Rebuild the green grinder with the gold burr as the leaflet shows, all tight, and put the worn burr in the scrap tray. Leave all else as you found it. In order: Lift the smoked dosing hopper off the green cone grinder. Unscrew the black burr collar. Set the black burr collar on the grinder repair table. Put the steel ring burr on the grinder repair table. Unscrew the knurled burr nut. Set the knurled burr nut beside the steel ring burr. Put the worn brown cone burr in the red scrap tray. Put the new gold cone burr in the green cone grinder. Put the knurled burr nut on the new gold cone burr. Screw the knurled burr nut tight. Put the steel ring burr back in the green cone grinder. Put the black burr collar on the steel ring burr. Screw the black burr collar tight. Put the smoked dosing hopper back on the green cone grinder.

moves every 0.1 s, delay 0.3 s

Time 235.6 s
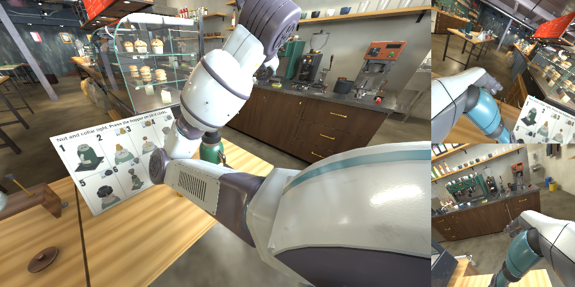C534 R527524391463567565587500549119t521486652i530630654m506630655e462584340 L370548282536552578590504456119t521513652i530370654m506370654e400623180 E442534

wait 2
R500498500e497496497 L500501500
R500496500e494492495
R500495499e493490493
R501494499e494489493 Le505498498
R500492500e494488493 Le506497497
R500490500e495487493 Le507497496
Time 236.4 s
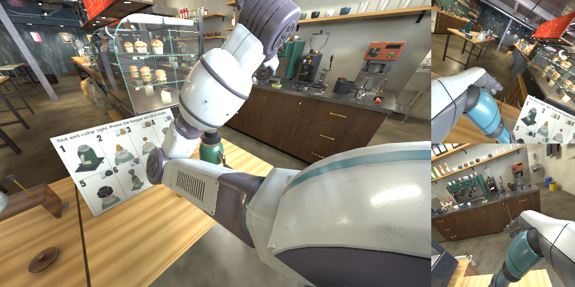C534 R526524391463567565587500549119t521486652i530630654m506630655e460583340 L370549282536552578590504456119t521513652i530370654m506370654e400624180 E442534

R500489500e495486493 Le508496495
R500487500e495484493 L500501500e509495495
R500486500e495483492 Le511495494
R500485500e496482492 Le511494494
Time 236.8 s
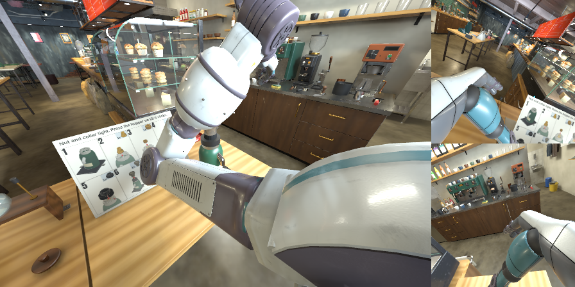C534 R526524391463567565587500549119t521486652i530630654m506630655e456580337 L369553283536552578590504456119t521513652i530370654m506370654e403627179 E442534

R500484500e496481492 Le512493493
R500483500e496479492 Le513492493
R500481500e496477492 Le513492493
R500480500e496477492 L500501500e514491493
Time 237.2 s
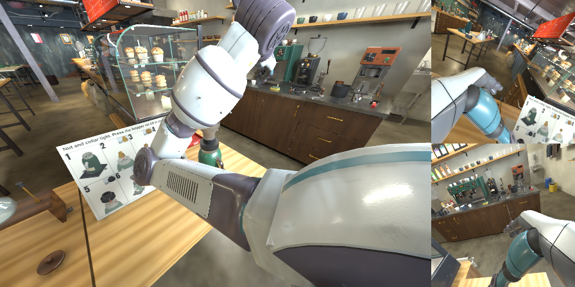C534 R524524392463567565587500549119t521486652i530630654m506630655e454580335 L368559284536552578590504456119t521513652i530370654m506370654e405630178 E442534

R500479500e496476492 Le515490493
R500479500e496475491 Le515489492
R500478500e496475492 Le515489492
R500477500e497474492 Le515489493
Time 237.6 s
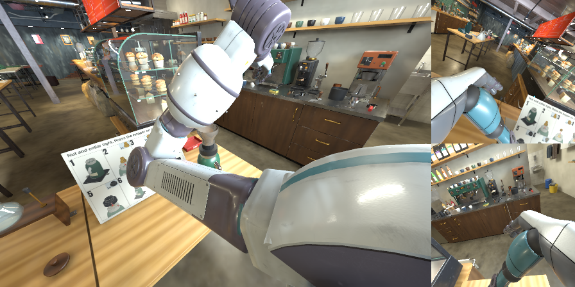C534 R523524393463567565587500549119t521486652i530630654m506630655e450577333 L366569285536552578590504456119t521513652i530370654m506370654e410635175 E442534

R500477500e497473492 Le515488493
R500476500e497473492 L500501500e515488492
R500476500e497472492 Le515487492
R500475500e497472491 Le515486493
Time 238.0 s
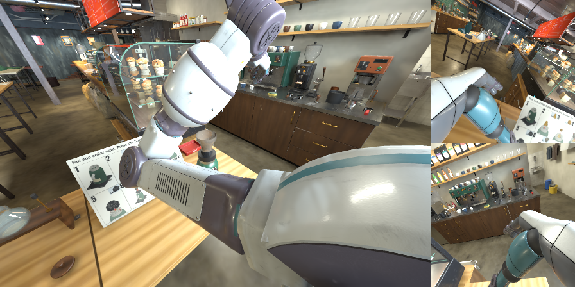C534 R521524394463567565587500549119t521486652i530630654m506630655e446575330 L364578286536552578590504456119t521513652i530370654m506370654e414640173 E442534

R500476500e497472491 Le515485493
R500477499e498474490 Le515485493
R500478499e498475489 Le515485493
R501479500501500501500e499476489 Le515484493
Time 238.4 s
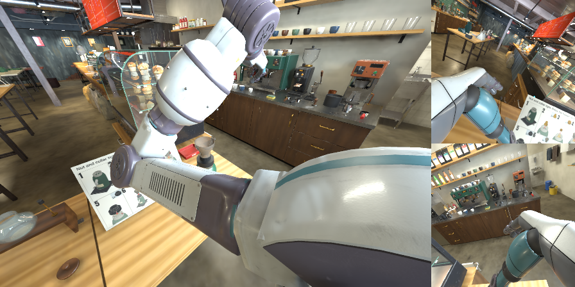C534 R519523396463567565587500549119t521486652i530630654m506630655e443575329 L362587287536552578590503456119t521513652i530370654m506370654e417644172 E442534

R501479500e500475488 Le515483493
R500479500e500476487 Le515482494
R500479500e500475485 Le515481494
R500479500e501476484 Le516481494
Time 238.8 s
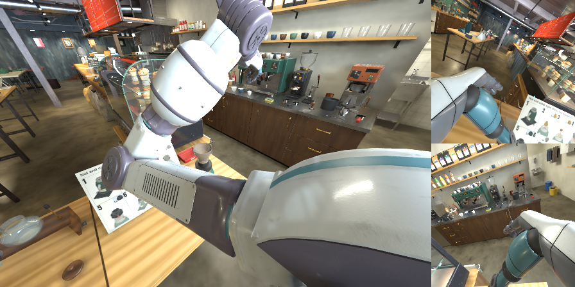C534 R515524398463566565587501549119t521486652i530630654m506630655e439572326 L358599290536552578590504456119t521513652i530370654m506370654e421648171 E442534

R500479499e502475483 Le515480494
R500481499e502477482 Le515479495
R501483500e503479480 Le515479495
R501484500e505479478 L500500500e514478496
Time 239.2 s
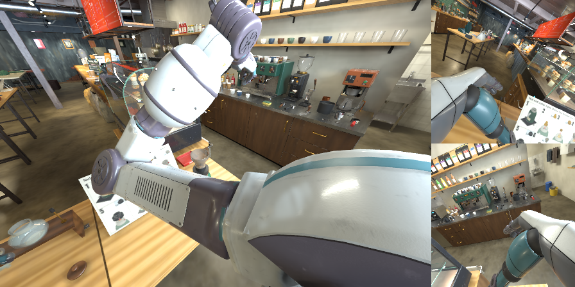C534 R511526401463566565587501549119t521486652i530630654m506630655e434573322 L353610292536552578590504456119t521513652i530370654m506370654e423651171 E442534

R500485500e505481479 L500500500e513479496
R500486500e504483482 L500500500e510483497
R499488500e504485485 L500500500e508487497
R499489500e503486487 Le506488498
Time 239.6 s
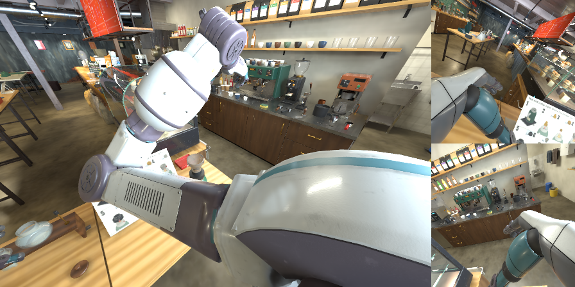C534 R505530404462566565587501549119t521486652i530630654m506630655e429576320 L347620296536552578590504456119t521513652i530370654m506370654e421654173 E442534

R499491500e503487487 Le505489499
R500493500e503489489 L500498500e504491499
R500494500500500499500e502491491 L500497500e503493499
R500495501e501493493 Le502495500
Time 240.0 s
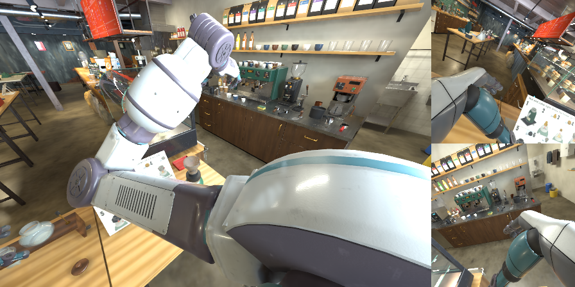C534 R498531408462566565587501549119t521486652i530630654m506630655e425575315 L341627300536552577590503456119t521513652i530370654m506370654e419653176 E442534

R499497501e501495495
R499499501499500500500e500497496
R499500500e500498498
Re499499500
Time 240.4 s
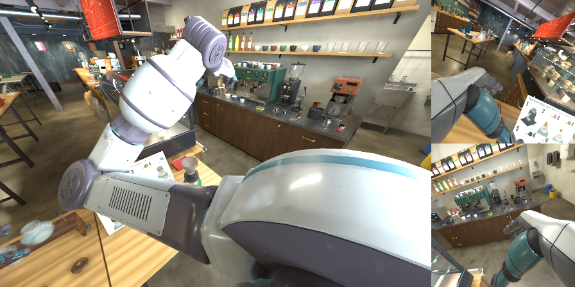C534 R495532410463567565587500549119t521486652i530630654m506630655e423574314 L338628302536552578590503456119t521513652i530370654m506370654e417653178 E442534

hold
hold
hold
B500499500
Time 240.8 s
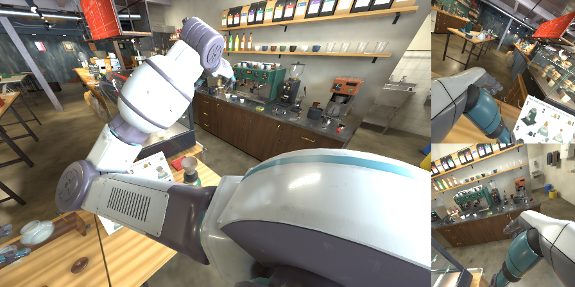C534 R494532411463567564587500549119t521486652i530630654m506630655e423574313 L338629302536552577590503456119t521513652i530370654m506370654e418653178 E442534

B499498501
B498495501
B497492502
B497490502
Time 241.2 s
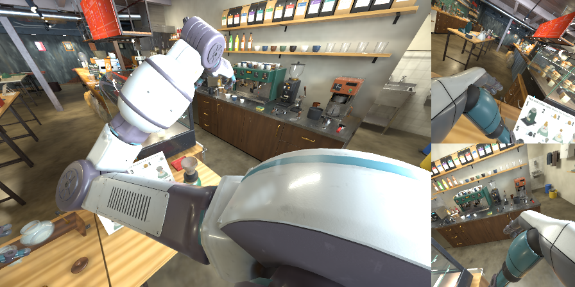C534 R495532411463567564587500549119t521486652i530630654m506630655e423574313 L338629302536552577590503456119t521513652i530370654m506370654e417653178 E442534

B496488503
B495486503
B494483504
B493481505
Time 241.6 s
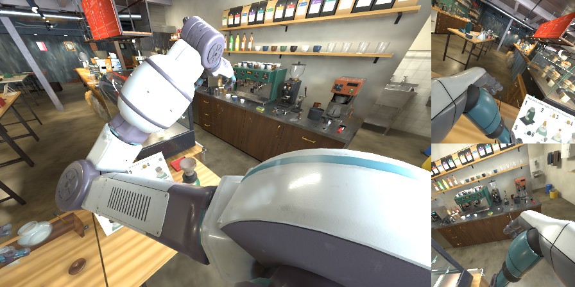C534 R495532410463567564587500549119t521486652i530630654m506630655e422574313 L338628302536552577590503456119t521513652i530370654m506370654e417653177 E442534

B493479505
B492477506
B491475506
B491473507
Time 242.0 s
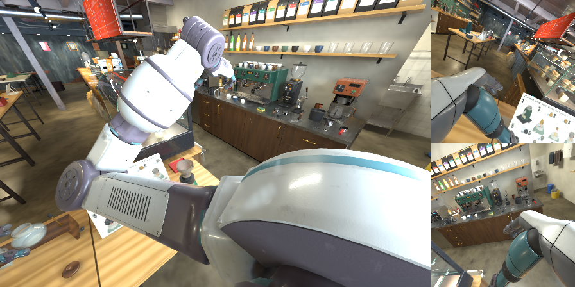C534 R495532410463567564587500549119t521486652i530630654m506630655e422574313 L338628302536552577590503456119t521513652i530370654m506370654e417653177 E442534

B491471507
B490470507
B489468507
B488467508
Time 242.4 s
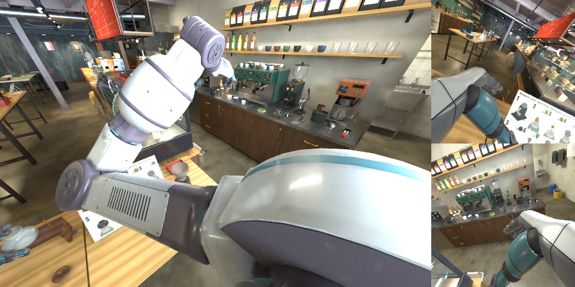C534 R495532410463567564587500549119t521486652i530630654m506630655e422574312 L338628302536552578590503456119t521513652i530370654m506370654e416653177 E442534

B488465509
B487464509
B487462509
B487461509
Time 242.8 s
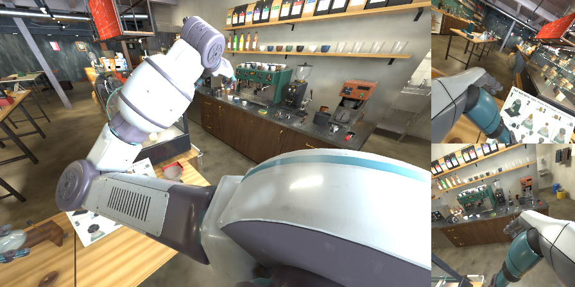C534 R495532410463567564587500549119t521486652i530630654m506630655e422574312 L338628302536552577590503456119t521513652i530370654m506370654e416653177 E442534

B487461509
B486460510
B486460510
B486459510
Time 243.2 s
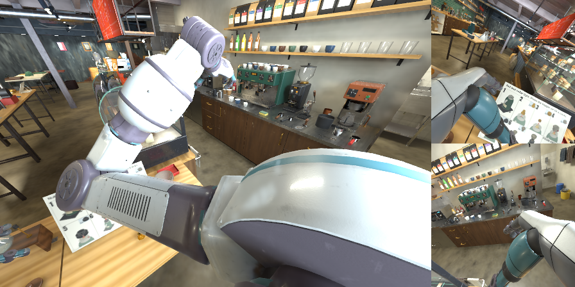C534 R495532410463567564587501549119t521486652i530630654m506630655e423574313 L338628302536552577590503456119t521513652i530370654m506370654e417653178 E442534

B486459510
B486458510
B486458510
B486458510
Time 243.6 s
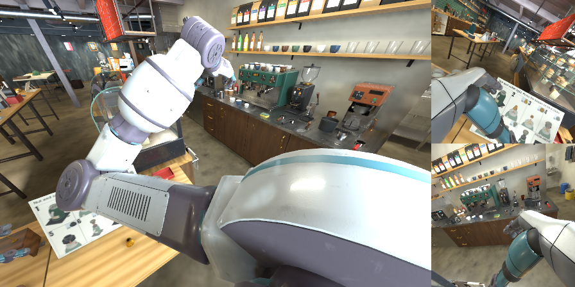C534 R495532410463567564587500549119t521486652i530630654m506630655e421574312 L338628302536552578590503456119t521513652i530370654m506370654e415653177 E442534

L500500500 B486459510
B486459510
B486459510
B486460510
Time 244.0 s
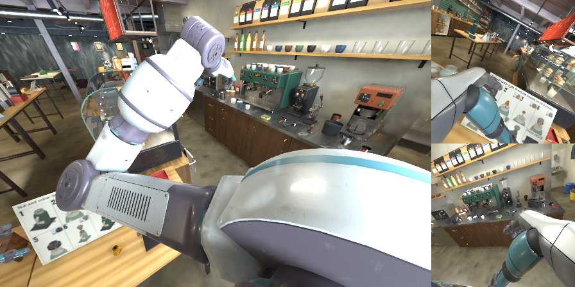C534 R495532410463567564587501549119t521486652i530630654m506630655e421574312 L338628302536552577590503456119t521513652i530370654m506370654e415653176 E442534

B487461509
B487462509
B487463509
B487464509
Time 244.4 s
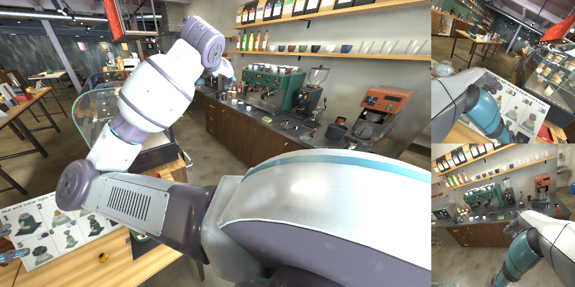C534 R495532410463567564587501549119t521486652i530630654m506630655e422574313 L338628302536552577590503456119t521513652i530370654m506370654e417653178 E442534

B488465508
B489467508
B489468508
B490470508
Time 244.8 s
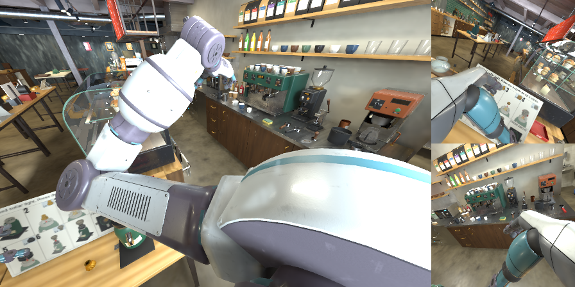C534 R495532410463567564587501549119t521486652i530630654m506630655e421574312 L338628302536552577590503456119t521513652i530370654m506370654e416653177 E442534

B490471507
B491473506
B491475506
B492478505
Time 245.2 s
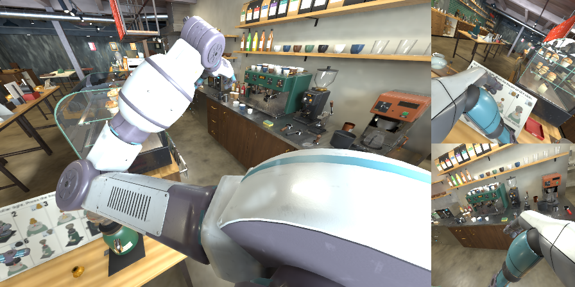C534 R495532410463567564587501549119t521486652i530630654m506630655e422574312 L338628302536552577590503456119t521513652i530370654m506370654e416653177 E442534

B493480505
B494481505
B494483504
B495486503
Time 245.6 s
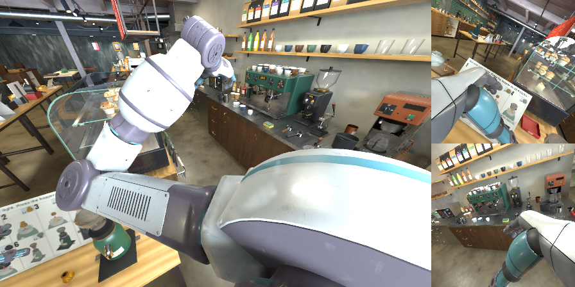C534 R495532410463567564587501549119t521486652i530630654m506630655e422574312 L338628302536552577590504456119t521513652i530370654m506370654e416653177 E442534

B496489503
B497491503
B498493502
B498495501
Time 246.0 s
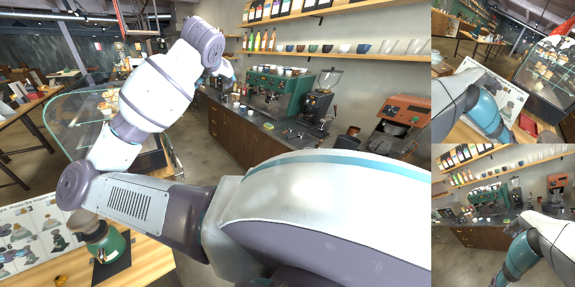C534 R495532410463567564587501549119t521486652i530630654m506630655e422574312 L338628302536552577590504456119t521513652i530370654m506370654e417653177 E442534

hold
hold
hold
hold
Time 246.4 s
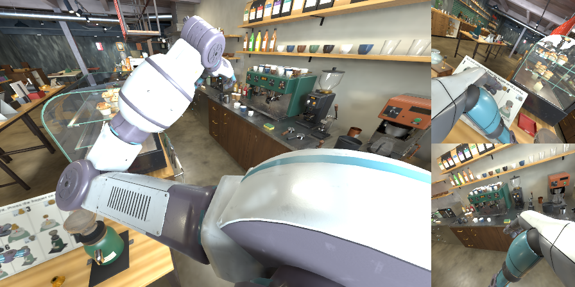C534 R495532410463567564587501549119t521486652i530630654m506630655e423574313 L338628302536552577590503456119t521513652i530370654m506370654e417653178 E442534

hold
hold
hold
hold
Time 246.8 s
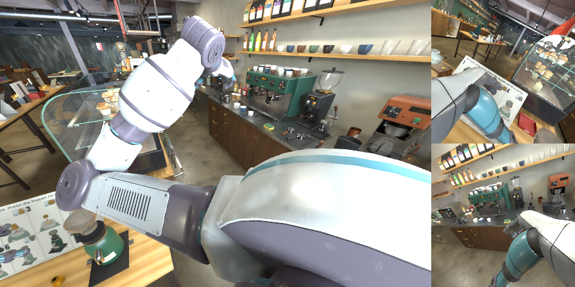C534 R495532410463567564587501549119t521486652i530630654m506630655e423574313 L338628302536552577590503456119t521513652i530370654m506370654e418653178 E442534

hold
hold
E511502
E534507
E568514
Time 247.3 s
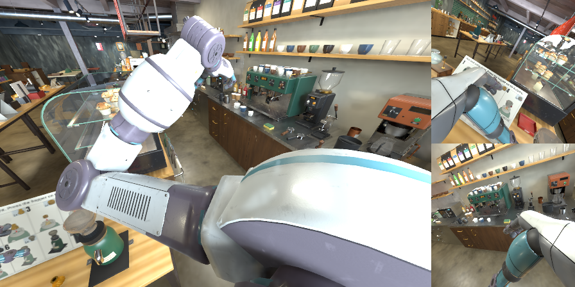C534 R495532410463567564587501549119t521486652i530630654m506630655e423574313 L338628302536552577590503456119t521513652i530370654m506370654e417653178 E442534

E601520
E627525
E641528
E642529
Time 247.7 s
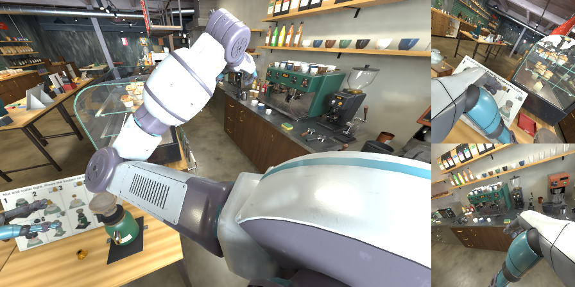C536 R525531409474567569594501534119t521486652i530630654m506630655e438573325 L352628328548552570581503442119t521513652i530370654m506370654e410652192 E451536

E628526
E603521
E567513
hold
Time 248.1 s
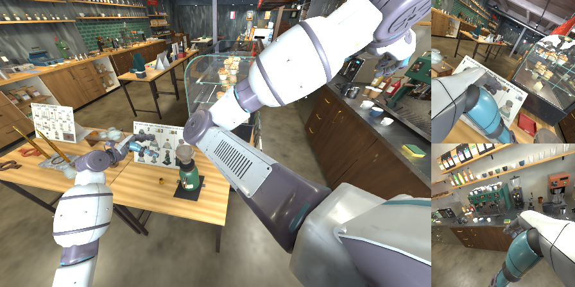C543 R619529366517567572597501477119t521486652i530630654m506630655e500571343 L431625393579552532536503407119t521513652i530370654m506370654e404650248 E484542

hold
hold
hold
hold
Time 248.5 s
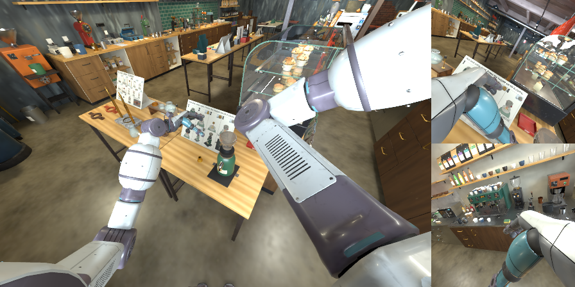C546 R654528326537567564586501450119t521486652i530630654m506630655e533569339 L481624406585552508507503400119t521513652i530370654m506370654e414649275 E501546

hold
hold
hold
Ri501500500m501500500
Ri503500500m502500500
Rm503500500
Ri503501500
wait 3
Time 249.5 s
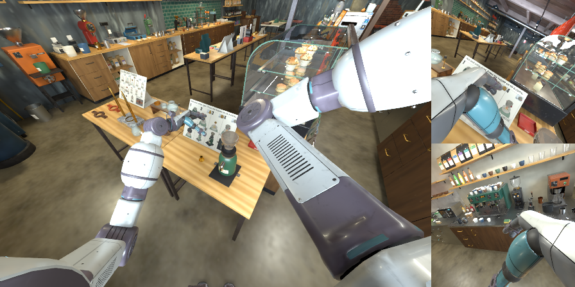C546 R654528325537567564586501449119t521486652i534630653m509630655e534569338 L482624406585552507507503400119t521513652i530370654m506370654e414649275 E502546

R493510503500496500500e506521496 Lt500499500i500501500m500501500
R484520507500492500500e513543490 Lt500496501i500504501m500504500
R476532512499488500500e515562483 Li500505501m500505500
R471538515500485500500e516570475 L502498498500499500500t500496501i500503501m500501500
R471543522500484500500e521577466 L506494488499495502500t500492502i500504501m500501500
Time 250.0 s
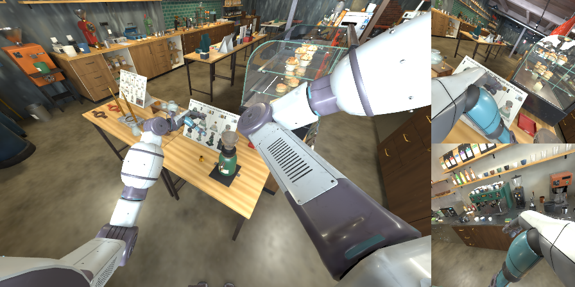C546 R652530326535567565588501452119t521486652i534630654m509630655e535572338 L482624406585552507507504400119t521513652i530371654m506370654e414649276 E502546

R474543527500483500500e528578459 L513488475498489505500t500498500i500501500m500502500
R477543530499482501500e532574452 L522480460496483507500
R478542530500482501500e533567446 L528474450495478509500e521512481
R476542529500482501500e531561442 L530471447495476510500t500502500e517507490
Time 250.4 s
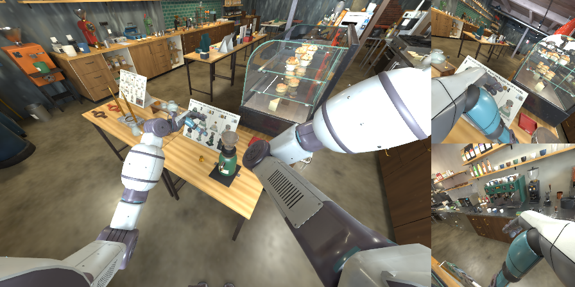C546 R639549335520568571596499474119t521486652i534630654m509630655e545610322 L484622401583555513514502401109t522505654i530377655m506374654e417651271 E502546

R472545527500482501500e522554442 L528475449495476510500e513502504
R468543525500482501500e510544446 L523478458496480508500e506495517
R466543523500482501500e510539444 L516484469497485506500e505493520
R465542519500483500500e523538435 L508492483497492504500e505495514
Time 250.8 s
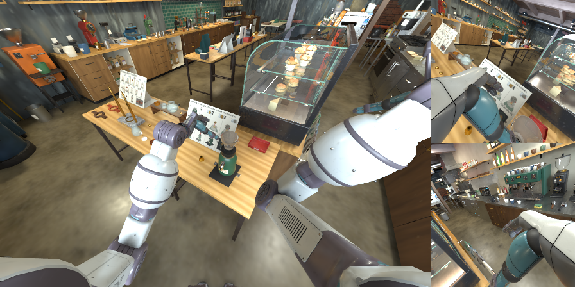C546 R627567349503569572600499498119t521486652i534630654m509630655e556637299 L494612382567566535546500411112t521509653i530376655m506376654e424655267 E502546

R465544515500483501500e537536426 L504498493498498502500
R464542511501482501500e546528422
R462543508501482501500e551520420
R459543504500482501500e547512424
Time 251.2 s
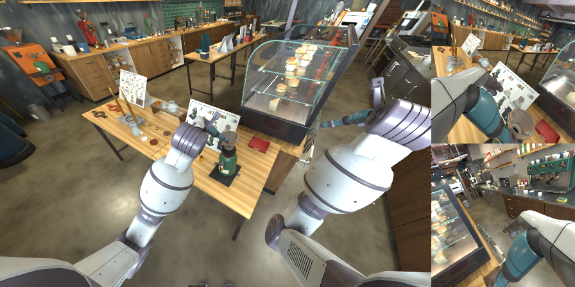C546 R614583356488570570598498518119t521486652i534630654m509630655e561649280 L499608373557570542559500419112t522508653i530376655m506376654e427653271 E502546

R457544501500482501500e522509436
R457542501500482501500e498509448
R459542502500483501500e489508457
R467535505500486501500
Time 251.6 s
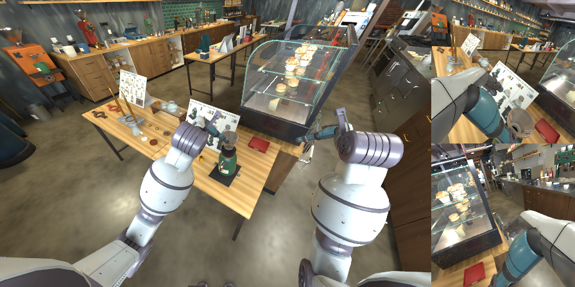C546 R597601359472571564591499541119t521486652i534630654m509630655e580657248 L499608373557571541559500419112t522508653i530376655m506376654e426653272 E502546

R478528507500490501500
R489514506501494501500
hold
R500501501
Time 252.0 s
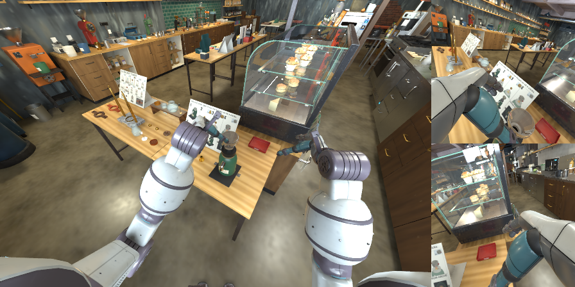C546 R581617360458571556580500560119t521486652i534630654m509630655e579660231 L499608373557571541559500419112t522508653i530376655m506376654e427653272 E502546

hold
L501502501
L509511507e497499501
L517521514e489495506
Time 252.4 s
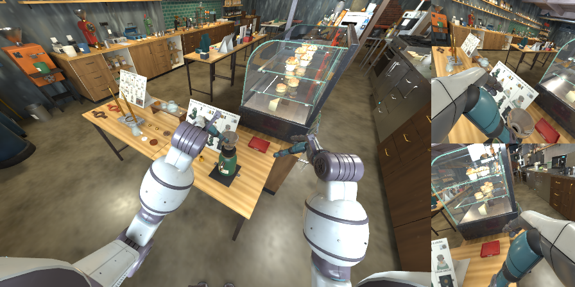C546 R579620361456571555578500563119t521486652i534630654m509630655e578661228 L499608373557571541559500419112t522508653i530376655m506376654e426653272 E502546

L521527518e492496506
L521527518e503500501
L521527517e510503498
L521526516e510502499
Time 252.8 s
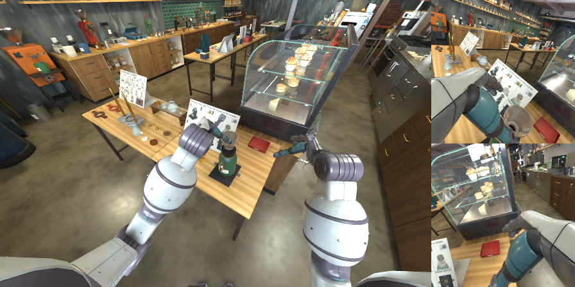C546 R579620361456571555578500563119t521486652i534630654m509630655e578661229 L503614377557571541559500419112t522508653i530376655m506376654e424652273 E502546

L518523513e501498505
L515518511e492494511
L510513509e494495509
L508511507e501499503
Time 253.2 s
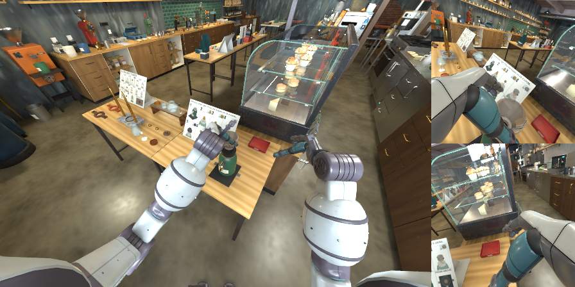C546 R579620361456571555578500563119t521486652i534630654m509630655e578661229 L513626384557571541558500419112t522508653i530376655m506376654e427652275 E502546

R500500499 L506506503e503500500
L503502501
hold
hold
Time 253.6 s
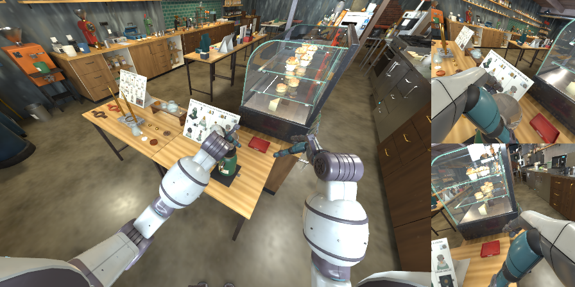C546 R579620361456571555578500563119t521486652i534630654m509630655e578661228 L517631387557571541559500419112t522508653i530376655m506376654e426651277 E502546

Lt500499500i500501500m500502500
Lt500496500i500505500m500505500
Lm500505500
Lt500496500i500504500m500505500
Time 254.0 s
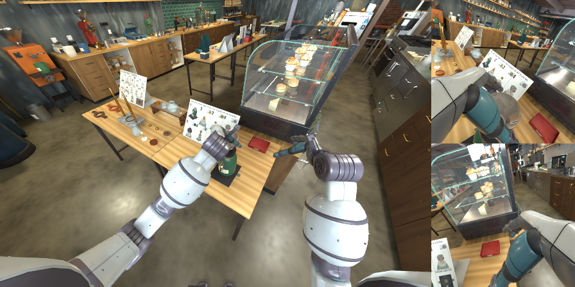C546 R579620361456571555578500563119t521486652i534630654m509630655e578661228 L517631387557571541559500419111t522508653i530376655m506376654e426651277 E502546

Lt500496500i500504500m500505500
Lt500496500i500504500m500505500
Lt500497500i500504500m500505500
Lt500497500i500504500m500505500
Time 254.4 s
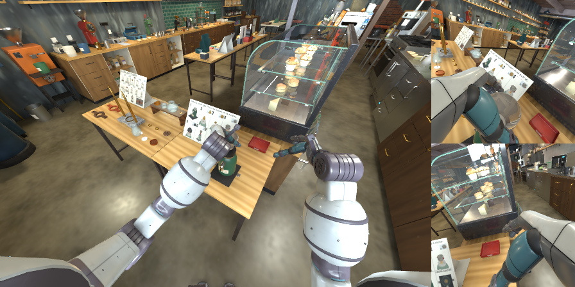C546 R579620361456571555578500563119t521486652i534630654m509630655e578661228 L517631387557571541559500419100t522503654i530382655m506382654e426651277 E502546

Lt500497500i500504500m500505500
Lt500497500i500504500m500501500
Lt500497500i500499500m500499500
Lt499497500i500499500m500499500
Lt499497500
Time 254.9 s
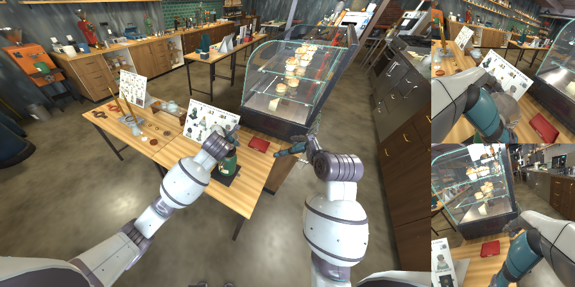C546 R579620361456571555578500563119t521486652i534630654m509630655e578661228 L517631387557571541559500419089t522497654i530388655m506388654e426651277 E502546

Lt500497500
hold
Lt500493500i500506500m500503500
Lt501473498i500519500m500510499
Lt503455493i500531498m500517498
Lt503450491i499533497m500518498
L499497500t503449490i499536496m501520498
L499494500t503449489m501520497
L499491500
L499491500
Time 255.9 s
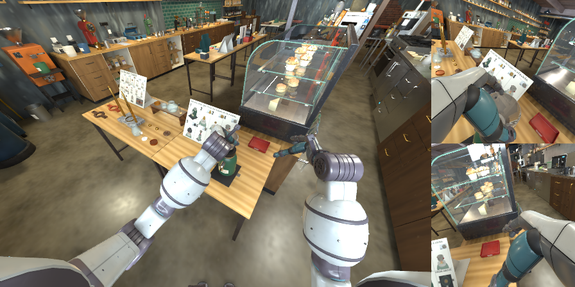C546 R579620361456571555578500563119t521486652i534630654m509630655e578661228 L517631387557571541559500419082t522491654i530389655m505389654e426651277 E502546

L500492500
L501491500
L500488500
L500486500
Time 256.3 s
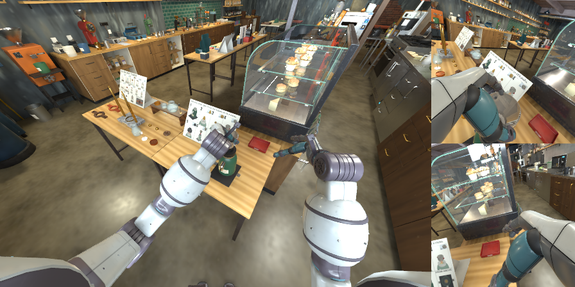C546 R579620361456571555578500563119t521486652i534630654m509630655e578661228 L517627387557571542559500419081t521491653i530389655m505389654e427650279 E502546

L500485500e501495510
L500486499
L500491500
L500497500
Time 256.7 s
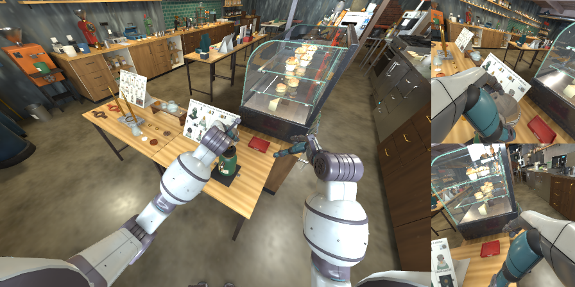C546 R579620361456571555578500563119t521486652i534630654m509630655e578661228 L517622387557571542559500419081t521491653i530389655m505389654e428649282 E502546

hold
hold
R487499506496499497500t500501501i500498501m500498500 L487500503
R472499513492499494500t500505501i500495501m500495500 L472500507
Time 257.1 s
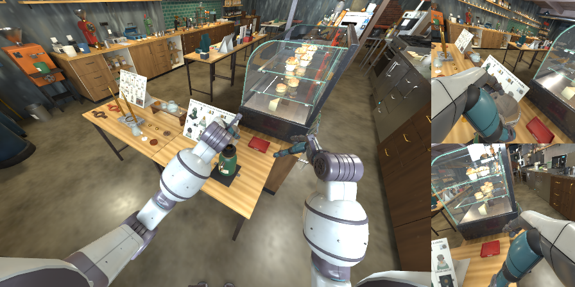C546 R579620361456571555578500563119t521486652i534630654m509630655e578661228 L517619387557571541559500419081t521491653i530389655m505389654e429648283 E502546

R455497521489498490500t500508501i500491501m500492500 L456500512e467496495
R444497526486497488500t500510501i500491500m500490500e499489566 L447502514e460494493
R439497528484497487500t500510500i500493499m500489500e503482574 L443504514500498499500e459494489
R441498527484497487500t500511500i500493499m500489500e503476575 L445507513500496500500e464495485
R446502525485497487500t500511500i500492500m500489500e492477566 L447513512500492500500e473499483
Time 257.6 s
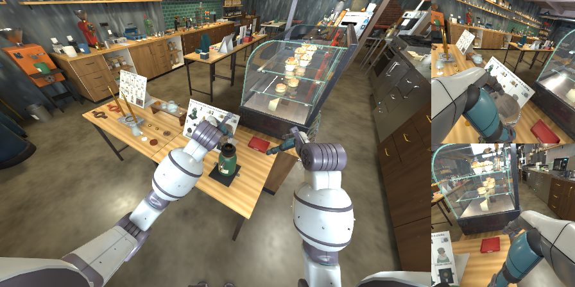C546 R569620365461579548577500564113t522491653i534623656m509626654e576660241 L507619390557571542559500419081t521491653i530389655m505389654e421647282 E502546

R451506523486497488500t500511500i500490500m500489500e481480555 L449519511500489500500e481502480
R454511520488498490500t500505500i500489500m500495500e473485543 L449523511500487500500e486504480
R458512519489498490500t500504500i500496500m500495500e452492529 L448521512500486500500e488503482
R459516518489497490500t500503500i500496500m500497500e430498516 L449522511500486500500e490503483
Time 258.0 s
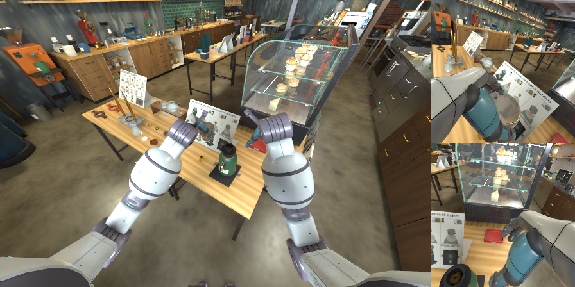C546 R543621377479594525574499567085t522506653i534612655m509610654e574649275 L480623396554571546565500424081t521491653i530389655m505389654e404646274 E502546

R459516517490497491500t500510500i500496500m500494499e428497510 L449522511500487500500e492502485
R466513514492498492500t499500500i500499500m500499500e446494508 L449522512500487500500e493502487
R476510511494499493500t500502500i500499500m500499500e465494507 L451522511500487501500e495502489
R488506506t500497500i500501500m500501501e482496503 L460518510500488501500e497501492
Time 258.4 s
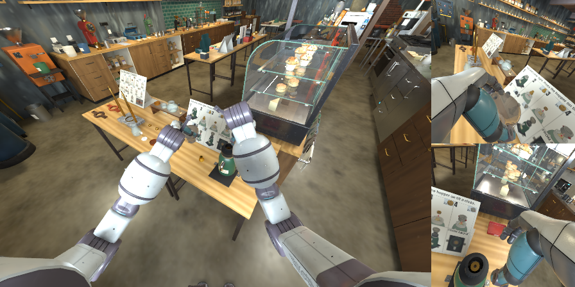C546 R528626383491599510572500569073t522511653i534605655m509605654e557647283 L461632401546571554577499436081t521491653i530389655m505389654e400647268 E502546

Re494499500 L471514507500491501500
Rt500499500 L485506504501495501500
hold
R500500500500500500500
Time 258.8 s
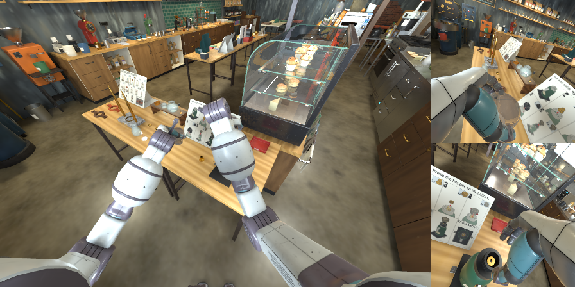C546 R517631387500600499571500570068t521514653i534602655m509602654e540645286 L441641406535571561587499451081t521491653i530389655m505389654e398647263 E502546

hold
R500503501
R501514501e515503498
R502525501e530504498
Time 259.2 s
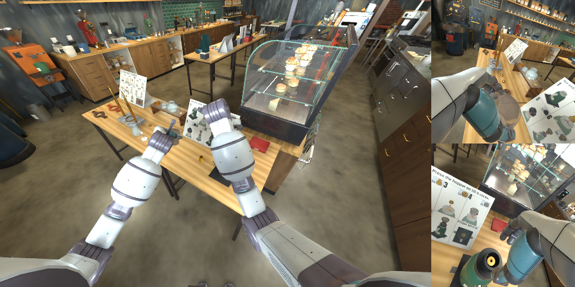C546 R517631388500600500571500570069t521513653i534603655m509603655e540645286 L436642407532571563589500454081t521491653i530389655m505389654e397647263 E502546

R503531501e531504496
R502529501e519505492
R500522501
R499516500
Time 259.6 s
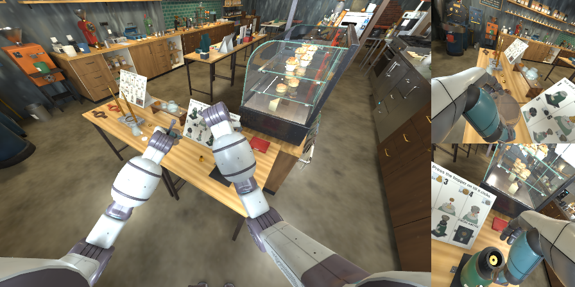C546 R518636388500600500571500570069t521513653i534603655m509603655e546646286 L436643407532571563589500454081t521491653i530389655m505389654e398648263 E502546

R499512500
R500511500
R501508500
Lt505449489
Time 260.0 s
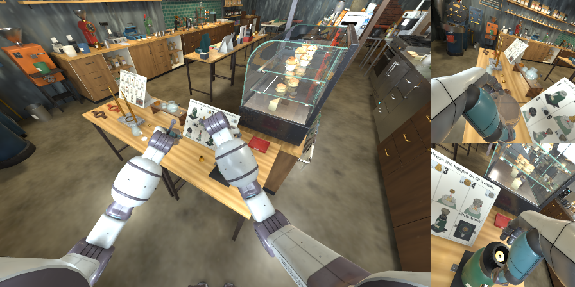C546 R518647388500600500571500570069t521513653i534603655m509603655e551648283 L436642407532571563589500454081t521491653i530389655m505389654e398648263 E502546

Rm500501500
hold
Rt500502500i500499500m500499500
Rt500505500i500495500m500496501
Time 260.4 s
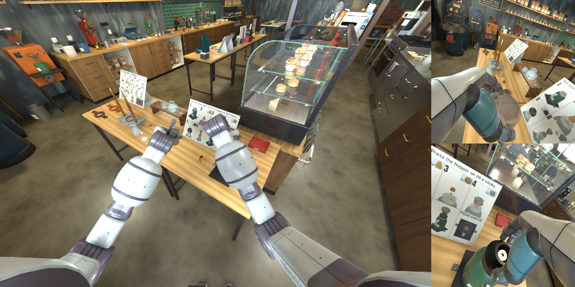C546 R518648389500600500571500570069t521513653i534603655m509602654e551648282 L436642407532571563589500454081t521491653i530389655m505389654e398648263 E502546

hold
Rt500505500i500495500m500496501
Rt500504500i500495500m500495500
Rt500499500i500495500
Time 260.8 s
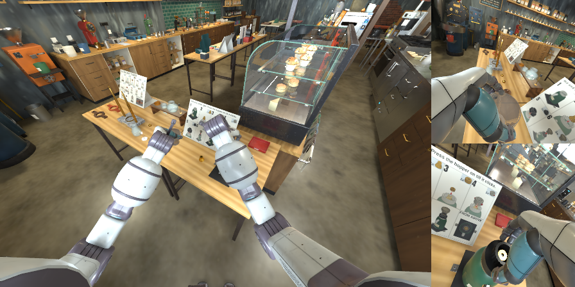C546 R518648389501600501571499570063t521517653i534599655m509601654e551648282 L436643407532571563589500454081t522491653i530389655m505389654e398648263 E502546

Ri500494500
Ri500499500m500495500
hold
Rm500495501
hold
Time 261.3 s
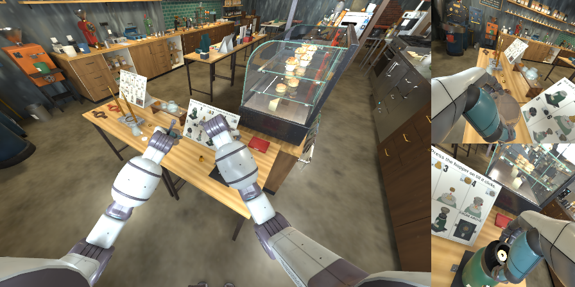C546 R518648389501600501571499570060t521517653i534595655m509599654e551648282 L436643407532571563589500454081t522491653i530389655m505389654e397648263 E502546

Rm500495500
Rm500494500
hold
hold
Rm500494500
hold
hold
Rm499494500
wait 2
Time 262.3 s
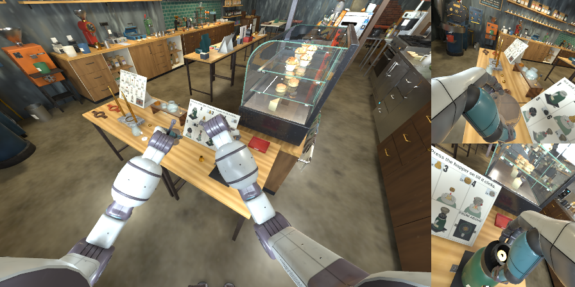C546 R518648389501600501571499570059t521517653i534595655m510596655e551648282 L436642407532571563589500454081t522491653i530389655m505389654e397648263 E502546

Rm500494500
hold
hold
Rm500495500
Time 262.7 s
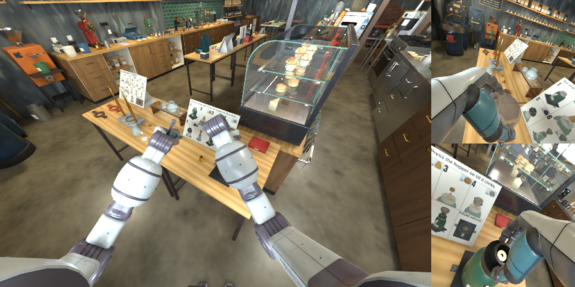C546 R518648389501600501571499570058t521517653i534595655m509594655e551648282 L436642407532571563589500454081t522491653i530389655m505389654e397648263 E502546

Rm500494500
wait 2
Rm500494500
hold
Rm500493499
Rt500502500i500499500m500498499
Rt501520497i499490498m500490496
Rt503538491i498481496m499481493
R499503499499496501500t505550484i498476494m499474490
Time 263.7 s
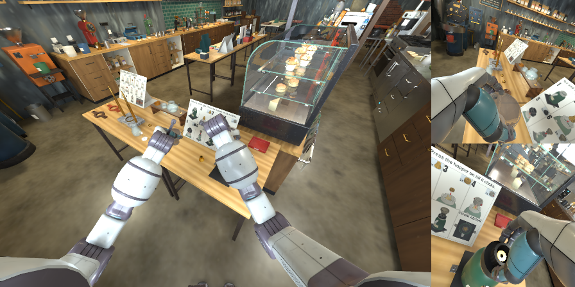C546 R518648389501600501571499570056t522517653i534595655m509591655e551648282 L436642407532571563589500454081t522491653i530389655m505389654e397648263 E502546

R500503500500478500500i498480495
R499503500500458500500t503551483i498478494m499472490e548504489
R499503500500447500500i498479495
R500503499500444500500
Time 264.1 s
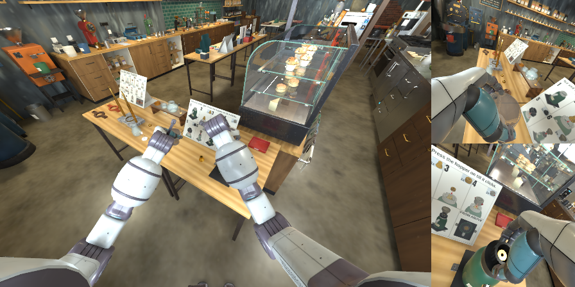C546 R518648389500600500570500572049t523520653i533589654m508590654e552648282 L436642407532571563589500454081t522491653i530389655m505389654e398648263 E502546

R500503499500444501500
R500503500500445501500
R500503500500445501500
R500503500499445501500
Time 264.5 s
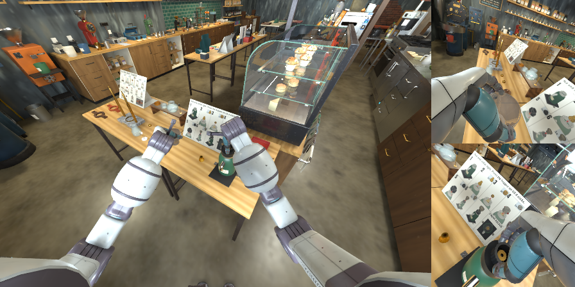C546 R518648389501600500498500600046t522523653i534588654m508589654e578646279 L436642407532571563589500454081t522491653i530389655m505389654e397648263 E502546

R501503501498445501500
R501504501498445501500e514471530
R501504502499445501500e501472535
R500503502499445500500e491471540 Lt504450489i498536495m502520497
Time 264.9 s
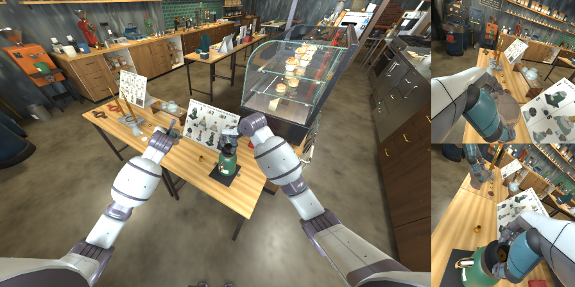C546 R518648388501600501427500569046t522522653i534588654m508589654e595635287 L436642407532571563589501454081t522491653i530389655m505389654e397648263 E502546

R500503502499445499500
R500503503499445499500
R499503503499446499500t501549483
R499503503499447499500e477460541
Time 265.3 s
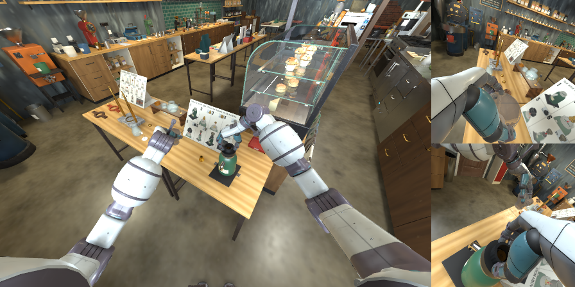C546 R518648388500600501400500496046t523522653i534588654m508588654e594624302 L436642407532571563589501455081t521491653i530389654m506389654e398648263 E502546

R499503503499451499500
R499503503499455499500t503549483i497479494e479466531
R497503503500457499500e486458530
R497502503500457499500e493448531
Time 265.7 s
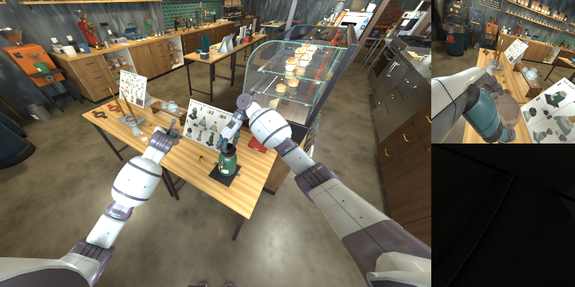C546 R518648388499600500431500427046t524523653i534588654m508589654e585609318 L436642407532571563589501455081t521492653i529390654m506389654e398648263 E502546

R498502503500458499500e493445528
R499503503500470499500t499548483e493461519
R499503502500486500500
hold
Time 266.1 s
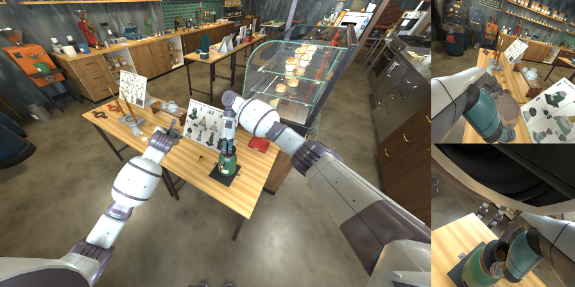C546 R518647388500600500480500402045t527523653i533589654m508588654e582595327 L436642407532570563589501455081t521492653i529390654m506389654e397648263 E502546

hold
R498503502t498542487i498479494m500477491e498496502
Rt498520496i499490498m500489497e499492503
R498503502500501500500t501500500i500500501m500499500
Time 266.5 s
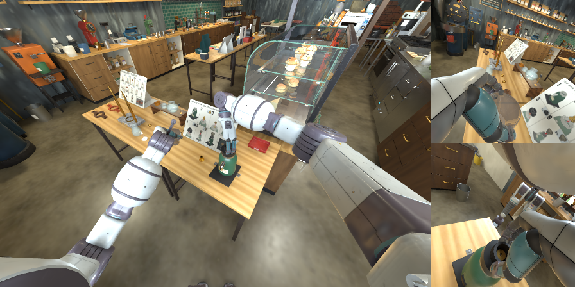C546 R519647388500600500506500400045t527523653i533589654m508588654e581585332 L436642407532571563589500454081t521492653i529390654m506390654e398648263 E502546

R498503502t500499500i500501500m500500501e500493503
Rt500499500m500501500e500491503
R499503502501504500500i500500499e503490503
R499503501501522500500t499498500i499501500m500501500e516486500
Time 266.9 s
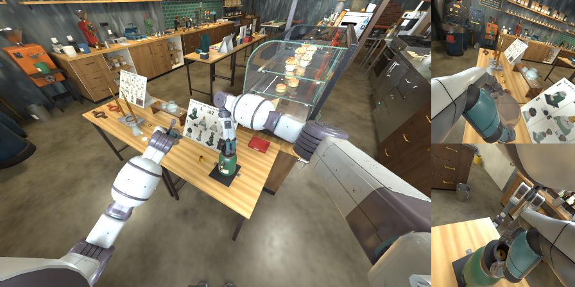C546 R518647388500600500506500400047t527523653i534590654m508589655e581583332 L436642407532571563589501454081t521492653i529390654m506390654e397648263 E502546

R499503500501542500500t498494500i499504500m500504500e531492493
R500503500500553500500t495491500i499509500m500509500
R501502500500555501500t495492500i500514500m501515500
R501502499501555501500i500515500m501516500
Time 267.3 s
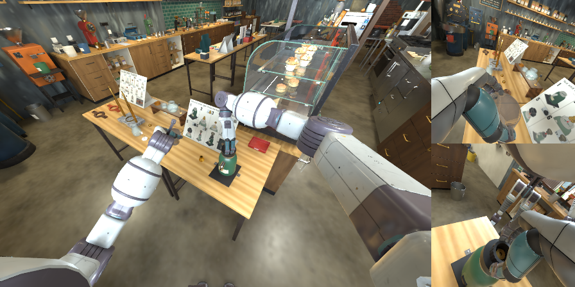C546 R518647389501600500484501401051t528521653i534593654m508591654e588577332 L436642407532571563589500454081t521492653i529390654m506390654e398648263 E502546

R501502499501555501500t498499500i500510500m501513501
R500501499501553502500i500499500m501510501e552509467
R500499499501550502500t499501500i500495500m500498500
R500498499502546502500i500494500m500494500
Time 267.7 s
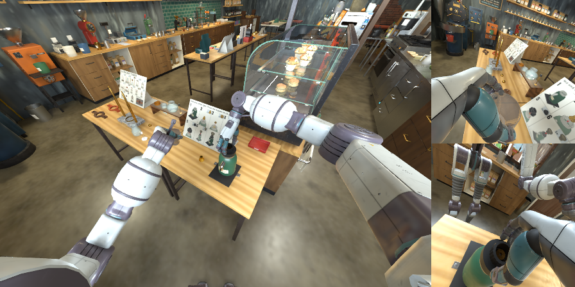C546 R518647389502600500425501434071t523513653i533606654m509601653e602582324 L436643407532571563589500454081t521492653i529390654m506390654e397648263 E502546

R500499499502541502500e532495476
R500499499501538502500
R499499499501536502500e521488487
R499501499501534501500m500499500
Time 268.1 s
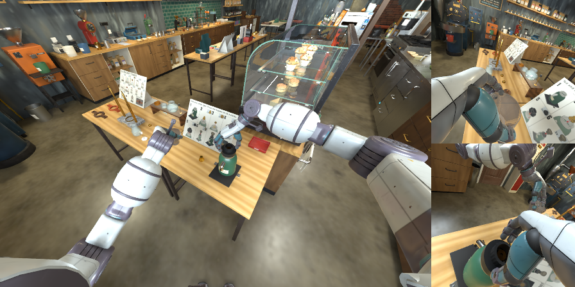C546 R518647388502600499400502501072t522513653i533605654m509606654e621583312 L436642407532571563589500454081t521492653i529390654m506390654e397647263 E502546

R499500500501533500500
R500499500501534500500
R499499499502535500500
R499499500502536500500
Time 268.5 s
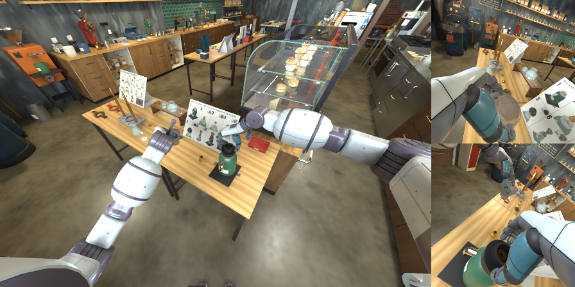C546 R518647388501600499414501552070t522513653i533603654m509603654e629580307 L436642407532571563589500454081t521492653i529390654m506390654e397648263 E502546

R499499500501540500500e488518502
R499499501501545500500
R499499501501549499500e470523514
R499500500501553499500
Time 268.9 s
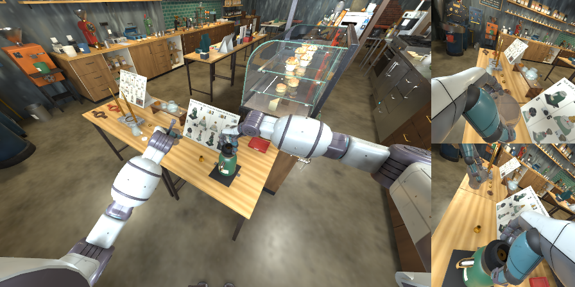C546 R519647388500600499457501590070t522513653i533603654m509603654e627586305 L436642407532571563589500454081t521492653i529390654m506390654e397647263 E502546

R499499500501554498500e452524522 Lt503448489i499535496
R499499500501555498500
R498498500501545497500e451517518
R498501499500524497500
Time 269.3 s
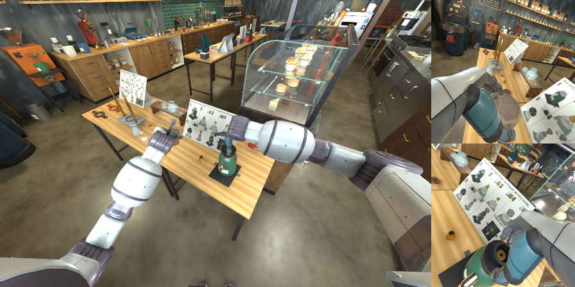C546 R519647388498600499528501596070t522513653i533603654m509603654e613597311 L436642407532571563589500455081t521492653i529390654m506390654e398648263 E502546

hold
hold
hold
R500499500t500503500i500497500m500497500
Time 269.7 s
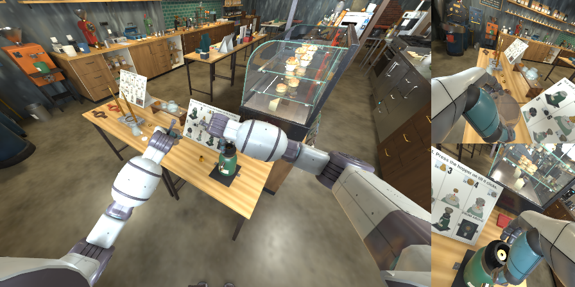C546 R519647388499600500571500570070t522513653i533603654m509603654e601601315 L436642407532571563589500455081t520492653i530390654m506389654e398647263 E502546

Rt500505500i500495500m500495500
Ri500495500
Rt500504500i500495500m500495500
Rt500504500i500495500m500495500
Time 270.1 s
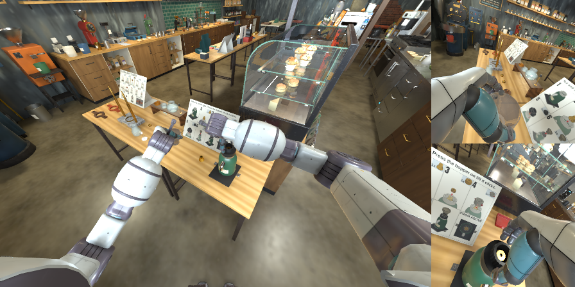C546 R518647388500600500571500571069t522513653i533603654m509602654e600601316 L436642407532571563589500454081t520492653i530390654m506389654e397648263 E502546

Ri501495500m500495500
Rt499504500i501495500m500495500
Rt499504500i500496500m500495500 Lt505448490
Rt500504500i500495500m500501500
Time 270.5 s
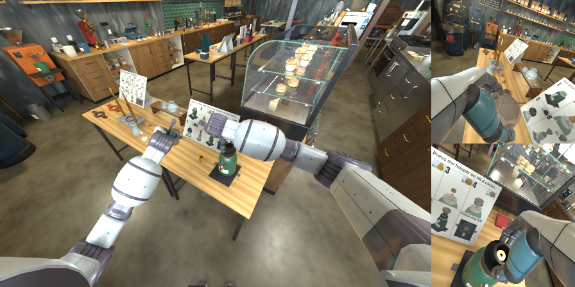C546 R518647388500600500571500571056t522519653i533595654m509595654e601601316 L436642407532571563589500454081t520492653i530390654m506389654e398648263 E502546

Rt500503500i500499500m500498500
Rt501512498i499495499m500494498
Rt502522496i499490498m499488497
R500500500500490500500t502525494i499488497m499487496
R500500500500469500500t502526494i499487497m499486496
R500500500499453500500m500486496e547478485
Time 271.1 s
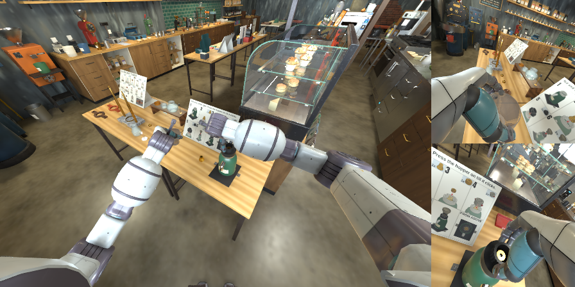C546 R518647388500600500571500571050t521522653i534592655m509593655e601601316 L436642407532571563589500454081t521492653i530390654m506389654e398648263 E502546

R500500500499446501500i498488498
R500500500500446501500e548474479
R500500500500448502500
R500500500499451502500
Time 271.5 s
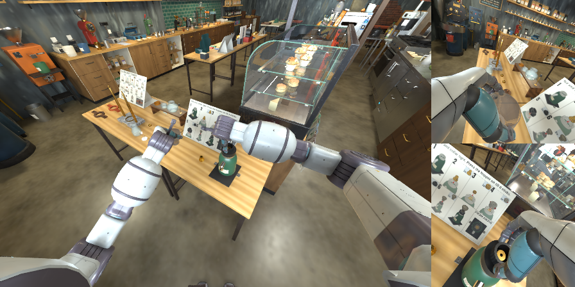C546 R518647388501600500539500592047t521524653i534590654m508592654e611596313 L436642407532571563589500454081t521492653i530390654m506389654e398648263 E502546

R500501500499455502500
R500501500499458502500e515471501 Lt506448490
R500502500499462502500e508459510
R499502500499466501500e502455515
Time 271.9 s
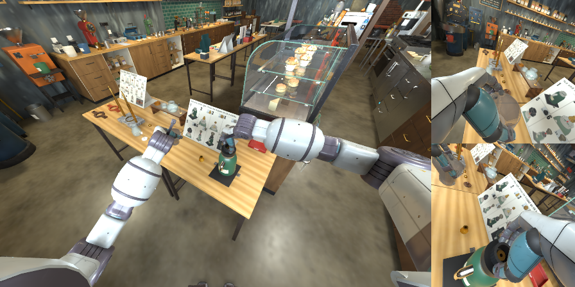C546 R518647388502600500465501594047t522523653i533590654m508591654e627586306 L436642407532571563589500454081t521492653i530390654m506389654e397648263 E502546

R500502500498469501500e496468514
R500502500498470501500
R500502501499468500500
R500502500499466500500e483505512
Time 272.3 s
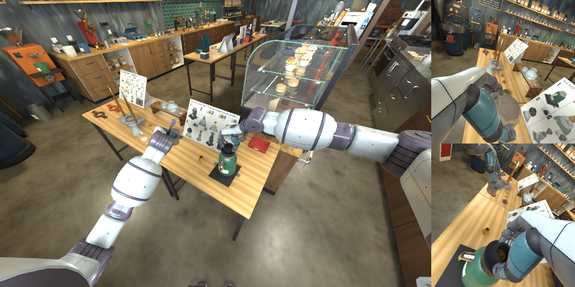C546 R518646388501600501417500556047t522523653i533589654m508591654e630568310 L436642407532571563589501455081t522492653i530390654m506390654e397648263 E502546

R499502500498466500500
R499502501498462500500t500527494i499488498m500488497
R499502501499456500500e465509523
R499502501499451500500
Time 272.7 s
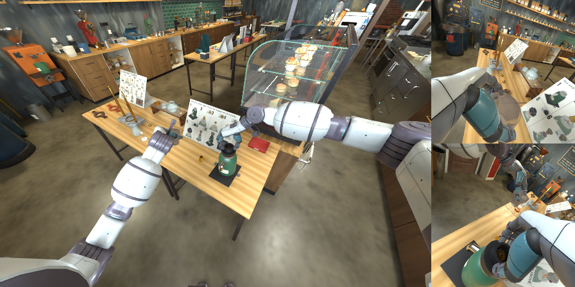C546 R519646388500600501402500519047t522523653i533590654m508591654e626569313 L436642407532571563589500454081t522492653i530390654m506390654e397648263 E502546

R499502501499447499500e449501531
R499502501499445498500
R498502501499445498500e443493528
R498502501499445498500
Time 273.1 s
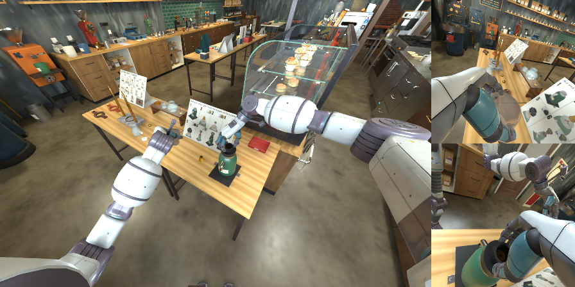C546 R519646388499600501413500450047t523523653i534590654m508591654e608572325 L436642407532571563589501455081t522492653i530390654m506390654e397648263 E502546

R498502501499445498500t499526494e450489520
R498501501499455498500
R498501500500476498500
hold
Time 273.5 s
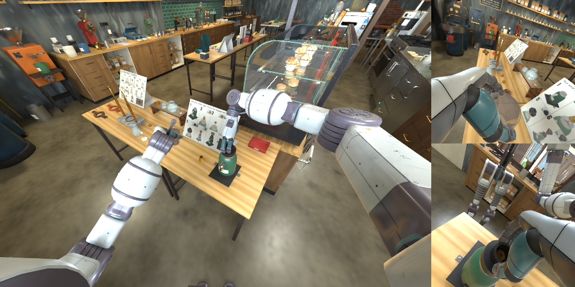C546 R519646388498600501475500403047t523523653i534590654m509591654e588569334 L436642407532571563589501455081t522492653i530390654m506390654e398648263 E502546

R498501500500499499500
hold
Rt498526494
Rt498514498i499493499m500493499 Lt504448489
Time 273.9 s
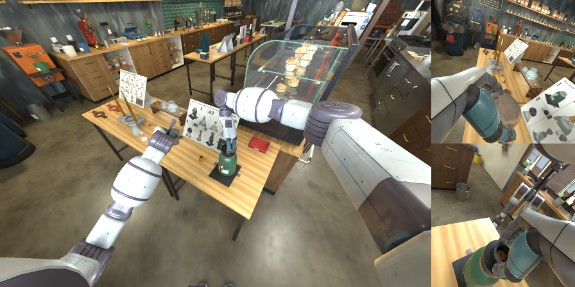C546 R519646388499600500506500400047t523524653i534590654m509591654e583568336 L436642407532571563589500454081t522492653i530390654m506390654e397648263 E502546

Rt500501500i500499500m500499500
Rt500499500i500501500m500501500
R498502500
R499502500500501500500t499500500i500501500m500501500
Rt500499500
R500500500500511500500t500496500i500504500m500504500
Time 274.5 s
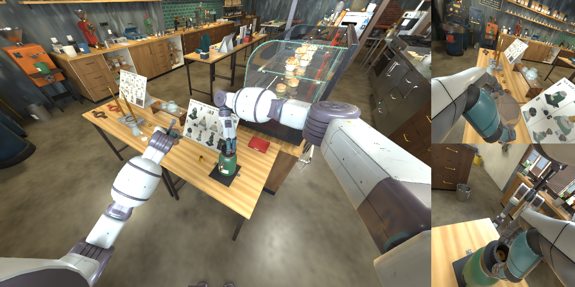C546 R518646388500600500506500400050t523522653i534592655m509593655e583568336 L436642407532571563589500454081t522492653i530390654m506390654e397648263 E502546

R500501499500531500500t499492500i499509500m500509500e520505492
R501501499500547500500t499492500i499512500m500509500
R502500500500554500500t499495500i499507500e547509481
R502501499500555501500i500502500
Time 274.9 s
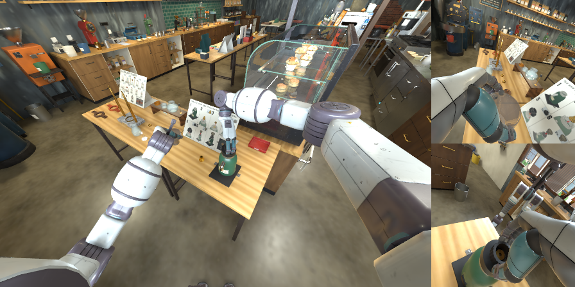C546 R518646388500600500500500400053t523520653i535594655m509594655e584569335 L436642407532571563589500454081t522492653i530390654m506390654e398648263 E502546

R501500499501555501500e556505472
R501498499501554502500
R500498499501552502500e550496470
R500502498501548502500e543490474
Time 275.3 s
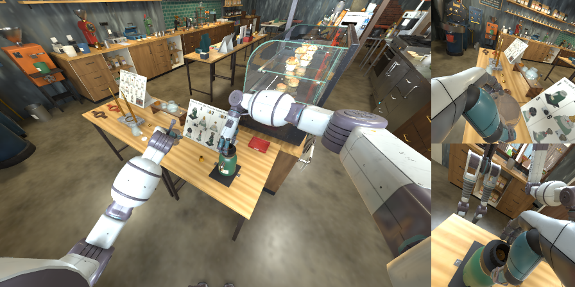C546 R518647388502600500426501433070t522513653i534603655m509602655e606572325 L436642406532571563589500454081t522492653i530390654m506390654e397648262 E502546

R500500499501541502500e533475483
R500498500501534502500e522460491
R500500500501531501500e514454497
R500501499501529501500
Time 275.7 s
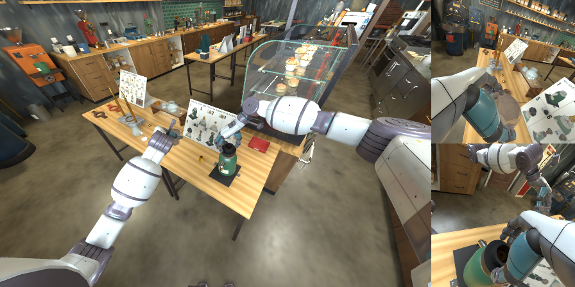C546 R518646388502600499400502499070t522513653i534603655m509603655e623566316 L436642407532571563589500454081t522492653i530390654m506390654e397648263 E502546

R501501498501526501500e505471499
R501500499501524501500e501471501
R501498500501523500500
R500501499500523500500 Lt503448489
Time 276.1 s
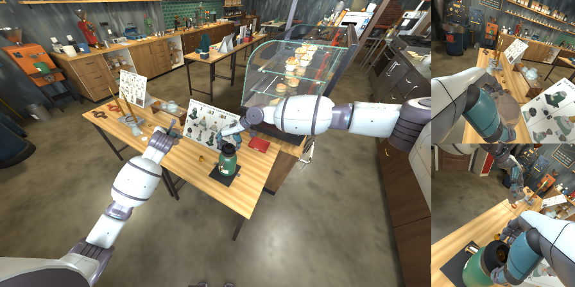C546 R519646388501600499407501538070t522513653i534603655m509603655e626553316 L436643407532571563589500454081t522492653i530390654m506390654e398648263 E502546

R500501500500525500500
R500499501501528500500e503516497
R500500500501529500500
R499499500501532500500
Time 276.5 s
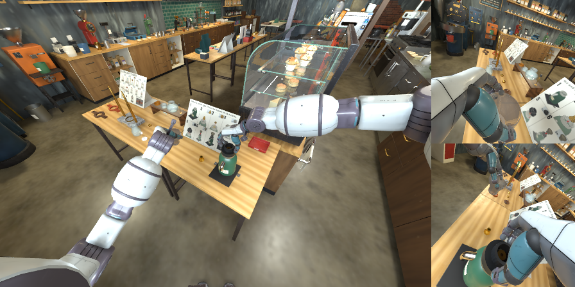C546 R519646388500600499429501570070t522513653i534603655m509603655e627548315 L436643407532571563589500454081t521492653i530390654m506390654e398648263 E502546

R499500500501539499500e488522507
R499500501501545499500
R499500501501550499500e468519520
R499501500500553498500
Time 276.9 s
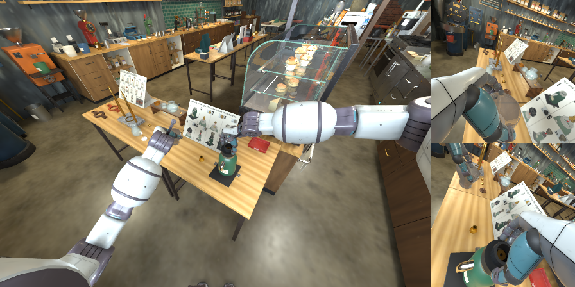C546 R519646388499600499467501594070t522513653i534603655m509603655e626556316 L436642407532571563589500454081t521492653i530390654m506390654e397648263 E502546

R499500500500554498500e453519526
R500502499500551498500
R500501499500532497500
R500501499499512497500
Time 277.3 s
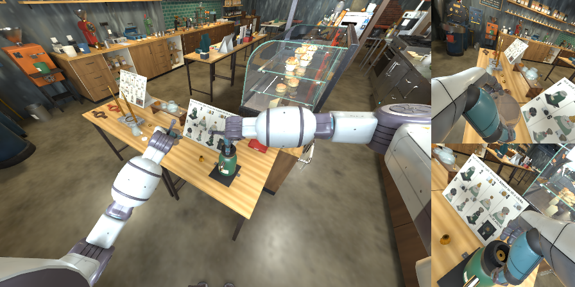C546 R519646388498600500539501592070t522513653i534603655m509603655e612565324 L436642407532571563589501455081t521492653i530390654m506390654e398648263 E502546

hold
hold
hold
R499500500
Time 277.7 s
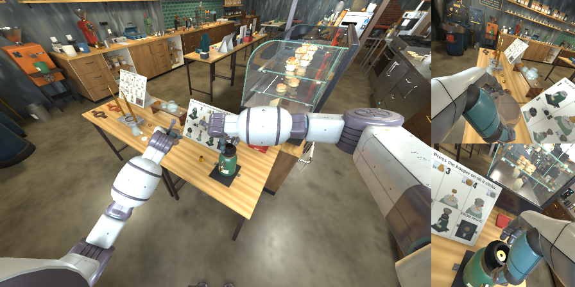C546 R519646388499600501571500570070t522513653i534603655m509603655e605568327 L436642407532571563589500455081t521492653i530390654m506390654e398648263 E502546

hold
R499500500
hold
hold
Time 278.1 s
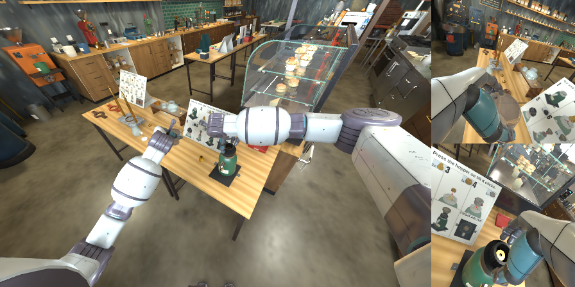C546 R519646388500600500571500571070t522513653i534603655m509603655e604568328 L436642407532571563589500454081t521492653i530390654m506390654e398648263 E502546

hold
Rt500503500i500498500m500498500
Rt500506500i500495500m500495500
hold
Rt500505500i500495500m500495500
Rt500504500i500495500m500495500
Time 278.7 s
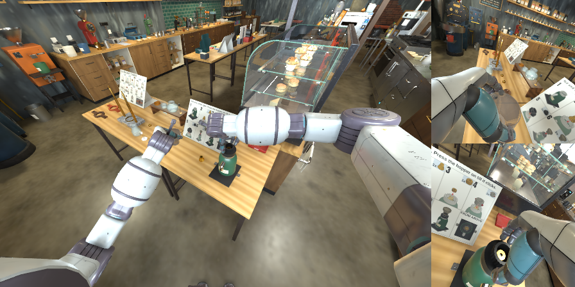C546 R518646388500600500571500571068t522514653i534602655m509602655e603569328 L436642407532571563589500454081t521492653i530390654m506390654e398648263 E502546

Ri500495500m500495500
Rt500503500i500494500m500495500
Rt500504500i500494500m500499500
R500500500i500498500
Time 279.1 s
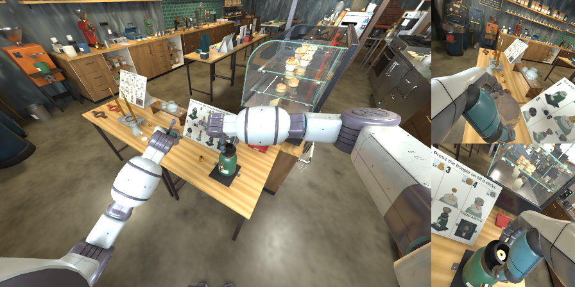C546 R518646388500600500571500571055t522520653i534596655m509595655e603569328 L436642407532571563589500454081t521492653i530390654m506390654e398648263 E502546

Ri499497499m500497499
Rt500513498i499493499m500492498
Rt501522495i499488497m500487496
R500500500500497500500t502525494i499486497m500487496e502495500
R500500500500478500500t502526494i499485497m500486496e518487493
R500499500500458500500
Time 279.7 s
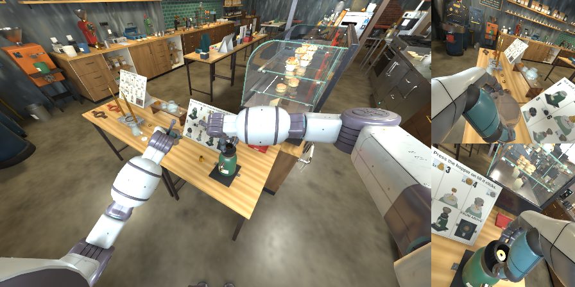C546 R518646388500600500571500571049t522523653i534592655m509593655e603568328 L436642407532571563589500454081t521492653i530390654m506390654e398648263 E502546

R500499499500447501500i498487498e544480478
R500500499500445501500 Lt505448489
R500500499500447501500e538480477
R500500499499449501500
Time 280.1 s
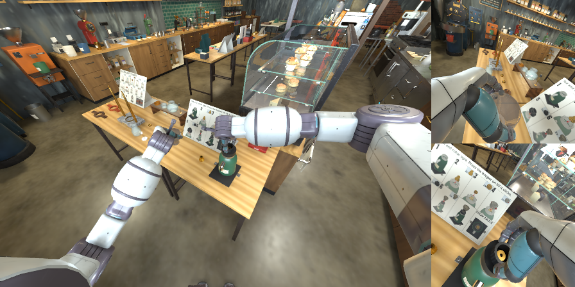C546 R518646388501600500528500596047t521524653i534590654m509592654e615562323 L436642407532571563589500454081t521492653i530390654m506390654e397648263 E502546

R500501499499455502500e519478488
R500501500499462502500
R500501499499466502500e501473501
R499501499499469501500e493468507
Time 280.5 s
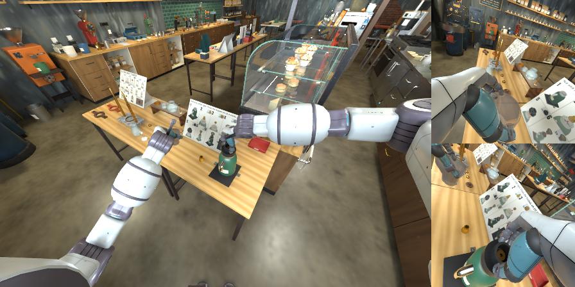C546 R518646388502600500457501590047t522524653i534590655m509591654e626553316 L436642407532571563589500454081t521492653i530390654m506390654e397648263 E502546

R499501500499474501500
R500501500498478500500
R500501500499479500500e493497505
R499501500499479500500
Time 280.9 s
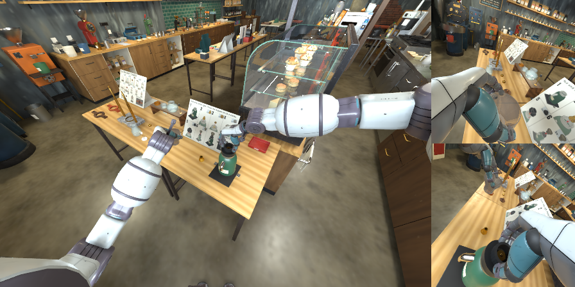C546 R518646388500600501422500562047t521523653i534590655m509591654e625542317 L436642407532571563589500454081t521492653i530390654m506390654e397648263 E502546

R499501500499477500500
R499501500499473500500
R499501500499470501500e493531503
R499501500499469500500
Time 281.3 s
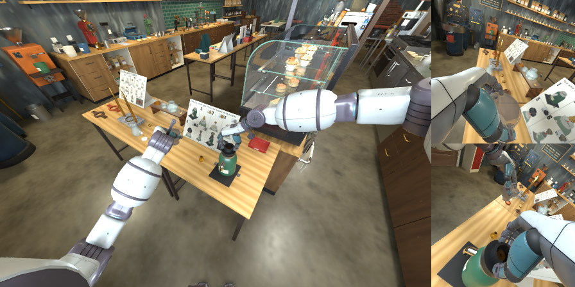C546 R519646388501600501408500539047t522523653i534590655m509591654e624542318 L436642407532571563589500454081t521492653i530390654m506390654e398648263 E502546

R499501500499464500500
R499501500499456500500e467520520
R499501500499450499500
R498501501499447499500e448508528
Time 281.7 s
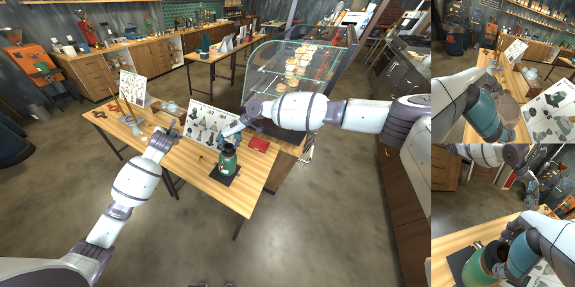C546 R519646388500600501400500497047t522523653i534590655m509591654e622554319 L436642407532571563589501454081t521492653i530390654m506390654e397648263 E502546

R498501501498445499500
R498501500499445498500e442499525
R498501500499445498500
R498501500499445498500e450492518
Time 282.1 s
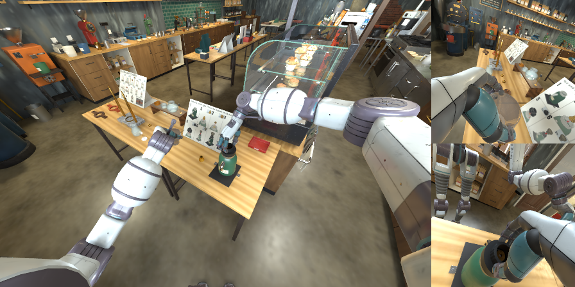C546 R519646388499600501428500431047t523523653i534590655m509591654e607561328 L436642407532571563589501455081t521492653i530390654m506390654e397648263 E502546

R498501500499459498500
R498500500500480498500
Rt498527494m500489497
hold
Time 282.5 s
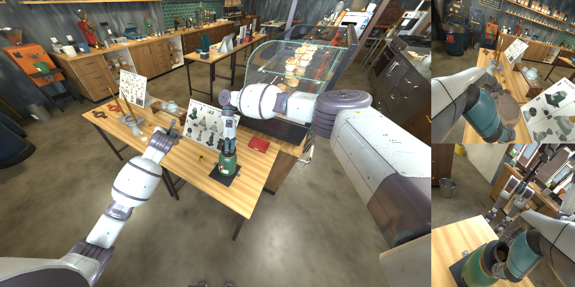C546 R519646388499600500502500400047t524523653i534590655m509591654e583559337 L436643407532571563589500455081t521492653i530390654m506390654e398648263 E502546

R499501500t498525494i499487497
Rt499512498i499494499m500495499
Rt501500500i499500500m500499500
R499501500500501499500t501499500i499501500m500501500
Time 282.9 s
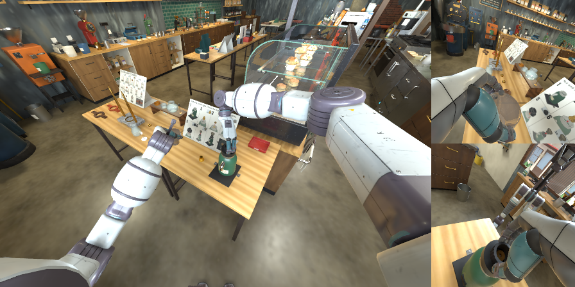C546 R518646388499600500507500400047t523523653i534590655m509591654e582559338 L436642407532571563589501454081t521492653i530390654m506390654e397648263 E502546

Ri500501500
R499501500500501500500t500499500i500501500m500501500
R499500500500501500500t500499500i500501500m500501500
R500500500500515500500t499495500i500505500m500505500
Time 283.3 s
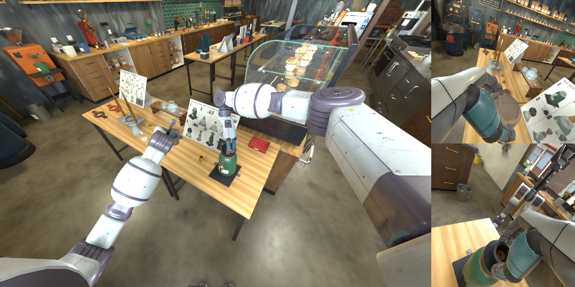C546 R518646388500600500506500400051t524521653i534592655m509592654e582559338 L436642407532571563589500454081t521492653i530390654m506390654e397648263 E502546

R500500500500536500500t498491500i500511500m500508500e525505491
R502501499500550500500t498492500i499511499m500509500
R502500499500554501500t498496500i500506500e549504481
R502501498500555501500i500501500
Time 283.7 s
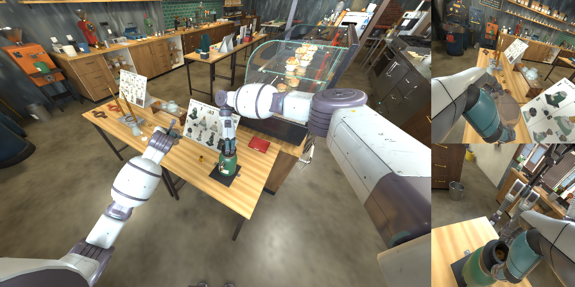C546 R518646388501600500491500400057t524518653i534596655m509595654e583559337 L436642407532571563589500454081t521492653i530390654m506390654e398648263 E502546

R501499499501555501500e556497474
R500499499501553502500i500499500
R499499499501551502500e547488474
R500500499501547502500
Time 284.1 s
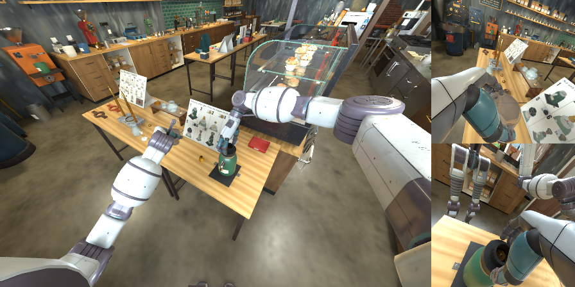C546 R518646388502600500423502436070t522513653i534604655m509603654e601561330 L436642407532571563589500454081t521492653i530390654m506390654e397648263 E502546

R500499499501539502500e528479484
R500499499501533502500
R499500499501530501500e510470494
R499500499501527501500
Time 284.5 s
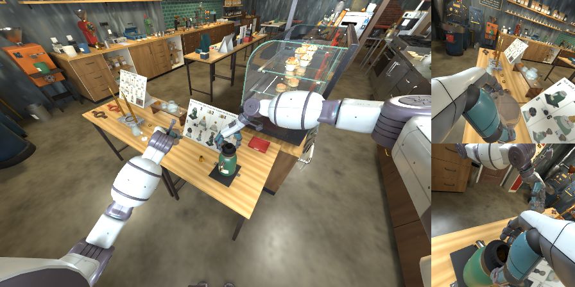C546 R518646388502600499400502507070t522513653i534603655m509603654e621553320 L436642407532571563589500454081t521492653i530390654m506390654e397648263 E502546

R500499500501523501500
R501501499500521501500e499478501
R500500499501520500500e503493498
R500499499501520500500
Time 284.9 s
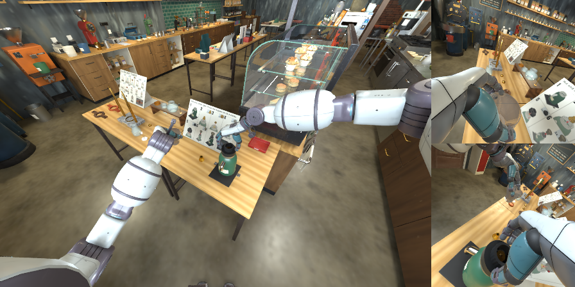C546 R519646389501600500411501545070t522513653i534603655m509603654e623541319 L436642407532571563589500454081t521492653i530390654m506390654e398648263 E502546

R500499500501523500500
R500500501500526500500 Lt506448489
R499500501501528500500
R499499501501529500500
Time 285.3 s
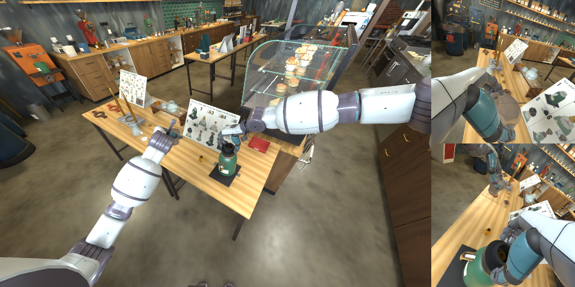C546 R519646388500600500426500567070t522513653i534603655m509603654e624540318 L436642407532571563589500454081t521492653i530390654m506390654e398648263 E502546

R500499501501534499500e494523503
R500500501501541499500e485521510
R499500500501547499500
R499501500500551499500e465519522
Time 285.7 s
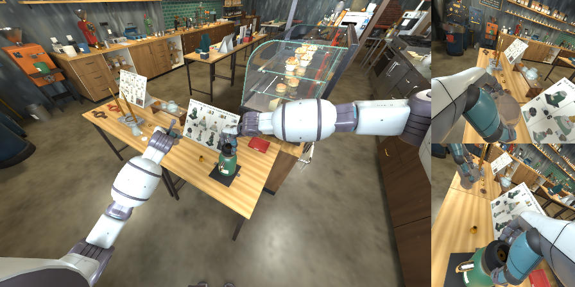C546 R518646388499600499459500591070t522513653i534603655m509603654e626549316 L436642407532571563589500454081t523492653i530390654m506390654e397648263 E502546

R499500500500554499500
R499500500500555498500e452518525
R499502498499544497500
R499500499500523497500
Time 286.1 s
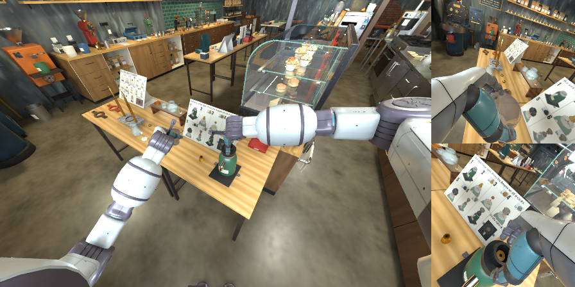C546 R519646388498600500528501596070t522513653i534603655m509603654e618558322 L436642407532571563589501455081t523492653i530390654m506390654e397648263 E502546

R500501499
R500501498499501498500
R501501499499500499500
R500500500t500503500i500497500m500497500 Lt503448489m501519498
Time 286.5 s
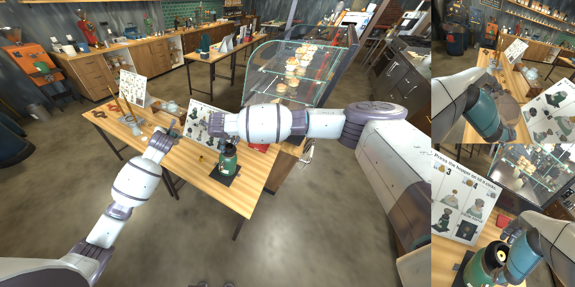C546 R519646388499600501571500571070t522513653i534603655m509603654e604564328 L436642407532571563589500455081t523492653i530390654m506390654e398648263 E502546

Rt500505500i500495500m500495500
hold
Rt499504500i500495500m500495500
Rt499504500i500495500m500495500
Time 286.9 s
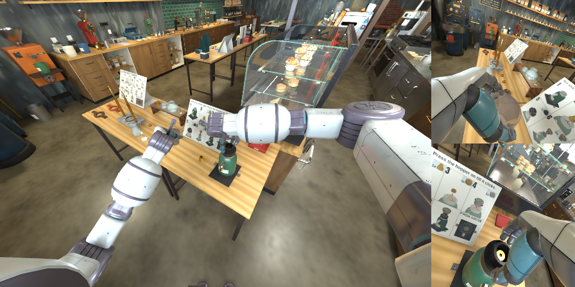C546 R518646388500600500571500570068t522514653i534602655m509601654e603564329 L436642407532571563589500454081t522492653i530390654m506390654e398648263 E502546

Ri500495500m500495500
Rt500504500i500494500m500495500
Rt500504500i500494500m500495500
Rt500504500i500498500m500501500
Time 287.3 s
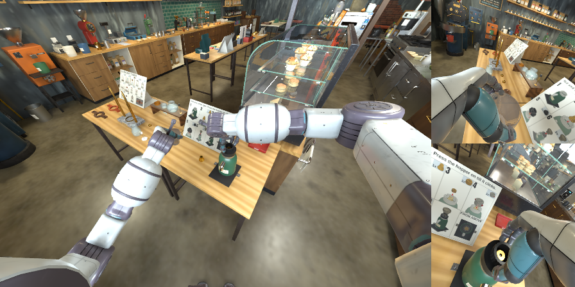C546 R518646388500600500571500571055t521520653i534595655m509594654e603564329 L436642407532571563589500454081t522492653i530390654m506390654e398648263 E502546

Ri500498500m500498500
Rt501512498i499493499m500494498
Rt502522496i499488498m500488497
R500501500500490500500t502525495i498486497m500487496
R500500500500469500500t502526494i498485496m500485496e525486490
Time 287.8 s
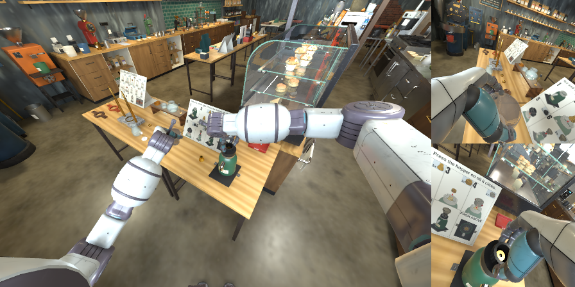C546 R518646388500600500571500570050t521523653i534592655m509593655e603564329 L436642407532571563589500454081t522492653i530390654m506390654e398648263 E502546

R500500500500453500500i498485497
R500500499500446501500e544480477
R500500499499446501500
R500501499499448501500e534480478
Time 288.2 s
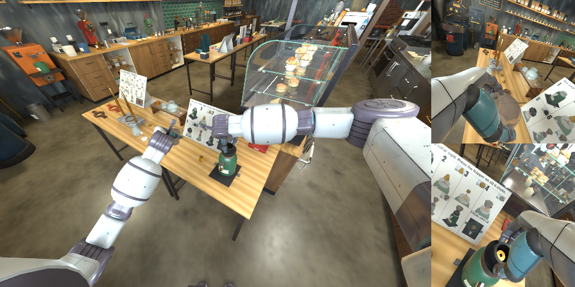C546 R519646388501600500539500592047t521523653i534590654m509591654e612560325 L436642407532571563589500454081t522492653i530390654m506390654e398648263 E502546

R500501499499451502500
R500501499499458502500e515478490
R500502499499464502500
R499502498499467501500e495468504
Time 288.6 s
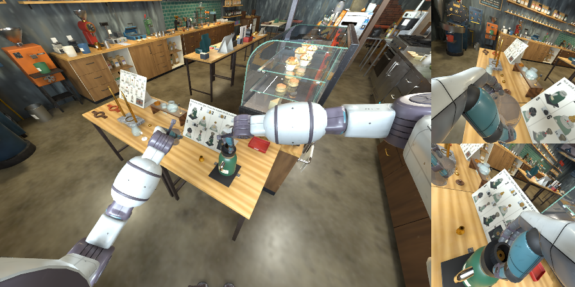C546 R518646388502600500474501597047t522523653i534590655m509591654e622553319 L436642407532571563589500454081t522492653i530390654m506390654e397648263 E502546

R500502499499472501500e488465508
R500502499499478501500
R500502500499481500500e496498503
R500502500499481500500e503519499 Lt502448489
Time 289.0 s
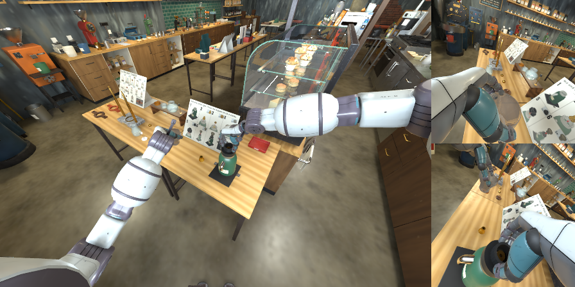C546 R518646388501600501426500567047t521523653i534590655m509591654e624539318 L436642407532571563589501454081t522492653i530390654m506390654e397648263 E502546

R500502499498480500500
R500502499499479500500
R500502499499475500500
R499501499499471501500
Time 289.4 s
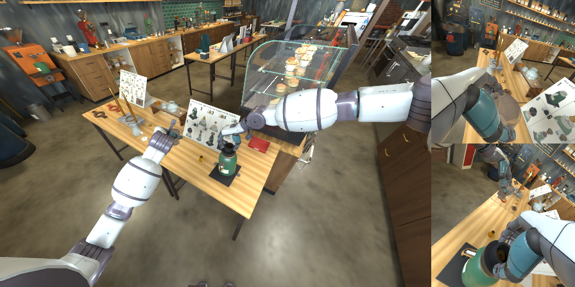C546 R519646389500600501412500547047t521523653i534589655m509591654e624539319 L436643407532571563589500454081t521492653i530390654m506390654e398648263 E502546

R499501500499469501500e489528507
R500501500499465500500
R500502500499457499500e468519519
R499502500499451499500
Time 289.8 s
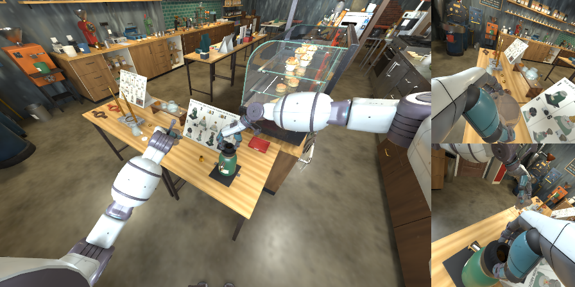C546 R518645388500600501400499506047t521523653i534589655m509590654e622554319 L436642407532571563589500454081t520492653i530390654m506389654e397648263 E502546

R499502500499447499500e450510527
R499502500499446499500 Lt505448489m502520497
R499501501499445498500e443500526
R499501501499445498500e443495523
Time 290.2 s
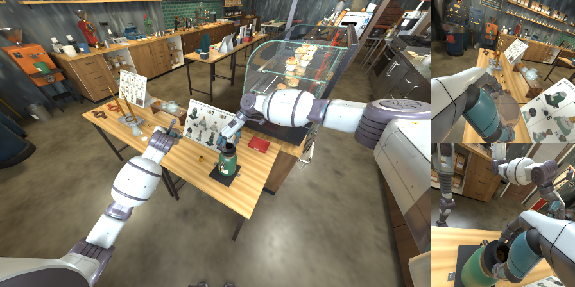C546 R519645388499600501413500450047t522523653i534589655m509590654e613560324 L436642407532571563589501455081t520492653i530390654m506389654e398648263 E502546

R499501501499445498500
R499501500499455498500e460494513
R499501500499476498500
R499501500
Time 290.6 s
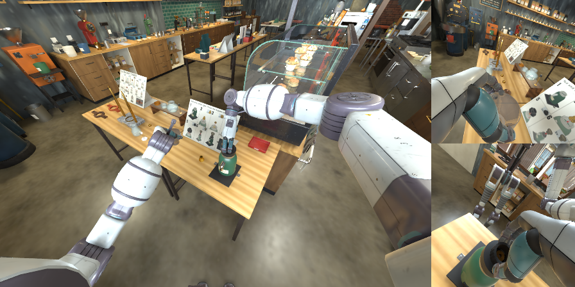C546 R519645388498600501485500401047t523523653i534590655m509590654e587560336 L436642407532571563589501455081t520492653i530390654m506389654e398648263 E502546

hold
hold
R499501500500500499500t499515498i499493499m500493499 Lt506448490
Rt500501500i500499500m500499500
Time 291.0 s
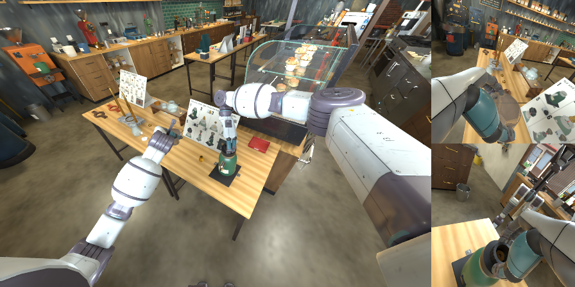C546 R519645388499600500506500400047t523523653i534590655m509590654e582559338 L436642407532571563589500454081t520492653i530390654m506389654e398648263 E502546

Rt500499500i500501500m500501500
R499501500500501500500
Rt499500500i500501500m500501500
R500501500500505500500t500499500m500501500
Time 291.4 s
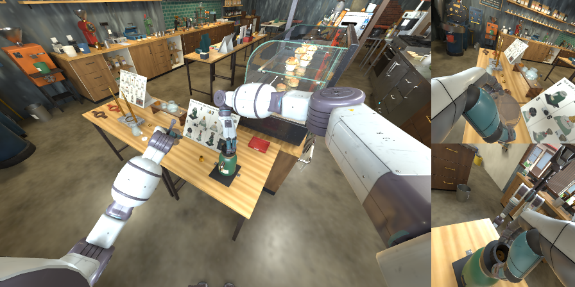C546 R519645388500600500506500400050t524521653i534591655m509591655e582559338 L436642407532571563589500454081t521492653i530390654m506390654e398648263 E502546

R500501500500523500500t500496500i500504500m500504500
R500501500500542500500t499492500i499510500m500508500e532506490
R502501499500552500500t498491500i499512499m500510500
R502499499500554500500t498495500i499507500m500507500e552502480
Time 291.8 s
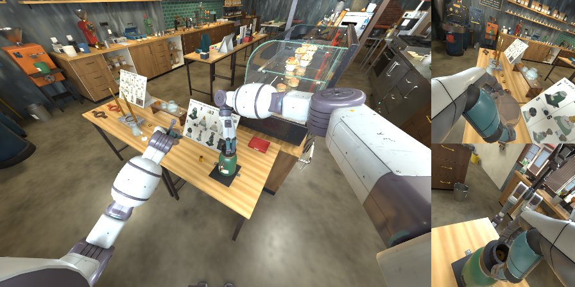C546 R518646388500600500492500400054t523519653i534593655m509593655e585560337 L436642407532571563589500454081t522492653i530390654m506390654e398648263 E502546

R501499499501555501500t499499500
R500499499501555502500i500499500e555496472
R500499499501553502500t500501500
R500498500501550502500e544485475
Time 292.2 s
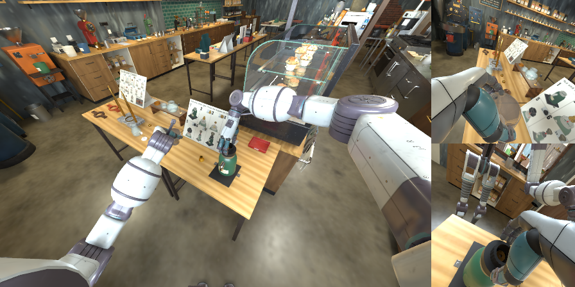C546 R518646388502600500425502434071t522512653i533603655m509602654e603561329 L436642407532571563589500454081t522492653i530390654m506390654e397647262 E502546

R500501498501543502500
R500500498501536502500e524480485
R500498500501532502500
R500499500501529501500e507468496
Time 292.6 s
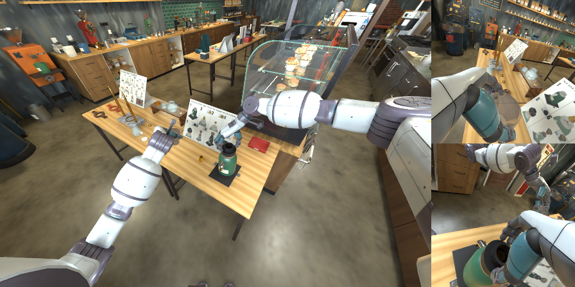C546 R518646388502600499400502500070t522513653i533602655m509603655e620555320 L436643406532571563589500454081t522492653i530390654m506390654e397648263 E502546

R500502498501525500500
R499500499501522500500e499472501
R500500500501521500500e501487498
R500501499500521500500e506504496
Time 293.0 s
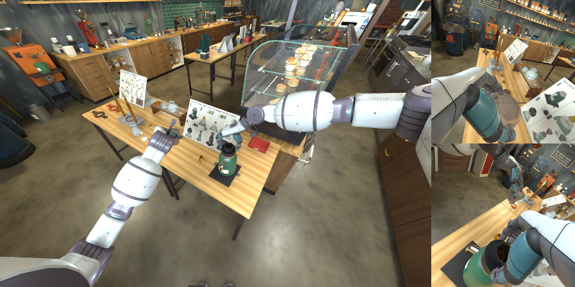C546 R519646388501600500409501541070t522513653i533602655m509603654e624543318 L436643407532571563589500454081t522492653i530390654m506390654e397648263 E502546

R501500500500521500500
R500500500501524500500
R500499501501528500500
R499500501501529500500
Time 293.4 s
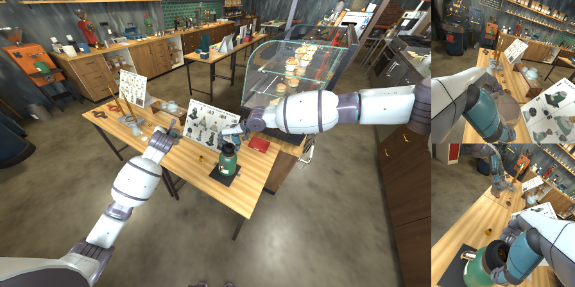C546 R519646388500600499426501567070t522513653i533602655m509603654e625542317 L436643407532571563589500454081t522492653i530390654m506390654e398648263 E502546

R500500501501532500500e497522501
R500500500501539499500
R499499500501545499500e478520514
R499501500501550499500
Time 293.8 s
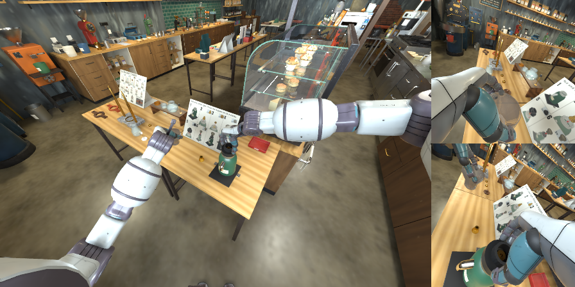C546 R519646388499600499460501592070t522513653i533602655m509603654e626551316 L436642407532571563589500454081t522492653i530390654m506390654e397648263 E502546

R499500501501553499500e459518524
R499502500500554498500
R499500500499551498500e453518523
R499501498499533497500
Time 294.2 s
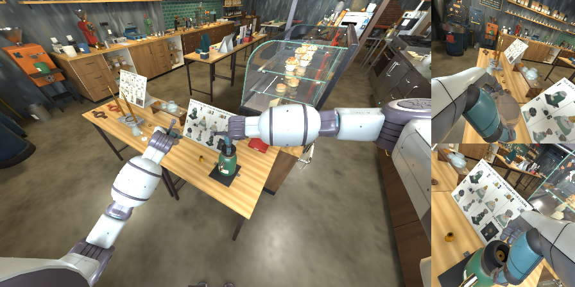C546 R519646388498600500530500595070t522513653i533602655m509603654e616560323 L436642407532571563589500455081t522492653i530390654m506390654e398648263 E502546

hold
hold
hold
hold
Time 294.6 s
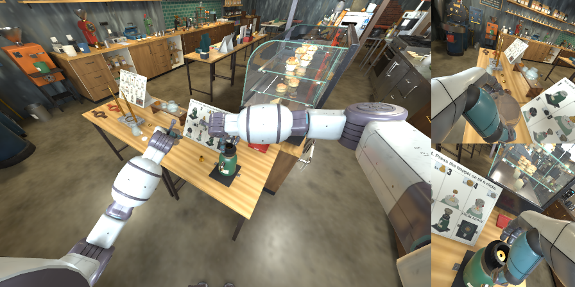C546 R519645388499600501571500570070t522513653i533602655m509603654e604565328 L436643407532571563589500455081t522492653i530390654m506390654e398648263 E502546

R500501500
hold
R501502500
hold
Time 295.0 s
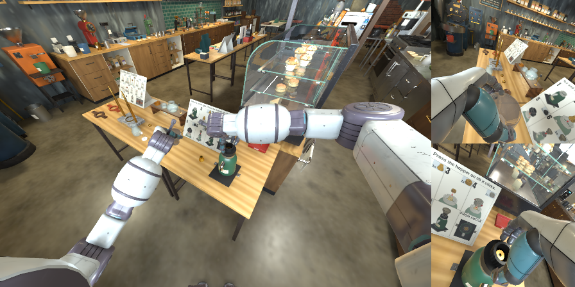C546 R518646388500600500571500571070t522513653i533602655m509603654e603565329 L436642407532571563589500454081t522492653i530390654m506390654e398648263 E502546

hold
hold
hold
Rt500504500i500496500m500496500
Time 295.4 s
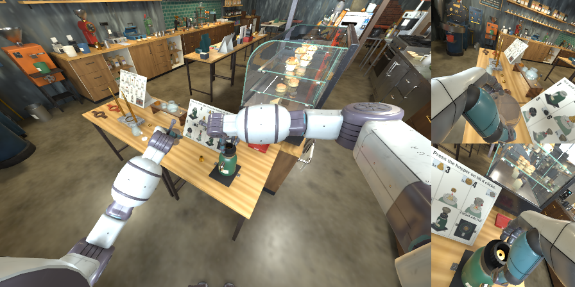C546 R519646388501600500571500571070t522513653i533602655m509603654e603565329 L436642407532571563589500454081t522492653i530390654m506390654e398648263 E502546

Rt500505500i500495500m500495500
Ri500495500m500495500
Rt500504500i500495500m500495500
Rt500504500i500495500m500495500
Rt500504500i500495500m500495500
Rt500504500i500495500m500495500
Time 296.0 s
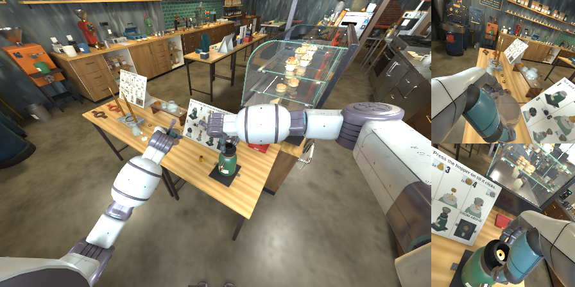C546 R519646388501600500571500571061t522517653i533598655m509598655e603565329 L436642407532571563589500454081t522492653i530390654m506390654e398648263 E502546

Rt500504500i501500500m500495500
Rt499504500i500501500m500500499
Rt500505499i500497499m500498499
Rt501514498i499492499m500493498
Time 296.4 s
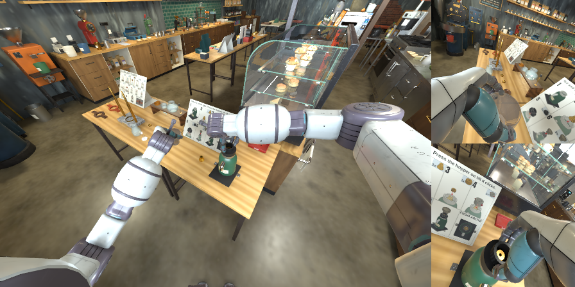C546 R519646388501600500571500571051t522521653i534593655m509593655e603565329 L436642407532571563589500454081t522492653i530390654m506390654e398648263 E502546

Rt502523495i499487498m499487497
R500499500500489501500t502524495i499487498m499486497
R500499500500469501500t502525494i499486497m499486496e527486489
R500499499500454500500
R500499499500448500500t502526494e542481478
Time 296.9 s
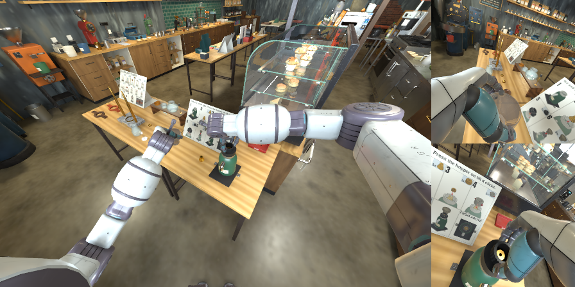C546 R519646388501600500571500571048t522524653i534592654m509592654e603565329 L436642407532571563589500454081t522492653i530390654m506390654e398648263 E502546

R500499499499448501500i498487498
R500499499499449502500e535481478
R500500499499453502500
R500500499499459502500e515479490
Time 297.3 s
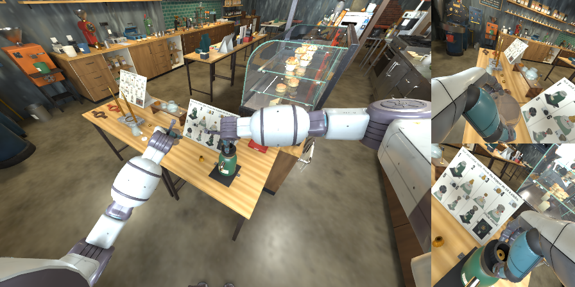C546 R519646388502600500511500599047t522524653i534591654m508591654e620557320 L436642407532571563589500454081t522492653i530390654m506390654e397648263 E502546

R500500498499464501500
R499501498499468501500e497470502
R499501498498473501500e491467507
R500500498498478501500
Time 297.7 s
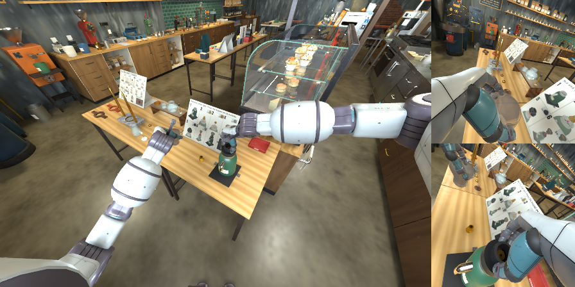C546 R519646388501600500454500589047t522524653i534591655m508591654e626550316 L436642407532571563589500454081t522492653i530390654m506390654e397648263 E502546

R500501498498480500500
R500500499499481500500e498505502
R500500499499480500500e504524497
R500500498499477500500
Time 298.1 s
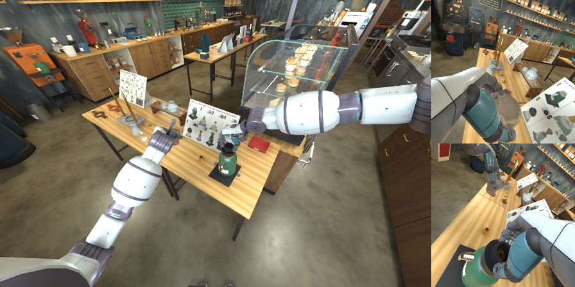C546 R519646388500600501423500564047t521524653i534591655m508591654e624539318 L436643407532571563589500454081t522492653i530390654m506390654e398648263 E502546

R499500498499475500500
R499500498499474500500
R499500498499472500500
R499500499499465499500e481523512
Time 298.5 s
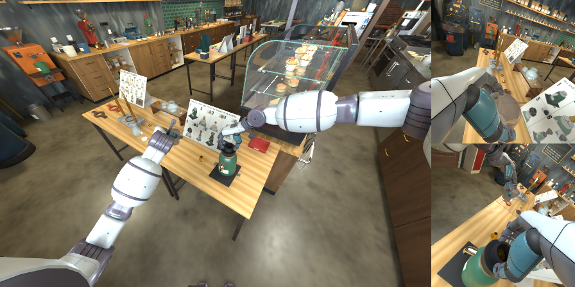C546 R519646388500600501406500533047t521524653i534591655m508591654e625549317 L436642407532571563589500454081t522492653i530390654m506390654e397648263 E502546

R500500499499458499500
R500500499499453499500e461514523
R500500499499450499500
R499500499499448498500e447503528
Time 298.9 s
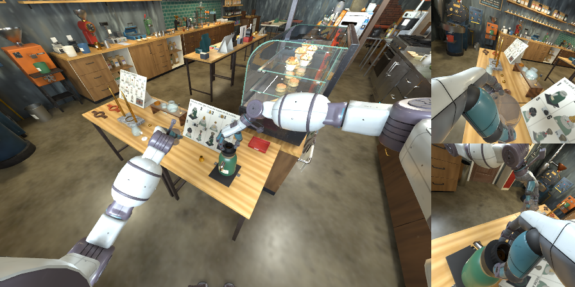C546 R519645388500600501401500488047t521524653i534591655m508591654e618559321 L436642407532571563589500454081t522492653i530390654m506390654e397648263 E502546

R499500499499447498500
R500499499499447498500e447495524
R500497499499449498500
R500497499500465497500
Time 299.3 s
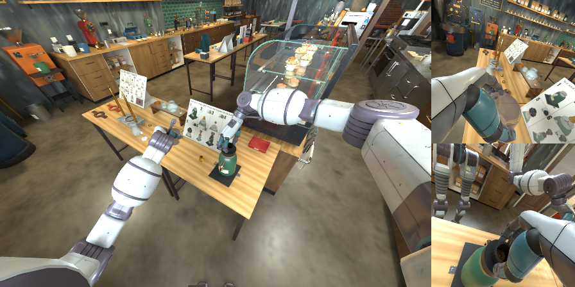C546 R519646388498600501427499431047t521524653i534591655m508591654e604562328 L436642407532571563589500455081t522492653i530390654m506390654e398648263 E502546

R500497499500485497500t501526495m501488497
hold
hold
Rt500523495i499490498m500490497
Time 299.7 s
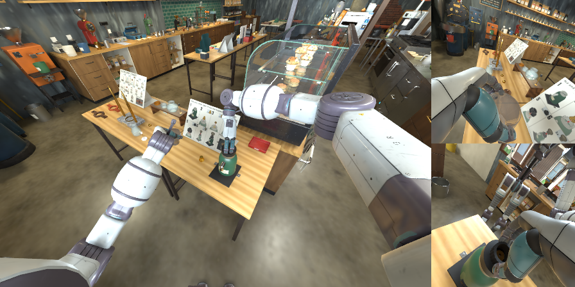C546 R519645387499600500488500401047t523523653i534590655m508590654e587561336 L436642406532571563589500455081t522492653i530390654m506390654e398647262 E502546

Rt500510499i499496499m500496499
R500498499500501499500t501500500i500501500m499500500
Rt501499500m500501500
R501498500500501500500i500501500 L500500499
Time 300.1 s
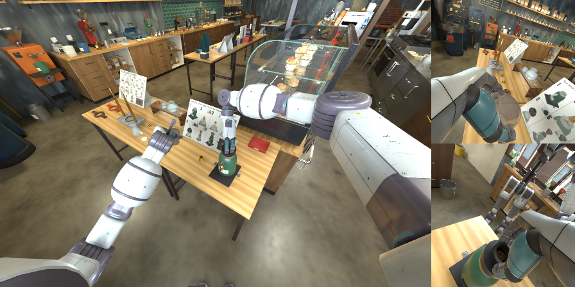C546 R518645388499600500489500401047t522523653i534590655m509590654e586561336 L436642407532571563589500454081t522492653i530390654m506390654e397647262 E502546

R501499500500504500500t501500500i500501500m500501500
R500500500500522500500t500499500i500503500m500502500e517500494
R500501499500541499500t500495500i500507500m500507500
R502501499500550500500t500492500i500509500m500510500e546502482
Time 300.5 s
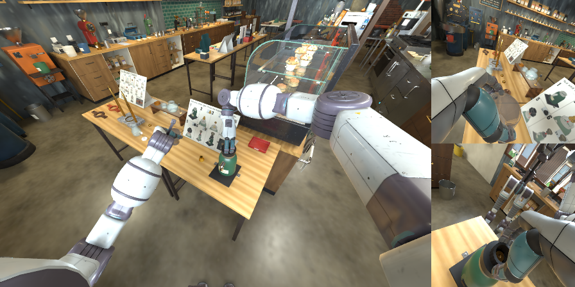C546 R519645388500600500487500401051t522520653i534592655m509592655e587561336 L436642407532571563589500454081t522492653i530390654m506390654e397648263 E502546

R502501499501552501500t500493500i500508500m500509500
R501499500501553501500t499497500e553498475
R499499499501552502500
R499500499501549502500e545489474
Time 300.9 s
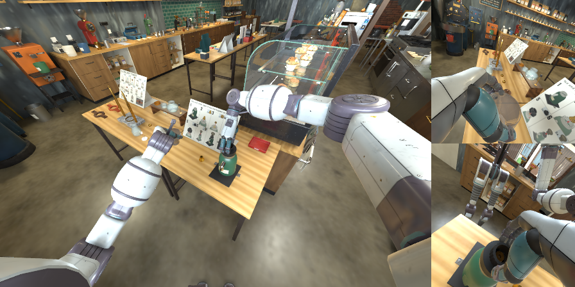C546 R519645388501600500443501418062t522516654i534598655m509598655e597561332 L436643407532571563589500454081t522492653i530390654m506390654e398648262 E502546

R499499499501547502500
R500498500501540502500e528478483
R500500499501532502500
R500501500501528501500
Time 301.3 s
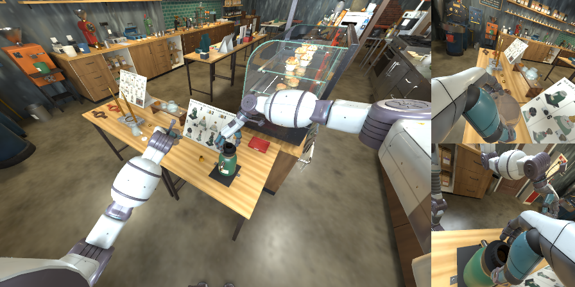C546 R519645388502600499401502487070t521513654i534602655m509603655e620556320 L436642407532571563589500454081t522492653i530390654m506390654e397647263 E502546

R499500500501526500500
R499500499501524500500e499468501
R499500499501522501500e499477500
R500500499501521501500e505497496
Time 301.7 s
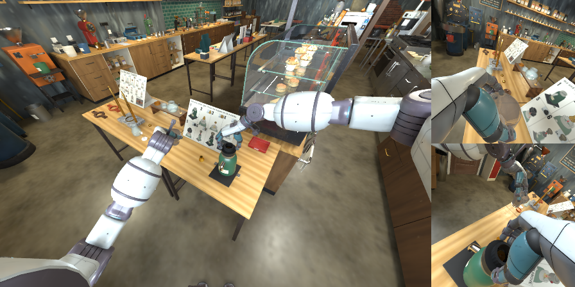C546 R519645388501600499406501534070t521513654i534602655m509603655e625546318 L436642407532571563589500454081t522492653i530390654m506390654e397648263 E502546

R500500499501521500500e510517493
R500500500501522500500e512530491
R500499501501526500500e510537490
R500499501501532499500
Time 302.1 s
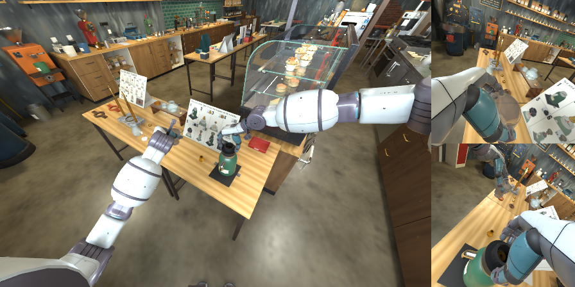C546 R519645388500600499419500559070t521513654i534602655m509603655e625541317 L436642407532571563589500454081t522492653i530390654m506390654e398648263 E502546

R500500501501536499500
R499500501501541500500
R500500501501546499500e479522513
R500500501501550499500e468518520
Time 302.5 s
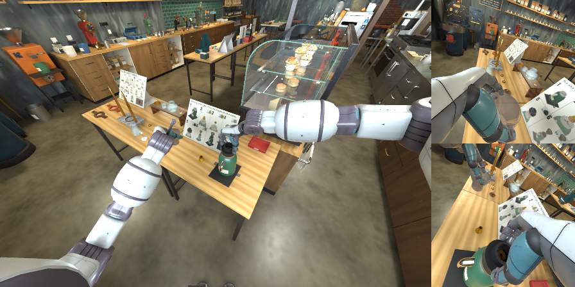C546 R518645388500600499447501585070t521513654i534602655m509603655e628554314 L436642407532571563589500454081t522492653i530390654m506390654e397647263 E502546

R499500501501551498500
R499501500500552498500e454515526
R499501499500551498500e452511526
R499500499500535497500
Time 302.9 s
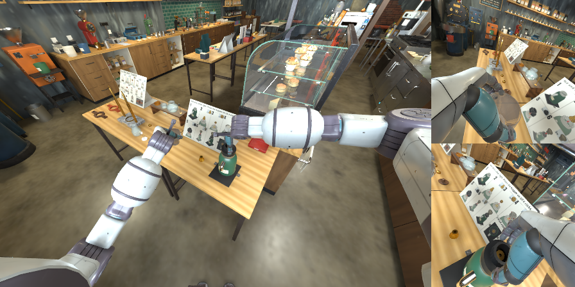C546 R519645388498600500519501598070t521513654i534602655m509603655e617566321 L436642407532571563589501454081t522492653i530390654m506390654e397647263 E502546

R499501499499515497500
hold
hold
hold
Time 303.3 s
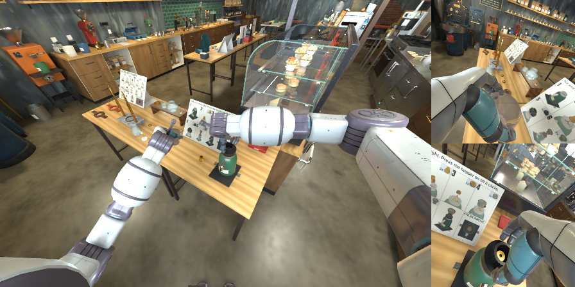C546 R519646388499600501571500571070t521513654i534602655m509603655e605569327 L436643407532571563589500455081t522492653i530390654m506390654e398648263 E502546

hold
Rt500504500i500497500m501497500
Rt500506500i500495500m501495500
Rm500495500
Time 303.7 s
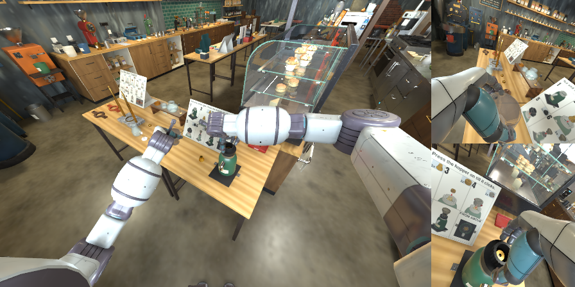C546 R518646388500600500571500570070t521513654i534602655m509603655e603569328 L436642407532571563589500454081t522492653i530390654m506390654e397648263 E502546

Rt500504500i500495500m500494500
Rt500504500i500495500m500494500
Ri500495500m500494500
Rt500504500i500495500m500494500
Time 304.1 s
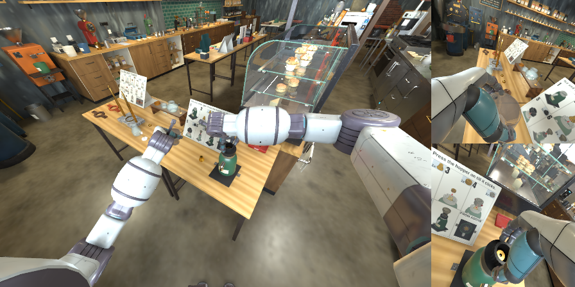C546 R519646388500600500571500570060t521518654i534598655m509598655e604569328 L436642407532571563589500454081t522492653i530390654m506390654e397648263 E502546

Rt500504500i500494500m500499500
R500500499t500504500i500499500
Rt500507499i499497499m500495498
Rt501516497i499492498m499489497
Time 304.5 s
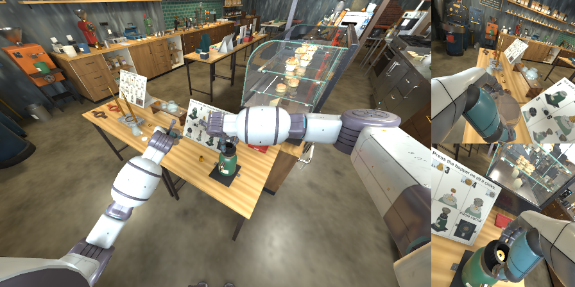C546 R519646388500600500571500570051t521521654i534592655m509593655e604569328 L436642407532571563589500454081t522492653i530390654m506390654e397648263 E502546

Rt502525494i498486497m499485495
R500500500500492500500
R500499500500473500500t502525494i498485497m500485496e523487491
R500499499500457500500
R500499499500450501500e542480479
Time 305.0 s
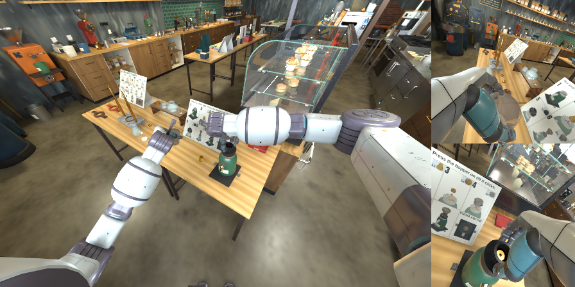C546 R519646388500600500570500571047t522524653i534591654m509592654e605569327 L436642407532571563589500454081t522492653i530390654m506390654e398648263 E502546

R500500499500449501500
R500499499500448501500e537480477
R500500499499451502500
R500500499499457502500e520479487
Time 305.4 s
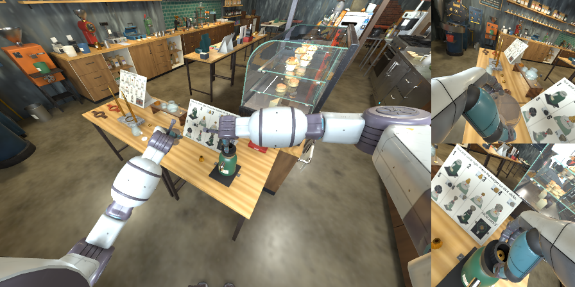C546 R518646388501600500526500597047t521524653i534591654m509591654e616563322 L436642407532571563589500454081t522492653i530390654m506390654e397648263 E502546

R500501499499462502500
R500500499499467502500
R500500499499472502500e497473504
R500500499499476501500
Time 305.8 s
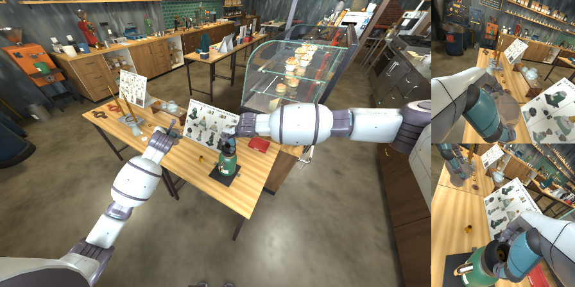C546 R519646388502600500451501587047t521524653i534591654m509591654e628552315 L436642407532571563589500454081t522492653i530390654m506390654e397648263 E502546

R500500499499478500500
R500500499499479500500
R500500499499477500500e500519499
R500500500499475500500e503538496
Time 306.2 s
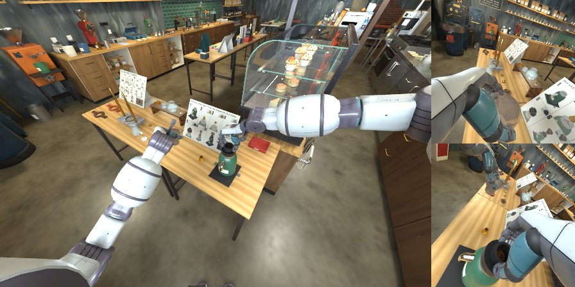C546 R519645388501600501421500561047t521524653i534590654m509591654e626543316 L436642407532571563589500454081t522492653i530390654m506390654e397648263 E502546

R500500499499475501500e501547496
R500500499499474501500e496546497
R499498500500468500500e486549501
R500497500500460499500e474541510
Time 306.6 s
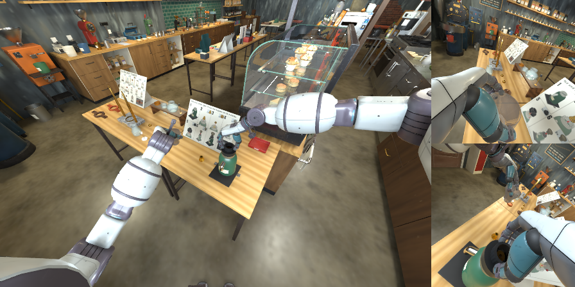C546 R519645388501600501406500535047t521523653i534590654m509591654e626551316 L436642407532571563589500454081t522492653i530390654m506390654e398648263 E502546

R500499500499467499500
R499498501499483500500
R500499501
hold
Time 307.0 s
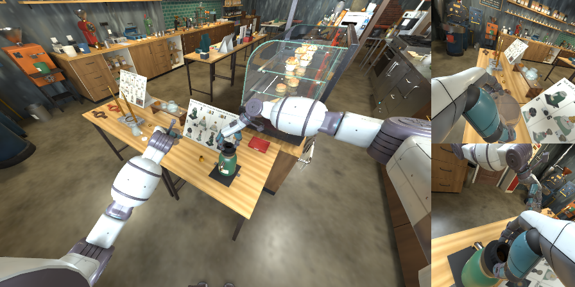C546 R519645388500600501401500489047t521523653i534590654m509591654e621570317 L436642407532571563589500454081t522492653i530390654m506390654e397648263 E502546

hold
hold
hold
R500500501
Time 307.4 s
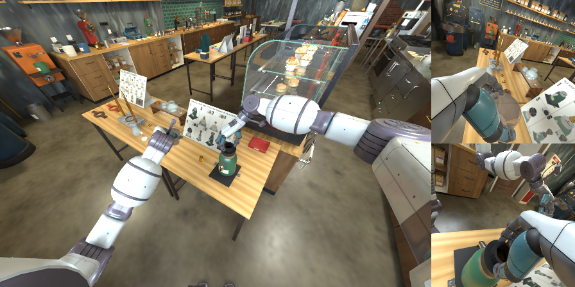C546 R518644388499600500403499474047t521523653i534590654m509591654e617572319 L436642407532571563589500454081t522492653i530390654m506390654e397648263 E502546

hold
hold
hold
hold
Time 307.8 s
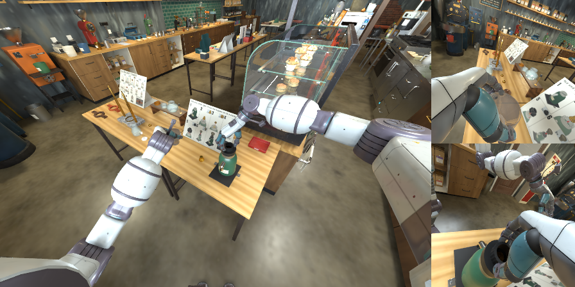C546 R519644388500600500403500474047t521523653i534590654m509591654e618572319 L436642407532571563589500454081t522492653i530390654m506390654e398648263 E502546

R500495500
R500490500
R500483500
R501480497
R507480482e517487491
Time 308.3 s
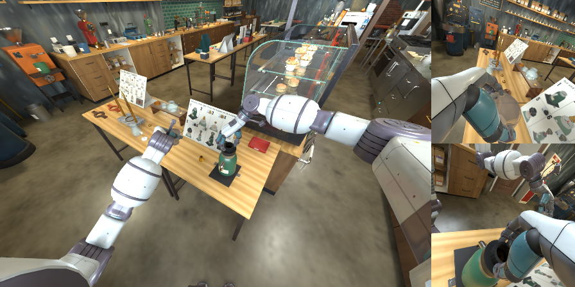C546 R519644388500600500403500474047t521523653i534590654m509591654e618571319 L436642407532571563589500454081t522492653i530390654m506390654e398648263 E502546

R514484464500501499500e531487480
R521488449500502500500e541490469
R523492441e543493463
R524502444499501501500e539497463
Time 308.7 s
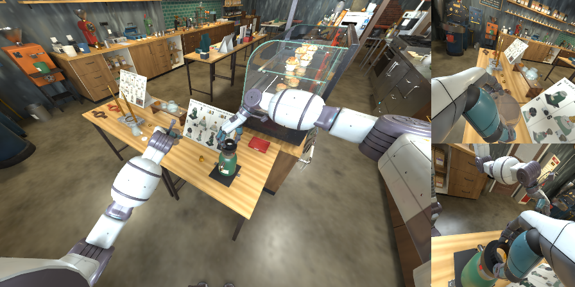C546 R520636385500600500403500474047t521523653i534590654m509591654e621568317 L436642407532571563589500454081t522492653i530390654m506390654e398648262 E502546

R521516453499502500500e531503466
R517535465e521512473
R513547475499501500500e513517480
R512557479499501500500e508521484
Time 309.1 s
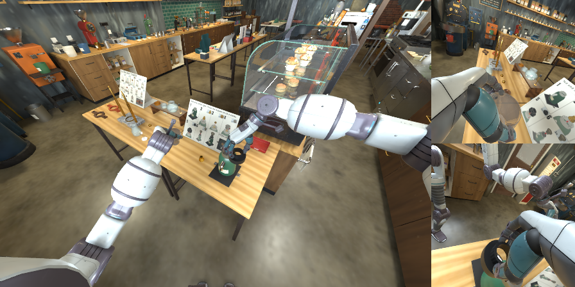C546 R529634361500600501403500477047t521523653i534590654m509591654e641565300 L436642407532571563589500454081t522492653i530390654m506390654e397648263 E502546

R512560480499502501500e506522485
R512557481e504520485
R511557480e501521487
R508553485e498521492
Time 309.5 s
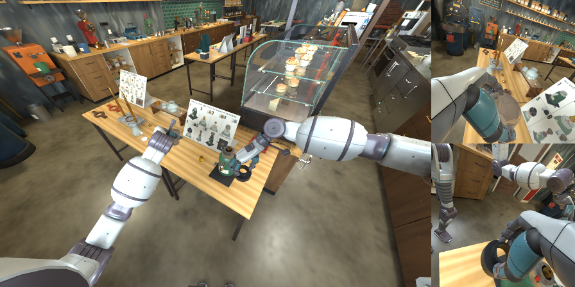C546 R535655349500600500402500479047t521523653i534590654m509591654e645573292 L436643406532571563589500454081t522492653i530390654m506390654e397648262 E502546

R504549491e495521497
R501539497e493518500
R500529500
R501520500
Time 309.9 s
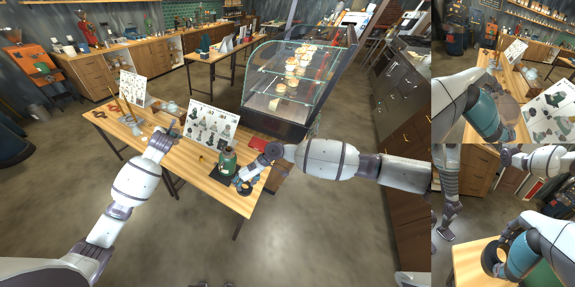C546 R539676343500600499402500480047t521523653i534590654m509591654e645580289 L436642407532571563589500454081t522492653i530390654m506390654e397648263 E502546

R500514498
R500507500
hold
hold
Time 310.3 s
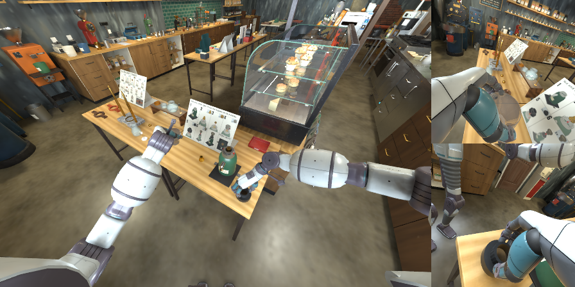C546 R539690342500600499402500480047t521523653i534590654m509591654e642586289 L436642407532571563589500454081t522492653i530390654m506390654e398647263 E502546

hold
hold
R500501500
hold
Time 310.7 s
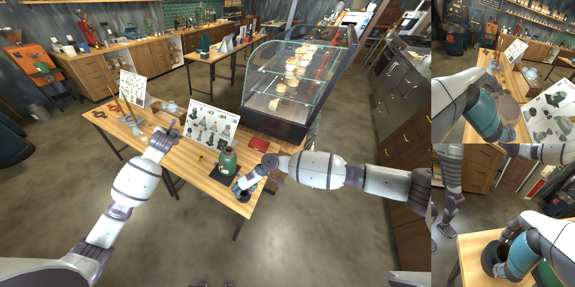C546 R539692342500600500402500480047t521523653i534590654m509591654e642587289 L436642407532571563589500454081t522492653i530390654m506390654e398648263 E502546

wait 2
Rt501514498i499494499m500493499
Rt500501500i500499500m500499500
R500501500500499500500t500499500i500501500m500501500
hold
Rt500500499i500501500m500501500
R501501500500499500500t500499500i500501500m500501500
Rt500496500i500506500m500505500
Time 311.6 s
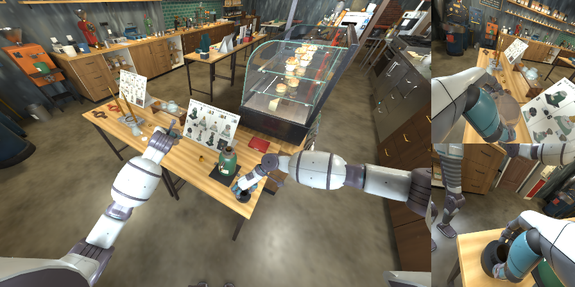C546 R539692342500600500402500480050t521521653i534591654m509592655e641587289 L436642407532571563589500454081t522492653i530390654m506390654e398648263 E502546

R500499500t500495501i500507500m500507500
R500494500t500497500m500507500
R500487500t500499500i500502500m500503500
R500481500t500501500m500499500
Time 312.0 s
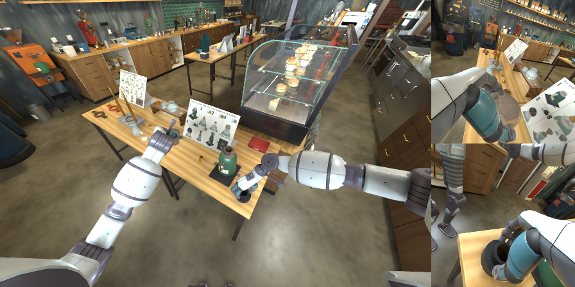C546 R539692342500600500402500479058t521518653i534596654m509596655e641587289 L436642407532571563589500454081t522492653i530390654m506390654e397648263 E502546

R499477501500499500500e504487502
R497466506500498500500m500499500e503483506
R495455512500496500500e501481509
R493449517499494499500e497481513
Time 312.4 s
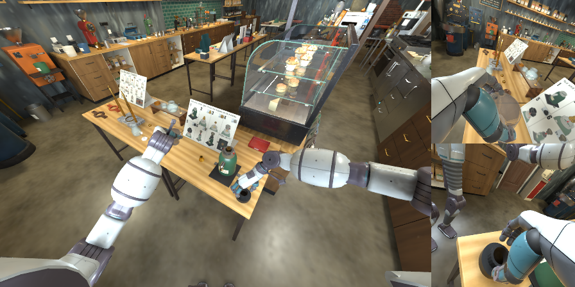C546 R539685342500600500402500478061t521517653i534598654m509598655e643584289 L436642407532571563589500454081t522492653i530390654m506390654e397648263 E502546

R491447520499493499500e493481517
R490446522499492500500e491481519
R490447523500492500500e490481521
R489448524500492500500e488482522
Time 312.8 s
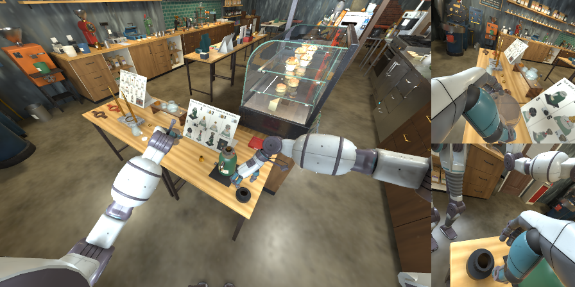C546 R537664349500600500404500471061t521517653i534598654m509598655e643576294 L436642407532571563589501454081t522492653i530390654m506390654e398648263 E502546

R488453525499493500500e484484523
R486466529499493499500
R485483533500494499500
R483497535500495500500
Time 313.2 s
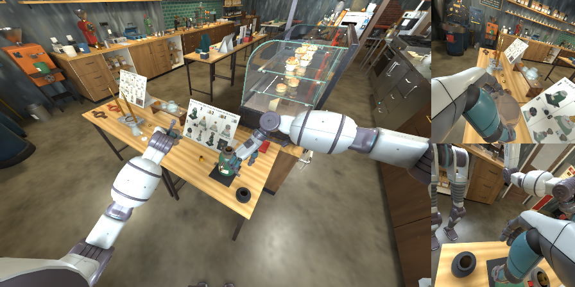C546 R533644357499600501408500461061t521517653i534598654m509598655e640570300 L436643407532571563589500455081t522492653i530390654m506390654e397648262 E502546

R482502538500495500500e466502529
R482503540500494499500
R482503538500494499500
R484503531501496500500
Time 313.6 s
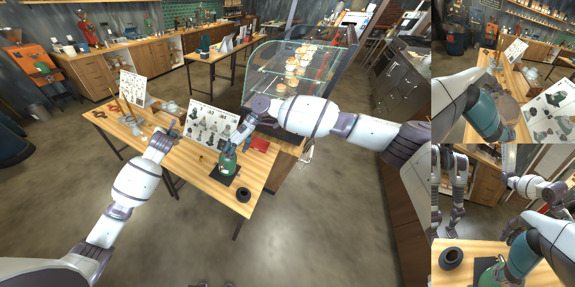C546 R525638373499600500412499452061t521517653i534598654m509598655e625568314 L436642407532571563589501455081t522492653i530390654m506390654e398648263 E502546

R488503523501497500500
R495501513
hold
hold
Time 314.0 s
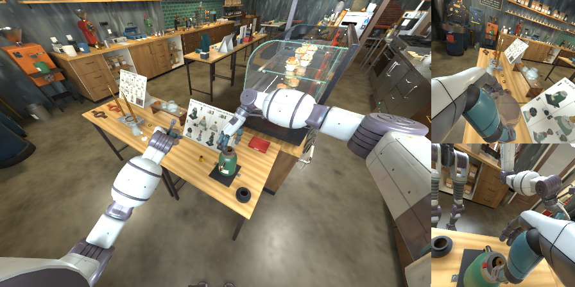C546 R519639387499600499416499446061t521517653i534598654m509598655e611570323 L436642407532571563589500455081t522492653i530390654m506390654e398648263 E502546

hold
hold
hold
R500512501e498503501
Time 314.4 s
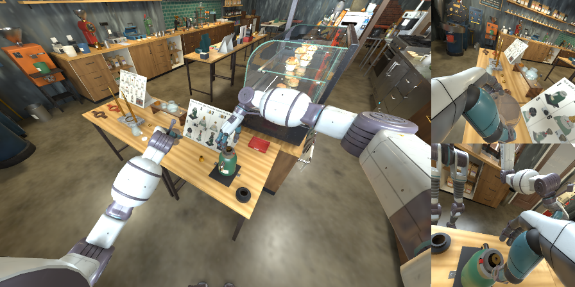C546 R519639388500600500416500446061t521517653i534598654m509598655e610570324 L436642407532571563589500454081t522492653i530390654m506390654e397648263 E502546

R500523501500500501500e496509500
R501528500499500501500e495513499
R501523501499500501500e496512499
R500517501e497509499
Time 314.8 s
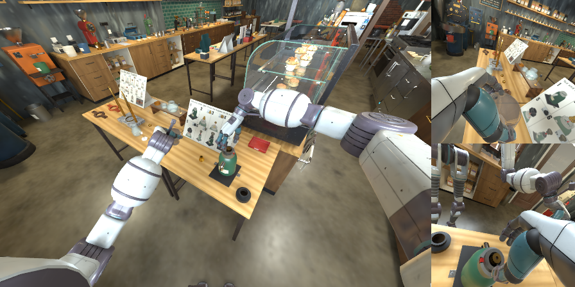C546 R519644388499600499416499446061t521517653i534598654m509598655e609572324 L436643407532571563589500454081t522492653i530390654m506390654e398648263 E502546

R499512500e498506500
R500506500e499502499
R500506500
R500506499
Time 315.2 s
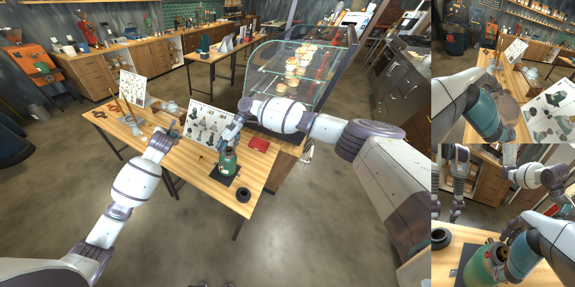C546 R519652388499600498416498446061t521517653i534598654m509598655e608575324 L436642406532571563589500454081t522492653i530390654m506390654e397648262 E502546

R500506499t500501500
hold
hold
R500502500t500502500m500498500
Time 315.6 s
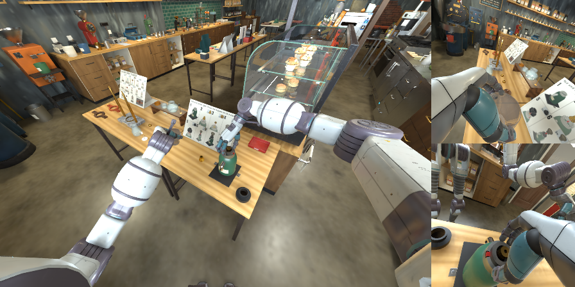C546 R519653389499600499416498446062t521517653i534598654m509598654e607576324 L436643407532571563589500454081t522492653i530390654m506390654e398648263 E502546

R500498500t500505500m500495500
hold
R500499500m500499500
Rt500499500
Rt500506499i499497500m500496499
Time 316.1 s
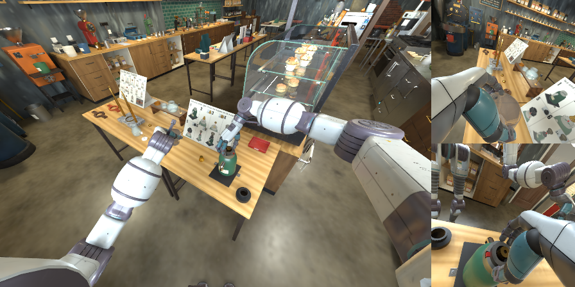C546 R519652388499600499416498446060t521518653i534598654m509597655e607576324 L436643407532571563589500454081t522492653i530390654m506390654e398648263 E502546

Rt501513498i499494499m500493498
Rt501518497i499491499m500490498
hold
Rt501516498i500493500m500488498
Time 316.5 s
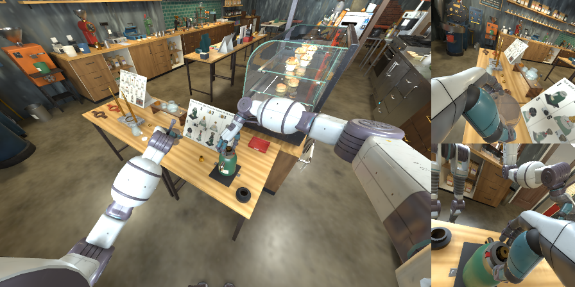C546 R519652388499600499416498446057t521520653i533597654m509597655e607576324 L436642407532571563589500454081t522492653i530390654m506390654e397648263 E502546

Rt501516498
Rm500488497
R501500500
hold
R500499500
R500497500
R500493500
R501488500
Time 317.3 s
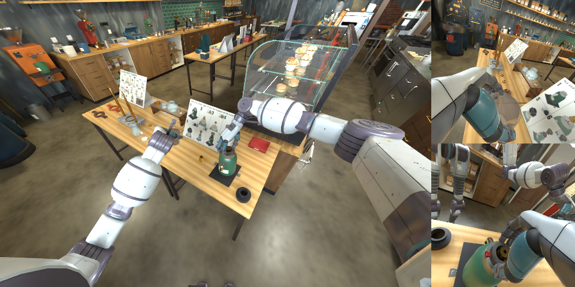C546 R519652388499600499416498446052t522523653i534594655m509597655e608576324 L436642407532571563589500454081t522492653i530390654m506390654e398648263 E502546

R500486499t501517497i499492499m500491499
R499486499t501516497i500495499m500490498
R499483500t500508499i500494499m500494500e504490501
R501481499500501500500t499489503i501503501m500503502e507488500
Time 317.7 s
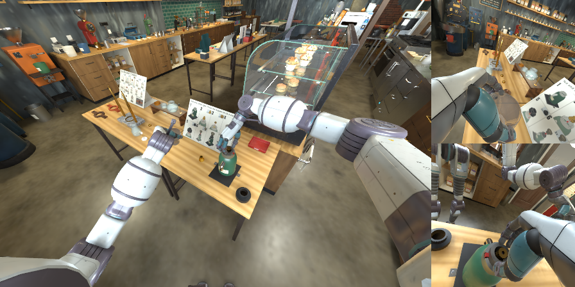C546 R519648389499600499416498446037t522531652i533588654m509588653e608575324 L436642407532571563589500454081t522492653i530390654m506390654e397647263 E502546

R503487499500502500500t498491503i501501501m500501502
Rt499496502i500499501m500498501
Rm500496500
R499500500t500505500i500496500m500496500
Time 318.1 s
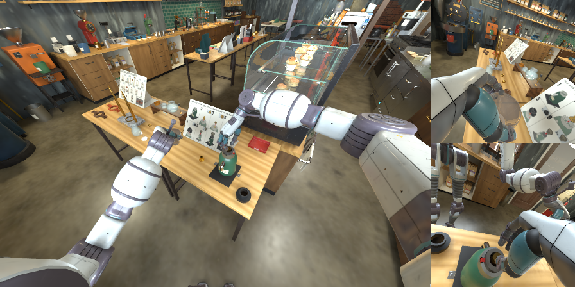C546 R519641388499600499415498447028t522537652i534585654m509584654e610571324 L436642407532571563589500454081t522492653i530390654m506390654e398648262 E502546

Rt500504500i500496500m500496500
R500501500i500496500m500496500
Rt500493500i500504500m500506500
Rt500489500i500509500m500511500
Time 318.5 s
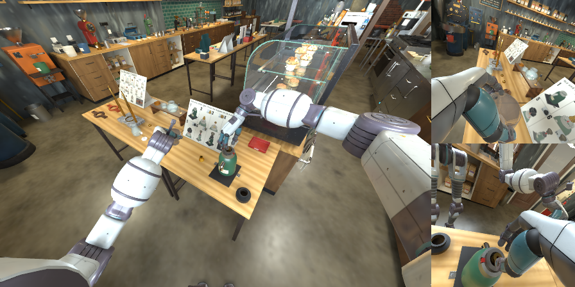C546 R519641388499600499415498447024t522537653i534582654m509580654e611570323 L436642407532571563589500454081t522492653i530390654m506390654e397648263 E502546

Rt500486500i500512500m500514500 L500500500
Rt500487500i500512500m500512500
Rt500489500i500510500m500510500
hold
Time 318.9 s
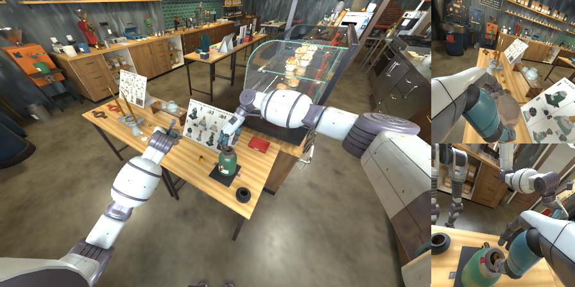C546 R519641388499600499415498447039t522529653i534588654m509588654e611570323 L436642407532571563589500454081t522492653i530390654m506390654e397648263 E502546

hold
hold
hold
hold
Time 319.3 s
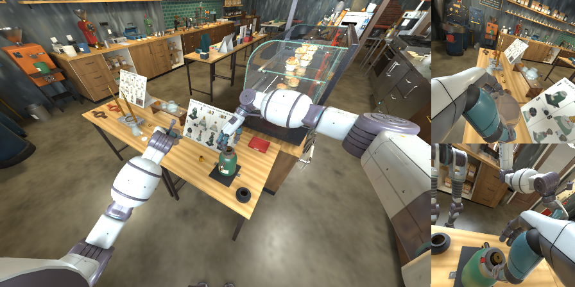C546 R519641388499600499415498447059t521519653i534597654m509598654e611570323 L436642407532571563589500454081t522492653i530390654m506390654e398648263 E502546

R499498500
R497494500501500499500
R496493500
R498496500501500499500
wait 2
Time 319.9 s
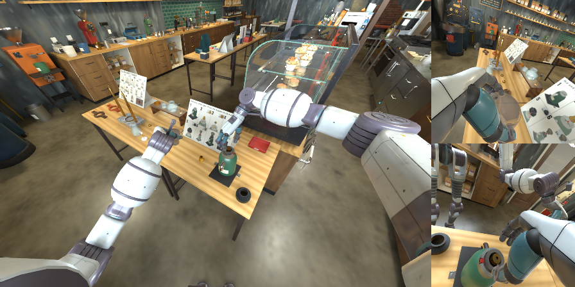C546 R518639388499600500415499447060t521518653i534598654m509598654e611569324 L436642407532571563589500454081t522492653i530390654m506390654e397648263 E502546

hold
R501514500499500501500
R501528501
R501530500499500501500
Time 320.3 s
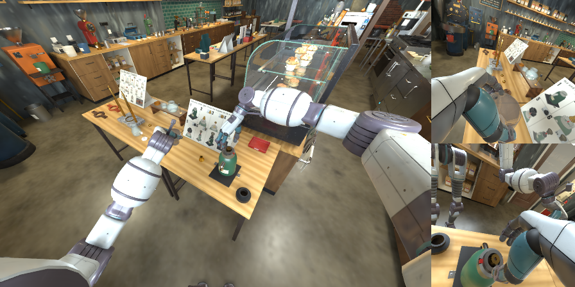C546 R518639388500600500415500447060t521518653i534598654m509598654e611569324 L436642407532571563589500454081t522492653i530390654m506390654e397648263 E502546

R500519501500500501500e497507500
R501512501
R500510500
R500506499 L500501499
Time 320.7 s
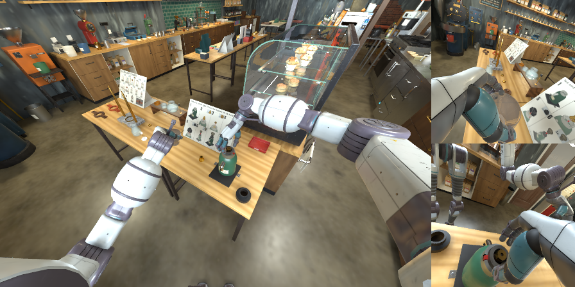C546 R519649388498600499415498447060t521518653i534598654m509598654e609574323 L436642407532571563589500454081t522492653i530390654m506390654e397648262 E502546

hold
hold
Rt500505500i500497500m500497500
Rt500506500i500495500m500495500
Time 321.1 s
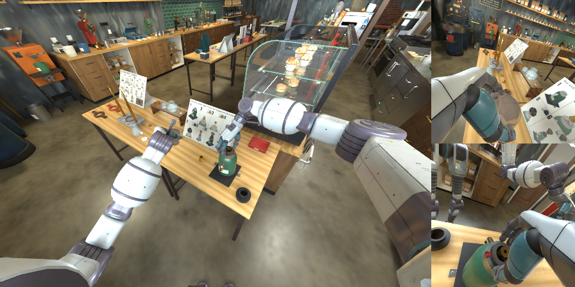C546 R519652388498600499415498447060t521518653i534598654m509598654e608575323 L436642407532571563589500454081t522492653i530390654m506390654e397648263 E502546

Rm500500501
Rt499500500i500495500m500501500
Rt500502500i500499500m500498499
Rt501509499i500496500m500495499
Rt501516498i499493499m500491498
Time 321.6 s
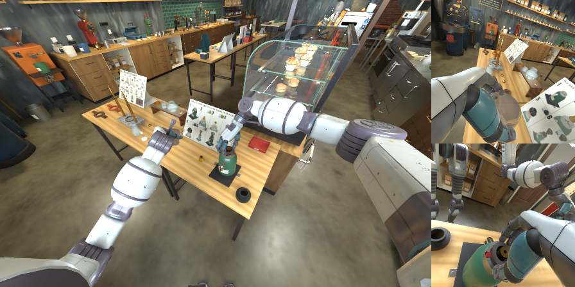C546 R519652388498600499415498447055t521521653i534594654m509598655e608575323 L436642407532571563589500454081t522492653i530390654m506390654e398648263 E502546

Rt501518497i499492499
Rt501518497i499491499m500489498
hold
hold
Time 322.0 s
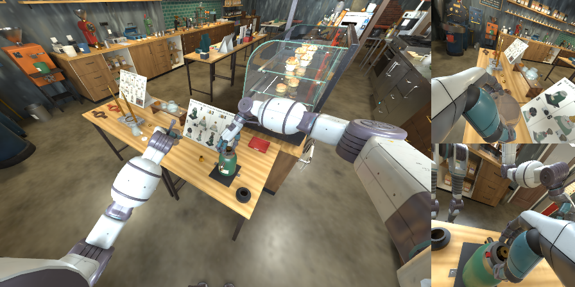C546 R519652388498600499415498447053t522522653i534593655m509598655e608575323 L436642407532571563589500454081t522492653i530390654m506390654e398648263 E502546

Ri499491498
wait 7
R500500500
R500499500
hold
R500495500
R500490500
R500486500
R500486500m500494498
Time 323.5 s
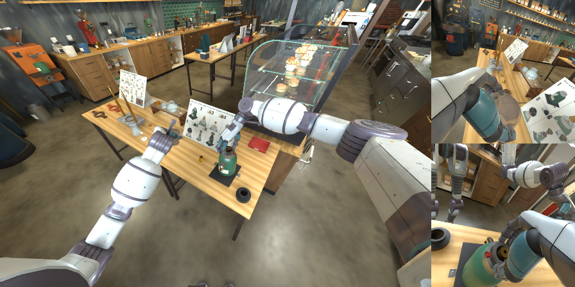C546 R519651388498600499415498448052t522523653i534593654m509597655e609575323 L436642407532571563589500454081t522492653i530390654m506390654e397648262 E502546

R500483500
R500479500
R506478496500506500500e515487495
R517482489499516500500e534487482
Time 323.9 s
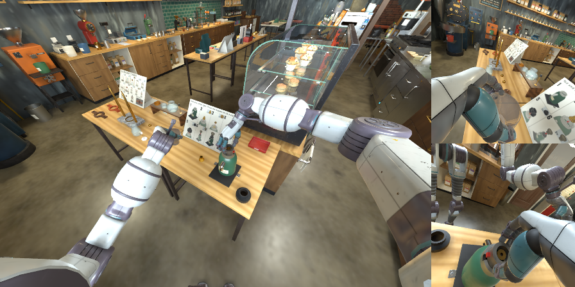C546 R519645388498600499415498447051t521523653i534593654m509594654e610573323 L436642407532571563589500454081t522492653i530390654m506390654e397648262 E502546

R530487481500526500500e552489467
R539493475500535500500e564490452
R544499472500540500500e566488443
R542504472500542501500e559487441
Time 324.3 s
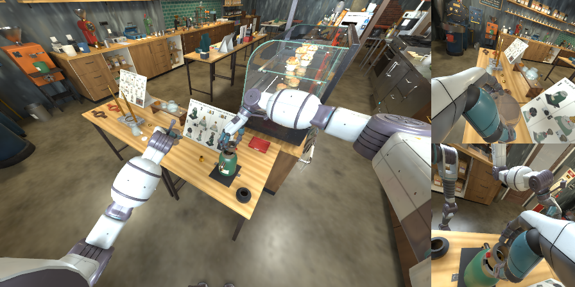C546 R524638385499600499408499461050t521523653i534593654m509594654e617569320 L436643406532571563589500454081t522492653i530390654m506390654e398648262 E502546

R537508474501541501500e550487444
R526518481500538500500e534492457
R516528488500534500500
R510532493500531500500e512516478
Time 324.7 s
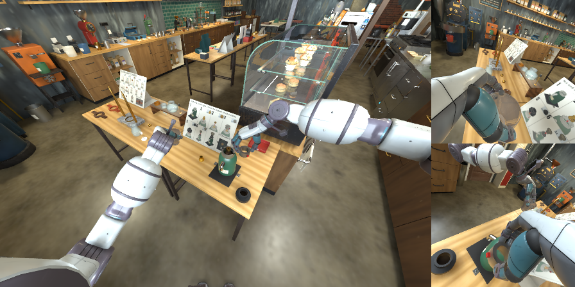C546 R542639374500600500403500525050t521523653i534593654m509594654e646562293 L436642407532570563589500454081t522492653i530390654m506390654e397648263 E502546

R509534494501530500500e508525480
R508536494501530500500
R507533495502530500500t503517497
R508541493501526500500
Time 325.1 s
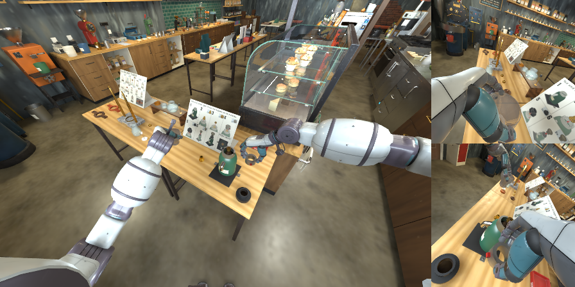C546 R548653369500600499425501566050t521523653i534593654m509594654e652567283 L436643406532571563589500454081t522492653i530390654m506390654e398648262 E502546

R509550493501520500500
R509554494501512500500e494530492
R506552496e492525497
R503543498501501499500e491520499
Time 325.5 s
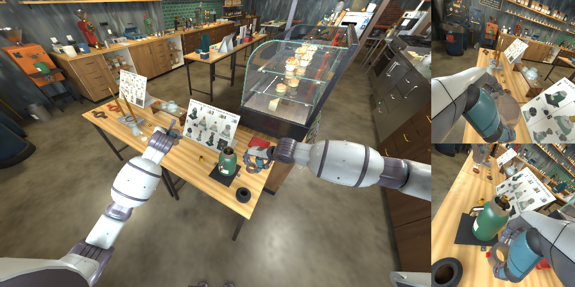C546 R552670367499600499454501589050t522523653i534593654m509594654e652580278 L436642406532571563589500454081t522492653i530390654m506390654e398648263 E502546

R501533499e492516500
R499523499e494512500
R500518498e496510500
R500509500e498505500
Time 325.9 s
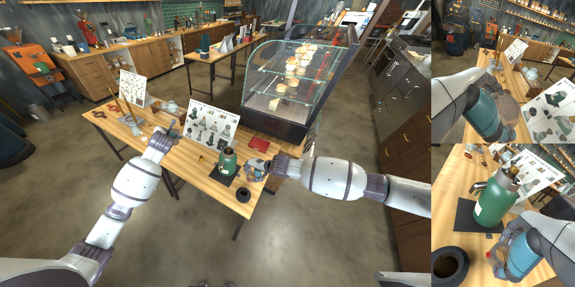C546 R554688366500600500458500591050t522523653i534593654m509594654e648588278 L436642407532570563589501454081t522492653i530390654m506390654e397647263 E502546

hold
hold
hold
Rt501516497m499494499
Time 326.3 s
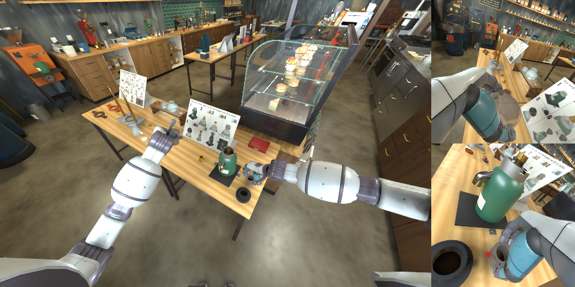C546 R554693366500600500458500591050t522523653i534593654m509594654e647591278 L436642407532571563589500454081t522492653i530390654m506390654e397648263 E502546

R500501499t500508499i499496500m500497500
Rt500499500i500501500m501500500
R500501500500499500500m500501500
R500500500i500501500m500501500
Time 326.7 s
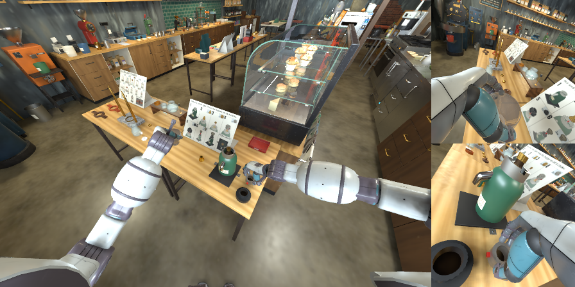C546 R554693366500600500458500591051t522523653i534593654m509594654e647591278 L436642407532571563589500454081t522492653i530390654m506390654e397648263 E502546

R500494500t500499500i500501500m500501500
R500487500i500502500m500502500
R500480500t500494500i500505500m500505500
R500476501500501500500t500495500
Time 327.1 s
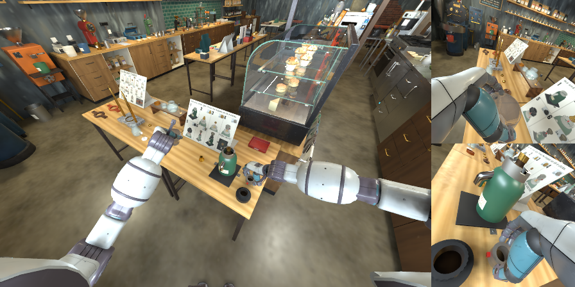C546 R554693366500600500457500590054t522521653i534595655m509596654e647591278 L436643407532571563589500454081t522492653i530390654m506390654e397648262 E502546

R499466502500505500500m500502500
R496456503499510500500e505486502
R492447505499516500500e502488506
R490443507500522500500t499500500e497492511
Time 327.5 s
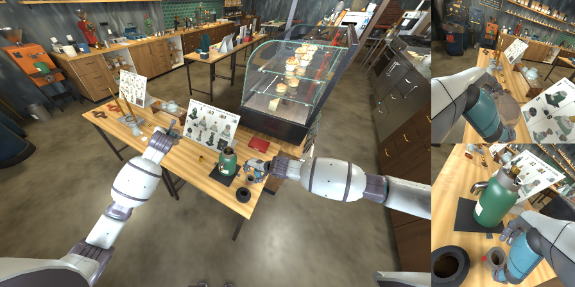C546 R554685366500600501459500591063t522516653i534599655m509600654e649588277 L436642407532571563589500454081t522492653i530390654m506390654e397648263 E502546

R489443507500525499500e492496516
R488442508500526499500e488496523
R486444509500526499500e482497529
R485450510500526499500e477499535
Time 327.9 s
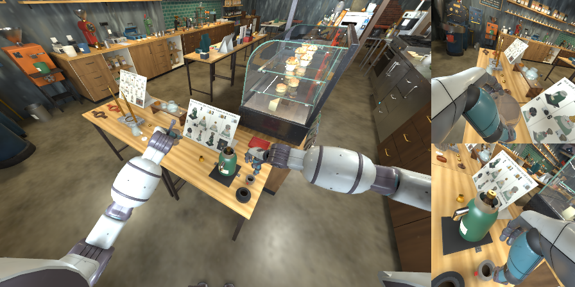C546 R550659368499600500488500599064t521516653i534600655m509600654e649583280 L436642407532571563589500454081t522492653i530390654m506390654e397648262 E502546

R479464514500523499500
R472482517499521499500
R466494521499519499500
R463500524500519499500e448515542
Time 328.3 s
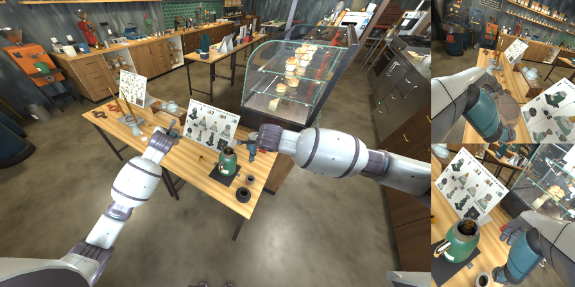C546 R543639373499600501524500597064t521516653i534600655m509600654e640583293 L436642406532571563589500455081t522492653i530390654m506390654e397648263 E502546

R462504524500519499500e445514539
R463504522500518499500e445513535
R469503518500515499500e452511527
R476503514500512499500e463508519
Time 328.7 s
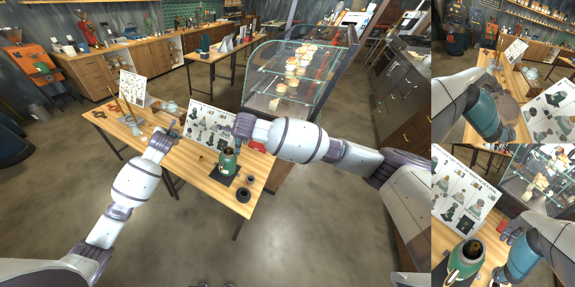C546 R531638380499600500547501588064t521516653i534600655m509600654e626588306 L436642406532571563589500455081t522492653i530390654m506390654e397648262 E502546

R487501508
R496501503501502499500
hold
R500500499
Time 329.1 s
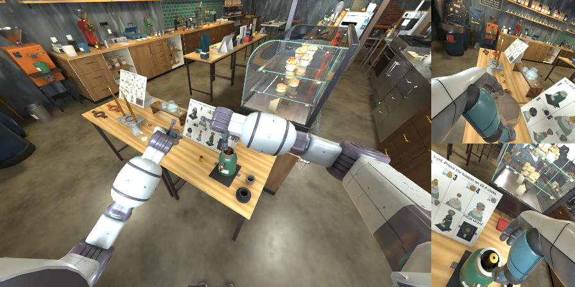C546 R519639388499600499564501577064t521516653i534600655m509600654e607592317 L436642407532571563589500455081t522492653i530390654m506390654e398648262 E502546

hold
hold
hold
R499500500
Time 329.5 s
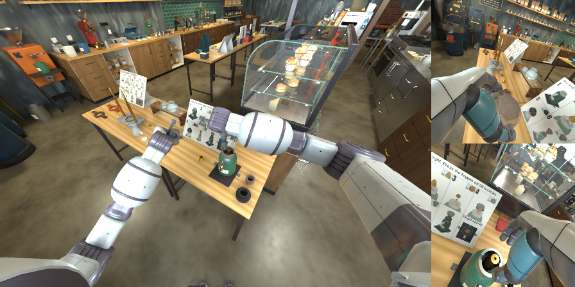C546 R519639388500600500565500576064t521516653i534600655m509600654e605593318 L436642407532571563589500454081t522492653i530390654m506390654e397648263 E502546

hold
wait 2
R500514500t500504500i500497500m500497500
R500525500t500507500i500493500m500493500
R500525500t500510500i500490500m500490500
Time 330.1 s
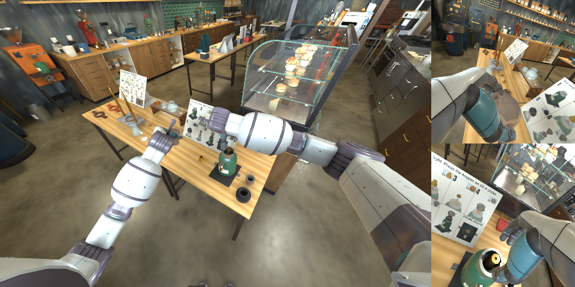C546 R519639388500600500565500576064t521516653i534600655m509600654e605593318 L436642407532571563589500454081t522492653i530390654m506390654e397648263 E502546

R500514501t500511500i500489500m500489500
R500509500t500506500i500498500m500494500
R500509499i500498500m500499500e501501499
Rt500498500i500499500m500499500
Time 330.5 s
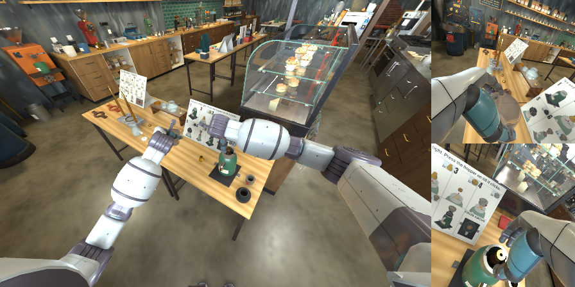C546 R518647388500600500565500576048t521523653i534592655m509592654e604596317 L436642406532571563589500454081t522492653i530390654m506390654e397648262 E502546

Rt500502500i500495500m500497500
R500500500t500501500i500499500m500499500
Rt501509498i500497499m500497499
Rt500501500i500498500m500499500
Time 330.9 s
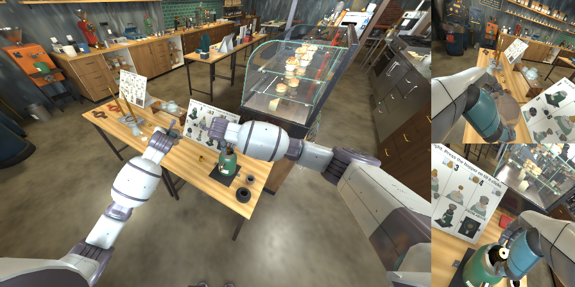C546 R519650388500600500565500576040t521527653i534587655m509587654e604597316 L436642407532571563589500454081t522492653i530390654m506390654e397648263 E502546

Ri500499500m499500500
Rt500504500i500498500m500498500
R501500500t500500501i500499500m500500501
Rt500503500m500499500
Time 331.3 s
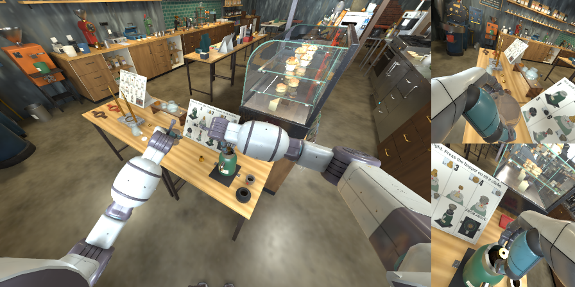C546 R519650388500600500565500576034t522531653i534585654m509585654e604597316 L436642407532571563589500454081t522492653i530390654m506390654e397648263 E502546

Rt500499500
hold
Rt500499500
Rt500503500i500497500m500497500
Rt500504500i500496500m500496500
Rt500504500i500496500
Rt500504500i500495500m500496500
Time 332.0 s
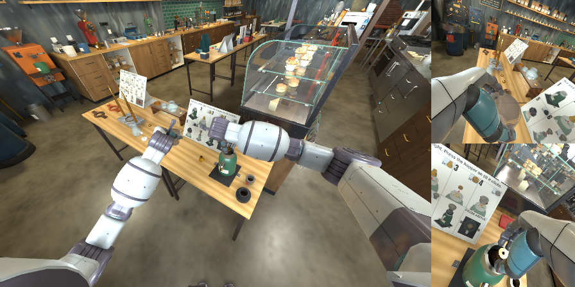C546 R519650388500600500565500576031t522532653i534584654m509584654e604597316 L436642407532571563589500454081t522492653i530390654m506390654e397648263 E502546

Ri500496500m500496500
Rt500499500i500495500m500496500
Ri500495500m500496500
Ri500495500m500499500
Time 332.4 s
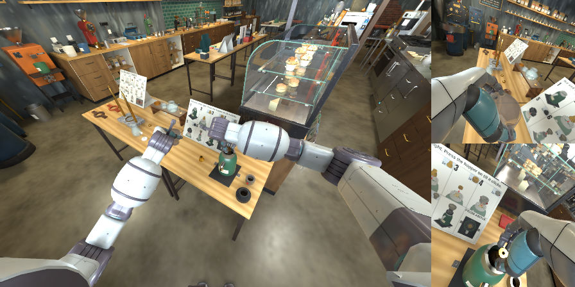C546 R519650388500600500565500576023t522536653i534579654m509580654e604597316 L436642407532571563589500454081t522492653i530390654m506390654e397648263 E502546

Rt500501500i500499500
Rt501519495i498493497m500493497
Rt503533489i497486494m499486494
Rt502526491i498488495m499489495
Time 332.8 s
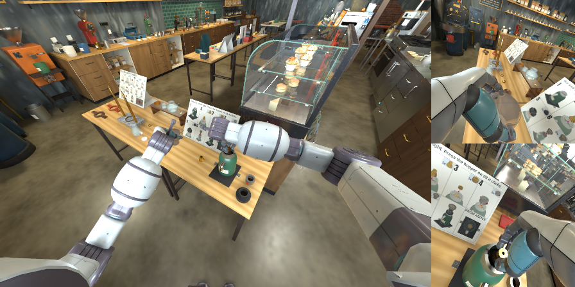C546 R519650388500600500565500576020t522535653i534574655m509576654e604597316 L436642407532571563589500454081t522492653i530390654m506390654e397648262 E502546

R500499500500489500500i498488495m499489495
R500499500500468500500t503529489i498485494m499487494
R501499500500453501500t504531488i497485494m499485493e545477483
R501499500500448501500t505535485i497483493m499483492
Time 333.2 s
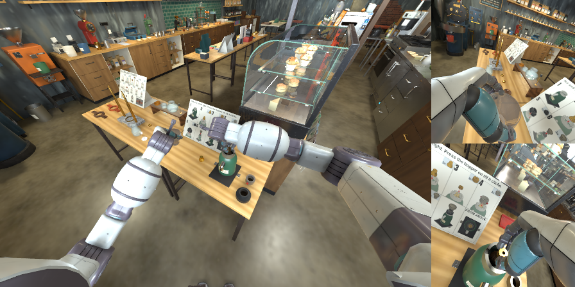C546 R519650388500600500564500577015t522539653i534573654m508575654e606596316 L436642407532571563589500454081t522492653i530390654m506390654e398648262 E502546

R501499500500449501500t506539482i496481492m500482491
R500499500499451501500t506543479i496478490m500481490e534474484
R500500500499454502500
R500500500499458502500t507542480
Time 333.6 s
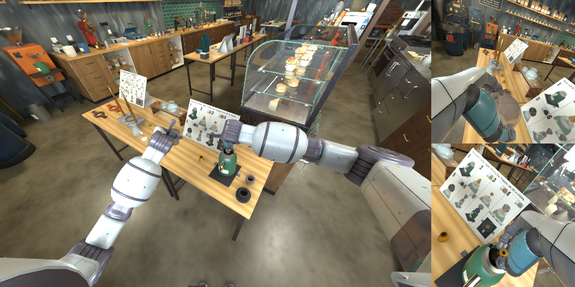C546 R518650388501600500512500599013t521540652i534573654m507574653e619589311 L436642407532571563589500454081t522492653i530390654m506390654e397648263 E502546

R500500500499462502500i496479491e511477501
R499500500499465502500e504467509
R499501500499468501500e499460514
R500501500499470501500e494469514
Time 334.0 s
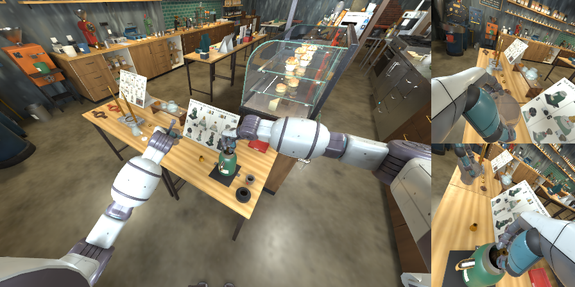C546 R519650388502600500448501585012t520541652i533573653m508574653e629580307 L436642407532571563589500454081t522492653i530390654m506390654e397648263 E502546

R500501500499471500500
R499501500499470500500
R499501500499469501500
R499500500499468501500
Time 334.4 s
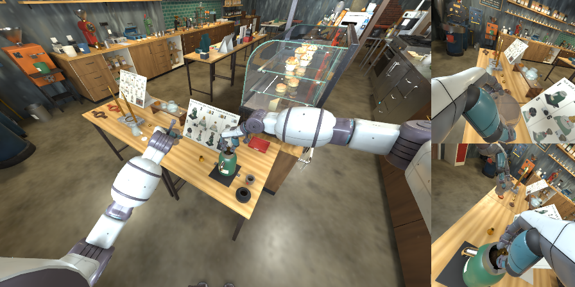C546 R519650388500600501412500547013t520541652i533573654m508574653e629565312 L436643407532571563589500454081t522492653i530390654m506390654e398648263 E502546

R499501500499464500500
R499501500499458499500e466510522
R499501500499453499500
R498501500499450499500e451502529
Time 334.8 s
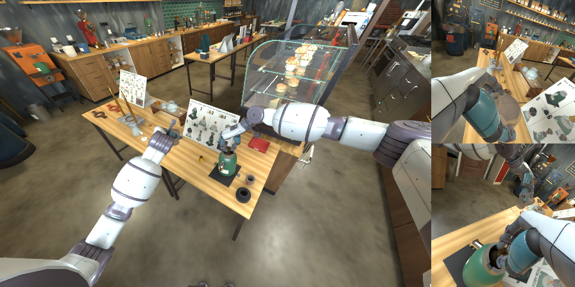C546 R519650388499600501400499503013t520541652i533573654m508574653e622571315 L436642406532571563589500454081t522492653i530390654m506390654e397648262 E502546

R499501500499448499500
R498501500499447498500e445495528
R498501499499448498500
R499500499499448498500e451491521
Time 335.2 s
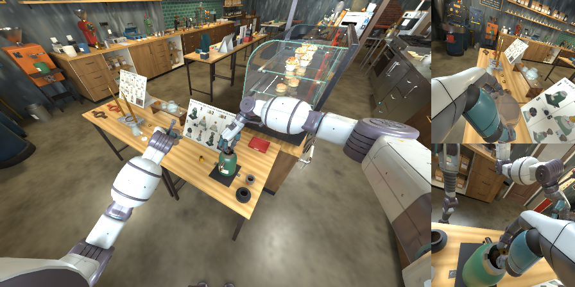C546 R519650388499600501421500439013t520541652i533573654m508574653e604573326 L436642407532571563589501455081t522492653i530390654m506390654e397648263 E502546

R499500499499457498500
R499500499499477498500
R499500498500493498500
hold
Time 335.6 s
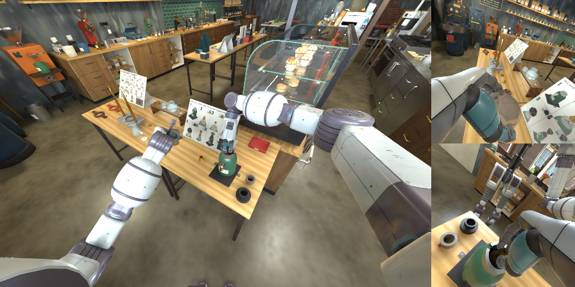C546 R519650388498600501476500403013t520540652i533573654m508574653e590571333 L436643407532571563589500455081t522492653i530390654m506390654e398648262 E502546

hold
Rt504525491i498487495m500489495
Rt500502500i500499500m500499500
Rt500499500i500501500m500501500
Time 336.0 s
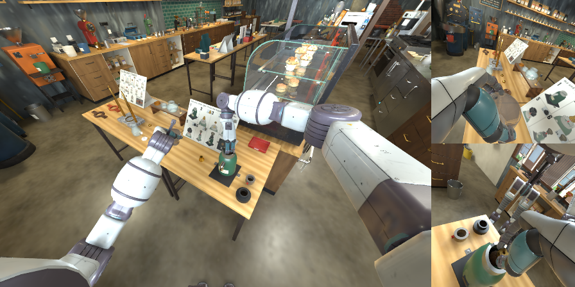C546 R519650388499600500496500400013t521540652i533573654m508574653e584570335 L436642407532571563589500454081t522492653i530390654m506390654e397648262 E502546

R500501499500501500500
Rt500501499i500501499
R500501499499505500500t500501500i500501500m500501500
R500501499500522500500t500497499i500504500m500505500e515503495
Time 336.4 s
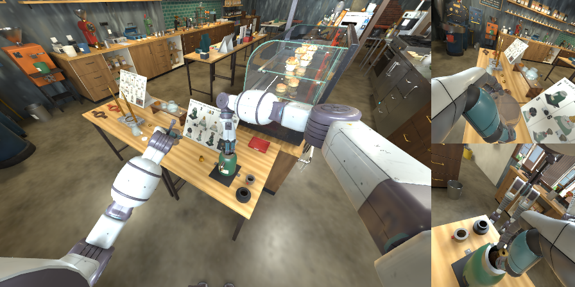C546 R519650388500600500496500400017t521537653i533575654m508575653e585570335 L436642407532571563589500454081t522492653i530390654m506390654e397648263 E502546

R500501499500540500500t500494500i500509501m501511501
R502499499500550500500t501494500i500511500m501508501e544507483
R502499500500552501500t501496501i500506501
R501499500501552501500t501499500i500501500e552504474
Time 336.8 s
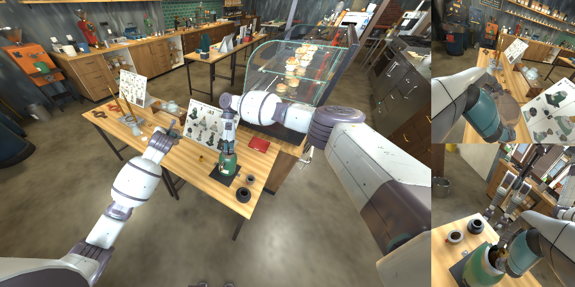C546 R519650388500600500474500403022t521535652i533577654m508577653e587570334 L436643407532571563589500454081t522492653i530390654m506390654e398648262 E502546

R500499500501552501500t500501500
R500499500501551502500t500501500e549497471
R500501498501549502500e545488475
R500499499501543502500e536482480
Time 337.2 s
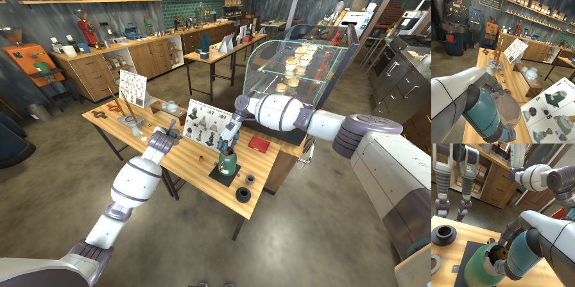C546 R519650388502600500411502455033t521531653i533585654m509584654e610572323 L436642407532570563589500454081t522492653i530390654m506390654e397647263 E502546

R500498499501536502500
R500499500501531502500e519483489
R499501500501529501500
R500500500501528501500e509481496
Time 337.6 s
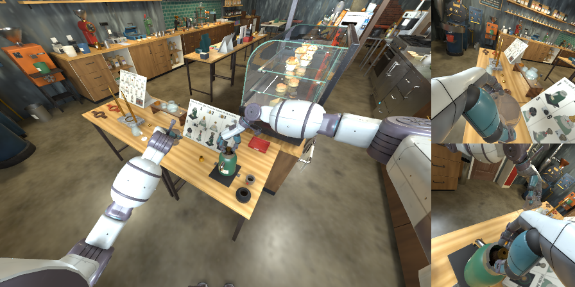C546 R519650388501600499401502516033t521531653i533584654m509584654e624566315 L436642407532570563589500454081t522492653i530390654m506390654e397648263 E502546

R499499499501527501500e506481498
R500498499501526500500
R500500499501526500500
R500500501501528500500 Lt506448489m500519497
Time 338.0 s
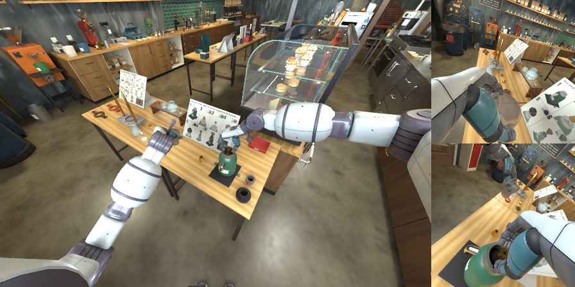C546 R519650388500600499414501551033t521531653i533584654m509584654e628561313 L436642407532571563589500454081t522492653i530390654m506390654e397648262 E502546

R500499501501530500500
R500499501501532499500e495518500
R499499501502537499500
R498499501502543499500e481521510
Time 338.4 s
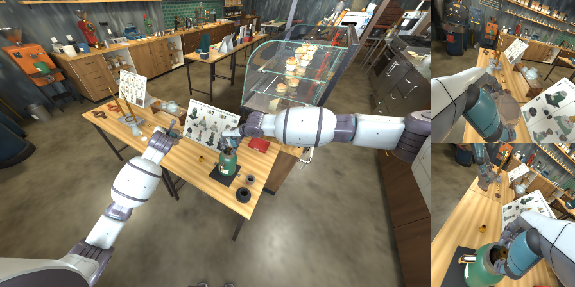C546 R519650387500600499444501583033t521531653i533584654m509584654e629563312 L436642406532571563589500454081t523492653i530390654m505390654e397648262 E502546

R499500500501548499500 Lt503447489
R499499501501550499500e464520521
R499500501501551498500
R499500501500551498500e454521523
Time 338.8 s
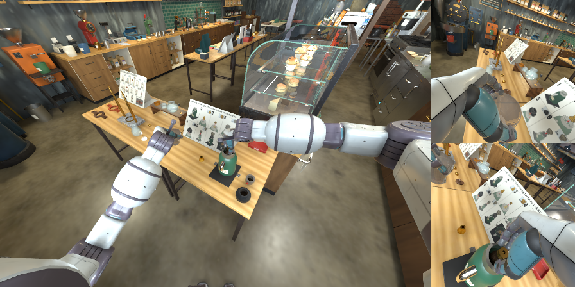C546 R519650388499600499502501600033t521531653i533584654m509584654e623571315 L436642407532571563589500454081t523492653i529390654m505390654e397648263 E502546

R499500500500535498500
R500499500500515497500 Lt502448489m502519497
hold
hold
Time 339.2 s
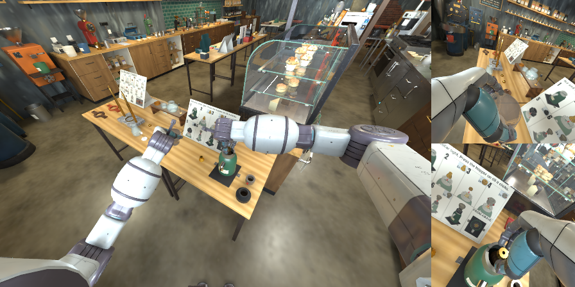C546 R519650387498600500562501578033t521531653i533584654m509584654e608579322 L436642406532571563589500455081t523492653i529390654m505390654e398648262 E502546

hold
hold
R499500501
hold
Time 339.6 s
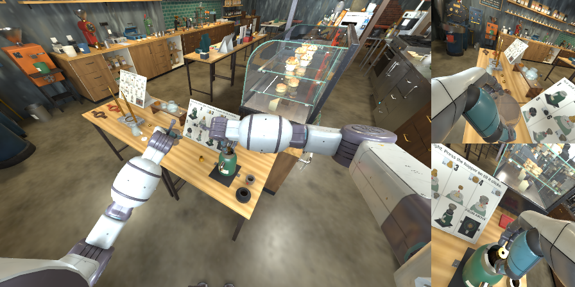C546 R519650388500600500565500576033t521531653i533584654m509584654e606580323 L436642406532571563589500454081t522492653i529390654m505390654e397648263 E502546

hold
R500500500
hold
hold
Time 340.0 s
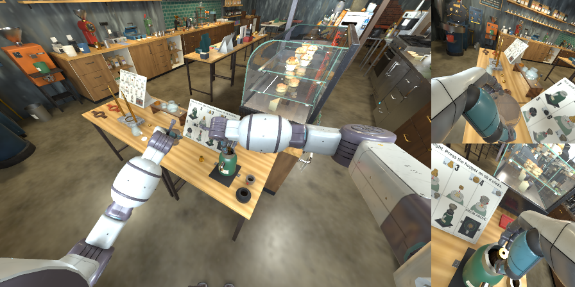C546 R519650388500600500565500576033t521531653i533584654m509584654e606579323 L436642406532571563589500454081t522492653i529390654m505390654e397648262 E502546

Rt500502500i501498500m500498500
Rt500504500i501496500m500496500
Rm500496500
Rt500504500i500496500m500496500
Rt500503500i500496500m500496500
Rt500503500i500496500m500496500
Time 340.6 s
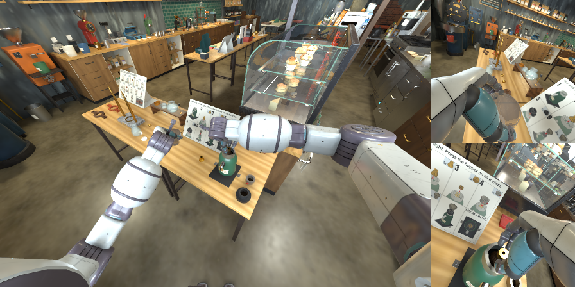C546 R519650388500600500565500576028t522534653i534582654m509581654e606580323 L436642406532571563589500454081t522492653i529390654m505390654e397648262 E502546

Rt500503500i500496500m500496500
Rt500499500i500495500m500501500
Rm500501500
Ri500495500
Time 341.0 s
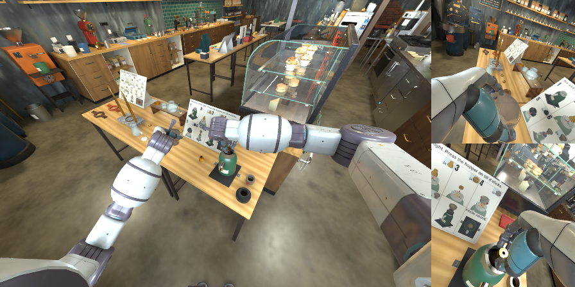C546 R519650388500600500565500576021t522537653i534578654m509578654e606580323 L436642406532571563589500454081t522492653i529390654m505390654e397648262 E502546

Rt500506499i499498499m500496499
Rt501512497i498496498m500494498
R500500500500492500500t500510498i499497498
R500500500500473500500t500510498i499496499e525487490 Lt502448489
R500500500500456501500t501511497i499494498m500494498
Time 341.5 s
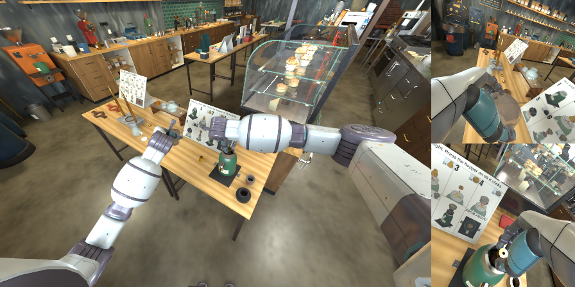C546 R519650388500600500565500576018t522537653i534574655m509577654e606580323 L436642406532571563589500454081t522492653i529390654m505390654e397648262 E502546

R501500499500449501500t501514496e543478478
R501500499500448501500t502516495i499493497m500493497
R501500500500450501500t501517495i499492497m499492497e534478481
R501501500499453502500t501518494m499491496
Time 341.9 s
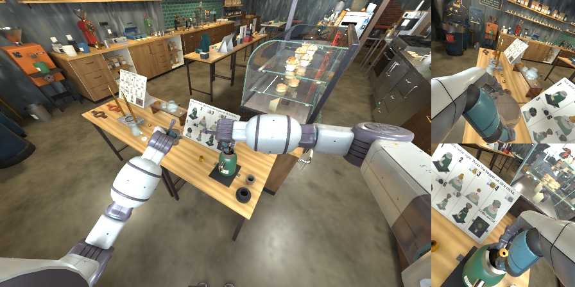C546 R518650388501600499526500597016t522538653i533573654m509576654e618573318 L436642407532571563589500454081t520492653i530390654m506390654e397648262 E502546

R501501500499458502500t501518495
R501501500499463502500e508476498
R500501500499466502500e500469505
R500501500499470501500
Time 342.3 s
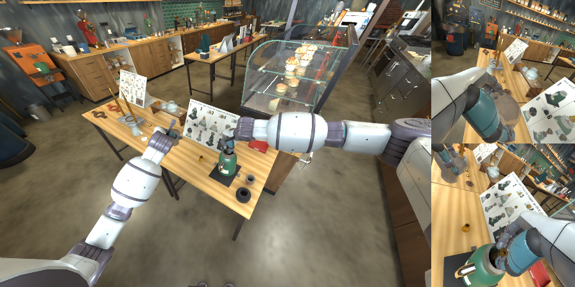C546 R519650388502600500457501590015t522539653i534573654m509576654e629564312 L436642406532571563589500454081t520492653i530390654m506390654e397648262 E502546

R500501500499474501500
R500501501499475501500
R500501501499475501500e493501505 Lt505448489
R500501501499474500500
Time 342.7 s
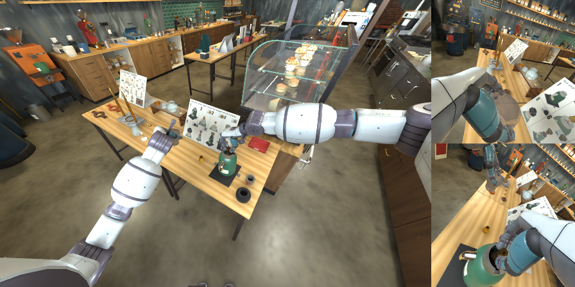C546 R519649388501600500424501565015t522539653i534573654m509576654e628555314 L436642407532571563589500454081t520492653i530390654m506390654e397648263 E502546

R499501501499471500500
R499501500499470501500e488522506
R500501500499467501500
R499501501499461500500
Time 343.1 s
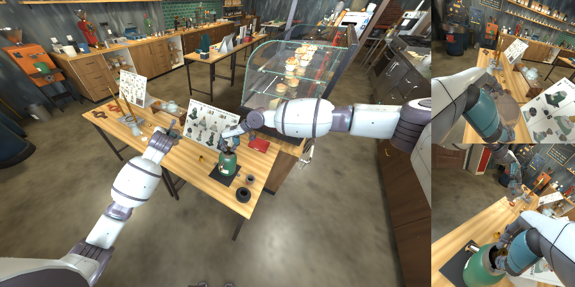C546 R519649388501600500404501528015t523539653i534573654m509576654e625558317 L436642407532571563589501454081t520492653i530390654m506390654e397648263 E502546

R499502501499455500500t499518494m500492497e463514522
R499502501499451500500
R499501501499448499500e449504528
R498501501499447499500
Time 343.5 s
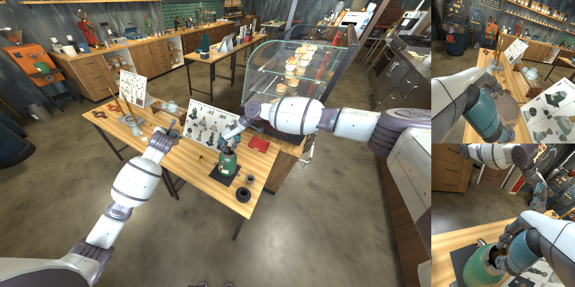C546 R519649388500600501401500484015t523539653i534573654m509576654e619564320 L436642407532571563589501455081t520492653i530390654m506390654e397648263 E502546

R498501501499447499500e445496524
R498501500499448498500
R498501500500453498500e455491516
R498501500499471498500
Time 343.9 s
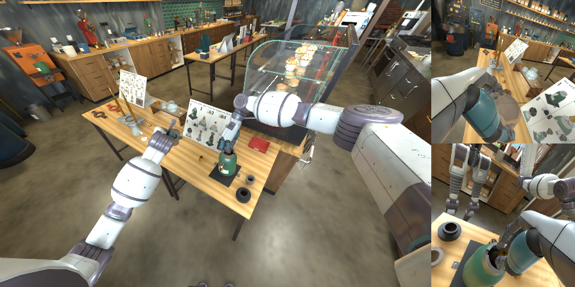C546 R519649388498600501445500417015t522540653i534573654m509576654e595566332 L436642406532571563589501455081t520492653i530390654m506390654e397648262 E502546

R498501499499489498500
hold
hold
Rt499512497i499495499m500494498
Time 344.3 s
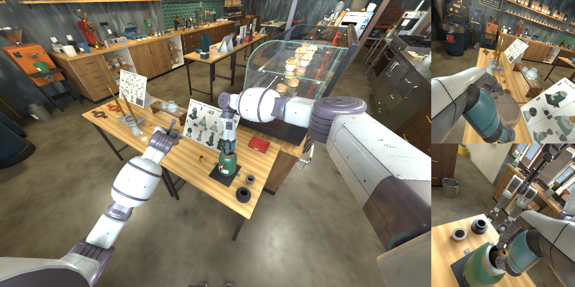C546 R519649389499600500494500400015t522539653i534573654m509576654e585564336 L436642407532571563589500455081t520492653i530390654m506390654e398648263 E502546

Rt500504499i500499499m500498499 Lt506448489
Rt500499500i500501500m500501500
R499501499500501500500
Ri500501500m500501500
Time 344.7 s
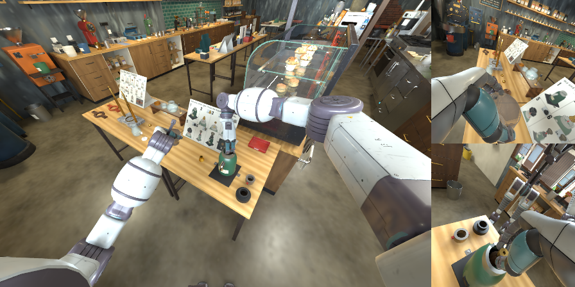C546 R519649389500600500496500400016t522539653i534574654m509576654e583564337 L436643407532571563589500454081t521492653i530390654m506390654e397648263 E502546

R499501500500504500500t499500500i500501500m500501500
R499501500500521500500t499497500i500504500m500504500
R499500499500540500500t499494500i500509500m500506500e533506489
R501500499500550500500t499493500i499510500
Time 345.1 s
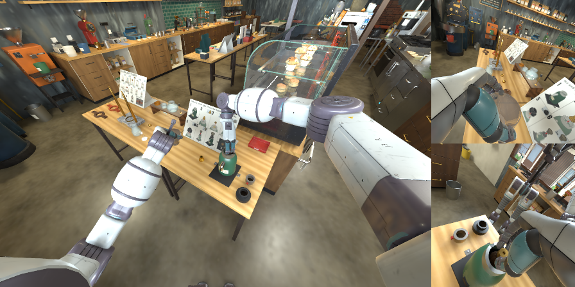C546 R519650388500600500494500400019t523537653i534575654m509577654e584564336 L436643407532571563589500454081t522492653i530390654m506390654e397648263 E502546

R502500499500552501500t500497500i499506500e551503479
R502500499501552501500
R500498500501552501500t500501500e553497473
R500499499501550502500
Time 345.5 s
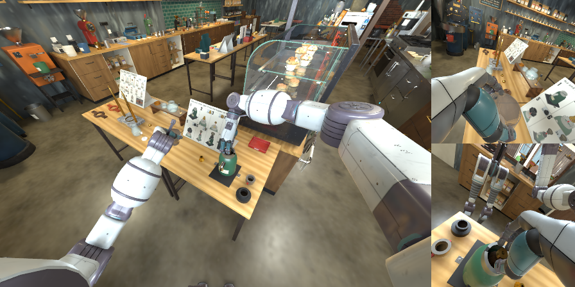C546 R518650388501600500441501419033t521531653i534584654m509583654e595566332 L436642406532571563589500454081t522492653i530390654m506390654e397648262 E502546

R500499499501548502500e543488475
R500500499501542502500m500501500
R500499500501535502500e523480486
R500501499501532502500
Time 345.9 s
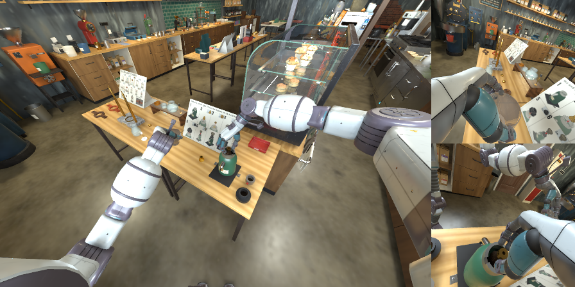C546 R519650388502600499401502488033t521531653i533585654m509584654e619563320 L436642406532571563589500454081t522492653i530390654m506390654e397648262 E502546

R500500500501530501500e508466498
R499500499501526501500
R500499499501523500500e503481499 Lt503448489
R500500498500522500500e507503494
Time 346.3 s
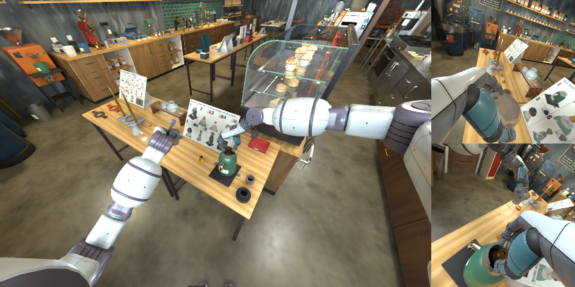C546 R519650388501600499405501531033t521531653i533585654m509584654e625557317 L436642407532571563589500454081t522492653i530390654m506390654e397648263 E502546

R500500500501522500500e510520491
R501500501501525500500
R500500501501528500500
R499498501501529500500
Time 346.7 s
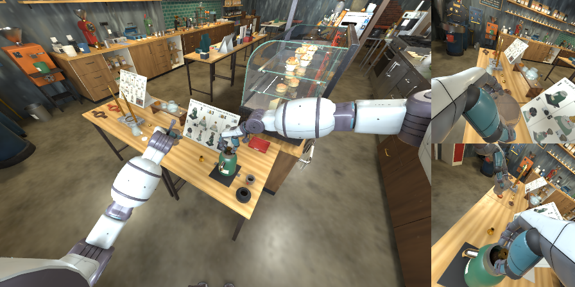C546 R519649388500600499424501565033t521531653i533585654m509585654e627551315 L436642407532571563589500454081t521492653i530390654m506390654e398648263 E502546

R499499501501532499500
R500501500501538499500
R500500500501543499500e481522510
R500500500501547499500
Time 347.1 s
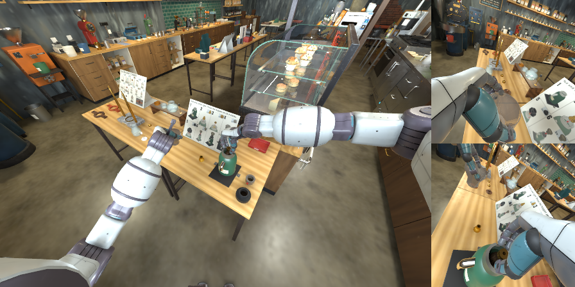C546 R518649388499600499452501588033t521531653i533585654m509585654e628558313 L436642407532571563589500454081t521492653i530390654m506390654e397648263 E502546

R500499501501550498500e463519522
R499502500500552498500
R499500500500549498500e455519522
R499500500500531497500
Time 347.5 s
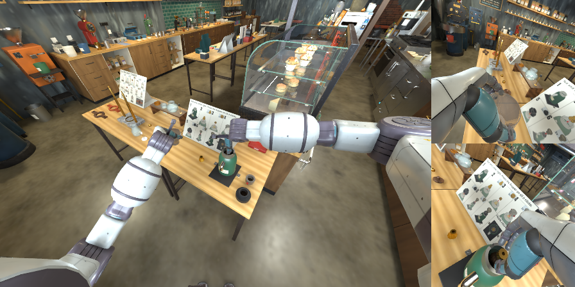C546 R519649388498600499514501599033t521531653i533585654m509585654e622568317 L436642407532571563589501454081t521492653i530390654m506390654e397648263 E502546

hold
R501501498499502498500
hold
Rt500501500m500499500
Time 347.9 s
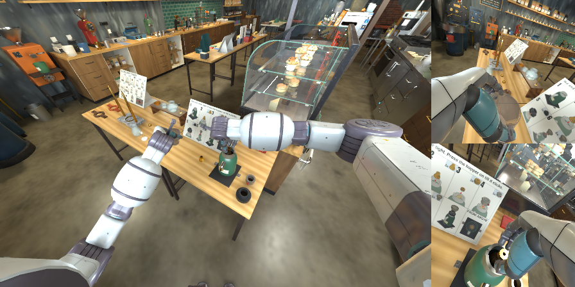C546 R519649388499600501564500576033t521531653i533585654m509585654e608575324 L436642407532571563589500455081t521492653i530390654m506390654e398648262 E502546

Rt500505500i500497500m500496500
hold
Rm500496500
R500500500t500503500i500497500m500496500
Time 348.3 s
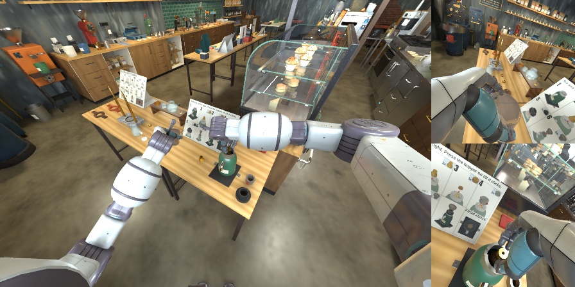C546 R519649388500600500565500576032t522532653i533585654m509584654e606575325 L436642407532571563589500454081t521492653i530390654m506390654e397648263 E502546

Rt500503500m500496500
Rt500499500i500497500m500496500
Ri500497500m500496500
Ri500497501m500501500
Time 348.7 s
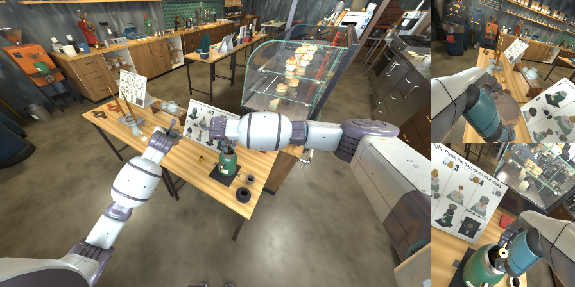C546 R519649388500600500565500576022t522537653i533580654m509578654e606575325 L436642407532571563589500454081t521492653i530390654m506390654e397648263 E502546

Ri500497501m500501500
Ri500496500
Ri500494500
Ri500497500
Rt500506499i500497499m500498499
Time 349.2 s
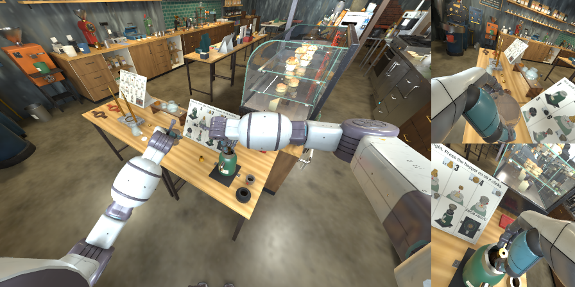C546 R519650388500600500565500576022t522535653i533577655m509578654e606575325 L436642407532571563589500454081t521492653i530390654m506390654e397648262 E502546

Rt501510498i499496498m500496499
hold
R500500500500496500500t501509498i499495498m500496499
R500500500500479500500t501510497i499493498m499495498
R500500500500460500500t501512497i499492498m499494498e535482485
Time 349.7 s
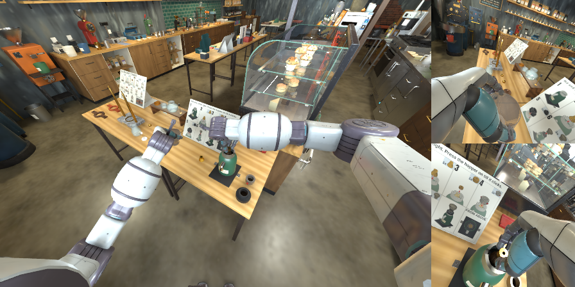C546 R519650388500600500565500576018t522537653i534575655m509577654e606575325 L436642407532571563589500454081t521492653i530390654m506390654e397648262 E502546

R501500500500450501500t501513497
R501500500500448501500t501515496m500493498e541478478
R501500500500449501500t500518495i499493497m500493497
R501501500500452502500e528477484
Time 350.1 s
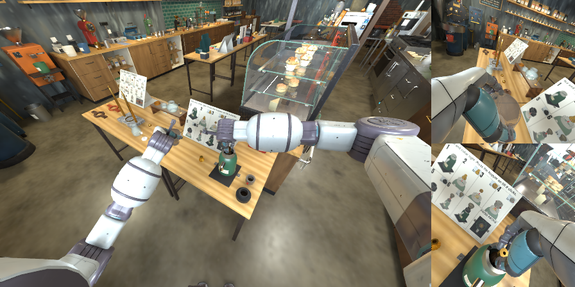C546 R518650388501600499522500598016t522538653i534572654m508575654e617570320 L436642407532571563589500454081t521492653i530390654m506390654e397648263 E502546

R501501500499457502500t500518494
R501501500499462502500
R500501500499465502500e501472503
R500501500499469501500
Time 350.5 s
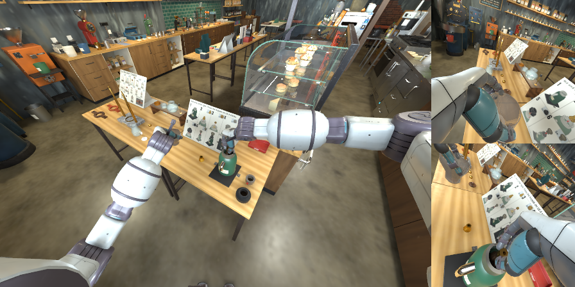C546 R518649388502600500454501589015t523539653i534572654m508575654e627560314 L436642406532571563589500454081t521492653i530390654m506390654e397648262 E502546

R500501501499474501500e492477508
R500501501499477501500
R500501501499477501500e493499505
R499501501499476500500t499517495m500492497
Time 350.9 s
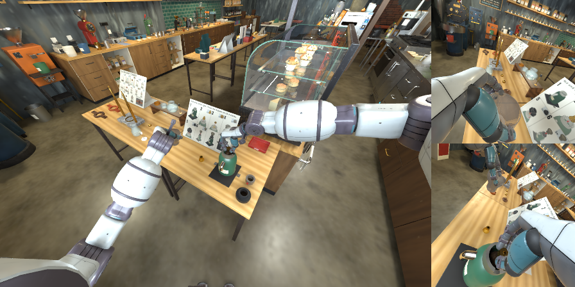C546 R519649388501600500423500563014t523539652i534572654m508575654e627551315 L436642406532571563589500454081t521492653i530390654m506390654e397648262 E502546

R499501501499473500500
R499501501499471501500
R499501501499470501500e488524506
R499501501499465500500
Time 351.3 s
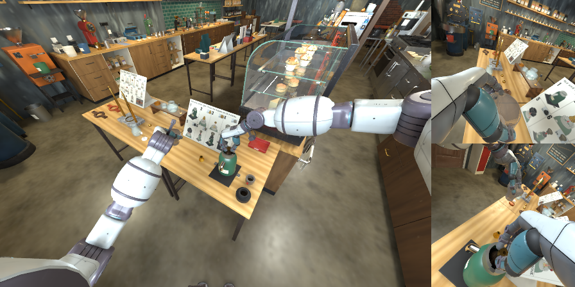C546 R519649388501600500404501529014t523539653i534572654m508575654e625553317 L436642407532571563589500454081t521492653i530390654m506390654e397648263 E502546

R498501501499458500500e469518518
R498501501499453500500
R498501501499450500500e452508526
R498501501499448499500
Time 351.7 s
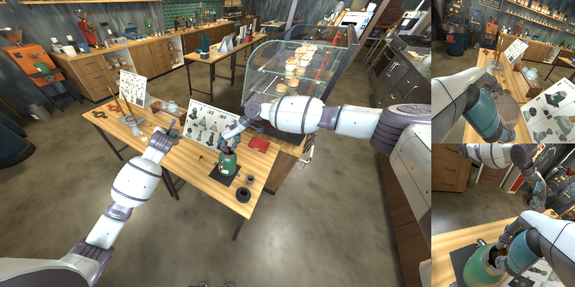C546 R519649388500600501401500486014t523539653i534572654m508575654e620561319 L436642407532571563589501455081t521492653i530390654m506390654e397648263 E502546

R498501500499447499500t498517495e444499526
R498501500499447498500
R498501500499448498500e449494520
R498500500499459498500
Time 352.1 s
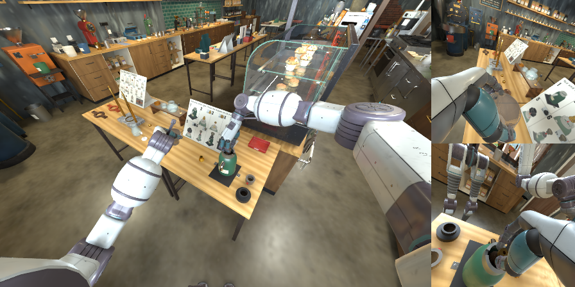C546 R519649388498600501443500418014t523539653i534572654m509575654e598565331 L436642407532571563589501455081t521492653i530390654m506390654e397648263 E502546

R498500499500479498500
hold
R498501499500499499500
Rt497517494
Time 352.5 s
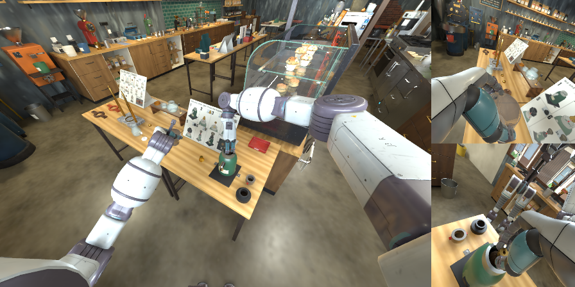C546 R519649388499600500494500400014t523539653i534572654m509575654e585563336 L436643406532571563589500455081t521492653i530390654m506390654e398648262 E502546

hold
Rt498509497i499497499m500496498
Rt501500500i500499500m500499500
Rt500499500i500501500m500501500
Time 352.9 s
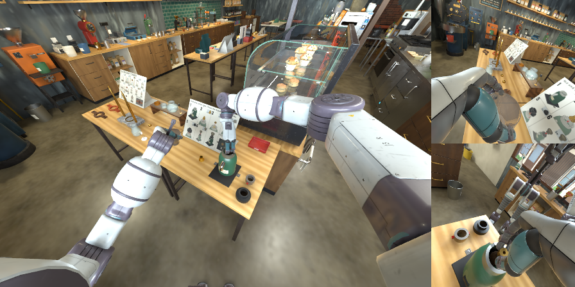C546 R519649388500600500496500400014t522539652i534572654m509575654e583563337 L436642406532571563589500454081t521492653i530390654m506390654e397648262 E502546

R498501499500501500500
Rt499500500i500501500m500501500
Rt499500500i500501500m500502500
R499500500500512500500t500496500i500506500m500506500
R499500499500532500500t499494500i500511500m500507500e524504492
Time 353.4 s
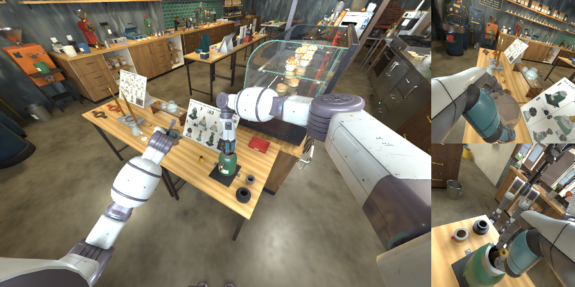C546 R519649388500600500495500400018t523537653i535574654m509576654e584563337 L436642406532571563589500454081t521492653i530390654m506390654e397648262 E502546

R501500499500546500500t499493500i499511500
R503500499500551501500t499497500i499506500e548503481
R502500499500552501500t499500500i499501500
R501499500501553501500i500498500e553498474
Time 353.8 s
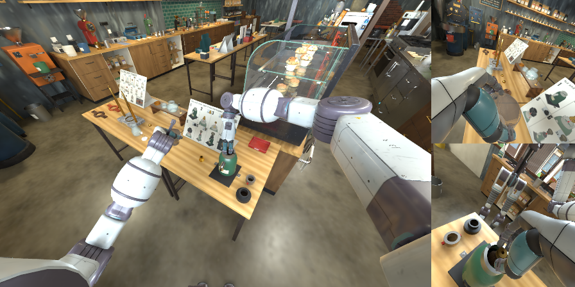C546 R518649388501600500458501409032t522531653i535584654m509583654e592564333 L436642406532571563589500454081t521492653i530390654m506390654e398648262 E502546

R500500499501552502500m500501501
R501499499501549502500e546490474
R501500499501545502500
R500499499501538502500e528480484
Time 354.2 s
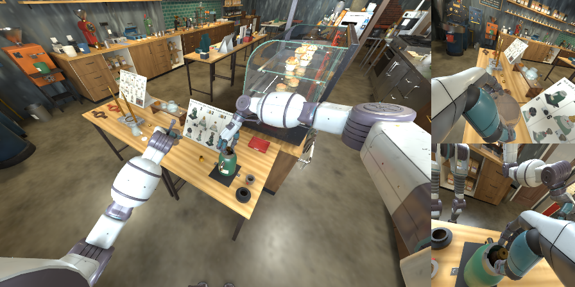C546 R518650388502600500407502463033t521531653i534584654m509584654e612564324 L436642407532571563589500454081t521492653i530390654m506390654e397648263 E502546

R500500499501532502500
R500500500501530501500e511472495
R500500500501527501500e503463500
R500499499501524501500
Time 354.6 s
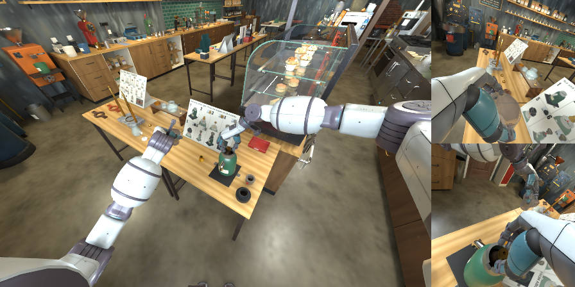C546 R518650388501600499401501514033t521531653i534584654m509585655e622558319 L436642407532571563589500454081t521492653i530390654m506390654e397648263 E502546

R500500499500521500500e501482500
R500500499500521500500e507504495
R501500500501521500500e512522491
R500498501501526500500e514539486
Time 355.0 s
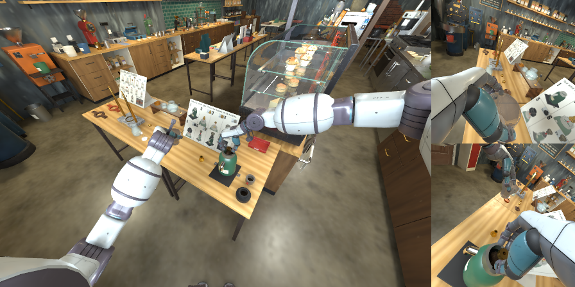C546 R519649388500600499415500553033t521531653i534584654m509585655e624543318 L436642407532571563589500454081t521492653i530390654m506390654e398648263 E502546

R501500501501531500500e511548487
R501499501501535500500
R500499501501539499500
R499498502502543499500
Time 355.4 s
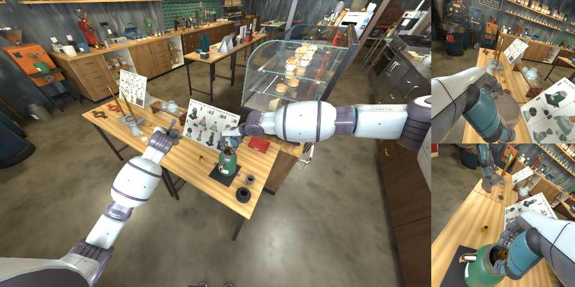C546 R518649388500600499441501581033t521531653i534584654m509585655e628557314 L436642407532571563589500454081t521492653i530390654m506390654e397648263 E502546

R499500501501546499500e474521514
R499501500501549499500
R500499501501551498500e458519523
R500502499499552498500e453513526
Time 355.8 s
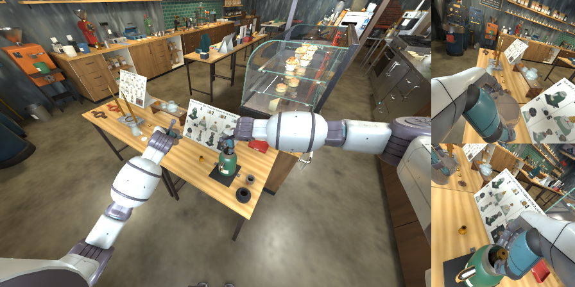C546 R519649388498600499498501600033t521531653i534584654m509585655e623568315 L436642406532571563589500454081t521492653i530390654m506390654e397648262 E502546

R499500499499539498500
R499500499500519497500
hold
R501500499
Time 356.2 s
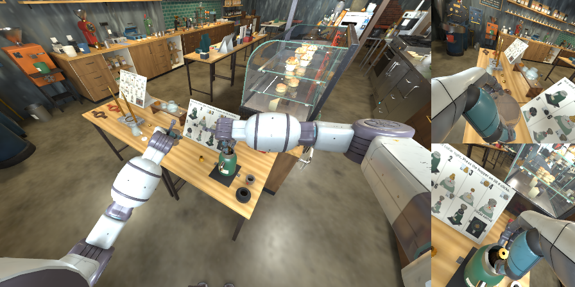C546 R519649388498600500561501579033t521531653i534584654m509585655e608574324 L436642407532571563589500455081t521492653i530390654m506390654e398648262 E502546

hold
hold
hold
hold
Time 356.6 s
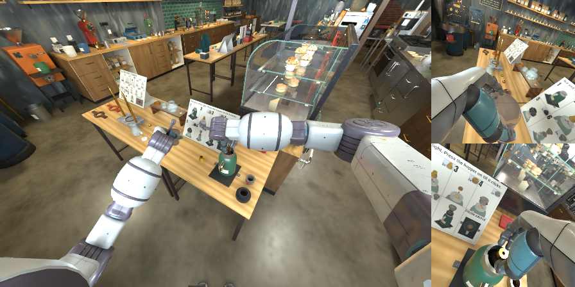C546 R519649388500600501565500576033t521531653i534584654m509585655e606575325 L436642407532571563589501454081t521492653i530390654m506390654e397648263 E502546

R500500499
hold
hold
hold
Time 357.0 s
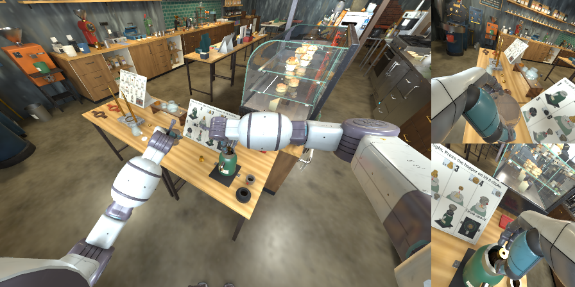C546 R519649388500600500565500576033t521531653i534584654m509585655e606575325 L436642407532571563589500454081t521492653i530390654m506390654e398648262 E502546

Rt500501501m500497500
Rt500504501i500496501m500494500
Rt500504500
Rt500506499i500495500m501494499
Rt500506500i500494500m501494500
Rt500504500i500493500m500495500
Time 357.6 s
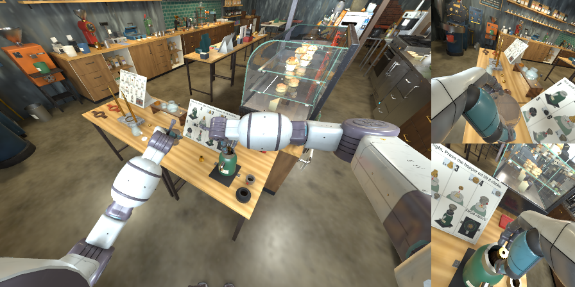C546 R519649388500600500565500576031t521532654i534584654m509582655e606575325 L436642407532571563589500454081t521492653i530390654m506390654e397648262 E502546

Rt500503500m499500500
R500501500t500499499i499493499m500501499
R500501500t500505499i499497499m500496499
Rt501512497i499494498m500492498
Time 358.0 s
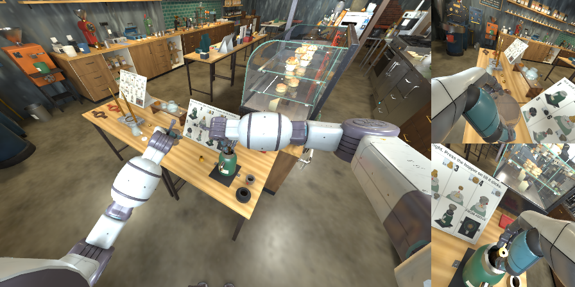C546 R519649388500600500565500576018t521538654i534576655m509576655e606575325 L436642407532571563589500454081t521492653i530390654m506390654e397648263 E502546

R500500500500495500500t502517496i498493497m499490497
R500500500500477500500t501515496m499492497e520487493
R500500500500458500500
R500500499499449501500t501515496e542478479
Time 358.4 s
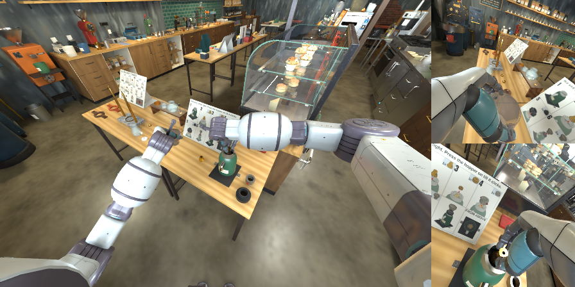C546 R519649388500600500564500577015t521539653i534574655m509575655e607575324 L436642407532571563589500454081t521492653i530390654m506390654e397648262 E502546

R501500499499448501500t502517495i499493498m500492497
R500501499500450501500t502519494i499491497m500491496e534479480
R500501499500452502500t501519494m500490496
R500501499499457502500
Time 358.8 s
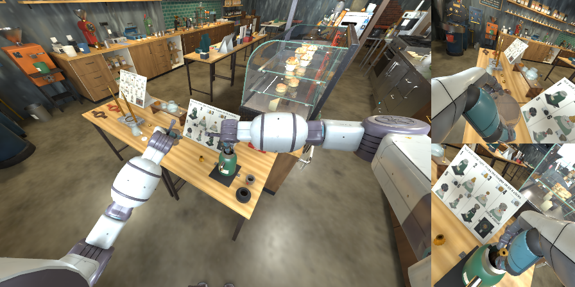C546 R518649388501600499510500599014t522540653i533574655m508575655e621566318 L436642407532571563589500454081t521492653i530390654m506390654e397648263 E502546

R500501499499463502500e508476498
R499502499499466501500e499468505
R499502499499470501500
R500501499499474501500e492478507
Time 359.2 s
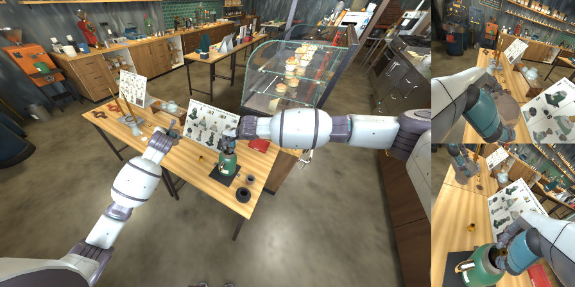C546 R519649388502600500453501588014t522540653i534573654m508575655e628560314 L436642407532571563589500454081t521492653i530390654m506390654e397648262 E502546

R500502499498477501500
R499501500498478500500e497513502
R499501499499476500500e500531498
R499501499499473501500
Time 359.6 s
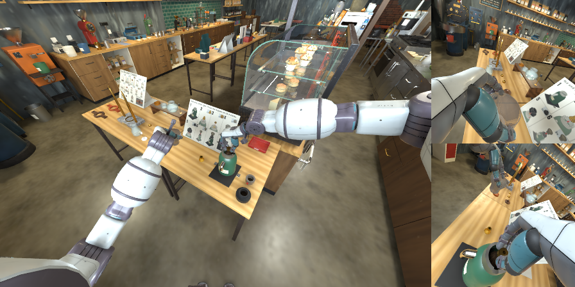C546 R519649388501600501417500556014t521540653i534573654m508575655e626547317 L436643407532571563589500454081t521492653i530390654m506390654e398648263 E502546

R499501499499471501500
R499501499499470500500
R499501499499464499500e477519513
R499502499499457499500
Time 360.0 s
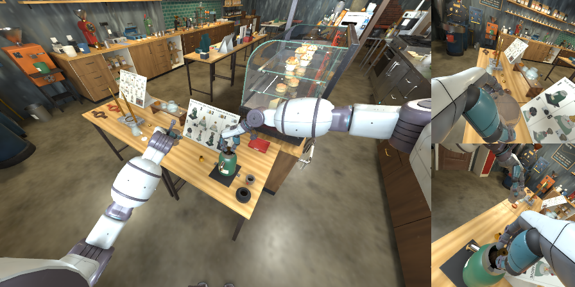C546 R519649388500600501404500528014t521540653i534573654m508574655e625556316 L436642407532571563589500454081t521492653i530390654m506390654e397648262 E502546

R499502499499452500500e459512524
R499501499498450499500
R499501499499448498500e447502528
R499501499499448498500
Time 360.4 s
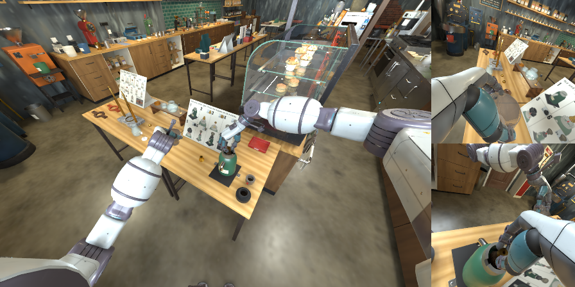C546 R519649388499600501405500468014t521540653i534573654m508574655e613566323 L436642407532571563589501455081t521492653i530390654m506390654e397648263 E502546

R499501499499448498500e446495523
R499501499499448498500t500520494m500491496
R499501499499460497500
R499501499499481497500e481495507
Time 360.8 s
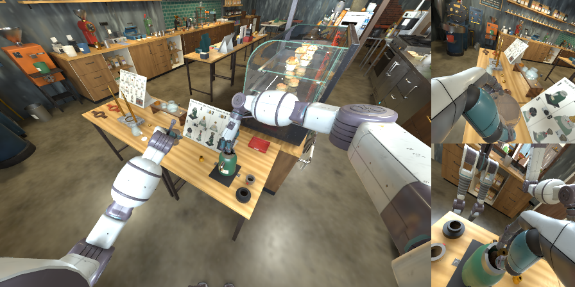C546 R519649388498600501445500417014t522539653i534573654m508574654e598567330 L436642407532571563589501455081t521492653i530390654m506390654e398648262 E502546

hold
hold
Rt499519494i498493498m500492497
Rt499509498i499496499m500496499
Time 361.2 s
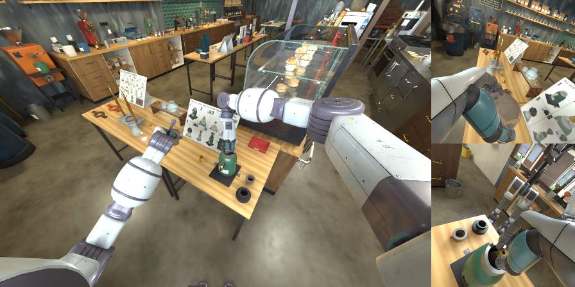C546 R519649388499600500496500400014t522539653i534573654m509574654e584564336 L436643407532571563589500454081t521492653i530390654m506390654e398648262 E502546

Rt501500500i500500499m500499500
R500501499500501499500t500499500i500501500m500501500
R500501499
Rt500500499i500501500
R500501499500504500500t500499500i500501500m500502500
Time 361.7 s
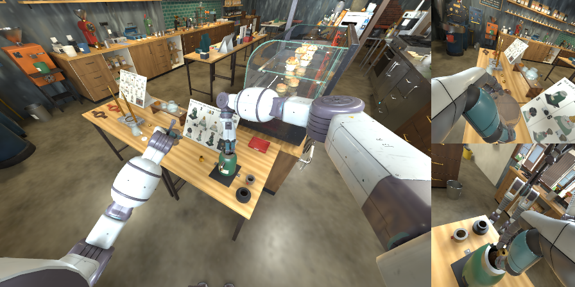C546 R519649388499600500496500400016t523537654i534573654m509574655e584564336 L436642407532571563589500454081t521492653i530390654m506390654e397648262 E502546

R500501499500522500500t500496500i500506500m500507500
R501500500500540500500t499493500i500511500m500510500e532506488
R502500500500550500500t499493500m500508500
R502499500500552500500t499497500i500505500m500504500e550503479
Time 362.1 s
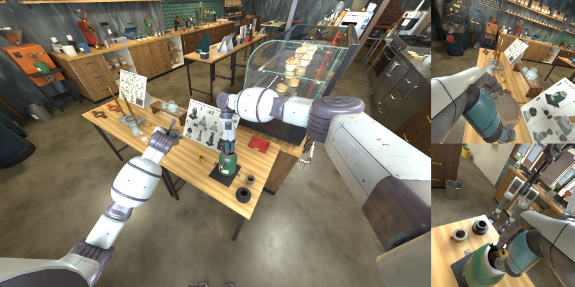C546 R519649388500600500493500400019t523536653i534575654m509575655e585564336 L436642406532571563589500454081t521492653i530390654m506390654e398648262 E502546

R501501499500552501500t500501500
R500499500501552501500t500503500e552497473
R500498500501551501500
R500498500501548502500e543487475
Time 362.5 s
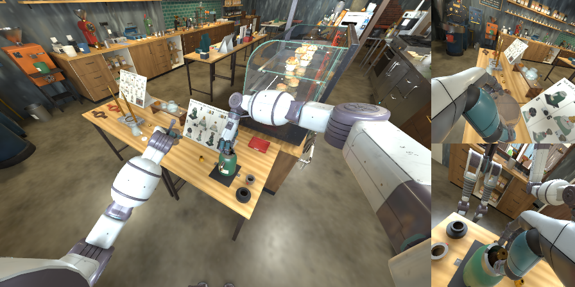C546 R518649388502600500427501432036t521529653i534585654m509585655e605567327 L436642406532571563589500454081t521492653i530390654m506390654e397648262 E502546

R500501498501542502500
R500500499501535502500
R500498500502532502500e516475491
R500500500501529501500e508465497
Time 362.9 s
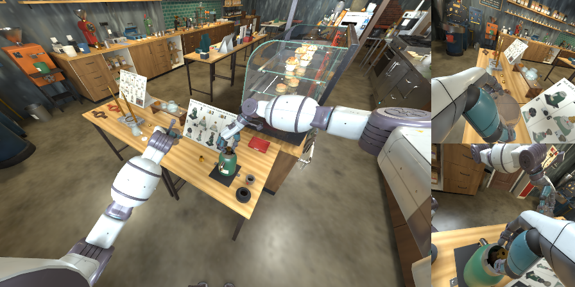C546 R519649388502600499401502489033t522532653i534585654m509585655e618563320 L436642407532571563589500454081t521492653i530390654m506390654e397648263 E502546

R500499500501526500500
R500500499501524500500e504484498
R500501499501523500500e508506493
R501500500501523500500e511522490
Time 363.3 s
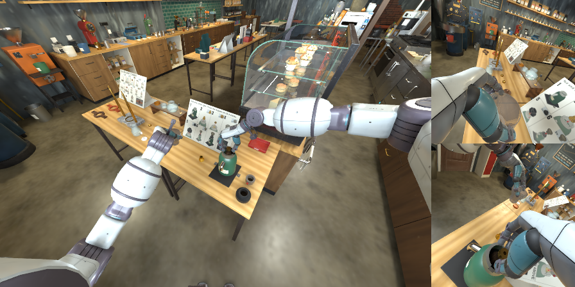C546 R518649388500600499407501536033t522532653i534585654m509585655e625553317 L436642407532571563589500454081t521492653i530390654m506390654e397648263 E502546

R501499501501526500500
R500500501501529500500
R499498502501530500500
R500498501501534500500
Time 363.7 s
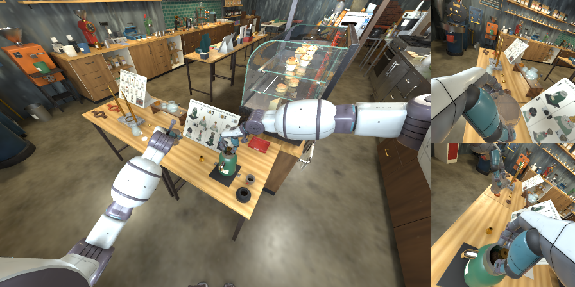C546 R519649388500600499427501569033t522532653i534585654m509585655e628555314 L436642407532571563589500454081t521492653i530390654m506390654e397648262 E502546

R500500501502540499500e488523505
R500500501502545499500
R499499501501548499500e469520518
R500500501500551498500
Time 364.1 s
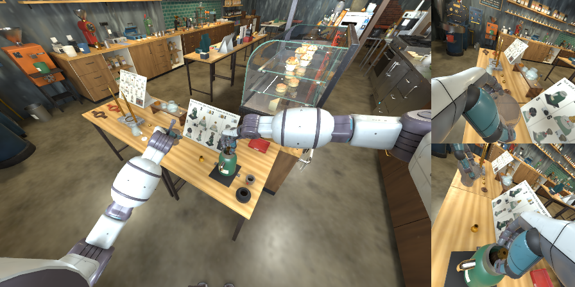C546 R519649388499600498460501591033t522532653i534585654m509585655e628562313 L436642407532571563589500454081t521492653i530390654m506390654e398648263 E502546

R499499502500552498500e455520524
R499501500500546498500
R499500500501527497500
hold
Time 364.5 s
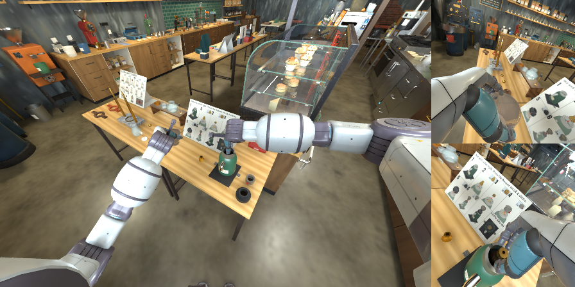C546 R519649388498600499536501593033t522532653i534585654m509585655e613574321 L436642407532571563589501455081t521492653i530390654m506390654e397648263 E502546

R501499500500501498500
R501500499
Rt500503500i499498500m500497500
Rt500505500i499496500m500495500
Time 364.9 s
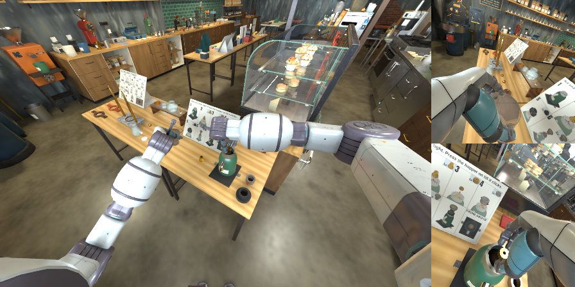C546 R519649388499600500565500576033t522532653i534585654m509585655e607577324 L436642407532571563589500454081t521492653i530390654m506390654e398648262 E502546

Rt500505500i500496500m500495500
Rt500505500i500496500m500495500
Rt500505500i500496500m500495500
Rt500505500i500496500m500495500
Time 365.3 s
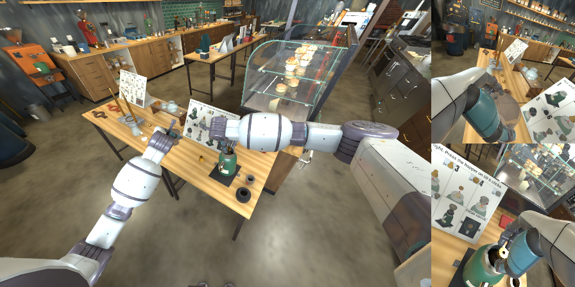C546 R519649388500600500564500576027t522535653i533582654m509581655e606577324 L436642407532571563589500454081t521492653i530390654m506390654e398648262 E502546

Rt499500499i500496500m500499499
Rt499499499i500496500m500500499
Ri500496500
Rt500501500i499500500
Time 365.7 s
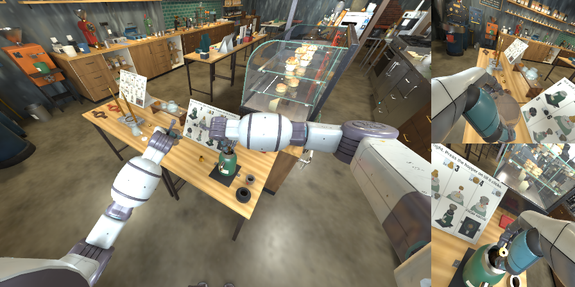C546 R519649388500600500564500576019t522538654i534577654m509577655e606577324 L436642407532571563589500454081t521492653i530390654m506390654e397648263 E502546

Rt501509498i499498499m500496499
Rt501513497i499496498m500494498
R500500500500494500500t501509498i500496499m500495499 Lt503448489m503519497
R500500500500475500500t501510498i500495499m500495498e522486492
R500500500500457500500t501512497m500494498
R501500500500449501500t501514496i499494498m500493497e542478479
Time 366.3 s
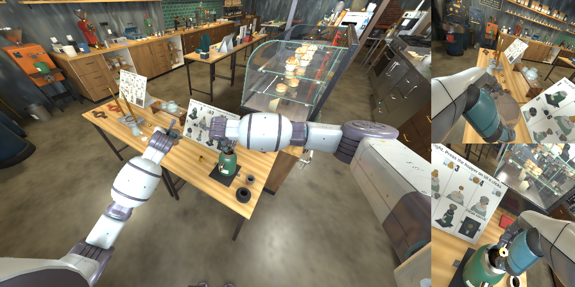C546 R519649388500600500564500576017t522539653i533575654m509577654e606577324 L436642407532571563589500454081t521492653i530390654m506390654e397648262 E502546

R501500500499448501500t501517495i499494498m499492497
R500500500499450501500t501518494i498493497m499491496e534479480
R500500500500453502500t501518494
R500501500500458502500e517477491
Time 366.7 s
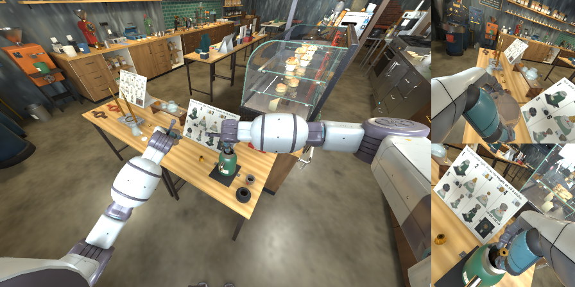C546 R518649388501600500518500598016t522539653i534574654m509577654e618570319 L436642407532571563589500454081t520492653i530390654m507389654e397648263 E502546

R500501500499463502500
R500501500498466502500e499469505
R500501500499470501500
R499501500499474501500 Lt505448490i498534496
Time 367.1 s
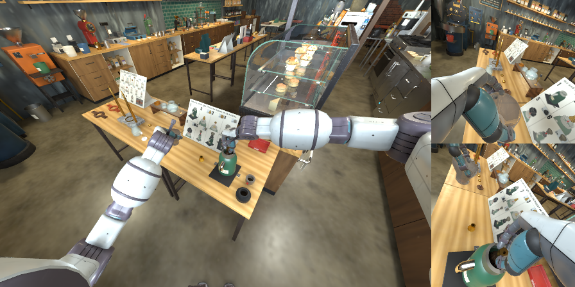C546 R519649388502600500452500588015t522540653i533574654m508577654e628561313 L436642407532571563589500454081t520492653i530390654m507389654e397648263 E502546

R499501500499476501500
R499501500499476501500e494502505
R499501500499475500500
R499501500499473500500e492519504
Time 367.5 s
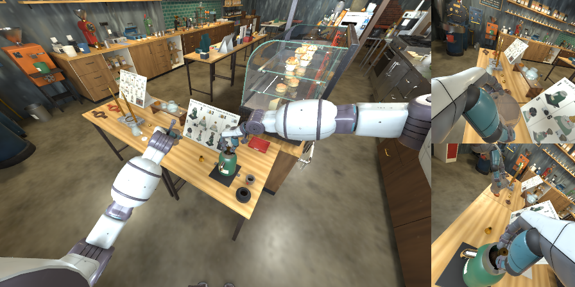C546 R519649388501600500419500559015t522540653i533574654m508577654e627551315 L436643407532571563589500454081t520492653i530390654m507389654e398648263 E502546

R499500500499471501500 Lt506448490m501520498
R498501500499469501500
R498501500499463500500e476521514
R498501500499456499500
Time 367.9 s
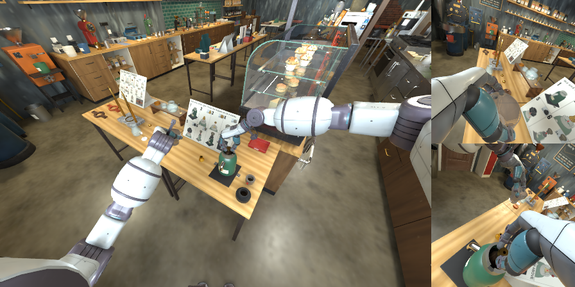C546 R519649388501600501403500526015t522540653i533574654m508576654e625554317 L436642407532571563589500454081t520492653i530390654m507389654e397648263 E502546

R498501500499451499500e457512525
R498501500498449499500
R498501500498448499500e446502527
R498501499499448499500
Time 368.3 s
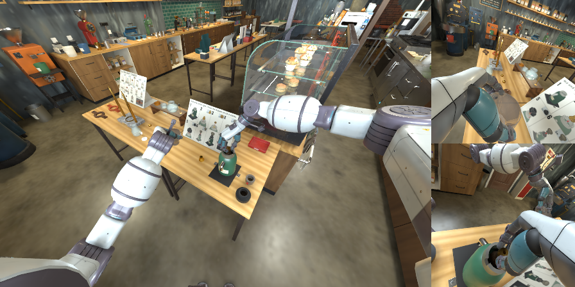C546 R519649388500600501404500473015t522540653i533574654m508576654e616563322 L436642407532571563589501455081t522492653i530390654m507390654e397648263 E502546

R498500499499448498500e447495522
R498500499499449498500
R498500499499464498500
Re484496505
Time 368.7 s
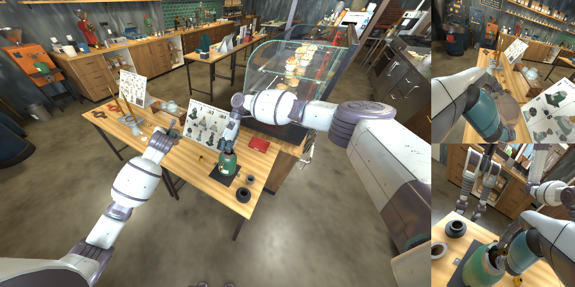C546 R519649388498600501448500415015t522540653i533574654m508576654e597565331 L436642406532571563589501455081t522492653i530390654m507390654e397648262 E502546

hold
Rt499518494m500493497
Rt499516495i499494498m500494498
Rt500507498i500497499m500497499
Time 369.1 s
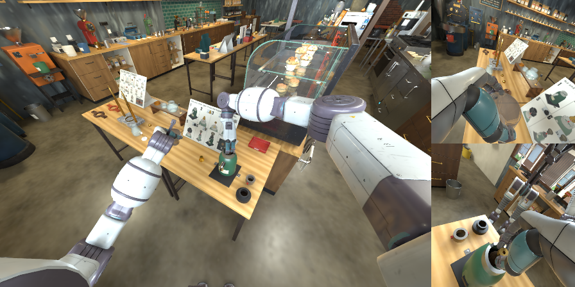C546 R519649388499600500496500400015t523540653i533574654m508576654e585563336 L436643406532571563589500455081t522492653i530390654m507390654e398648262 E502546

Rt501500500i500501500m499500500
Rt500499500m500501500
Ri500501500
Rt500500499i500501500m500501500
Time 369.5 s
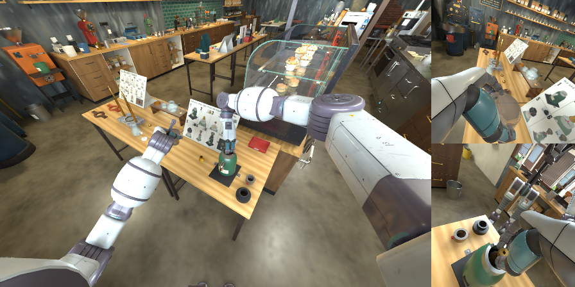C546 R519649388500600500495500400016t522539653i533574654m508576654e584563336 L436642407532571563589500454081t522492653i530390654m506390654e397648262 E502546

R499501499500502500500t500499500i500503500m500503500
R500501499500518500500t500495500i500506500m500506500
R500500499500538500500t499494500i500507500e530505490
R502500499500549500500t498495500i500505501m501504500
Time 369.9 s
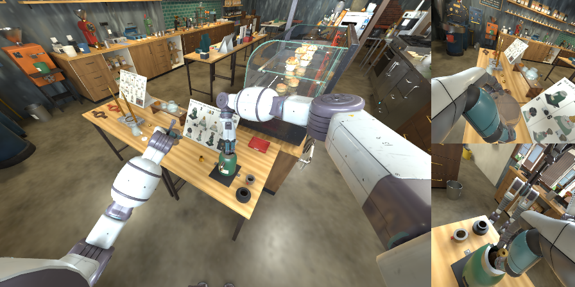C546 R519649388500600500495500400020t523537653i533576654m508577654e584563336 L436642407532571563589500454081t522492653i530390654m507390654e397648262 E502546

R502499500501552500500t499499500e550503480
R502500500500552501500i500502500e553501476
R501499500500552502500i500501500
R500499499501551502500m500501500e550493473
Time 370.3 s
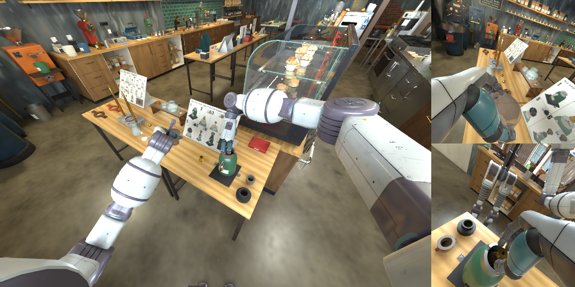C546 R518649388501600500452501412031t522531653i533582654m508583654e594564333 L436642407532571563589500454081t522492653i530390654m506390654e398648262 E502546

R500499499501549502500
R500498499501543502500e534483479
R500499499501535502500
R500499500501530501500
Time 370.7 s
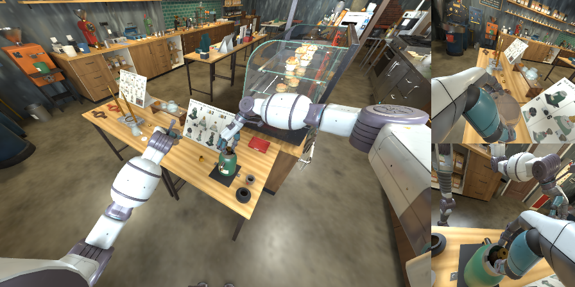C546 R518649388502600499403502477032t522532653i533584655m509584654e618561321 L436642406532571563589500454081t522492653i530390654m506390654e397647262 E502546

R500501500501528501500e510474496
R500500500501525501500e502464502
R501499499501523500500
R500499499501522500500e502485499
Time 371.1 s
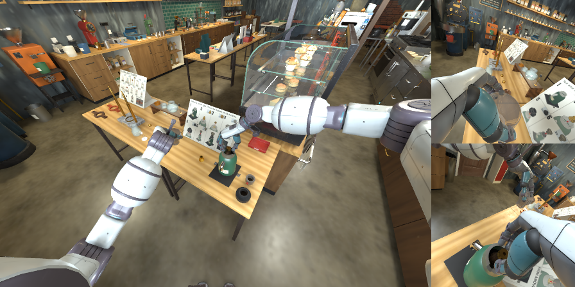C546 R519649388501600499402501522032t522532653i533584655m509584654e624556318 L436642407532571563589500454081t522492653i530390654m506390654e397648263 E502546

R499500499501521500500e508510493
R501501500500522500500e511524491
R501499501501525500500
R501501501501528500500
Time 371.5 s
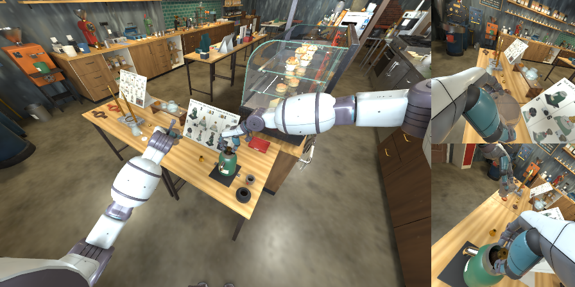C546 R519649388500600500416500554032t522532653i533584655m509584654e625544318 L436642407532571563589500454081t522492653i530390654m506390654e398648263 E502546

R499499501501530500500
R499498501501535499500
R500500500501541499500e486522507
R500501501501546499500
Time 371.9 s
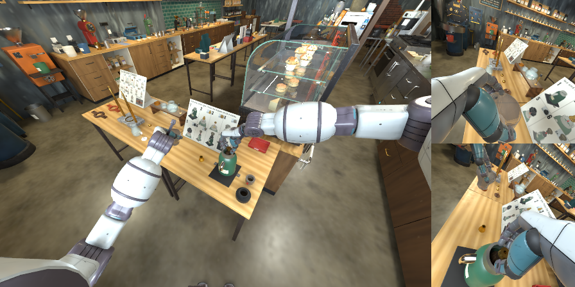C546 R518649387500600499440501580032t522532653i533584655m509584654e628553314 L436642406532571563589500454081t522492653i530390654m506390654e397648262 E502546

R500500501501550499500e468520519
R499501500500551498500
R499500500500552498500e455520524
R499500500500543498500
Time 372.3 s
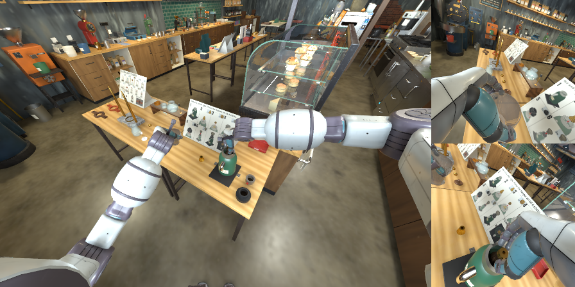C546 R519649388498600499503501600032t522532653i533584655m509584654e620565319 L436642407532571563589501454081t522492653i530390654m506390654e397648263 E502546

R500500499500523497500
hold
R501501499 Lt506447489
hold
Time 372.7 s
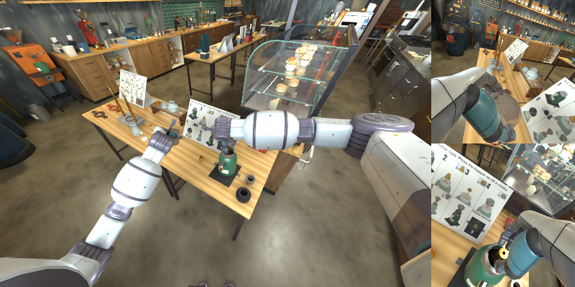C546 R519649388498600501560501580032t522532653i533584655m509584654e609571324 L436643406532571563589500455081t522492653i530390654m506390654e398648262 E502546

Rt500502500i500497500m500498500
Rt500504500i500495500m500496500
hold
Rt500504500i500495500m500496500
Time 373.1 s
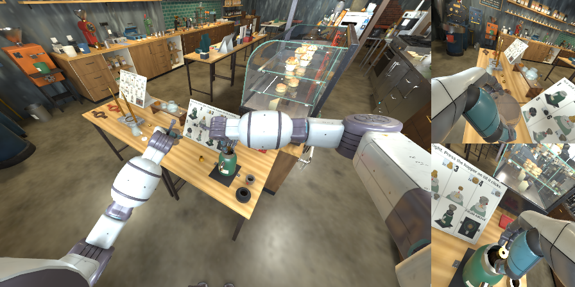C546 R519649388500600500565500576032t522532653i533584655m509584654e606572326 L436642407532571563589500454081t523492653i530390654m506390654e397648263 E502546

Rt499503500i500495500m500496500
Rt499503500i500495500m500496500
Rt499500500i500495500m500496500 Lt503447489m501519497
Rt500498500i500500499m500496500
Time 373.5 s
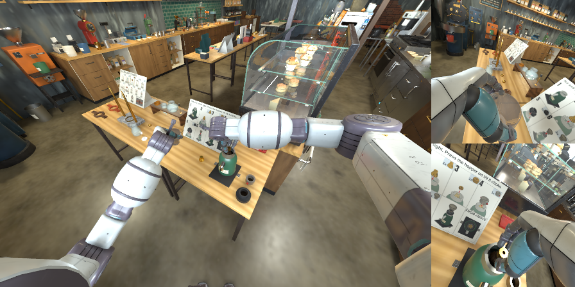C546 R519649388500600500565500576023t522536653i533578655m509580654e606572326 L436642407532571563589500454081t523492653i530390654m506390654e397648262 E502546

Rt500506499i500497499m500498499
Rt501514497i499494498m499496498
Rt501516496i499492498m499495497
Rt501513497i499493498
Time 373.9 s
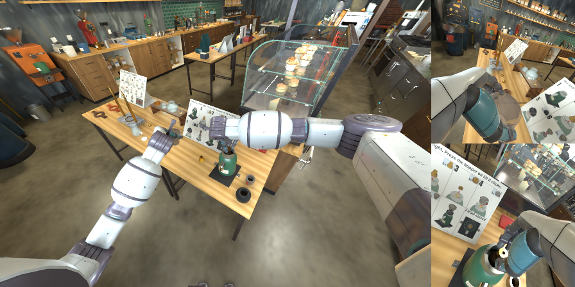C546 R519649388500600500565500576020t521536653i534576654m509576654e606572326 L436642407532571563589500454081t523492653i530390654m506390654e397648262 E502546

R500500500500490500500i499492498m500493498
R500500500500470500500t501513497e526485489
R501500500500455501500t501514496i498491498
R501500499500449501500t502516495i498492497m500493497e542479478
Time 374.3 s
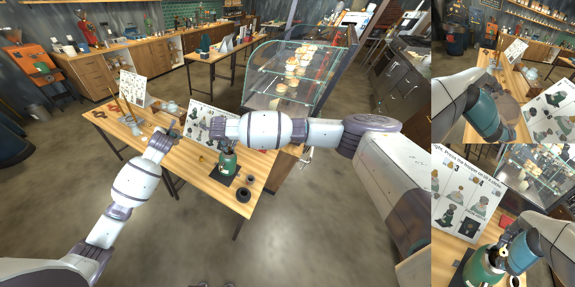C546 R519649388500600500561500579016t521539653i534575654m508576654e607572325 L436642406532571563589500454081t523492653i530390654m506390654e398648262 E502546

R501500499499449501500t502518494i498491497m500492496
R500501499499450501500t502519494e532479481
R500501499499453502500m499491496
R500501499499459502500e514477492
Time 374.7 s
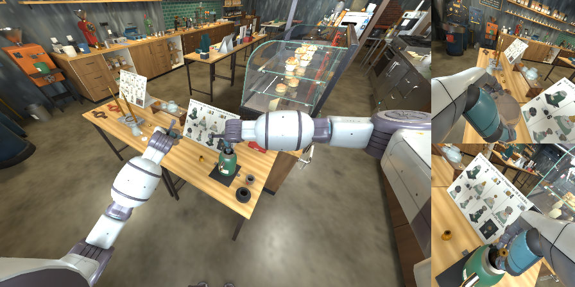C546 R518649388501600500505500600016t521539653i534574655m509576654e618565320 L436642407532571563589500454081t522492653i530390654m506390654e397648263 E502546

R500501499499465502500
R500501499499468501500e497468506
R500501499499472501500
R500501500499476501500e491479508 Lt502447489
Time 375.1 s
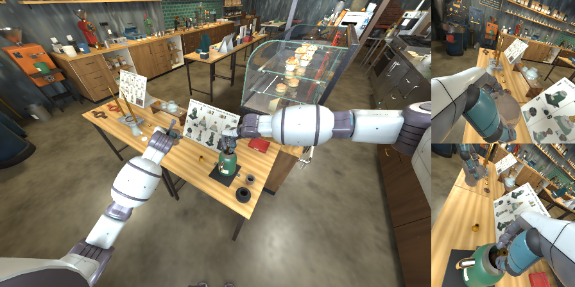C546 R519649388501600500444501583016t521539653i533574655m508576654e627556315 L436642407532571563589500454081t523492653i530390654m506390654e397648263 E502546

R500501500499478501500
R500501500499479500500e499515500
R500501500499478500500e502532497
R500501500499475500500
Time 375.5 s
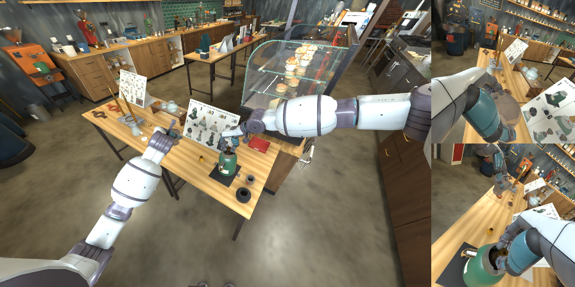C546 R519649388501600501417500555015t521539653i533574655m508576654e626545317 L436642406532571563589500454081t522492653i530390654m506390654e398648262 E502546

R499501500499472501500
R499501500499470501500
R499501500499465500500e479521512
R499501500499458499500
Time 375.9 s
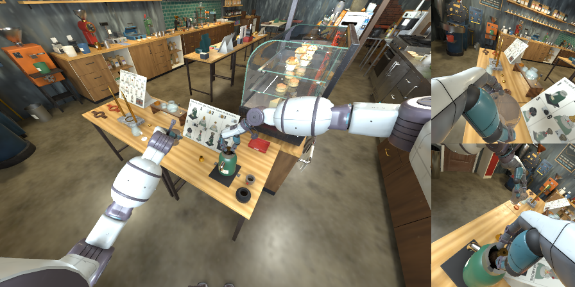C546 R519649388500600501402500518015t521539653i533574655m508576654e624557317 L436642406532571563589500454081t521492653i530390654m506390654e397648262 E502546

R499501500499453499500e459513523
R499501500499450499500
R499501500499448499500e447503527
R499501500499447499500t501518494i498490496m500492497
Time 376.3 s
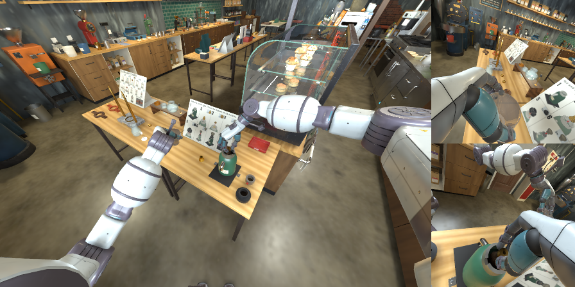C546 R519649388499600501408500461015t521539653i533574655m508576654e613565323 L436642407532571563589501455081t521492653i530390654m506390654e397648263 E502546

R498501500499448498500e446495524
R498501499499448497500 Lt505448489
R498500500499459497500
R498500500499479498500
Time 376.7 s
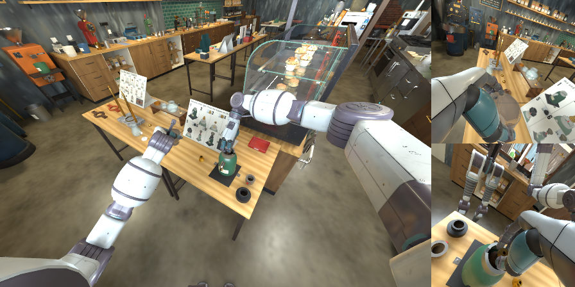C546 R519649388498600501460500408016t521538653i533573654m509575653e593565333 L436643407532571563589501455081t521492653i530390654m506390654e397648263 E502546

R499500499500494498500
hold
hold
Rt500510498i499495499m500497499
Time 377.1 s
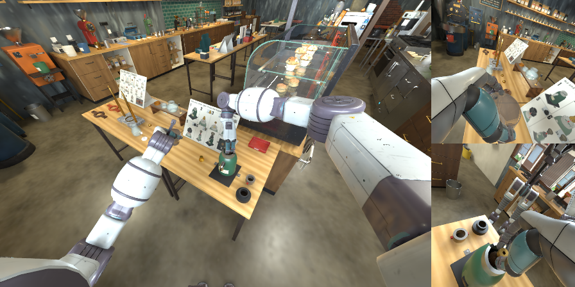C546 R519649388499600500496500400016t522538653i533573654m509575654e585564336 L436643407532571563589500455081t521492653i530390654m506390654e398648262 E502546

Rt500499500i500499500m500499500
R499500499500501499500i500501500m500501500
hold
Rt500500499i500501500m500501500
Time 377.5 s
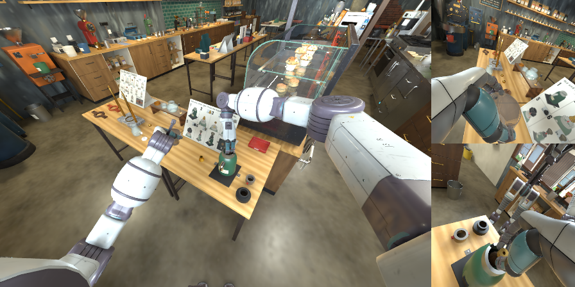C546 R519649388499600500496500400017t522537653i533574654m509575654e584564336 L436642407532571563589500454081t521492653i530390654m506390654e397648263 E502546

R500501500500504500500i500501500m500502500e502498500
R500501499500522500500t500496500i500506500m500505500e516501495
R500500499500541500500t499494500i500510499m500507500
R502500499500550500500t499494501i500509500e545506483
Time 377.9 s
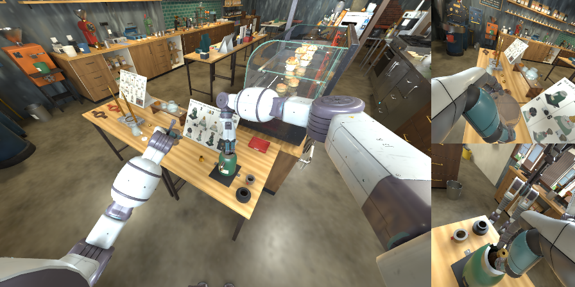C546 R519649388500600500495500400020t522535653i533575654m509576654e584564336 L436642407532571563589500454081t521492653i530390654m506390654e397648262 E502546

R502499500500552501500t500498501i500505501
R501498500501552501500t500501501i500501501e553500475
R501499500501552501500t500502500m500501501e552496473
R500499500501550502500
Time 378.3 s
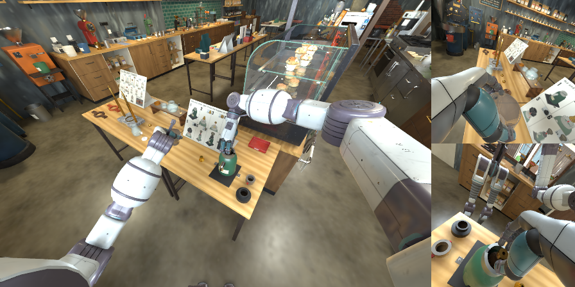C546 R518649388502600500434501425035t521529653i533585654m509583654e600565330 L436642406532571563589500454081t521492653i530390654m506390654e397648262 E502546

R500500499501548502500e543489475
R501499499501542502500
R500498499501534502500e524480486
R500499499501530502500
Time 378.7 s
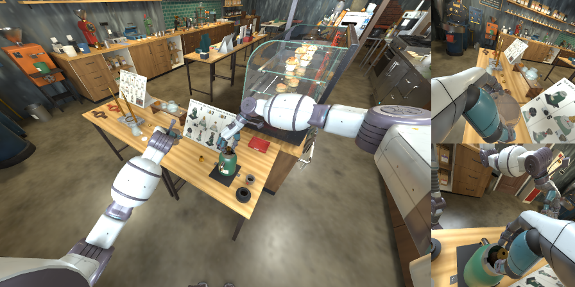C546 R519649388502600499401502488033t521531653i533585655m509584655e618562320 L436642407532571563589500454081t521492653i530390654m506390654e397648262 E502546

R500500500501528501500
R500500500501526500500e504473499
R500500500501524500500e503480499
R500499500501523501500e507499494
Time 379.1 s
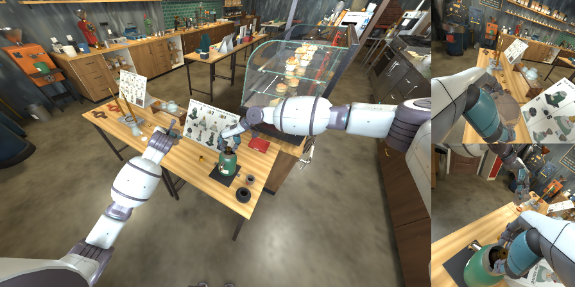C546 R519649388501600499406501534033t521531653i533585655m509584655e625553316 L436642407532571563589500454081t521492653i530390654m506390654e397648262 E502546

R500500499501523500500e510520490
R501499500501526500500e511536487
R501499501501531500500e507539489 Lt506447489
R501500501501535500500
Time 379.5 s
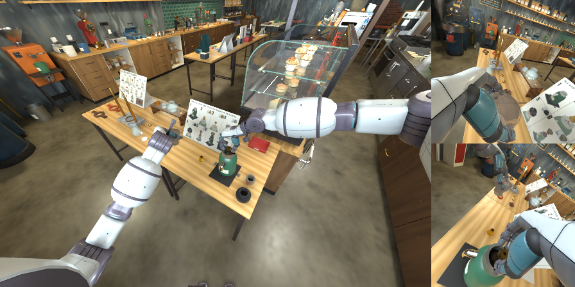C546 R519649388500600499420501561033t521531653i533585655m509584655e627549316 L436643407532571563589500454081t521492653i530390654m506390654e398648263 E502546

R499498502502538499500
R499498502502542499500e484522507
R499499501501546499500
R500499501501549499500e468520519
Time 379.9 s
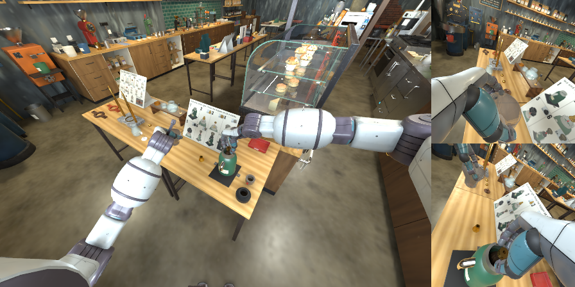C546 R519648387499600499456501590033t521531653i533585655m509584655e629563312 L436642406532571563589500454081t522492653i530390654m506390654e397648262 E502546

R500501500500551498500
R500500501500552498500e454515526
R499499500500543498500e459508523
R499499500500523497500
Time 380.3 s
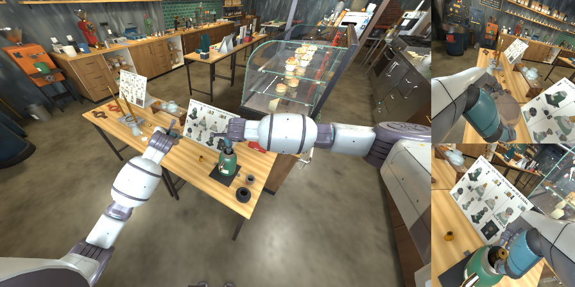C546 R519648388498600500522501598033t521531653i533585655m509584655e621572316 L436643407532571563589500454081t522492653i530390654m506390654e397648263 E502546

hold
R501499500
Lt503447489
hold
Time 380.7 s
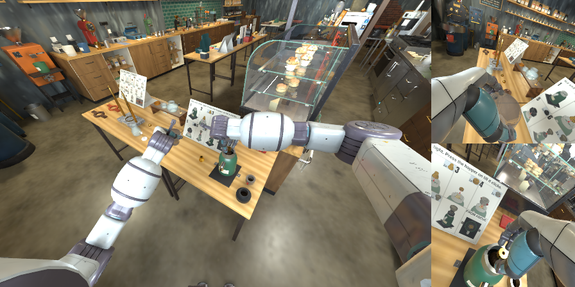C546 R519648387499600500565501576033t521531653i533585655m509584655e607577324 L436642406532571563589500454081t522492653i530390654m506390654e398648262 E502546

Rt500502500i500498500m500498500
Rt500505500i500494500m500495500
Rt500505500m500494500
Rt500505500i500494500m500494500
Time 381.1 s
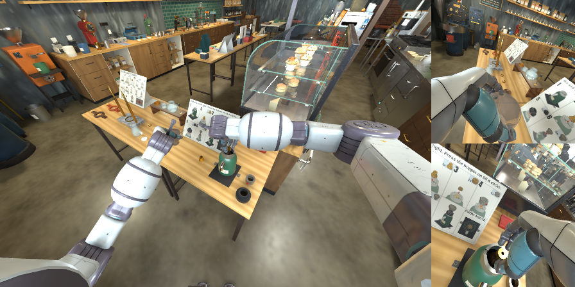C546 R519648388500600500565500576032t521532653i533584655m509584655e606576324 L436642406532571563589500454081t522492653i530390654m506390654e397648262 E502546

Rt500504500i500494500m500494500
Rt500499500i500494500m500494500
Rt500499500i500497500m500494500
Rt500506498i500497498m500498498
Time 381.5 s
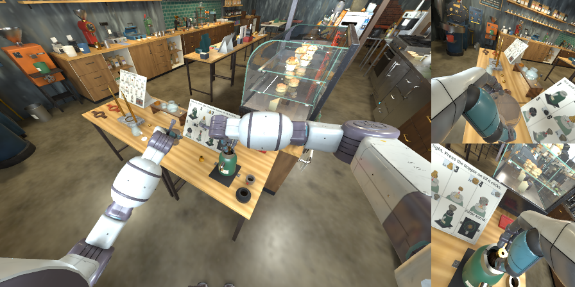C546 R519648388500600500565500576020t522537654i533577655m509577655e606576324 L436642406532571563589500454081t522492653i530390654m506390654e397648262 E502546

Rt501514497i499495498m500496497
Rt502519495i499493497m500494496
R500500500500498500500
R500500500500480500500i499492498m500492497
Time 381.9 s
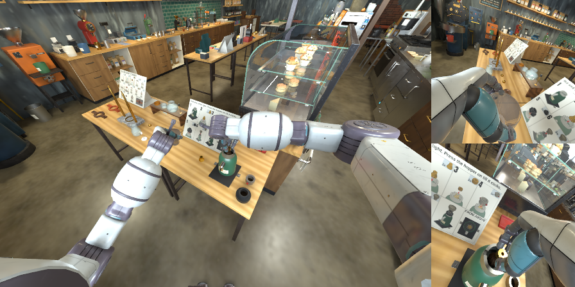C546 R519648388500600500565500576018t521537653i534575654m509575654e606576324 L436642406532571563589500454081t522492653i530390654m506390654e397648262 E502546

R500500500500459500500e536482484
R500500500500448501500
R500500500500445501500e543477476
R500500500500449502500
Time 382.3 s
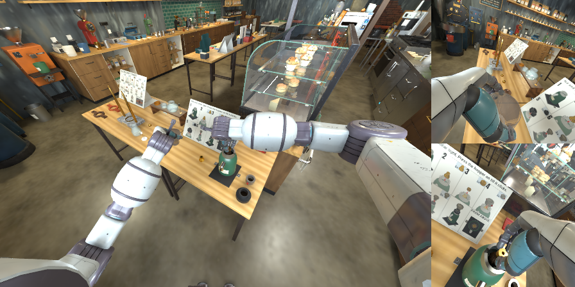C546 R519648388501600499540500592016t522539653i534575655m509575654e613573321 L436642406532571563589500454081t522492653i530390654m506390654e398648262 E502546

R500500500500454502500e527479484
R499501499499459502500
R499500499499465502500
R499500499499470502500e502476501
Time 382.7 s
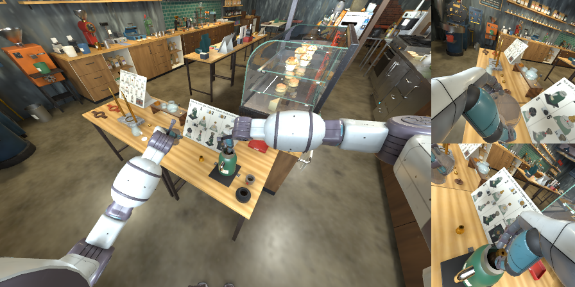C546 R519648388502600500468500595016t523539653i534575655m509574654e627564313 L436642407532571563589500454081t522492653i530390654m506390654e397648262 E502546

R499501499499473501500e497472506
R499501499499474501500
R499501499499474500500
R499501499499475500500
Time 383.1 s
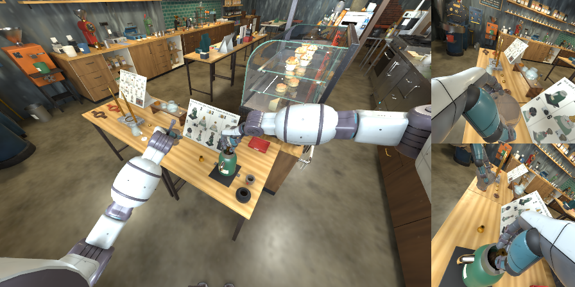C546 R519648388501600500429500570015t523539653i534574655m509575654e628554314 L436642407532571563589501454081t522492653i530390654m506390654e397648263 E502546

R499500499499476500500t499516495e497520500
R499500499499476500500
R499501499499472501500
R499500499499467501500
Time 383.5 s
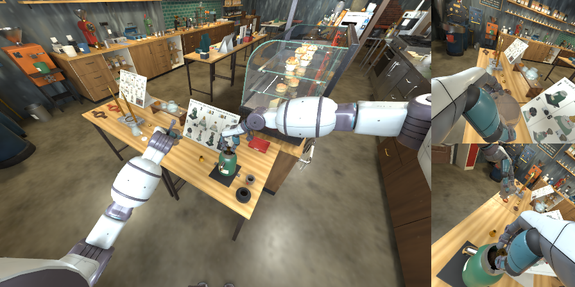C546 R519648388501600501409500540015t523539653i534574655m509574654e627554315 L436643407532571563589500454081t522492653i530390654m506390654e397648262 E502546

R499500499499464500500
R499501499499459499500
R499500499499453499500e460511524
R499500499499448499500
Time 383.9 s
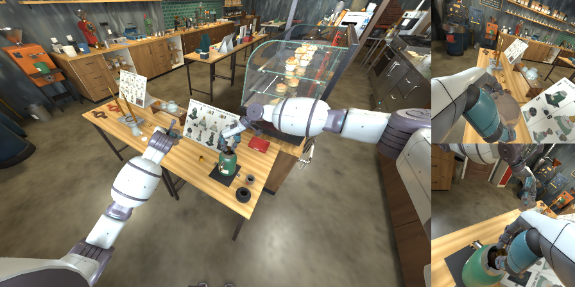C546 R519648388499600501400499503015t523539653i534574655m509574654e624562316 L436642407532571563589500454081t522492653i530390654m506390654e397648263 E502546

R499500499499446499500e446501529
R499500499499445498500
R499498499499445497500e445493525
R499498499499459497500
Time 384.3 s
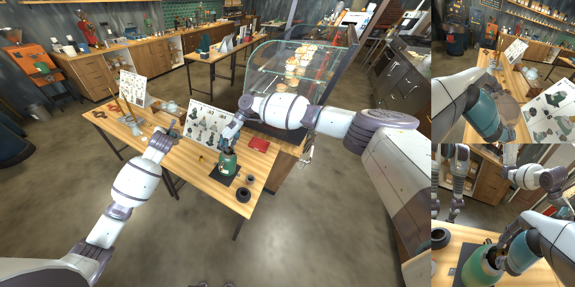C546 R519648388498600501428499431015t523539653i534574655m509574654e604568327 L436642407532571563589501455081t522492653i530390654m506390654e397648263 E502546

R500497499499480497500
hold
hold
hold
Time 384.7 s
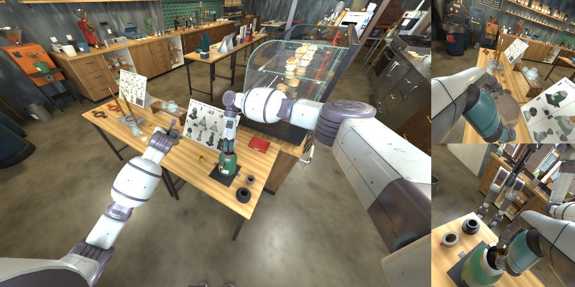C546 R519647388499600500477500403015t522539653i534574655m509574654e590566334 L436643406532571563589500455081t522492653i530390654m506390654e398648262 E502546

hold
Ri498492497m499494498
hold
R501500500
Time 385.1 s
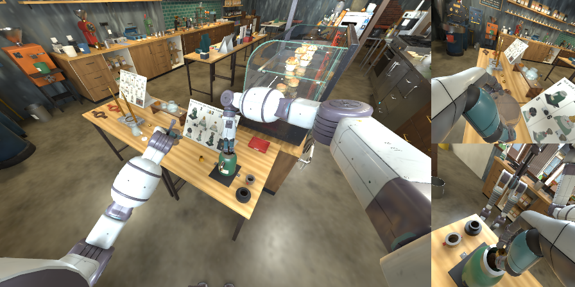C546 R519647388500600500477500403015t522539653i534574655m509574654e589566335 L436642407532571563589500454081t522492653i530390654m506390654e397648263 E502546

hold
hold
hold
R500495500
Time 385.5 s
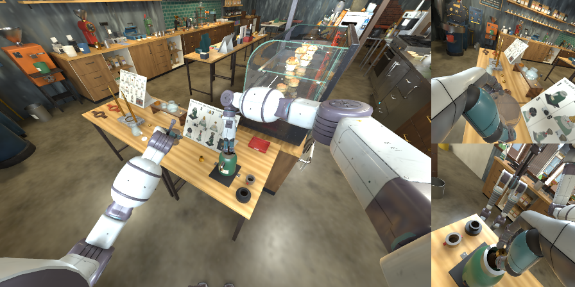C546 R519647388500600500477500403015t522540653i534575655m508574655e589566335 L436642407532571563589500454081t522492653i530390654m506390654e397648263 E502546

R502491500500502500500
R513490500500510500500
R528493499500521500500e537495487
R545496499500533500500e558496475
R557497498500543501500e572498464
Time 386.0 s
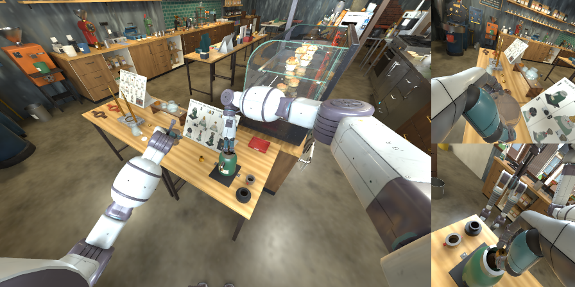C546 R520644388500600500475500403015t522540653i534575655m508574655e592565333 L436642407532571563589500454081t522492653i530390654m506390654e398648262 E502546

R560503497500547501500e574501455
R556510498500548501500e568503452
R543527498500548501500e556509453
R532543498501548501500e545514456
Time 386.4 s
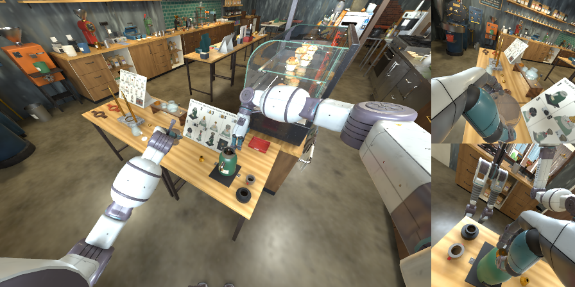C546 R536643387501600500437501422015t522540653i534575655m508574655e611563325 L436642406532571563589500454081t522492653i530390654m506390654e398648262 E502546

R526553498501548501500e537515459
R525555499501546501500e529513465 Lt502447489
R524558498501535501500e518517474
R523556499502522501500e508520483
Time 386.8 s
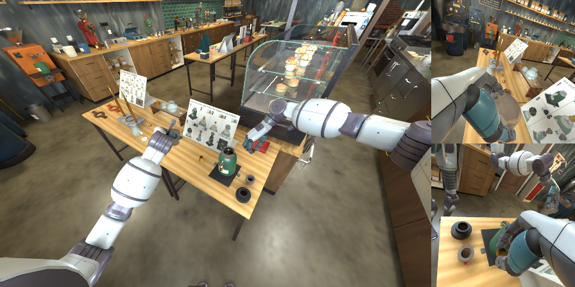C546 R556656387501600499401501490015t522540653i534575655m508574655e637568303 L436642407532571563589500454081t522492653i530390654m506390654e397648263 E502546

R517553499502510501500e499524491
R510550499e493526497
R504541499 Lt505448489
R501532500
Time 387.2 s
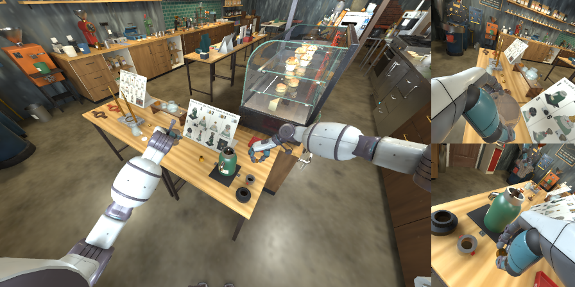C546 R566680387500600499406501534015t522540653i534575655m508574655e641576296 L436642407532571563589500454081t520492653i530390654m506389654e397648263 E502546

R500521500
R499515499
R499508499t501514496i498491497m500493497
hold
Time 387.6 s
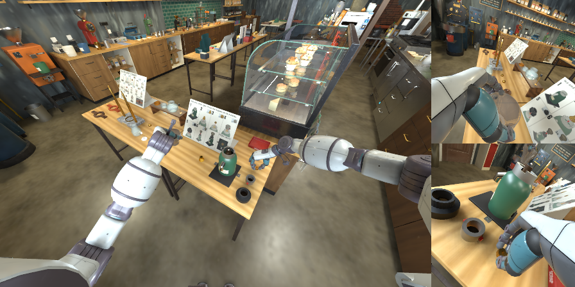C546 R568694386500600500406500534015t522540653i534575655m508574655e638583296 L436642406532571563589500454081t520492653i530390654m506389654e397648262 E502546

hold
Rt500511497i498493498m500495498 Lt506448489
Rt500504499i499498499m500498499
Rt500499500i500501500m500501500
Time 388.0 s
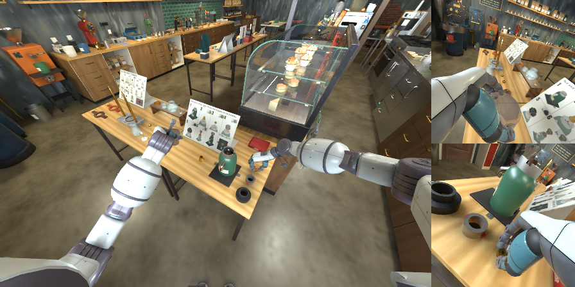C546 R568698387500600500406500534014t522539653i534574654m508574654e637586296 L436642407532571563589500454081t520492653i530390654m506389654e398648263 E502546

R501501500
R501496500500499500500t500499500i500501500m500501500
R501489500t500499500i500501500m500501500
R500480500500500500500t500497500i500503500m500503500e506485500
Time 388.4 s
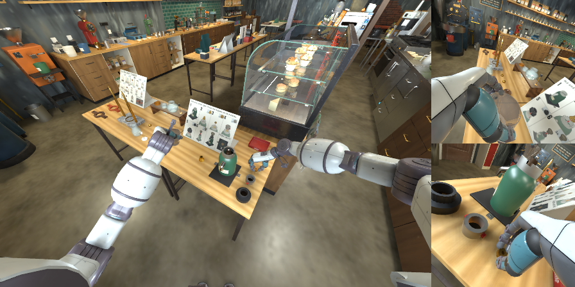C546 R568698387500600500406500534016t522539653i534575654m508575654e637586296 L436643407532571563589500454081t521492653i530390654m506390654e398648263 E502546

R500474500t500493500i500509500m500509500
R498466500t500492500i500509500m500510500
R497461499499502500500t500495500i500506500m501507500
R491457501500510500500t500499500m501502500e514469497
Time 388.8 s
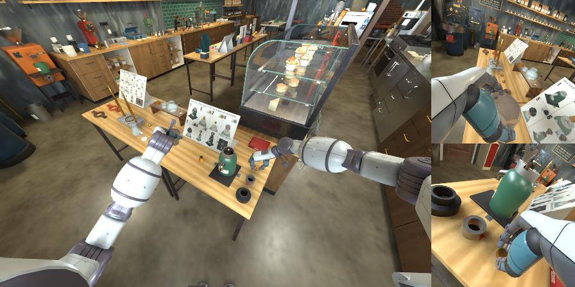C546 R568694386500600500406500534020t521537653i534577655m508576655e638583295 L436642406532571563589500454081t521492653i530390654m506390654e397648262 E502546

R487457501500518500500e513462499
R483459500500522500500
R483461500500521500500
R483464500500520500500
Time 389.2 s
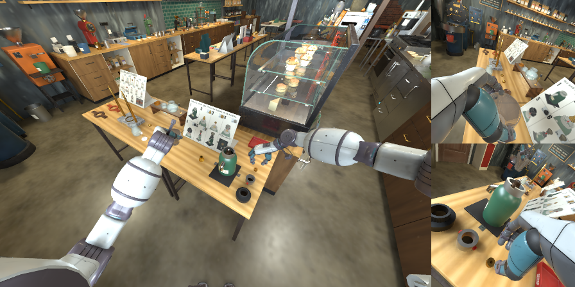C546 R566678387500600500408500539035t521530653i534585655m509586655e643573294 L436642407532571563589500454081t521492653i530390654m506390654e397648262 E502546

R484465500499520500500e506491494
R482461501500521501500e506509489
R482460501500523500500e504518490
R476464501500524500500e497514501
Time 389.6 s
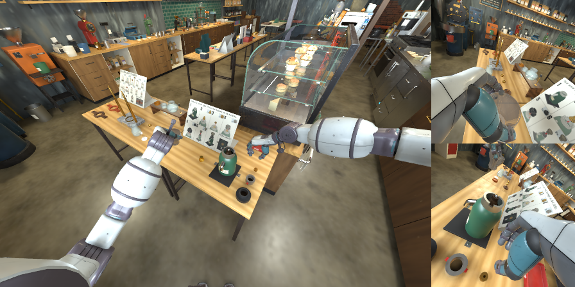C546 R559661387501600500424500565035t521530653i534585655m509585655e647558294 L436642407532571563589500454081t521492653i530390654m506390654e398648263 E502546

R468475501500524500500
R461485502501524500500
R457494503501524499500
R454500502500523499500e465516535
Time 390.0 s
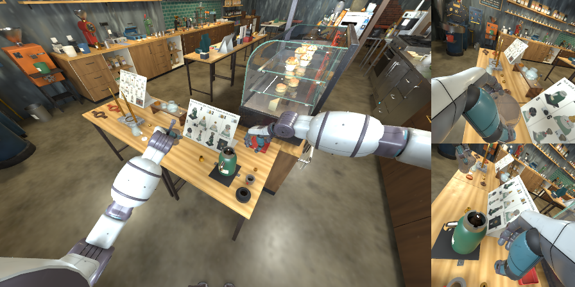C546 R550645387500600499449500586035t521531653i534585655m509585655e647562292 L436642407532571563589500454081t521492653i530390654m506390654e397648263 E502546

R453501501500522499500e460515537
R458501500501520499500e461514532
R466502499500516499500e466513526
R478501499500510499500e476508517
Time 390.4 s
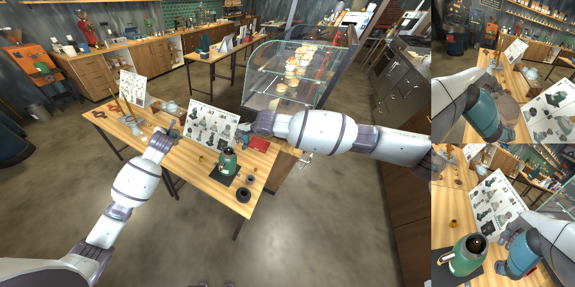C546 R534641388499600500481500598035t521531653i534585655m509585655e637568303 L436642406532571563589500455081t521492653i530390654m506390654e397648262 E502546

R490502499e488504509
R498500500500501500500
hold
R500500500500500500500
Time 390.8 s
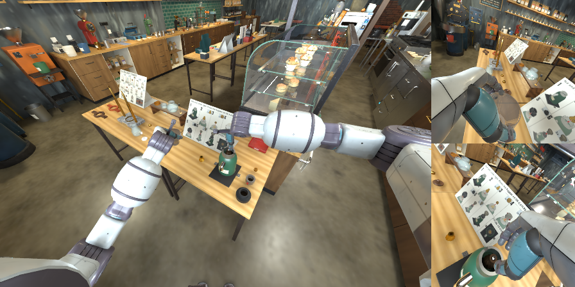C546 R520642388500600500505500600035t521531653i534585655m509585655e624573314 L436643406532571563589500455081t521492653i530390654m506390654e398648262 E502546

R500507500t500503500i499497500m500496500
R499521499t500504500i499495500m500495500
R500526499t500504500m500495500
R500519500t500504500i500495500m500496500
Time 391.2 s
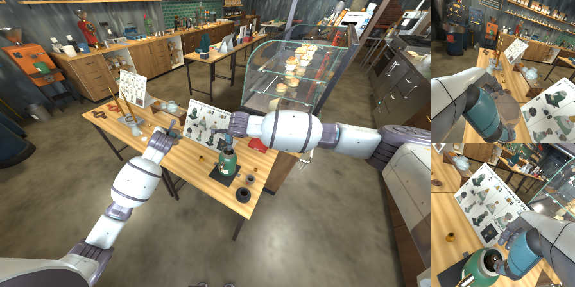C546 R519641388500600500506500600035t521531653i534585655m509585655e623573314 L436642406532571563589500454081t521492653i530390654m506390654e397648262 E502546

R500510500
R500508499t500503500e499501500
R500508499i500498499m500498499
R500507500t500499500i501500500m499500500
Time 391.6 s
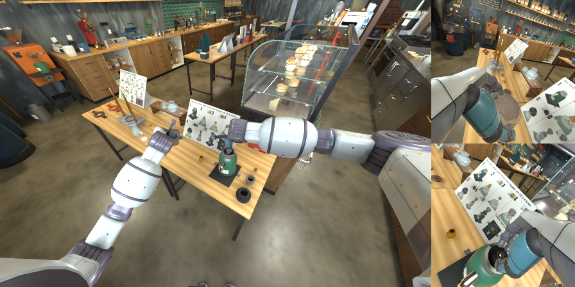C546 R519649388500600500506500600025t522535653i533580655m509580655e622578313 L436642406532571563589500454081t521492653i530390654m506390654e397648262 E502546

R500506500t499500500i500499500m500499500
R500503500t500505499i500497500m500497499 Lt506447489
Rt501510498i499495499m500494498
Rt501508498i499497499m500495498
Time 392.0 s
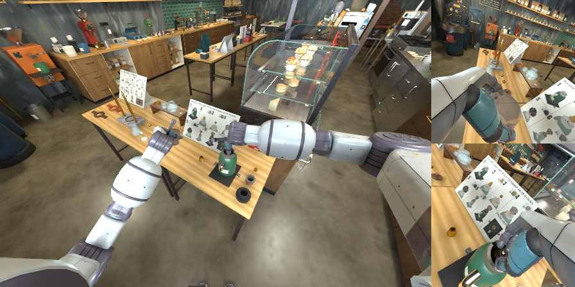C546 R519653388500600500506500600019t522538652i534577654m509578654e622579313 L436642407532571563589500454081t521492653i530390654m506390654e398648262 E502546

R500501500t500502499i500500499m500498499
Rt500505498i500499499m500496498
R500500500t501512497i499495499m499493498
R500500500500499500500t501513497i499495499m499493498
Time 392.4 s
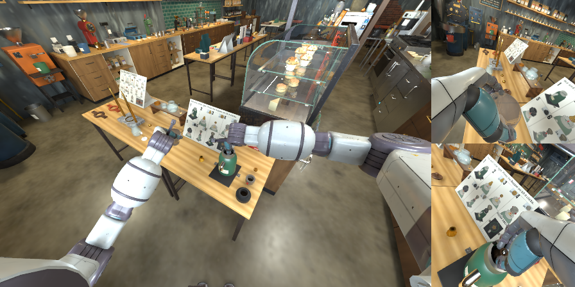C546 R519653388500600500506500600015t522540652i533575654m509577654e621579313 L436642406532571563589500454081t522492653i530390654m506390654e397648262 E502546

Rt501510497
Rt500508498i500496499
Rt500507498i500497499
R500500500499499500500t500508498
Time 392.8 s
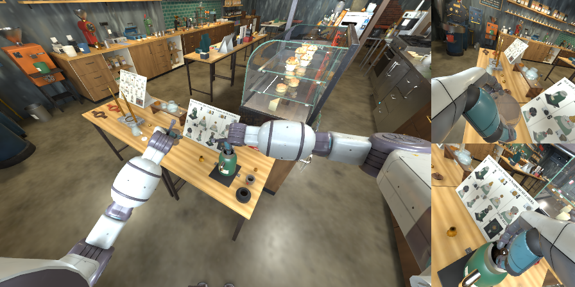C546 R519653388500600500505500600014t522542652i533574654m508577654e622579313 L436642406532571563589500454081t523492653i530390654m506390654e397648262 E502546

Rt501510497i499496499
R500497500500500500500t500508498i499497499 Lt503447489
R500492500500501500500t500507498
R500487500500502500500
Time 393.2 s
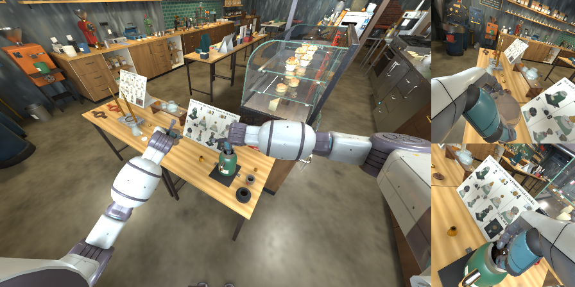C546 R519653387500600500504500600014t522541652i534574654m508577654e622579313 L436642406532571563589500454081t523492653i530390654m506390654e397648262 E502546

R500484500t500508498
R500484500
R500485500t500510497i499496499e502490502
R500484500t501512497m500493497e502489502
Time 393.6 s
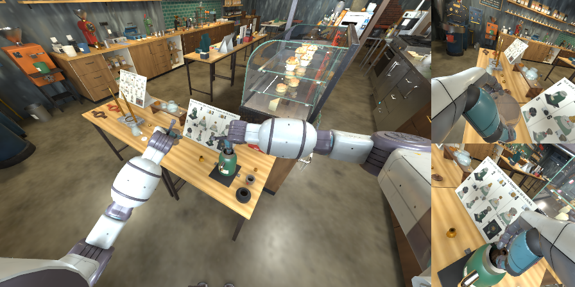C546 R519650387500600500506500600014t521541652i533574654m508576654e622578313 L436642406532571563589500454081t522492653i530390654m506390654e397648262 E502546

R500480500t501513496i499495498m500492496e502489502
R508480507t501514496i499494498m500491496e506489499
R522486518m500490496e511489495
R535493530e515489491
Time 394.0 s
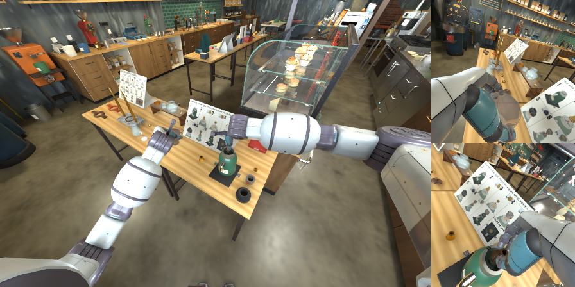C546 R519642388500600500506500600013t521542652i533574654m508576654e623573314 L436642407532571563589500454081t522492653i530390654m506390654e397648262 E502546

R543497537e516491489
R545501539e514493490
R545506538e511496491
R543513537e508500493
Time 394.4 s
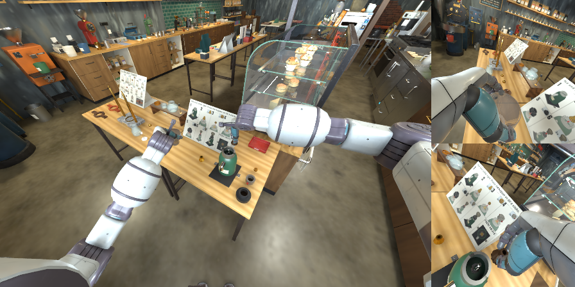C546 R529638396500600500506500600013t521542652i533573654m509576654e627570313 L436642407532571563589500454081t522492653i530390654m506390654e398648263 E502546

R542519536e504504495
R542526534e501507497
R542527535e499508499
R541527535501500500500e496509502
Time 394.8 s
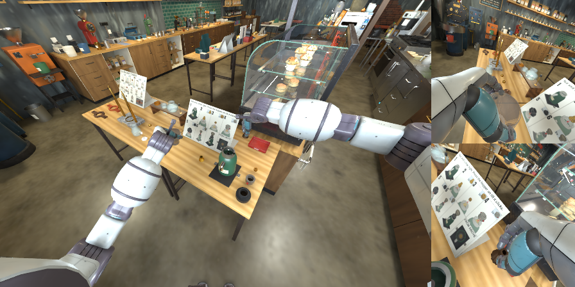C546 R548641413500600499506501600013t521542652i533573654m509576654e631568309 L436642407532571563589500454081t522492653i530390654m506390654e397648263 E502546

R541528534e493510504
R541527535e489510506
R540526535e486510508
R534531529e484513509
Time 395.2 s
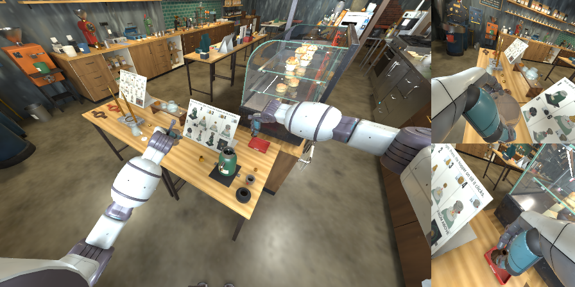C546 R568654428500600499506501600013t521542652i533573654m509576654e629572309 L436642406532571563589500454081t522492653i530390654m506390654e397648262 E502546

R524536520e483517508
R513534511e485517505
R504529504e488515503
R500521500
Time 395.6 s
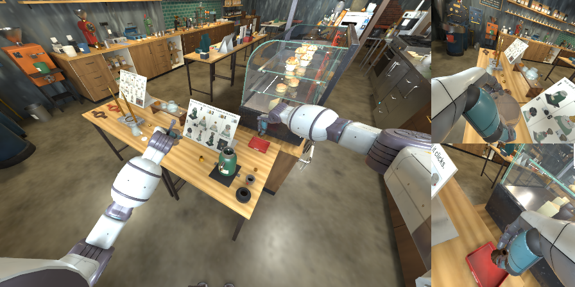C546 R583667441500600499506501600013t521542652i533573654m509576654e622577313 L436643406532571563589500455081t522492653i530390654m506390654e397648262 E502546

hold
R500501500
hold
hold
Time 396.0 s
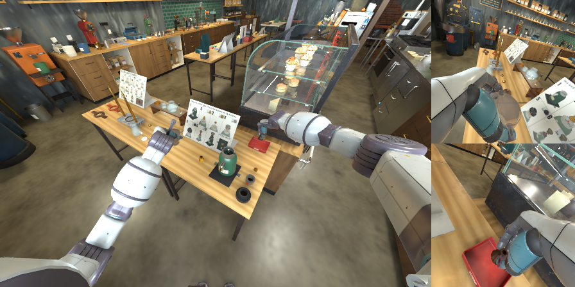C546 R584676442500600500506500600013t521542652i533573654m509576654e619582314 L436642406532571563589500454081t522492653i530390654m506390654e398648262 E502546

hold
hold
R499499499
hold
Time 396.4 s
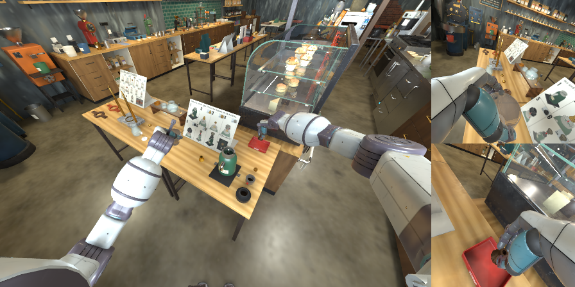C546 R584676442500600500506500600013t521542652i533573654m509576654e619582314 L436643407532571563589500454081t522492653i530390654m506390654e397648262 E502546

hold
hold
R500511500
R500523500
R500531500
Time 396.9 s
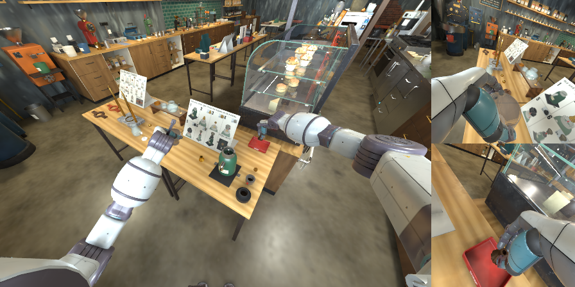C546 R584675442500600500506500600013t521542652i533573654m509576654e619582314 L436642407532571563589500454081t522492653i530390654m506390654e397648263 E502546

R499528501
R500522500
R499517499
R500513500e493504503
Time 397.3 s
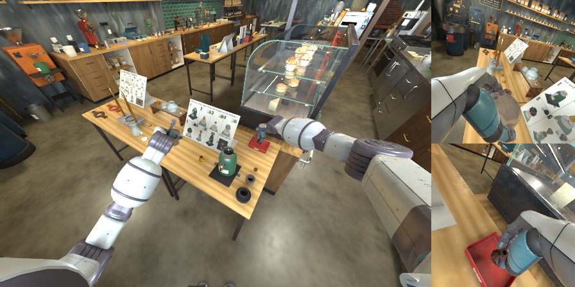C546 R584685442500600500506500600013t521542652i533573654m509576654e616586315 L436643406532571563589500454081t522492653i530390654m506390654e397648262 E502546

R500510500
hold
R500505499
Rt500514496i500496499
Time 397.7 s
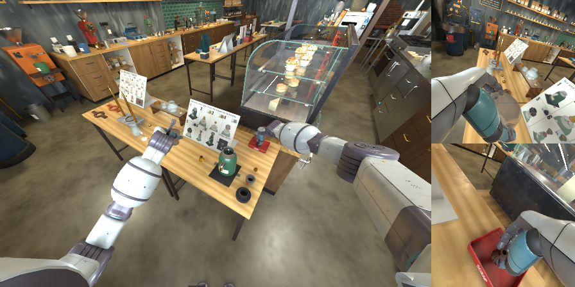C546 R584692443500600500506500600013t521541652i533573654m509576654e611590316 L436642407532571563589500454081t522492653i530390654m506390654e398648263 E502546

hold
Rt500511497i500497499m500492497
Rt500504499i499499500m500497499
R501504500499499500500t500500499i499501500m500501500
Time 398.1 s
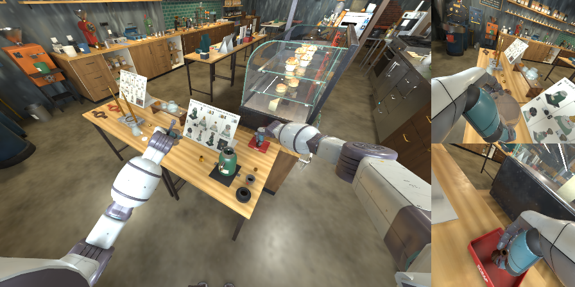C546 R584692443500600501506499600013t521541652i533573653m509576654e611590316 L436643407532571563589500454081t522492653i530390654m506390654e398648263 E502546

Rt500500499
R500502500i500502500m500501500
R500494500t501500500m500501500
R500486500t500498500i500504500m500503500
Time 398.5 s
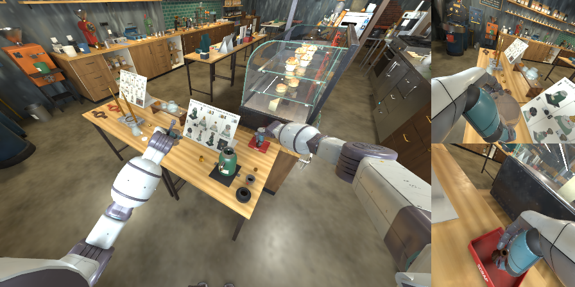C546 R584693442500600500505500600017t521539652i533574654m509577654e611591316 L436643406532571563589500454081t522492653i530390654m506390654e398648262 E502546

R500479500t500493501i500508500m500507500
R499475498t500492501i500509501
R492469492500499500500t500494501
R482463485500497500500m500502500e523479492
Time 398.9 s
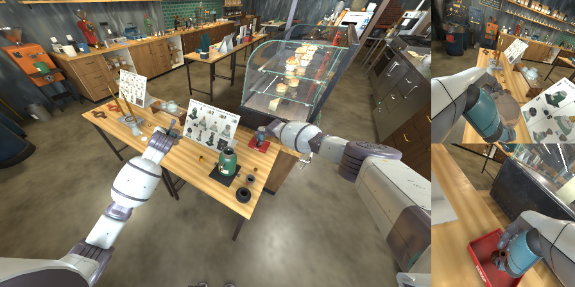C546 R584688442500600500505500600022t521537652i533578654m509580654e613588315 L436642407532571563589500454081t522492653i530390654m506390654e397648263 E502546

R473459477499496500500e525478491
R467459471499496501500i501501500e523480490
R464463468499496501500e520484490
R463461469499496500500e516483492
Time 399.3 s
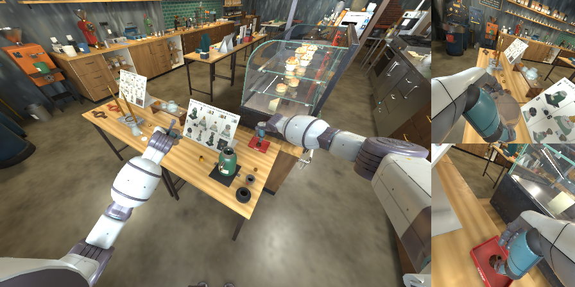C546 R577673437501600501502499600034t521531653i533584655m509585654e623580312 L436642407532570563589500454081t522492653i530390654m506390654e397647263 E502546

R462462468499496500500e513484495
R462462468499495500500e510485496
R463462468498495501500e508485498
R463461470499496501500e504485500
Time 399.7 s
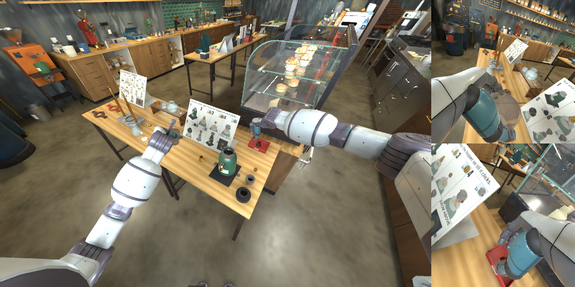C546 R563659425500600501497499600034t521530653i534585655m509585654e629575309 L436642407532571563589500454081t522492653i530390654m506390654e397648263 E502546

R459469472499496500500e498489505
R454474477499495500500e491493511
R447486483498495500500e481499518
R441495488499496500500e472503523
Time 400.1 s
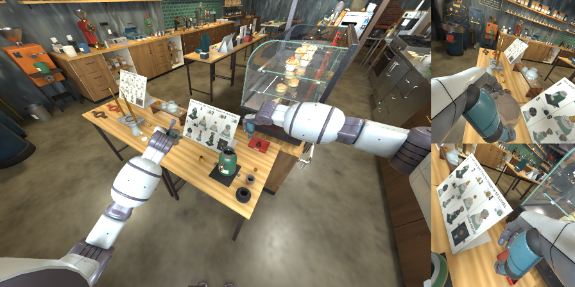C546 R547643412500600501491499600035t521530653i534585655m509585654e633569307 L436642407532571563589500454081t522492653i530390654m506390654e397648263 E502546

R438498492499496500500e466505525
R438499492499495500500e464506525
R438500491500495500500e462506524
R440502491500496500500e461506523
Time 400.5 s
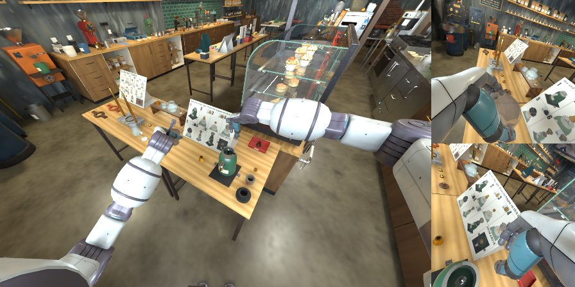C546 R521638405500600500484500599035t521530653i534585655m509585654e622569316 L436642407532571563589501455081t522492653i530390654m506390654e398648263 E502546

R444507494500496500500e461508520
R450518498500496500500e462513516
R460534504500496501500e466520511 Lt503447489
R469546509501496501500e469525506
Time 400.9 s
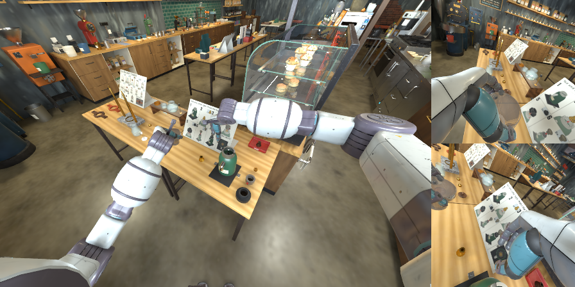C546 R496639402500600500477501597035t521530653i534585655m509585654e606572326 L436642407532571563589501455081t522492653i530390654m506390654e398648263 E502546

R474555511501496500500e469529503
R476553511501497500500e468528501
R482552508e473527498
R488549505e479526496
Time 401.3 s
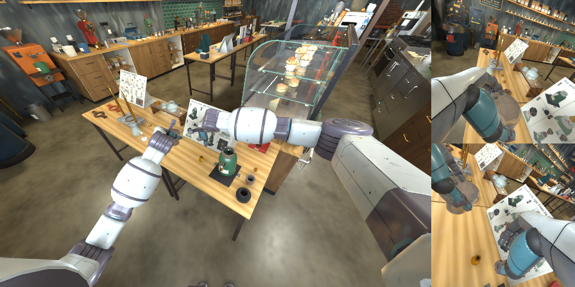C546 R481656405501600499472501596035t521531653i534585655m509585654e591581329 L436642406532571563589500455081t521492653i530390654m506390654e397648262 E502546

R495540503501500501500e487521495
R499529501
R502515500
R501507499
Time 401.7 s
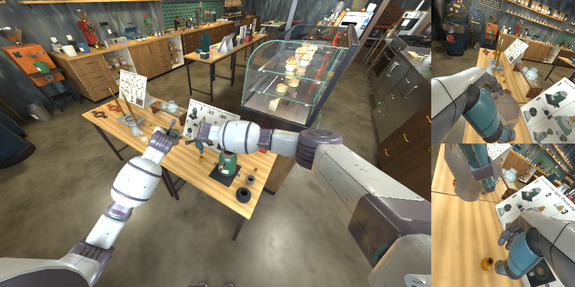C546 R475676408501600499470501596035t521531653i534585655m509585654e581591329 L436643406532571563589500455081t521492653i530390654m506390654e398648262 E502546

R501501500
hold
R500503500t501501500
R500514501i500499500m500499500
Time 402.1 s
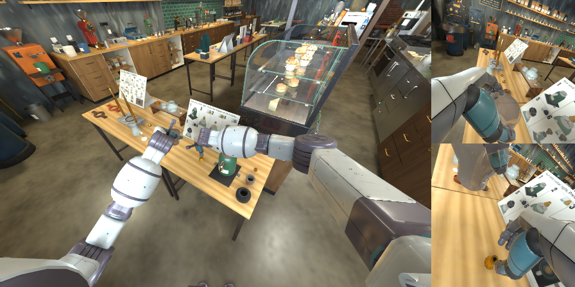C546 R475680408500600500470500596035t521531653i534585655m509585654e580593328 L436642407532571563589500454081t521492653i530390654m506390654e397648263 E502546

R501525501
R501526500
R500519501e494507498
R500514501
R500513500
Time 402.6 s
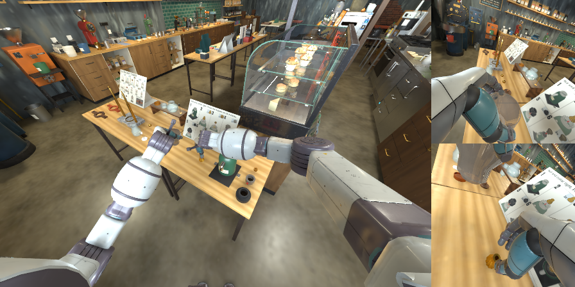C546 R476686408500600500470500596033t522531653i534584655m509585654e578596327 L436642407532571563589500454081t521492653i530390654m506390654e397648263 E502546

R500509499
hold
hold
hold
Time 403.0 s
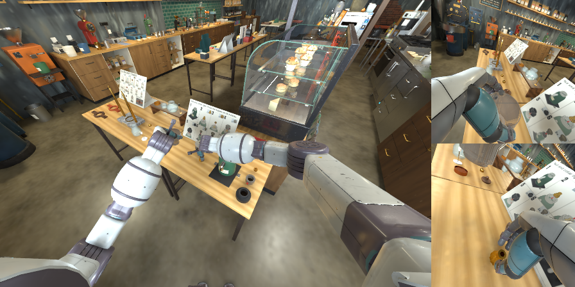C546 R476694408500600500470500596033t522531653i534584655m509584654e576600326 L436642407532571563589500454081t521492653i530390654m506390654e397648262 E502546

Rt500502500i500498500m500499500
Rt500505500i500495500m500495500
hold
Rt500504500i500495500m500495500
Rt500504500i500495500m500495500
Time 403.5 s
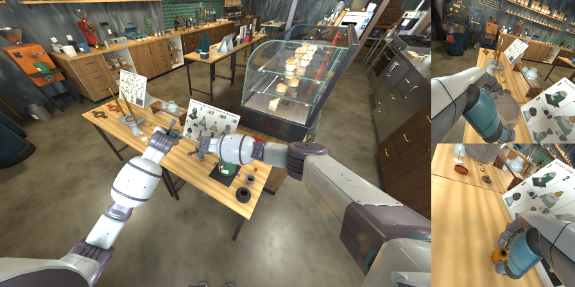C546 R476694408500600500471500596032t522532653i534584655m509584654e576600326 L436642407532571563589500454081t521492653i530390654m506390654e397648262 E502546

Rt500504500i500495500m500495500
Rt499504500i500495500m500495500 Lt505447489
Rt499499500i500494500m500495500
Ri500494500m500500499
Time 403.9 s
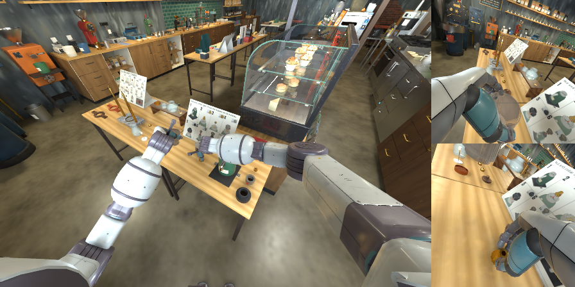C546 R476694408500600500471500596020t522537653i534577655m509577654e576600326 L436642407532571563589500454081t521492653i530390654m506390654e397648263 E502546

Rt500504499i499499499m500499499
Rt501510498i499499499m500498499
Rt501513497i499499499m500496499
R500499500t501510498
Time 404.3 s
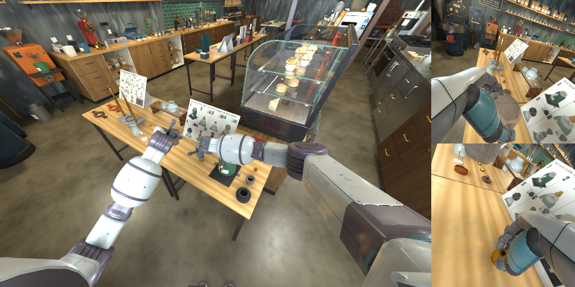C546 R476694409500600500471500596016t521536654i534571655m509575654e576600326 L436642407532571563589500454081t521492653i530390654m506390654e397648263 E502546

R500494500i499496499m499495498
R500487500
R500481501
R501476500
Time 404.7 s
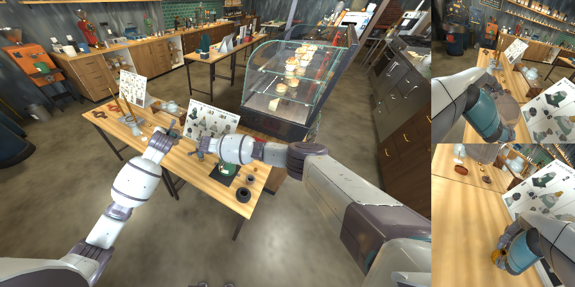C546 R476693408500600500471500596014t522540653i534573655m509575655e576600326 L436642407532571563589500454081t521492653i530390654m506390654e397648263 E502546

R505466498500498500500t500509497m500494497e515480506
R508454496500496500500t500510497i499495498e522472507
R514445495500494500500t500511497i499494498m500493497e530467505
R518442492499492500500e534465503
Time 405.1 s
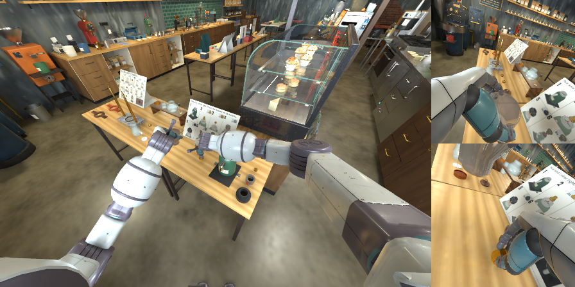C546 R476685408500600500470500595014t522540653i534573655m508575655e581595327 L436642407532571563589500454081t521492653i530390654m506390654e398648262 E502546

R521441490499491500500i499495498e536463501
R521440490499491500500e534462499
R523443490499491499500e533464496
R526449488499490499500e534467492
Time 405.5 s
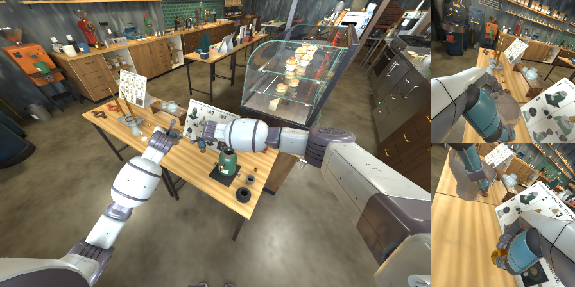C546 R481665406500600501463499593013t522540653i534572655m509575654e591584328 L436642407532571563589500454081t521492653i530390654m506390654e397648262 E502546

R536467483498490500500e541476485
R547484479498491500500e548484476
R555497475499491500500e551490469
R555500475499491500500e549490466
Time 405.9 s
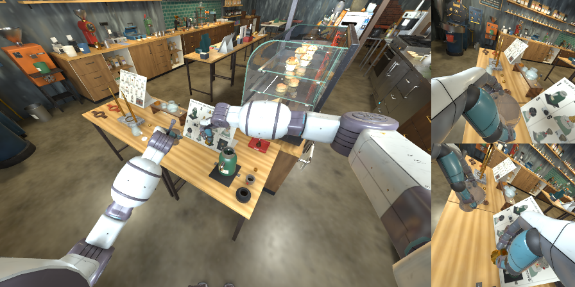C546 R491642401500600501451499587013t522540653i534572654m509575654e605570327 L436643407532571563589500454081t521492653i530390654m506390654e398648262 E502546

R543505479499493500500e537494472
R528508486498496500500
R513507493498498500500
hold
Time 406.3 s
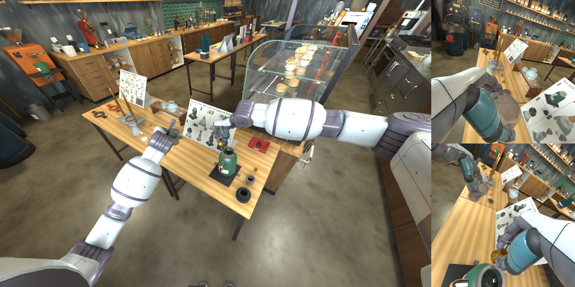C546 R513638391500600501439499579013t522540653i534572654m509575654e629564312 L436642407532571563589500454081t521492653i530390654m506390654e397648263 E502546

hold
R500500500 Lt506447489
hold
hold
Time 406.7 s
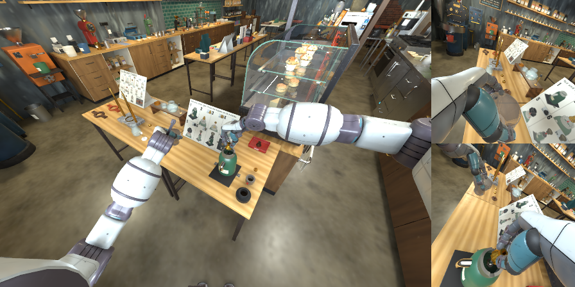C546 R519640388500600500437500577013t522540653i534572654m509575654e632564309 L436642406532571563589500454081t521492653i530390654m506390654e398648262 E502546

R500501498505495499500
R500502497509491498500
R500503497507493499500
R500502499
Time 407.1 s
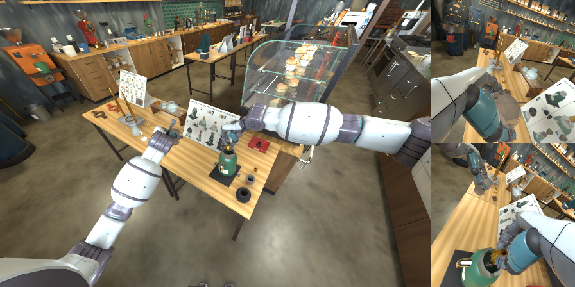C546 R519640388500600500436500577013t522540653i534572654m509575654e632564309 L436642407532571563589500454081t522492653i530390654m506390654e397648262 E502546

R501503500500499500500
R500503501
R499503500
R500503500
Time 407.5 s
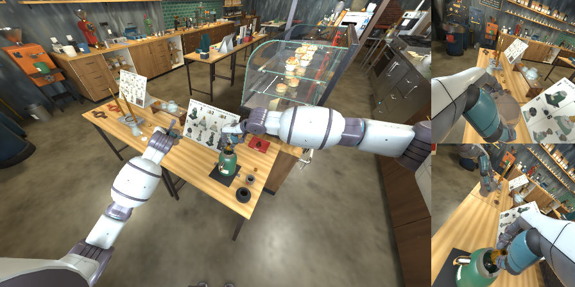C546 R519641387501600508430495571013t522540653i534572654m509575654e633565308 L436642407532571563589500454081t522492653i530390654m506390654e397648263 E502546

R500504500
R500504500
hold
Rt499511497i499496499m500492497
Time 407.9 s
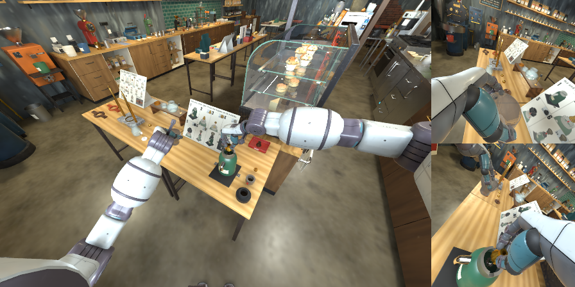C546 R519643387501600508430495571013t522540653i534572654m509575654e633566308 L436642406532571563589500454081t522492653i530390654m506390654e398648262 E502546

hold
Lt503447489
R500501499
R500504499
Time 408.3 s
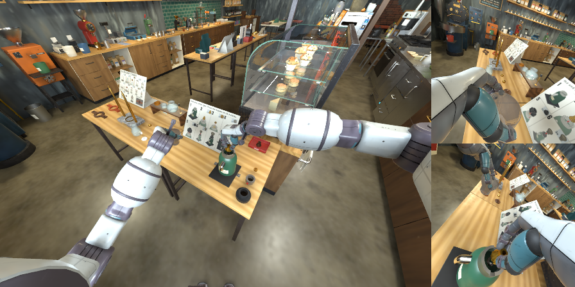C546 R519644387501600508430495571013t522540653i534572654m509575654e633566308 L436642406532571563589500454081t522492653i530390654m506390654e397648262 E502546

R500507500
R500510500
R500511500
R500510500
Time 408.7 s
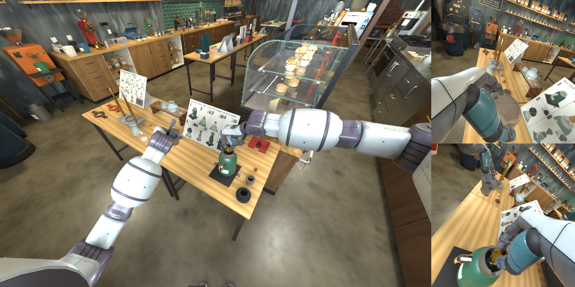C546 R519645387501600508430495571013t521540653i534573655m509575655e633567308 L436642407532571563589500454081t522492653i530390654m506390654e397648262 E502546

R500507500
R500506500
R500505500e499500501
R500505499e499499501
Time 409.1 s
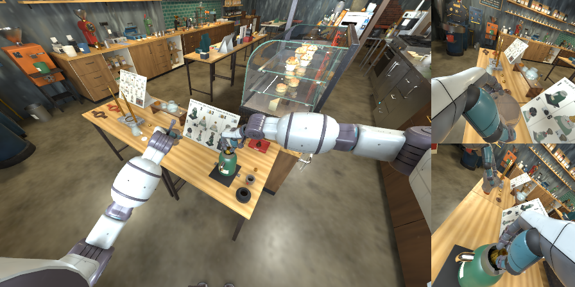C546 R519649387502600508430495571013t521540653i534573655m509575655e632570307 L436642406532571563589500454081t522492653i530390654m506390654e397648262 E502546

R500504500
R500504500
R500503500
hold
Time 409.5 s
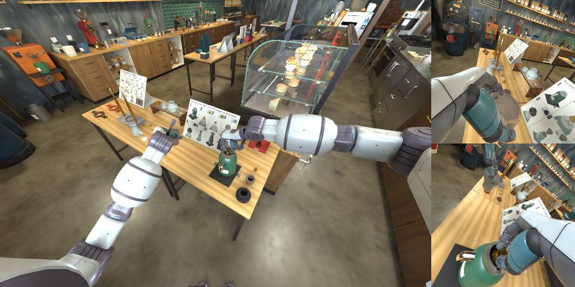C546 R519651387501600508430495571013t521540653i534573655m509575655e632570308 L436642406532571563589500454081t522492653i530390654m506390654e397648262 E502546

R500500500
hold
hold
Rt500505499i500498499m500496498
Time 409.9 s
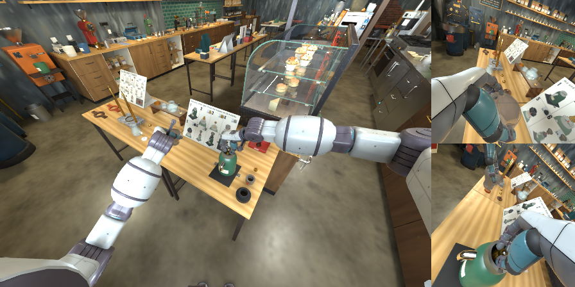C546 R519653387501600508430495571013t521540653i534573655m509575655e632570308 L436642407532571563589500454081t522492653i530390654m506390654e397648262 E502546

Rt500501500i500499500m500499500
R500500500500499500500t500499500i500501500m500501500
R500499500
R501494499t500499500i500501500m500501500
R501487499t500499500i500502500m500501500
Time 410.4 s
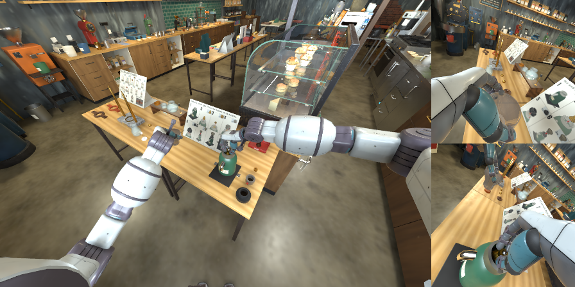C546 R519653387501600508429495571015t521539653i534573655m509576655e632570308 L436642407532571563589500454081t522492653i530390654m506390654e397648262 E502546

R501479500t500495500i500506500m500505500
R503477500500499500500t500496500i500507500
R520481500499496500500i500505500m500503500
R539489500498492500500
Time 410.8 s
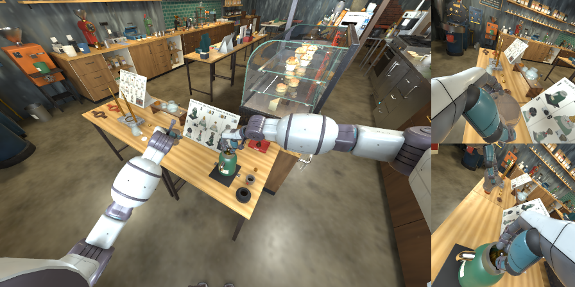C546 R519648387501600508429495570019t521538653i534576655m509578655e633568307 L436642407532571563589500454081t522492653i530390654m506390654e397648262 E502546

R555496500497489500500e527479476
R560501500497487500500m500500499
R558509501497486501500
R551521500496486500500
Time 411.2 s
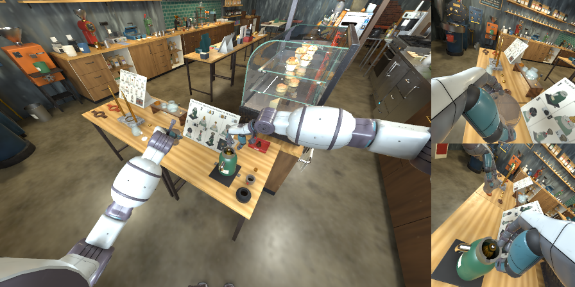C546 R530642387501600507424496564026t521535653i534581655m509581655e638563303 L436643407532571563589500454081t522492653i530390654m506390654e398648262 E502546

R541536500496487500500t500501500
R534548501496487500500
R531554500497489499500e494526500
R528554500498492499500e493524500
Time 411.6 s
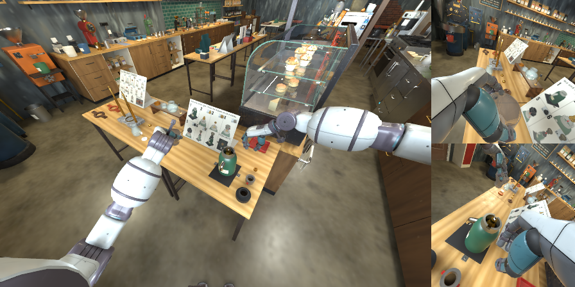C546 R552648387500600504412498548026t521535653i534581655m509581654e646561294 L436642407532571563589500454081t522492653i530390654m506390654e397648263 E502546

R522551500499495500500e492524500
R514548499500498500500e491524501
R507539499e493519501
R501528500e494513502
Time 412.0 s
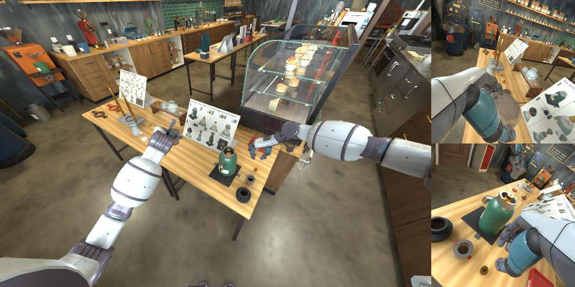C546 R565670387500600500406500535025t521536653i534581655m509581654e645572292 L436642407532571563589500454081t522492653i530390654m506390654e397648262 E502546

R499515500e496507501
hold
hold
hold
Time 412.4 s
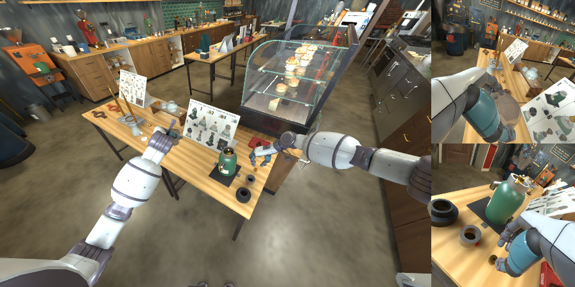C546 R567685386500600499406500534025t521536653i534581655m509581654e641581293 L436642406532571563589500454081t522492653i530390654m506390654e397648262 E502546

hold
hold
R499512500t500496500i500503500m500503500
R498523500t500494500i500505500m500505500
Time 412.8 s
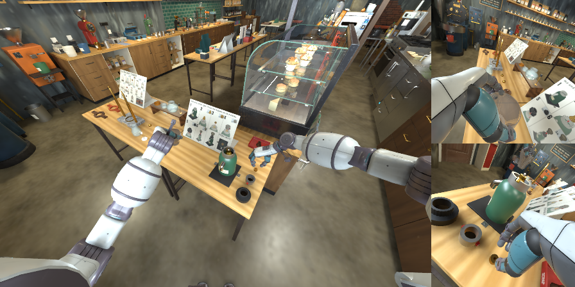C546 R567685387500600500406500534025t521536653i534581655m509581654e641581293 L436642407532571563589500454081t522492653i530390654m506390654e397648262 E502546

R497526500
R498518502
R500514501
R500512499
R500507499
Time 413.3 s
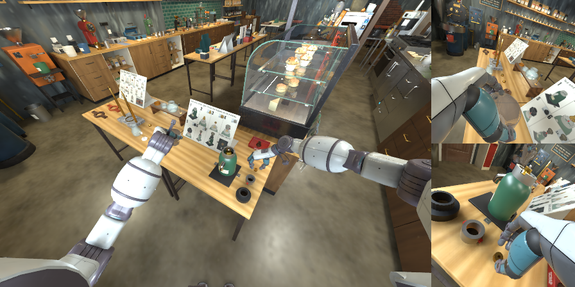C546 R567693386500600500406500534034t521531653i534585655m509585654e638585294 L436643406532571563589500454081t522492653i530390654m506390654e397648262 E502546

hold
hold
hold
Rt500504500i500498500m500499500
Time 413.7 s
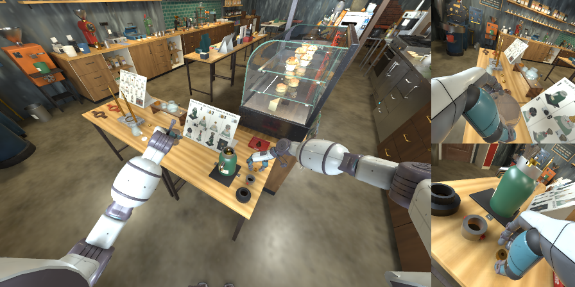C546 R567698387500600500406500534036t521530653i534586655m509586654e637588294 L436642407532571563589500454081t522492653i530390654m506390654e397648263 E502546

Rt500507500i500494500m500496500
hold
Rt500505500i500494500m500496500
Rt500505500i500494500m500496500
Ri500494500m500496500
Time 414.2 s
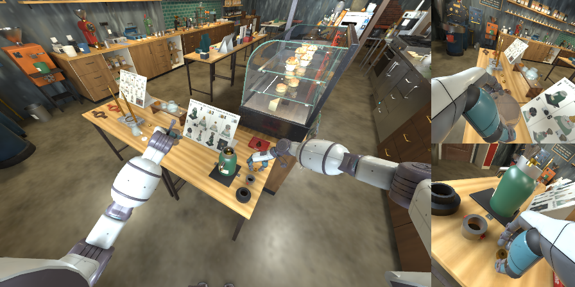C546 R567698387500600500406500534027t521535653i534581655m509583654e637588294 L436642407532571563589500454081t522492653i530390654m506390654e397648262 E502546

Rt500505500i500494500m500496501
Rt500500499i500499500m500496501
Rm500495500
Rt500505499i499496499m500499499
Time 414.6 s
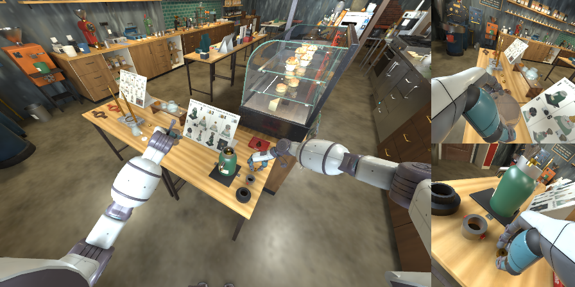C546 R567698387500600500406500534019t521539654i534576655m509579654e637588294 L436642407532571563589500454081t522492653i530390654m506390654e397648263 E502546

Rt501511498i499493498m500498498
Rt501514497i499493498m500498498
Rt502512497m500496498
R500496500
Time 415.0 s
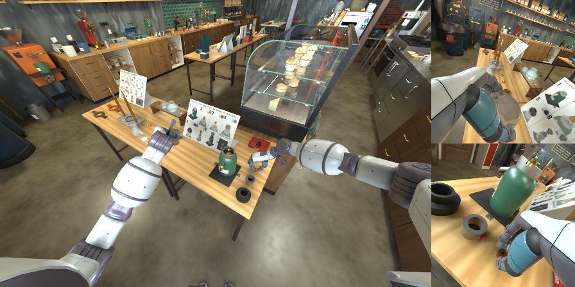C546 R567698387500600500406500534017t521539653i534574655m509577655e637588294 L436642407532571563589500454081t522492653i530390654m506390654e397648262 E502546

R500492500e503492502
R500488501
R499486500t502511497i498493498
R499474500t502512497
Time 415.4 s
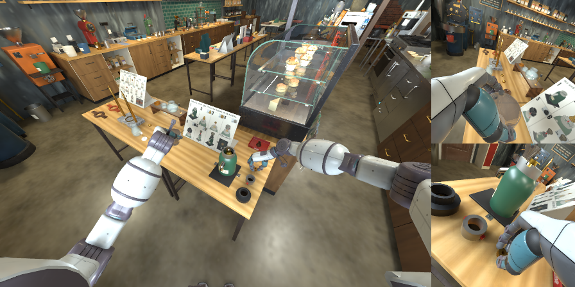C546 R567696387500600500406500535015t521540653i534574655m509577654e637587294 L436642406532571563589500454081t522492653i530390654m506390654e397648262 E502546

R499462500500498500500m499495498
R495453501500489500500t502513497i499492498e505479504
R488450500499477500500t502513496i499491497m500494498e496482513
R482447501499466500500t502514496e486484523
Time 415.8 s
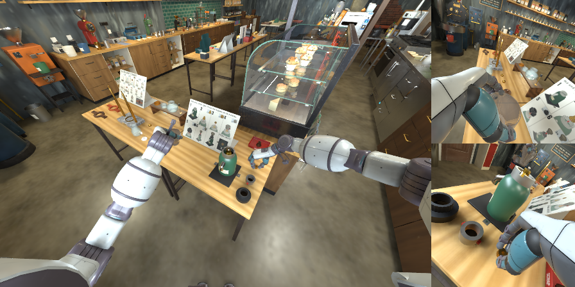C546 R567688386500600500406500534015t521540653i534575655m509577654e639584294 L436642406532571563589500454081t522492653i530390654m506390654e397648262 E502546

R478446501499459500500e478485531
R477445502499456500500e471483536
R476446502498456500500e466482539
R472451502498456499500e460482541
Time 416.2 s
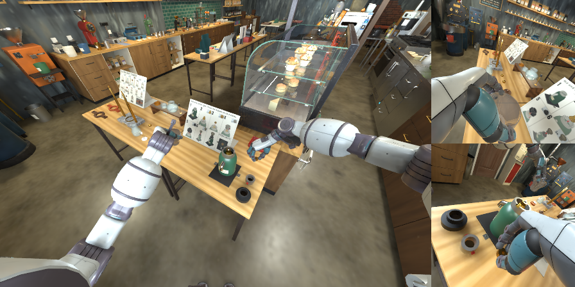C546 R561667387500600501400500498014t521541653i535574655m509577654e639576298 L436642407532571563589500454081t522492653i530390654m506390654e397648263 E502546

R466460501498456499500e453484542
R455476501498456499500e443490543
R445490502499456499500e433495543
R439501501499455498500e426499540
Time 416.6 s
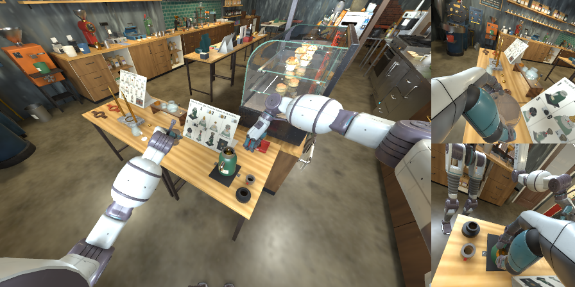C546 R550645387499600501421500439014t521541653i535574655m509577654e627568313 L436643406532571563589500455081t522492653i530390654m506390654e397648262 E502546

R441503502499458498500e427498533
R457507501499470499500e444500521
R476511499500483499500
R491509499500492499500
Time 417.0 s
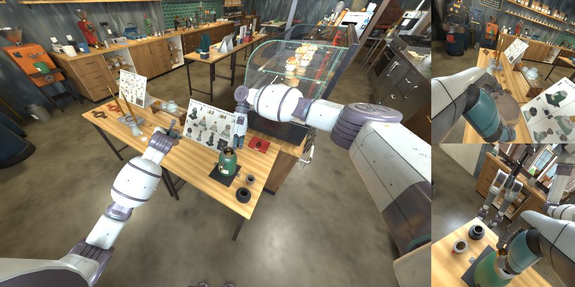C546 R525641388499600500480500402014t521541653i535574655m509577654e594565332 L436642406532571563589500455081t522492653i530390654m506390654e398648262 E502546

hold
hold
hold
hold
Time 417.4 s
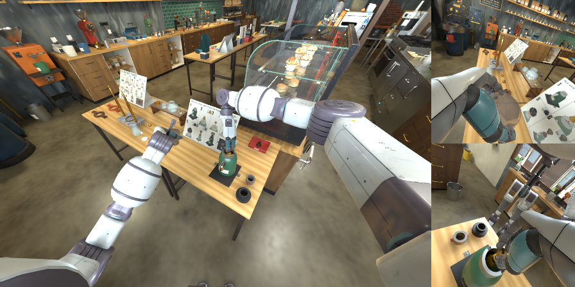C546 R519644388500600499497499400014t521541653i535574655m509577654e585567336 L436642407532571563589500454081t522492653i530390654m506390654e397648263 E502546

hold
R500501501
R500502503
R500504503
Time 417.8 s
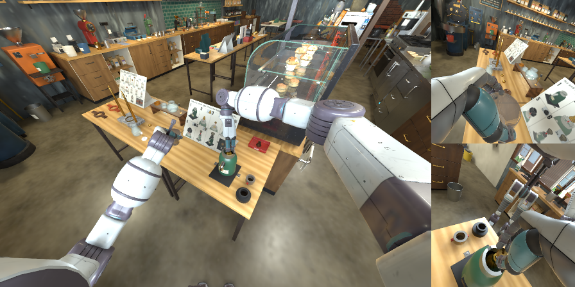C546 R519644388500600500496500400014t521541653i535574655m509577654e585567335 L436642407532571563589500454081t522492653i530390654m506390654e398648262 E502546

R500504501
R500503500
R500503500t503514496
R500503500
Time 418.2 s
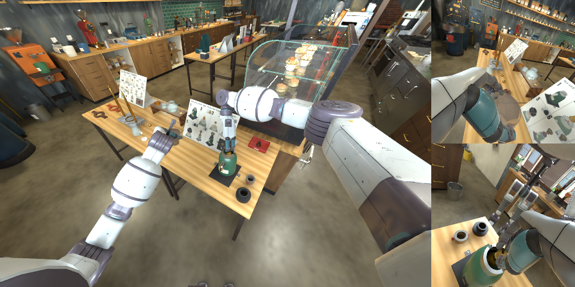C546 R519646389500600499496499400014t521541653i535574655m509577654e584567336 L436642407532571563589500454081t522492653i530390654m506390654e398648262 E502546

R500504500501504500500
R501503500501521500500
R501501500501540500500e533507488
R502501499500550501500
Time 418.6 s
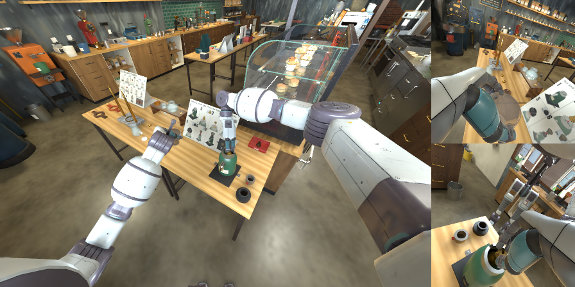C546 R519647389500600500496500400014t521541653i535574655m509577654e584568336 L436642407532571563589500454081t522492653i530390654m506390654e397648263 E502546

R502501499500553502500e552506477
R502501498500553502500
R501501498501552501500e554501471
R501501497501551501500
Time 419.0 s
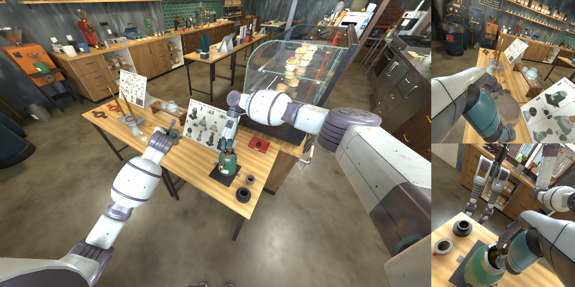C546 R519647389501600500435501424014t521541653i535574655m509577654e600571329 L436642406532571563589500454081t522492653i530390654m506390654e397648262 E502546

R501501497501548502500e545493472
R500501497501542502500e535483479
R500501497501536502500
R500501497501532502500e520482488
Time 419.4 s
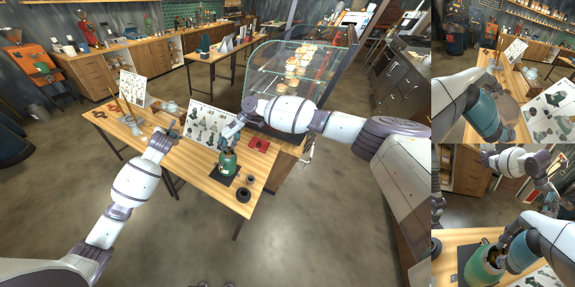C546 R519647388502600500402502479014t521541653i535574655m509577654e616571320 L436642406532571563589500454081t522492653i530390654m506390654e397648262 E502546

R500501498500530501500
R500501498500528500500e509480496
R500501497501527500500e506480498
R499501497501526500500t505514496i497491497
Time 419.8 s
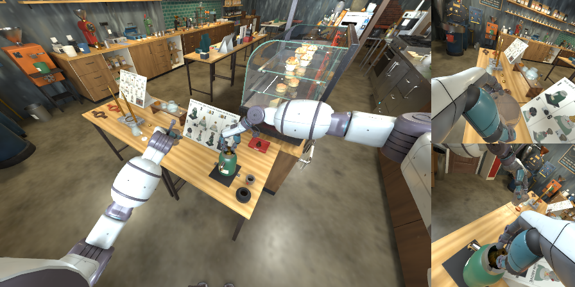C546 R519647388501600500405501530014t520541653i535574655m509577654e627563314 L436642407532571563589500454081t522492653i530390654m506390654e397648262 E502546

R499501497500527501500
R499501497500528501500
R499501498501530500500e500516498
R499500498501532499500
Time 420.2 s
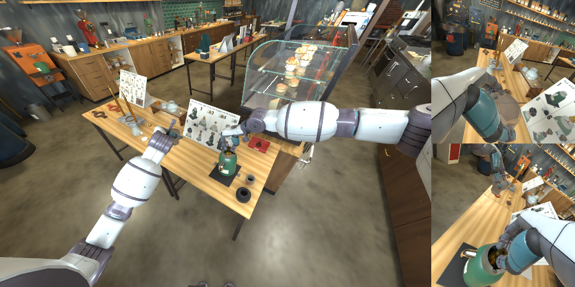C546 R519648388500600499427501568014t521541653i534574655m509577654e630557312 L436643407532571563589500454081t522492653i530390654m506390654e398648262 E502546

R498500498501537499500
R498500498501542500500e482521510
R497500499501547500500
R497500499500550499500e463520522
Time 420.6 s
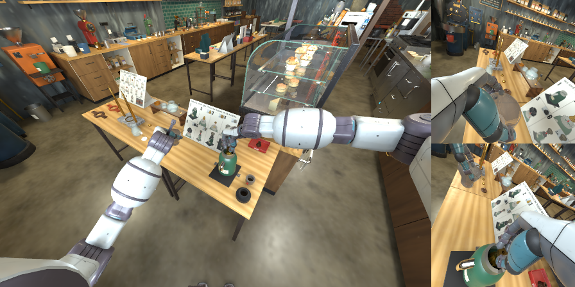C546 R519648387500600499466501594014t521541653i534575655m509577654e628565312 L436642406532571563589500454081t522492653i530390654m506390654e397648262 E502546

R497500500500552499500
R497500500500552498500e452520524
R497499499500537498500
R497499499500517498500
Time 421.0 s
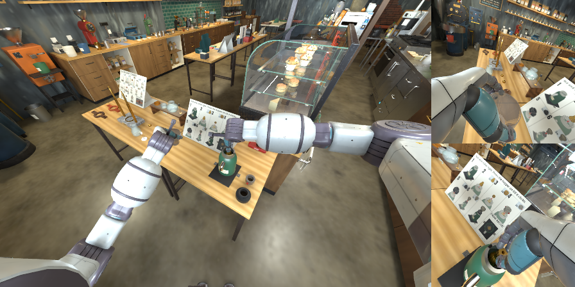C546 R518648387498600499527501596015t522541653i534575655m509577654e620571317 L436642406532571563589501455081t522492653i530390654m506390654e397648262 E502546

hold
hold
R498500499500499499500t503512497
Rt501505499i499496499m500497499
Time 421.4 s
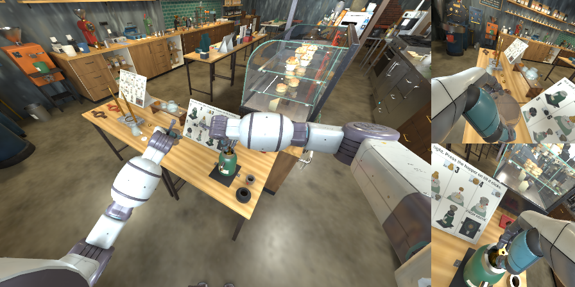C546 R518648387499600500565501576015t521541653i534575655m509577655e607578323 L436642406532571563589500454081t522492653i530390654m506390654e398648262 E502546

Rt499500500i500501500m500501500
R499500499500499500500t500499500
Rm500501500
R499500500500495500500t501499500i500500499
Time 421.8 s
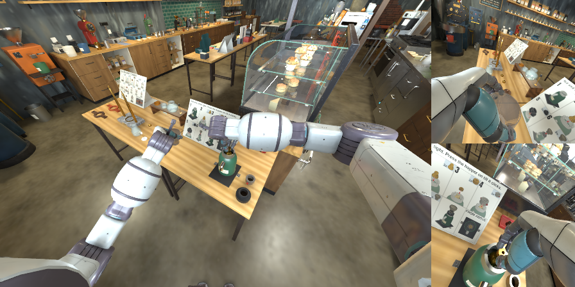C546 R518648387500600500564500576016t521541653i534576655m509578655e606578324 L436642407532571563589500454081t522492653i530390654m506390654e397648262 E502546

R499500500500478500500t500498500i500501500m500502500
R500501500500459500500t500494500i499506500m500505500e536481484
R501500500500449501500t500493500i499509500m500508499
R502500499499447501500t500494500i500506500e542478477
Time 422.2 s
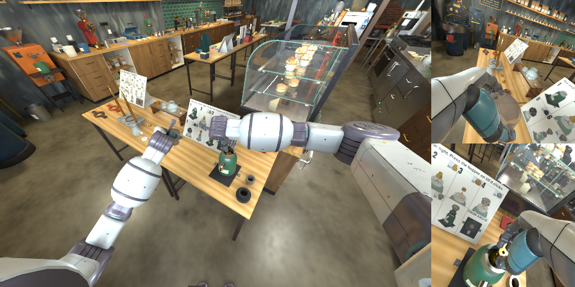C546 R518648387500600500559500581019t521540653i534577655m509580655e607577324 L436642407532571563589500454081t522492653i530390654m506390654e398648262 E502546

R502501499499450501500m500502500
R501500501500453502500m500498500e527478484
R501500501500459502500m500497500
R502500501499466502500
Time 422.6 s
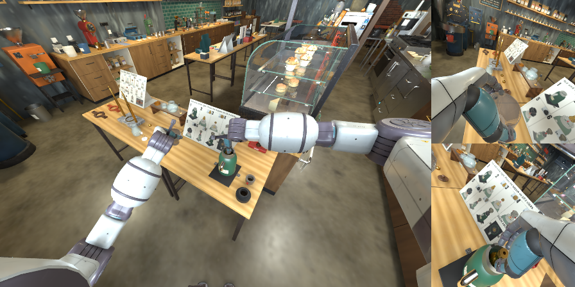C546 R518648388502600499491501600033t521533653i534585655m509588654e621569317 L436642407532571563589500454081t522492653i530390654m506390654e397648263 E502546

R501501499498470502500e504477501
R501500501499471502500e498472506
R501499501499473501500
R501500502499475501500
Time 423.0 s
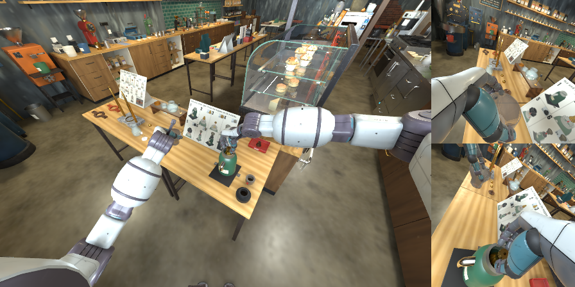C546 R518649387501600500435501576033t521532653i534585655m509585654e629558313 L436643407532571563589500454081t522492653i530390654m506390654e397648263 E502546

R501501501499475501500
R501501500499475501500e494507505
R500500500499473501500
R499499501499470500500
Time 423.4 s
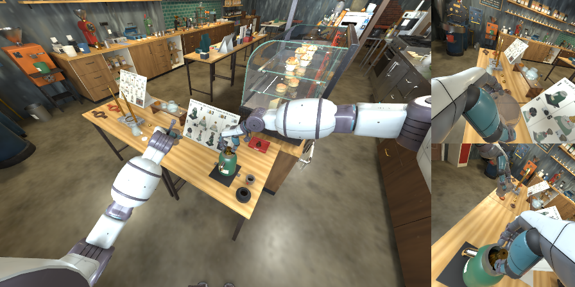C546 R519648388501600500413500550033t521532653i534585655m509585654e628552315 L436643407532571563589500454081t522492653i530390654m506390654e398648263 E502546

R500500500499468500500
R500500501499464500500e477518513
R500501501499457500500
R499500501499451500500e457511525
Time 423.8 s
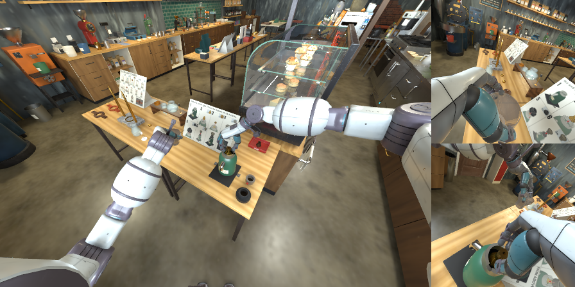C546 R519648388500600501400500505033t521532653i534585655m509585654e623561317 L436642406532571563589500454081t522492653i530390654m506390654e397648262 E502546

R499502500498448499500
R499500501499447499500e445501528
R499500500499446498500
R499499500500446498500e446493523
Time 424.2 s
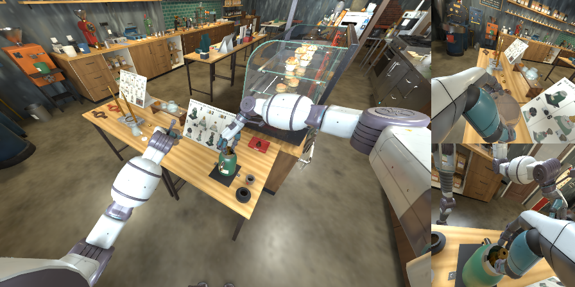C546 R519649388499600501414499449033t521532653i534585655m509585654e613565323 L436643407532571563589500455081t522492653i530390654m506390654e397648263 E502546

R499501500499447497500
R500500501499455497500e461491514
R500499500500475497500
R501499500500492498500
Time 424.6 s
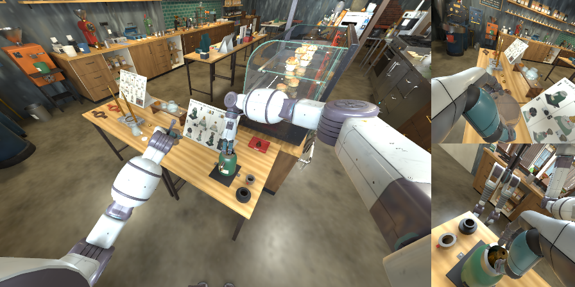C546 R519649388498600501475500403033t521532653i534585655m509585654e592565333 L436643407532571563589500455081t522492653i530390654m506390654e398648263 E502546

hold
hold
hold
Rt500501500i500497499m500499500
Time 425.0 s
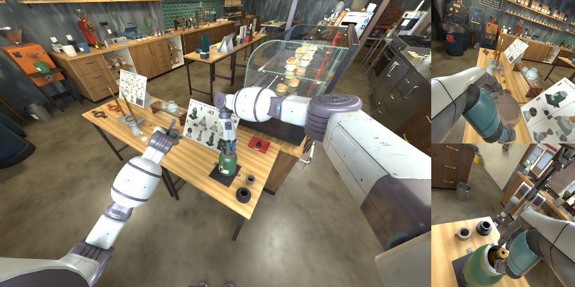C546 R519649388499600500506500400033t521532653i534585655m509585654e582563337 L436642406532571563589500454081t522492653i530390654m506390654e397648262 E502546

Rt500505500i500493499m500496500
Rm500495500
Rt500505500m500495500
Rt500499500i500496500m500495500
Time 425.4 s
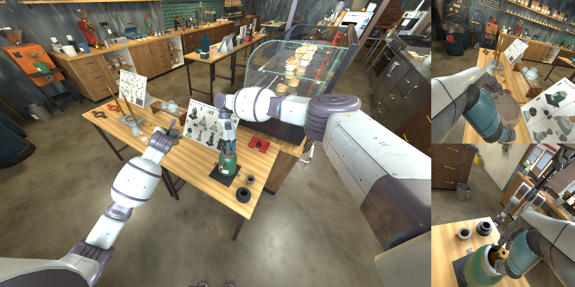C546 R519649388500600500506500400031t521532653i534583655m509584654e582563337 L436642406532571563589500454081t522492653i530390654m506390654e398648262 E502546

Rt500499500i500496500m500495500
Rm500495500
Rm500495500
Ri500501500m500495500
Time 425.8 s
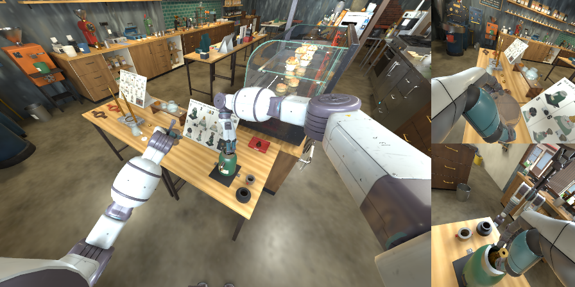C546 R519649388500600500506500400021t521535653i534576654m509577654e582563337 L436642406532571563589500454081t522492653i530390654m506390654e397648262 E502546

Rt501503500i499500500m500499500
Rt501511498i499496499m500497498
Rt502517496i499492498m500494497
R500500500500501500500t502517495m500493496
R500500500500518500500t501514496m500493497
R500500500501539500500m499493497e528506490
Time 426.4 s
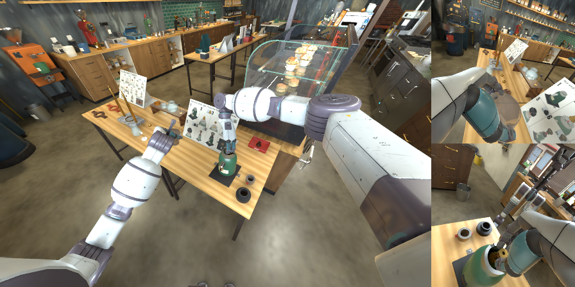C546 R519649388500600500506500400019t521536654i533575654m509574655e582563337 L436642406532571563589500454081t522492653i530390654m506390654e397648262 E502546

R501500499501551500500t501515496i498492497m499492497
R501500499500554501500t501517495i498491497e550505480
R500500499500555501500t502519494i498490497m499491496
R500500499501555501500e556499473
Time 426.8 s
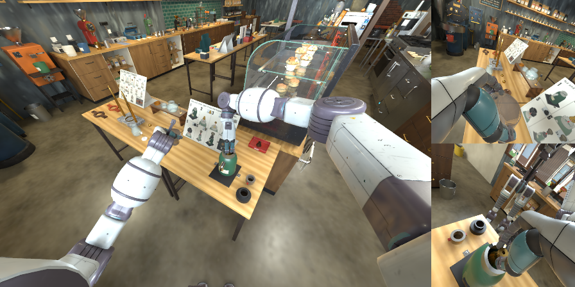C546 R519649388501600500470501404016t521538653i534574654m509573654e592565333 L436642407532571563589500454081t522492653i530390654m506390654e398647262 E502546

R500500499501554501500m500492497
R500499499501552502500e548490473
R500500499501546502500
R500500498501538502500e528482483
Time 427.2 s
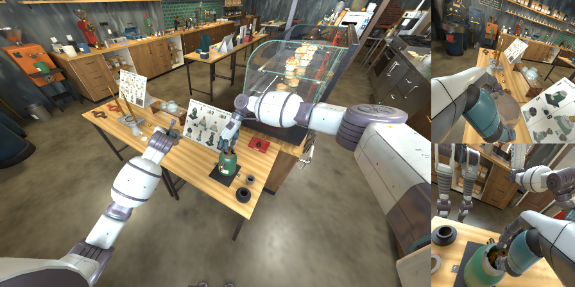C546 R519649388502600500416502446015t521538653i534573654m508572654e607565326 L436643407532571563589500454081t522492653i530390654m506390654e397648262 E502546

R500500498501533501500
R500500498501531501500e511466496
R499500498501528501500
R500500498501524500500e502475500
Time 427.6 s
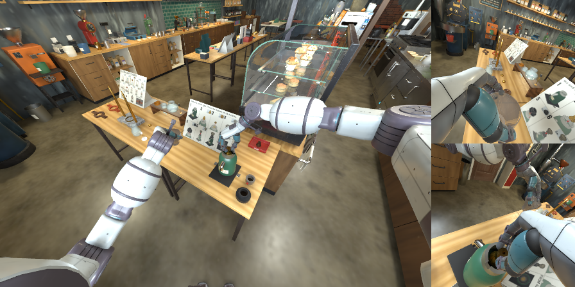C546 R519649388501600499400501510015t521538653i534573654m509573654e622560318 L436642407532571563589500454081t522492653i530390654m506390654e397648262 E502546

R500500498500523500500e504492497
R499500498500523500500
R499500498501524500500
R499500498501526500500
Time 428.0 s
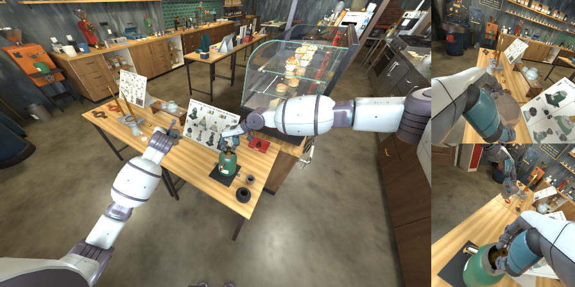C546 R519649388500600500413501549015t521538653i534573654m509573654e625548317 L436642407532571563589500454081t522492653i530390654m506390654e398648262 E502546

R499499499501528500500
R499499499501530500500
R499499499501535499500e493522503
R498499499501542499500
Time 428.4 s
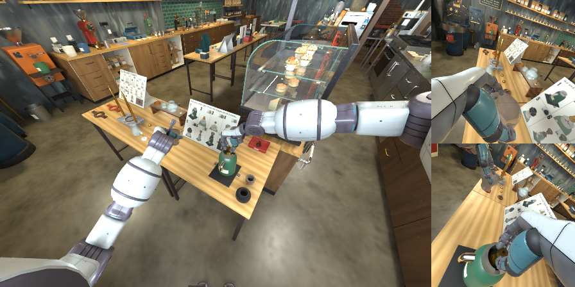C546 R519649388500600499439500579015t521538653i534573654m509573654e628553315 L436643407532571563589500454081t522492653i530390654m506390654e397648262 E502546

R498499500501548499500t501517495e474520516
R498499500501552499500
R498498500500554499500e457518525
R499498500500554499500
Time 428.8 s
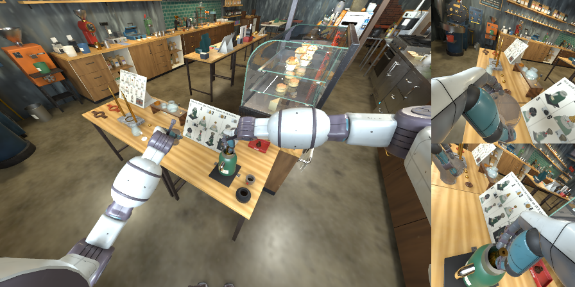C546 R519649388499600499481501598015t522539653i534574655m509573654e625561316 L436642407532571563589500454081t522492653i530390654m506390654e397648262 E502546

R498498500500544498500e458517519
R498498500500524497500
hold
hold
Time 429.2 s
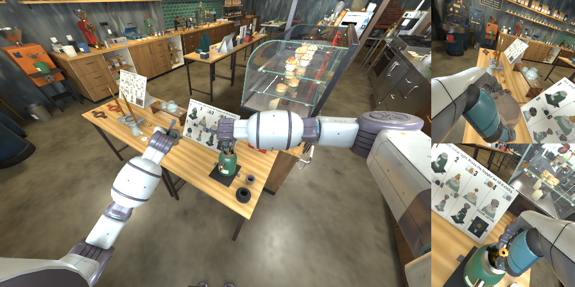C546 R519649388498600500561501579015t522538653i534573654m509573654e607571325 L436642406532571563589500455081t522492653i530390654m506390654e398648262 E502546

hold
R499498500500500500500t500513497i498493498m500494498
Rt500510498i499495498m500495498
Rt500504499i499498499m500498499
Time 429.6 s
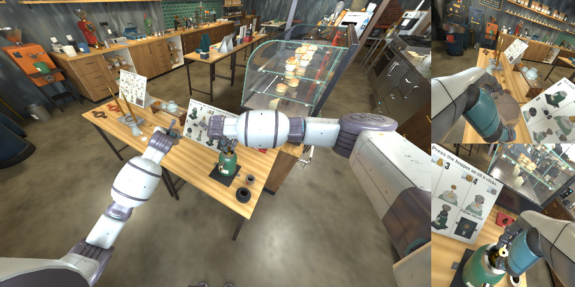C546 R519649388500600500571500570015t521538653i534573654m509573654e604572327 L436642407532571563589500454081t522492653i530390654m506390654e397648263 E502546

Rt500500499i500500499m500500499
R499499500500499500500i500501500
Rt500499500m500501500
R499500500500499500500i500501500
R500500500500497500500t500498500i500502500m500502500
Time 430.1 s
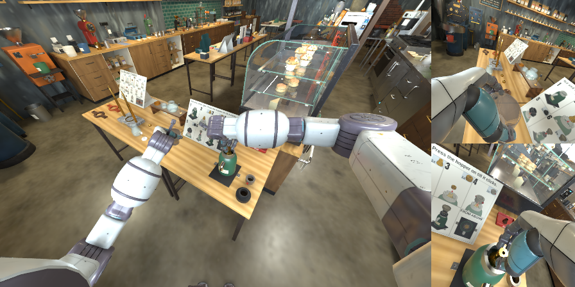C546 R519649388500600500571500571018t521537653i534575654m509575655e604572327 L436642407532571563589500454081t522492653i530390654m506390654e397648263 E502546

R500500500500480500500t500494500i500508500m500508499
R500500500500459500500i500508500m500511499e535482486
R501500499500448501500m500510499
R502499498500446501500t501500500m500503500e544477476
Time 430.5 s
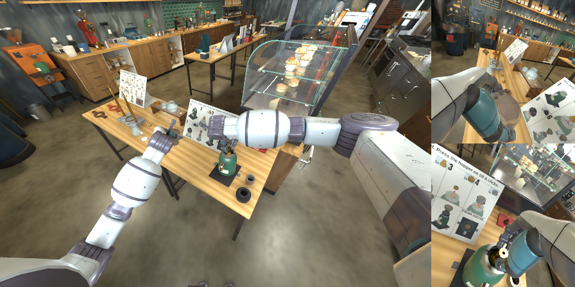C546 R519649388500600500562500579024t521534653i534578655m509578655e607571326 L436643407532571563589500454081t522492653i530390654m506390654e398648262 E502546

R501500498500447501500i499501500
R500499500500449502500m500497500e530477481
R500502500499454502500m500498500
R501500501499461502500
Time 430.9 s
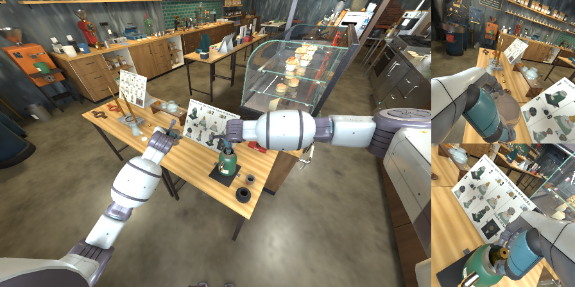C546 R518649388502600500490500600034t521531653i534584654m509586654e622562318 L436642407532570563589501454081t522492653i530390654m506390654e397648263 E502546

R501500500499466502500e503471501
R501499499499469502500e494464507
R501499500499474501500
R501499502499478501500
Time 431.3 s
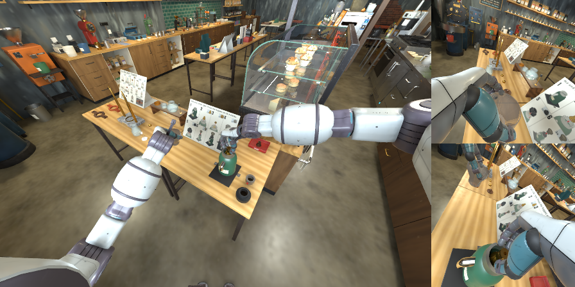C546 R518650388502600500441501580033t522531653i533584654m509584654e627555315 L436643407532571563589500454081t522492653i530390654m506390654e397648262 E502546

R501501501499479501500e499507502
R501500501499479501500e504525497
R501500500499478500500
R500498501499474500500
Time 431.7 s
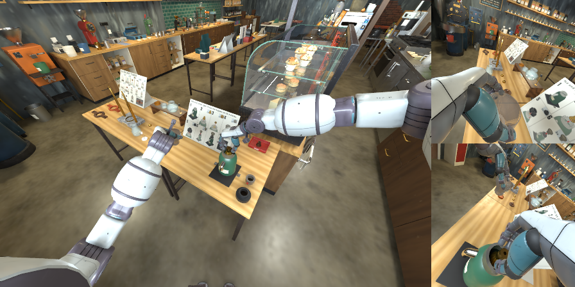C546 R519649388501600501413500550033t522532653i533584654m509584654e625545318 L436643407532571563589500454081t522492653i530390654m506390654e398648263 E502546

R499500500499471501500
R499502500499469501500
R500500501500464500500e478519513
R501500501500457499500
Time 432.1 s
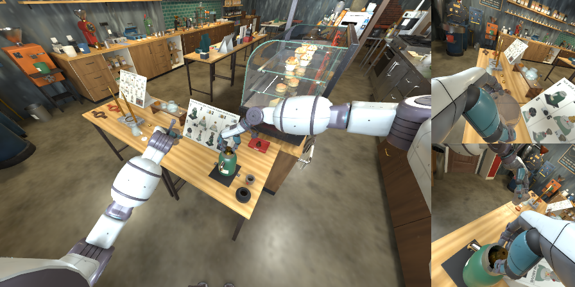C546 R518649388501600500402500520033t522532653i533584654m509584654e624554317 L436642407532571563589501454081t522492653i530390654m506390654e397648263 E502546

R500501500499451499500e457511525
R499501501499448499500
R499500502499446499500e444501528
R500501501499445498500
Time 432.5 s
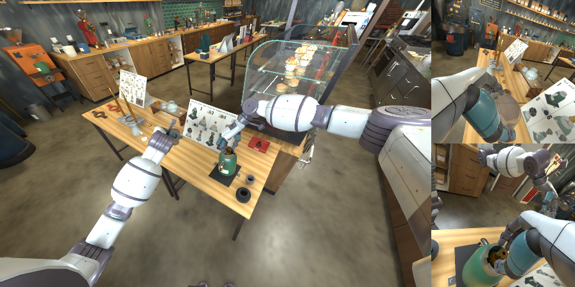C546 R519649388499600501410500456032t522532653i533584654m509584654e612564324 L436642407532571563589501455081t522492653i530390654m506390654e397648263 E502546

R500500500500445497500e445493522
R500500500500446497500
R500499501500458497500e463490513
R500500501500479497500
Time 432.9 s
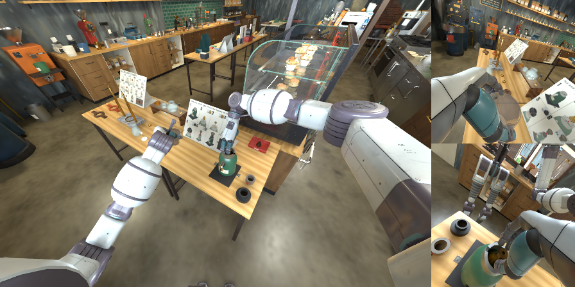C546 R519649388497600500459499409032t522532653i533584654m509584654e596565332 L436642407532571563589501455081t522492653i530390654m506390654e398648262 E502546

hold
hold
R501500500500500499500
Rt500503500i500497500m500498500
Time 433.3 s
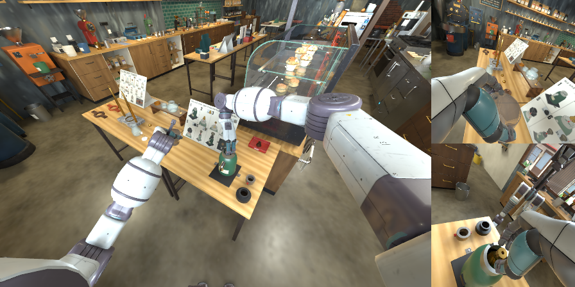C546 R518649388499600500506500400032t522532653i533584654m509584654e582562337 L436642406532571563589500454081t522492653i530390654m506390654e398648262 E502546

Rt500504500i500495500m500496500
hold
Rt500504500i500495500m500496500
Ri500495500m500496500
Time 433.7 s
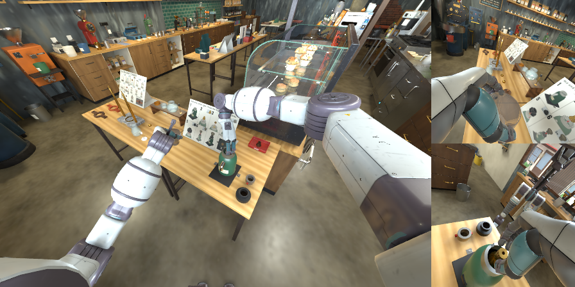C546 R518649388500600500506500400028t522534653i533582655m509582654e581562337 L436642407532571563589500454081t522492653i530390654m506390654e398648262 E502546

Rt500503500i500495500m500496500
Rt500498500i500495500m500496500
Ri501500500m500496500
Ri500501500m500496501
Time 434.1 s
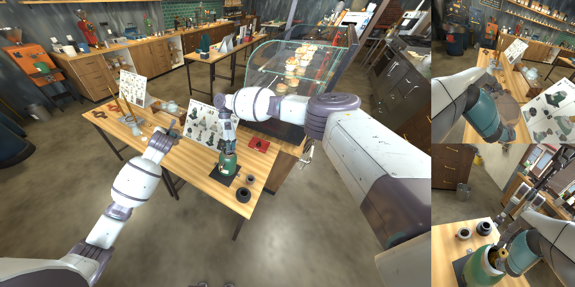C546 R518649388500600500506500400020t522536653i533576655m509577654e581562337 L436642407532571563589500454081t522492653i530390654m506390654e397648262 E502546

Rm500496500
Rt500501500i500499500m500501500
Rt500508499i499495499m500498499
Rt501515497i499492498m499495497
Rt501516496i499491497m499493497
R500500500500512500500t501511497i499493498m500494498
R500500500501533500500t502512497i499492498m500493498e524505492
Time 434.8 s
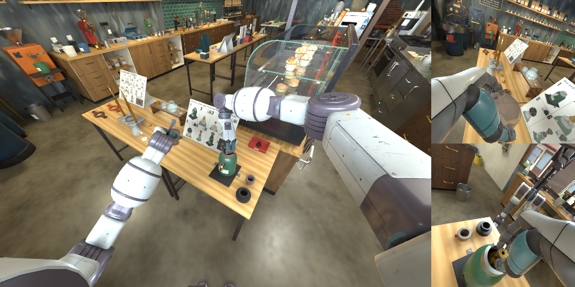C546 R518649388500600500506500400019t522536653i534576655m509574655e581562337 L436642407532571563589500454081t522492653i530390654m506390654e397648262 E502546

R501500499501548500500t501512497
R501500499500554501500t501514496i498491497m499493497e548506482
R501501499500555501500t501517495i498491497m499492497
R500500499500555501500t502518495e556500474
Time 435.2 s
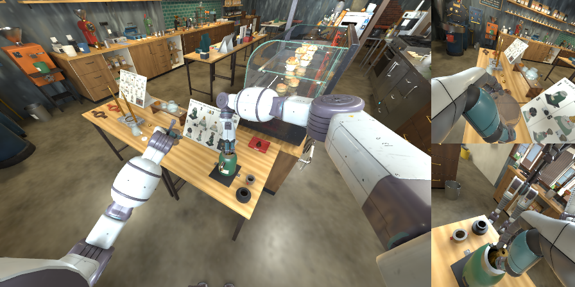C546 R519649388501600501476501403015t522538653i534574655m509573654e590564334 L436642407532571563589500454081t522492653i530390654m506390654e398647262 E502546

R500500499501554502500m500492497
R500500499501552502500e550491473
R500500499501548502500
R500500498501540502500e530482482
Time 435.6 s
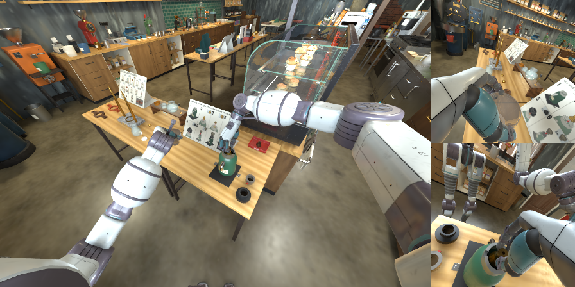C546 R518649388502600500419501441014t521538653i534573654m508572654e605565328 L436642407532571563589500454081t522492653i530390654m506390654e397648262 E502546

R500500498501533502500
R500501498501531501500
R500501498500528500500e505466500
R500501498500524500500
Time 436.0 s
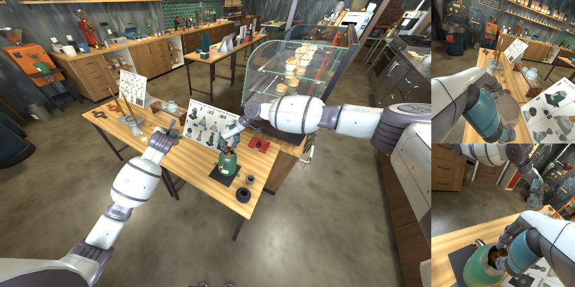C546 R519649388501600500401501511014t521538653i534573654m509572654e623557318 L436642407532571563589500454081t522492653i530390654m506390654e397647262 E502546

R499501498500522500500e500477501
R499500497500521500500e503493497
R500501497501521500500
R499501498501523500500
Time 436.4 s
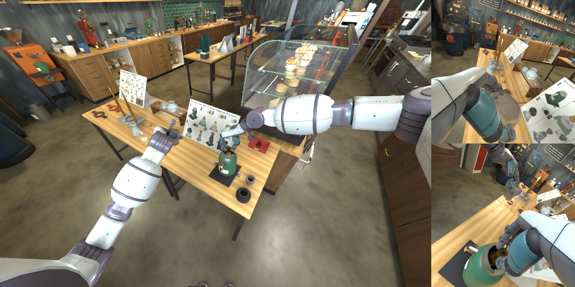C546 R519649388500600500412501548014t521538653i534573655m509572654e625545318 L436642406532571563589500454081t522492653i530390654m506390654e398648262 E502546

R499500498500526500500
R499500498500528500500
R499500499501530500500e500522499
R499500499501536500500
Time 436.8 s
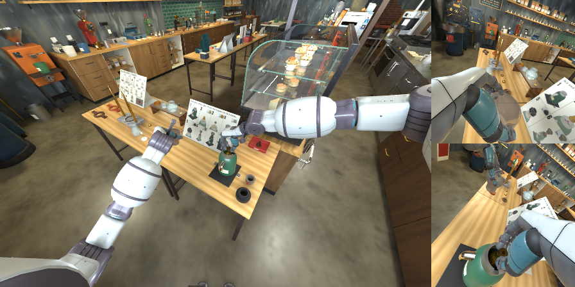C546 R519649388500600500429500570014t520538653i534573655m509572654e626547316 L436643407532571563589500454081t522492653i530390654m506390654e397648262 E502546

R498499499501542499500t504518495i498491497e484522510
R498499499501548499500e473520516
R498499500501552499500
R498499500501554499500e456520524
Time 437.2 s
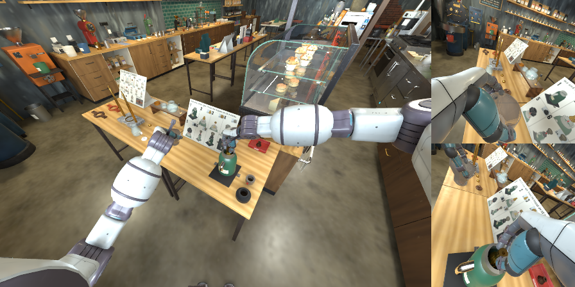C546 R519649388499600499475501597014t521538653i534573655m509572655e624558317 L436642406532571563589500454081t522492653i530390654m506390654e397648262 E502546

R498499500500555498500
R497499500500543498500e459517519
R497499500500522498500
R498499500
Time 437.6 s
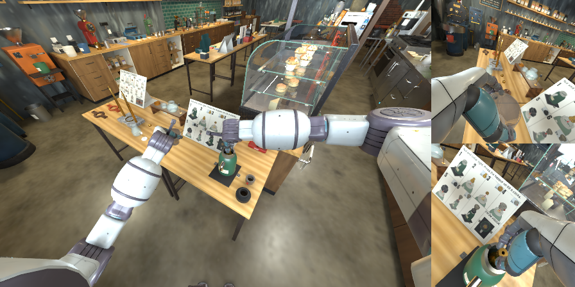C546 R519649388498600500548501588014t522538653i534573655m509572655e609568325 L436642407532571563589501455081t522492653i530390654m506390654e397648263 E502546

hold
hold
Rt501509498i499495499m500496498
R498499500500499500500t499500500i500499500m500499500
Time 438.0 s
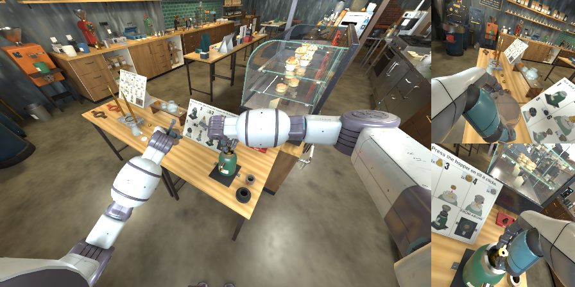C546 R519649388500600500571500570014t522538653i534573655m509572655e603570327 L436642407532571563589500454081t522492653i530390654m506390654e397648263 E502546

Rt500499500i500501500m500501500
R498499500500499500500
Rt500499500i500501500m500501500
R499500501500495500500m500501500
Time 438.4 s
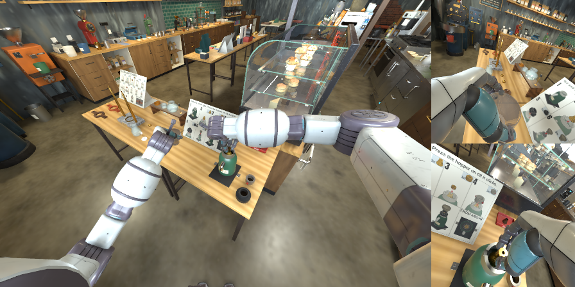C546 R519649388500600500571500571016t522537653i534574655m509573655e604570327 L436642407532571563589500454081t522492653i530390654m506390654e397648263 E502546

R499500501500477500500t500495499i500505499m500505499
R499500500500458500500t500493500i499509499m500511499e535481485
R500500499500448501500m501512499
R501499498500446501500t500498500m501508499e543478476
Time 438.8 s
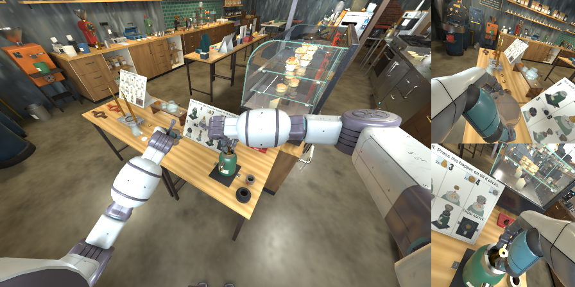C546 R519649388500600500560500580021t521535653i534576655m508576655e607568326 L436642406532571563589500454081t522492653i530390654m506390654e398648262 E502546

R502501498500447501500t500501500m500501500
R501499500500449502500m500498500e530477482
R501500500499455502500
R500499500499463502500
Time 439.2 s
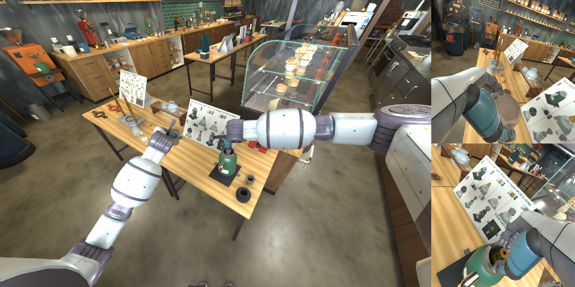C546 R518649388502600500488500599035t521531653i533584654m509587654e622559318 L436642407532571563589500454081t522492653i530390654m506390654e397648263 E502546

R500500500499467502500e500471502
R501500500499470501500e491463508
R501499501499475501500
R501499501499479501500
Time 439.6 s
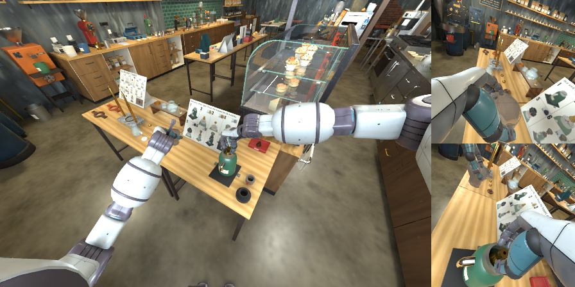C546 R518650387501600500436501577033t521531653i533585654m509585654e626549316 L436642406532571563589500454081t522492653i530390654m506390654e397648262 E502546

R500501500499481501500
R500500501499481501500e504523497
R501499501499480500500
R502501500499476500500
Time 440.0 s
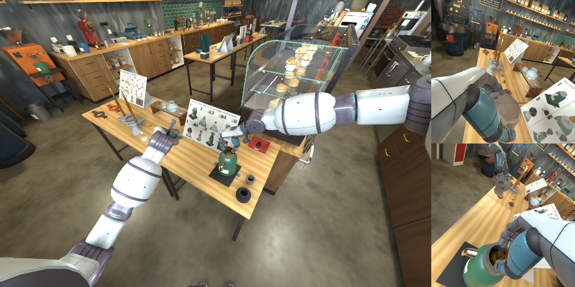C546 R519649388500600501414500551033t521531653i533585654m509585654e623541319 L436643406532571563589500454081t522492653i530390654m506390654e398648262 E502546

R499500500500472501500
R499501500500470501500
R499500500499467500500e482522510
R500500501499460499500
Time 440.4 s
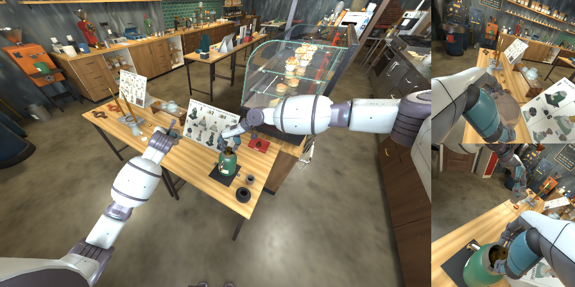C546 R519649388500600500403500525033t521532653i533585654m509585654e624551318 L436642407532571563589500454081t522492653i530390654m506390654e397648263 E502546

R499500501499453499500e461514523
R499501501499449499500 Lt503447489
R499500501499446499500e446503528
R500500501500445499500
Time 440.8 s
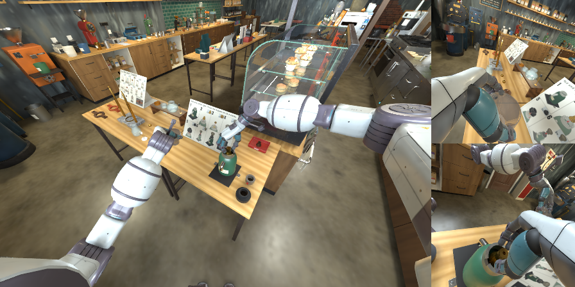C546 R519649388499600501404500472033t521532653i533585654m509585654e618561321 L436642407532571563589501455081t522492653i530390654m506390654e397648263 E502546

R499500501500445498500e444494523
R500501500500446497500
R499499501500451497500e455489516
R500500501500470497500
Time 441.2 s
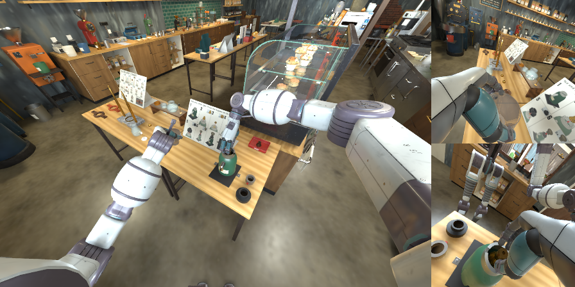C546 R519649388497600501452499412033t521532653i533585654m509585654e598564331 L436642406532571563589501455081t521492653i530390654m506390654e398648262 E502546

R500500501500489497500
R502500500
hold
Rt500502500i500499500m500499500
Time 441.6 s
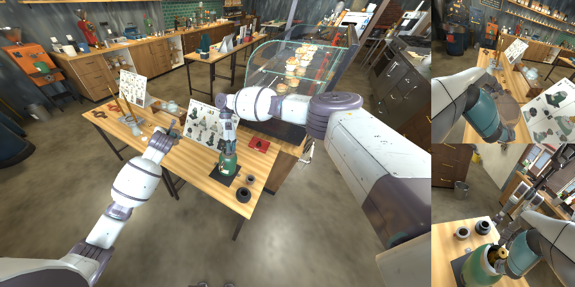C546 R519649388498600500506500400033t521532653i533585654m509585654e583562337 L436642407532571563589500455081t521492653i530390654m506390654e398648262 E502546

Rt500504500i500496500m500496500
Rt500504500
Rt500504500i500496500m500496500
Rt500504500i500496500m500496500
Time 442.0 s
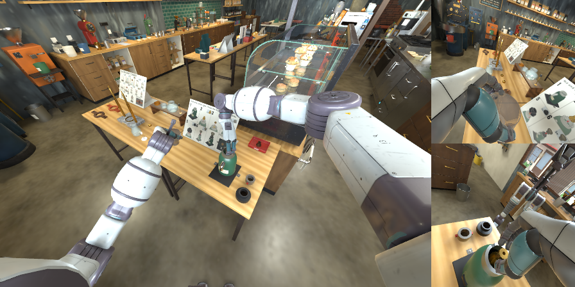C546 R519649388500600500506500400030t522533653i533583654m509584654e581561337 L436642407532571563589500454081t521492653i530390654m506390654e397648262 E502546

Rt500504500i500496500m500496500
Rt500499500i500496500m500496500
R500500500t500498500i500496500m500496500
Ri500496500m500496500
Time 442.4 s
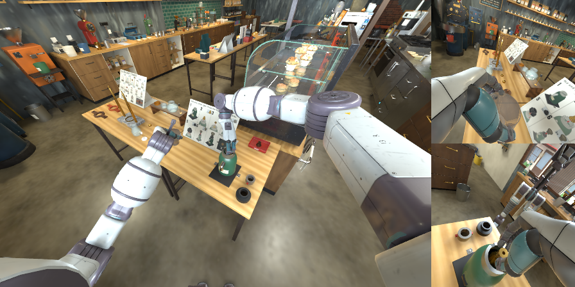C546 R519649388500600500506500400022t521537653i533578654m509578654e581561337 L436642407532571563589500454081t521492653i530390654m506390654e397648262 E502546

Ri500496500m500496500
Rt500505499i500499499m500499499
Rt501512497i499497498m500497498
Rt502518495i499494497m499494497
Rt502518495i499492498m499492497 Lt505447489
R500500500500505500500
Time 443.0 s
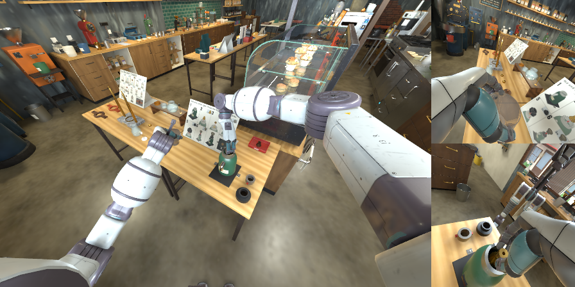C546 R519649388500600500506500400018t521537653i534574654m509575654e581561337 L436642407532571563589500454081t521492653i530390654m506390654e397648262 E502546

R500500499501524500500
R500500499501543500500m500492497e534506489
R501500499500553500500i498492497m500493497
R500500499500555501500e551504480
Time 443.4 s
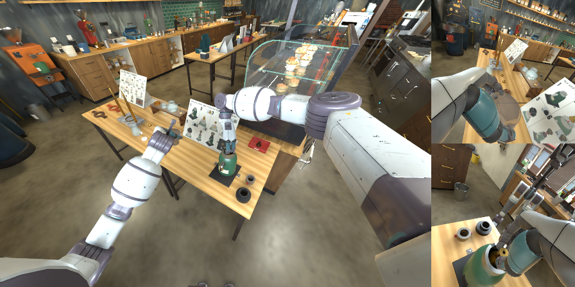C546 R519649388500600500500500400015t522539653i534574654m508574654e582562337 L436642407532571563589500454081t521492653i530390654m506390654e398648262 E502546

R500500499500555501500
R500500499501554501500e555497473
R500500499501552502500e551491473
R500500499501550502500
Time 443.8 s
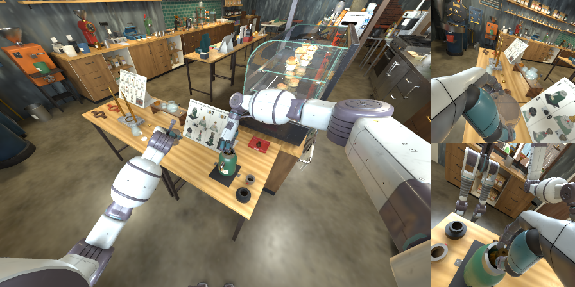C546 R519649388502600500424501435014t522538653i534573654m509573653e603564329 L436642406532571563589500454081t521492653i530390654m506390654e397648262 E502546

R500500499501543502500
R500500498501535502500e524480486
R500500499501531501500
R499500499501529500500e507466498
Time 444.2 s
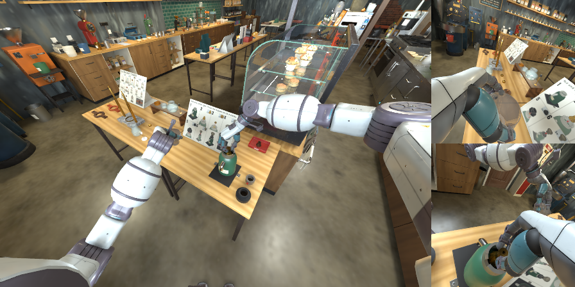C546 R519649388501600499400501494014t521538653i534573654m509573653e617560321 L436642407532571563589500454081t521492653i530390654m506390654e397648263 E502546

R499500498501525500500e499461503
R500500498501522500500e496467503
R500500499501521500500e500483500
R500500498500520500500e506503496
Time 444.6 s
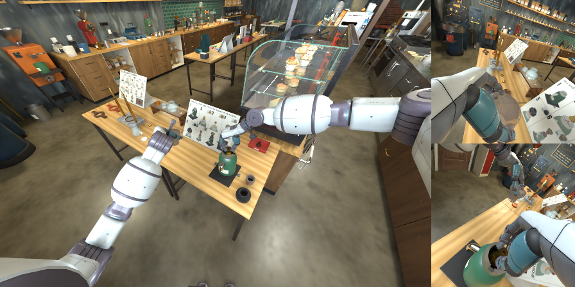C546 R519649388501600499407501538014t521538653i534573654m509573653e624550318 L436642406532571563589500454081t521492653i530390654m506390654e397648262 E502546

R500500498500520500500e510519492
R500500499501524500500 Lt506447489
R499500499501527500500
R499500499501529499500
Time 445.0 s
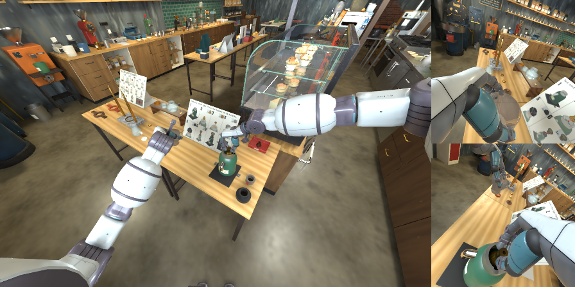C546 R519649388500600499425501566014t521539653i534573654m509574654e625545317 L436643406532571563589500454081t521492653i530390654m506390654e397648262 E502546

R499499500501531499500
R499499500501538499500e490522506
R499499500501545499500
R499499500501550499500e470520518
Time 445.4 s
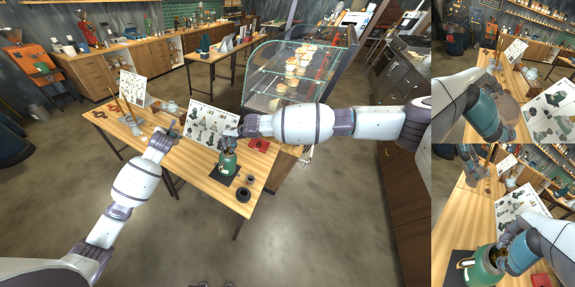C546 R519650388500600499459501591015t521539653i534573654m509574654e627555315 L436643407532571563589500454081t522492653i530390654m506390654e397648263 E502546

R499499500501553499500
R499499501501554498500e455519524
R499499500500552498500
R499498500500535497500
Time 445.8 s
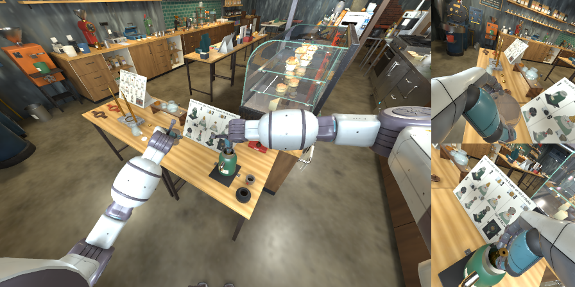C546 R519650388498600499528501596015t521539653i534573654m509574654e616565321 L436642407532571563589501455081t522492653i530390654m506390654e397648263 E502546

hold
hold
R500498500500500499500
Rt501513496i499494498m500494497
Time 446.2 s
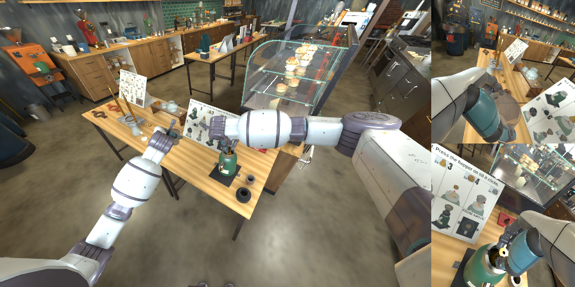C546 R519650388499600500571501571015t521539653i534573654m509574654e605571326 L436643406532571563589500455081t522492653i530390654m506390654e398648262 E502546

Rt500505499i499498499m500498499
Rt500499500i500501500m500501500
R500499500500499500500
Ri500501500m500501500
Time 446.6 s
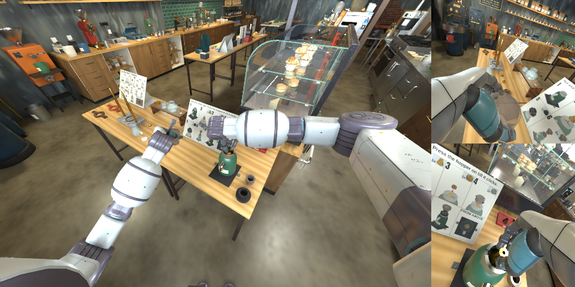C546 R519650388500600500571500570015t521539653i534573654m509574654e603571327 L436642407532571563589500454081t522492653i530390654m506390654e397648263 E502546

Rt500500499i500501500
R500500500500497500500t500498500i500503500m500502500e502495501
R500500500500479500500t500494500i500508500m500508500e517487495
R500500500500459500500t500494500i500508500m500510500
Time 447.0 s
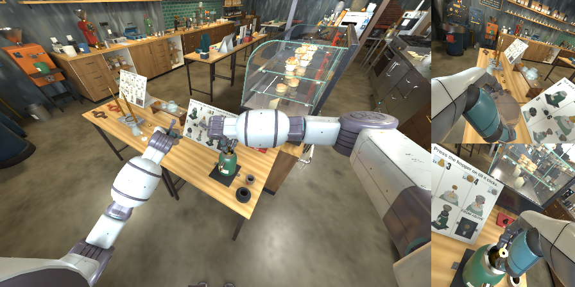C546 R519650388500600500570500571019t521537653i534575654m509576654e604571327 L436642407532571563589500454081t522492653i530390654m506390654e397648263 E502546

R501500499500448501500t500496501m500509500e544480478
R502500498500446501500t501500500m500503500 Lt503447489
R502499499500447501500m500499500e538479477
R501500499499449502500
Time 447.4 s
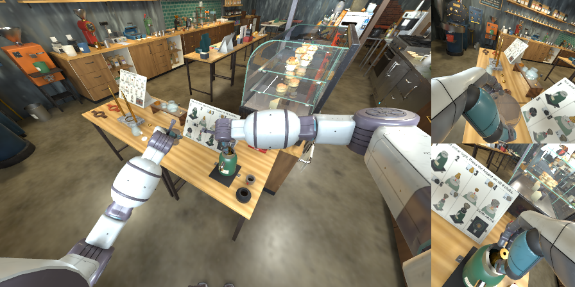C546 R519650388501600499529500596033t521531653i534583654m509585654e615564323 L436642406532571563589500454081t522492653i530390654m506390654e398648262 E502546

R500500500499455502500e520476488
R500500500499462502500
R500500500499466502500e502472501
R501500500499470502500e493464507
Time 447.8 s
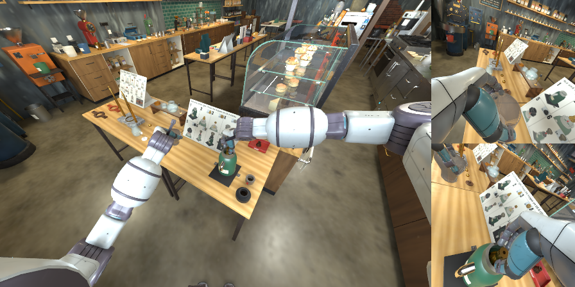C546 R519650388502600500458501591032t522532653i534584654m509585654e626555316 L436642407532571563589500454081t521492653i530390654m506390654e397648263 E502546

R501499501499475502500
R501499501500479501500
R500500501500480501500
R501500501499480500500e504521498
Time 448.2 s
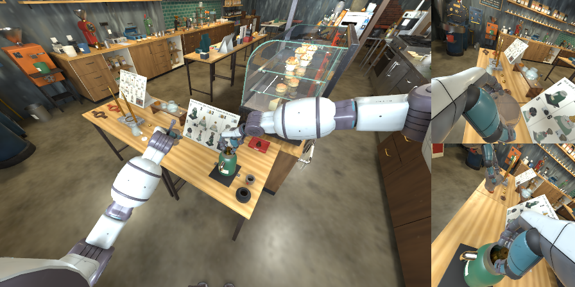C546 R519650388501600500426501567032t522532653i534584654m509584654e625545317 L436642407532571563589500454081t521492653i530390654m506390654e397648263 E502546

R501499501499480500500
R501501499499477500500
R499498501500473501500
R499499500499471501500
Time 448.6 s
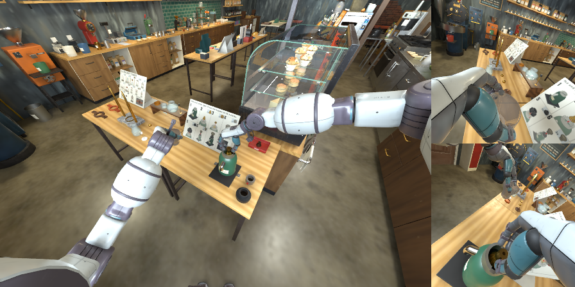C546 R519650388501600500408501539032t522532653i534584654m509584654e624548318 L436643406532571563589500454081t521492653i530390654m506390654e397648262 E502546

R500501500499468500500
R500501501499460500500e472519516
R500501501499453500500
R499501501499449499500e452509526
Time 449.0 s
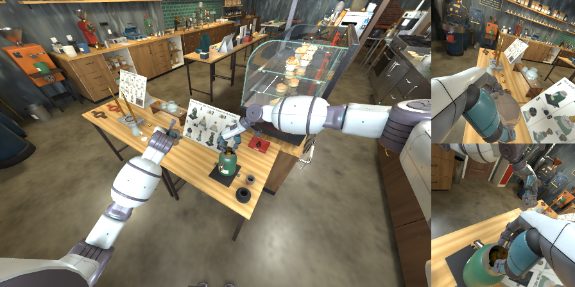C546 R519649388500600500400500504032t522532653i534584654m509584654e623557318 L436642406532571563589500454081t521492653i530390654m506390654e397648262 E502546

R499501501499447499500
R499499501500446498500e443499527
R500501500500446498500
R500500501500445497500e447491521
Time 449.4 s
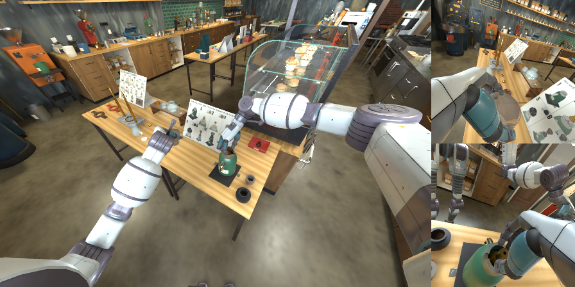C546 R519649388498600501427499432032t522532653i534584654m509584654e604565328 L436642407532571563589501455081t521492653i530390654m506390654e397648262 E502546

R500500501500449497500
R499499502500468497500
R500499501500488497500
R502500500
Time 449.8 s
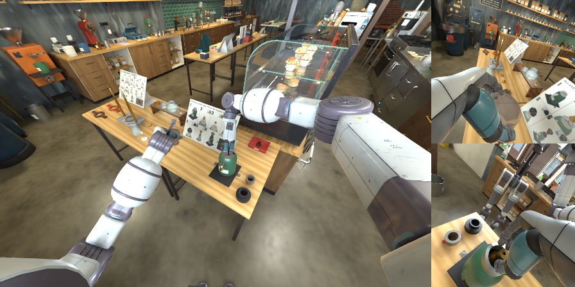C546 R519649388497600500496500400032t522532653i534584654m509584654e585563336 L436643406532571563589500455081t521492653i530390654m506390654e398648262 E502546

hold
hold
hold
Rt500502500i500498500m500497500
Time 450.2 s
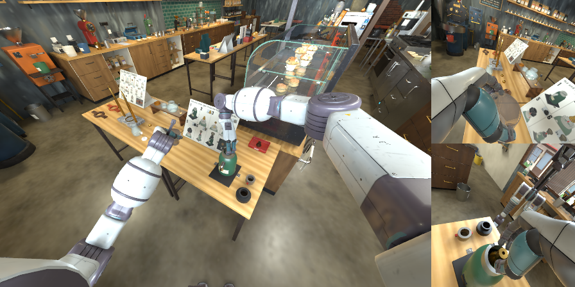C546 R519649388499600500506500400032t522532653i534584654m509584654e582562337 L436642407532571563589500454081t521492653i530390654m506390654e397648262 E502546

Rt500504500i500497500m500496500
Rm500496500
Rt500503500i500497500m500496500
Rt500503500i500497500m500496500
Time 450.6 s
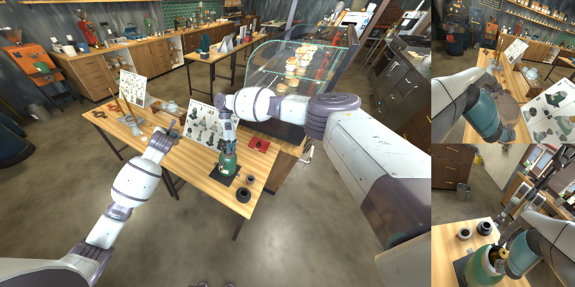C546 R519649388500600500506500400030t522533653i534583654m509583654e582562337 L436642406532571563589500454081t521492653i530390654m506390654e398648262 E502546

Rm500496500
Rt500498500i500497500m500496500
Ri500497500m500496500
Ri500497500m500501500
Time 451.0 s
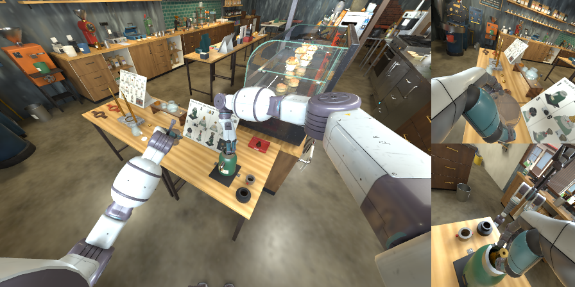C546 R519649388500600500506500400022t522536653i534579654m509578654e581562337 L436642406532571563589500454081t521492653i530390654m506390654e397648262 E502546

R500500500i500497500
Ri500497500
Ri500497500
Ri500496500
Rt500502500i499500500m500499500
Rt500510498i499497499m500496498
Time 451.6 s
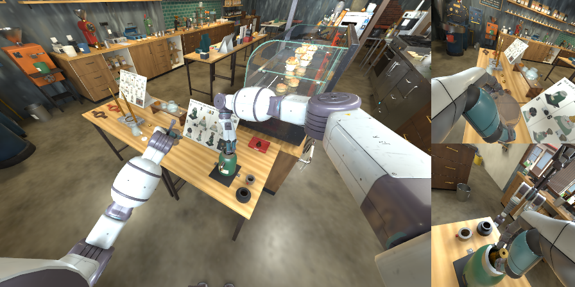C546 R519649388500600500506500400022t522534653i534575654m509577654e581562337 L436642406532571563589500454081t521492653i530390654m506390654e397648262 E502546

Rt501516496i499494497m500493497
Ri499494498 Lt505447489
Rt501510498m500495499
R500500499500511500500e507499498
R500500499500533500500
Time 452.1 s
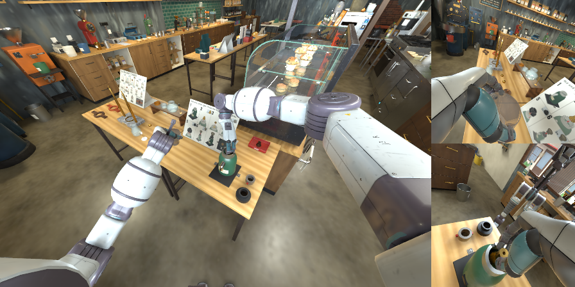C546 R519649388500600500506500400015t522538652i534573654m509575653e581562337 L436642406532571563589500454081t521492653i530390654m506390654e397648262 E502546

R500500499500549500500e539506487
R500501499500554501500t501512497i499494498m500495498
R500500499501554501500t501514496i499493498m500494498e553503478
R500500499501555501500t501516495i499492497m500494497e555499474
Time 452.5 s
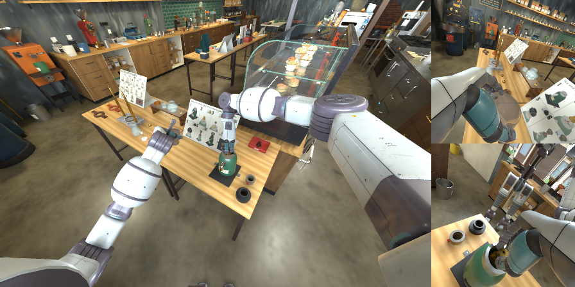C546 R519649388501600500476500403015t522538653i533573654m509575654e586563336 L436642407532571563589500454081t521492653i530390654m506390654e398648262 E502546

R500500500501554502500t502516495
R500500499501552502500e549492473
R500500499501547502500i498493498
R500500499501540502500e529481483
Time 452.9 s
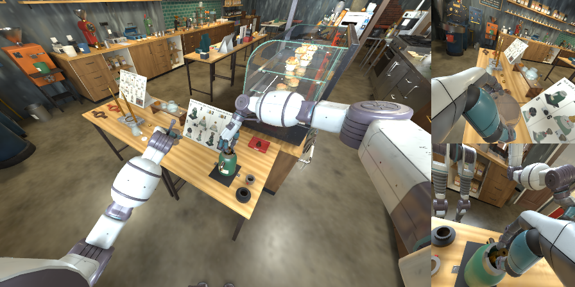C546 R519649388502600500414502450015t521539653i534572654m509575654e606563328 L436642407532571563589500454081t522492653i530390654m506390654e397648263 E502546

R500500499501533502500
R499500499501530501500e512472494
R499501499501528500500e503463501
R500500499501524500500e497461504
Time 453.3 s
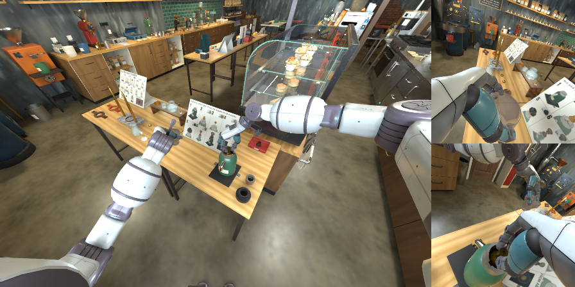C546 R519649388501600499401501512015t521539652i534573654m509575653e621558319 L436642407532571563589500454081t522492653i530390654m506390654e397648263 E502546

R500500499501521500500e497474502
R500500499500520500500e502492498
R500500499500520500500e508511494
R500500500501522500500
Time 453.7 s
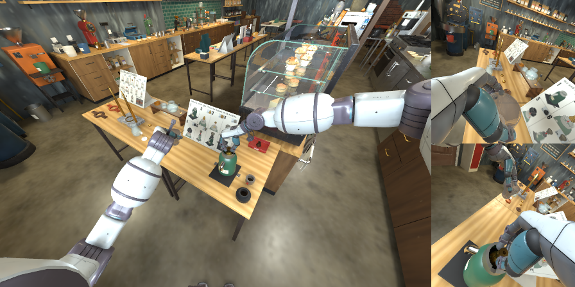C546 R519649388500600500412500548015t521539652i534573654m509575653e623544319 L436642407532571563589500454081t522492653i530390654m506390654e398648262 E502546

R500500500501525500500
R500500500501528499500
R500500500501529499500
R500499501501534499500t504515496i498492497m499492497
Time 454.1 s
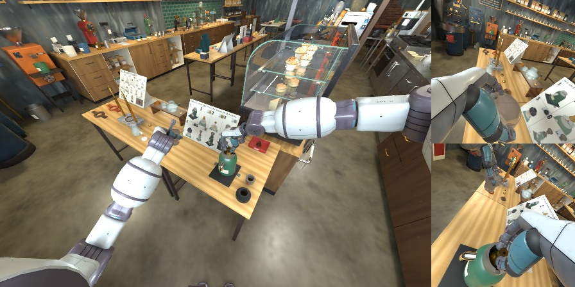C546 R519650388499600499435500576015t521539652i534573654m509576654e626548316 L436642407532571563589500454081t522492653i530390654m506390654e397648262 E502546

R500499501501541499500e487524507
R500499501501547499500e476521515
R500499501501551499500
R500499501501554498500e458520523
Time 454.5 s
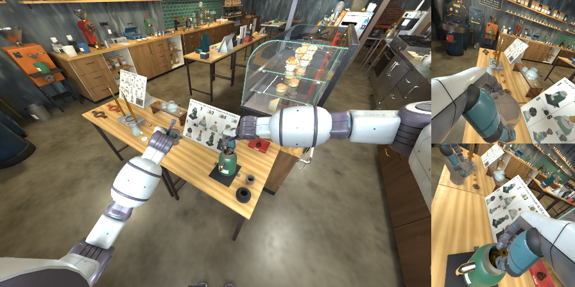C546 R519650388499600499479501598015t522539652i533573654m509575653e625559316 L436642407532571563589500454081t522492653i530390654m506390654e397648263 E502546

R500499501501555498500
R500499500500547497500e457517520
R500499500500526497500t501516495m500495498
hold
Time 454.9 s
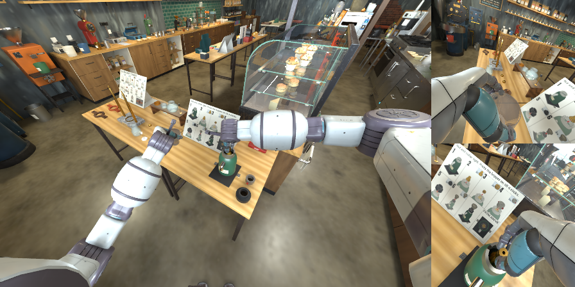C546 R519650388498600500544501590015t523539653i533573654m509574653e615566322 L436642407532571563589501455081t522492653i530390654m506390654e398648263 E502546

R500498500500501499500
Rt501514496
R500499500t501512496i499493497m500496498
Rt500508498i499496499m500497499
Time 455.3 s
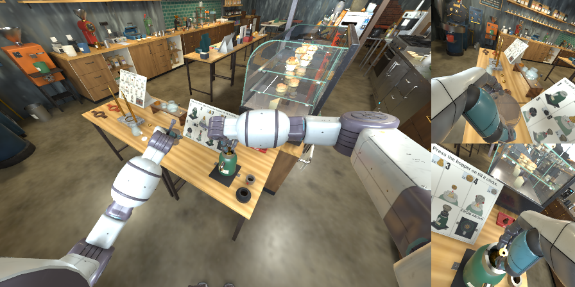C546 R519650388500600500571500571015t523539653i533573654m509574654e604571327 L436642407532571563589500454081t522492653i530390654m506390654e398648262 E502546

Rt500501500i500499500m500499500
Rt500499500i500501500m500501500
R500499500500499500500
Ri500501500m500501500
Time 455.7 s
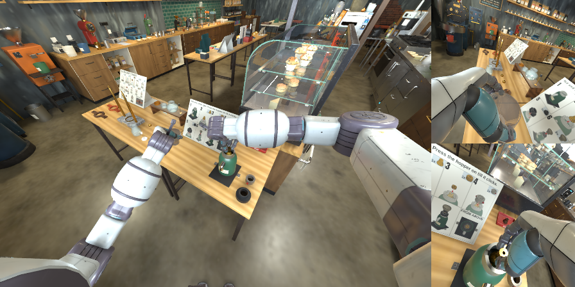C546 R519650388500600500571500570017t522537653i533574654m509575654e604571327 L436642407532571563589500454081t522492653i530390654m506390654e398648263 E502546

R500500500500499500500t500499500i500501500m500501500
R500500500500491500500t500497500i500504500m500504500
R500500500500471500500t500493500i500510500m500509500e524487491
R500500500500454500500t499495500i500508500m500510500
R502500498500447500500t499498500m500505500e544479478
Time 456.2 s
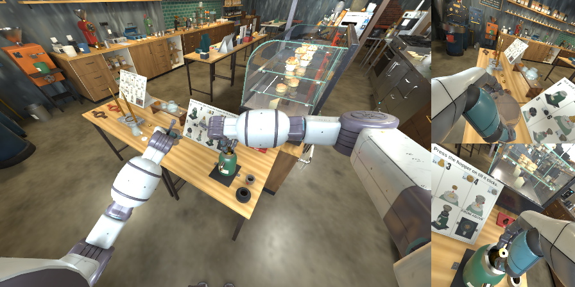C546 R519650388500600500570500571019t522536653i534575654m509576654e604570327 L436642407532571563589500454081t522492653i530390654m506390654e397648263 E502546

R502500498500446501500
R501500499499447502500i500501500e535478478
R500501499499451502500
R500499500500458502500e516476491
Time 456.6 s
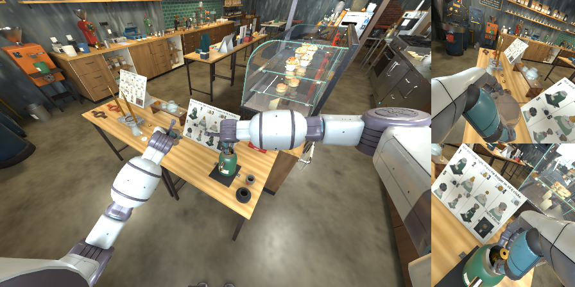C546 R519650388502600500511500599033t522531653i534583654m509586654e620562319 L436642406532571563589500454081t522492653i530390654m506390654e397648262 E502546

R500501499499464502500
R501500500499467502500e497467505
R501499501499472502500
R501499501499477501500e489472508
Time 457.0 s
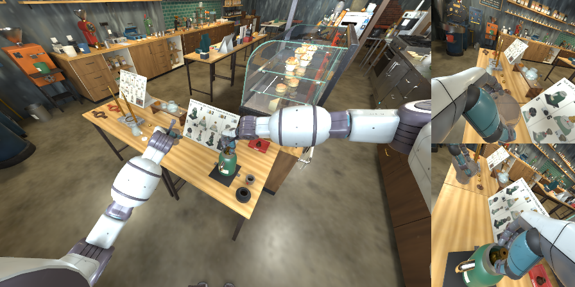C546 R518650388502600500447501585033t521531653i534584654m509585654e627552316 L436643406532571563589500454081t522492653i530390654m506390654e397648262 E502546

R501501500499479501500
R500499501499480501500e500509500
R500500501499481500500e505528496
R501501500499479500500
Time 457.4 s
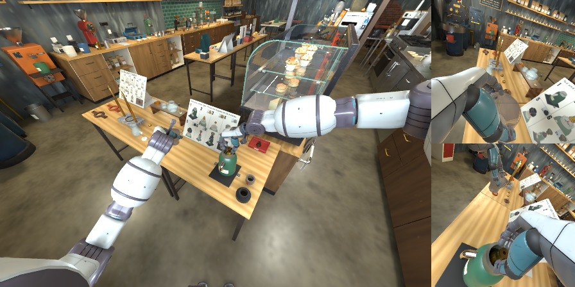C546 R519650388501600500421500561033t521531653i534584654m509585654e624542318 L436642407532571563589500454081t522492653i530390654m506390654e397648263 E502546

R501500500500474501500
R500500500500471501500
R499501500499470500500e486523507
R499500501499464500500
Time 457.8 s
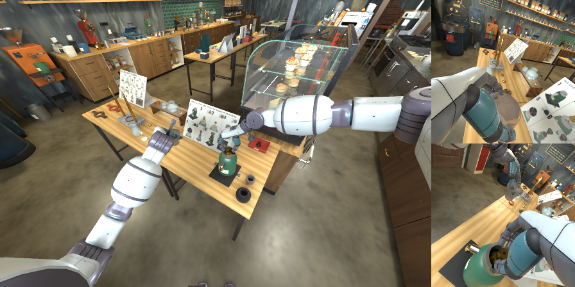C546 R519650388501600500405500531033t521531653i534584654m509585654e624553317 L436642407532571563589500454081t522492653i530390654m506390654e397648263 E502546

R500500501499457500500e467516519
R500502501499451499500
R499500501500448499500e449506528
R499500501500446499500
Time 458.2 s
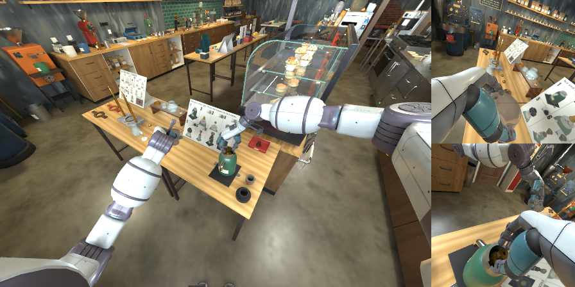C546 R519649388499600500402499482033t521532653i534584654m509585654e616563322 L436642407532571563589501455081t522492653i530390654m506390654e397648263 E502546

R499500501500445498500e443497526
R500501500500445497500
R500500501500446497500e449490519
R500499501500458497500
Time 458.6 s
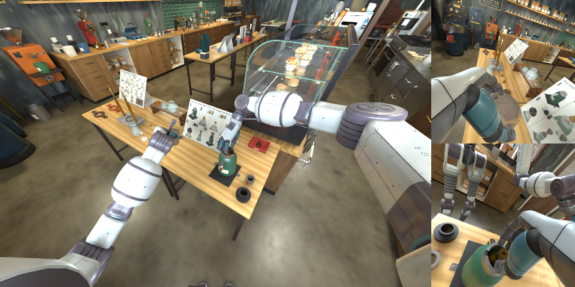C546 R519650388498600501434499425033t521532653i534584654m509585654e601565329 L436643407532571563589501455081t522492653i530390654m506390654e398648263 E502546

R500498501500478497500
R501501500
hold
hold
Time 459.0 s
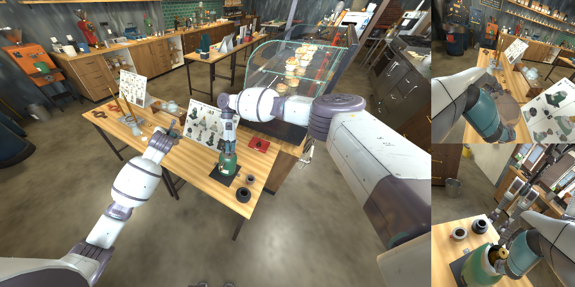C546 R519649388498600500505500400033t521532653i534584654m509585654e582562337 L436642407532571563589500455081t522492653i530390654m506390654e398648263 E502546

hold
Rt500501500i500499500
Rt500504500i500496500m500496500
hold
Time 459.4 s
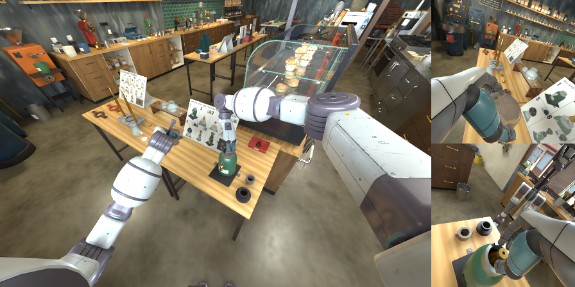C546 R518650388499600500507500400033t521532653i534584654m509585654e581562337 L436642407532571563589500454081t522492653i530390654m506390654e397648263 E502546

Rt500504500i500496500
Rt500503500i500496500m501496500
Rt500503500i500496500m501496500
Rt500498500i500496500
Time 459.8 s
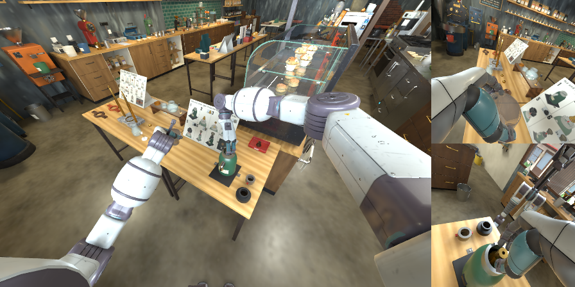C546 R519650388500600500507500400027t522534653i534581654m509582654e581562337 L436642407532571563589500454081t522492653i530390654m506390654e398648263 E502546

Ri500496500m500496500
Ri500496500m500496500
Ri500496500m500496500
Rt500501500i499500500m499500500
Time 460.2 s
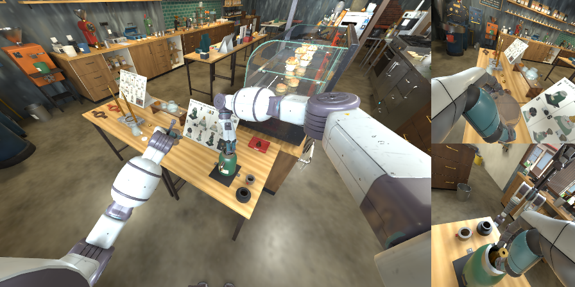C546 R519650388500600500507500400021t522535653i534576654m509577654e581562337 L436643407532571563589500454081t522492653i530390654m506390654e398648263 E502546

Rt500506499i499499499m499499499
Rt501512497i499496498m499496498
Rt501515496i499493497m500494497
R500500500500504500500i499493498
R500500500500522500500t501513497i499492498m500494498
R500500499500542500500t501513497e532505490
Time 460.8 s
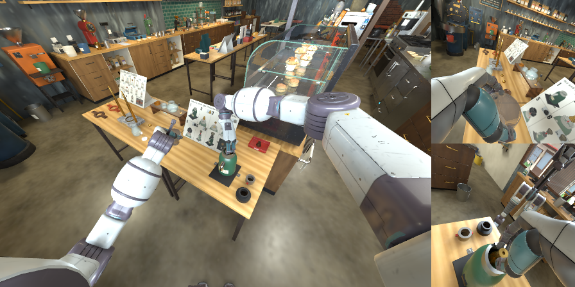C546 R519650388500600500507500400017t522538652i533574654m509575654e581562337 L436643407532571563589500454081t522492653i530390654m506390654e397648263 E502546

R501500499500552500500
R501500499501555500500t502516496i498492497m500494498e552503480
R500500499501555501500
R500500499501554502500e556498473
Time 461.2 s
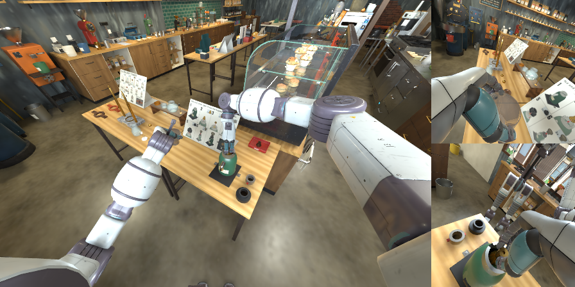C546 R519650388501600500466500406015t521538652i534573654m509574653e592564334 L436643407532571563589500454081t522492653i530390654m506390654e398648262 E502546

R500500499501553502500
R500500499501551502500e545487475
R500500499501544502500
R500500498501536502500e524481486
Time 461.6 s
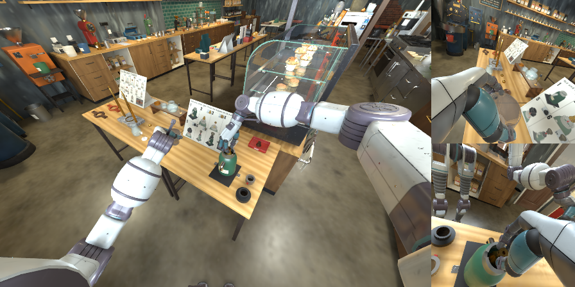C546 R519650388502600500414502449015t521538653i533573654m509574654e608564326 L436642407532571563589500454081t522492653i530390654m506390654e397648262 E502546

R500500498501531501500
R499500499501529501500e508468497
R499501498501525501500e499461503
R500500498500522500500e496467504
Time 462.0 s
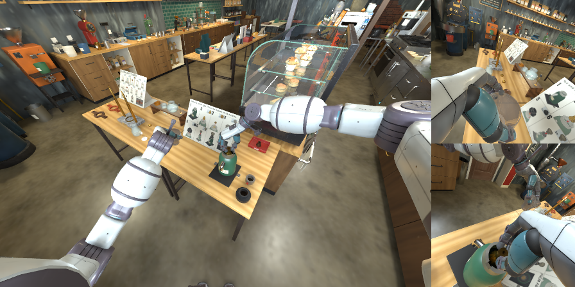C546 R519650388501600500401501517015t520539653i533573654m509574654e623554318 L436642407532571563589500454081t522492653i530390654m506390654e397648263 E502546

R500500498500521500500t504515495m499493497e500484500
R499501498500520500500e506503496
R499500498501520500500e510518492
R499500499501524500500
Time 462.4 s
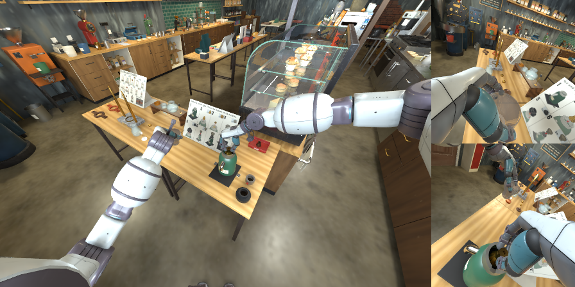C546 R519650388500600500412500548015t520539653i533573654m509574654e623543319 L436642407532571563589500454081t522492653i530390654m506390654e397648263 E502546

R499500499501528500500
R499500499501529500500
R499499499501531499500
R499499500501538499500e489522506
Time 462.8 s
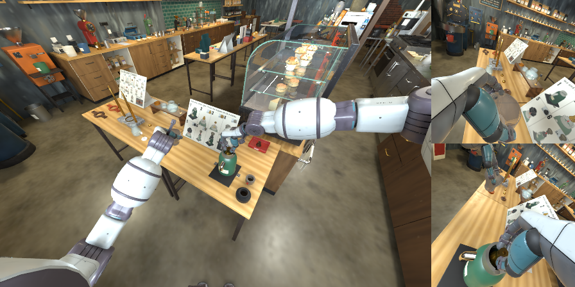C546 R519650388500600499435500576014t521539652i533573654m508574654e627551315 L436642407532571563589500454081t522492653i530390654m506390654e397648262 E502546

R499499500501545499500
R499499500501550499500e470520518
R499499500501553499500
R499498500500555498500e454520525
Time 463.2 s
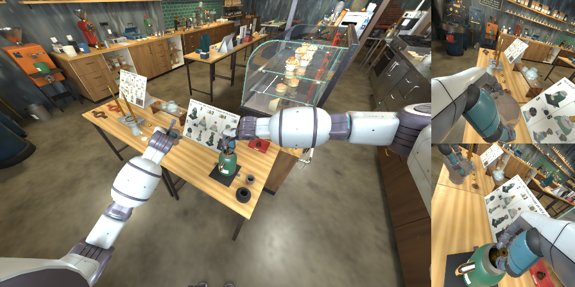C546 R519650388499600499472501596015t521539652i533573654m508573654e625558316 L436642407532571563589500454081t522492653i530390654m506390654e397648262 E502546

R499498500500553498500
R498498500500535498500e466513515
R499498500
R499498500500502498500
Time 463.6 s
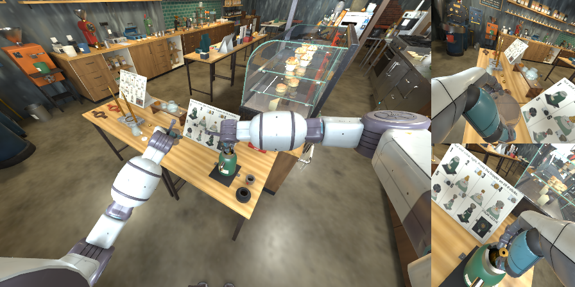C546 R519650388498600500555501584015t522538652i533573654m508573653e608570325 L436642406532571563589500455081t522492653i530390654m506390654e398648262 E502546

hold
Rt503512497i499493498m500495498
Rt501505499i500497499m500498499
Rt500499500i500501500m500501500
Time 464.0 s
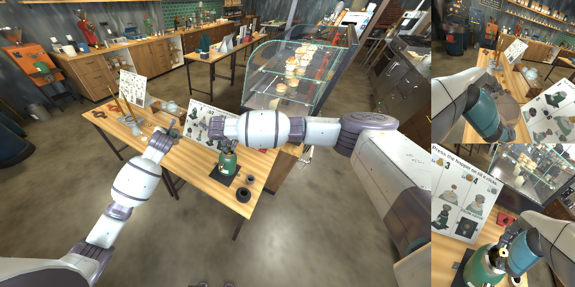C546 R519650388499600500571500570015t521539652i533573654m508573654e603571327 L436642407532571563589500454081t522492653i530390654m506390654e397648263 E502546

hold
R499499500500499500500t500499500m500501500
Ri500501500
R500500500500497500500t500497500i500503500m500502500
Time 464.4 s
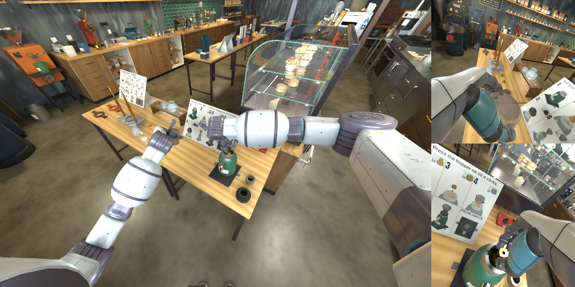C546 R519650388500600500571500571016t521538653i534574654m508574654e603571327 L436642407532571563589500454081t522492653i530390654m506390654e397648263 E502546

R500500500500479500500t500494500i500509500m500508500
R500500500500459500500m501510499e535482486
R501500499500448500500m501508499
R501499499500446501500t500500501m501503500e543478477
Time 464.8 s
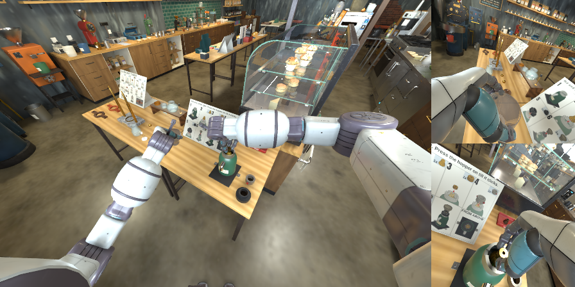C546 R519650388500600500569500572020t521536652i533576654m508576654e604571327 L436643407532571563589500454081t522492653i530390654m506390654e397648263 E502546

R501499499499447501500m500499501
R501499499499449502500e531477481
R501501499499455502500
R501500500500462502500e511476494
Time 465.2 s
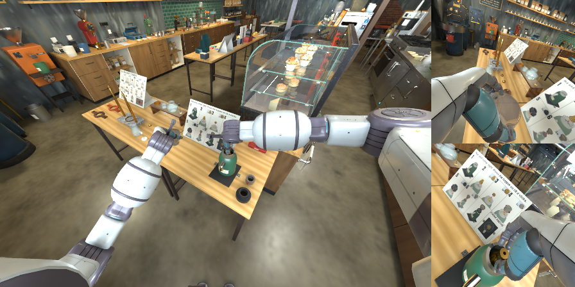C546 R518650388502600500500500600034t521531653i533584654m509586654e621561318 L436642407532571563589500454081t522492653i530390654m506390654e397648263 E502546

R501500500499466502500
R501500500499470502500e493464507
R501500501499475501500
R501499502499479501500
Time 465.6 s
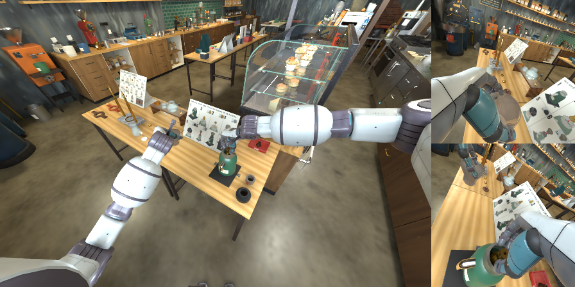C546 R518650388502600500441501581032t521532654i533584654m509584654e626550316 L436642407532571563589500454081t522492653i530390654m506390654e397647263 E502546

R501500501499480501500e498502502
R501500501499480501500e504522497
R502501500499480500500
R501499500500476500500
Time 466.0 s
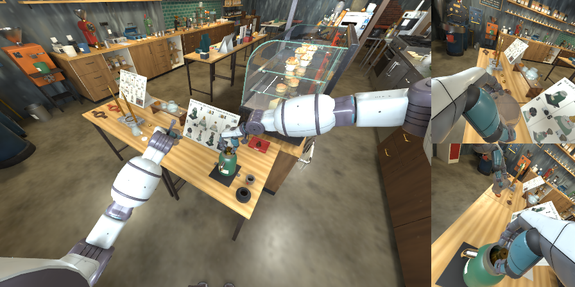C546 R519650388500600501416500555032t521532654i533584654m509584654e624543319 L436643407532571563589500454081t522492653i530390654m506390654e398648263 E502546

R499499500500472501500
R499500500499470501500
R500500501499467500500
R500500501499460499500e471517517
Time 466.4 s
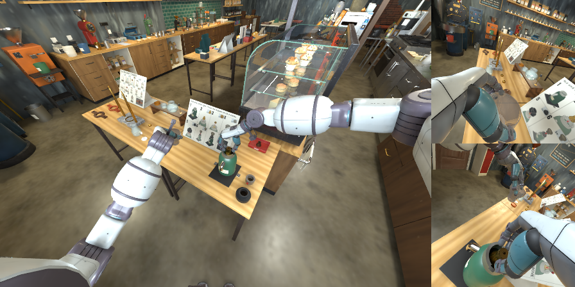C546 R519650388500600501403500525032t521532654i533584654m509584654e624555318 L436642407532571563589500454081t522492653i530390654m506390654e397648263 E502546

R500501501499453499500
R499501501500449499500e452508527
R499501501499447499500
R499499501499445498500e443498527
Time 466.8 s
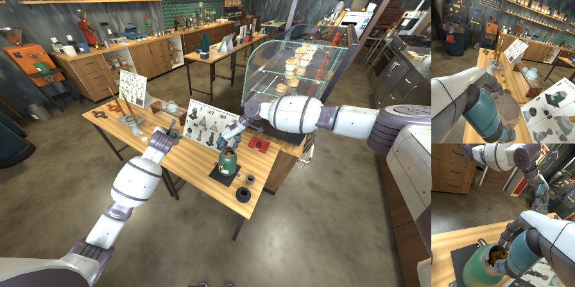C546 R519649388499600500404500472032t521532654i533584654m509584654e613564323 L436642407532571563589501455081t522492653i530390654m506390654e397648263 E502546

R500500500500445498500
R500500501500445498500e448491520
R500500501500451497500
R500498501500470497500
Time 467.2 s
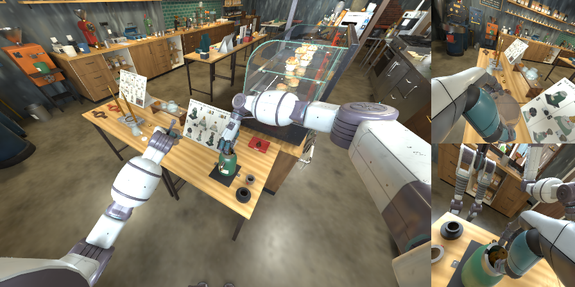C546 R519650388498600500443499418032t521532654i533584654m509584654e598565331 L436642407532571563589501455081t522492653i530390654m506390654e398648262 E502546

R501500500500489497500
hold
hold
hold
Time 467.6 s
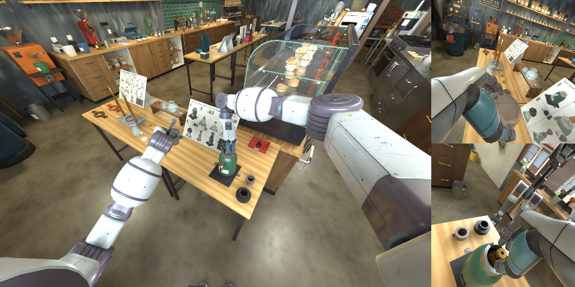C546 R518649388498600499505499400032t521532654i533584654m509584654e583563337 L436642407532571563589500455081t522492653i530390654m506390654e398648263 E502546

Rt500501500i500501500
Rt500505500i500497500m500496500
Rt500506500i500496500m500495500
Rt500506500m500495500
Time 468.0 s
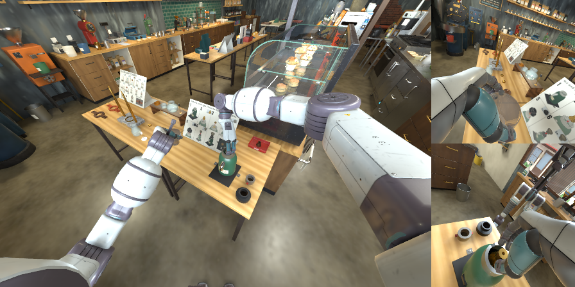C546 R519649388499600499506499400032t521532654i533584654m509584654e581562337 L436642407532571563589500454081t522492653i530390654m506390654e397648262 E502546

Rt500505500i500496500m500495500
Rt500500499i500496500m500495500
Ri500496500m500495500
Ri500496500m500499500
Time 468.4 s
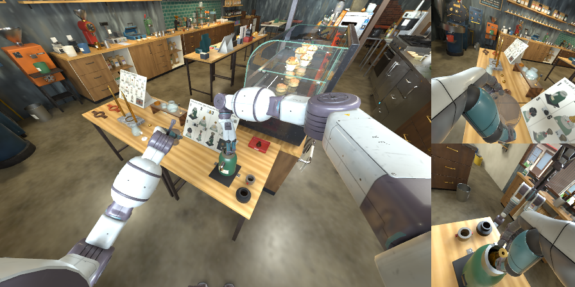C546 R519649388500600500506500400024t521536654i533581654m509580654e581562337 L436642407532571563589500454081t522492653i530390654m506390654e397648262 E502546

R500500500i500496500m500501500
Ri500496500
Rt501500500i500496500
Rt501509498i499497499m500495498
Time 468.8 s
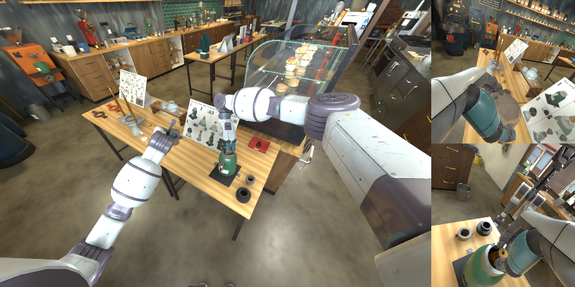C546 R519649388500600500506500400020t521536653i533576654m509576655e581562337 L436642406532571563589500454081t522492653i530390654m506390654e398648262 E502546

Rt502520495i498491497m499489496
Rt502522493i498490496m499489495
Rt503525492i498488495m499488495
R500500500500514500500t503529489i498485494m500487494e509500497
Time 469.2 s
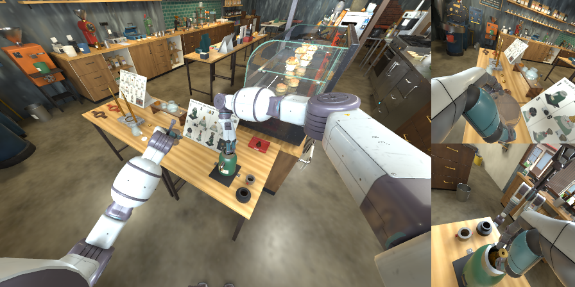C546 R519649388500600500506500400017t521537653i533574655m509575654e581562337 L436642407532571563589500454081t522492653i530390654m506390654e397648262 E502546

R500500499501535500500t503531488i498484494m500486494
R500500499501550500500t504533487i497483493m499486493e541506486
R501500499500555501500t505537484i496481492m499484492
R500500499500555501500t506541481i495480491m498482491e554503477
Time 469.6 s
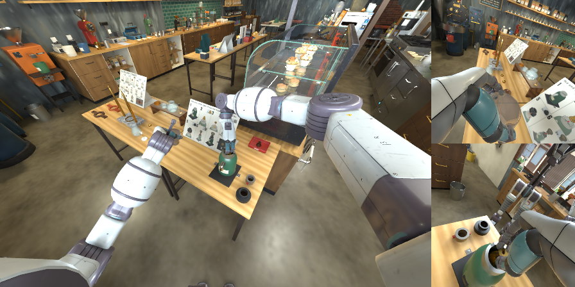C546 R519650388501600500483500401013t521539652i534573654m509573653e586563336 L436642407532571563589500454081t522492653i530390654m506390654e398648262 E502546

R500500499500555501500t506543479i496479490m499481490
R500500498501554501500e554494472
R499500499501552502500i496478490
R499499498501547502500e539484477
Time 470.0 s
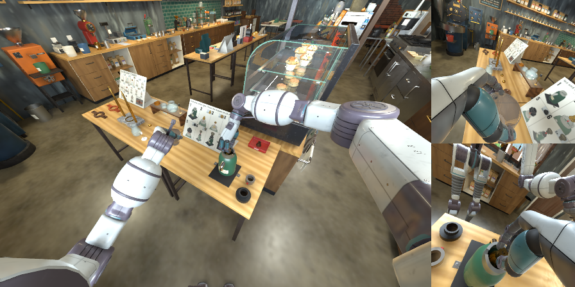C546 R519650388502600500418501443012t521540652i533573654m507572653e606564327 L436642406532571563589500454081t522492653i530390654m506390654e397648262 E502546

R499499498501539502500
R499500499501532501500e519478490
R499500499501530501500
R499500500501527501500e503464501
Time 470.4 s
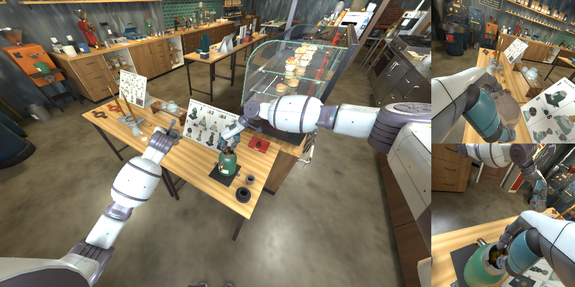C546 R519650389501600500400501507012t519540652i533573654m508573653e621558319 L436642407532571563589500454081t522492653i530390654m506390654e397648263 E502546

R499500500500523501500
R499500500500521500500t510542480e496474503
R499500499500521500500t510539482i497481492m499482491e502493498
R499500500501521500500t511542480i497479491m499480490e508511494
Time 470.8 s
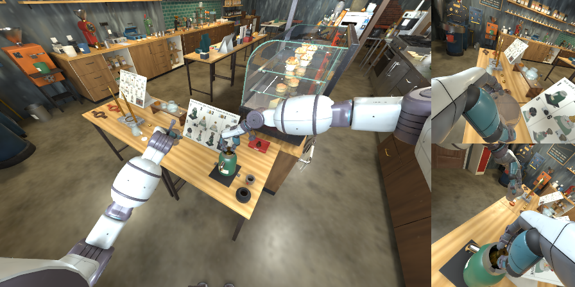C546 R519650388500600500409500541012t518540652i533573654m508573653e624549318 L436642407532571563589500454081t522492653i530390654m506390654e397648263 E502546

R499500500501523500500m499479490e512532490
R499500500500529500500t512542480e513549487
R499499501500534500500
R499499501501538499500
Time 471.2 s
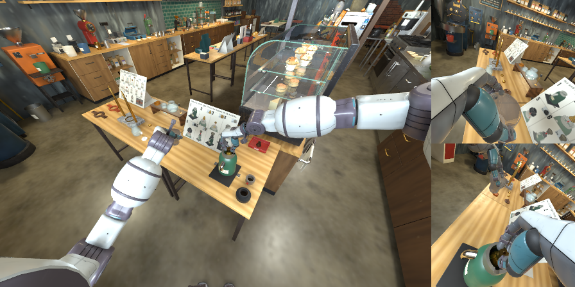C546 R519650388500600500426500567012t517541652i533572653m508574654e625544317 L436643407532571563589500454081t522492653i530390654m506390654e397648262 E502546

R499499501501543499500
R499498501501547499500t514542480m498478489
R500498502501551499500e467522518
R501498502501551499500
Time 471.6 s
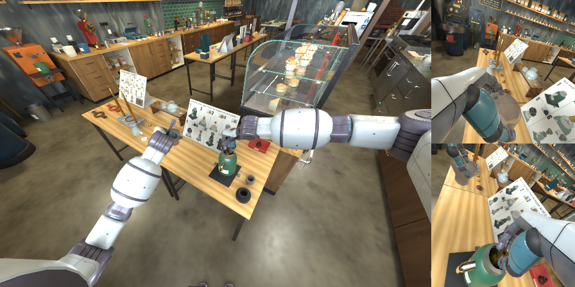C546 R518650387499600499475501597012t515541651i533571653m509575654e626564314 L436642406532571563589500454081t522492653i530390654m506390654e397648262 E502546

R502498501500534498500t520542480i497482492m500476488
R502498500500515498500
Rt525542480i496485493m498474487
Ri495486493m493473486
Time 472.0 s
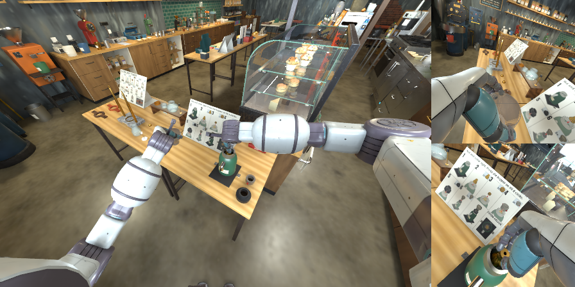C546 R518650388499600500536500593010t509542650i533567652m509576654e615573320 L436642406532571563589500455081t522492653i530390654m506390654e398648262 E502546

Rt519532488i496489495m494477489
Rt507512497i500496498m500492497
R503498500499501500500t501500500i501500500m504500500
R502498500t500499500m503501500
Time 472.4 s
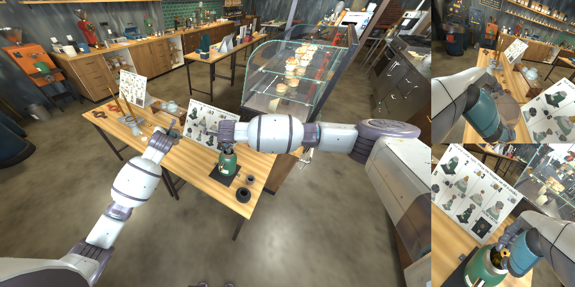C546 R518650388500600501538499592010t510542651i534568653m510577655e613573321 L436642407532571563589500454081t522492653i530390654m506390654e397648262 E502546

R502497500i500501500
R501492499t501500499m501501499e501493502
R501486499t501499499i500502499m501502499
R501481499500499499500t504494500i500508499m499506499
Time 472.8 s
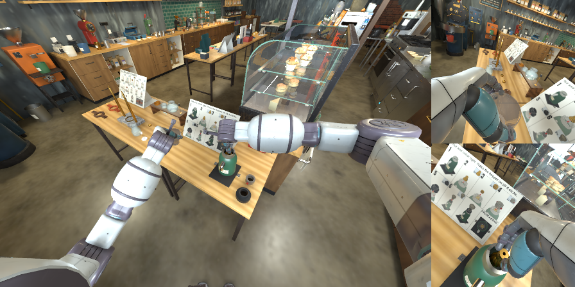C546 R518650388500600500539500592015t509539651i536570653m514579655e614573321 L436642407532571563589500454081t522492653i530390654m506390654e397648263 E502546

R505481496500497500500t507491502i499514501m497508500
R523487485500488500500t508489503i499516502m496509501e534486480
R543495474499477500500t507489502i498514502m497509500e559482459
R555499467499471500500t504489501i499513501m498510500e569482444
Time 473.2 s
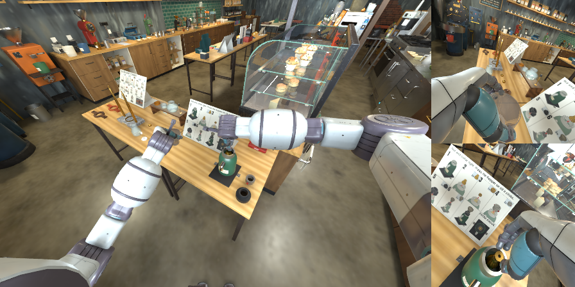C546 R519643387500600500537500593026t513534651i536577653m513584654e616569321 L436642406532571563589500454081t522492653i530390654m506390654e398648262 E502546

R555504465500470501500t503489500i499512500m498510499e566485438
R545518470500471501500t501489500i499511500m499510500e552492443
R534535478499471501500t501492500e537499453
R525548485499472501500i500504500e522504467
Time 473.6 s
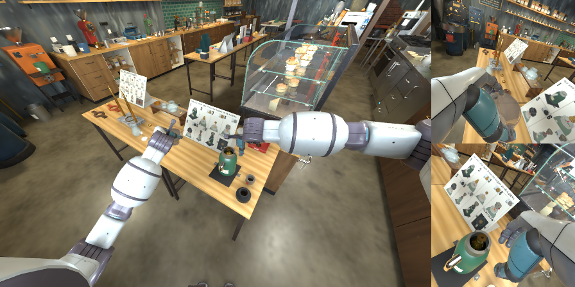C546 R539642375501600501501499600054t520521653i534595655m510596654e640562301 L436642407532571563589500454081t522492653i530390654m506390654e397648263 E502546

R520558487499476501500e512509479
R515558490499486501500e504516490
R511553494500495501500e498521495
R506543496e496521499
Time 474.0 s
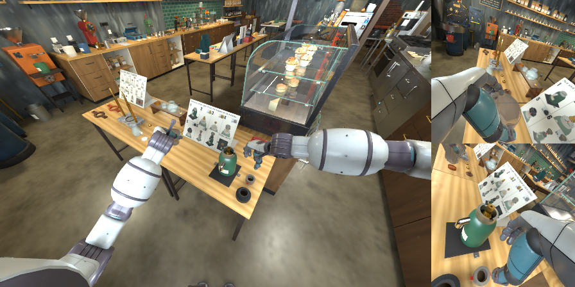C546 R551660368501600500462500593068t521514653i534602654m509602654e651563286 L436643407532571563589500454081t522492653i530390654m506390654e398648262 E502546

R502529499
R500517499
hold
hold
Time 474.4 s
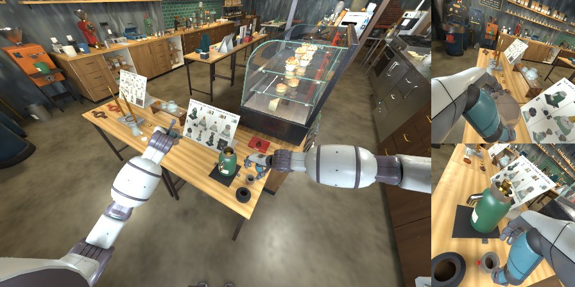C546 R553677366500600500458500591068t521514653i534602654m509602654e650569285 L436642407532571563589500454081t522492653i530390654m506390654e397647263 E502546

hold
hold
hold
R499513501
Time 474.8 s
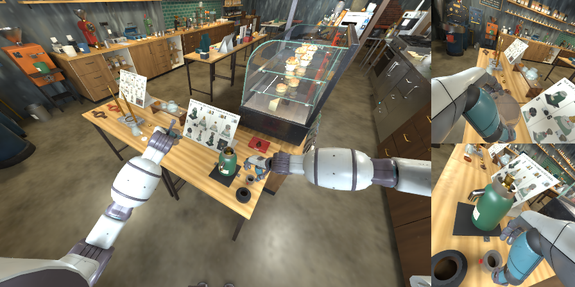C546 R554680366500600500458500591068t521514653i534602654m509602654e650572285 L436642406532571563589500454081t522492653i530390654m506390654e397648262 E502546

R499525501
R500529500
R500521501
R500516500
R500513500
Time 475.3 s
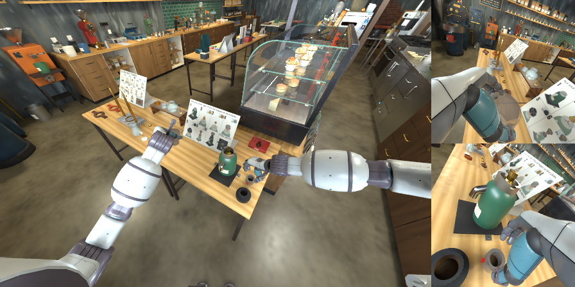C546 R553686366500600500458500591068t521514653i534602654m509602654e648577286 L436643406532571563589500454081t522492653i530390654m506390654e398648262 E502546

R500508500
hold
R500500500
hold
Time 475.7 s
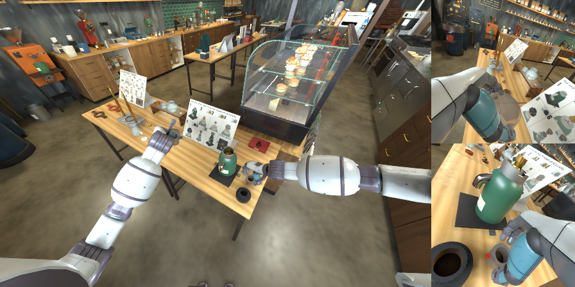C546 R553693366500600500458500591068t521514653i534602654m509602654e646580287 L436642406532571563589500454081t522492653i530390654m506390654e397648262 E502546

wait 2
Rt500505500i500496500m500497500
Rt500507500i500495500m500495500
Ri500495500
Rt500504500i500495500m500495500
Rt500499500i500495500m500495500
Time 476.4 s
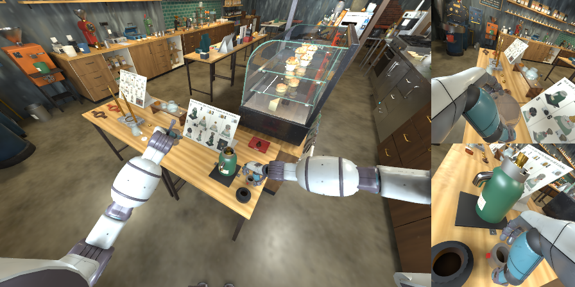C546 R553693366500600500458500591065t521515653i534600654m509601654e646580286 L436642406532571563589500454081t522492653i530390654m506390654e397648262 E502546

Ri500495500m500495500
Ri500495500m500495500
Ri500495500m499500500
Rt500501500i499500500m499500500
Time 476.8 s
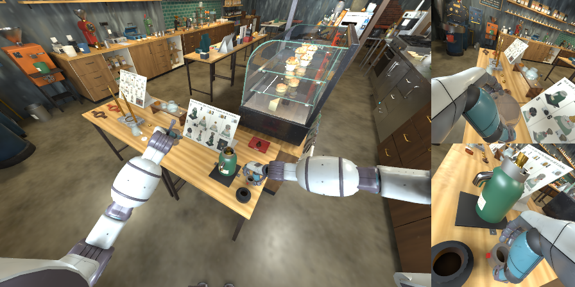C546 R553693366500600500458500591055t521519653i534594655m509594654e646580286 L436642406532571563589500454081t522492653i530390654m506390654e397648262 E502546

Rt501507500i499499500m500498500
Rt501514499i499496499m500494499
Rt501518498i500492499m500492498
R500496500t501516498e500494502
R500490501t501517497i499490498m500490497
R500485501
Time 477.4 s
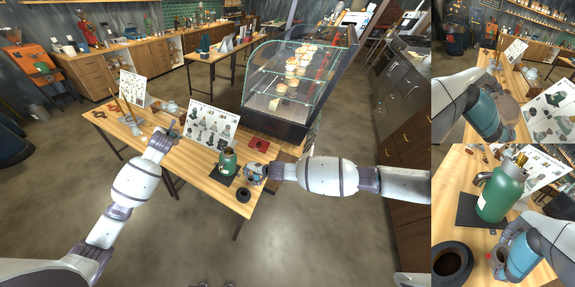C546 R553693366500600500458500591051t521520653i533591655m509592655e646580286 L436642406532571563589500454081t522492653i530390654m506390654e397648262 E502546

R500484499
R499475500500497500500
R498461502500492500500
R497455503499486500500
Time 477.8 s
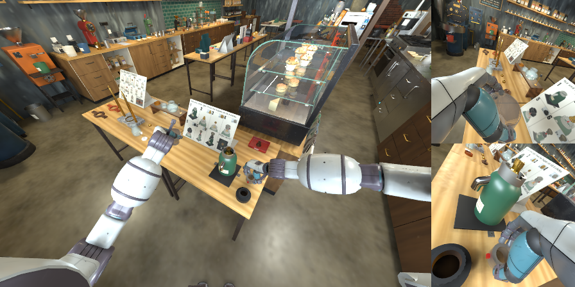C546 R553690366500600500458500591050t521520653i534590654m509591654e647578287 L436643407532571563589500454081t522492653i530390654m506390654e397648262 E502546

R494458503499481500500e504465506
R493462504499477500500e500463511
R493464504499476500500
R494464505499477500500
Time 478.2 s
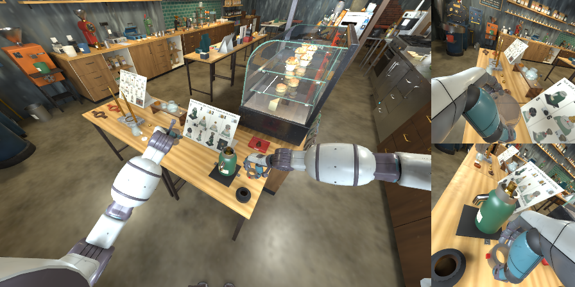C546 R552672367500600501442500582050t521520653i533590654m509591654e650565287 L436642407532571563589500454081t522492653i530390654m506390654e397648263 E502546

R494465505499478500500
R494466505499478500500e495478509
R492463505499476500500e499500502
R491460506499474500500e499514500 Lt503447489i499534496
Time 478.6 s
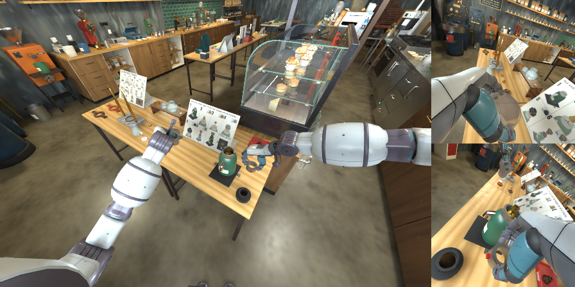C546 R550659368500600501421500561050t521520653i533590654m509591654e649552292 L436642407532571563589500454081t522492653i530390654m506390654e397648262 E502546

R489459509499471500500e492513509
R478468515499467500500e477510528
R465481521498463501500e460511546
R454492528498462500500e445513556
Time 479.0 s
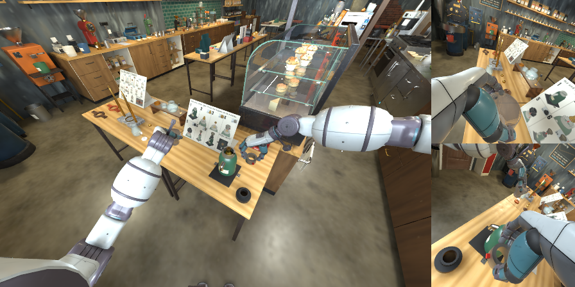C546 R546642372501600501403501525050t521520653i533590654m509591654e647550294 L436642407532570563589501454081t521492653i530390654m506390654e397648263 E502546

R450499531499463500500e434514558
R452506528500466500500e431515553
R461511523500471500500e437514541
R478516513500483499500i500492499m499492498e459512524
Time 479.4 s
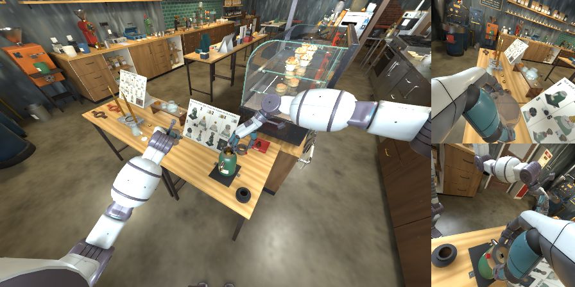C546 R529637381500600500404500471050t521520653i533590654m509591654e627555315 L436642406532571563589501455081t521492653i530390654m506390654e398648262 E502546

R492518504e482510509 Lt505447489
R500512500e497506501
Re500501499
hold
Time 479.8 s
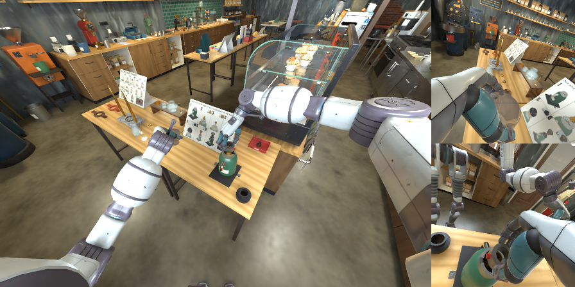C546 R519644388500600499415500447050t521520653i534590655m509591654e610561326 L436643406532571563589500455081t521492653i530390654m506390654e398648262 E502546

hold
hold
R500500499
hold
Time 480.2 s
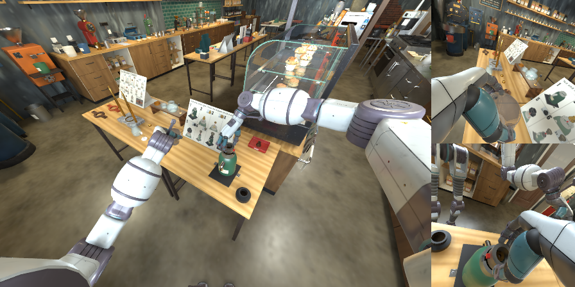C546 R519645388500600500415500447050t521520653i534590655m508592654e609562326 L436642407532571563589500454081t521492653i530390654m506390654e397648263 E502546

R500501499500501499500
R500502499
R499502499
R500502500
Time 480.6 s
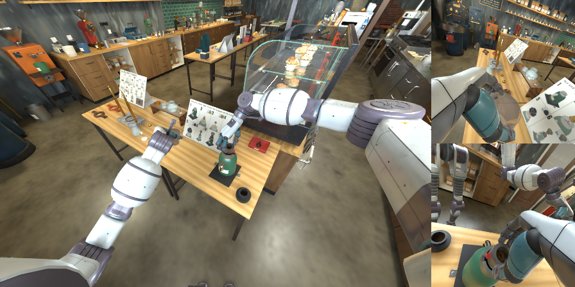C546 R519645388501600500415501447050t521520653i534590655m508592654e609562326 L436642407532571563589500454081t521492653i530390654m506390654e397648263 E502546

R500502500 Lt506447489m501520496
R500502500
R500502500
R500503500
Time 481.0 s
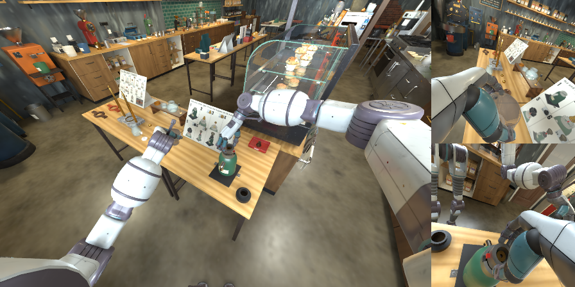C546 R519646388501600500415501448050t521520653i534590655m508592654e609562326 L436642407532571563589500454081t521492653i530390654m506390654e398648262 E502546

R500503500
hold
hold
hold
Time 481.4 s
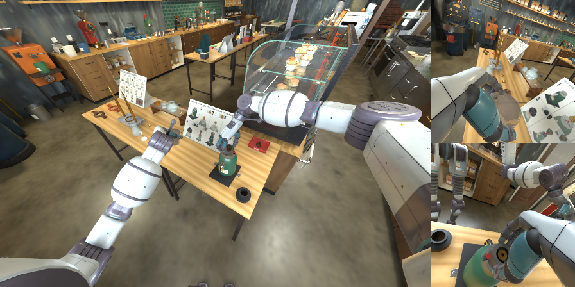C546 R519648388501600500415501448050t521520653i534590655m508592654e608563326 L436642407532571563589500454081t522492653i530390654m506390654e397648262 E502546

R500500500
R500501501499500501500
R500502501
R500503500
R499502498
R499501498
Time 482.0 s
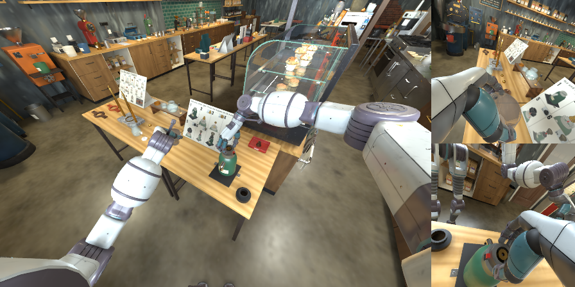C546 R519649388500600499415500448050t521520653i534590655m508592654e608564326 L436642407532571563589500454081t522492653i530390654m506390654e397648263 E502546

hold
R500500500
R500501500
R500503500
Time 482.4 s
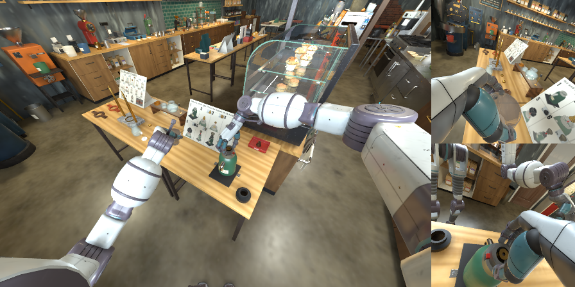C546 R518650388500600499415500448050t521520653i534590655m508592654e608565326 L436642407532571563589500454081t522492653i530390654m506390654e397648263 E502546

hold
R500500500
hold
hold
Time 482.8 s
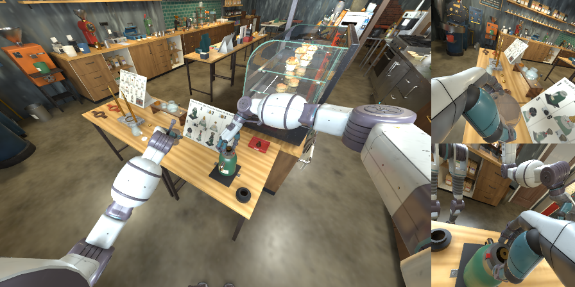C546 R518651388500600499415500448050t521520653i534590655m508591654e608566326 L436642407532571563589500454081t522492653i530390654m506390654e397648262 E502546

R500500500500499500500t500513499i499494499m500494499e499496502
Rt500504500i500498500m500498500
Rt500499500i500501500m500501500
R500499500
R500494500500499499500i500501500m500502500
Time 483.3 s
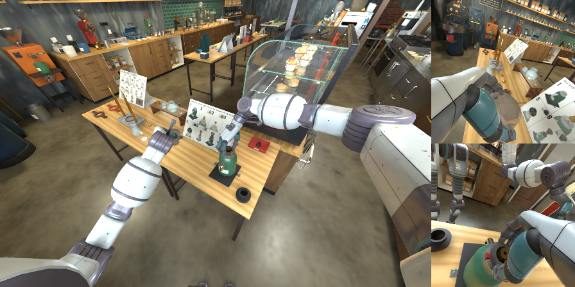C546 R518651388500600499415500447051t521520653i534590655m509592654e607565327 L436642406532571563589500454081t522492653i530390654m506390654e397648262 E502546

R500487500t500500499i500501500
R500482500t500498500i500503500m500503500
R501482497500501500500t500494500i500509500m500507500
R507484486500503500500t500493500i499511500m500509500
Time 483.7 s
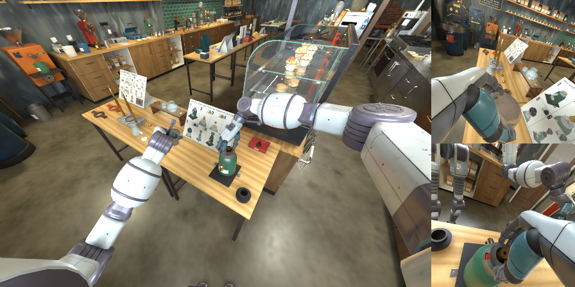C546 R519650387501600499415500447054t521518653i534591655m508593654e607564327 L436642406532571563589500454081t522492653i530390654m506390654e397648262 E502546

R514487473500506500500t500496500e533487482
R521492459500509500500t500499500e545487472
R524496450500511501500i500501500e551491464
R525504447500512501500e550496460 Lt503447489m501519497
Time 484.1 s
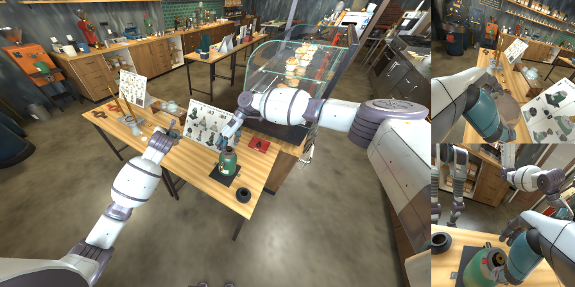C546 R520643384501600499414501449067t521513653i534601655m509601655e616559322 L436643406532571563589500454081t522492653i530390654m506390654e398648262 E502546

R524510450500512501500e545499460
R520523456500511501500e536505464
R517536462499511501500e527511469
R516544465499510501500e521515473
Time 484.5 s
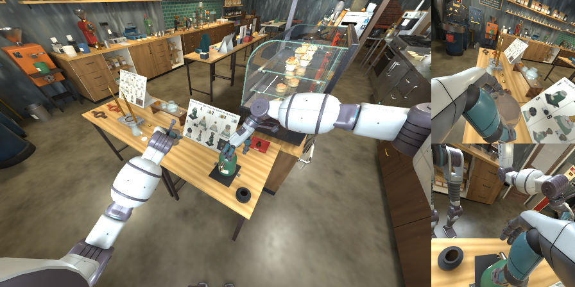C546 R529642364501600500407501463070t521513653i534603655m509603654e635556307 L436642407532571563589500454081t522492653i530390654m506390654e397648263 E502546

R515544469500508501500e517515476
R511545475e509517485
R507542485e501518494
R503536494e496516500
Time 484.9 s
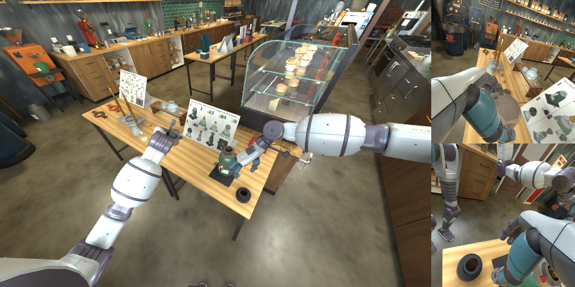C546 R537658348500600500402500478069t521513653i534603655m508603654e645561295 L436642407532571563589500454081t521492653i530390654m506390654e397648262 E502546

R500527499
R499513500
hold
R501500499
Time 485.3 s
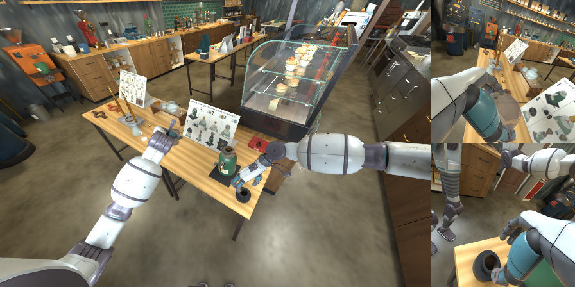C546 R539673342500600500402500480069t521513653i534603655m508603654e645567294 L436642406532571563589500454081t521492653i530390654m506390654e397648263 E502546

hold
hold
hold
R499511501
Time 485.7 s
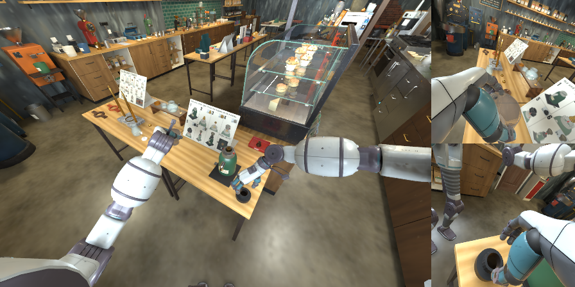C546 R540677342500600500402500480069t521513653i534603655m508603654e644569295 L436642407532571563589500454081t521492653i530390654m506390654e397648263 E502546

R499522501
R500525501
R500520501
R500515501
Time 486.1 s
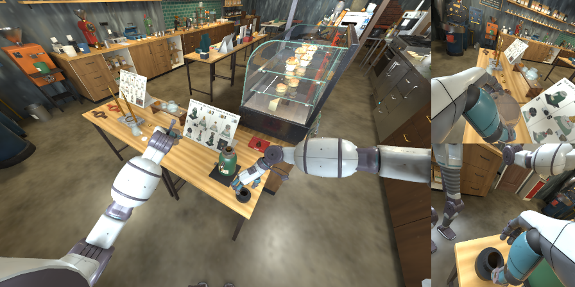C546 R539681342500600500402500480069t521513653i534603655m508603654e643572295 L436643407532571563589500454081t521492653i530390654m506390654e398648263 E502546

R500513499e496504503
R500510500
R500510500
hold
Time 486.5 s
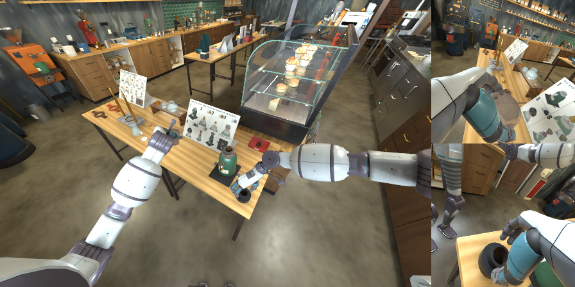C546 R539689342500600500402500480069t521513653i534603655m508603654e641575296 L436642407532571563589500454081t521492653i530390654m506390654e397648263 E502546

R500502500
hold
hold
Rt500502500i500499500m501498500
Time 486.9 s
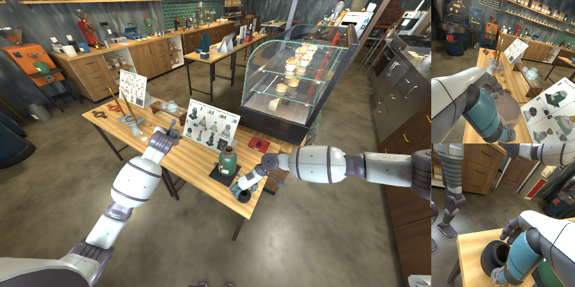C546 R539691342500600500402500480069t521513653i534603655m508603654e640577296 L436642407532571563589500454081t521492653i530390654m506390654e397648262 E502546

Rt500506500i500495500m501495500
hold
Rt500505500i500495500m500495500
Rt500504500i500495500m500495500
Rt500504500i500495500m500495500
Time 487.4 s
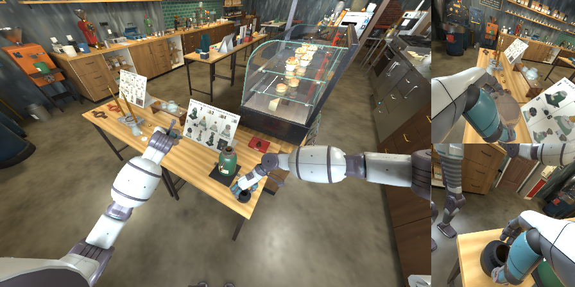C546 R539691343500600500402500480064t521516653i534600655m509600654e640577296 L436642407532571563589500454081t521492653i530390654m506390654e397648263 E502546

Ri500495500m500495500
Rt500504500i500494500m500495500
Rt500499500i500494500m499500500
Rt501500500i500499500m500499500
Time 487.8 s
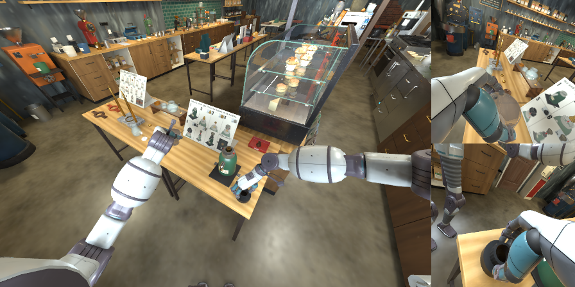C546 R539691343500600500402500480053t521521653i534594655m509594654e640577296 L436642407532571563589500454081t521492653i530390654m506390654e397648263 E502546

Rt501510499i499496499m500496499
Rt502521497i499492498m500490497
R500499500t502527494i499488497m499488496
R500494500
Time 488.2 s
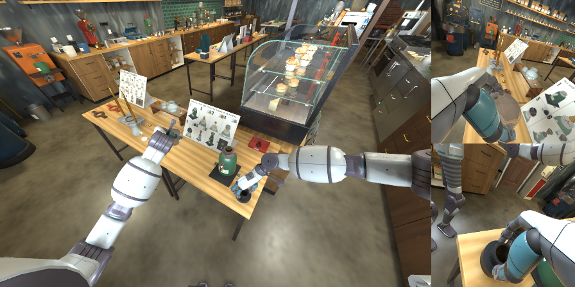C546 R539691343500600500402500480050t521521653i534591655m509592655e640577296 L436642407532571563589500454081t521492653i530390654m506390654e397648263 E502546

R500487500t502526494i499486497m499487496 Lt505447489i498534496
R500482500
R500478501500499500500
R498466506500492500500e501484506
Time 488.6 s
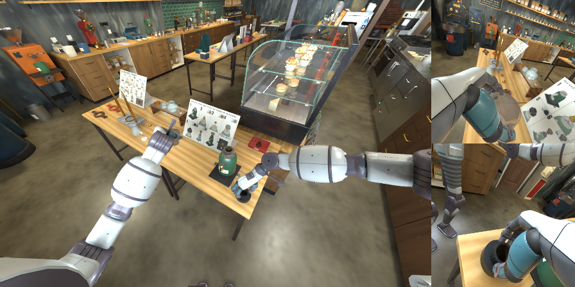C546 R539689342500600500402500480047t522524653i534591654m508591654e641575296 L436642407532571563589500454081t521492653i530390654m506390654e397648262 E502546

R495454512500484500500e495480514
R492446518500476500500e487479522
R491443520499471499500e480479527
R490442521499469499500e474478531
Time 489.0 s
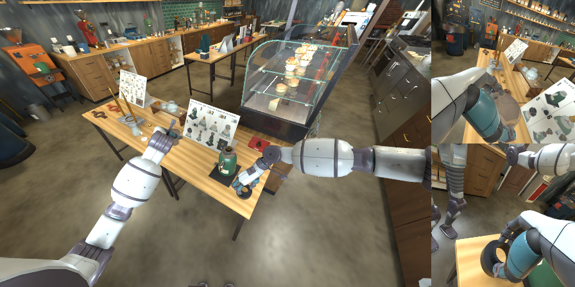C546 R538675345500600501405500469047t522524653i534590654m508591654e641569298 L436642406532571563589500454081t522492653i529390654m506390654e397648262 E502546

R490442522499469499500e471477533
R490443522499469499500e468476534
R489447523499469499500e465477534
R487460528499471499500e459483534
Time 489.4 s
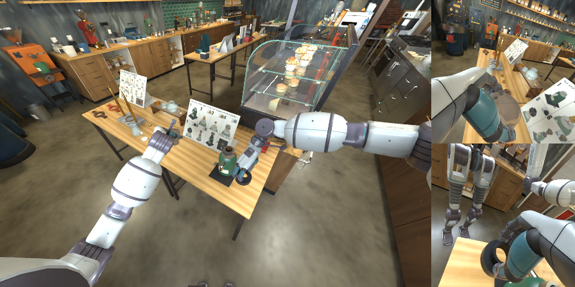C546 R535651353499600501427500432047t522524653i534590654m508591654e633560309 L436642407532571563589501455081t522492653i529390654m506390654e398648263 E502546

R484476533499473499500e453490534
R482492537499475499500e448497534
R480500541500477499500e444500532
R480504542500478498500e442501529
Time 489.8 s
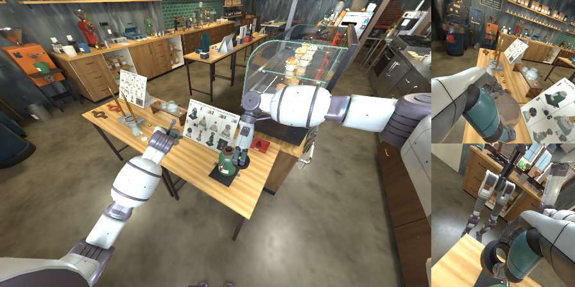C546 R530633364499600500461500408047t522524653i534590654m508591654e618553322 L436642407532571563589501455081t522492653i529390654m506390654e398648263 E502546

R480503540501478498500e442501525
R483503533501481499500e450501519
R487502525501486499500e462500512
R493501514501492499500e478499506
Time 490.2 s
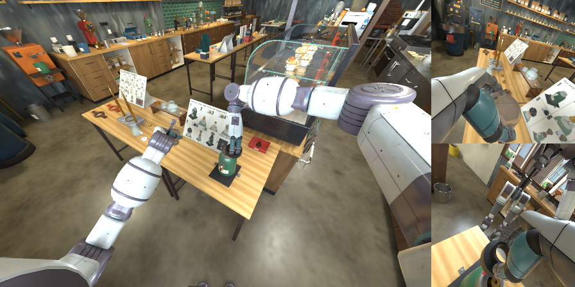C546 R523634379499600499489499401047t522524653i534590654m508591654e600553331 L436642406532571563589501455081t522492653i529390654m506390654e398648262 E502546

hold
hold
hold
R500507501501500499500t501526495m500487497
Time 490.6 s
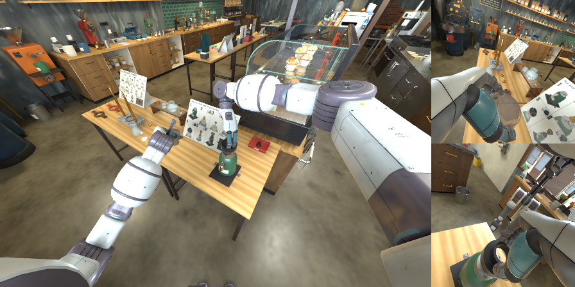C546 R519635388500600499506499400047t522524653i534590654m508591654e585554337 L436642407532571563589500455081t522492653i529390654m506390654e398648262 E502546

R499514502 Lt503447489m502519497
R499517501
R499515500
R500512500
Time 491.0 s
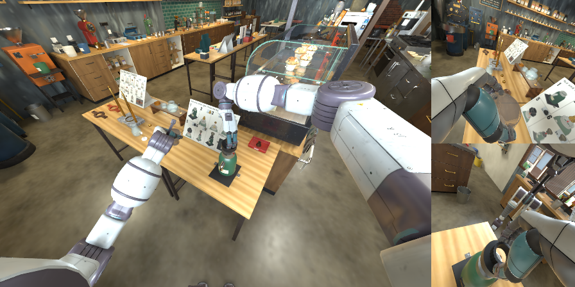C546 R519637388501600500507500400047t521523653i534590654m509591654e583555338 L436642407532571563589500454081t522492653i529390654m506390654e397648263 E502546

R500509500
R500506500e499500500
R500505500
R500504500
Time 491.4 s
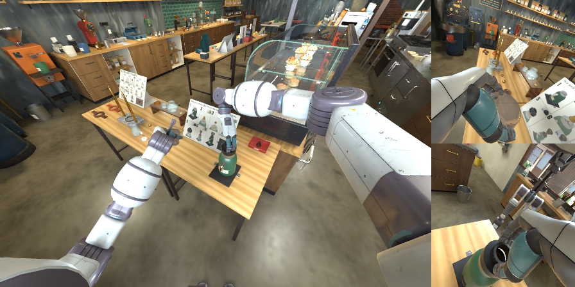C546 R518643388501600500507500400047t521523653i534590654m509591655e582559338 L436642407532571563589500454081t521492653i529390654m506390654e397648262 E502546

R500503500
R500503500
R500503500500504500500
R500503500500522500500
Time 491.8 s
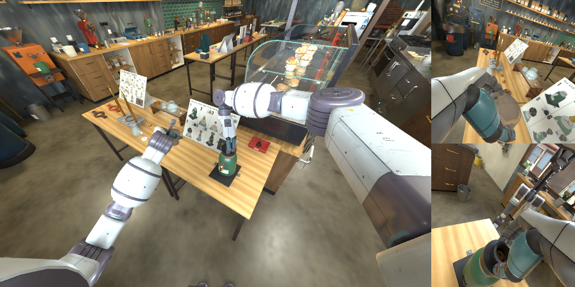C546 R518645388501600500507500400047t521524653i535590655m509591655e582559338 L436642407532571563589500454081t521492653i529390654m506390654e398648263 E502546

R500503501500542500500e530507490
R500503500500553500500
R501503500500555501500e550505481
R501503501500555501500
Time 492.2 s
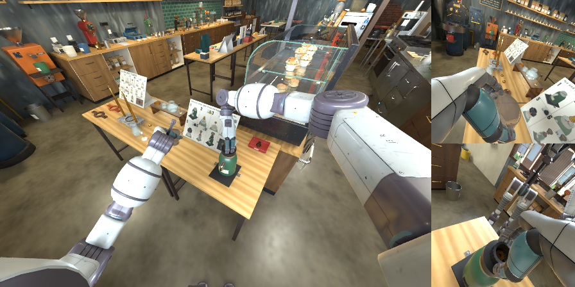C546 R519645388502600501486501401047t521524653i535590655m509591655e584560337 L436643407532571563589500454081t521492653i529390654m506390654e398648263 E502546

R501503500501555501500e554499474
R501503500501553501500
R501503500501551502500e545489474
R501503500501544502500t503526494i497486497
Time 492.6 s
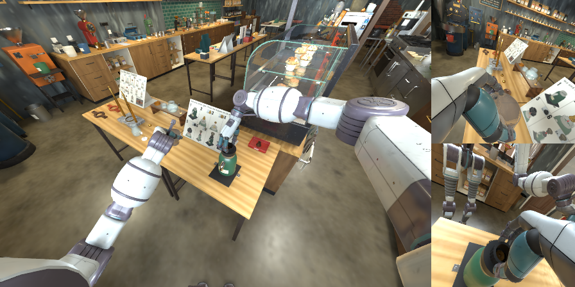C546 R519645389503600499414502449047t521524653i535590654m509591654e608561327 L436643407532571563589500454081t521492653i529390654m506390654e397648263 E502546

R501503500501537502500e525481485
R501503500501533501500
R501503500500530500500
R501503500500526501500e503471499
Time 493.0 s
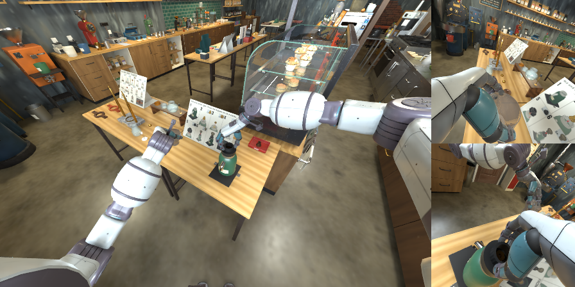C546 R519645389501600499401501511047t521523653i534590654m509591654e622554319 L436642407532571563589500454081t521492653i529390654m506390654e397648263 E502546

R501503500501523501500
R501503499501522500500e499481501
R501503499500521500500e504501497
R501503499500522500500e508516494
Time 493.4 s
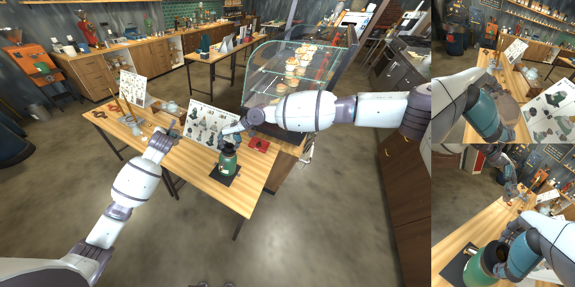C546 R519645389500600499413500549047t521523653i534590654m509590654e624542318 L436642407532571563589500454081t521492653i529390654m506390654e398648263 E502546

R501503499500525500500
R501503500501527500500
R500503500501528500500
R500502500501532500500e497522501
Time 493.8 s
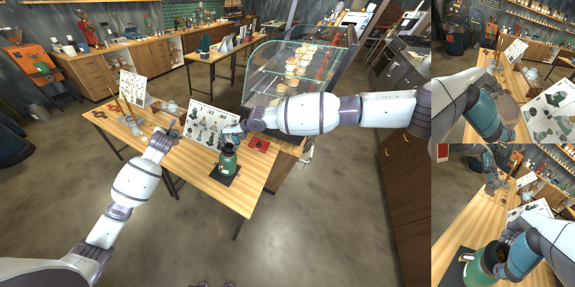C546 R519645388500600499429501571047t521524653i534590654m508591654e626543317 L436642407532571563589500454081t521492653i529390654m506390654e398648263 E502546

R500502500500539500500
R500502500500545499500e480521513
R500502500501550499500e470520519
R500502500501554499500e461519524
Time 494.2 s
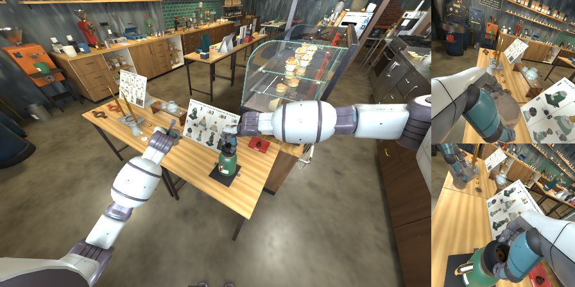C546 R519645388499600499467501594047t521524653i534590654m509591654e627552315 L436642407532571563589500454081t521492653i529390654m506390654e397648263 E502546

R499502500500555499500
R499502500500551498500e454521523
R499501499500533498500
hold
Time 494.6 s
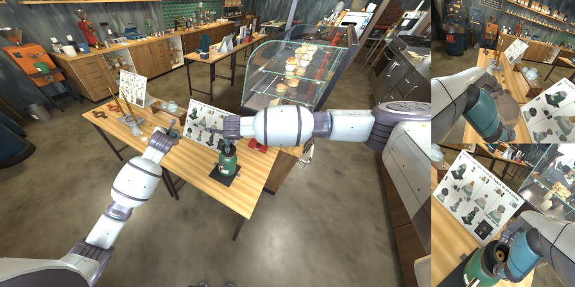C546 R519645388497600500539501592047t521523653i534590654m509590654e617560322 L436642407532571563589500455081t521492653i529390654m506390654e398648263 E502546

hold
R500501499500500499500
Rt503520496i498490498m500491497
Rt501507499i499496499m500497499
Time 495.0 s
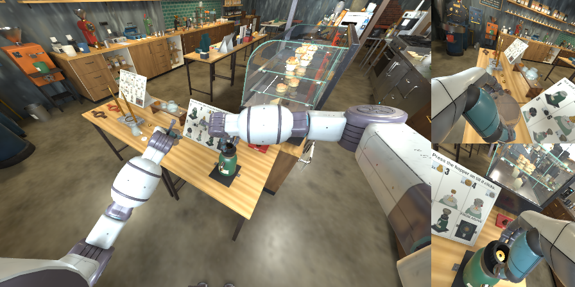C546 R519645388498600501571501570047t520523653i534590654m508590654e605566327 L436642406532571563589500454081t521492653i529390654m506390654e398648262 E502546

Rt499500500i500501500m500501500
R500502500500499500500t500499500
Rt500499500
R500501500500499500500t500499500i500501500m500501500
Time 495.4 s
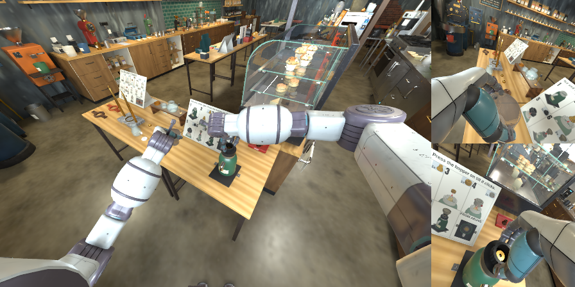C546 R519645388499600501571500570048t521523653i534591654m508591654e604566328 L436642406532571563589500454081t521492653i529390654m506390654e398648262 E502546

R500501500500496500500t500497500i500503500m500503500
R500500500500478500500t500494500i500508500m500508500e518489492
R500500500500458500500t500491500i500510500m501511500
R501499500500447500500t501494500e543479478
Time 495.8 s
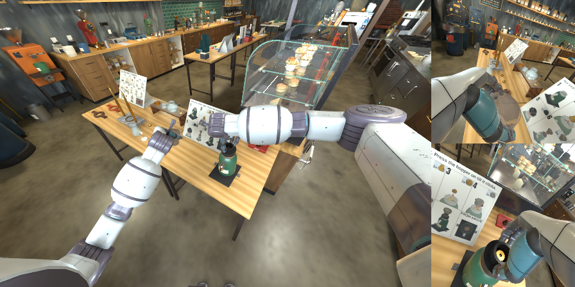C546 R519646388499600501569500573053t520520653i534593655m508594655e605566327 L436642406532571563589500454081t521492653i529390654m506390654e397648262 E502546

R502500499500446500500m501504500
R501499499500448501500i500501500e537481477
R500499500499451502500m500499500
R500499500499456502500e518478488
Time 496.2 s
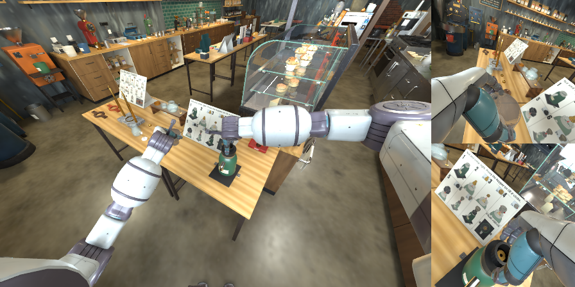C546 R518646388501600500517500599070t521513653i534602655m509604655e615560323 L436642406532571563589500454081t521492653i529390654m506390654e397647263 E502546

R500500500499463502500
R501500500499467502500t500501500e502474500
R501500500499470502500e493467506
R501500501500474501500
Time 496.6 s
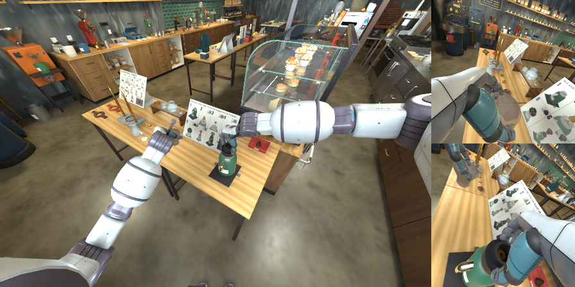C546 R518646388501600499446501584070t521513653i534603655m509603654e627549316 L436642407532571563589500454081t521492653i529390654m506390654e397648262 E502546

R500500502500478501500
R500500501499479501500e498507501
R500499501499479500500e504525497
R501499501499478500500
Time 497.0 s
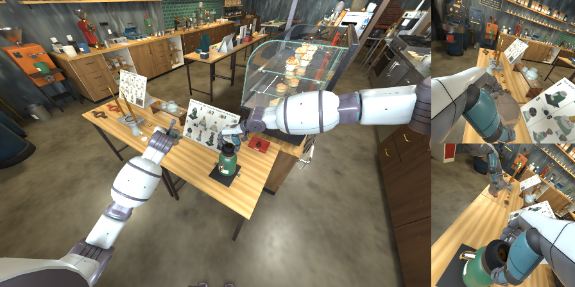C546 R519646388501600501420500560069t521513653i534603655m509603654e625540317 L436642407532571563589500454081t521492653i529390654m506390654e398648262 E502546

R501501500499475501500
R500499501500471501500
R499500500500469500500
R499500500499464500500e478520513
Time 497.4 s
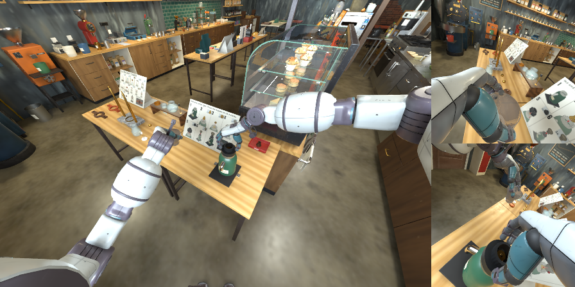C546 R519646388501600500405501532069t521513653i534603655m509603655e625547317 L436643406532571563589500454081t521492653i529390654m506390654e397648263 E502546

R500500501499457500500
R500500502499452499500e458512525
R500501501499448499500
R499500501499446499500e445501528
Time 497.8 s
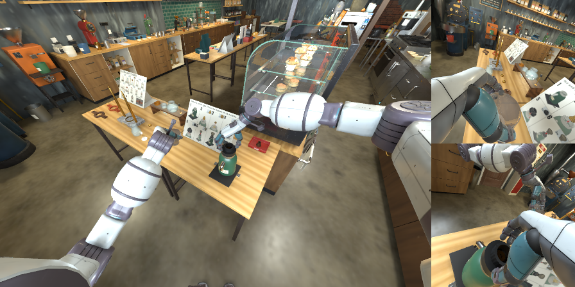C546 R519645388499600501401499483069t521513653i534603655m509603655e621559320 L436642407532571563589501455081t521492653i529390654m506390654e397648263 E502546

R499499501500446498500
R499498501500446497500e445492523
R500500500500445497500
R500500501500455497500e461491514
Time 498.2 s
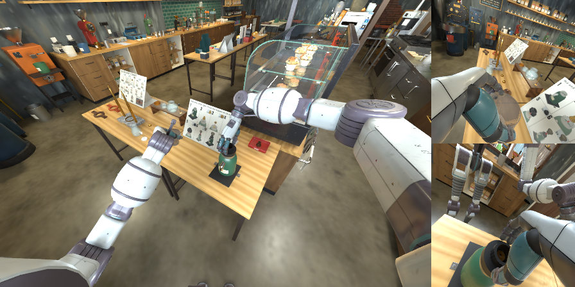C546 R518645388497600501448499414069t521513653i534603655m509603655e597562332 L436642407532571563589501455081t521492653i529390654m506390654e398648262 E502546

R501499502500476497500
hold
hold
R501500500
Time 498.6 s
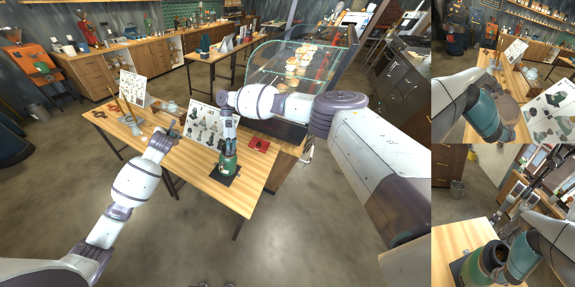C546 R518645388498600500506500400069t521513653i534603655m509603655e583560337 L436642406532571563589500455081t521492653i529390654m506390654e398648262 E502546

hold
Rt500502500i500498500m500498500
Rt500505500i500495500m500495500
Rt500505500i500495500m500495500
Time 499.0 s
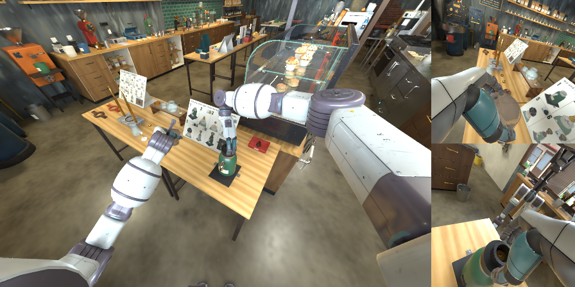C546 R518645388500600500507500400069t521513653i534603655m509603655e582560337 L436642406532571563589500454081t521492653i529390654m506390654e397648262 E502546

Rt500505500i500495500m500495500
Rt500504500i500495500m500495500
Rt500504500i500495500m500495500
Rt500504500i500495500m500495500
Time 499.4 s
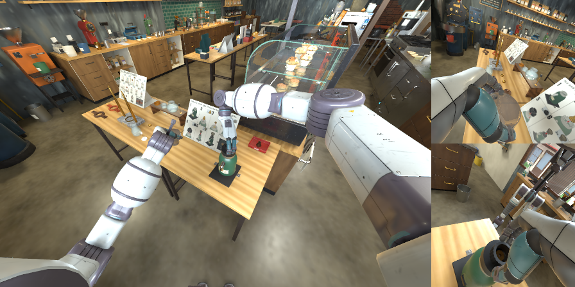C546 R519645388500600500507500400060t522518653i534598655m509598655e582560337 L436642406532571563589500454081t521492653i529390654m506390654e397648262 E502546

Rt500504500i500495500m500495500
Rt500499500i500495500m500499500
Rt500507499m500496499
Rt501519497i499492498m499491497
Rt502529494i498488497m499487496
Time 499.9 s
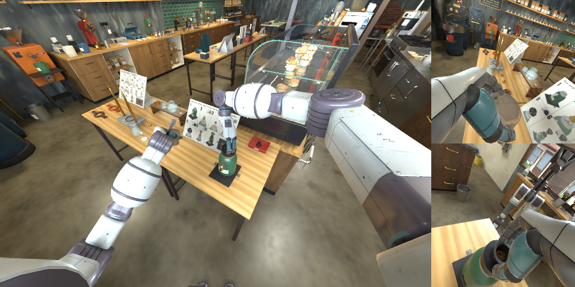C546 R519645388500600500507500400051t522521653i534592655m509592655e582560337 L436642406532571563589500454081t521492653i529390654m506390654e397648262 E502546

R500500500500502500500i498488497
R500500500500520500500t502528494i498485497m500485496
R500500499500541500500e530507490
R500500499501552500500
R500501499501555501500e550504480
R500501500500555501500
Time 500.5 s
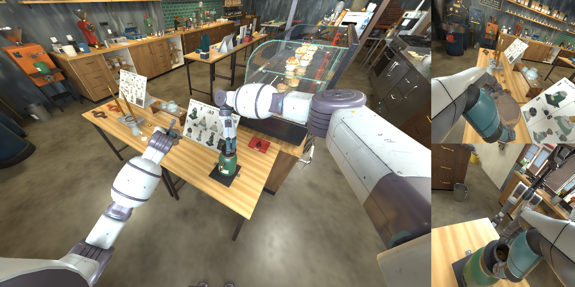C546 R519645388500600500495500400047t522524653i534591654m509591654e585560337 L436642406532571563589500454081t521492653i529390654m506390654e398648262 E502546

R500501500500555501500e554498474
R500501499501553502500
R500501499502551502500e547488474
R500500499501544502500
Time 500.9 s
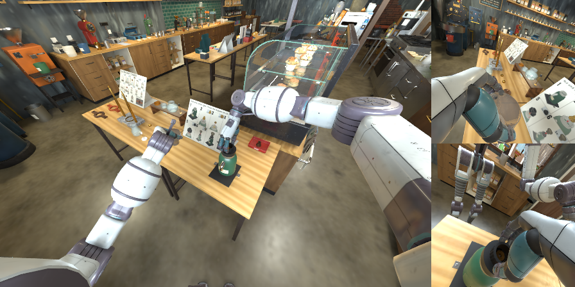C546 R518645389502600499420501440047t521523653i534590654m509591654e608562327 L436642407532571563589500454081t521492653i529390654m506390654e397648263 E502546

R500500499501536501500
R499501499501532501500e516476491
R499501499501530500500
R500501499501526500500e500462501
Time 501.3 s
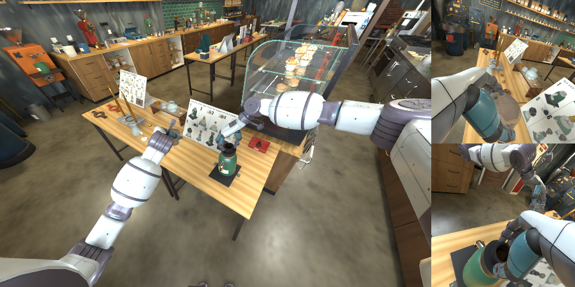C546 R519645388501600499400501504047t521523653i534590654m509591654e623555318 L436642406532571563589500454081t521492653i529390654m506390654e397648262 E502546

R500501499501522500500
R500501499500520500500
R500501499500520500500t504529493i499487497e501491499
R500501499501521500500
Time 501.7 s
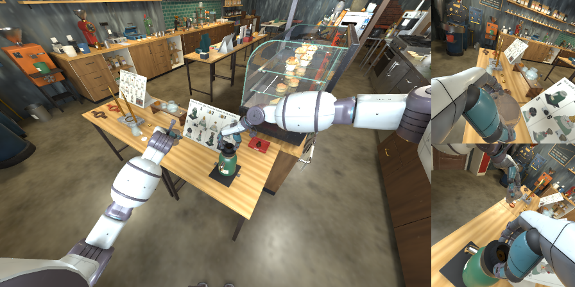C546 R519645388500600500410500544047t520523653i534590654m509591654e624541318 L436642407532571563589500454081t521492653i529390654m506390654e397648263 E502546

R500501499501523500500
R499500499500525499500
R499500500500527499500
R499500500501529500500
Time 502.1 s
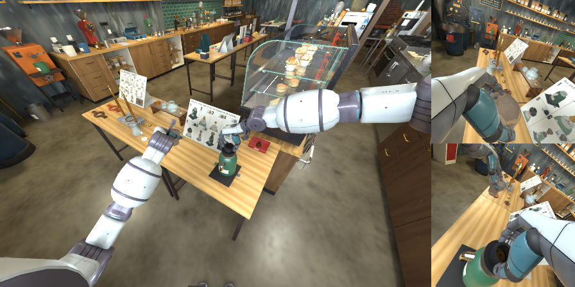C546 R519645388500600500425500566047t520524653i534590654m509591654e625539317 L436643406532571563589500454081t521492653i529390654m506390654e398648262 E502546

R499500500501536500500e493522504
R499499500501543499500
R499499500501548499500e473519518
R498499500501552499500
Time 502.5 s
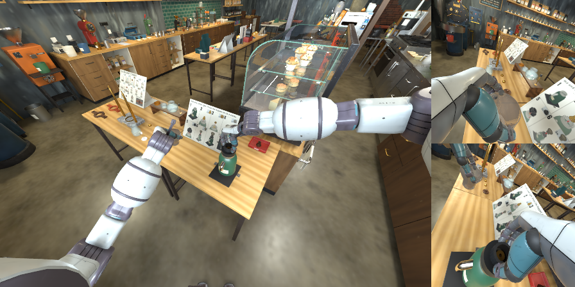C546 R519646388499600499461501592047t521524653i534590654m509591654e625551317 L436642407532571563589500454081t521492653i529390654m506390654e397648262 E502546

R498499501500554498500e455518526
R499499501500555498500e451517525
R499499500500541498500
R499499500500519498500
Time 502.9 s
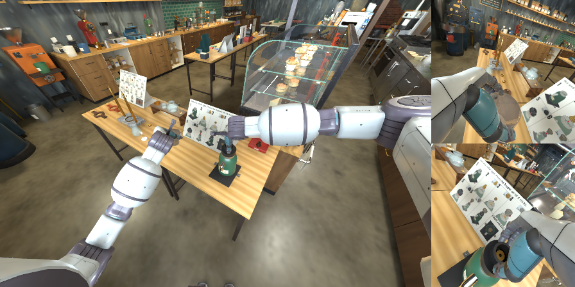C546 R519646388498600500531501595047t521524653i534590654m509591654e613559324 L436642406532571563589500455081t521492653i529390654m506390654e397648262 E502546

R499499500
hold
R499499500500500499500t505529493i498486497
hold
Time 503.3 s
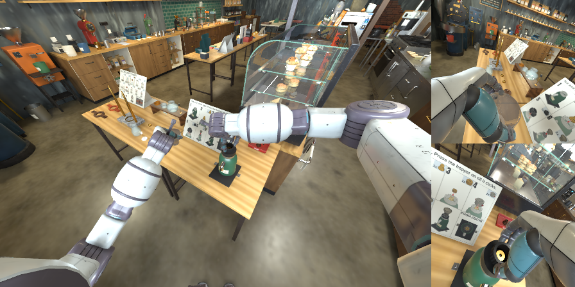C546 R519646388499600500571501571047t521524653i534590654m509591654e605563328 L436642407532571563589500455081t521492653i529390654m506390654e398648262 E502546

Rt503520496i498490498m500490497
Rt501506499i500497499m500497499
Rt500499500i500501500m500501500
R499499501500499500500
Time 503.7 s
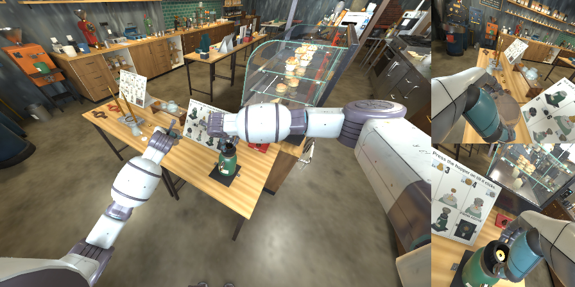C546 R519646388500600500571500570047t521524653i534590654m509591654e603563329 L436642407532571563589500454081t521492653i529390654m506390654e397648263 E502546

Rt500499500
Ri500501500m500501500
R500500500500494500500t500497500i500503500m500503500
R500500500500475500500t500494500i500508500m500507500e520489492
R500500499500456500500t500491500i500510500m500511499
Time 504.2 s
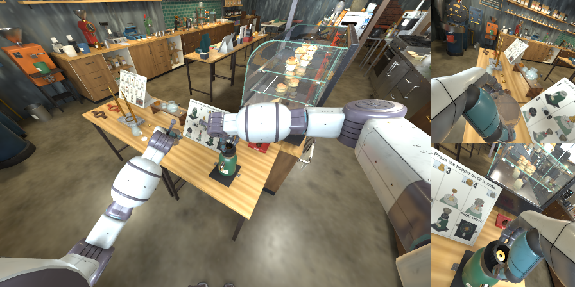C546 R519646388500600500570500571051t521521653i534592654m509593655e603563329 L436642407532571563589500454081t521492653i529390654m506390654e397648263 E502546

R501500498500447500500t500494500m500507500e543480477
R502500498500446501500i499504500
R501499499500448502500e537481477 Lt505447489i499533496m501519498
R500502499499450502500
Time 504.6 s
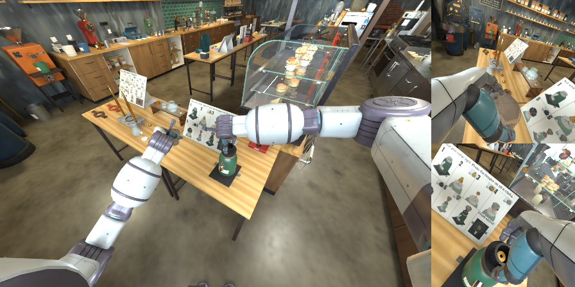C546 R518646388501600500525500597069t521514653i534602654m509603654e615557324 L436642407532571563589500454081t521492653i529390654m506390654e397648262 E502546

R500501500499456502500e518478489
R501499500499463502500
R501499499499467502500e498469501
R501500499499471502500e490464507
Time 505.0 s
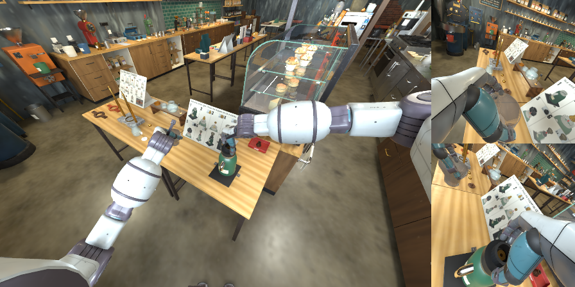C546 R518646388502600500461501592070t521513653i533603654m509603655e624551318 L436643406532571563589500454081t521492653i530390654m506390654e397648262 E502546

R500499501499476501500
R500501501499480501500e494492504
R500500501499481501500e504516498
R501500500499481501500
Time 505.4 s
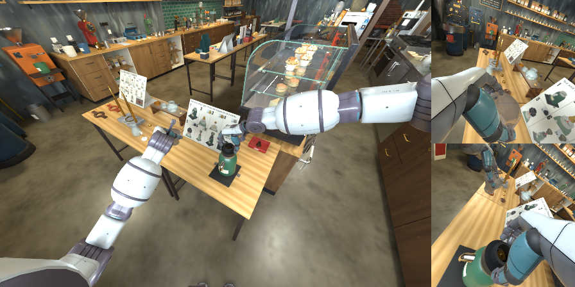C546 R518645388501600500424500565070t521513653i533603654m509603655e624538318 L436642406532571563589501454081t521492653i530390654m506390654e397647263 E502546

R501501499499480500500
R501499500500476500500
R499499500500472501500
R499501500499470501500
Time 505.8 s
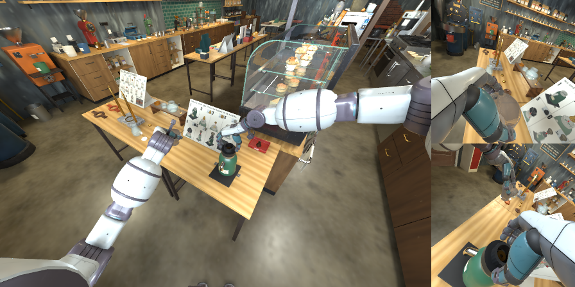C546 R518646388500600500408500538070t521513653i533603654m509603655e624544318 L436642406532571563589500454081t521492653i530390654m506390654e397648262 E502546

R500501501499466500500e481523511
R500501501500458499500
R500501501500452499500e460514523
R499502500499449499500
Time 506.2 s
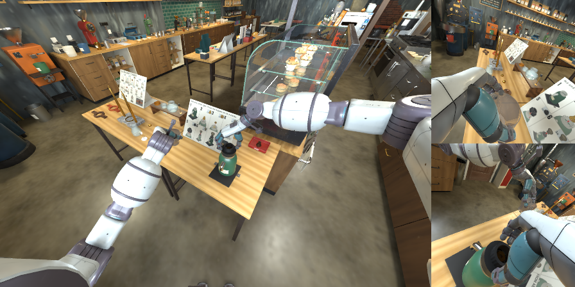C546 R519645388500600500400500495070t521513653i533603654m509603655e621556320 L436642406532571563589500454081t521492653i530390654m506390654e397648262 E502546

R499500501499447499500e446504528
R499500501499445498500
R500500501500445497500e444495524
R500500501500446497500
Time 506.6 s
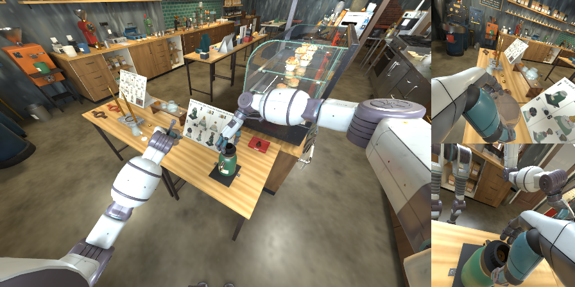C546 R518646388498600501429499429070t521513653i533603654m509603655e604562329 L436642407532571563589501455081t521492653i530390654m506390654e397648262 E502546

R500499501500452497500e458490515
R500500500500472497500
hold
R502500501500499498500
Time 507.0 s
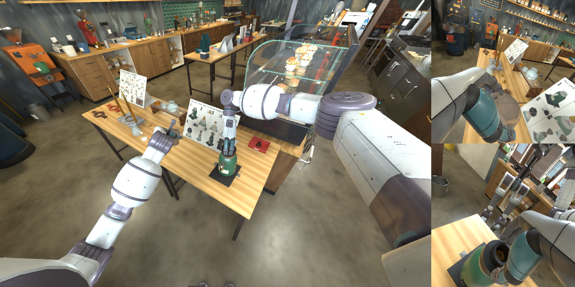C546 R518645388498600500498500400070t521513653i533603654m509603655e585560337 L436642406532571563589500455081t521492653i530390654m506390654e398648262 E502546

hold
R500500501
hold
Rt501502500i500499500m500499500
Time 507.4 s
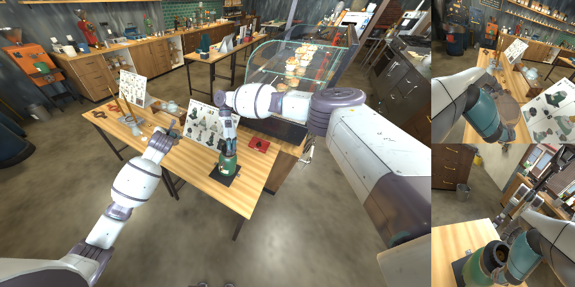C546 R518645388499600500506500400070t521513653i533603654m509603655e582559338 L436642406532571563589500454081t521492653i530390654m506390654e397648262 E502546

Rt501505500i500496500m500496500
Rt500506500i500495500m500495500
Rt500505500i500495500m500495500
Rt500504500i500495500m500495500
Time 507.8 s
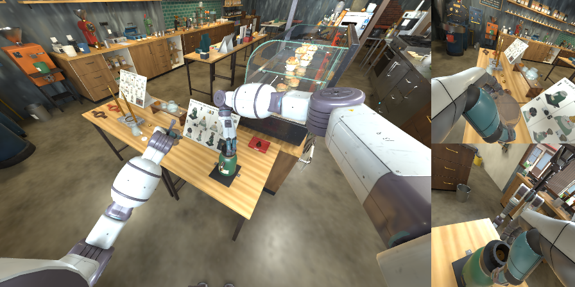C546 R519645388500600500506500400069t521514653i533602654m509603655e582559338 L436642406532571563589500454081t521492653i530390654m506390654e398648262 E502546

Rt500504500i500495500m500494500
Ri500495500m500494500
Rt500504500i500495500m500494500
Rt500499500i500495500m500494500
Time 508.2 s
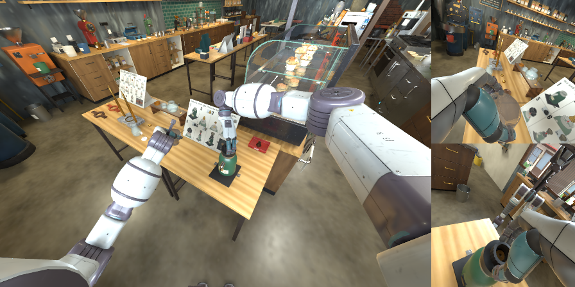C546 R518645388500600500506500400055t522520653i533595654m509595655e582559338 L436642406532571563589500454081t521492653i530390654m506390654e397648262 E502546

Rt500502500i500499500m500498499
Rt501513498i500495499m500494498
Rt502525495i499491498m500490496
Rt502529494i499488498m500487496
R500500500500516500500t502527494
R500500499501537500500t502528494i499486498m500485496e527505491
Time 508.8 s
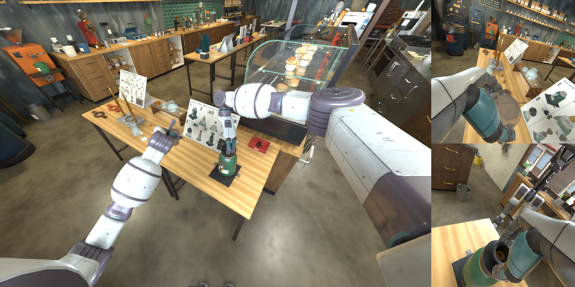C546 R518645388500600500506500400049t522522653i534591654m509591655e582559338 L436642406532571563589500454081t521492653i530390654m506390654e397648262 E502546

R501500499501550500500i498485497
R501500499500554501500e549504481
R500501499500555501500
R500501499501555501500e556497474
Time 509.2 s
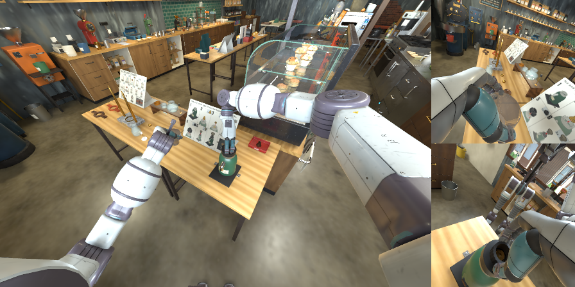C546 R519646388501600500482500402047t522524653i534591654m509591654e587560336 L436642406532571563589500454081t521492653i530390654m505390654e398648262 E502546

R500500499501554501500
R500500499501552502500e548488473
R500500498501546502500
R500500498501538501500e527480484
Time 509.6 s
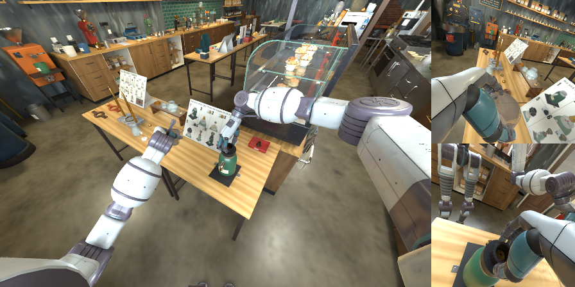C546 R518646388502600500417501444047t521523653i534590654m509590654e607560328 L436642407532571563589500454081t521492653i530390654m505390654e397648262 E502546

R499500498501533501500t504529493i498487498m499486496
R499501499501530500500e509469495
R499501498501526500500
R499501498501522500500e497466502
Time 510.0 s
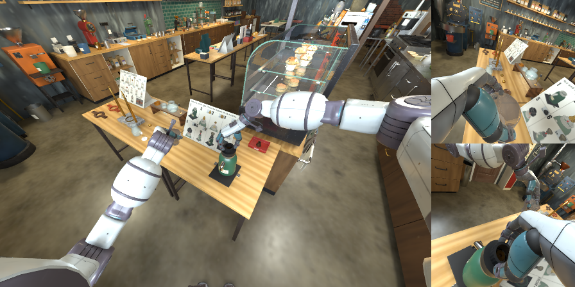C546 R519646388501600499401501514047t520523653i534590654m509590654e623551318 L436642406532571563589500454081t521492653i530390654m505390654e397648262 E502546

R500501498500520500500
R500501498500520500500e498484501
R499501498500520500500e505504497
R499501498500521499500e509519494
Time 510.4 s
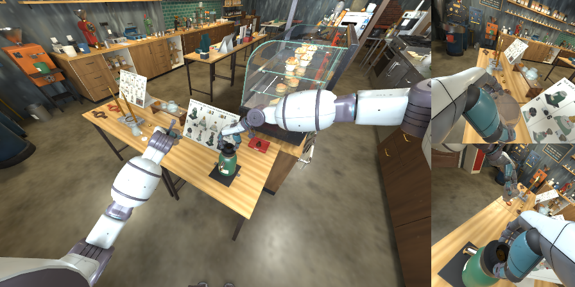C546 R519646389500600500411500545047t521523653i533590655m509590655e624541318 L436642407532571563589500454081t521492653i530390654m505390654e397648263 E502546

R499500499500525499500
R499500499501528499500
R499500499501529499500
R499500499501534499500e494521504
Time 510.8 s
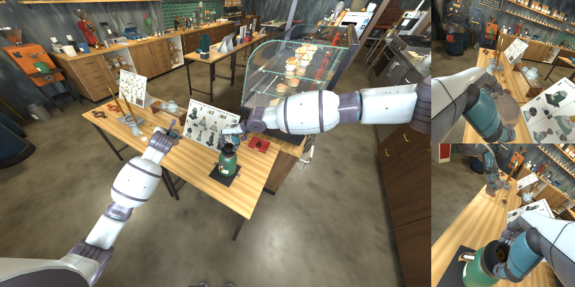C546 R519646388500600499431500572047t520523653i533590655m508591655e626544316 L436642407532571563589500454081t521492653i530390654m506390654e397648262 E502546

R498500500501541500500
R498499500501547499500e476519516
R498499500500551499500e465516523
R498499500500554499500
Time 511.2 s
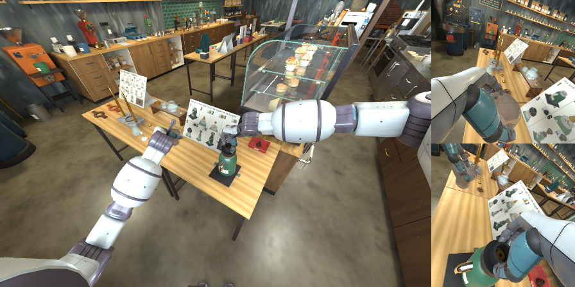C546 R519646388499600500471500596047t521523653i534590655m509590655e625553317 L436642407532571563589500454081t521492653i530390654m506390654e397648262 E502546

R498499500500555498500e453519525
R498499500500546498500
R498499500500526498500
Rt505529494i499486497
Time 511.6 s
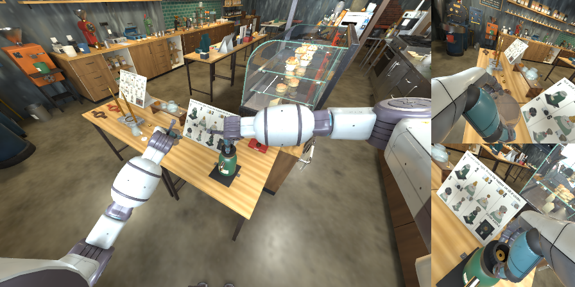C546 R519646388498600500535501594047t521523653i534590655m509590655e614559323 L436642406532571563589500455081t521492653i530390654m505390654e397648262 E502546

hold
hold
Rt503518497i499492499m500491498
Rt500503500i499499500m500498500
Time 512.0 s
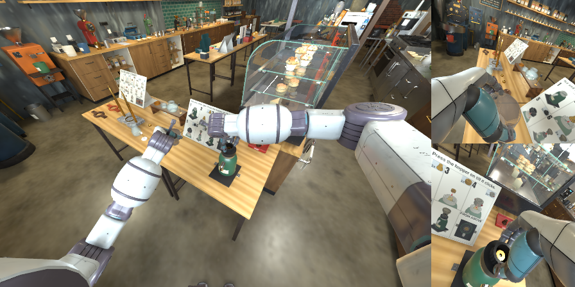C546 R519646388499600501571500570047t521523653i534590655m508590655e604565328 L436642407532571563589500454081t521492653i530390654m506390654e397648262 E502546

Rt499500500i500501500m500501500 Lt504447489m502519497
R499499500500499500500t500499500
R499500500i500501500
R499500500500495500500t500499500m500500499
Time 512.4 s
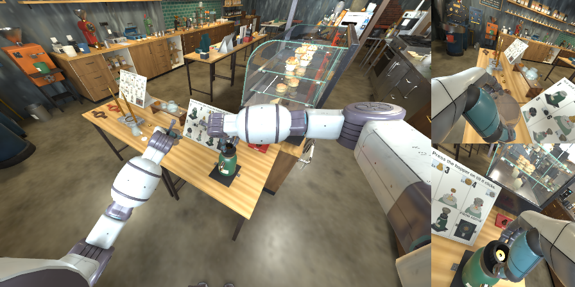C546 R519646388500600500571500570049t521522654i534591655m508591655e603565329 L436642407532571563589500454081t521492653i530390654m506390654e397648263 E502546

R499500500499477500500t500496500i500504500m500504500e517487493
R499500500499458500500t501493499i500508499m500508499
R500499499500448500500t501491499i500510499m501511499e543479478
R502501498500445501500t501495500m501507500
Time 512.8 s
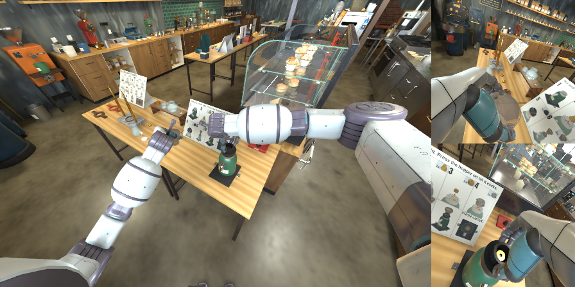C546 R519646388500600500566500575052t520521654i534593655m508593655e604564328 L436642407532571563589500454081t521492653i530390654m506390654e398648262 E502546

R501499499500447502500i500503500e539481477
R501500499500450502500
R500500499499456502500m500499500e519478488
R501500500499462502500
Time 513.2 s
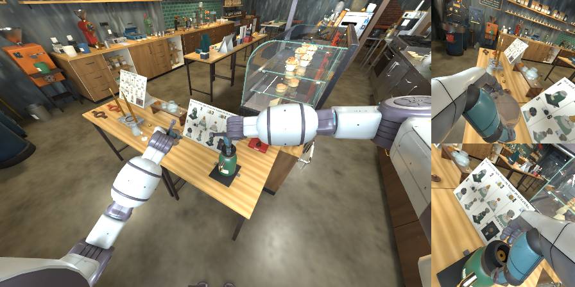C546 R518646388502600500497500600070t521513653i534603654m509604654e618557322 L436642407532571563589500454081t521492653i530390654m506390654e397648263 E502546

R500499500499466502500e499470501
R501501499499470502500e490464507
R501499501499476501500
R501499501499480501500e493488504
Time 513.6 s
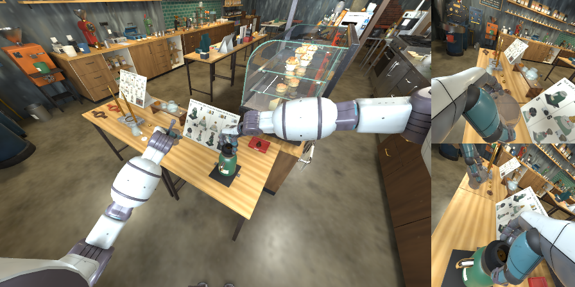C546 R518646387501600500435501576070t522513653i534603654m509603655e626544317 L436642406532571563589500454081t521492653i530390654m506390654e397648262 E502546

R500500501499481501500e502513499
R500500501499481501500
R501501500499481500500
R501499500500477500500
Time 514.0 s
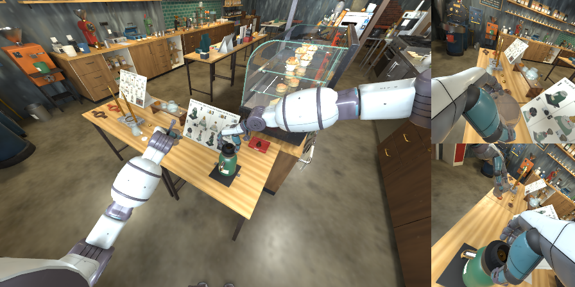C546 R519646388500600500414500552070t522513653i534603654m509603655e624538319 L436642407532571563589500454081t521492653i530390654m506390654e398648263 E502546

R500500500500472501500
R499501500499469501500
R499501500499466500500e482524511
R500500501500459500500
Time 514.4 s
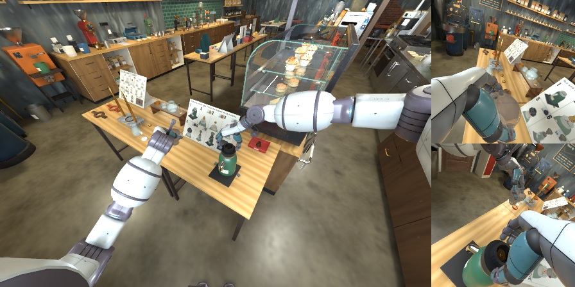C546 R519646388500600500402500520070t522513653i534603654m509603655e624551318 L436642407532571563589500454081t521492653i530390654m506390654e397648263 E502546

R500501501500453499500e462515522
R499501501499449499500
R499499501499447499500e446503528
R499501500499446498500
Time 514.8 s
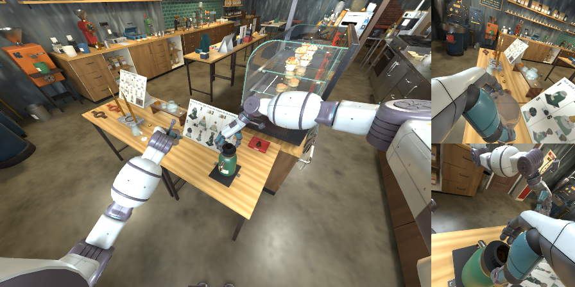C546 R519646388499600501407499463070t522513653i534603654m509603655e614560323 L436642406532571563589501455081t521492653i530390654m506390654e397648262 E502546

R500501501500445497500e444495524
R500501501500445497500
R500499501500451497500e456490515
R500499501500470497500
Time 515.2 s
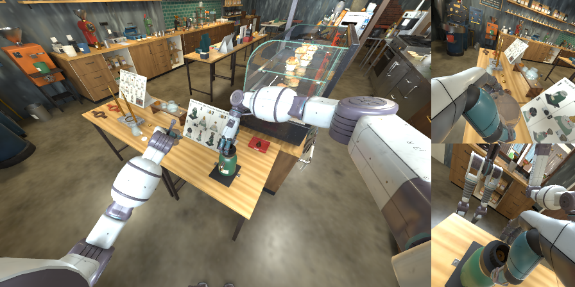C546 R518646388498600500461499408070t522513653i534603654m509603655e593562333 L436642406532571563589500455081t521492653i530390654m506390654e398648262 E502546

hold
R501502500500498498500
R501501500
hold
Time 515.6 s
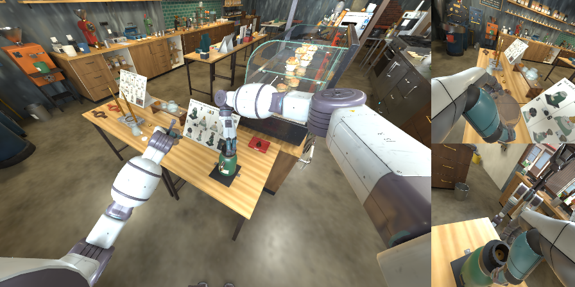C546 R519646388499600500506500400070t522513653i534603654m509603655e582559338 L436642407532571563589500454081t521492653i530390654m506390654e398648263 E502546

hold
Ri500499500
Rt500504500i500496500m500496500
Rt500505500i500495500m500495500
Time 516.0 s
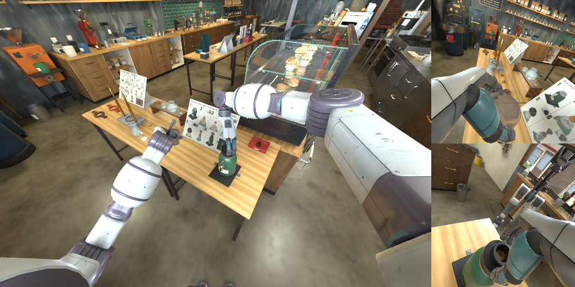C546 R518646388500600500507500400070t522513653i534603654m509603655e582559338 L436642407532571563589500454081t521492653i530390654m506390654e397648263 E502546

Ri500495500m500495500
Rt500504500i500495500m500495500
Rt500504500i500495500m500494500
Ri500495500m500494500
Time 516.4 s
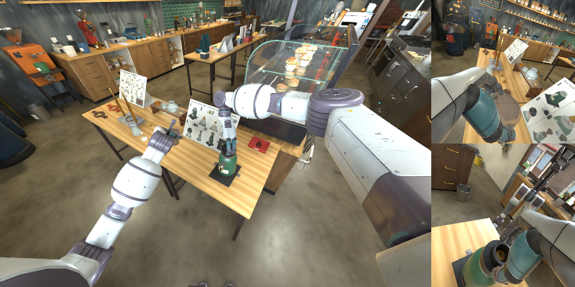C546 R518646388500600500507500400061t522517653i534598654m509599655e581559338 L436642407532571563589500454081t521492653i530390654m506390654e397648263 E502546

Rt500504500i500495500m500494500
Rt500504500i500495500m500494500
Rt499500500i499500500m500499500
Rt500511498i499496499m500495498
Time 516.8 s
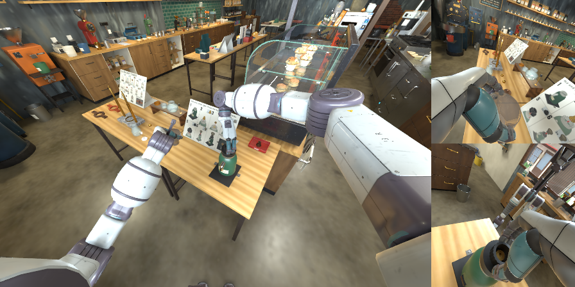C546 R518646388500600500507500400051t522521654i534592655m509592655e582559338 L436642407532571563589500454081t521492653i530390654m506390654e397648263 E502546

Rt501522496i499491498m499490496
Rt502529493i499487497m499486495
R500500500500514500500
R500500499501535500500t502528494i499485498m500485496e526504492
R500500499501550500500
R500500499500554500500e549504482
R501500499500555501500t502529493
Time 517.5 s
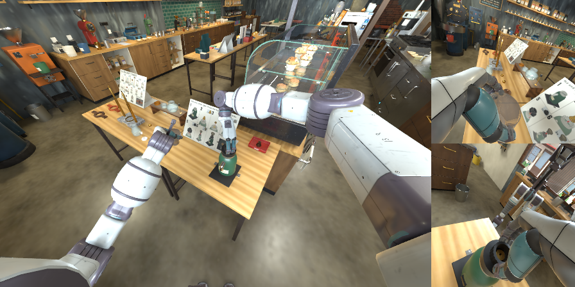C546 R519646388500600500499500400047t522523653i534591654m509591654e583560337 L436642407532571563589500454081t521492653i530390654m506390654e398648262 E502546

R500500499501555501500e557498474
R500500499501554501500
R500500499501552502500e548488473
R500500499502547502500
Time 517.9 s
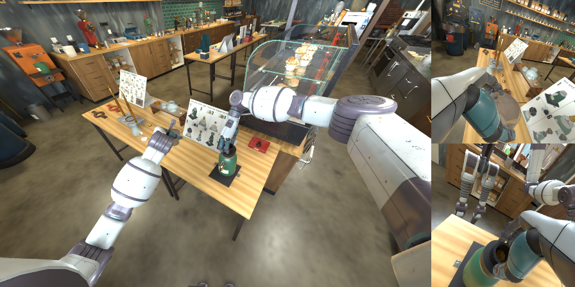C546 R518646388502600500431501427047t520522653i534589655m509590654e601561330 L436643406532571563589500454081t521492653i530390654m506390654e397648262 E502546

R500500498502539501500e528479483
R500500498501533501500t505529493i498488497
R500500498501530500500e510469495
R500500498501527500500
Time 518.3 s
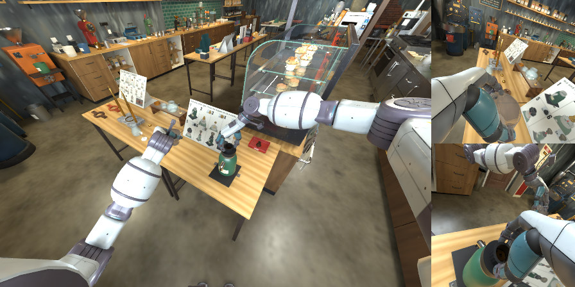C546 R518646388501600499400501501047t520522653i534589655m509590654e622555319 L436642406532571563589500454081t521492653i530390654m506390654e397648262 E502546

R500500498501524500500
R499500498500522499500e498478501
R499500498500521499500e501494498
R499500498500521499500
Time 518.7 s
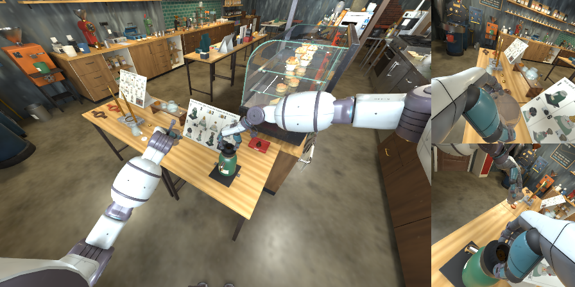C546 R519646388500600500407500538047t520523653i534589654m509590654e624545317 L436642406532571563589500454081t521492653i530390654m506390654e397648262 E502546

R499500498500523499500t506529493i498487497
R499500498500526499500
R499500498501529500500
R499499498501530500500
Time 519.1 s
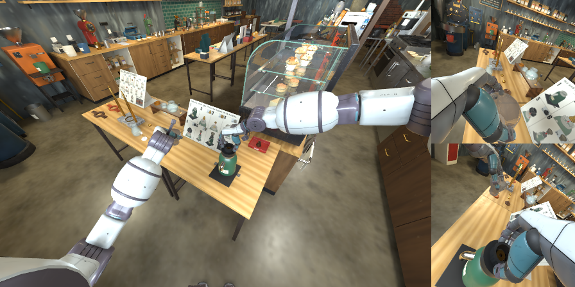C546 R519646389500600499426500568047t520523653i534590654m509590654e625543317 L436643407532571563589500454081t521492653i530390654m506390654e397648262 E502546

R498499498501536499500
R498499499500543499500e481520513
R497499499500548499500
R497499499500552499500e462517524
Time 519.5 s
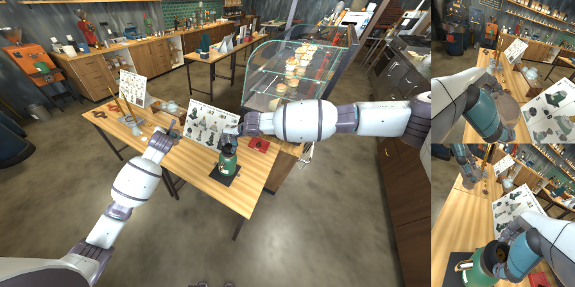C546 R519646388499600500455500590047t522523653i534590654m509590655e627551315 L436643407532571563589500454081t521492653i530390654m506390654e397648262 E502546

R497498500500554498500
R497499500500554498500e450518525 Lt505447489m502519498
R497498500500541498500
R497498500500520498500
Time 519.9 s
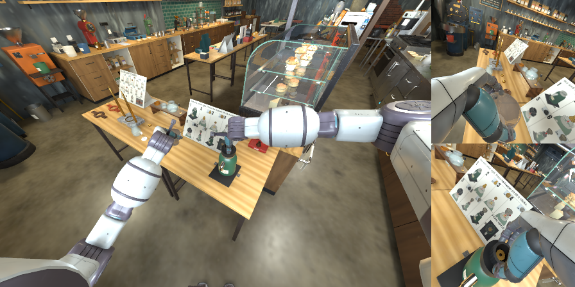C546 R519647388498600500531501595047t522523653i534590654m509590655e613562324 L436642407532571563589501455081t521492653i530390654m506390654e397648263 E502546

hold
hold
Rt504527494m500486496
Rt502513498i499493499m500493498
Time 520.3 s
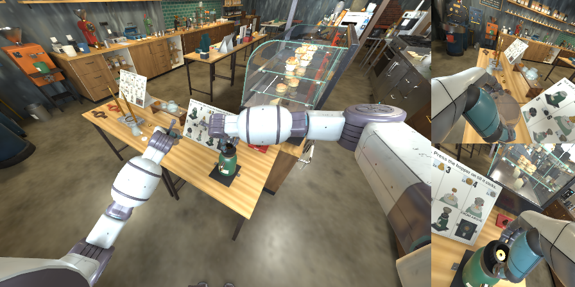C546 R519647388499600501571500570047t521523653i534590654m509590655e604566328 L436642407532571563589500455081t521492653i530390654m506389654e398648262 E502546

Rt499500500i500500501m500500501
R498498500500499500500t500499500i500501500m500501500
hold
Rt500499500i500500499m500500499
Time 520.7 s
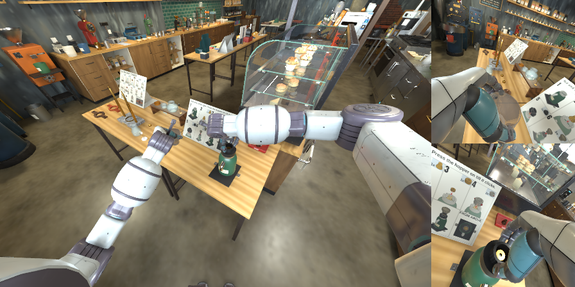C546 R519647388500600500571500570048t522523653i534591655m509591655e603566329 L436642407532571563589500454081t521492653i530390654m506389654e397648263 E502546

R499500500500495500500t500499500i500501500m500500499
R499500500500477500500t500495500i500505500m500505499e519489493
R499500500499457500500t500493500i500510500m500509499
R500499499499447500500t500492500m501511499e544480478
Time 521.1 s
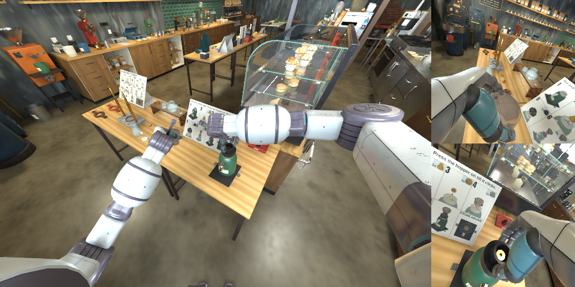C546 R519646388500600500570500571052t521521653i534593654m509593655e604565328 L436643407532571563589500454081t521492653i530390654m506389654e397648263 E502546

R502499499500446501500t500495500m500506500e544480475
R502499499500447502500t500498500
R501500499500449502500e530480481
R500500500500455502500m500499500
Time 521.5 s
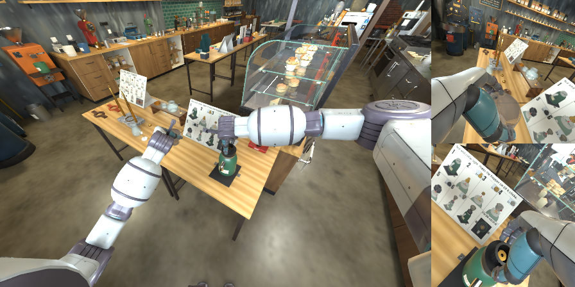C546 R518647388501600499527500596066t521515653i534601655m509601654e614560323 L436642407532571563589500454081t521492653i530390654m506389654e398648262 E502546

R500500500499462502500
R501500500499466502500e499470501
R501499500499470501500e491463507
R501498501499476501500
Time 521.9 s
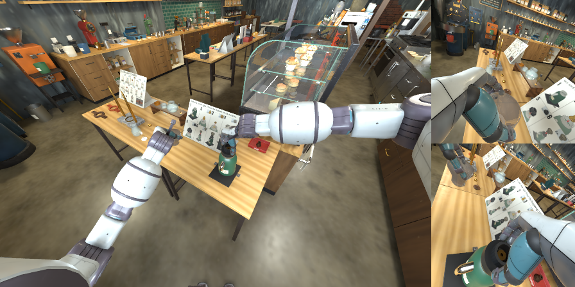C546 R518646388502600500456501590070t521513653i534603654m509603654e626551316 L436642406532571563589500454081t521492653i530390654m506389654e397648262 E502546

R501501500499479501500
R501500501499480501500
R501499501499481500500e505525497 Lt506447490
R500500500499480500500
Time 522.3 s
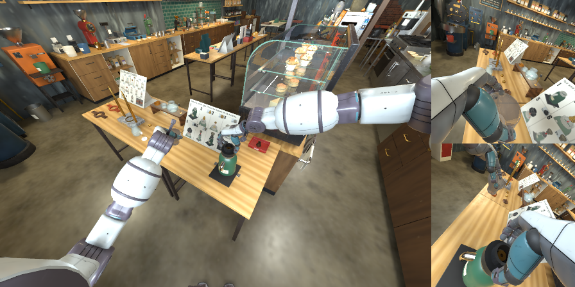C546 R519646388501600500420500560070t521513653i534603654m509603654e623538318 L436643406532571563589500454081t521492653i530390654m506389654e398648262 E502546

R501501500499476501500
R500499501500471501500
R499500500500469501500
R499501500499465500500e479521512
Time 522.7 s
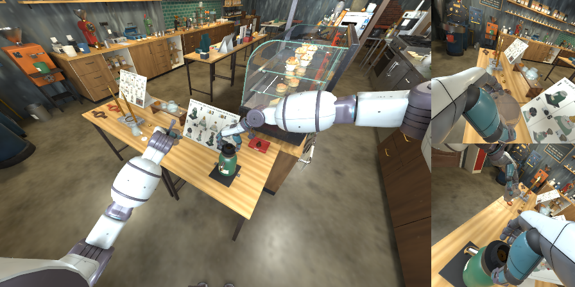C546 R518646388501600500406501533070t521513653i534603654m509603654e624549317 L436642406532571563589500454081t522492653i530390654m506390654e397648262 E502546

R500501501499458499500
R499500502500452499500e459513524
R499502500499448499500
R499500501499446499500e445503528
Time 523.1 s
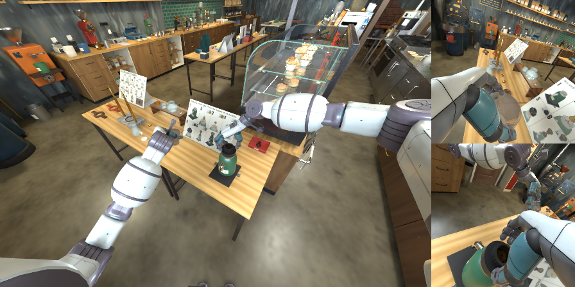C546 R519646388500600501401500485070t521513653i534603654m509603654e617560321 L436642407532571563589501454081t523492654i530390654m506390654e397647263 E502546

R500500501499446498500
R499499501500446498500e444493523
R500501500500445497500
R500499501500454497500e459490515
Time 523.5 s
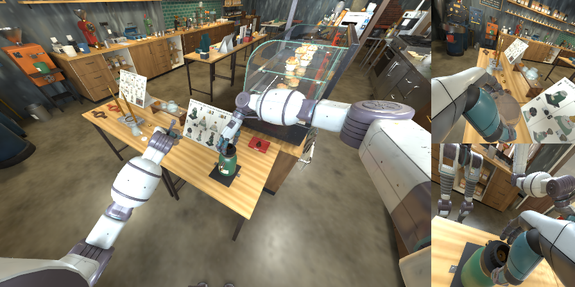C546 R518646388498600501439499421070t521513653i534603654m509603654e598562331 L436642406532571563589501455081t523492654i530390654m506390654e397647262 E502546

R500499501500474497500 Lt504447489
hold
hold
hold
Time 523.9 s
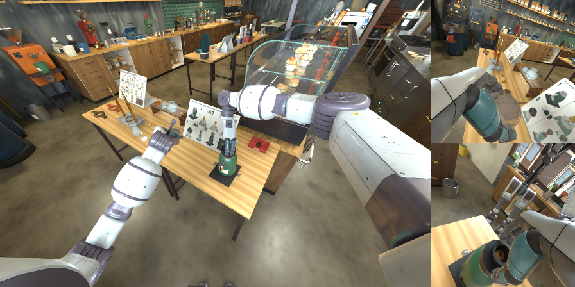C546 R518646388498600499504500400070t521513653i534603654m509603654e583560337 L436643407532571563589500455081t523492654i530390654m506390654e398648262 E502546

hold
Rt500501500i500499500m500499500
Rt500505500i500495500m500496500
Rm500495500
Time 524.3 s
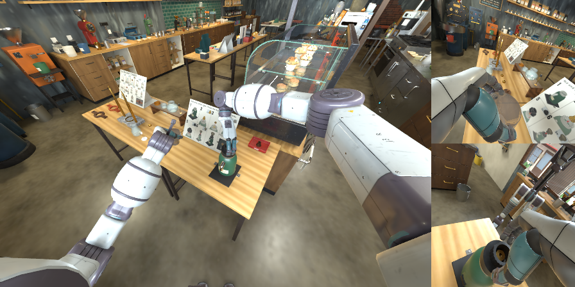C546 R518646388499600500506500400070t521513653i534603654m509603654e582560338 L436642407532571563589500454081t523492654i530390654m506390654e397648263 E502546

Rt500505500i500495500m500495500
Rt500504500i500495500m500495500
Rt500504500i500495500m500495500
Rt500504500i500495500m500495500
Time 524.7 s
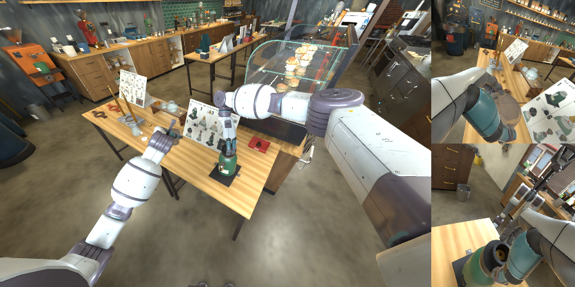C546 R518646388500600500506500400063t521516653i534599654m509600654e582560338 L436642407532571563589500454081t523492654i530390654m506390654e398648262 E502546

Rt500504500i500495500m500495500 Lt503447489
Rt500504500i500495500m500495500
Ri499498500m500498500
Rt502523496i498490498m500490497
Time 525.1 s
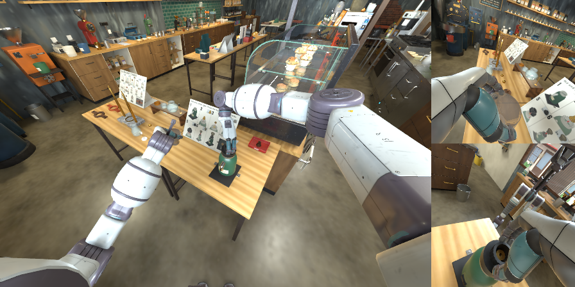C546 R518646388500600500506500400052t521521653i534593655m509593654e582560338 L436642407532571563589500454081t523492654i530390654m506390654e398648262 E502546

Rt504541488i498481495m500482493
R500500500500501500500t505549483i498476494m499478492
R500500499500517500500
R500500499500537500500t505548483i497474493m499476492e527506491
R500501498500548500500
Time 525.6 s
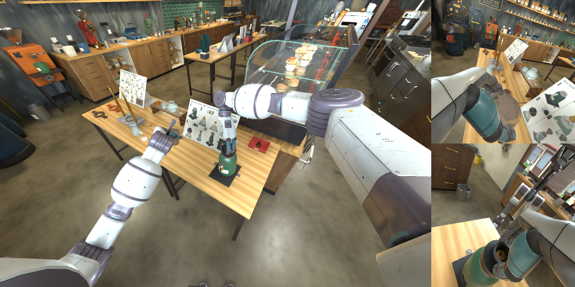C546 R518646388500600500506500400047t522524653i534591654m509591654e582560337 L436642406532571563589500454081t522492654i530390654m506389654e397648262 E502546

R500501498500551500500e546505482
R500501498500552501500
R499501499501552501500e553499475
R500501499501552501500
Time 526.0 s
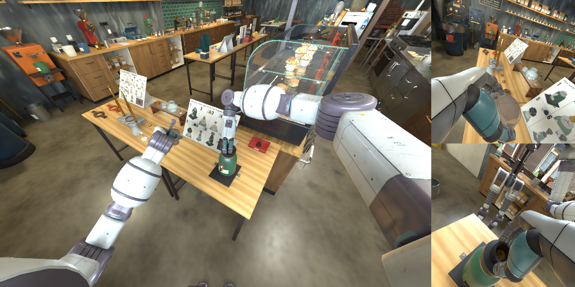C546 R518646388501600500463501407046t521524653i534590654m508590654e591562334 L436642407532571563589500454081t522492654i530390654m506389654e397648262 E502546

R500501498501552502500t506549482e548490474
R499501498501547502500
R499501498501540501500e529481483
R499501498501536501500
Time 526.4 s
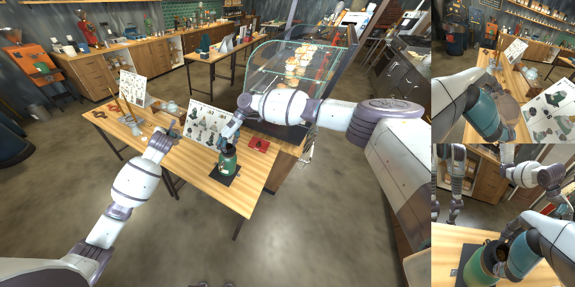C546 R518646388502600500410502457046t521524653i534590654m508590654e611561325 L436642407532571563589500454081t522492654i530390654m506389654e397648263 E502546

R499501499501530501500e512473493
R499501498501525501500
R499501499500522500500
R499501499500521500500
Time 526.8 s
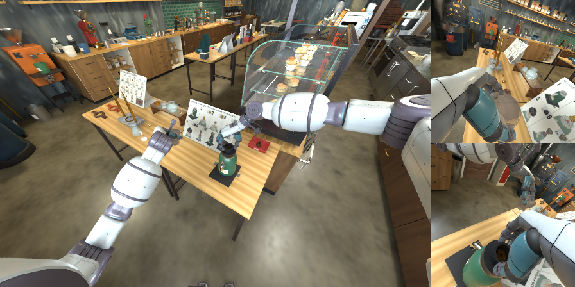C546 R519646388501600500402501518046t520524653i534589654m508590654e623553318 L436642406532571563589500454081t522492654i530390654m506389654e397648262 E502546

R499501499500520500500e498482502
R499501498500521500500
R499501499500521500500t509549482
R499501499501521499500
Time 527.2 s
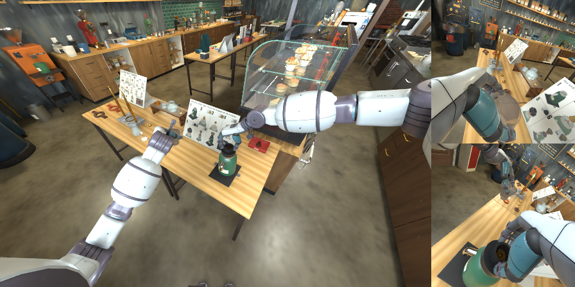C546 R519646388500600500415500553046t519524653i534590654m508590654e624540318 L436643407532571563589500454081t522492654i530390654m506389654e397648263 E502546

R499500499501522499500
R498500499501525500500
R498500499501532500500e498523501
R498500499501539500500
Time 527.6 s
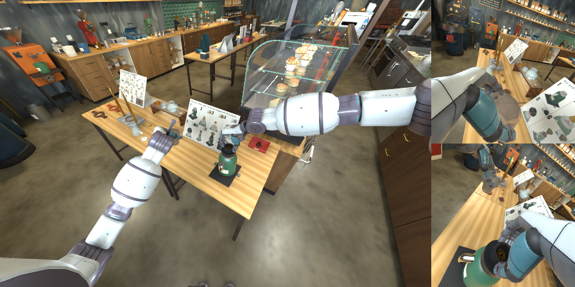C546 R519646388500600499435500576046t520524653i534590654m508590654e626544316 L436642406532571563589500454081t522492654i530390654m506389654e397648262 E502546

R498500500501545499500e480521513
R498500500500550499500e469518519
R498500500500552499500
R498500500501552499500e457518524
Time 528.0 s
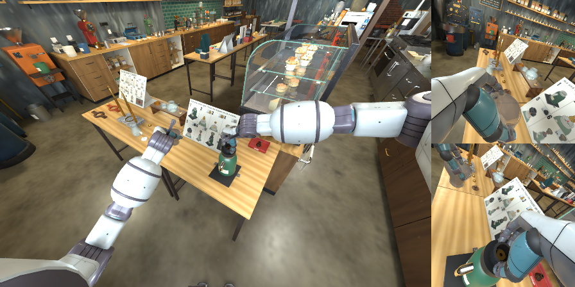C546 R519646388499600500471500596046t520524653i534590654m508590654e625552317 L436642406532571563589500454081t522492654i530390654m506389654e397648262 E502546

R498499500500551498500
R498499500500550498500e454519521
R499499500500535498500
R499499499500516498500t515549482m499475491
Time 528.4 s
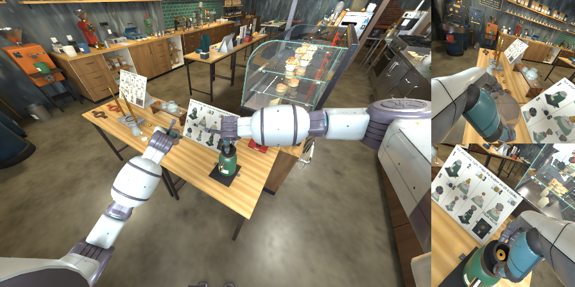C546 R519647388498600500543501590046t520524653i534590654m508590654e612560325 L436642407532571563589500455081t522492654i530390654m506389654e397648263 E502546

hold
Rt521548482m498473490
Rt519542486i496480494m498477492
Rt508518497i498492498m499490497
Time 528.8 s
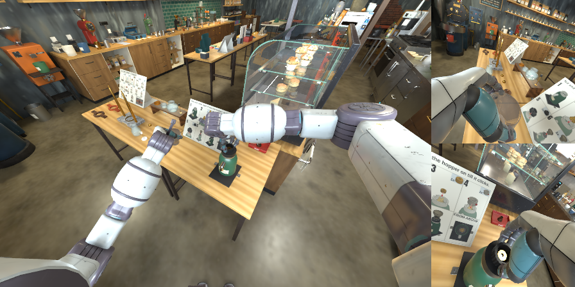C546 R519647388500600501580500560044t511526652i536588654m510592655e600566329 L436642406532571563589500455081t522492654i530390654m506389654e398648262 E502546

R501499499t499500500i499500500m500500501
R501499499499502500500t499500500i500501500m500501500
Rt499500500
Rt500500499i500501500m500501500
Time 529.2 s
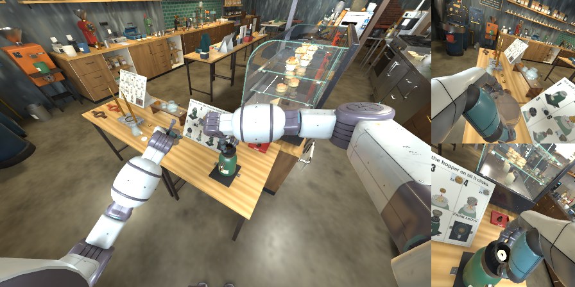C546 R518647388500600501580499561045t512525652i536588654m510593655e600566330 L436642406532571563589500454081t522492654i530390654m506389654e398648262 E502546

R500499499t500499500i499502500m500502500 L501500500
R500491499500500500500t502495500i499505500m500506500 L509496498500502500500
R501481499t507492501i498509500m499508500 L521490495500505500500
R509474498503501502500t508491501i498513500m499509500 L535482491500509500500e502498506
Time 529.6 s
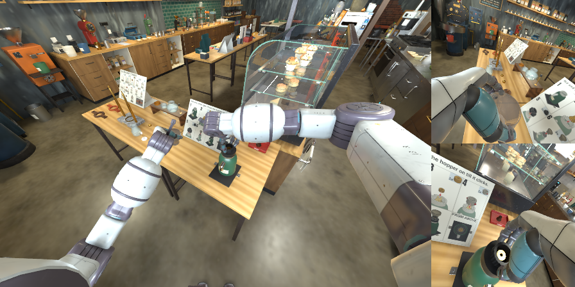C546 R518646388500600500580500560050t511523652i537591655m510595655e599566330 L436642406532571563589500454081t522492654i530390654m506389654e397648262 E502546

R521474495506503503500t507492501i498511500m499510500 L545479489500512500500e502497510
R538473491511505506500t504494500m499508499e545486478 L550477488500513500500e505497513
R553472488515506509500i500502500m500504499e562488465 L552477488499514500500e508498514
R562475487518508510500m500500499e568493454 L552474488500514500500e509497517
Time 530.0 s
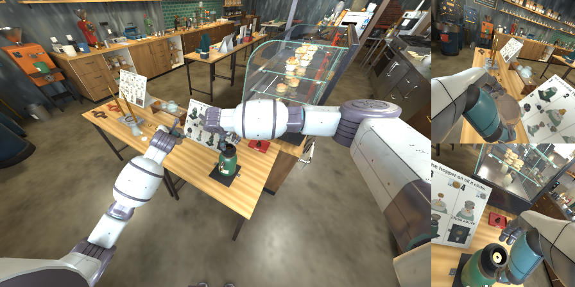C546 R521639387499600503581499559068t518515653i535602655m510604655e606562328 L447637404538571560584500446081t522492654i530390654m506389654e399647265 E502546

R563483486519508511500m500498500e565499448 L552476488500514500500e510497518
R561491485519508511500i500499500m500497500e561503443 L551478488500513500500e512497520
R560492486519508510500e556503439 L550476489500513499500e514496521
R561492486519508510500e550502436 L550480489500511499500e520497520
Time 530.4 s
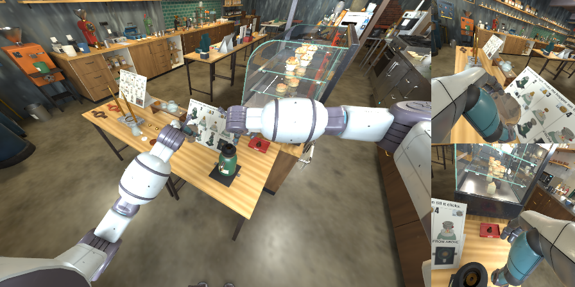C546 R542628384488596526587497550077t521510653i534606655m509609654e632558310 L469627399548571551572501431081t522492654i530390654m506389654e403646272 E502546

R561491487519508510500e545500434 L551488488499507500500e526501517
R552492488516507509500e535499442 L551495488500504500500e533504513
R540491491513506507500e524497455 L551497488e536505510
R523495495508504504500 L547502489e535505506
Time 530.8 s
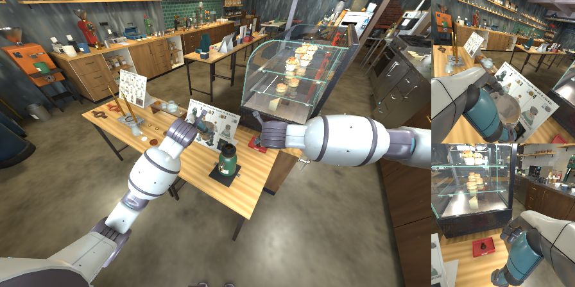C546 R565624379480584550591497540076t521510653i534606655m509606654e649559290 L488619394556571543561500421081t522492654i530390654m506389654e408645278 E502546

L540506491e531505503
L525514495e518505496
L511522498e504506490
L502517499
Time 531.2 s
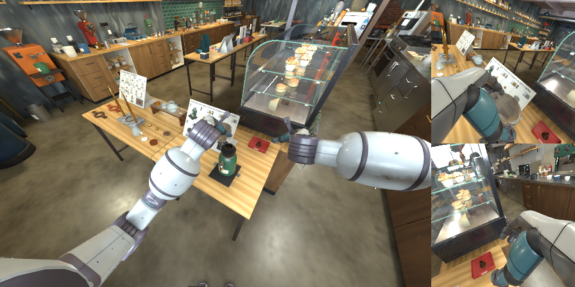C546 R582620376477571567595500532076t521510653i534605655m509606654e660558271 L512619388557571542558501419081t522492654i530390654m506389654e425648283 E502546

L500508499
hold
R501500500 L500500500
hold
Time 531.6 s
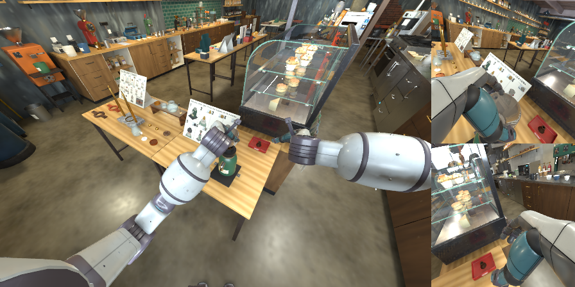C546 R582620376478571567595500532076t521510653i534605655m509606654e660558271 L517626387557571541558500419081t522492654i530390654m506389654e427650279 E502546

hold
L500503500499500499500
L501506499
L501506499
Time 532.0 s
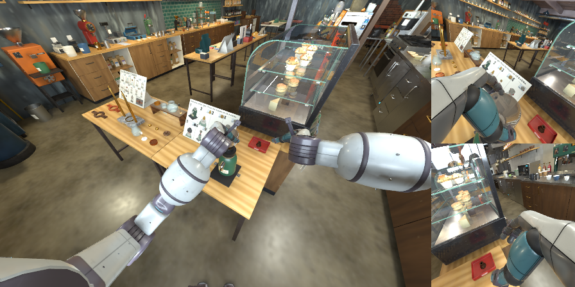C546 R582620376478571567595500532076t521510653i534605655m509606654e660558271 L517626387557571541558500419081t522492654i530390654m506389654e426650279 E502546

L500504500
L500503500
L500503500
L500503500
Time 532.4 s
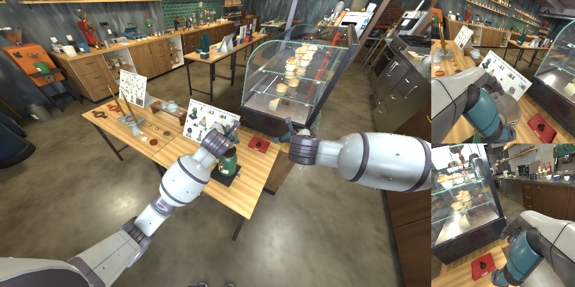C546 R582620376478571567595500532076t521510653i534605655m509606654e660558271 L517627387558570541558499419081t522492654i530390654m506389654e427650278 E502546

L500504500
L500504500
L500503500
hold
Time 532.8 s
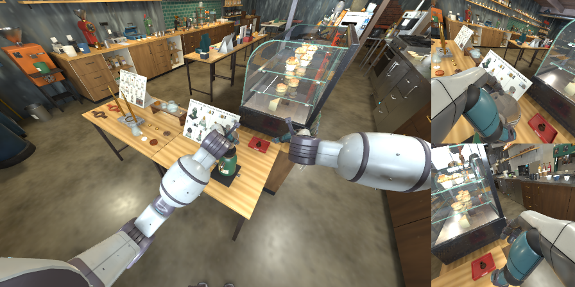C546 R582620376478571567595500532076t521510653i534605655m509606654e660558271 L517629387558570541558499419081t522492654i530390654m506389654e426651277 E502546

hold
hold
L500503500
L500505500
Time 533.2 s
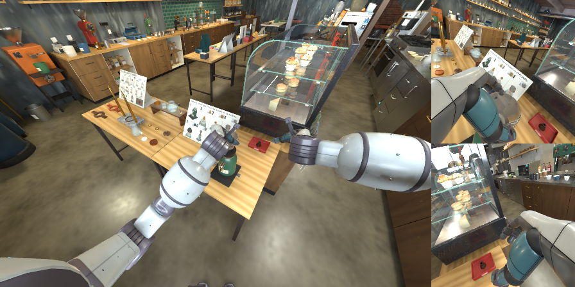C546 R582620376478571567595500532076t521510653i534605655m509606654e660558271 L517630387558570541558499419081t522492654i530390654m506389654e426651277 E502546

L500506500
L500507500
L500509500
L500510500
L500512501e497501498
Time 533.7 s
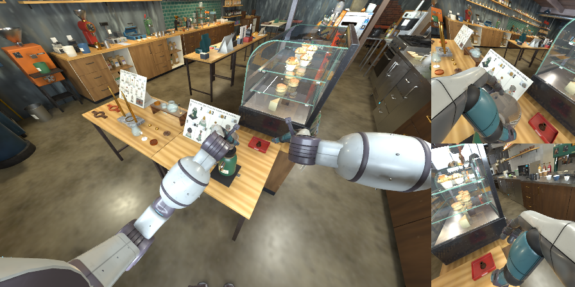C546 R582620376478571567595500532076t521510653i534605655m509606654e660558271 L517631387558570541558499419081t522492654i530390654m507389654e426651277 E502546

L501513501t502449489i498535496m499519497
hold
L501511501498499500500
L501507502
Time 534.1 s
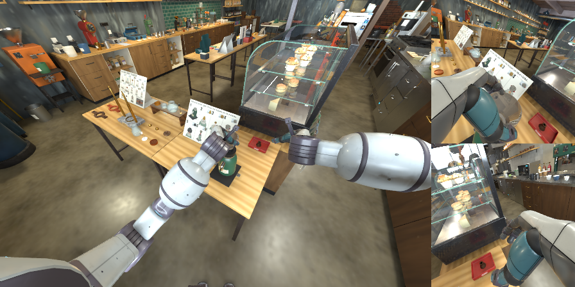C546 R582620376478571567595500532076t521510653i534605655m509606654e660558272 L517632388558570542558500418081t525491654i532390654m508390654e425651276 E502546

L501503502
L500501502
L500498501
L500496501
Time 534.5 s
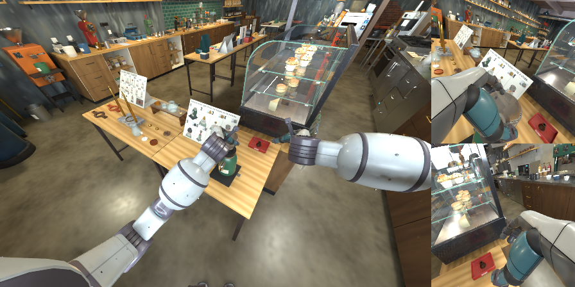C546 R582620376478571567595500532076t521510653i534605655m509606654e660558272 L517632387559569542558500419081t526491653i532389654m506390654e425651276 E502546

L500495501
hold
hold
L499496500
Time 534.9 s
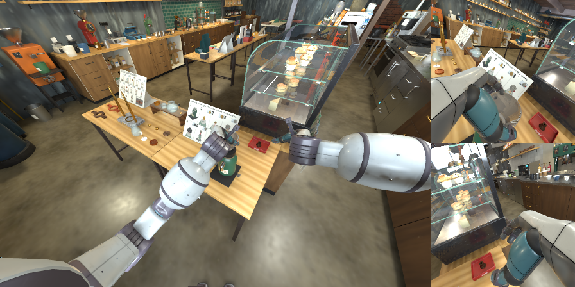C546 R582620376478571567595500532076t521510653i534605655m509606654e660558271 L517631386558570541558499419081t523491653i531389654m505390654e426651276 E502546

hold
Lt504461494i499527498m501514498
L499498500t501486500i500509501m501505500
L499499500t501500500i500499500m500499500
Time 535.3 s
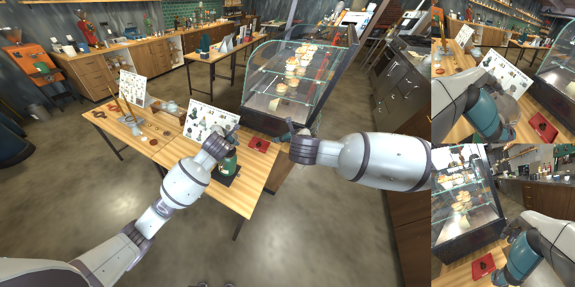C546 R582619376478571567595500532076t521510653i534605655m509606654e660558270 L517631387558570541559498419081t521491653i530389654m504390654e427651276 E502546

L499499500500500500500t501500500
Lt501500500i500499500m500499500
L499500499500499500500i500499500m500499500
Lt501501500i500497500m501497500
Lt500505500i500494500m501493500
L499500499t500510500i500492500m502490500
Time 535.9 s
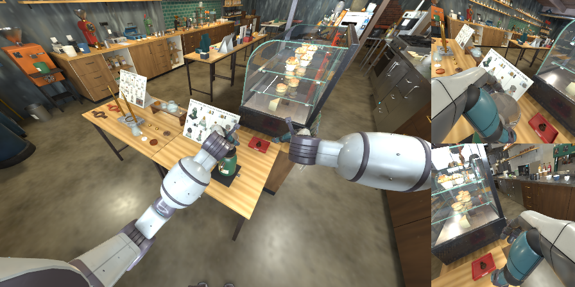C546 R582620376478571567595500532076t521510653i534605655m509606654e660558271 L517630387558570541559499419086t521495653i530387654m504388654e427651276 E502546

L495494496t500511500i500491500m501489500
L489487493500502501500t500509500i499494501m501490500e487496502
L484479489t500507500i499493500m500492500e483495504
L480473487i500495499e485495503
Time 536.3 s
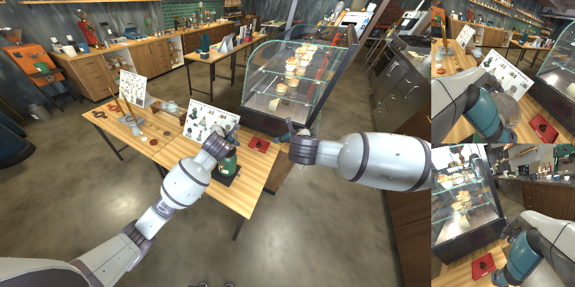C546 R582620376478571567595500532076t521510653i534605655m509606654e660558271 L517630387558570542560499420097t521499653i530382654m505382655e427651276 E502546

L477469484i500497499m500498500e486496504
L475462482i500499500m500501500e486493507
L473461481i500499500m500502500e486492509
L474460482i500501500m500503500e487491510
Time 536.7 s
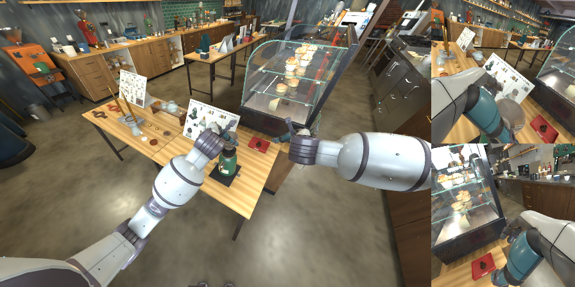C546 R582620376477571567595500532076t521510653i534605655m509606654e660558271 L511622383558570541559499419118t521510653i530373654m506371655e422650277 E502546

L478467484e490492510
L483475488e493493509
L491487494
hold
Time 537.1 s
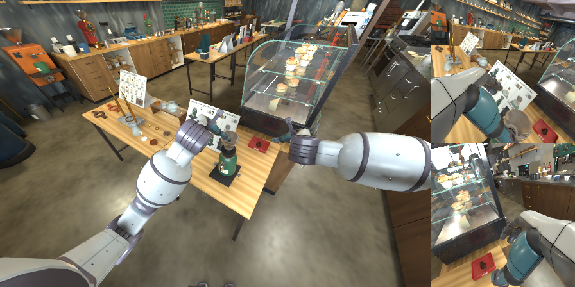C546 R582620376477571567595500532076t521510653i534605655m509606654e660558271 L499604374558570541559499419116t521511653i530375655m506373655e415646281 E502546

hold
hold
hold
hold
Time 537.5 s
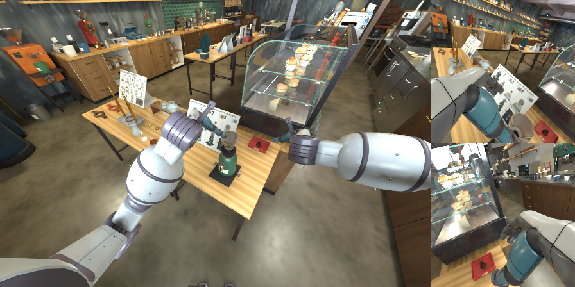C546 R582620376478571567595500532076t521510653i534605655m509606654e660558271 L495599372558570541558499419114t521511653i530378656m506373655e414645282 E502546

hold
hold
L500500500
hold
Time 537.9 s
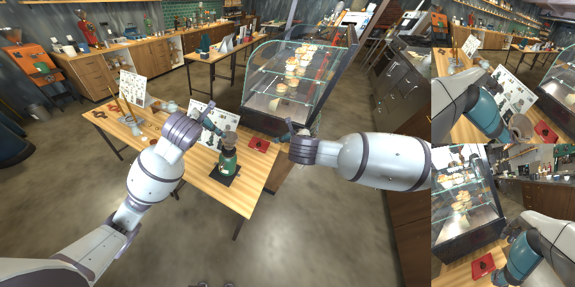C546 R582620376478571567595500532076t521510653i534605655m509606654e660558271 L495599372558571541558499419114t521511653i530378656m506373655e414645283 E502546

hold
hold
hold
hold
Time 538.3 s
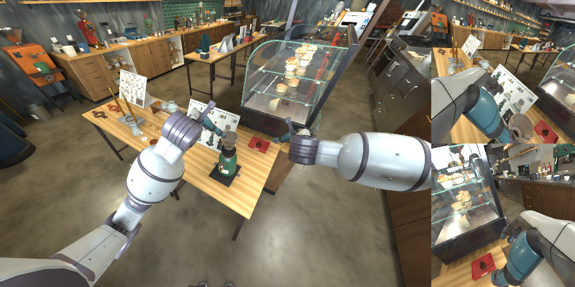C546 R582620376478571567595500532076t521510653i534605655m509606654e660558271 L495599372558571541558499419114t521511653i530378656m506373655e414645282 E502546

done
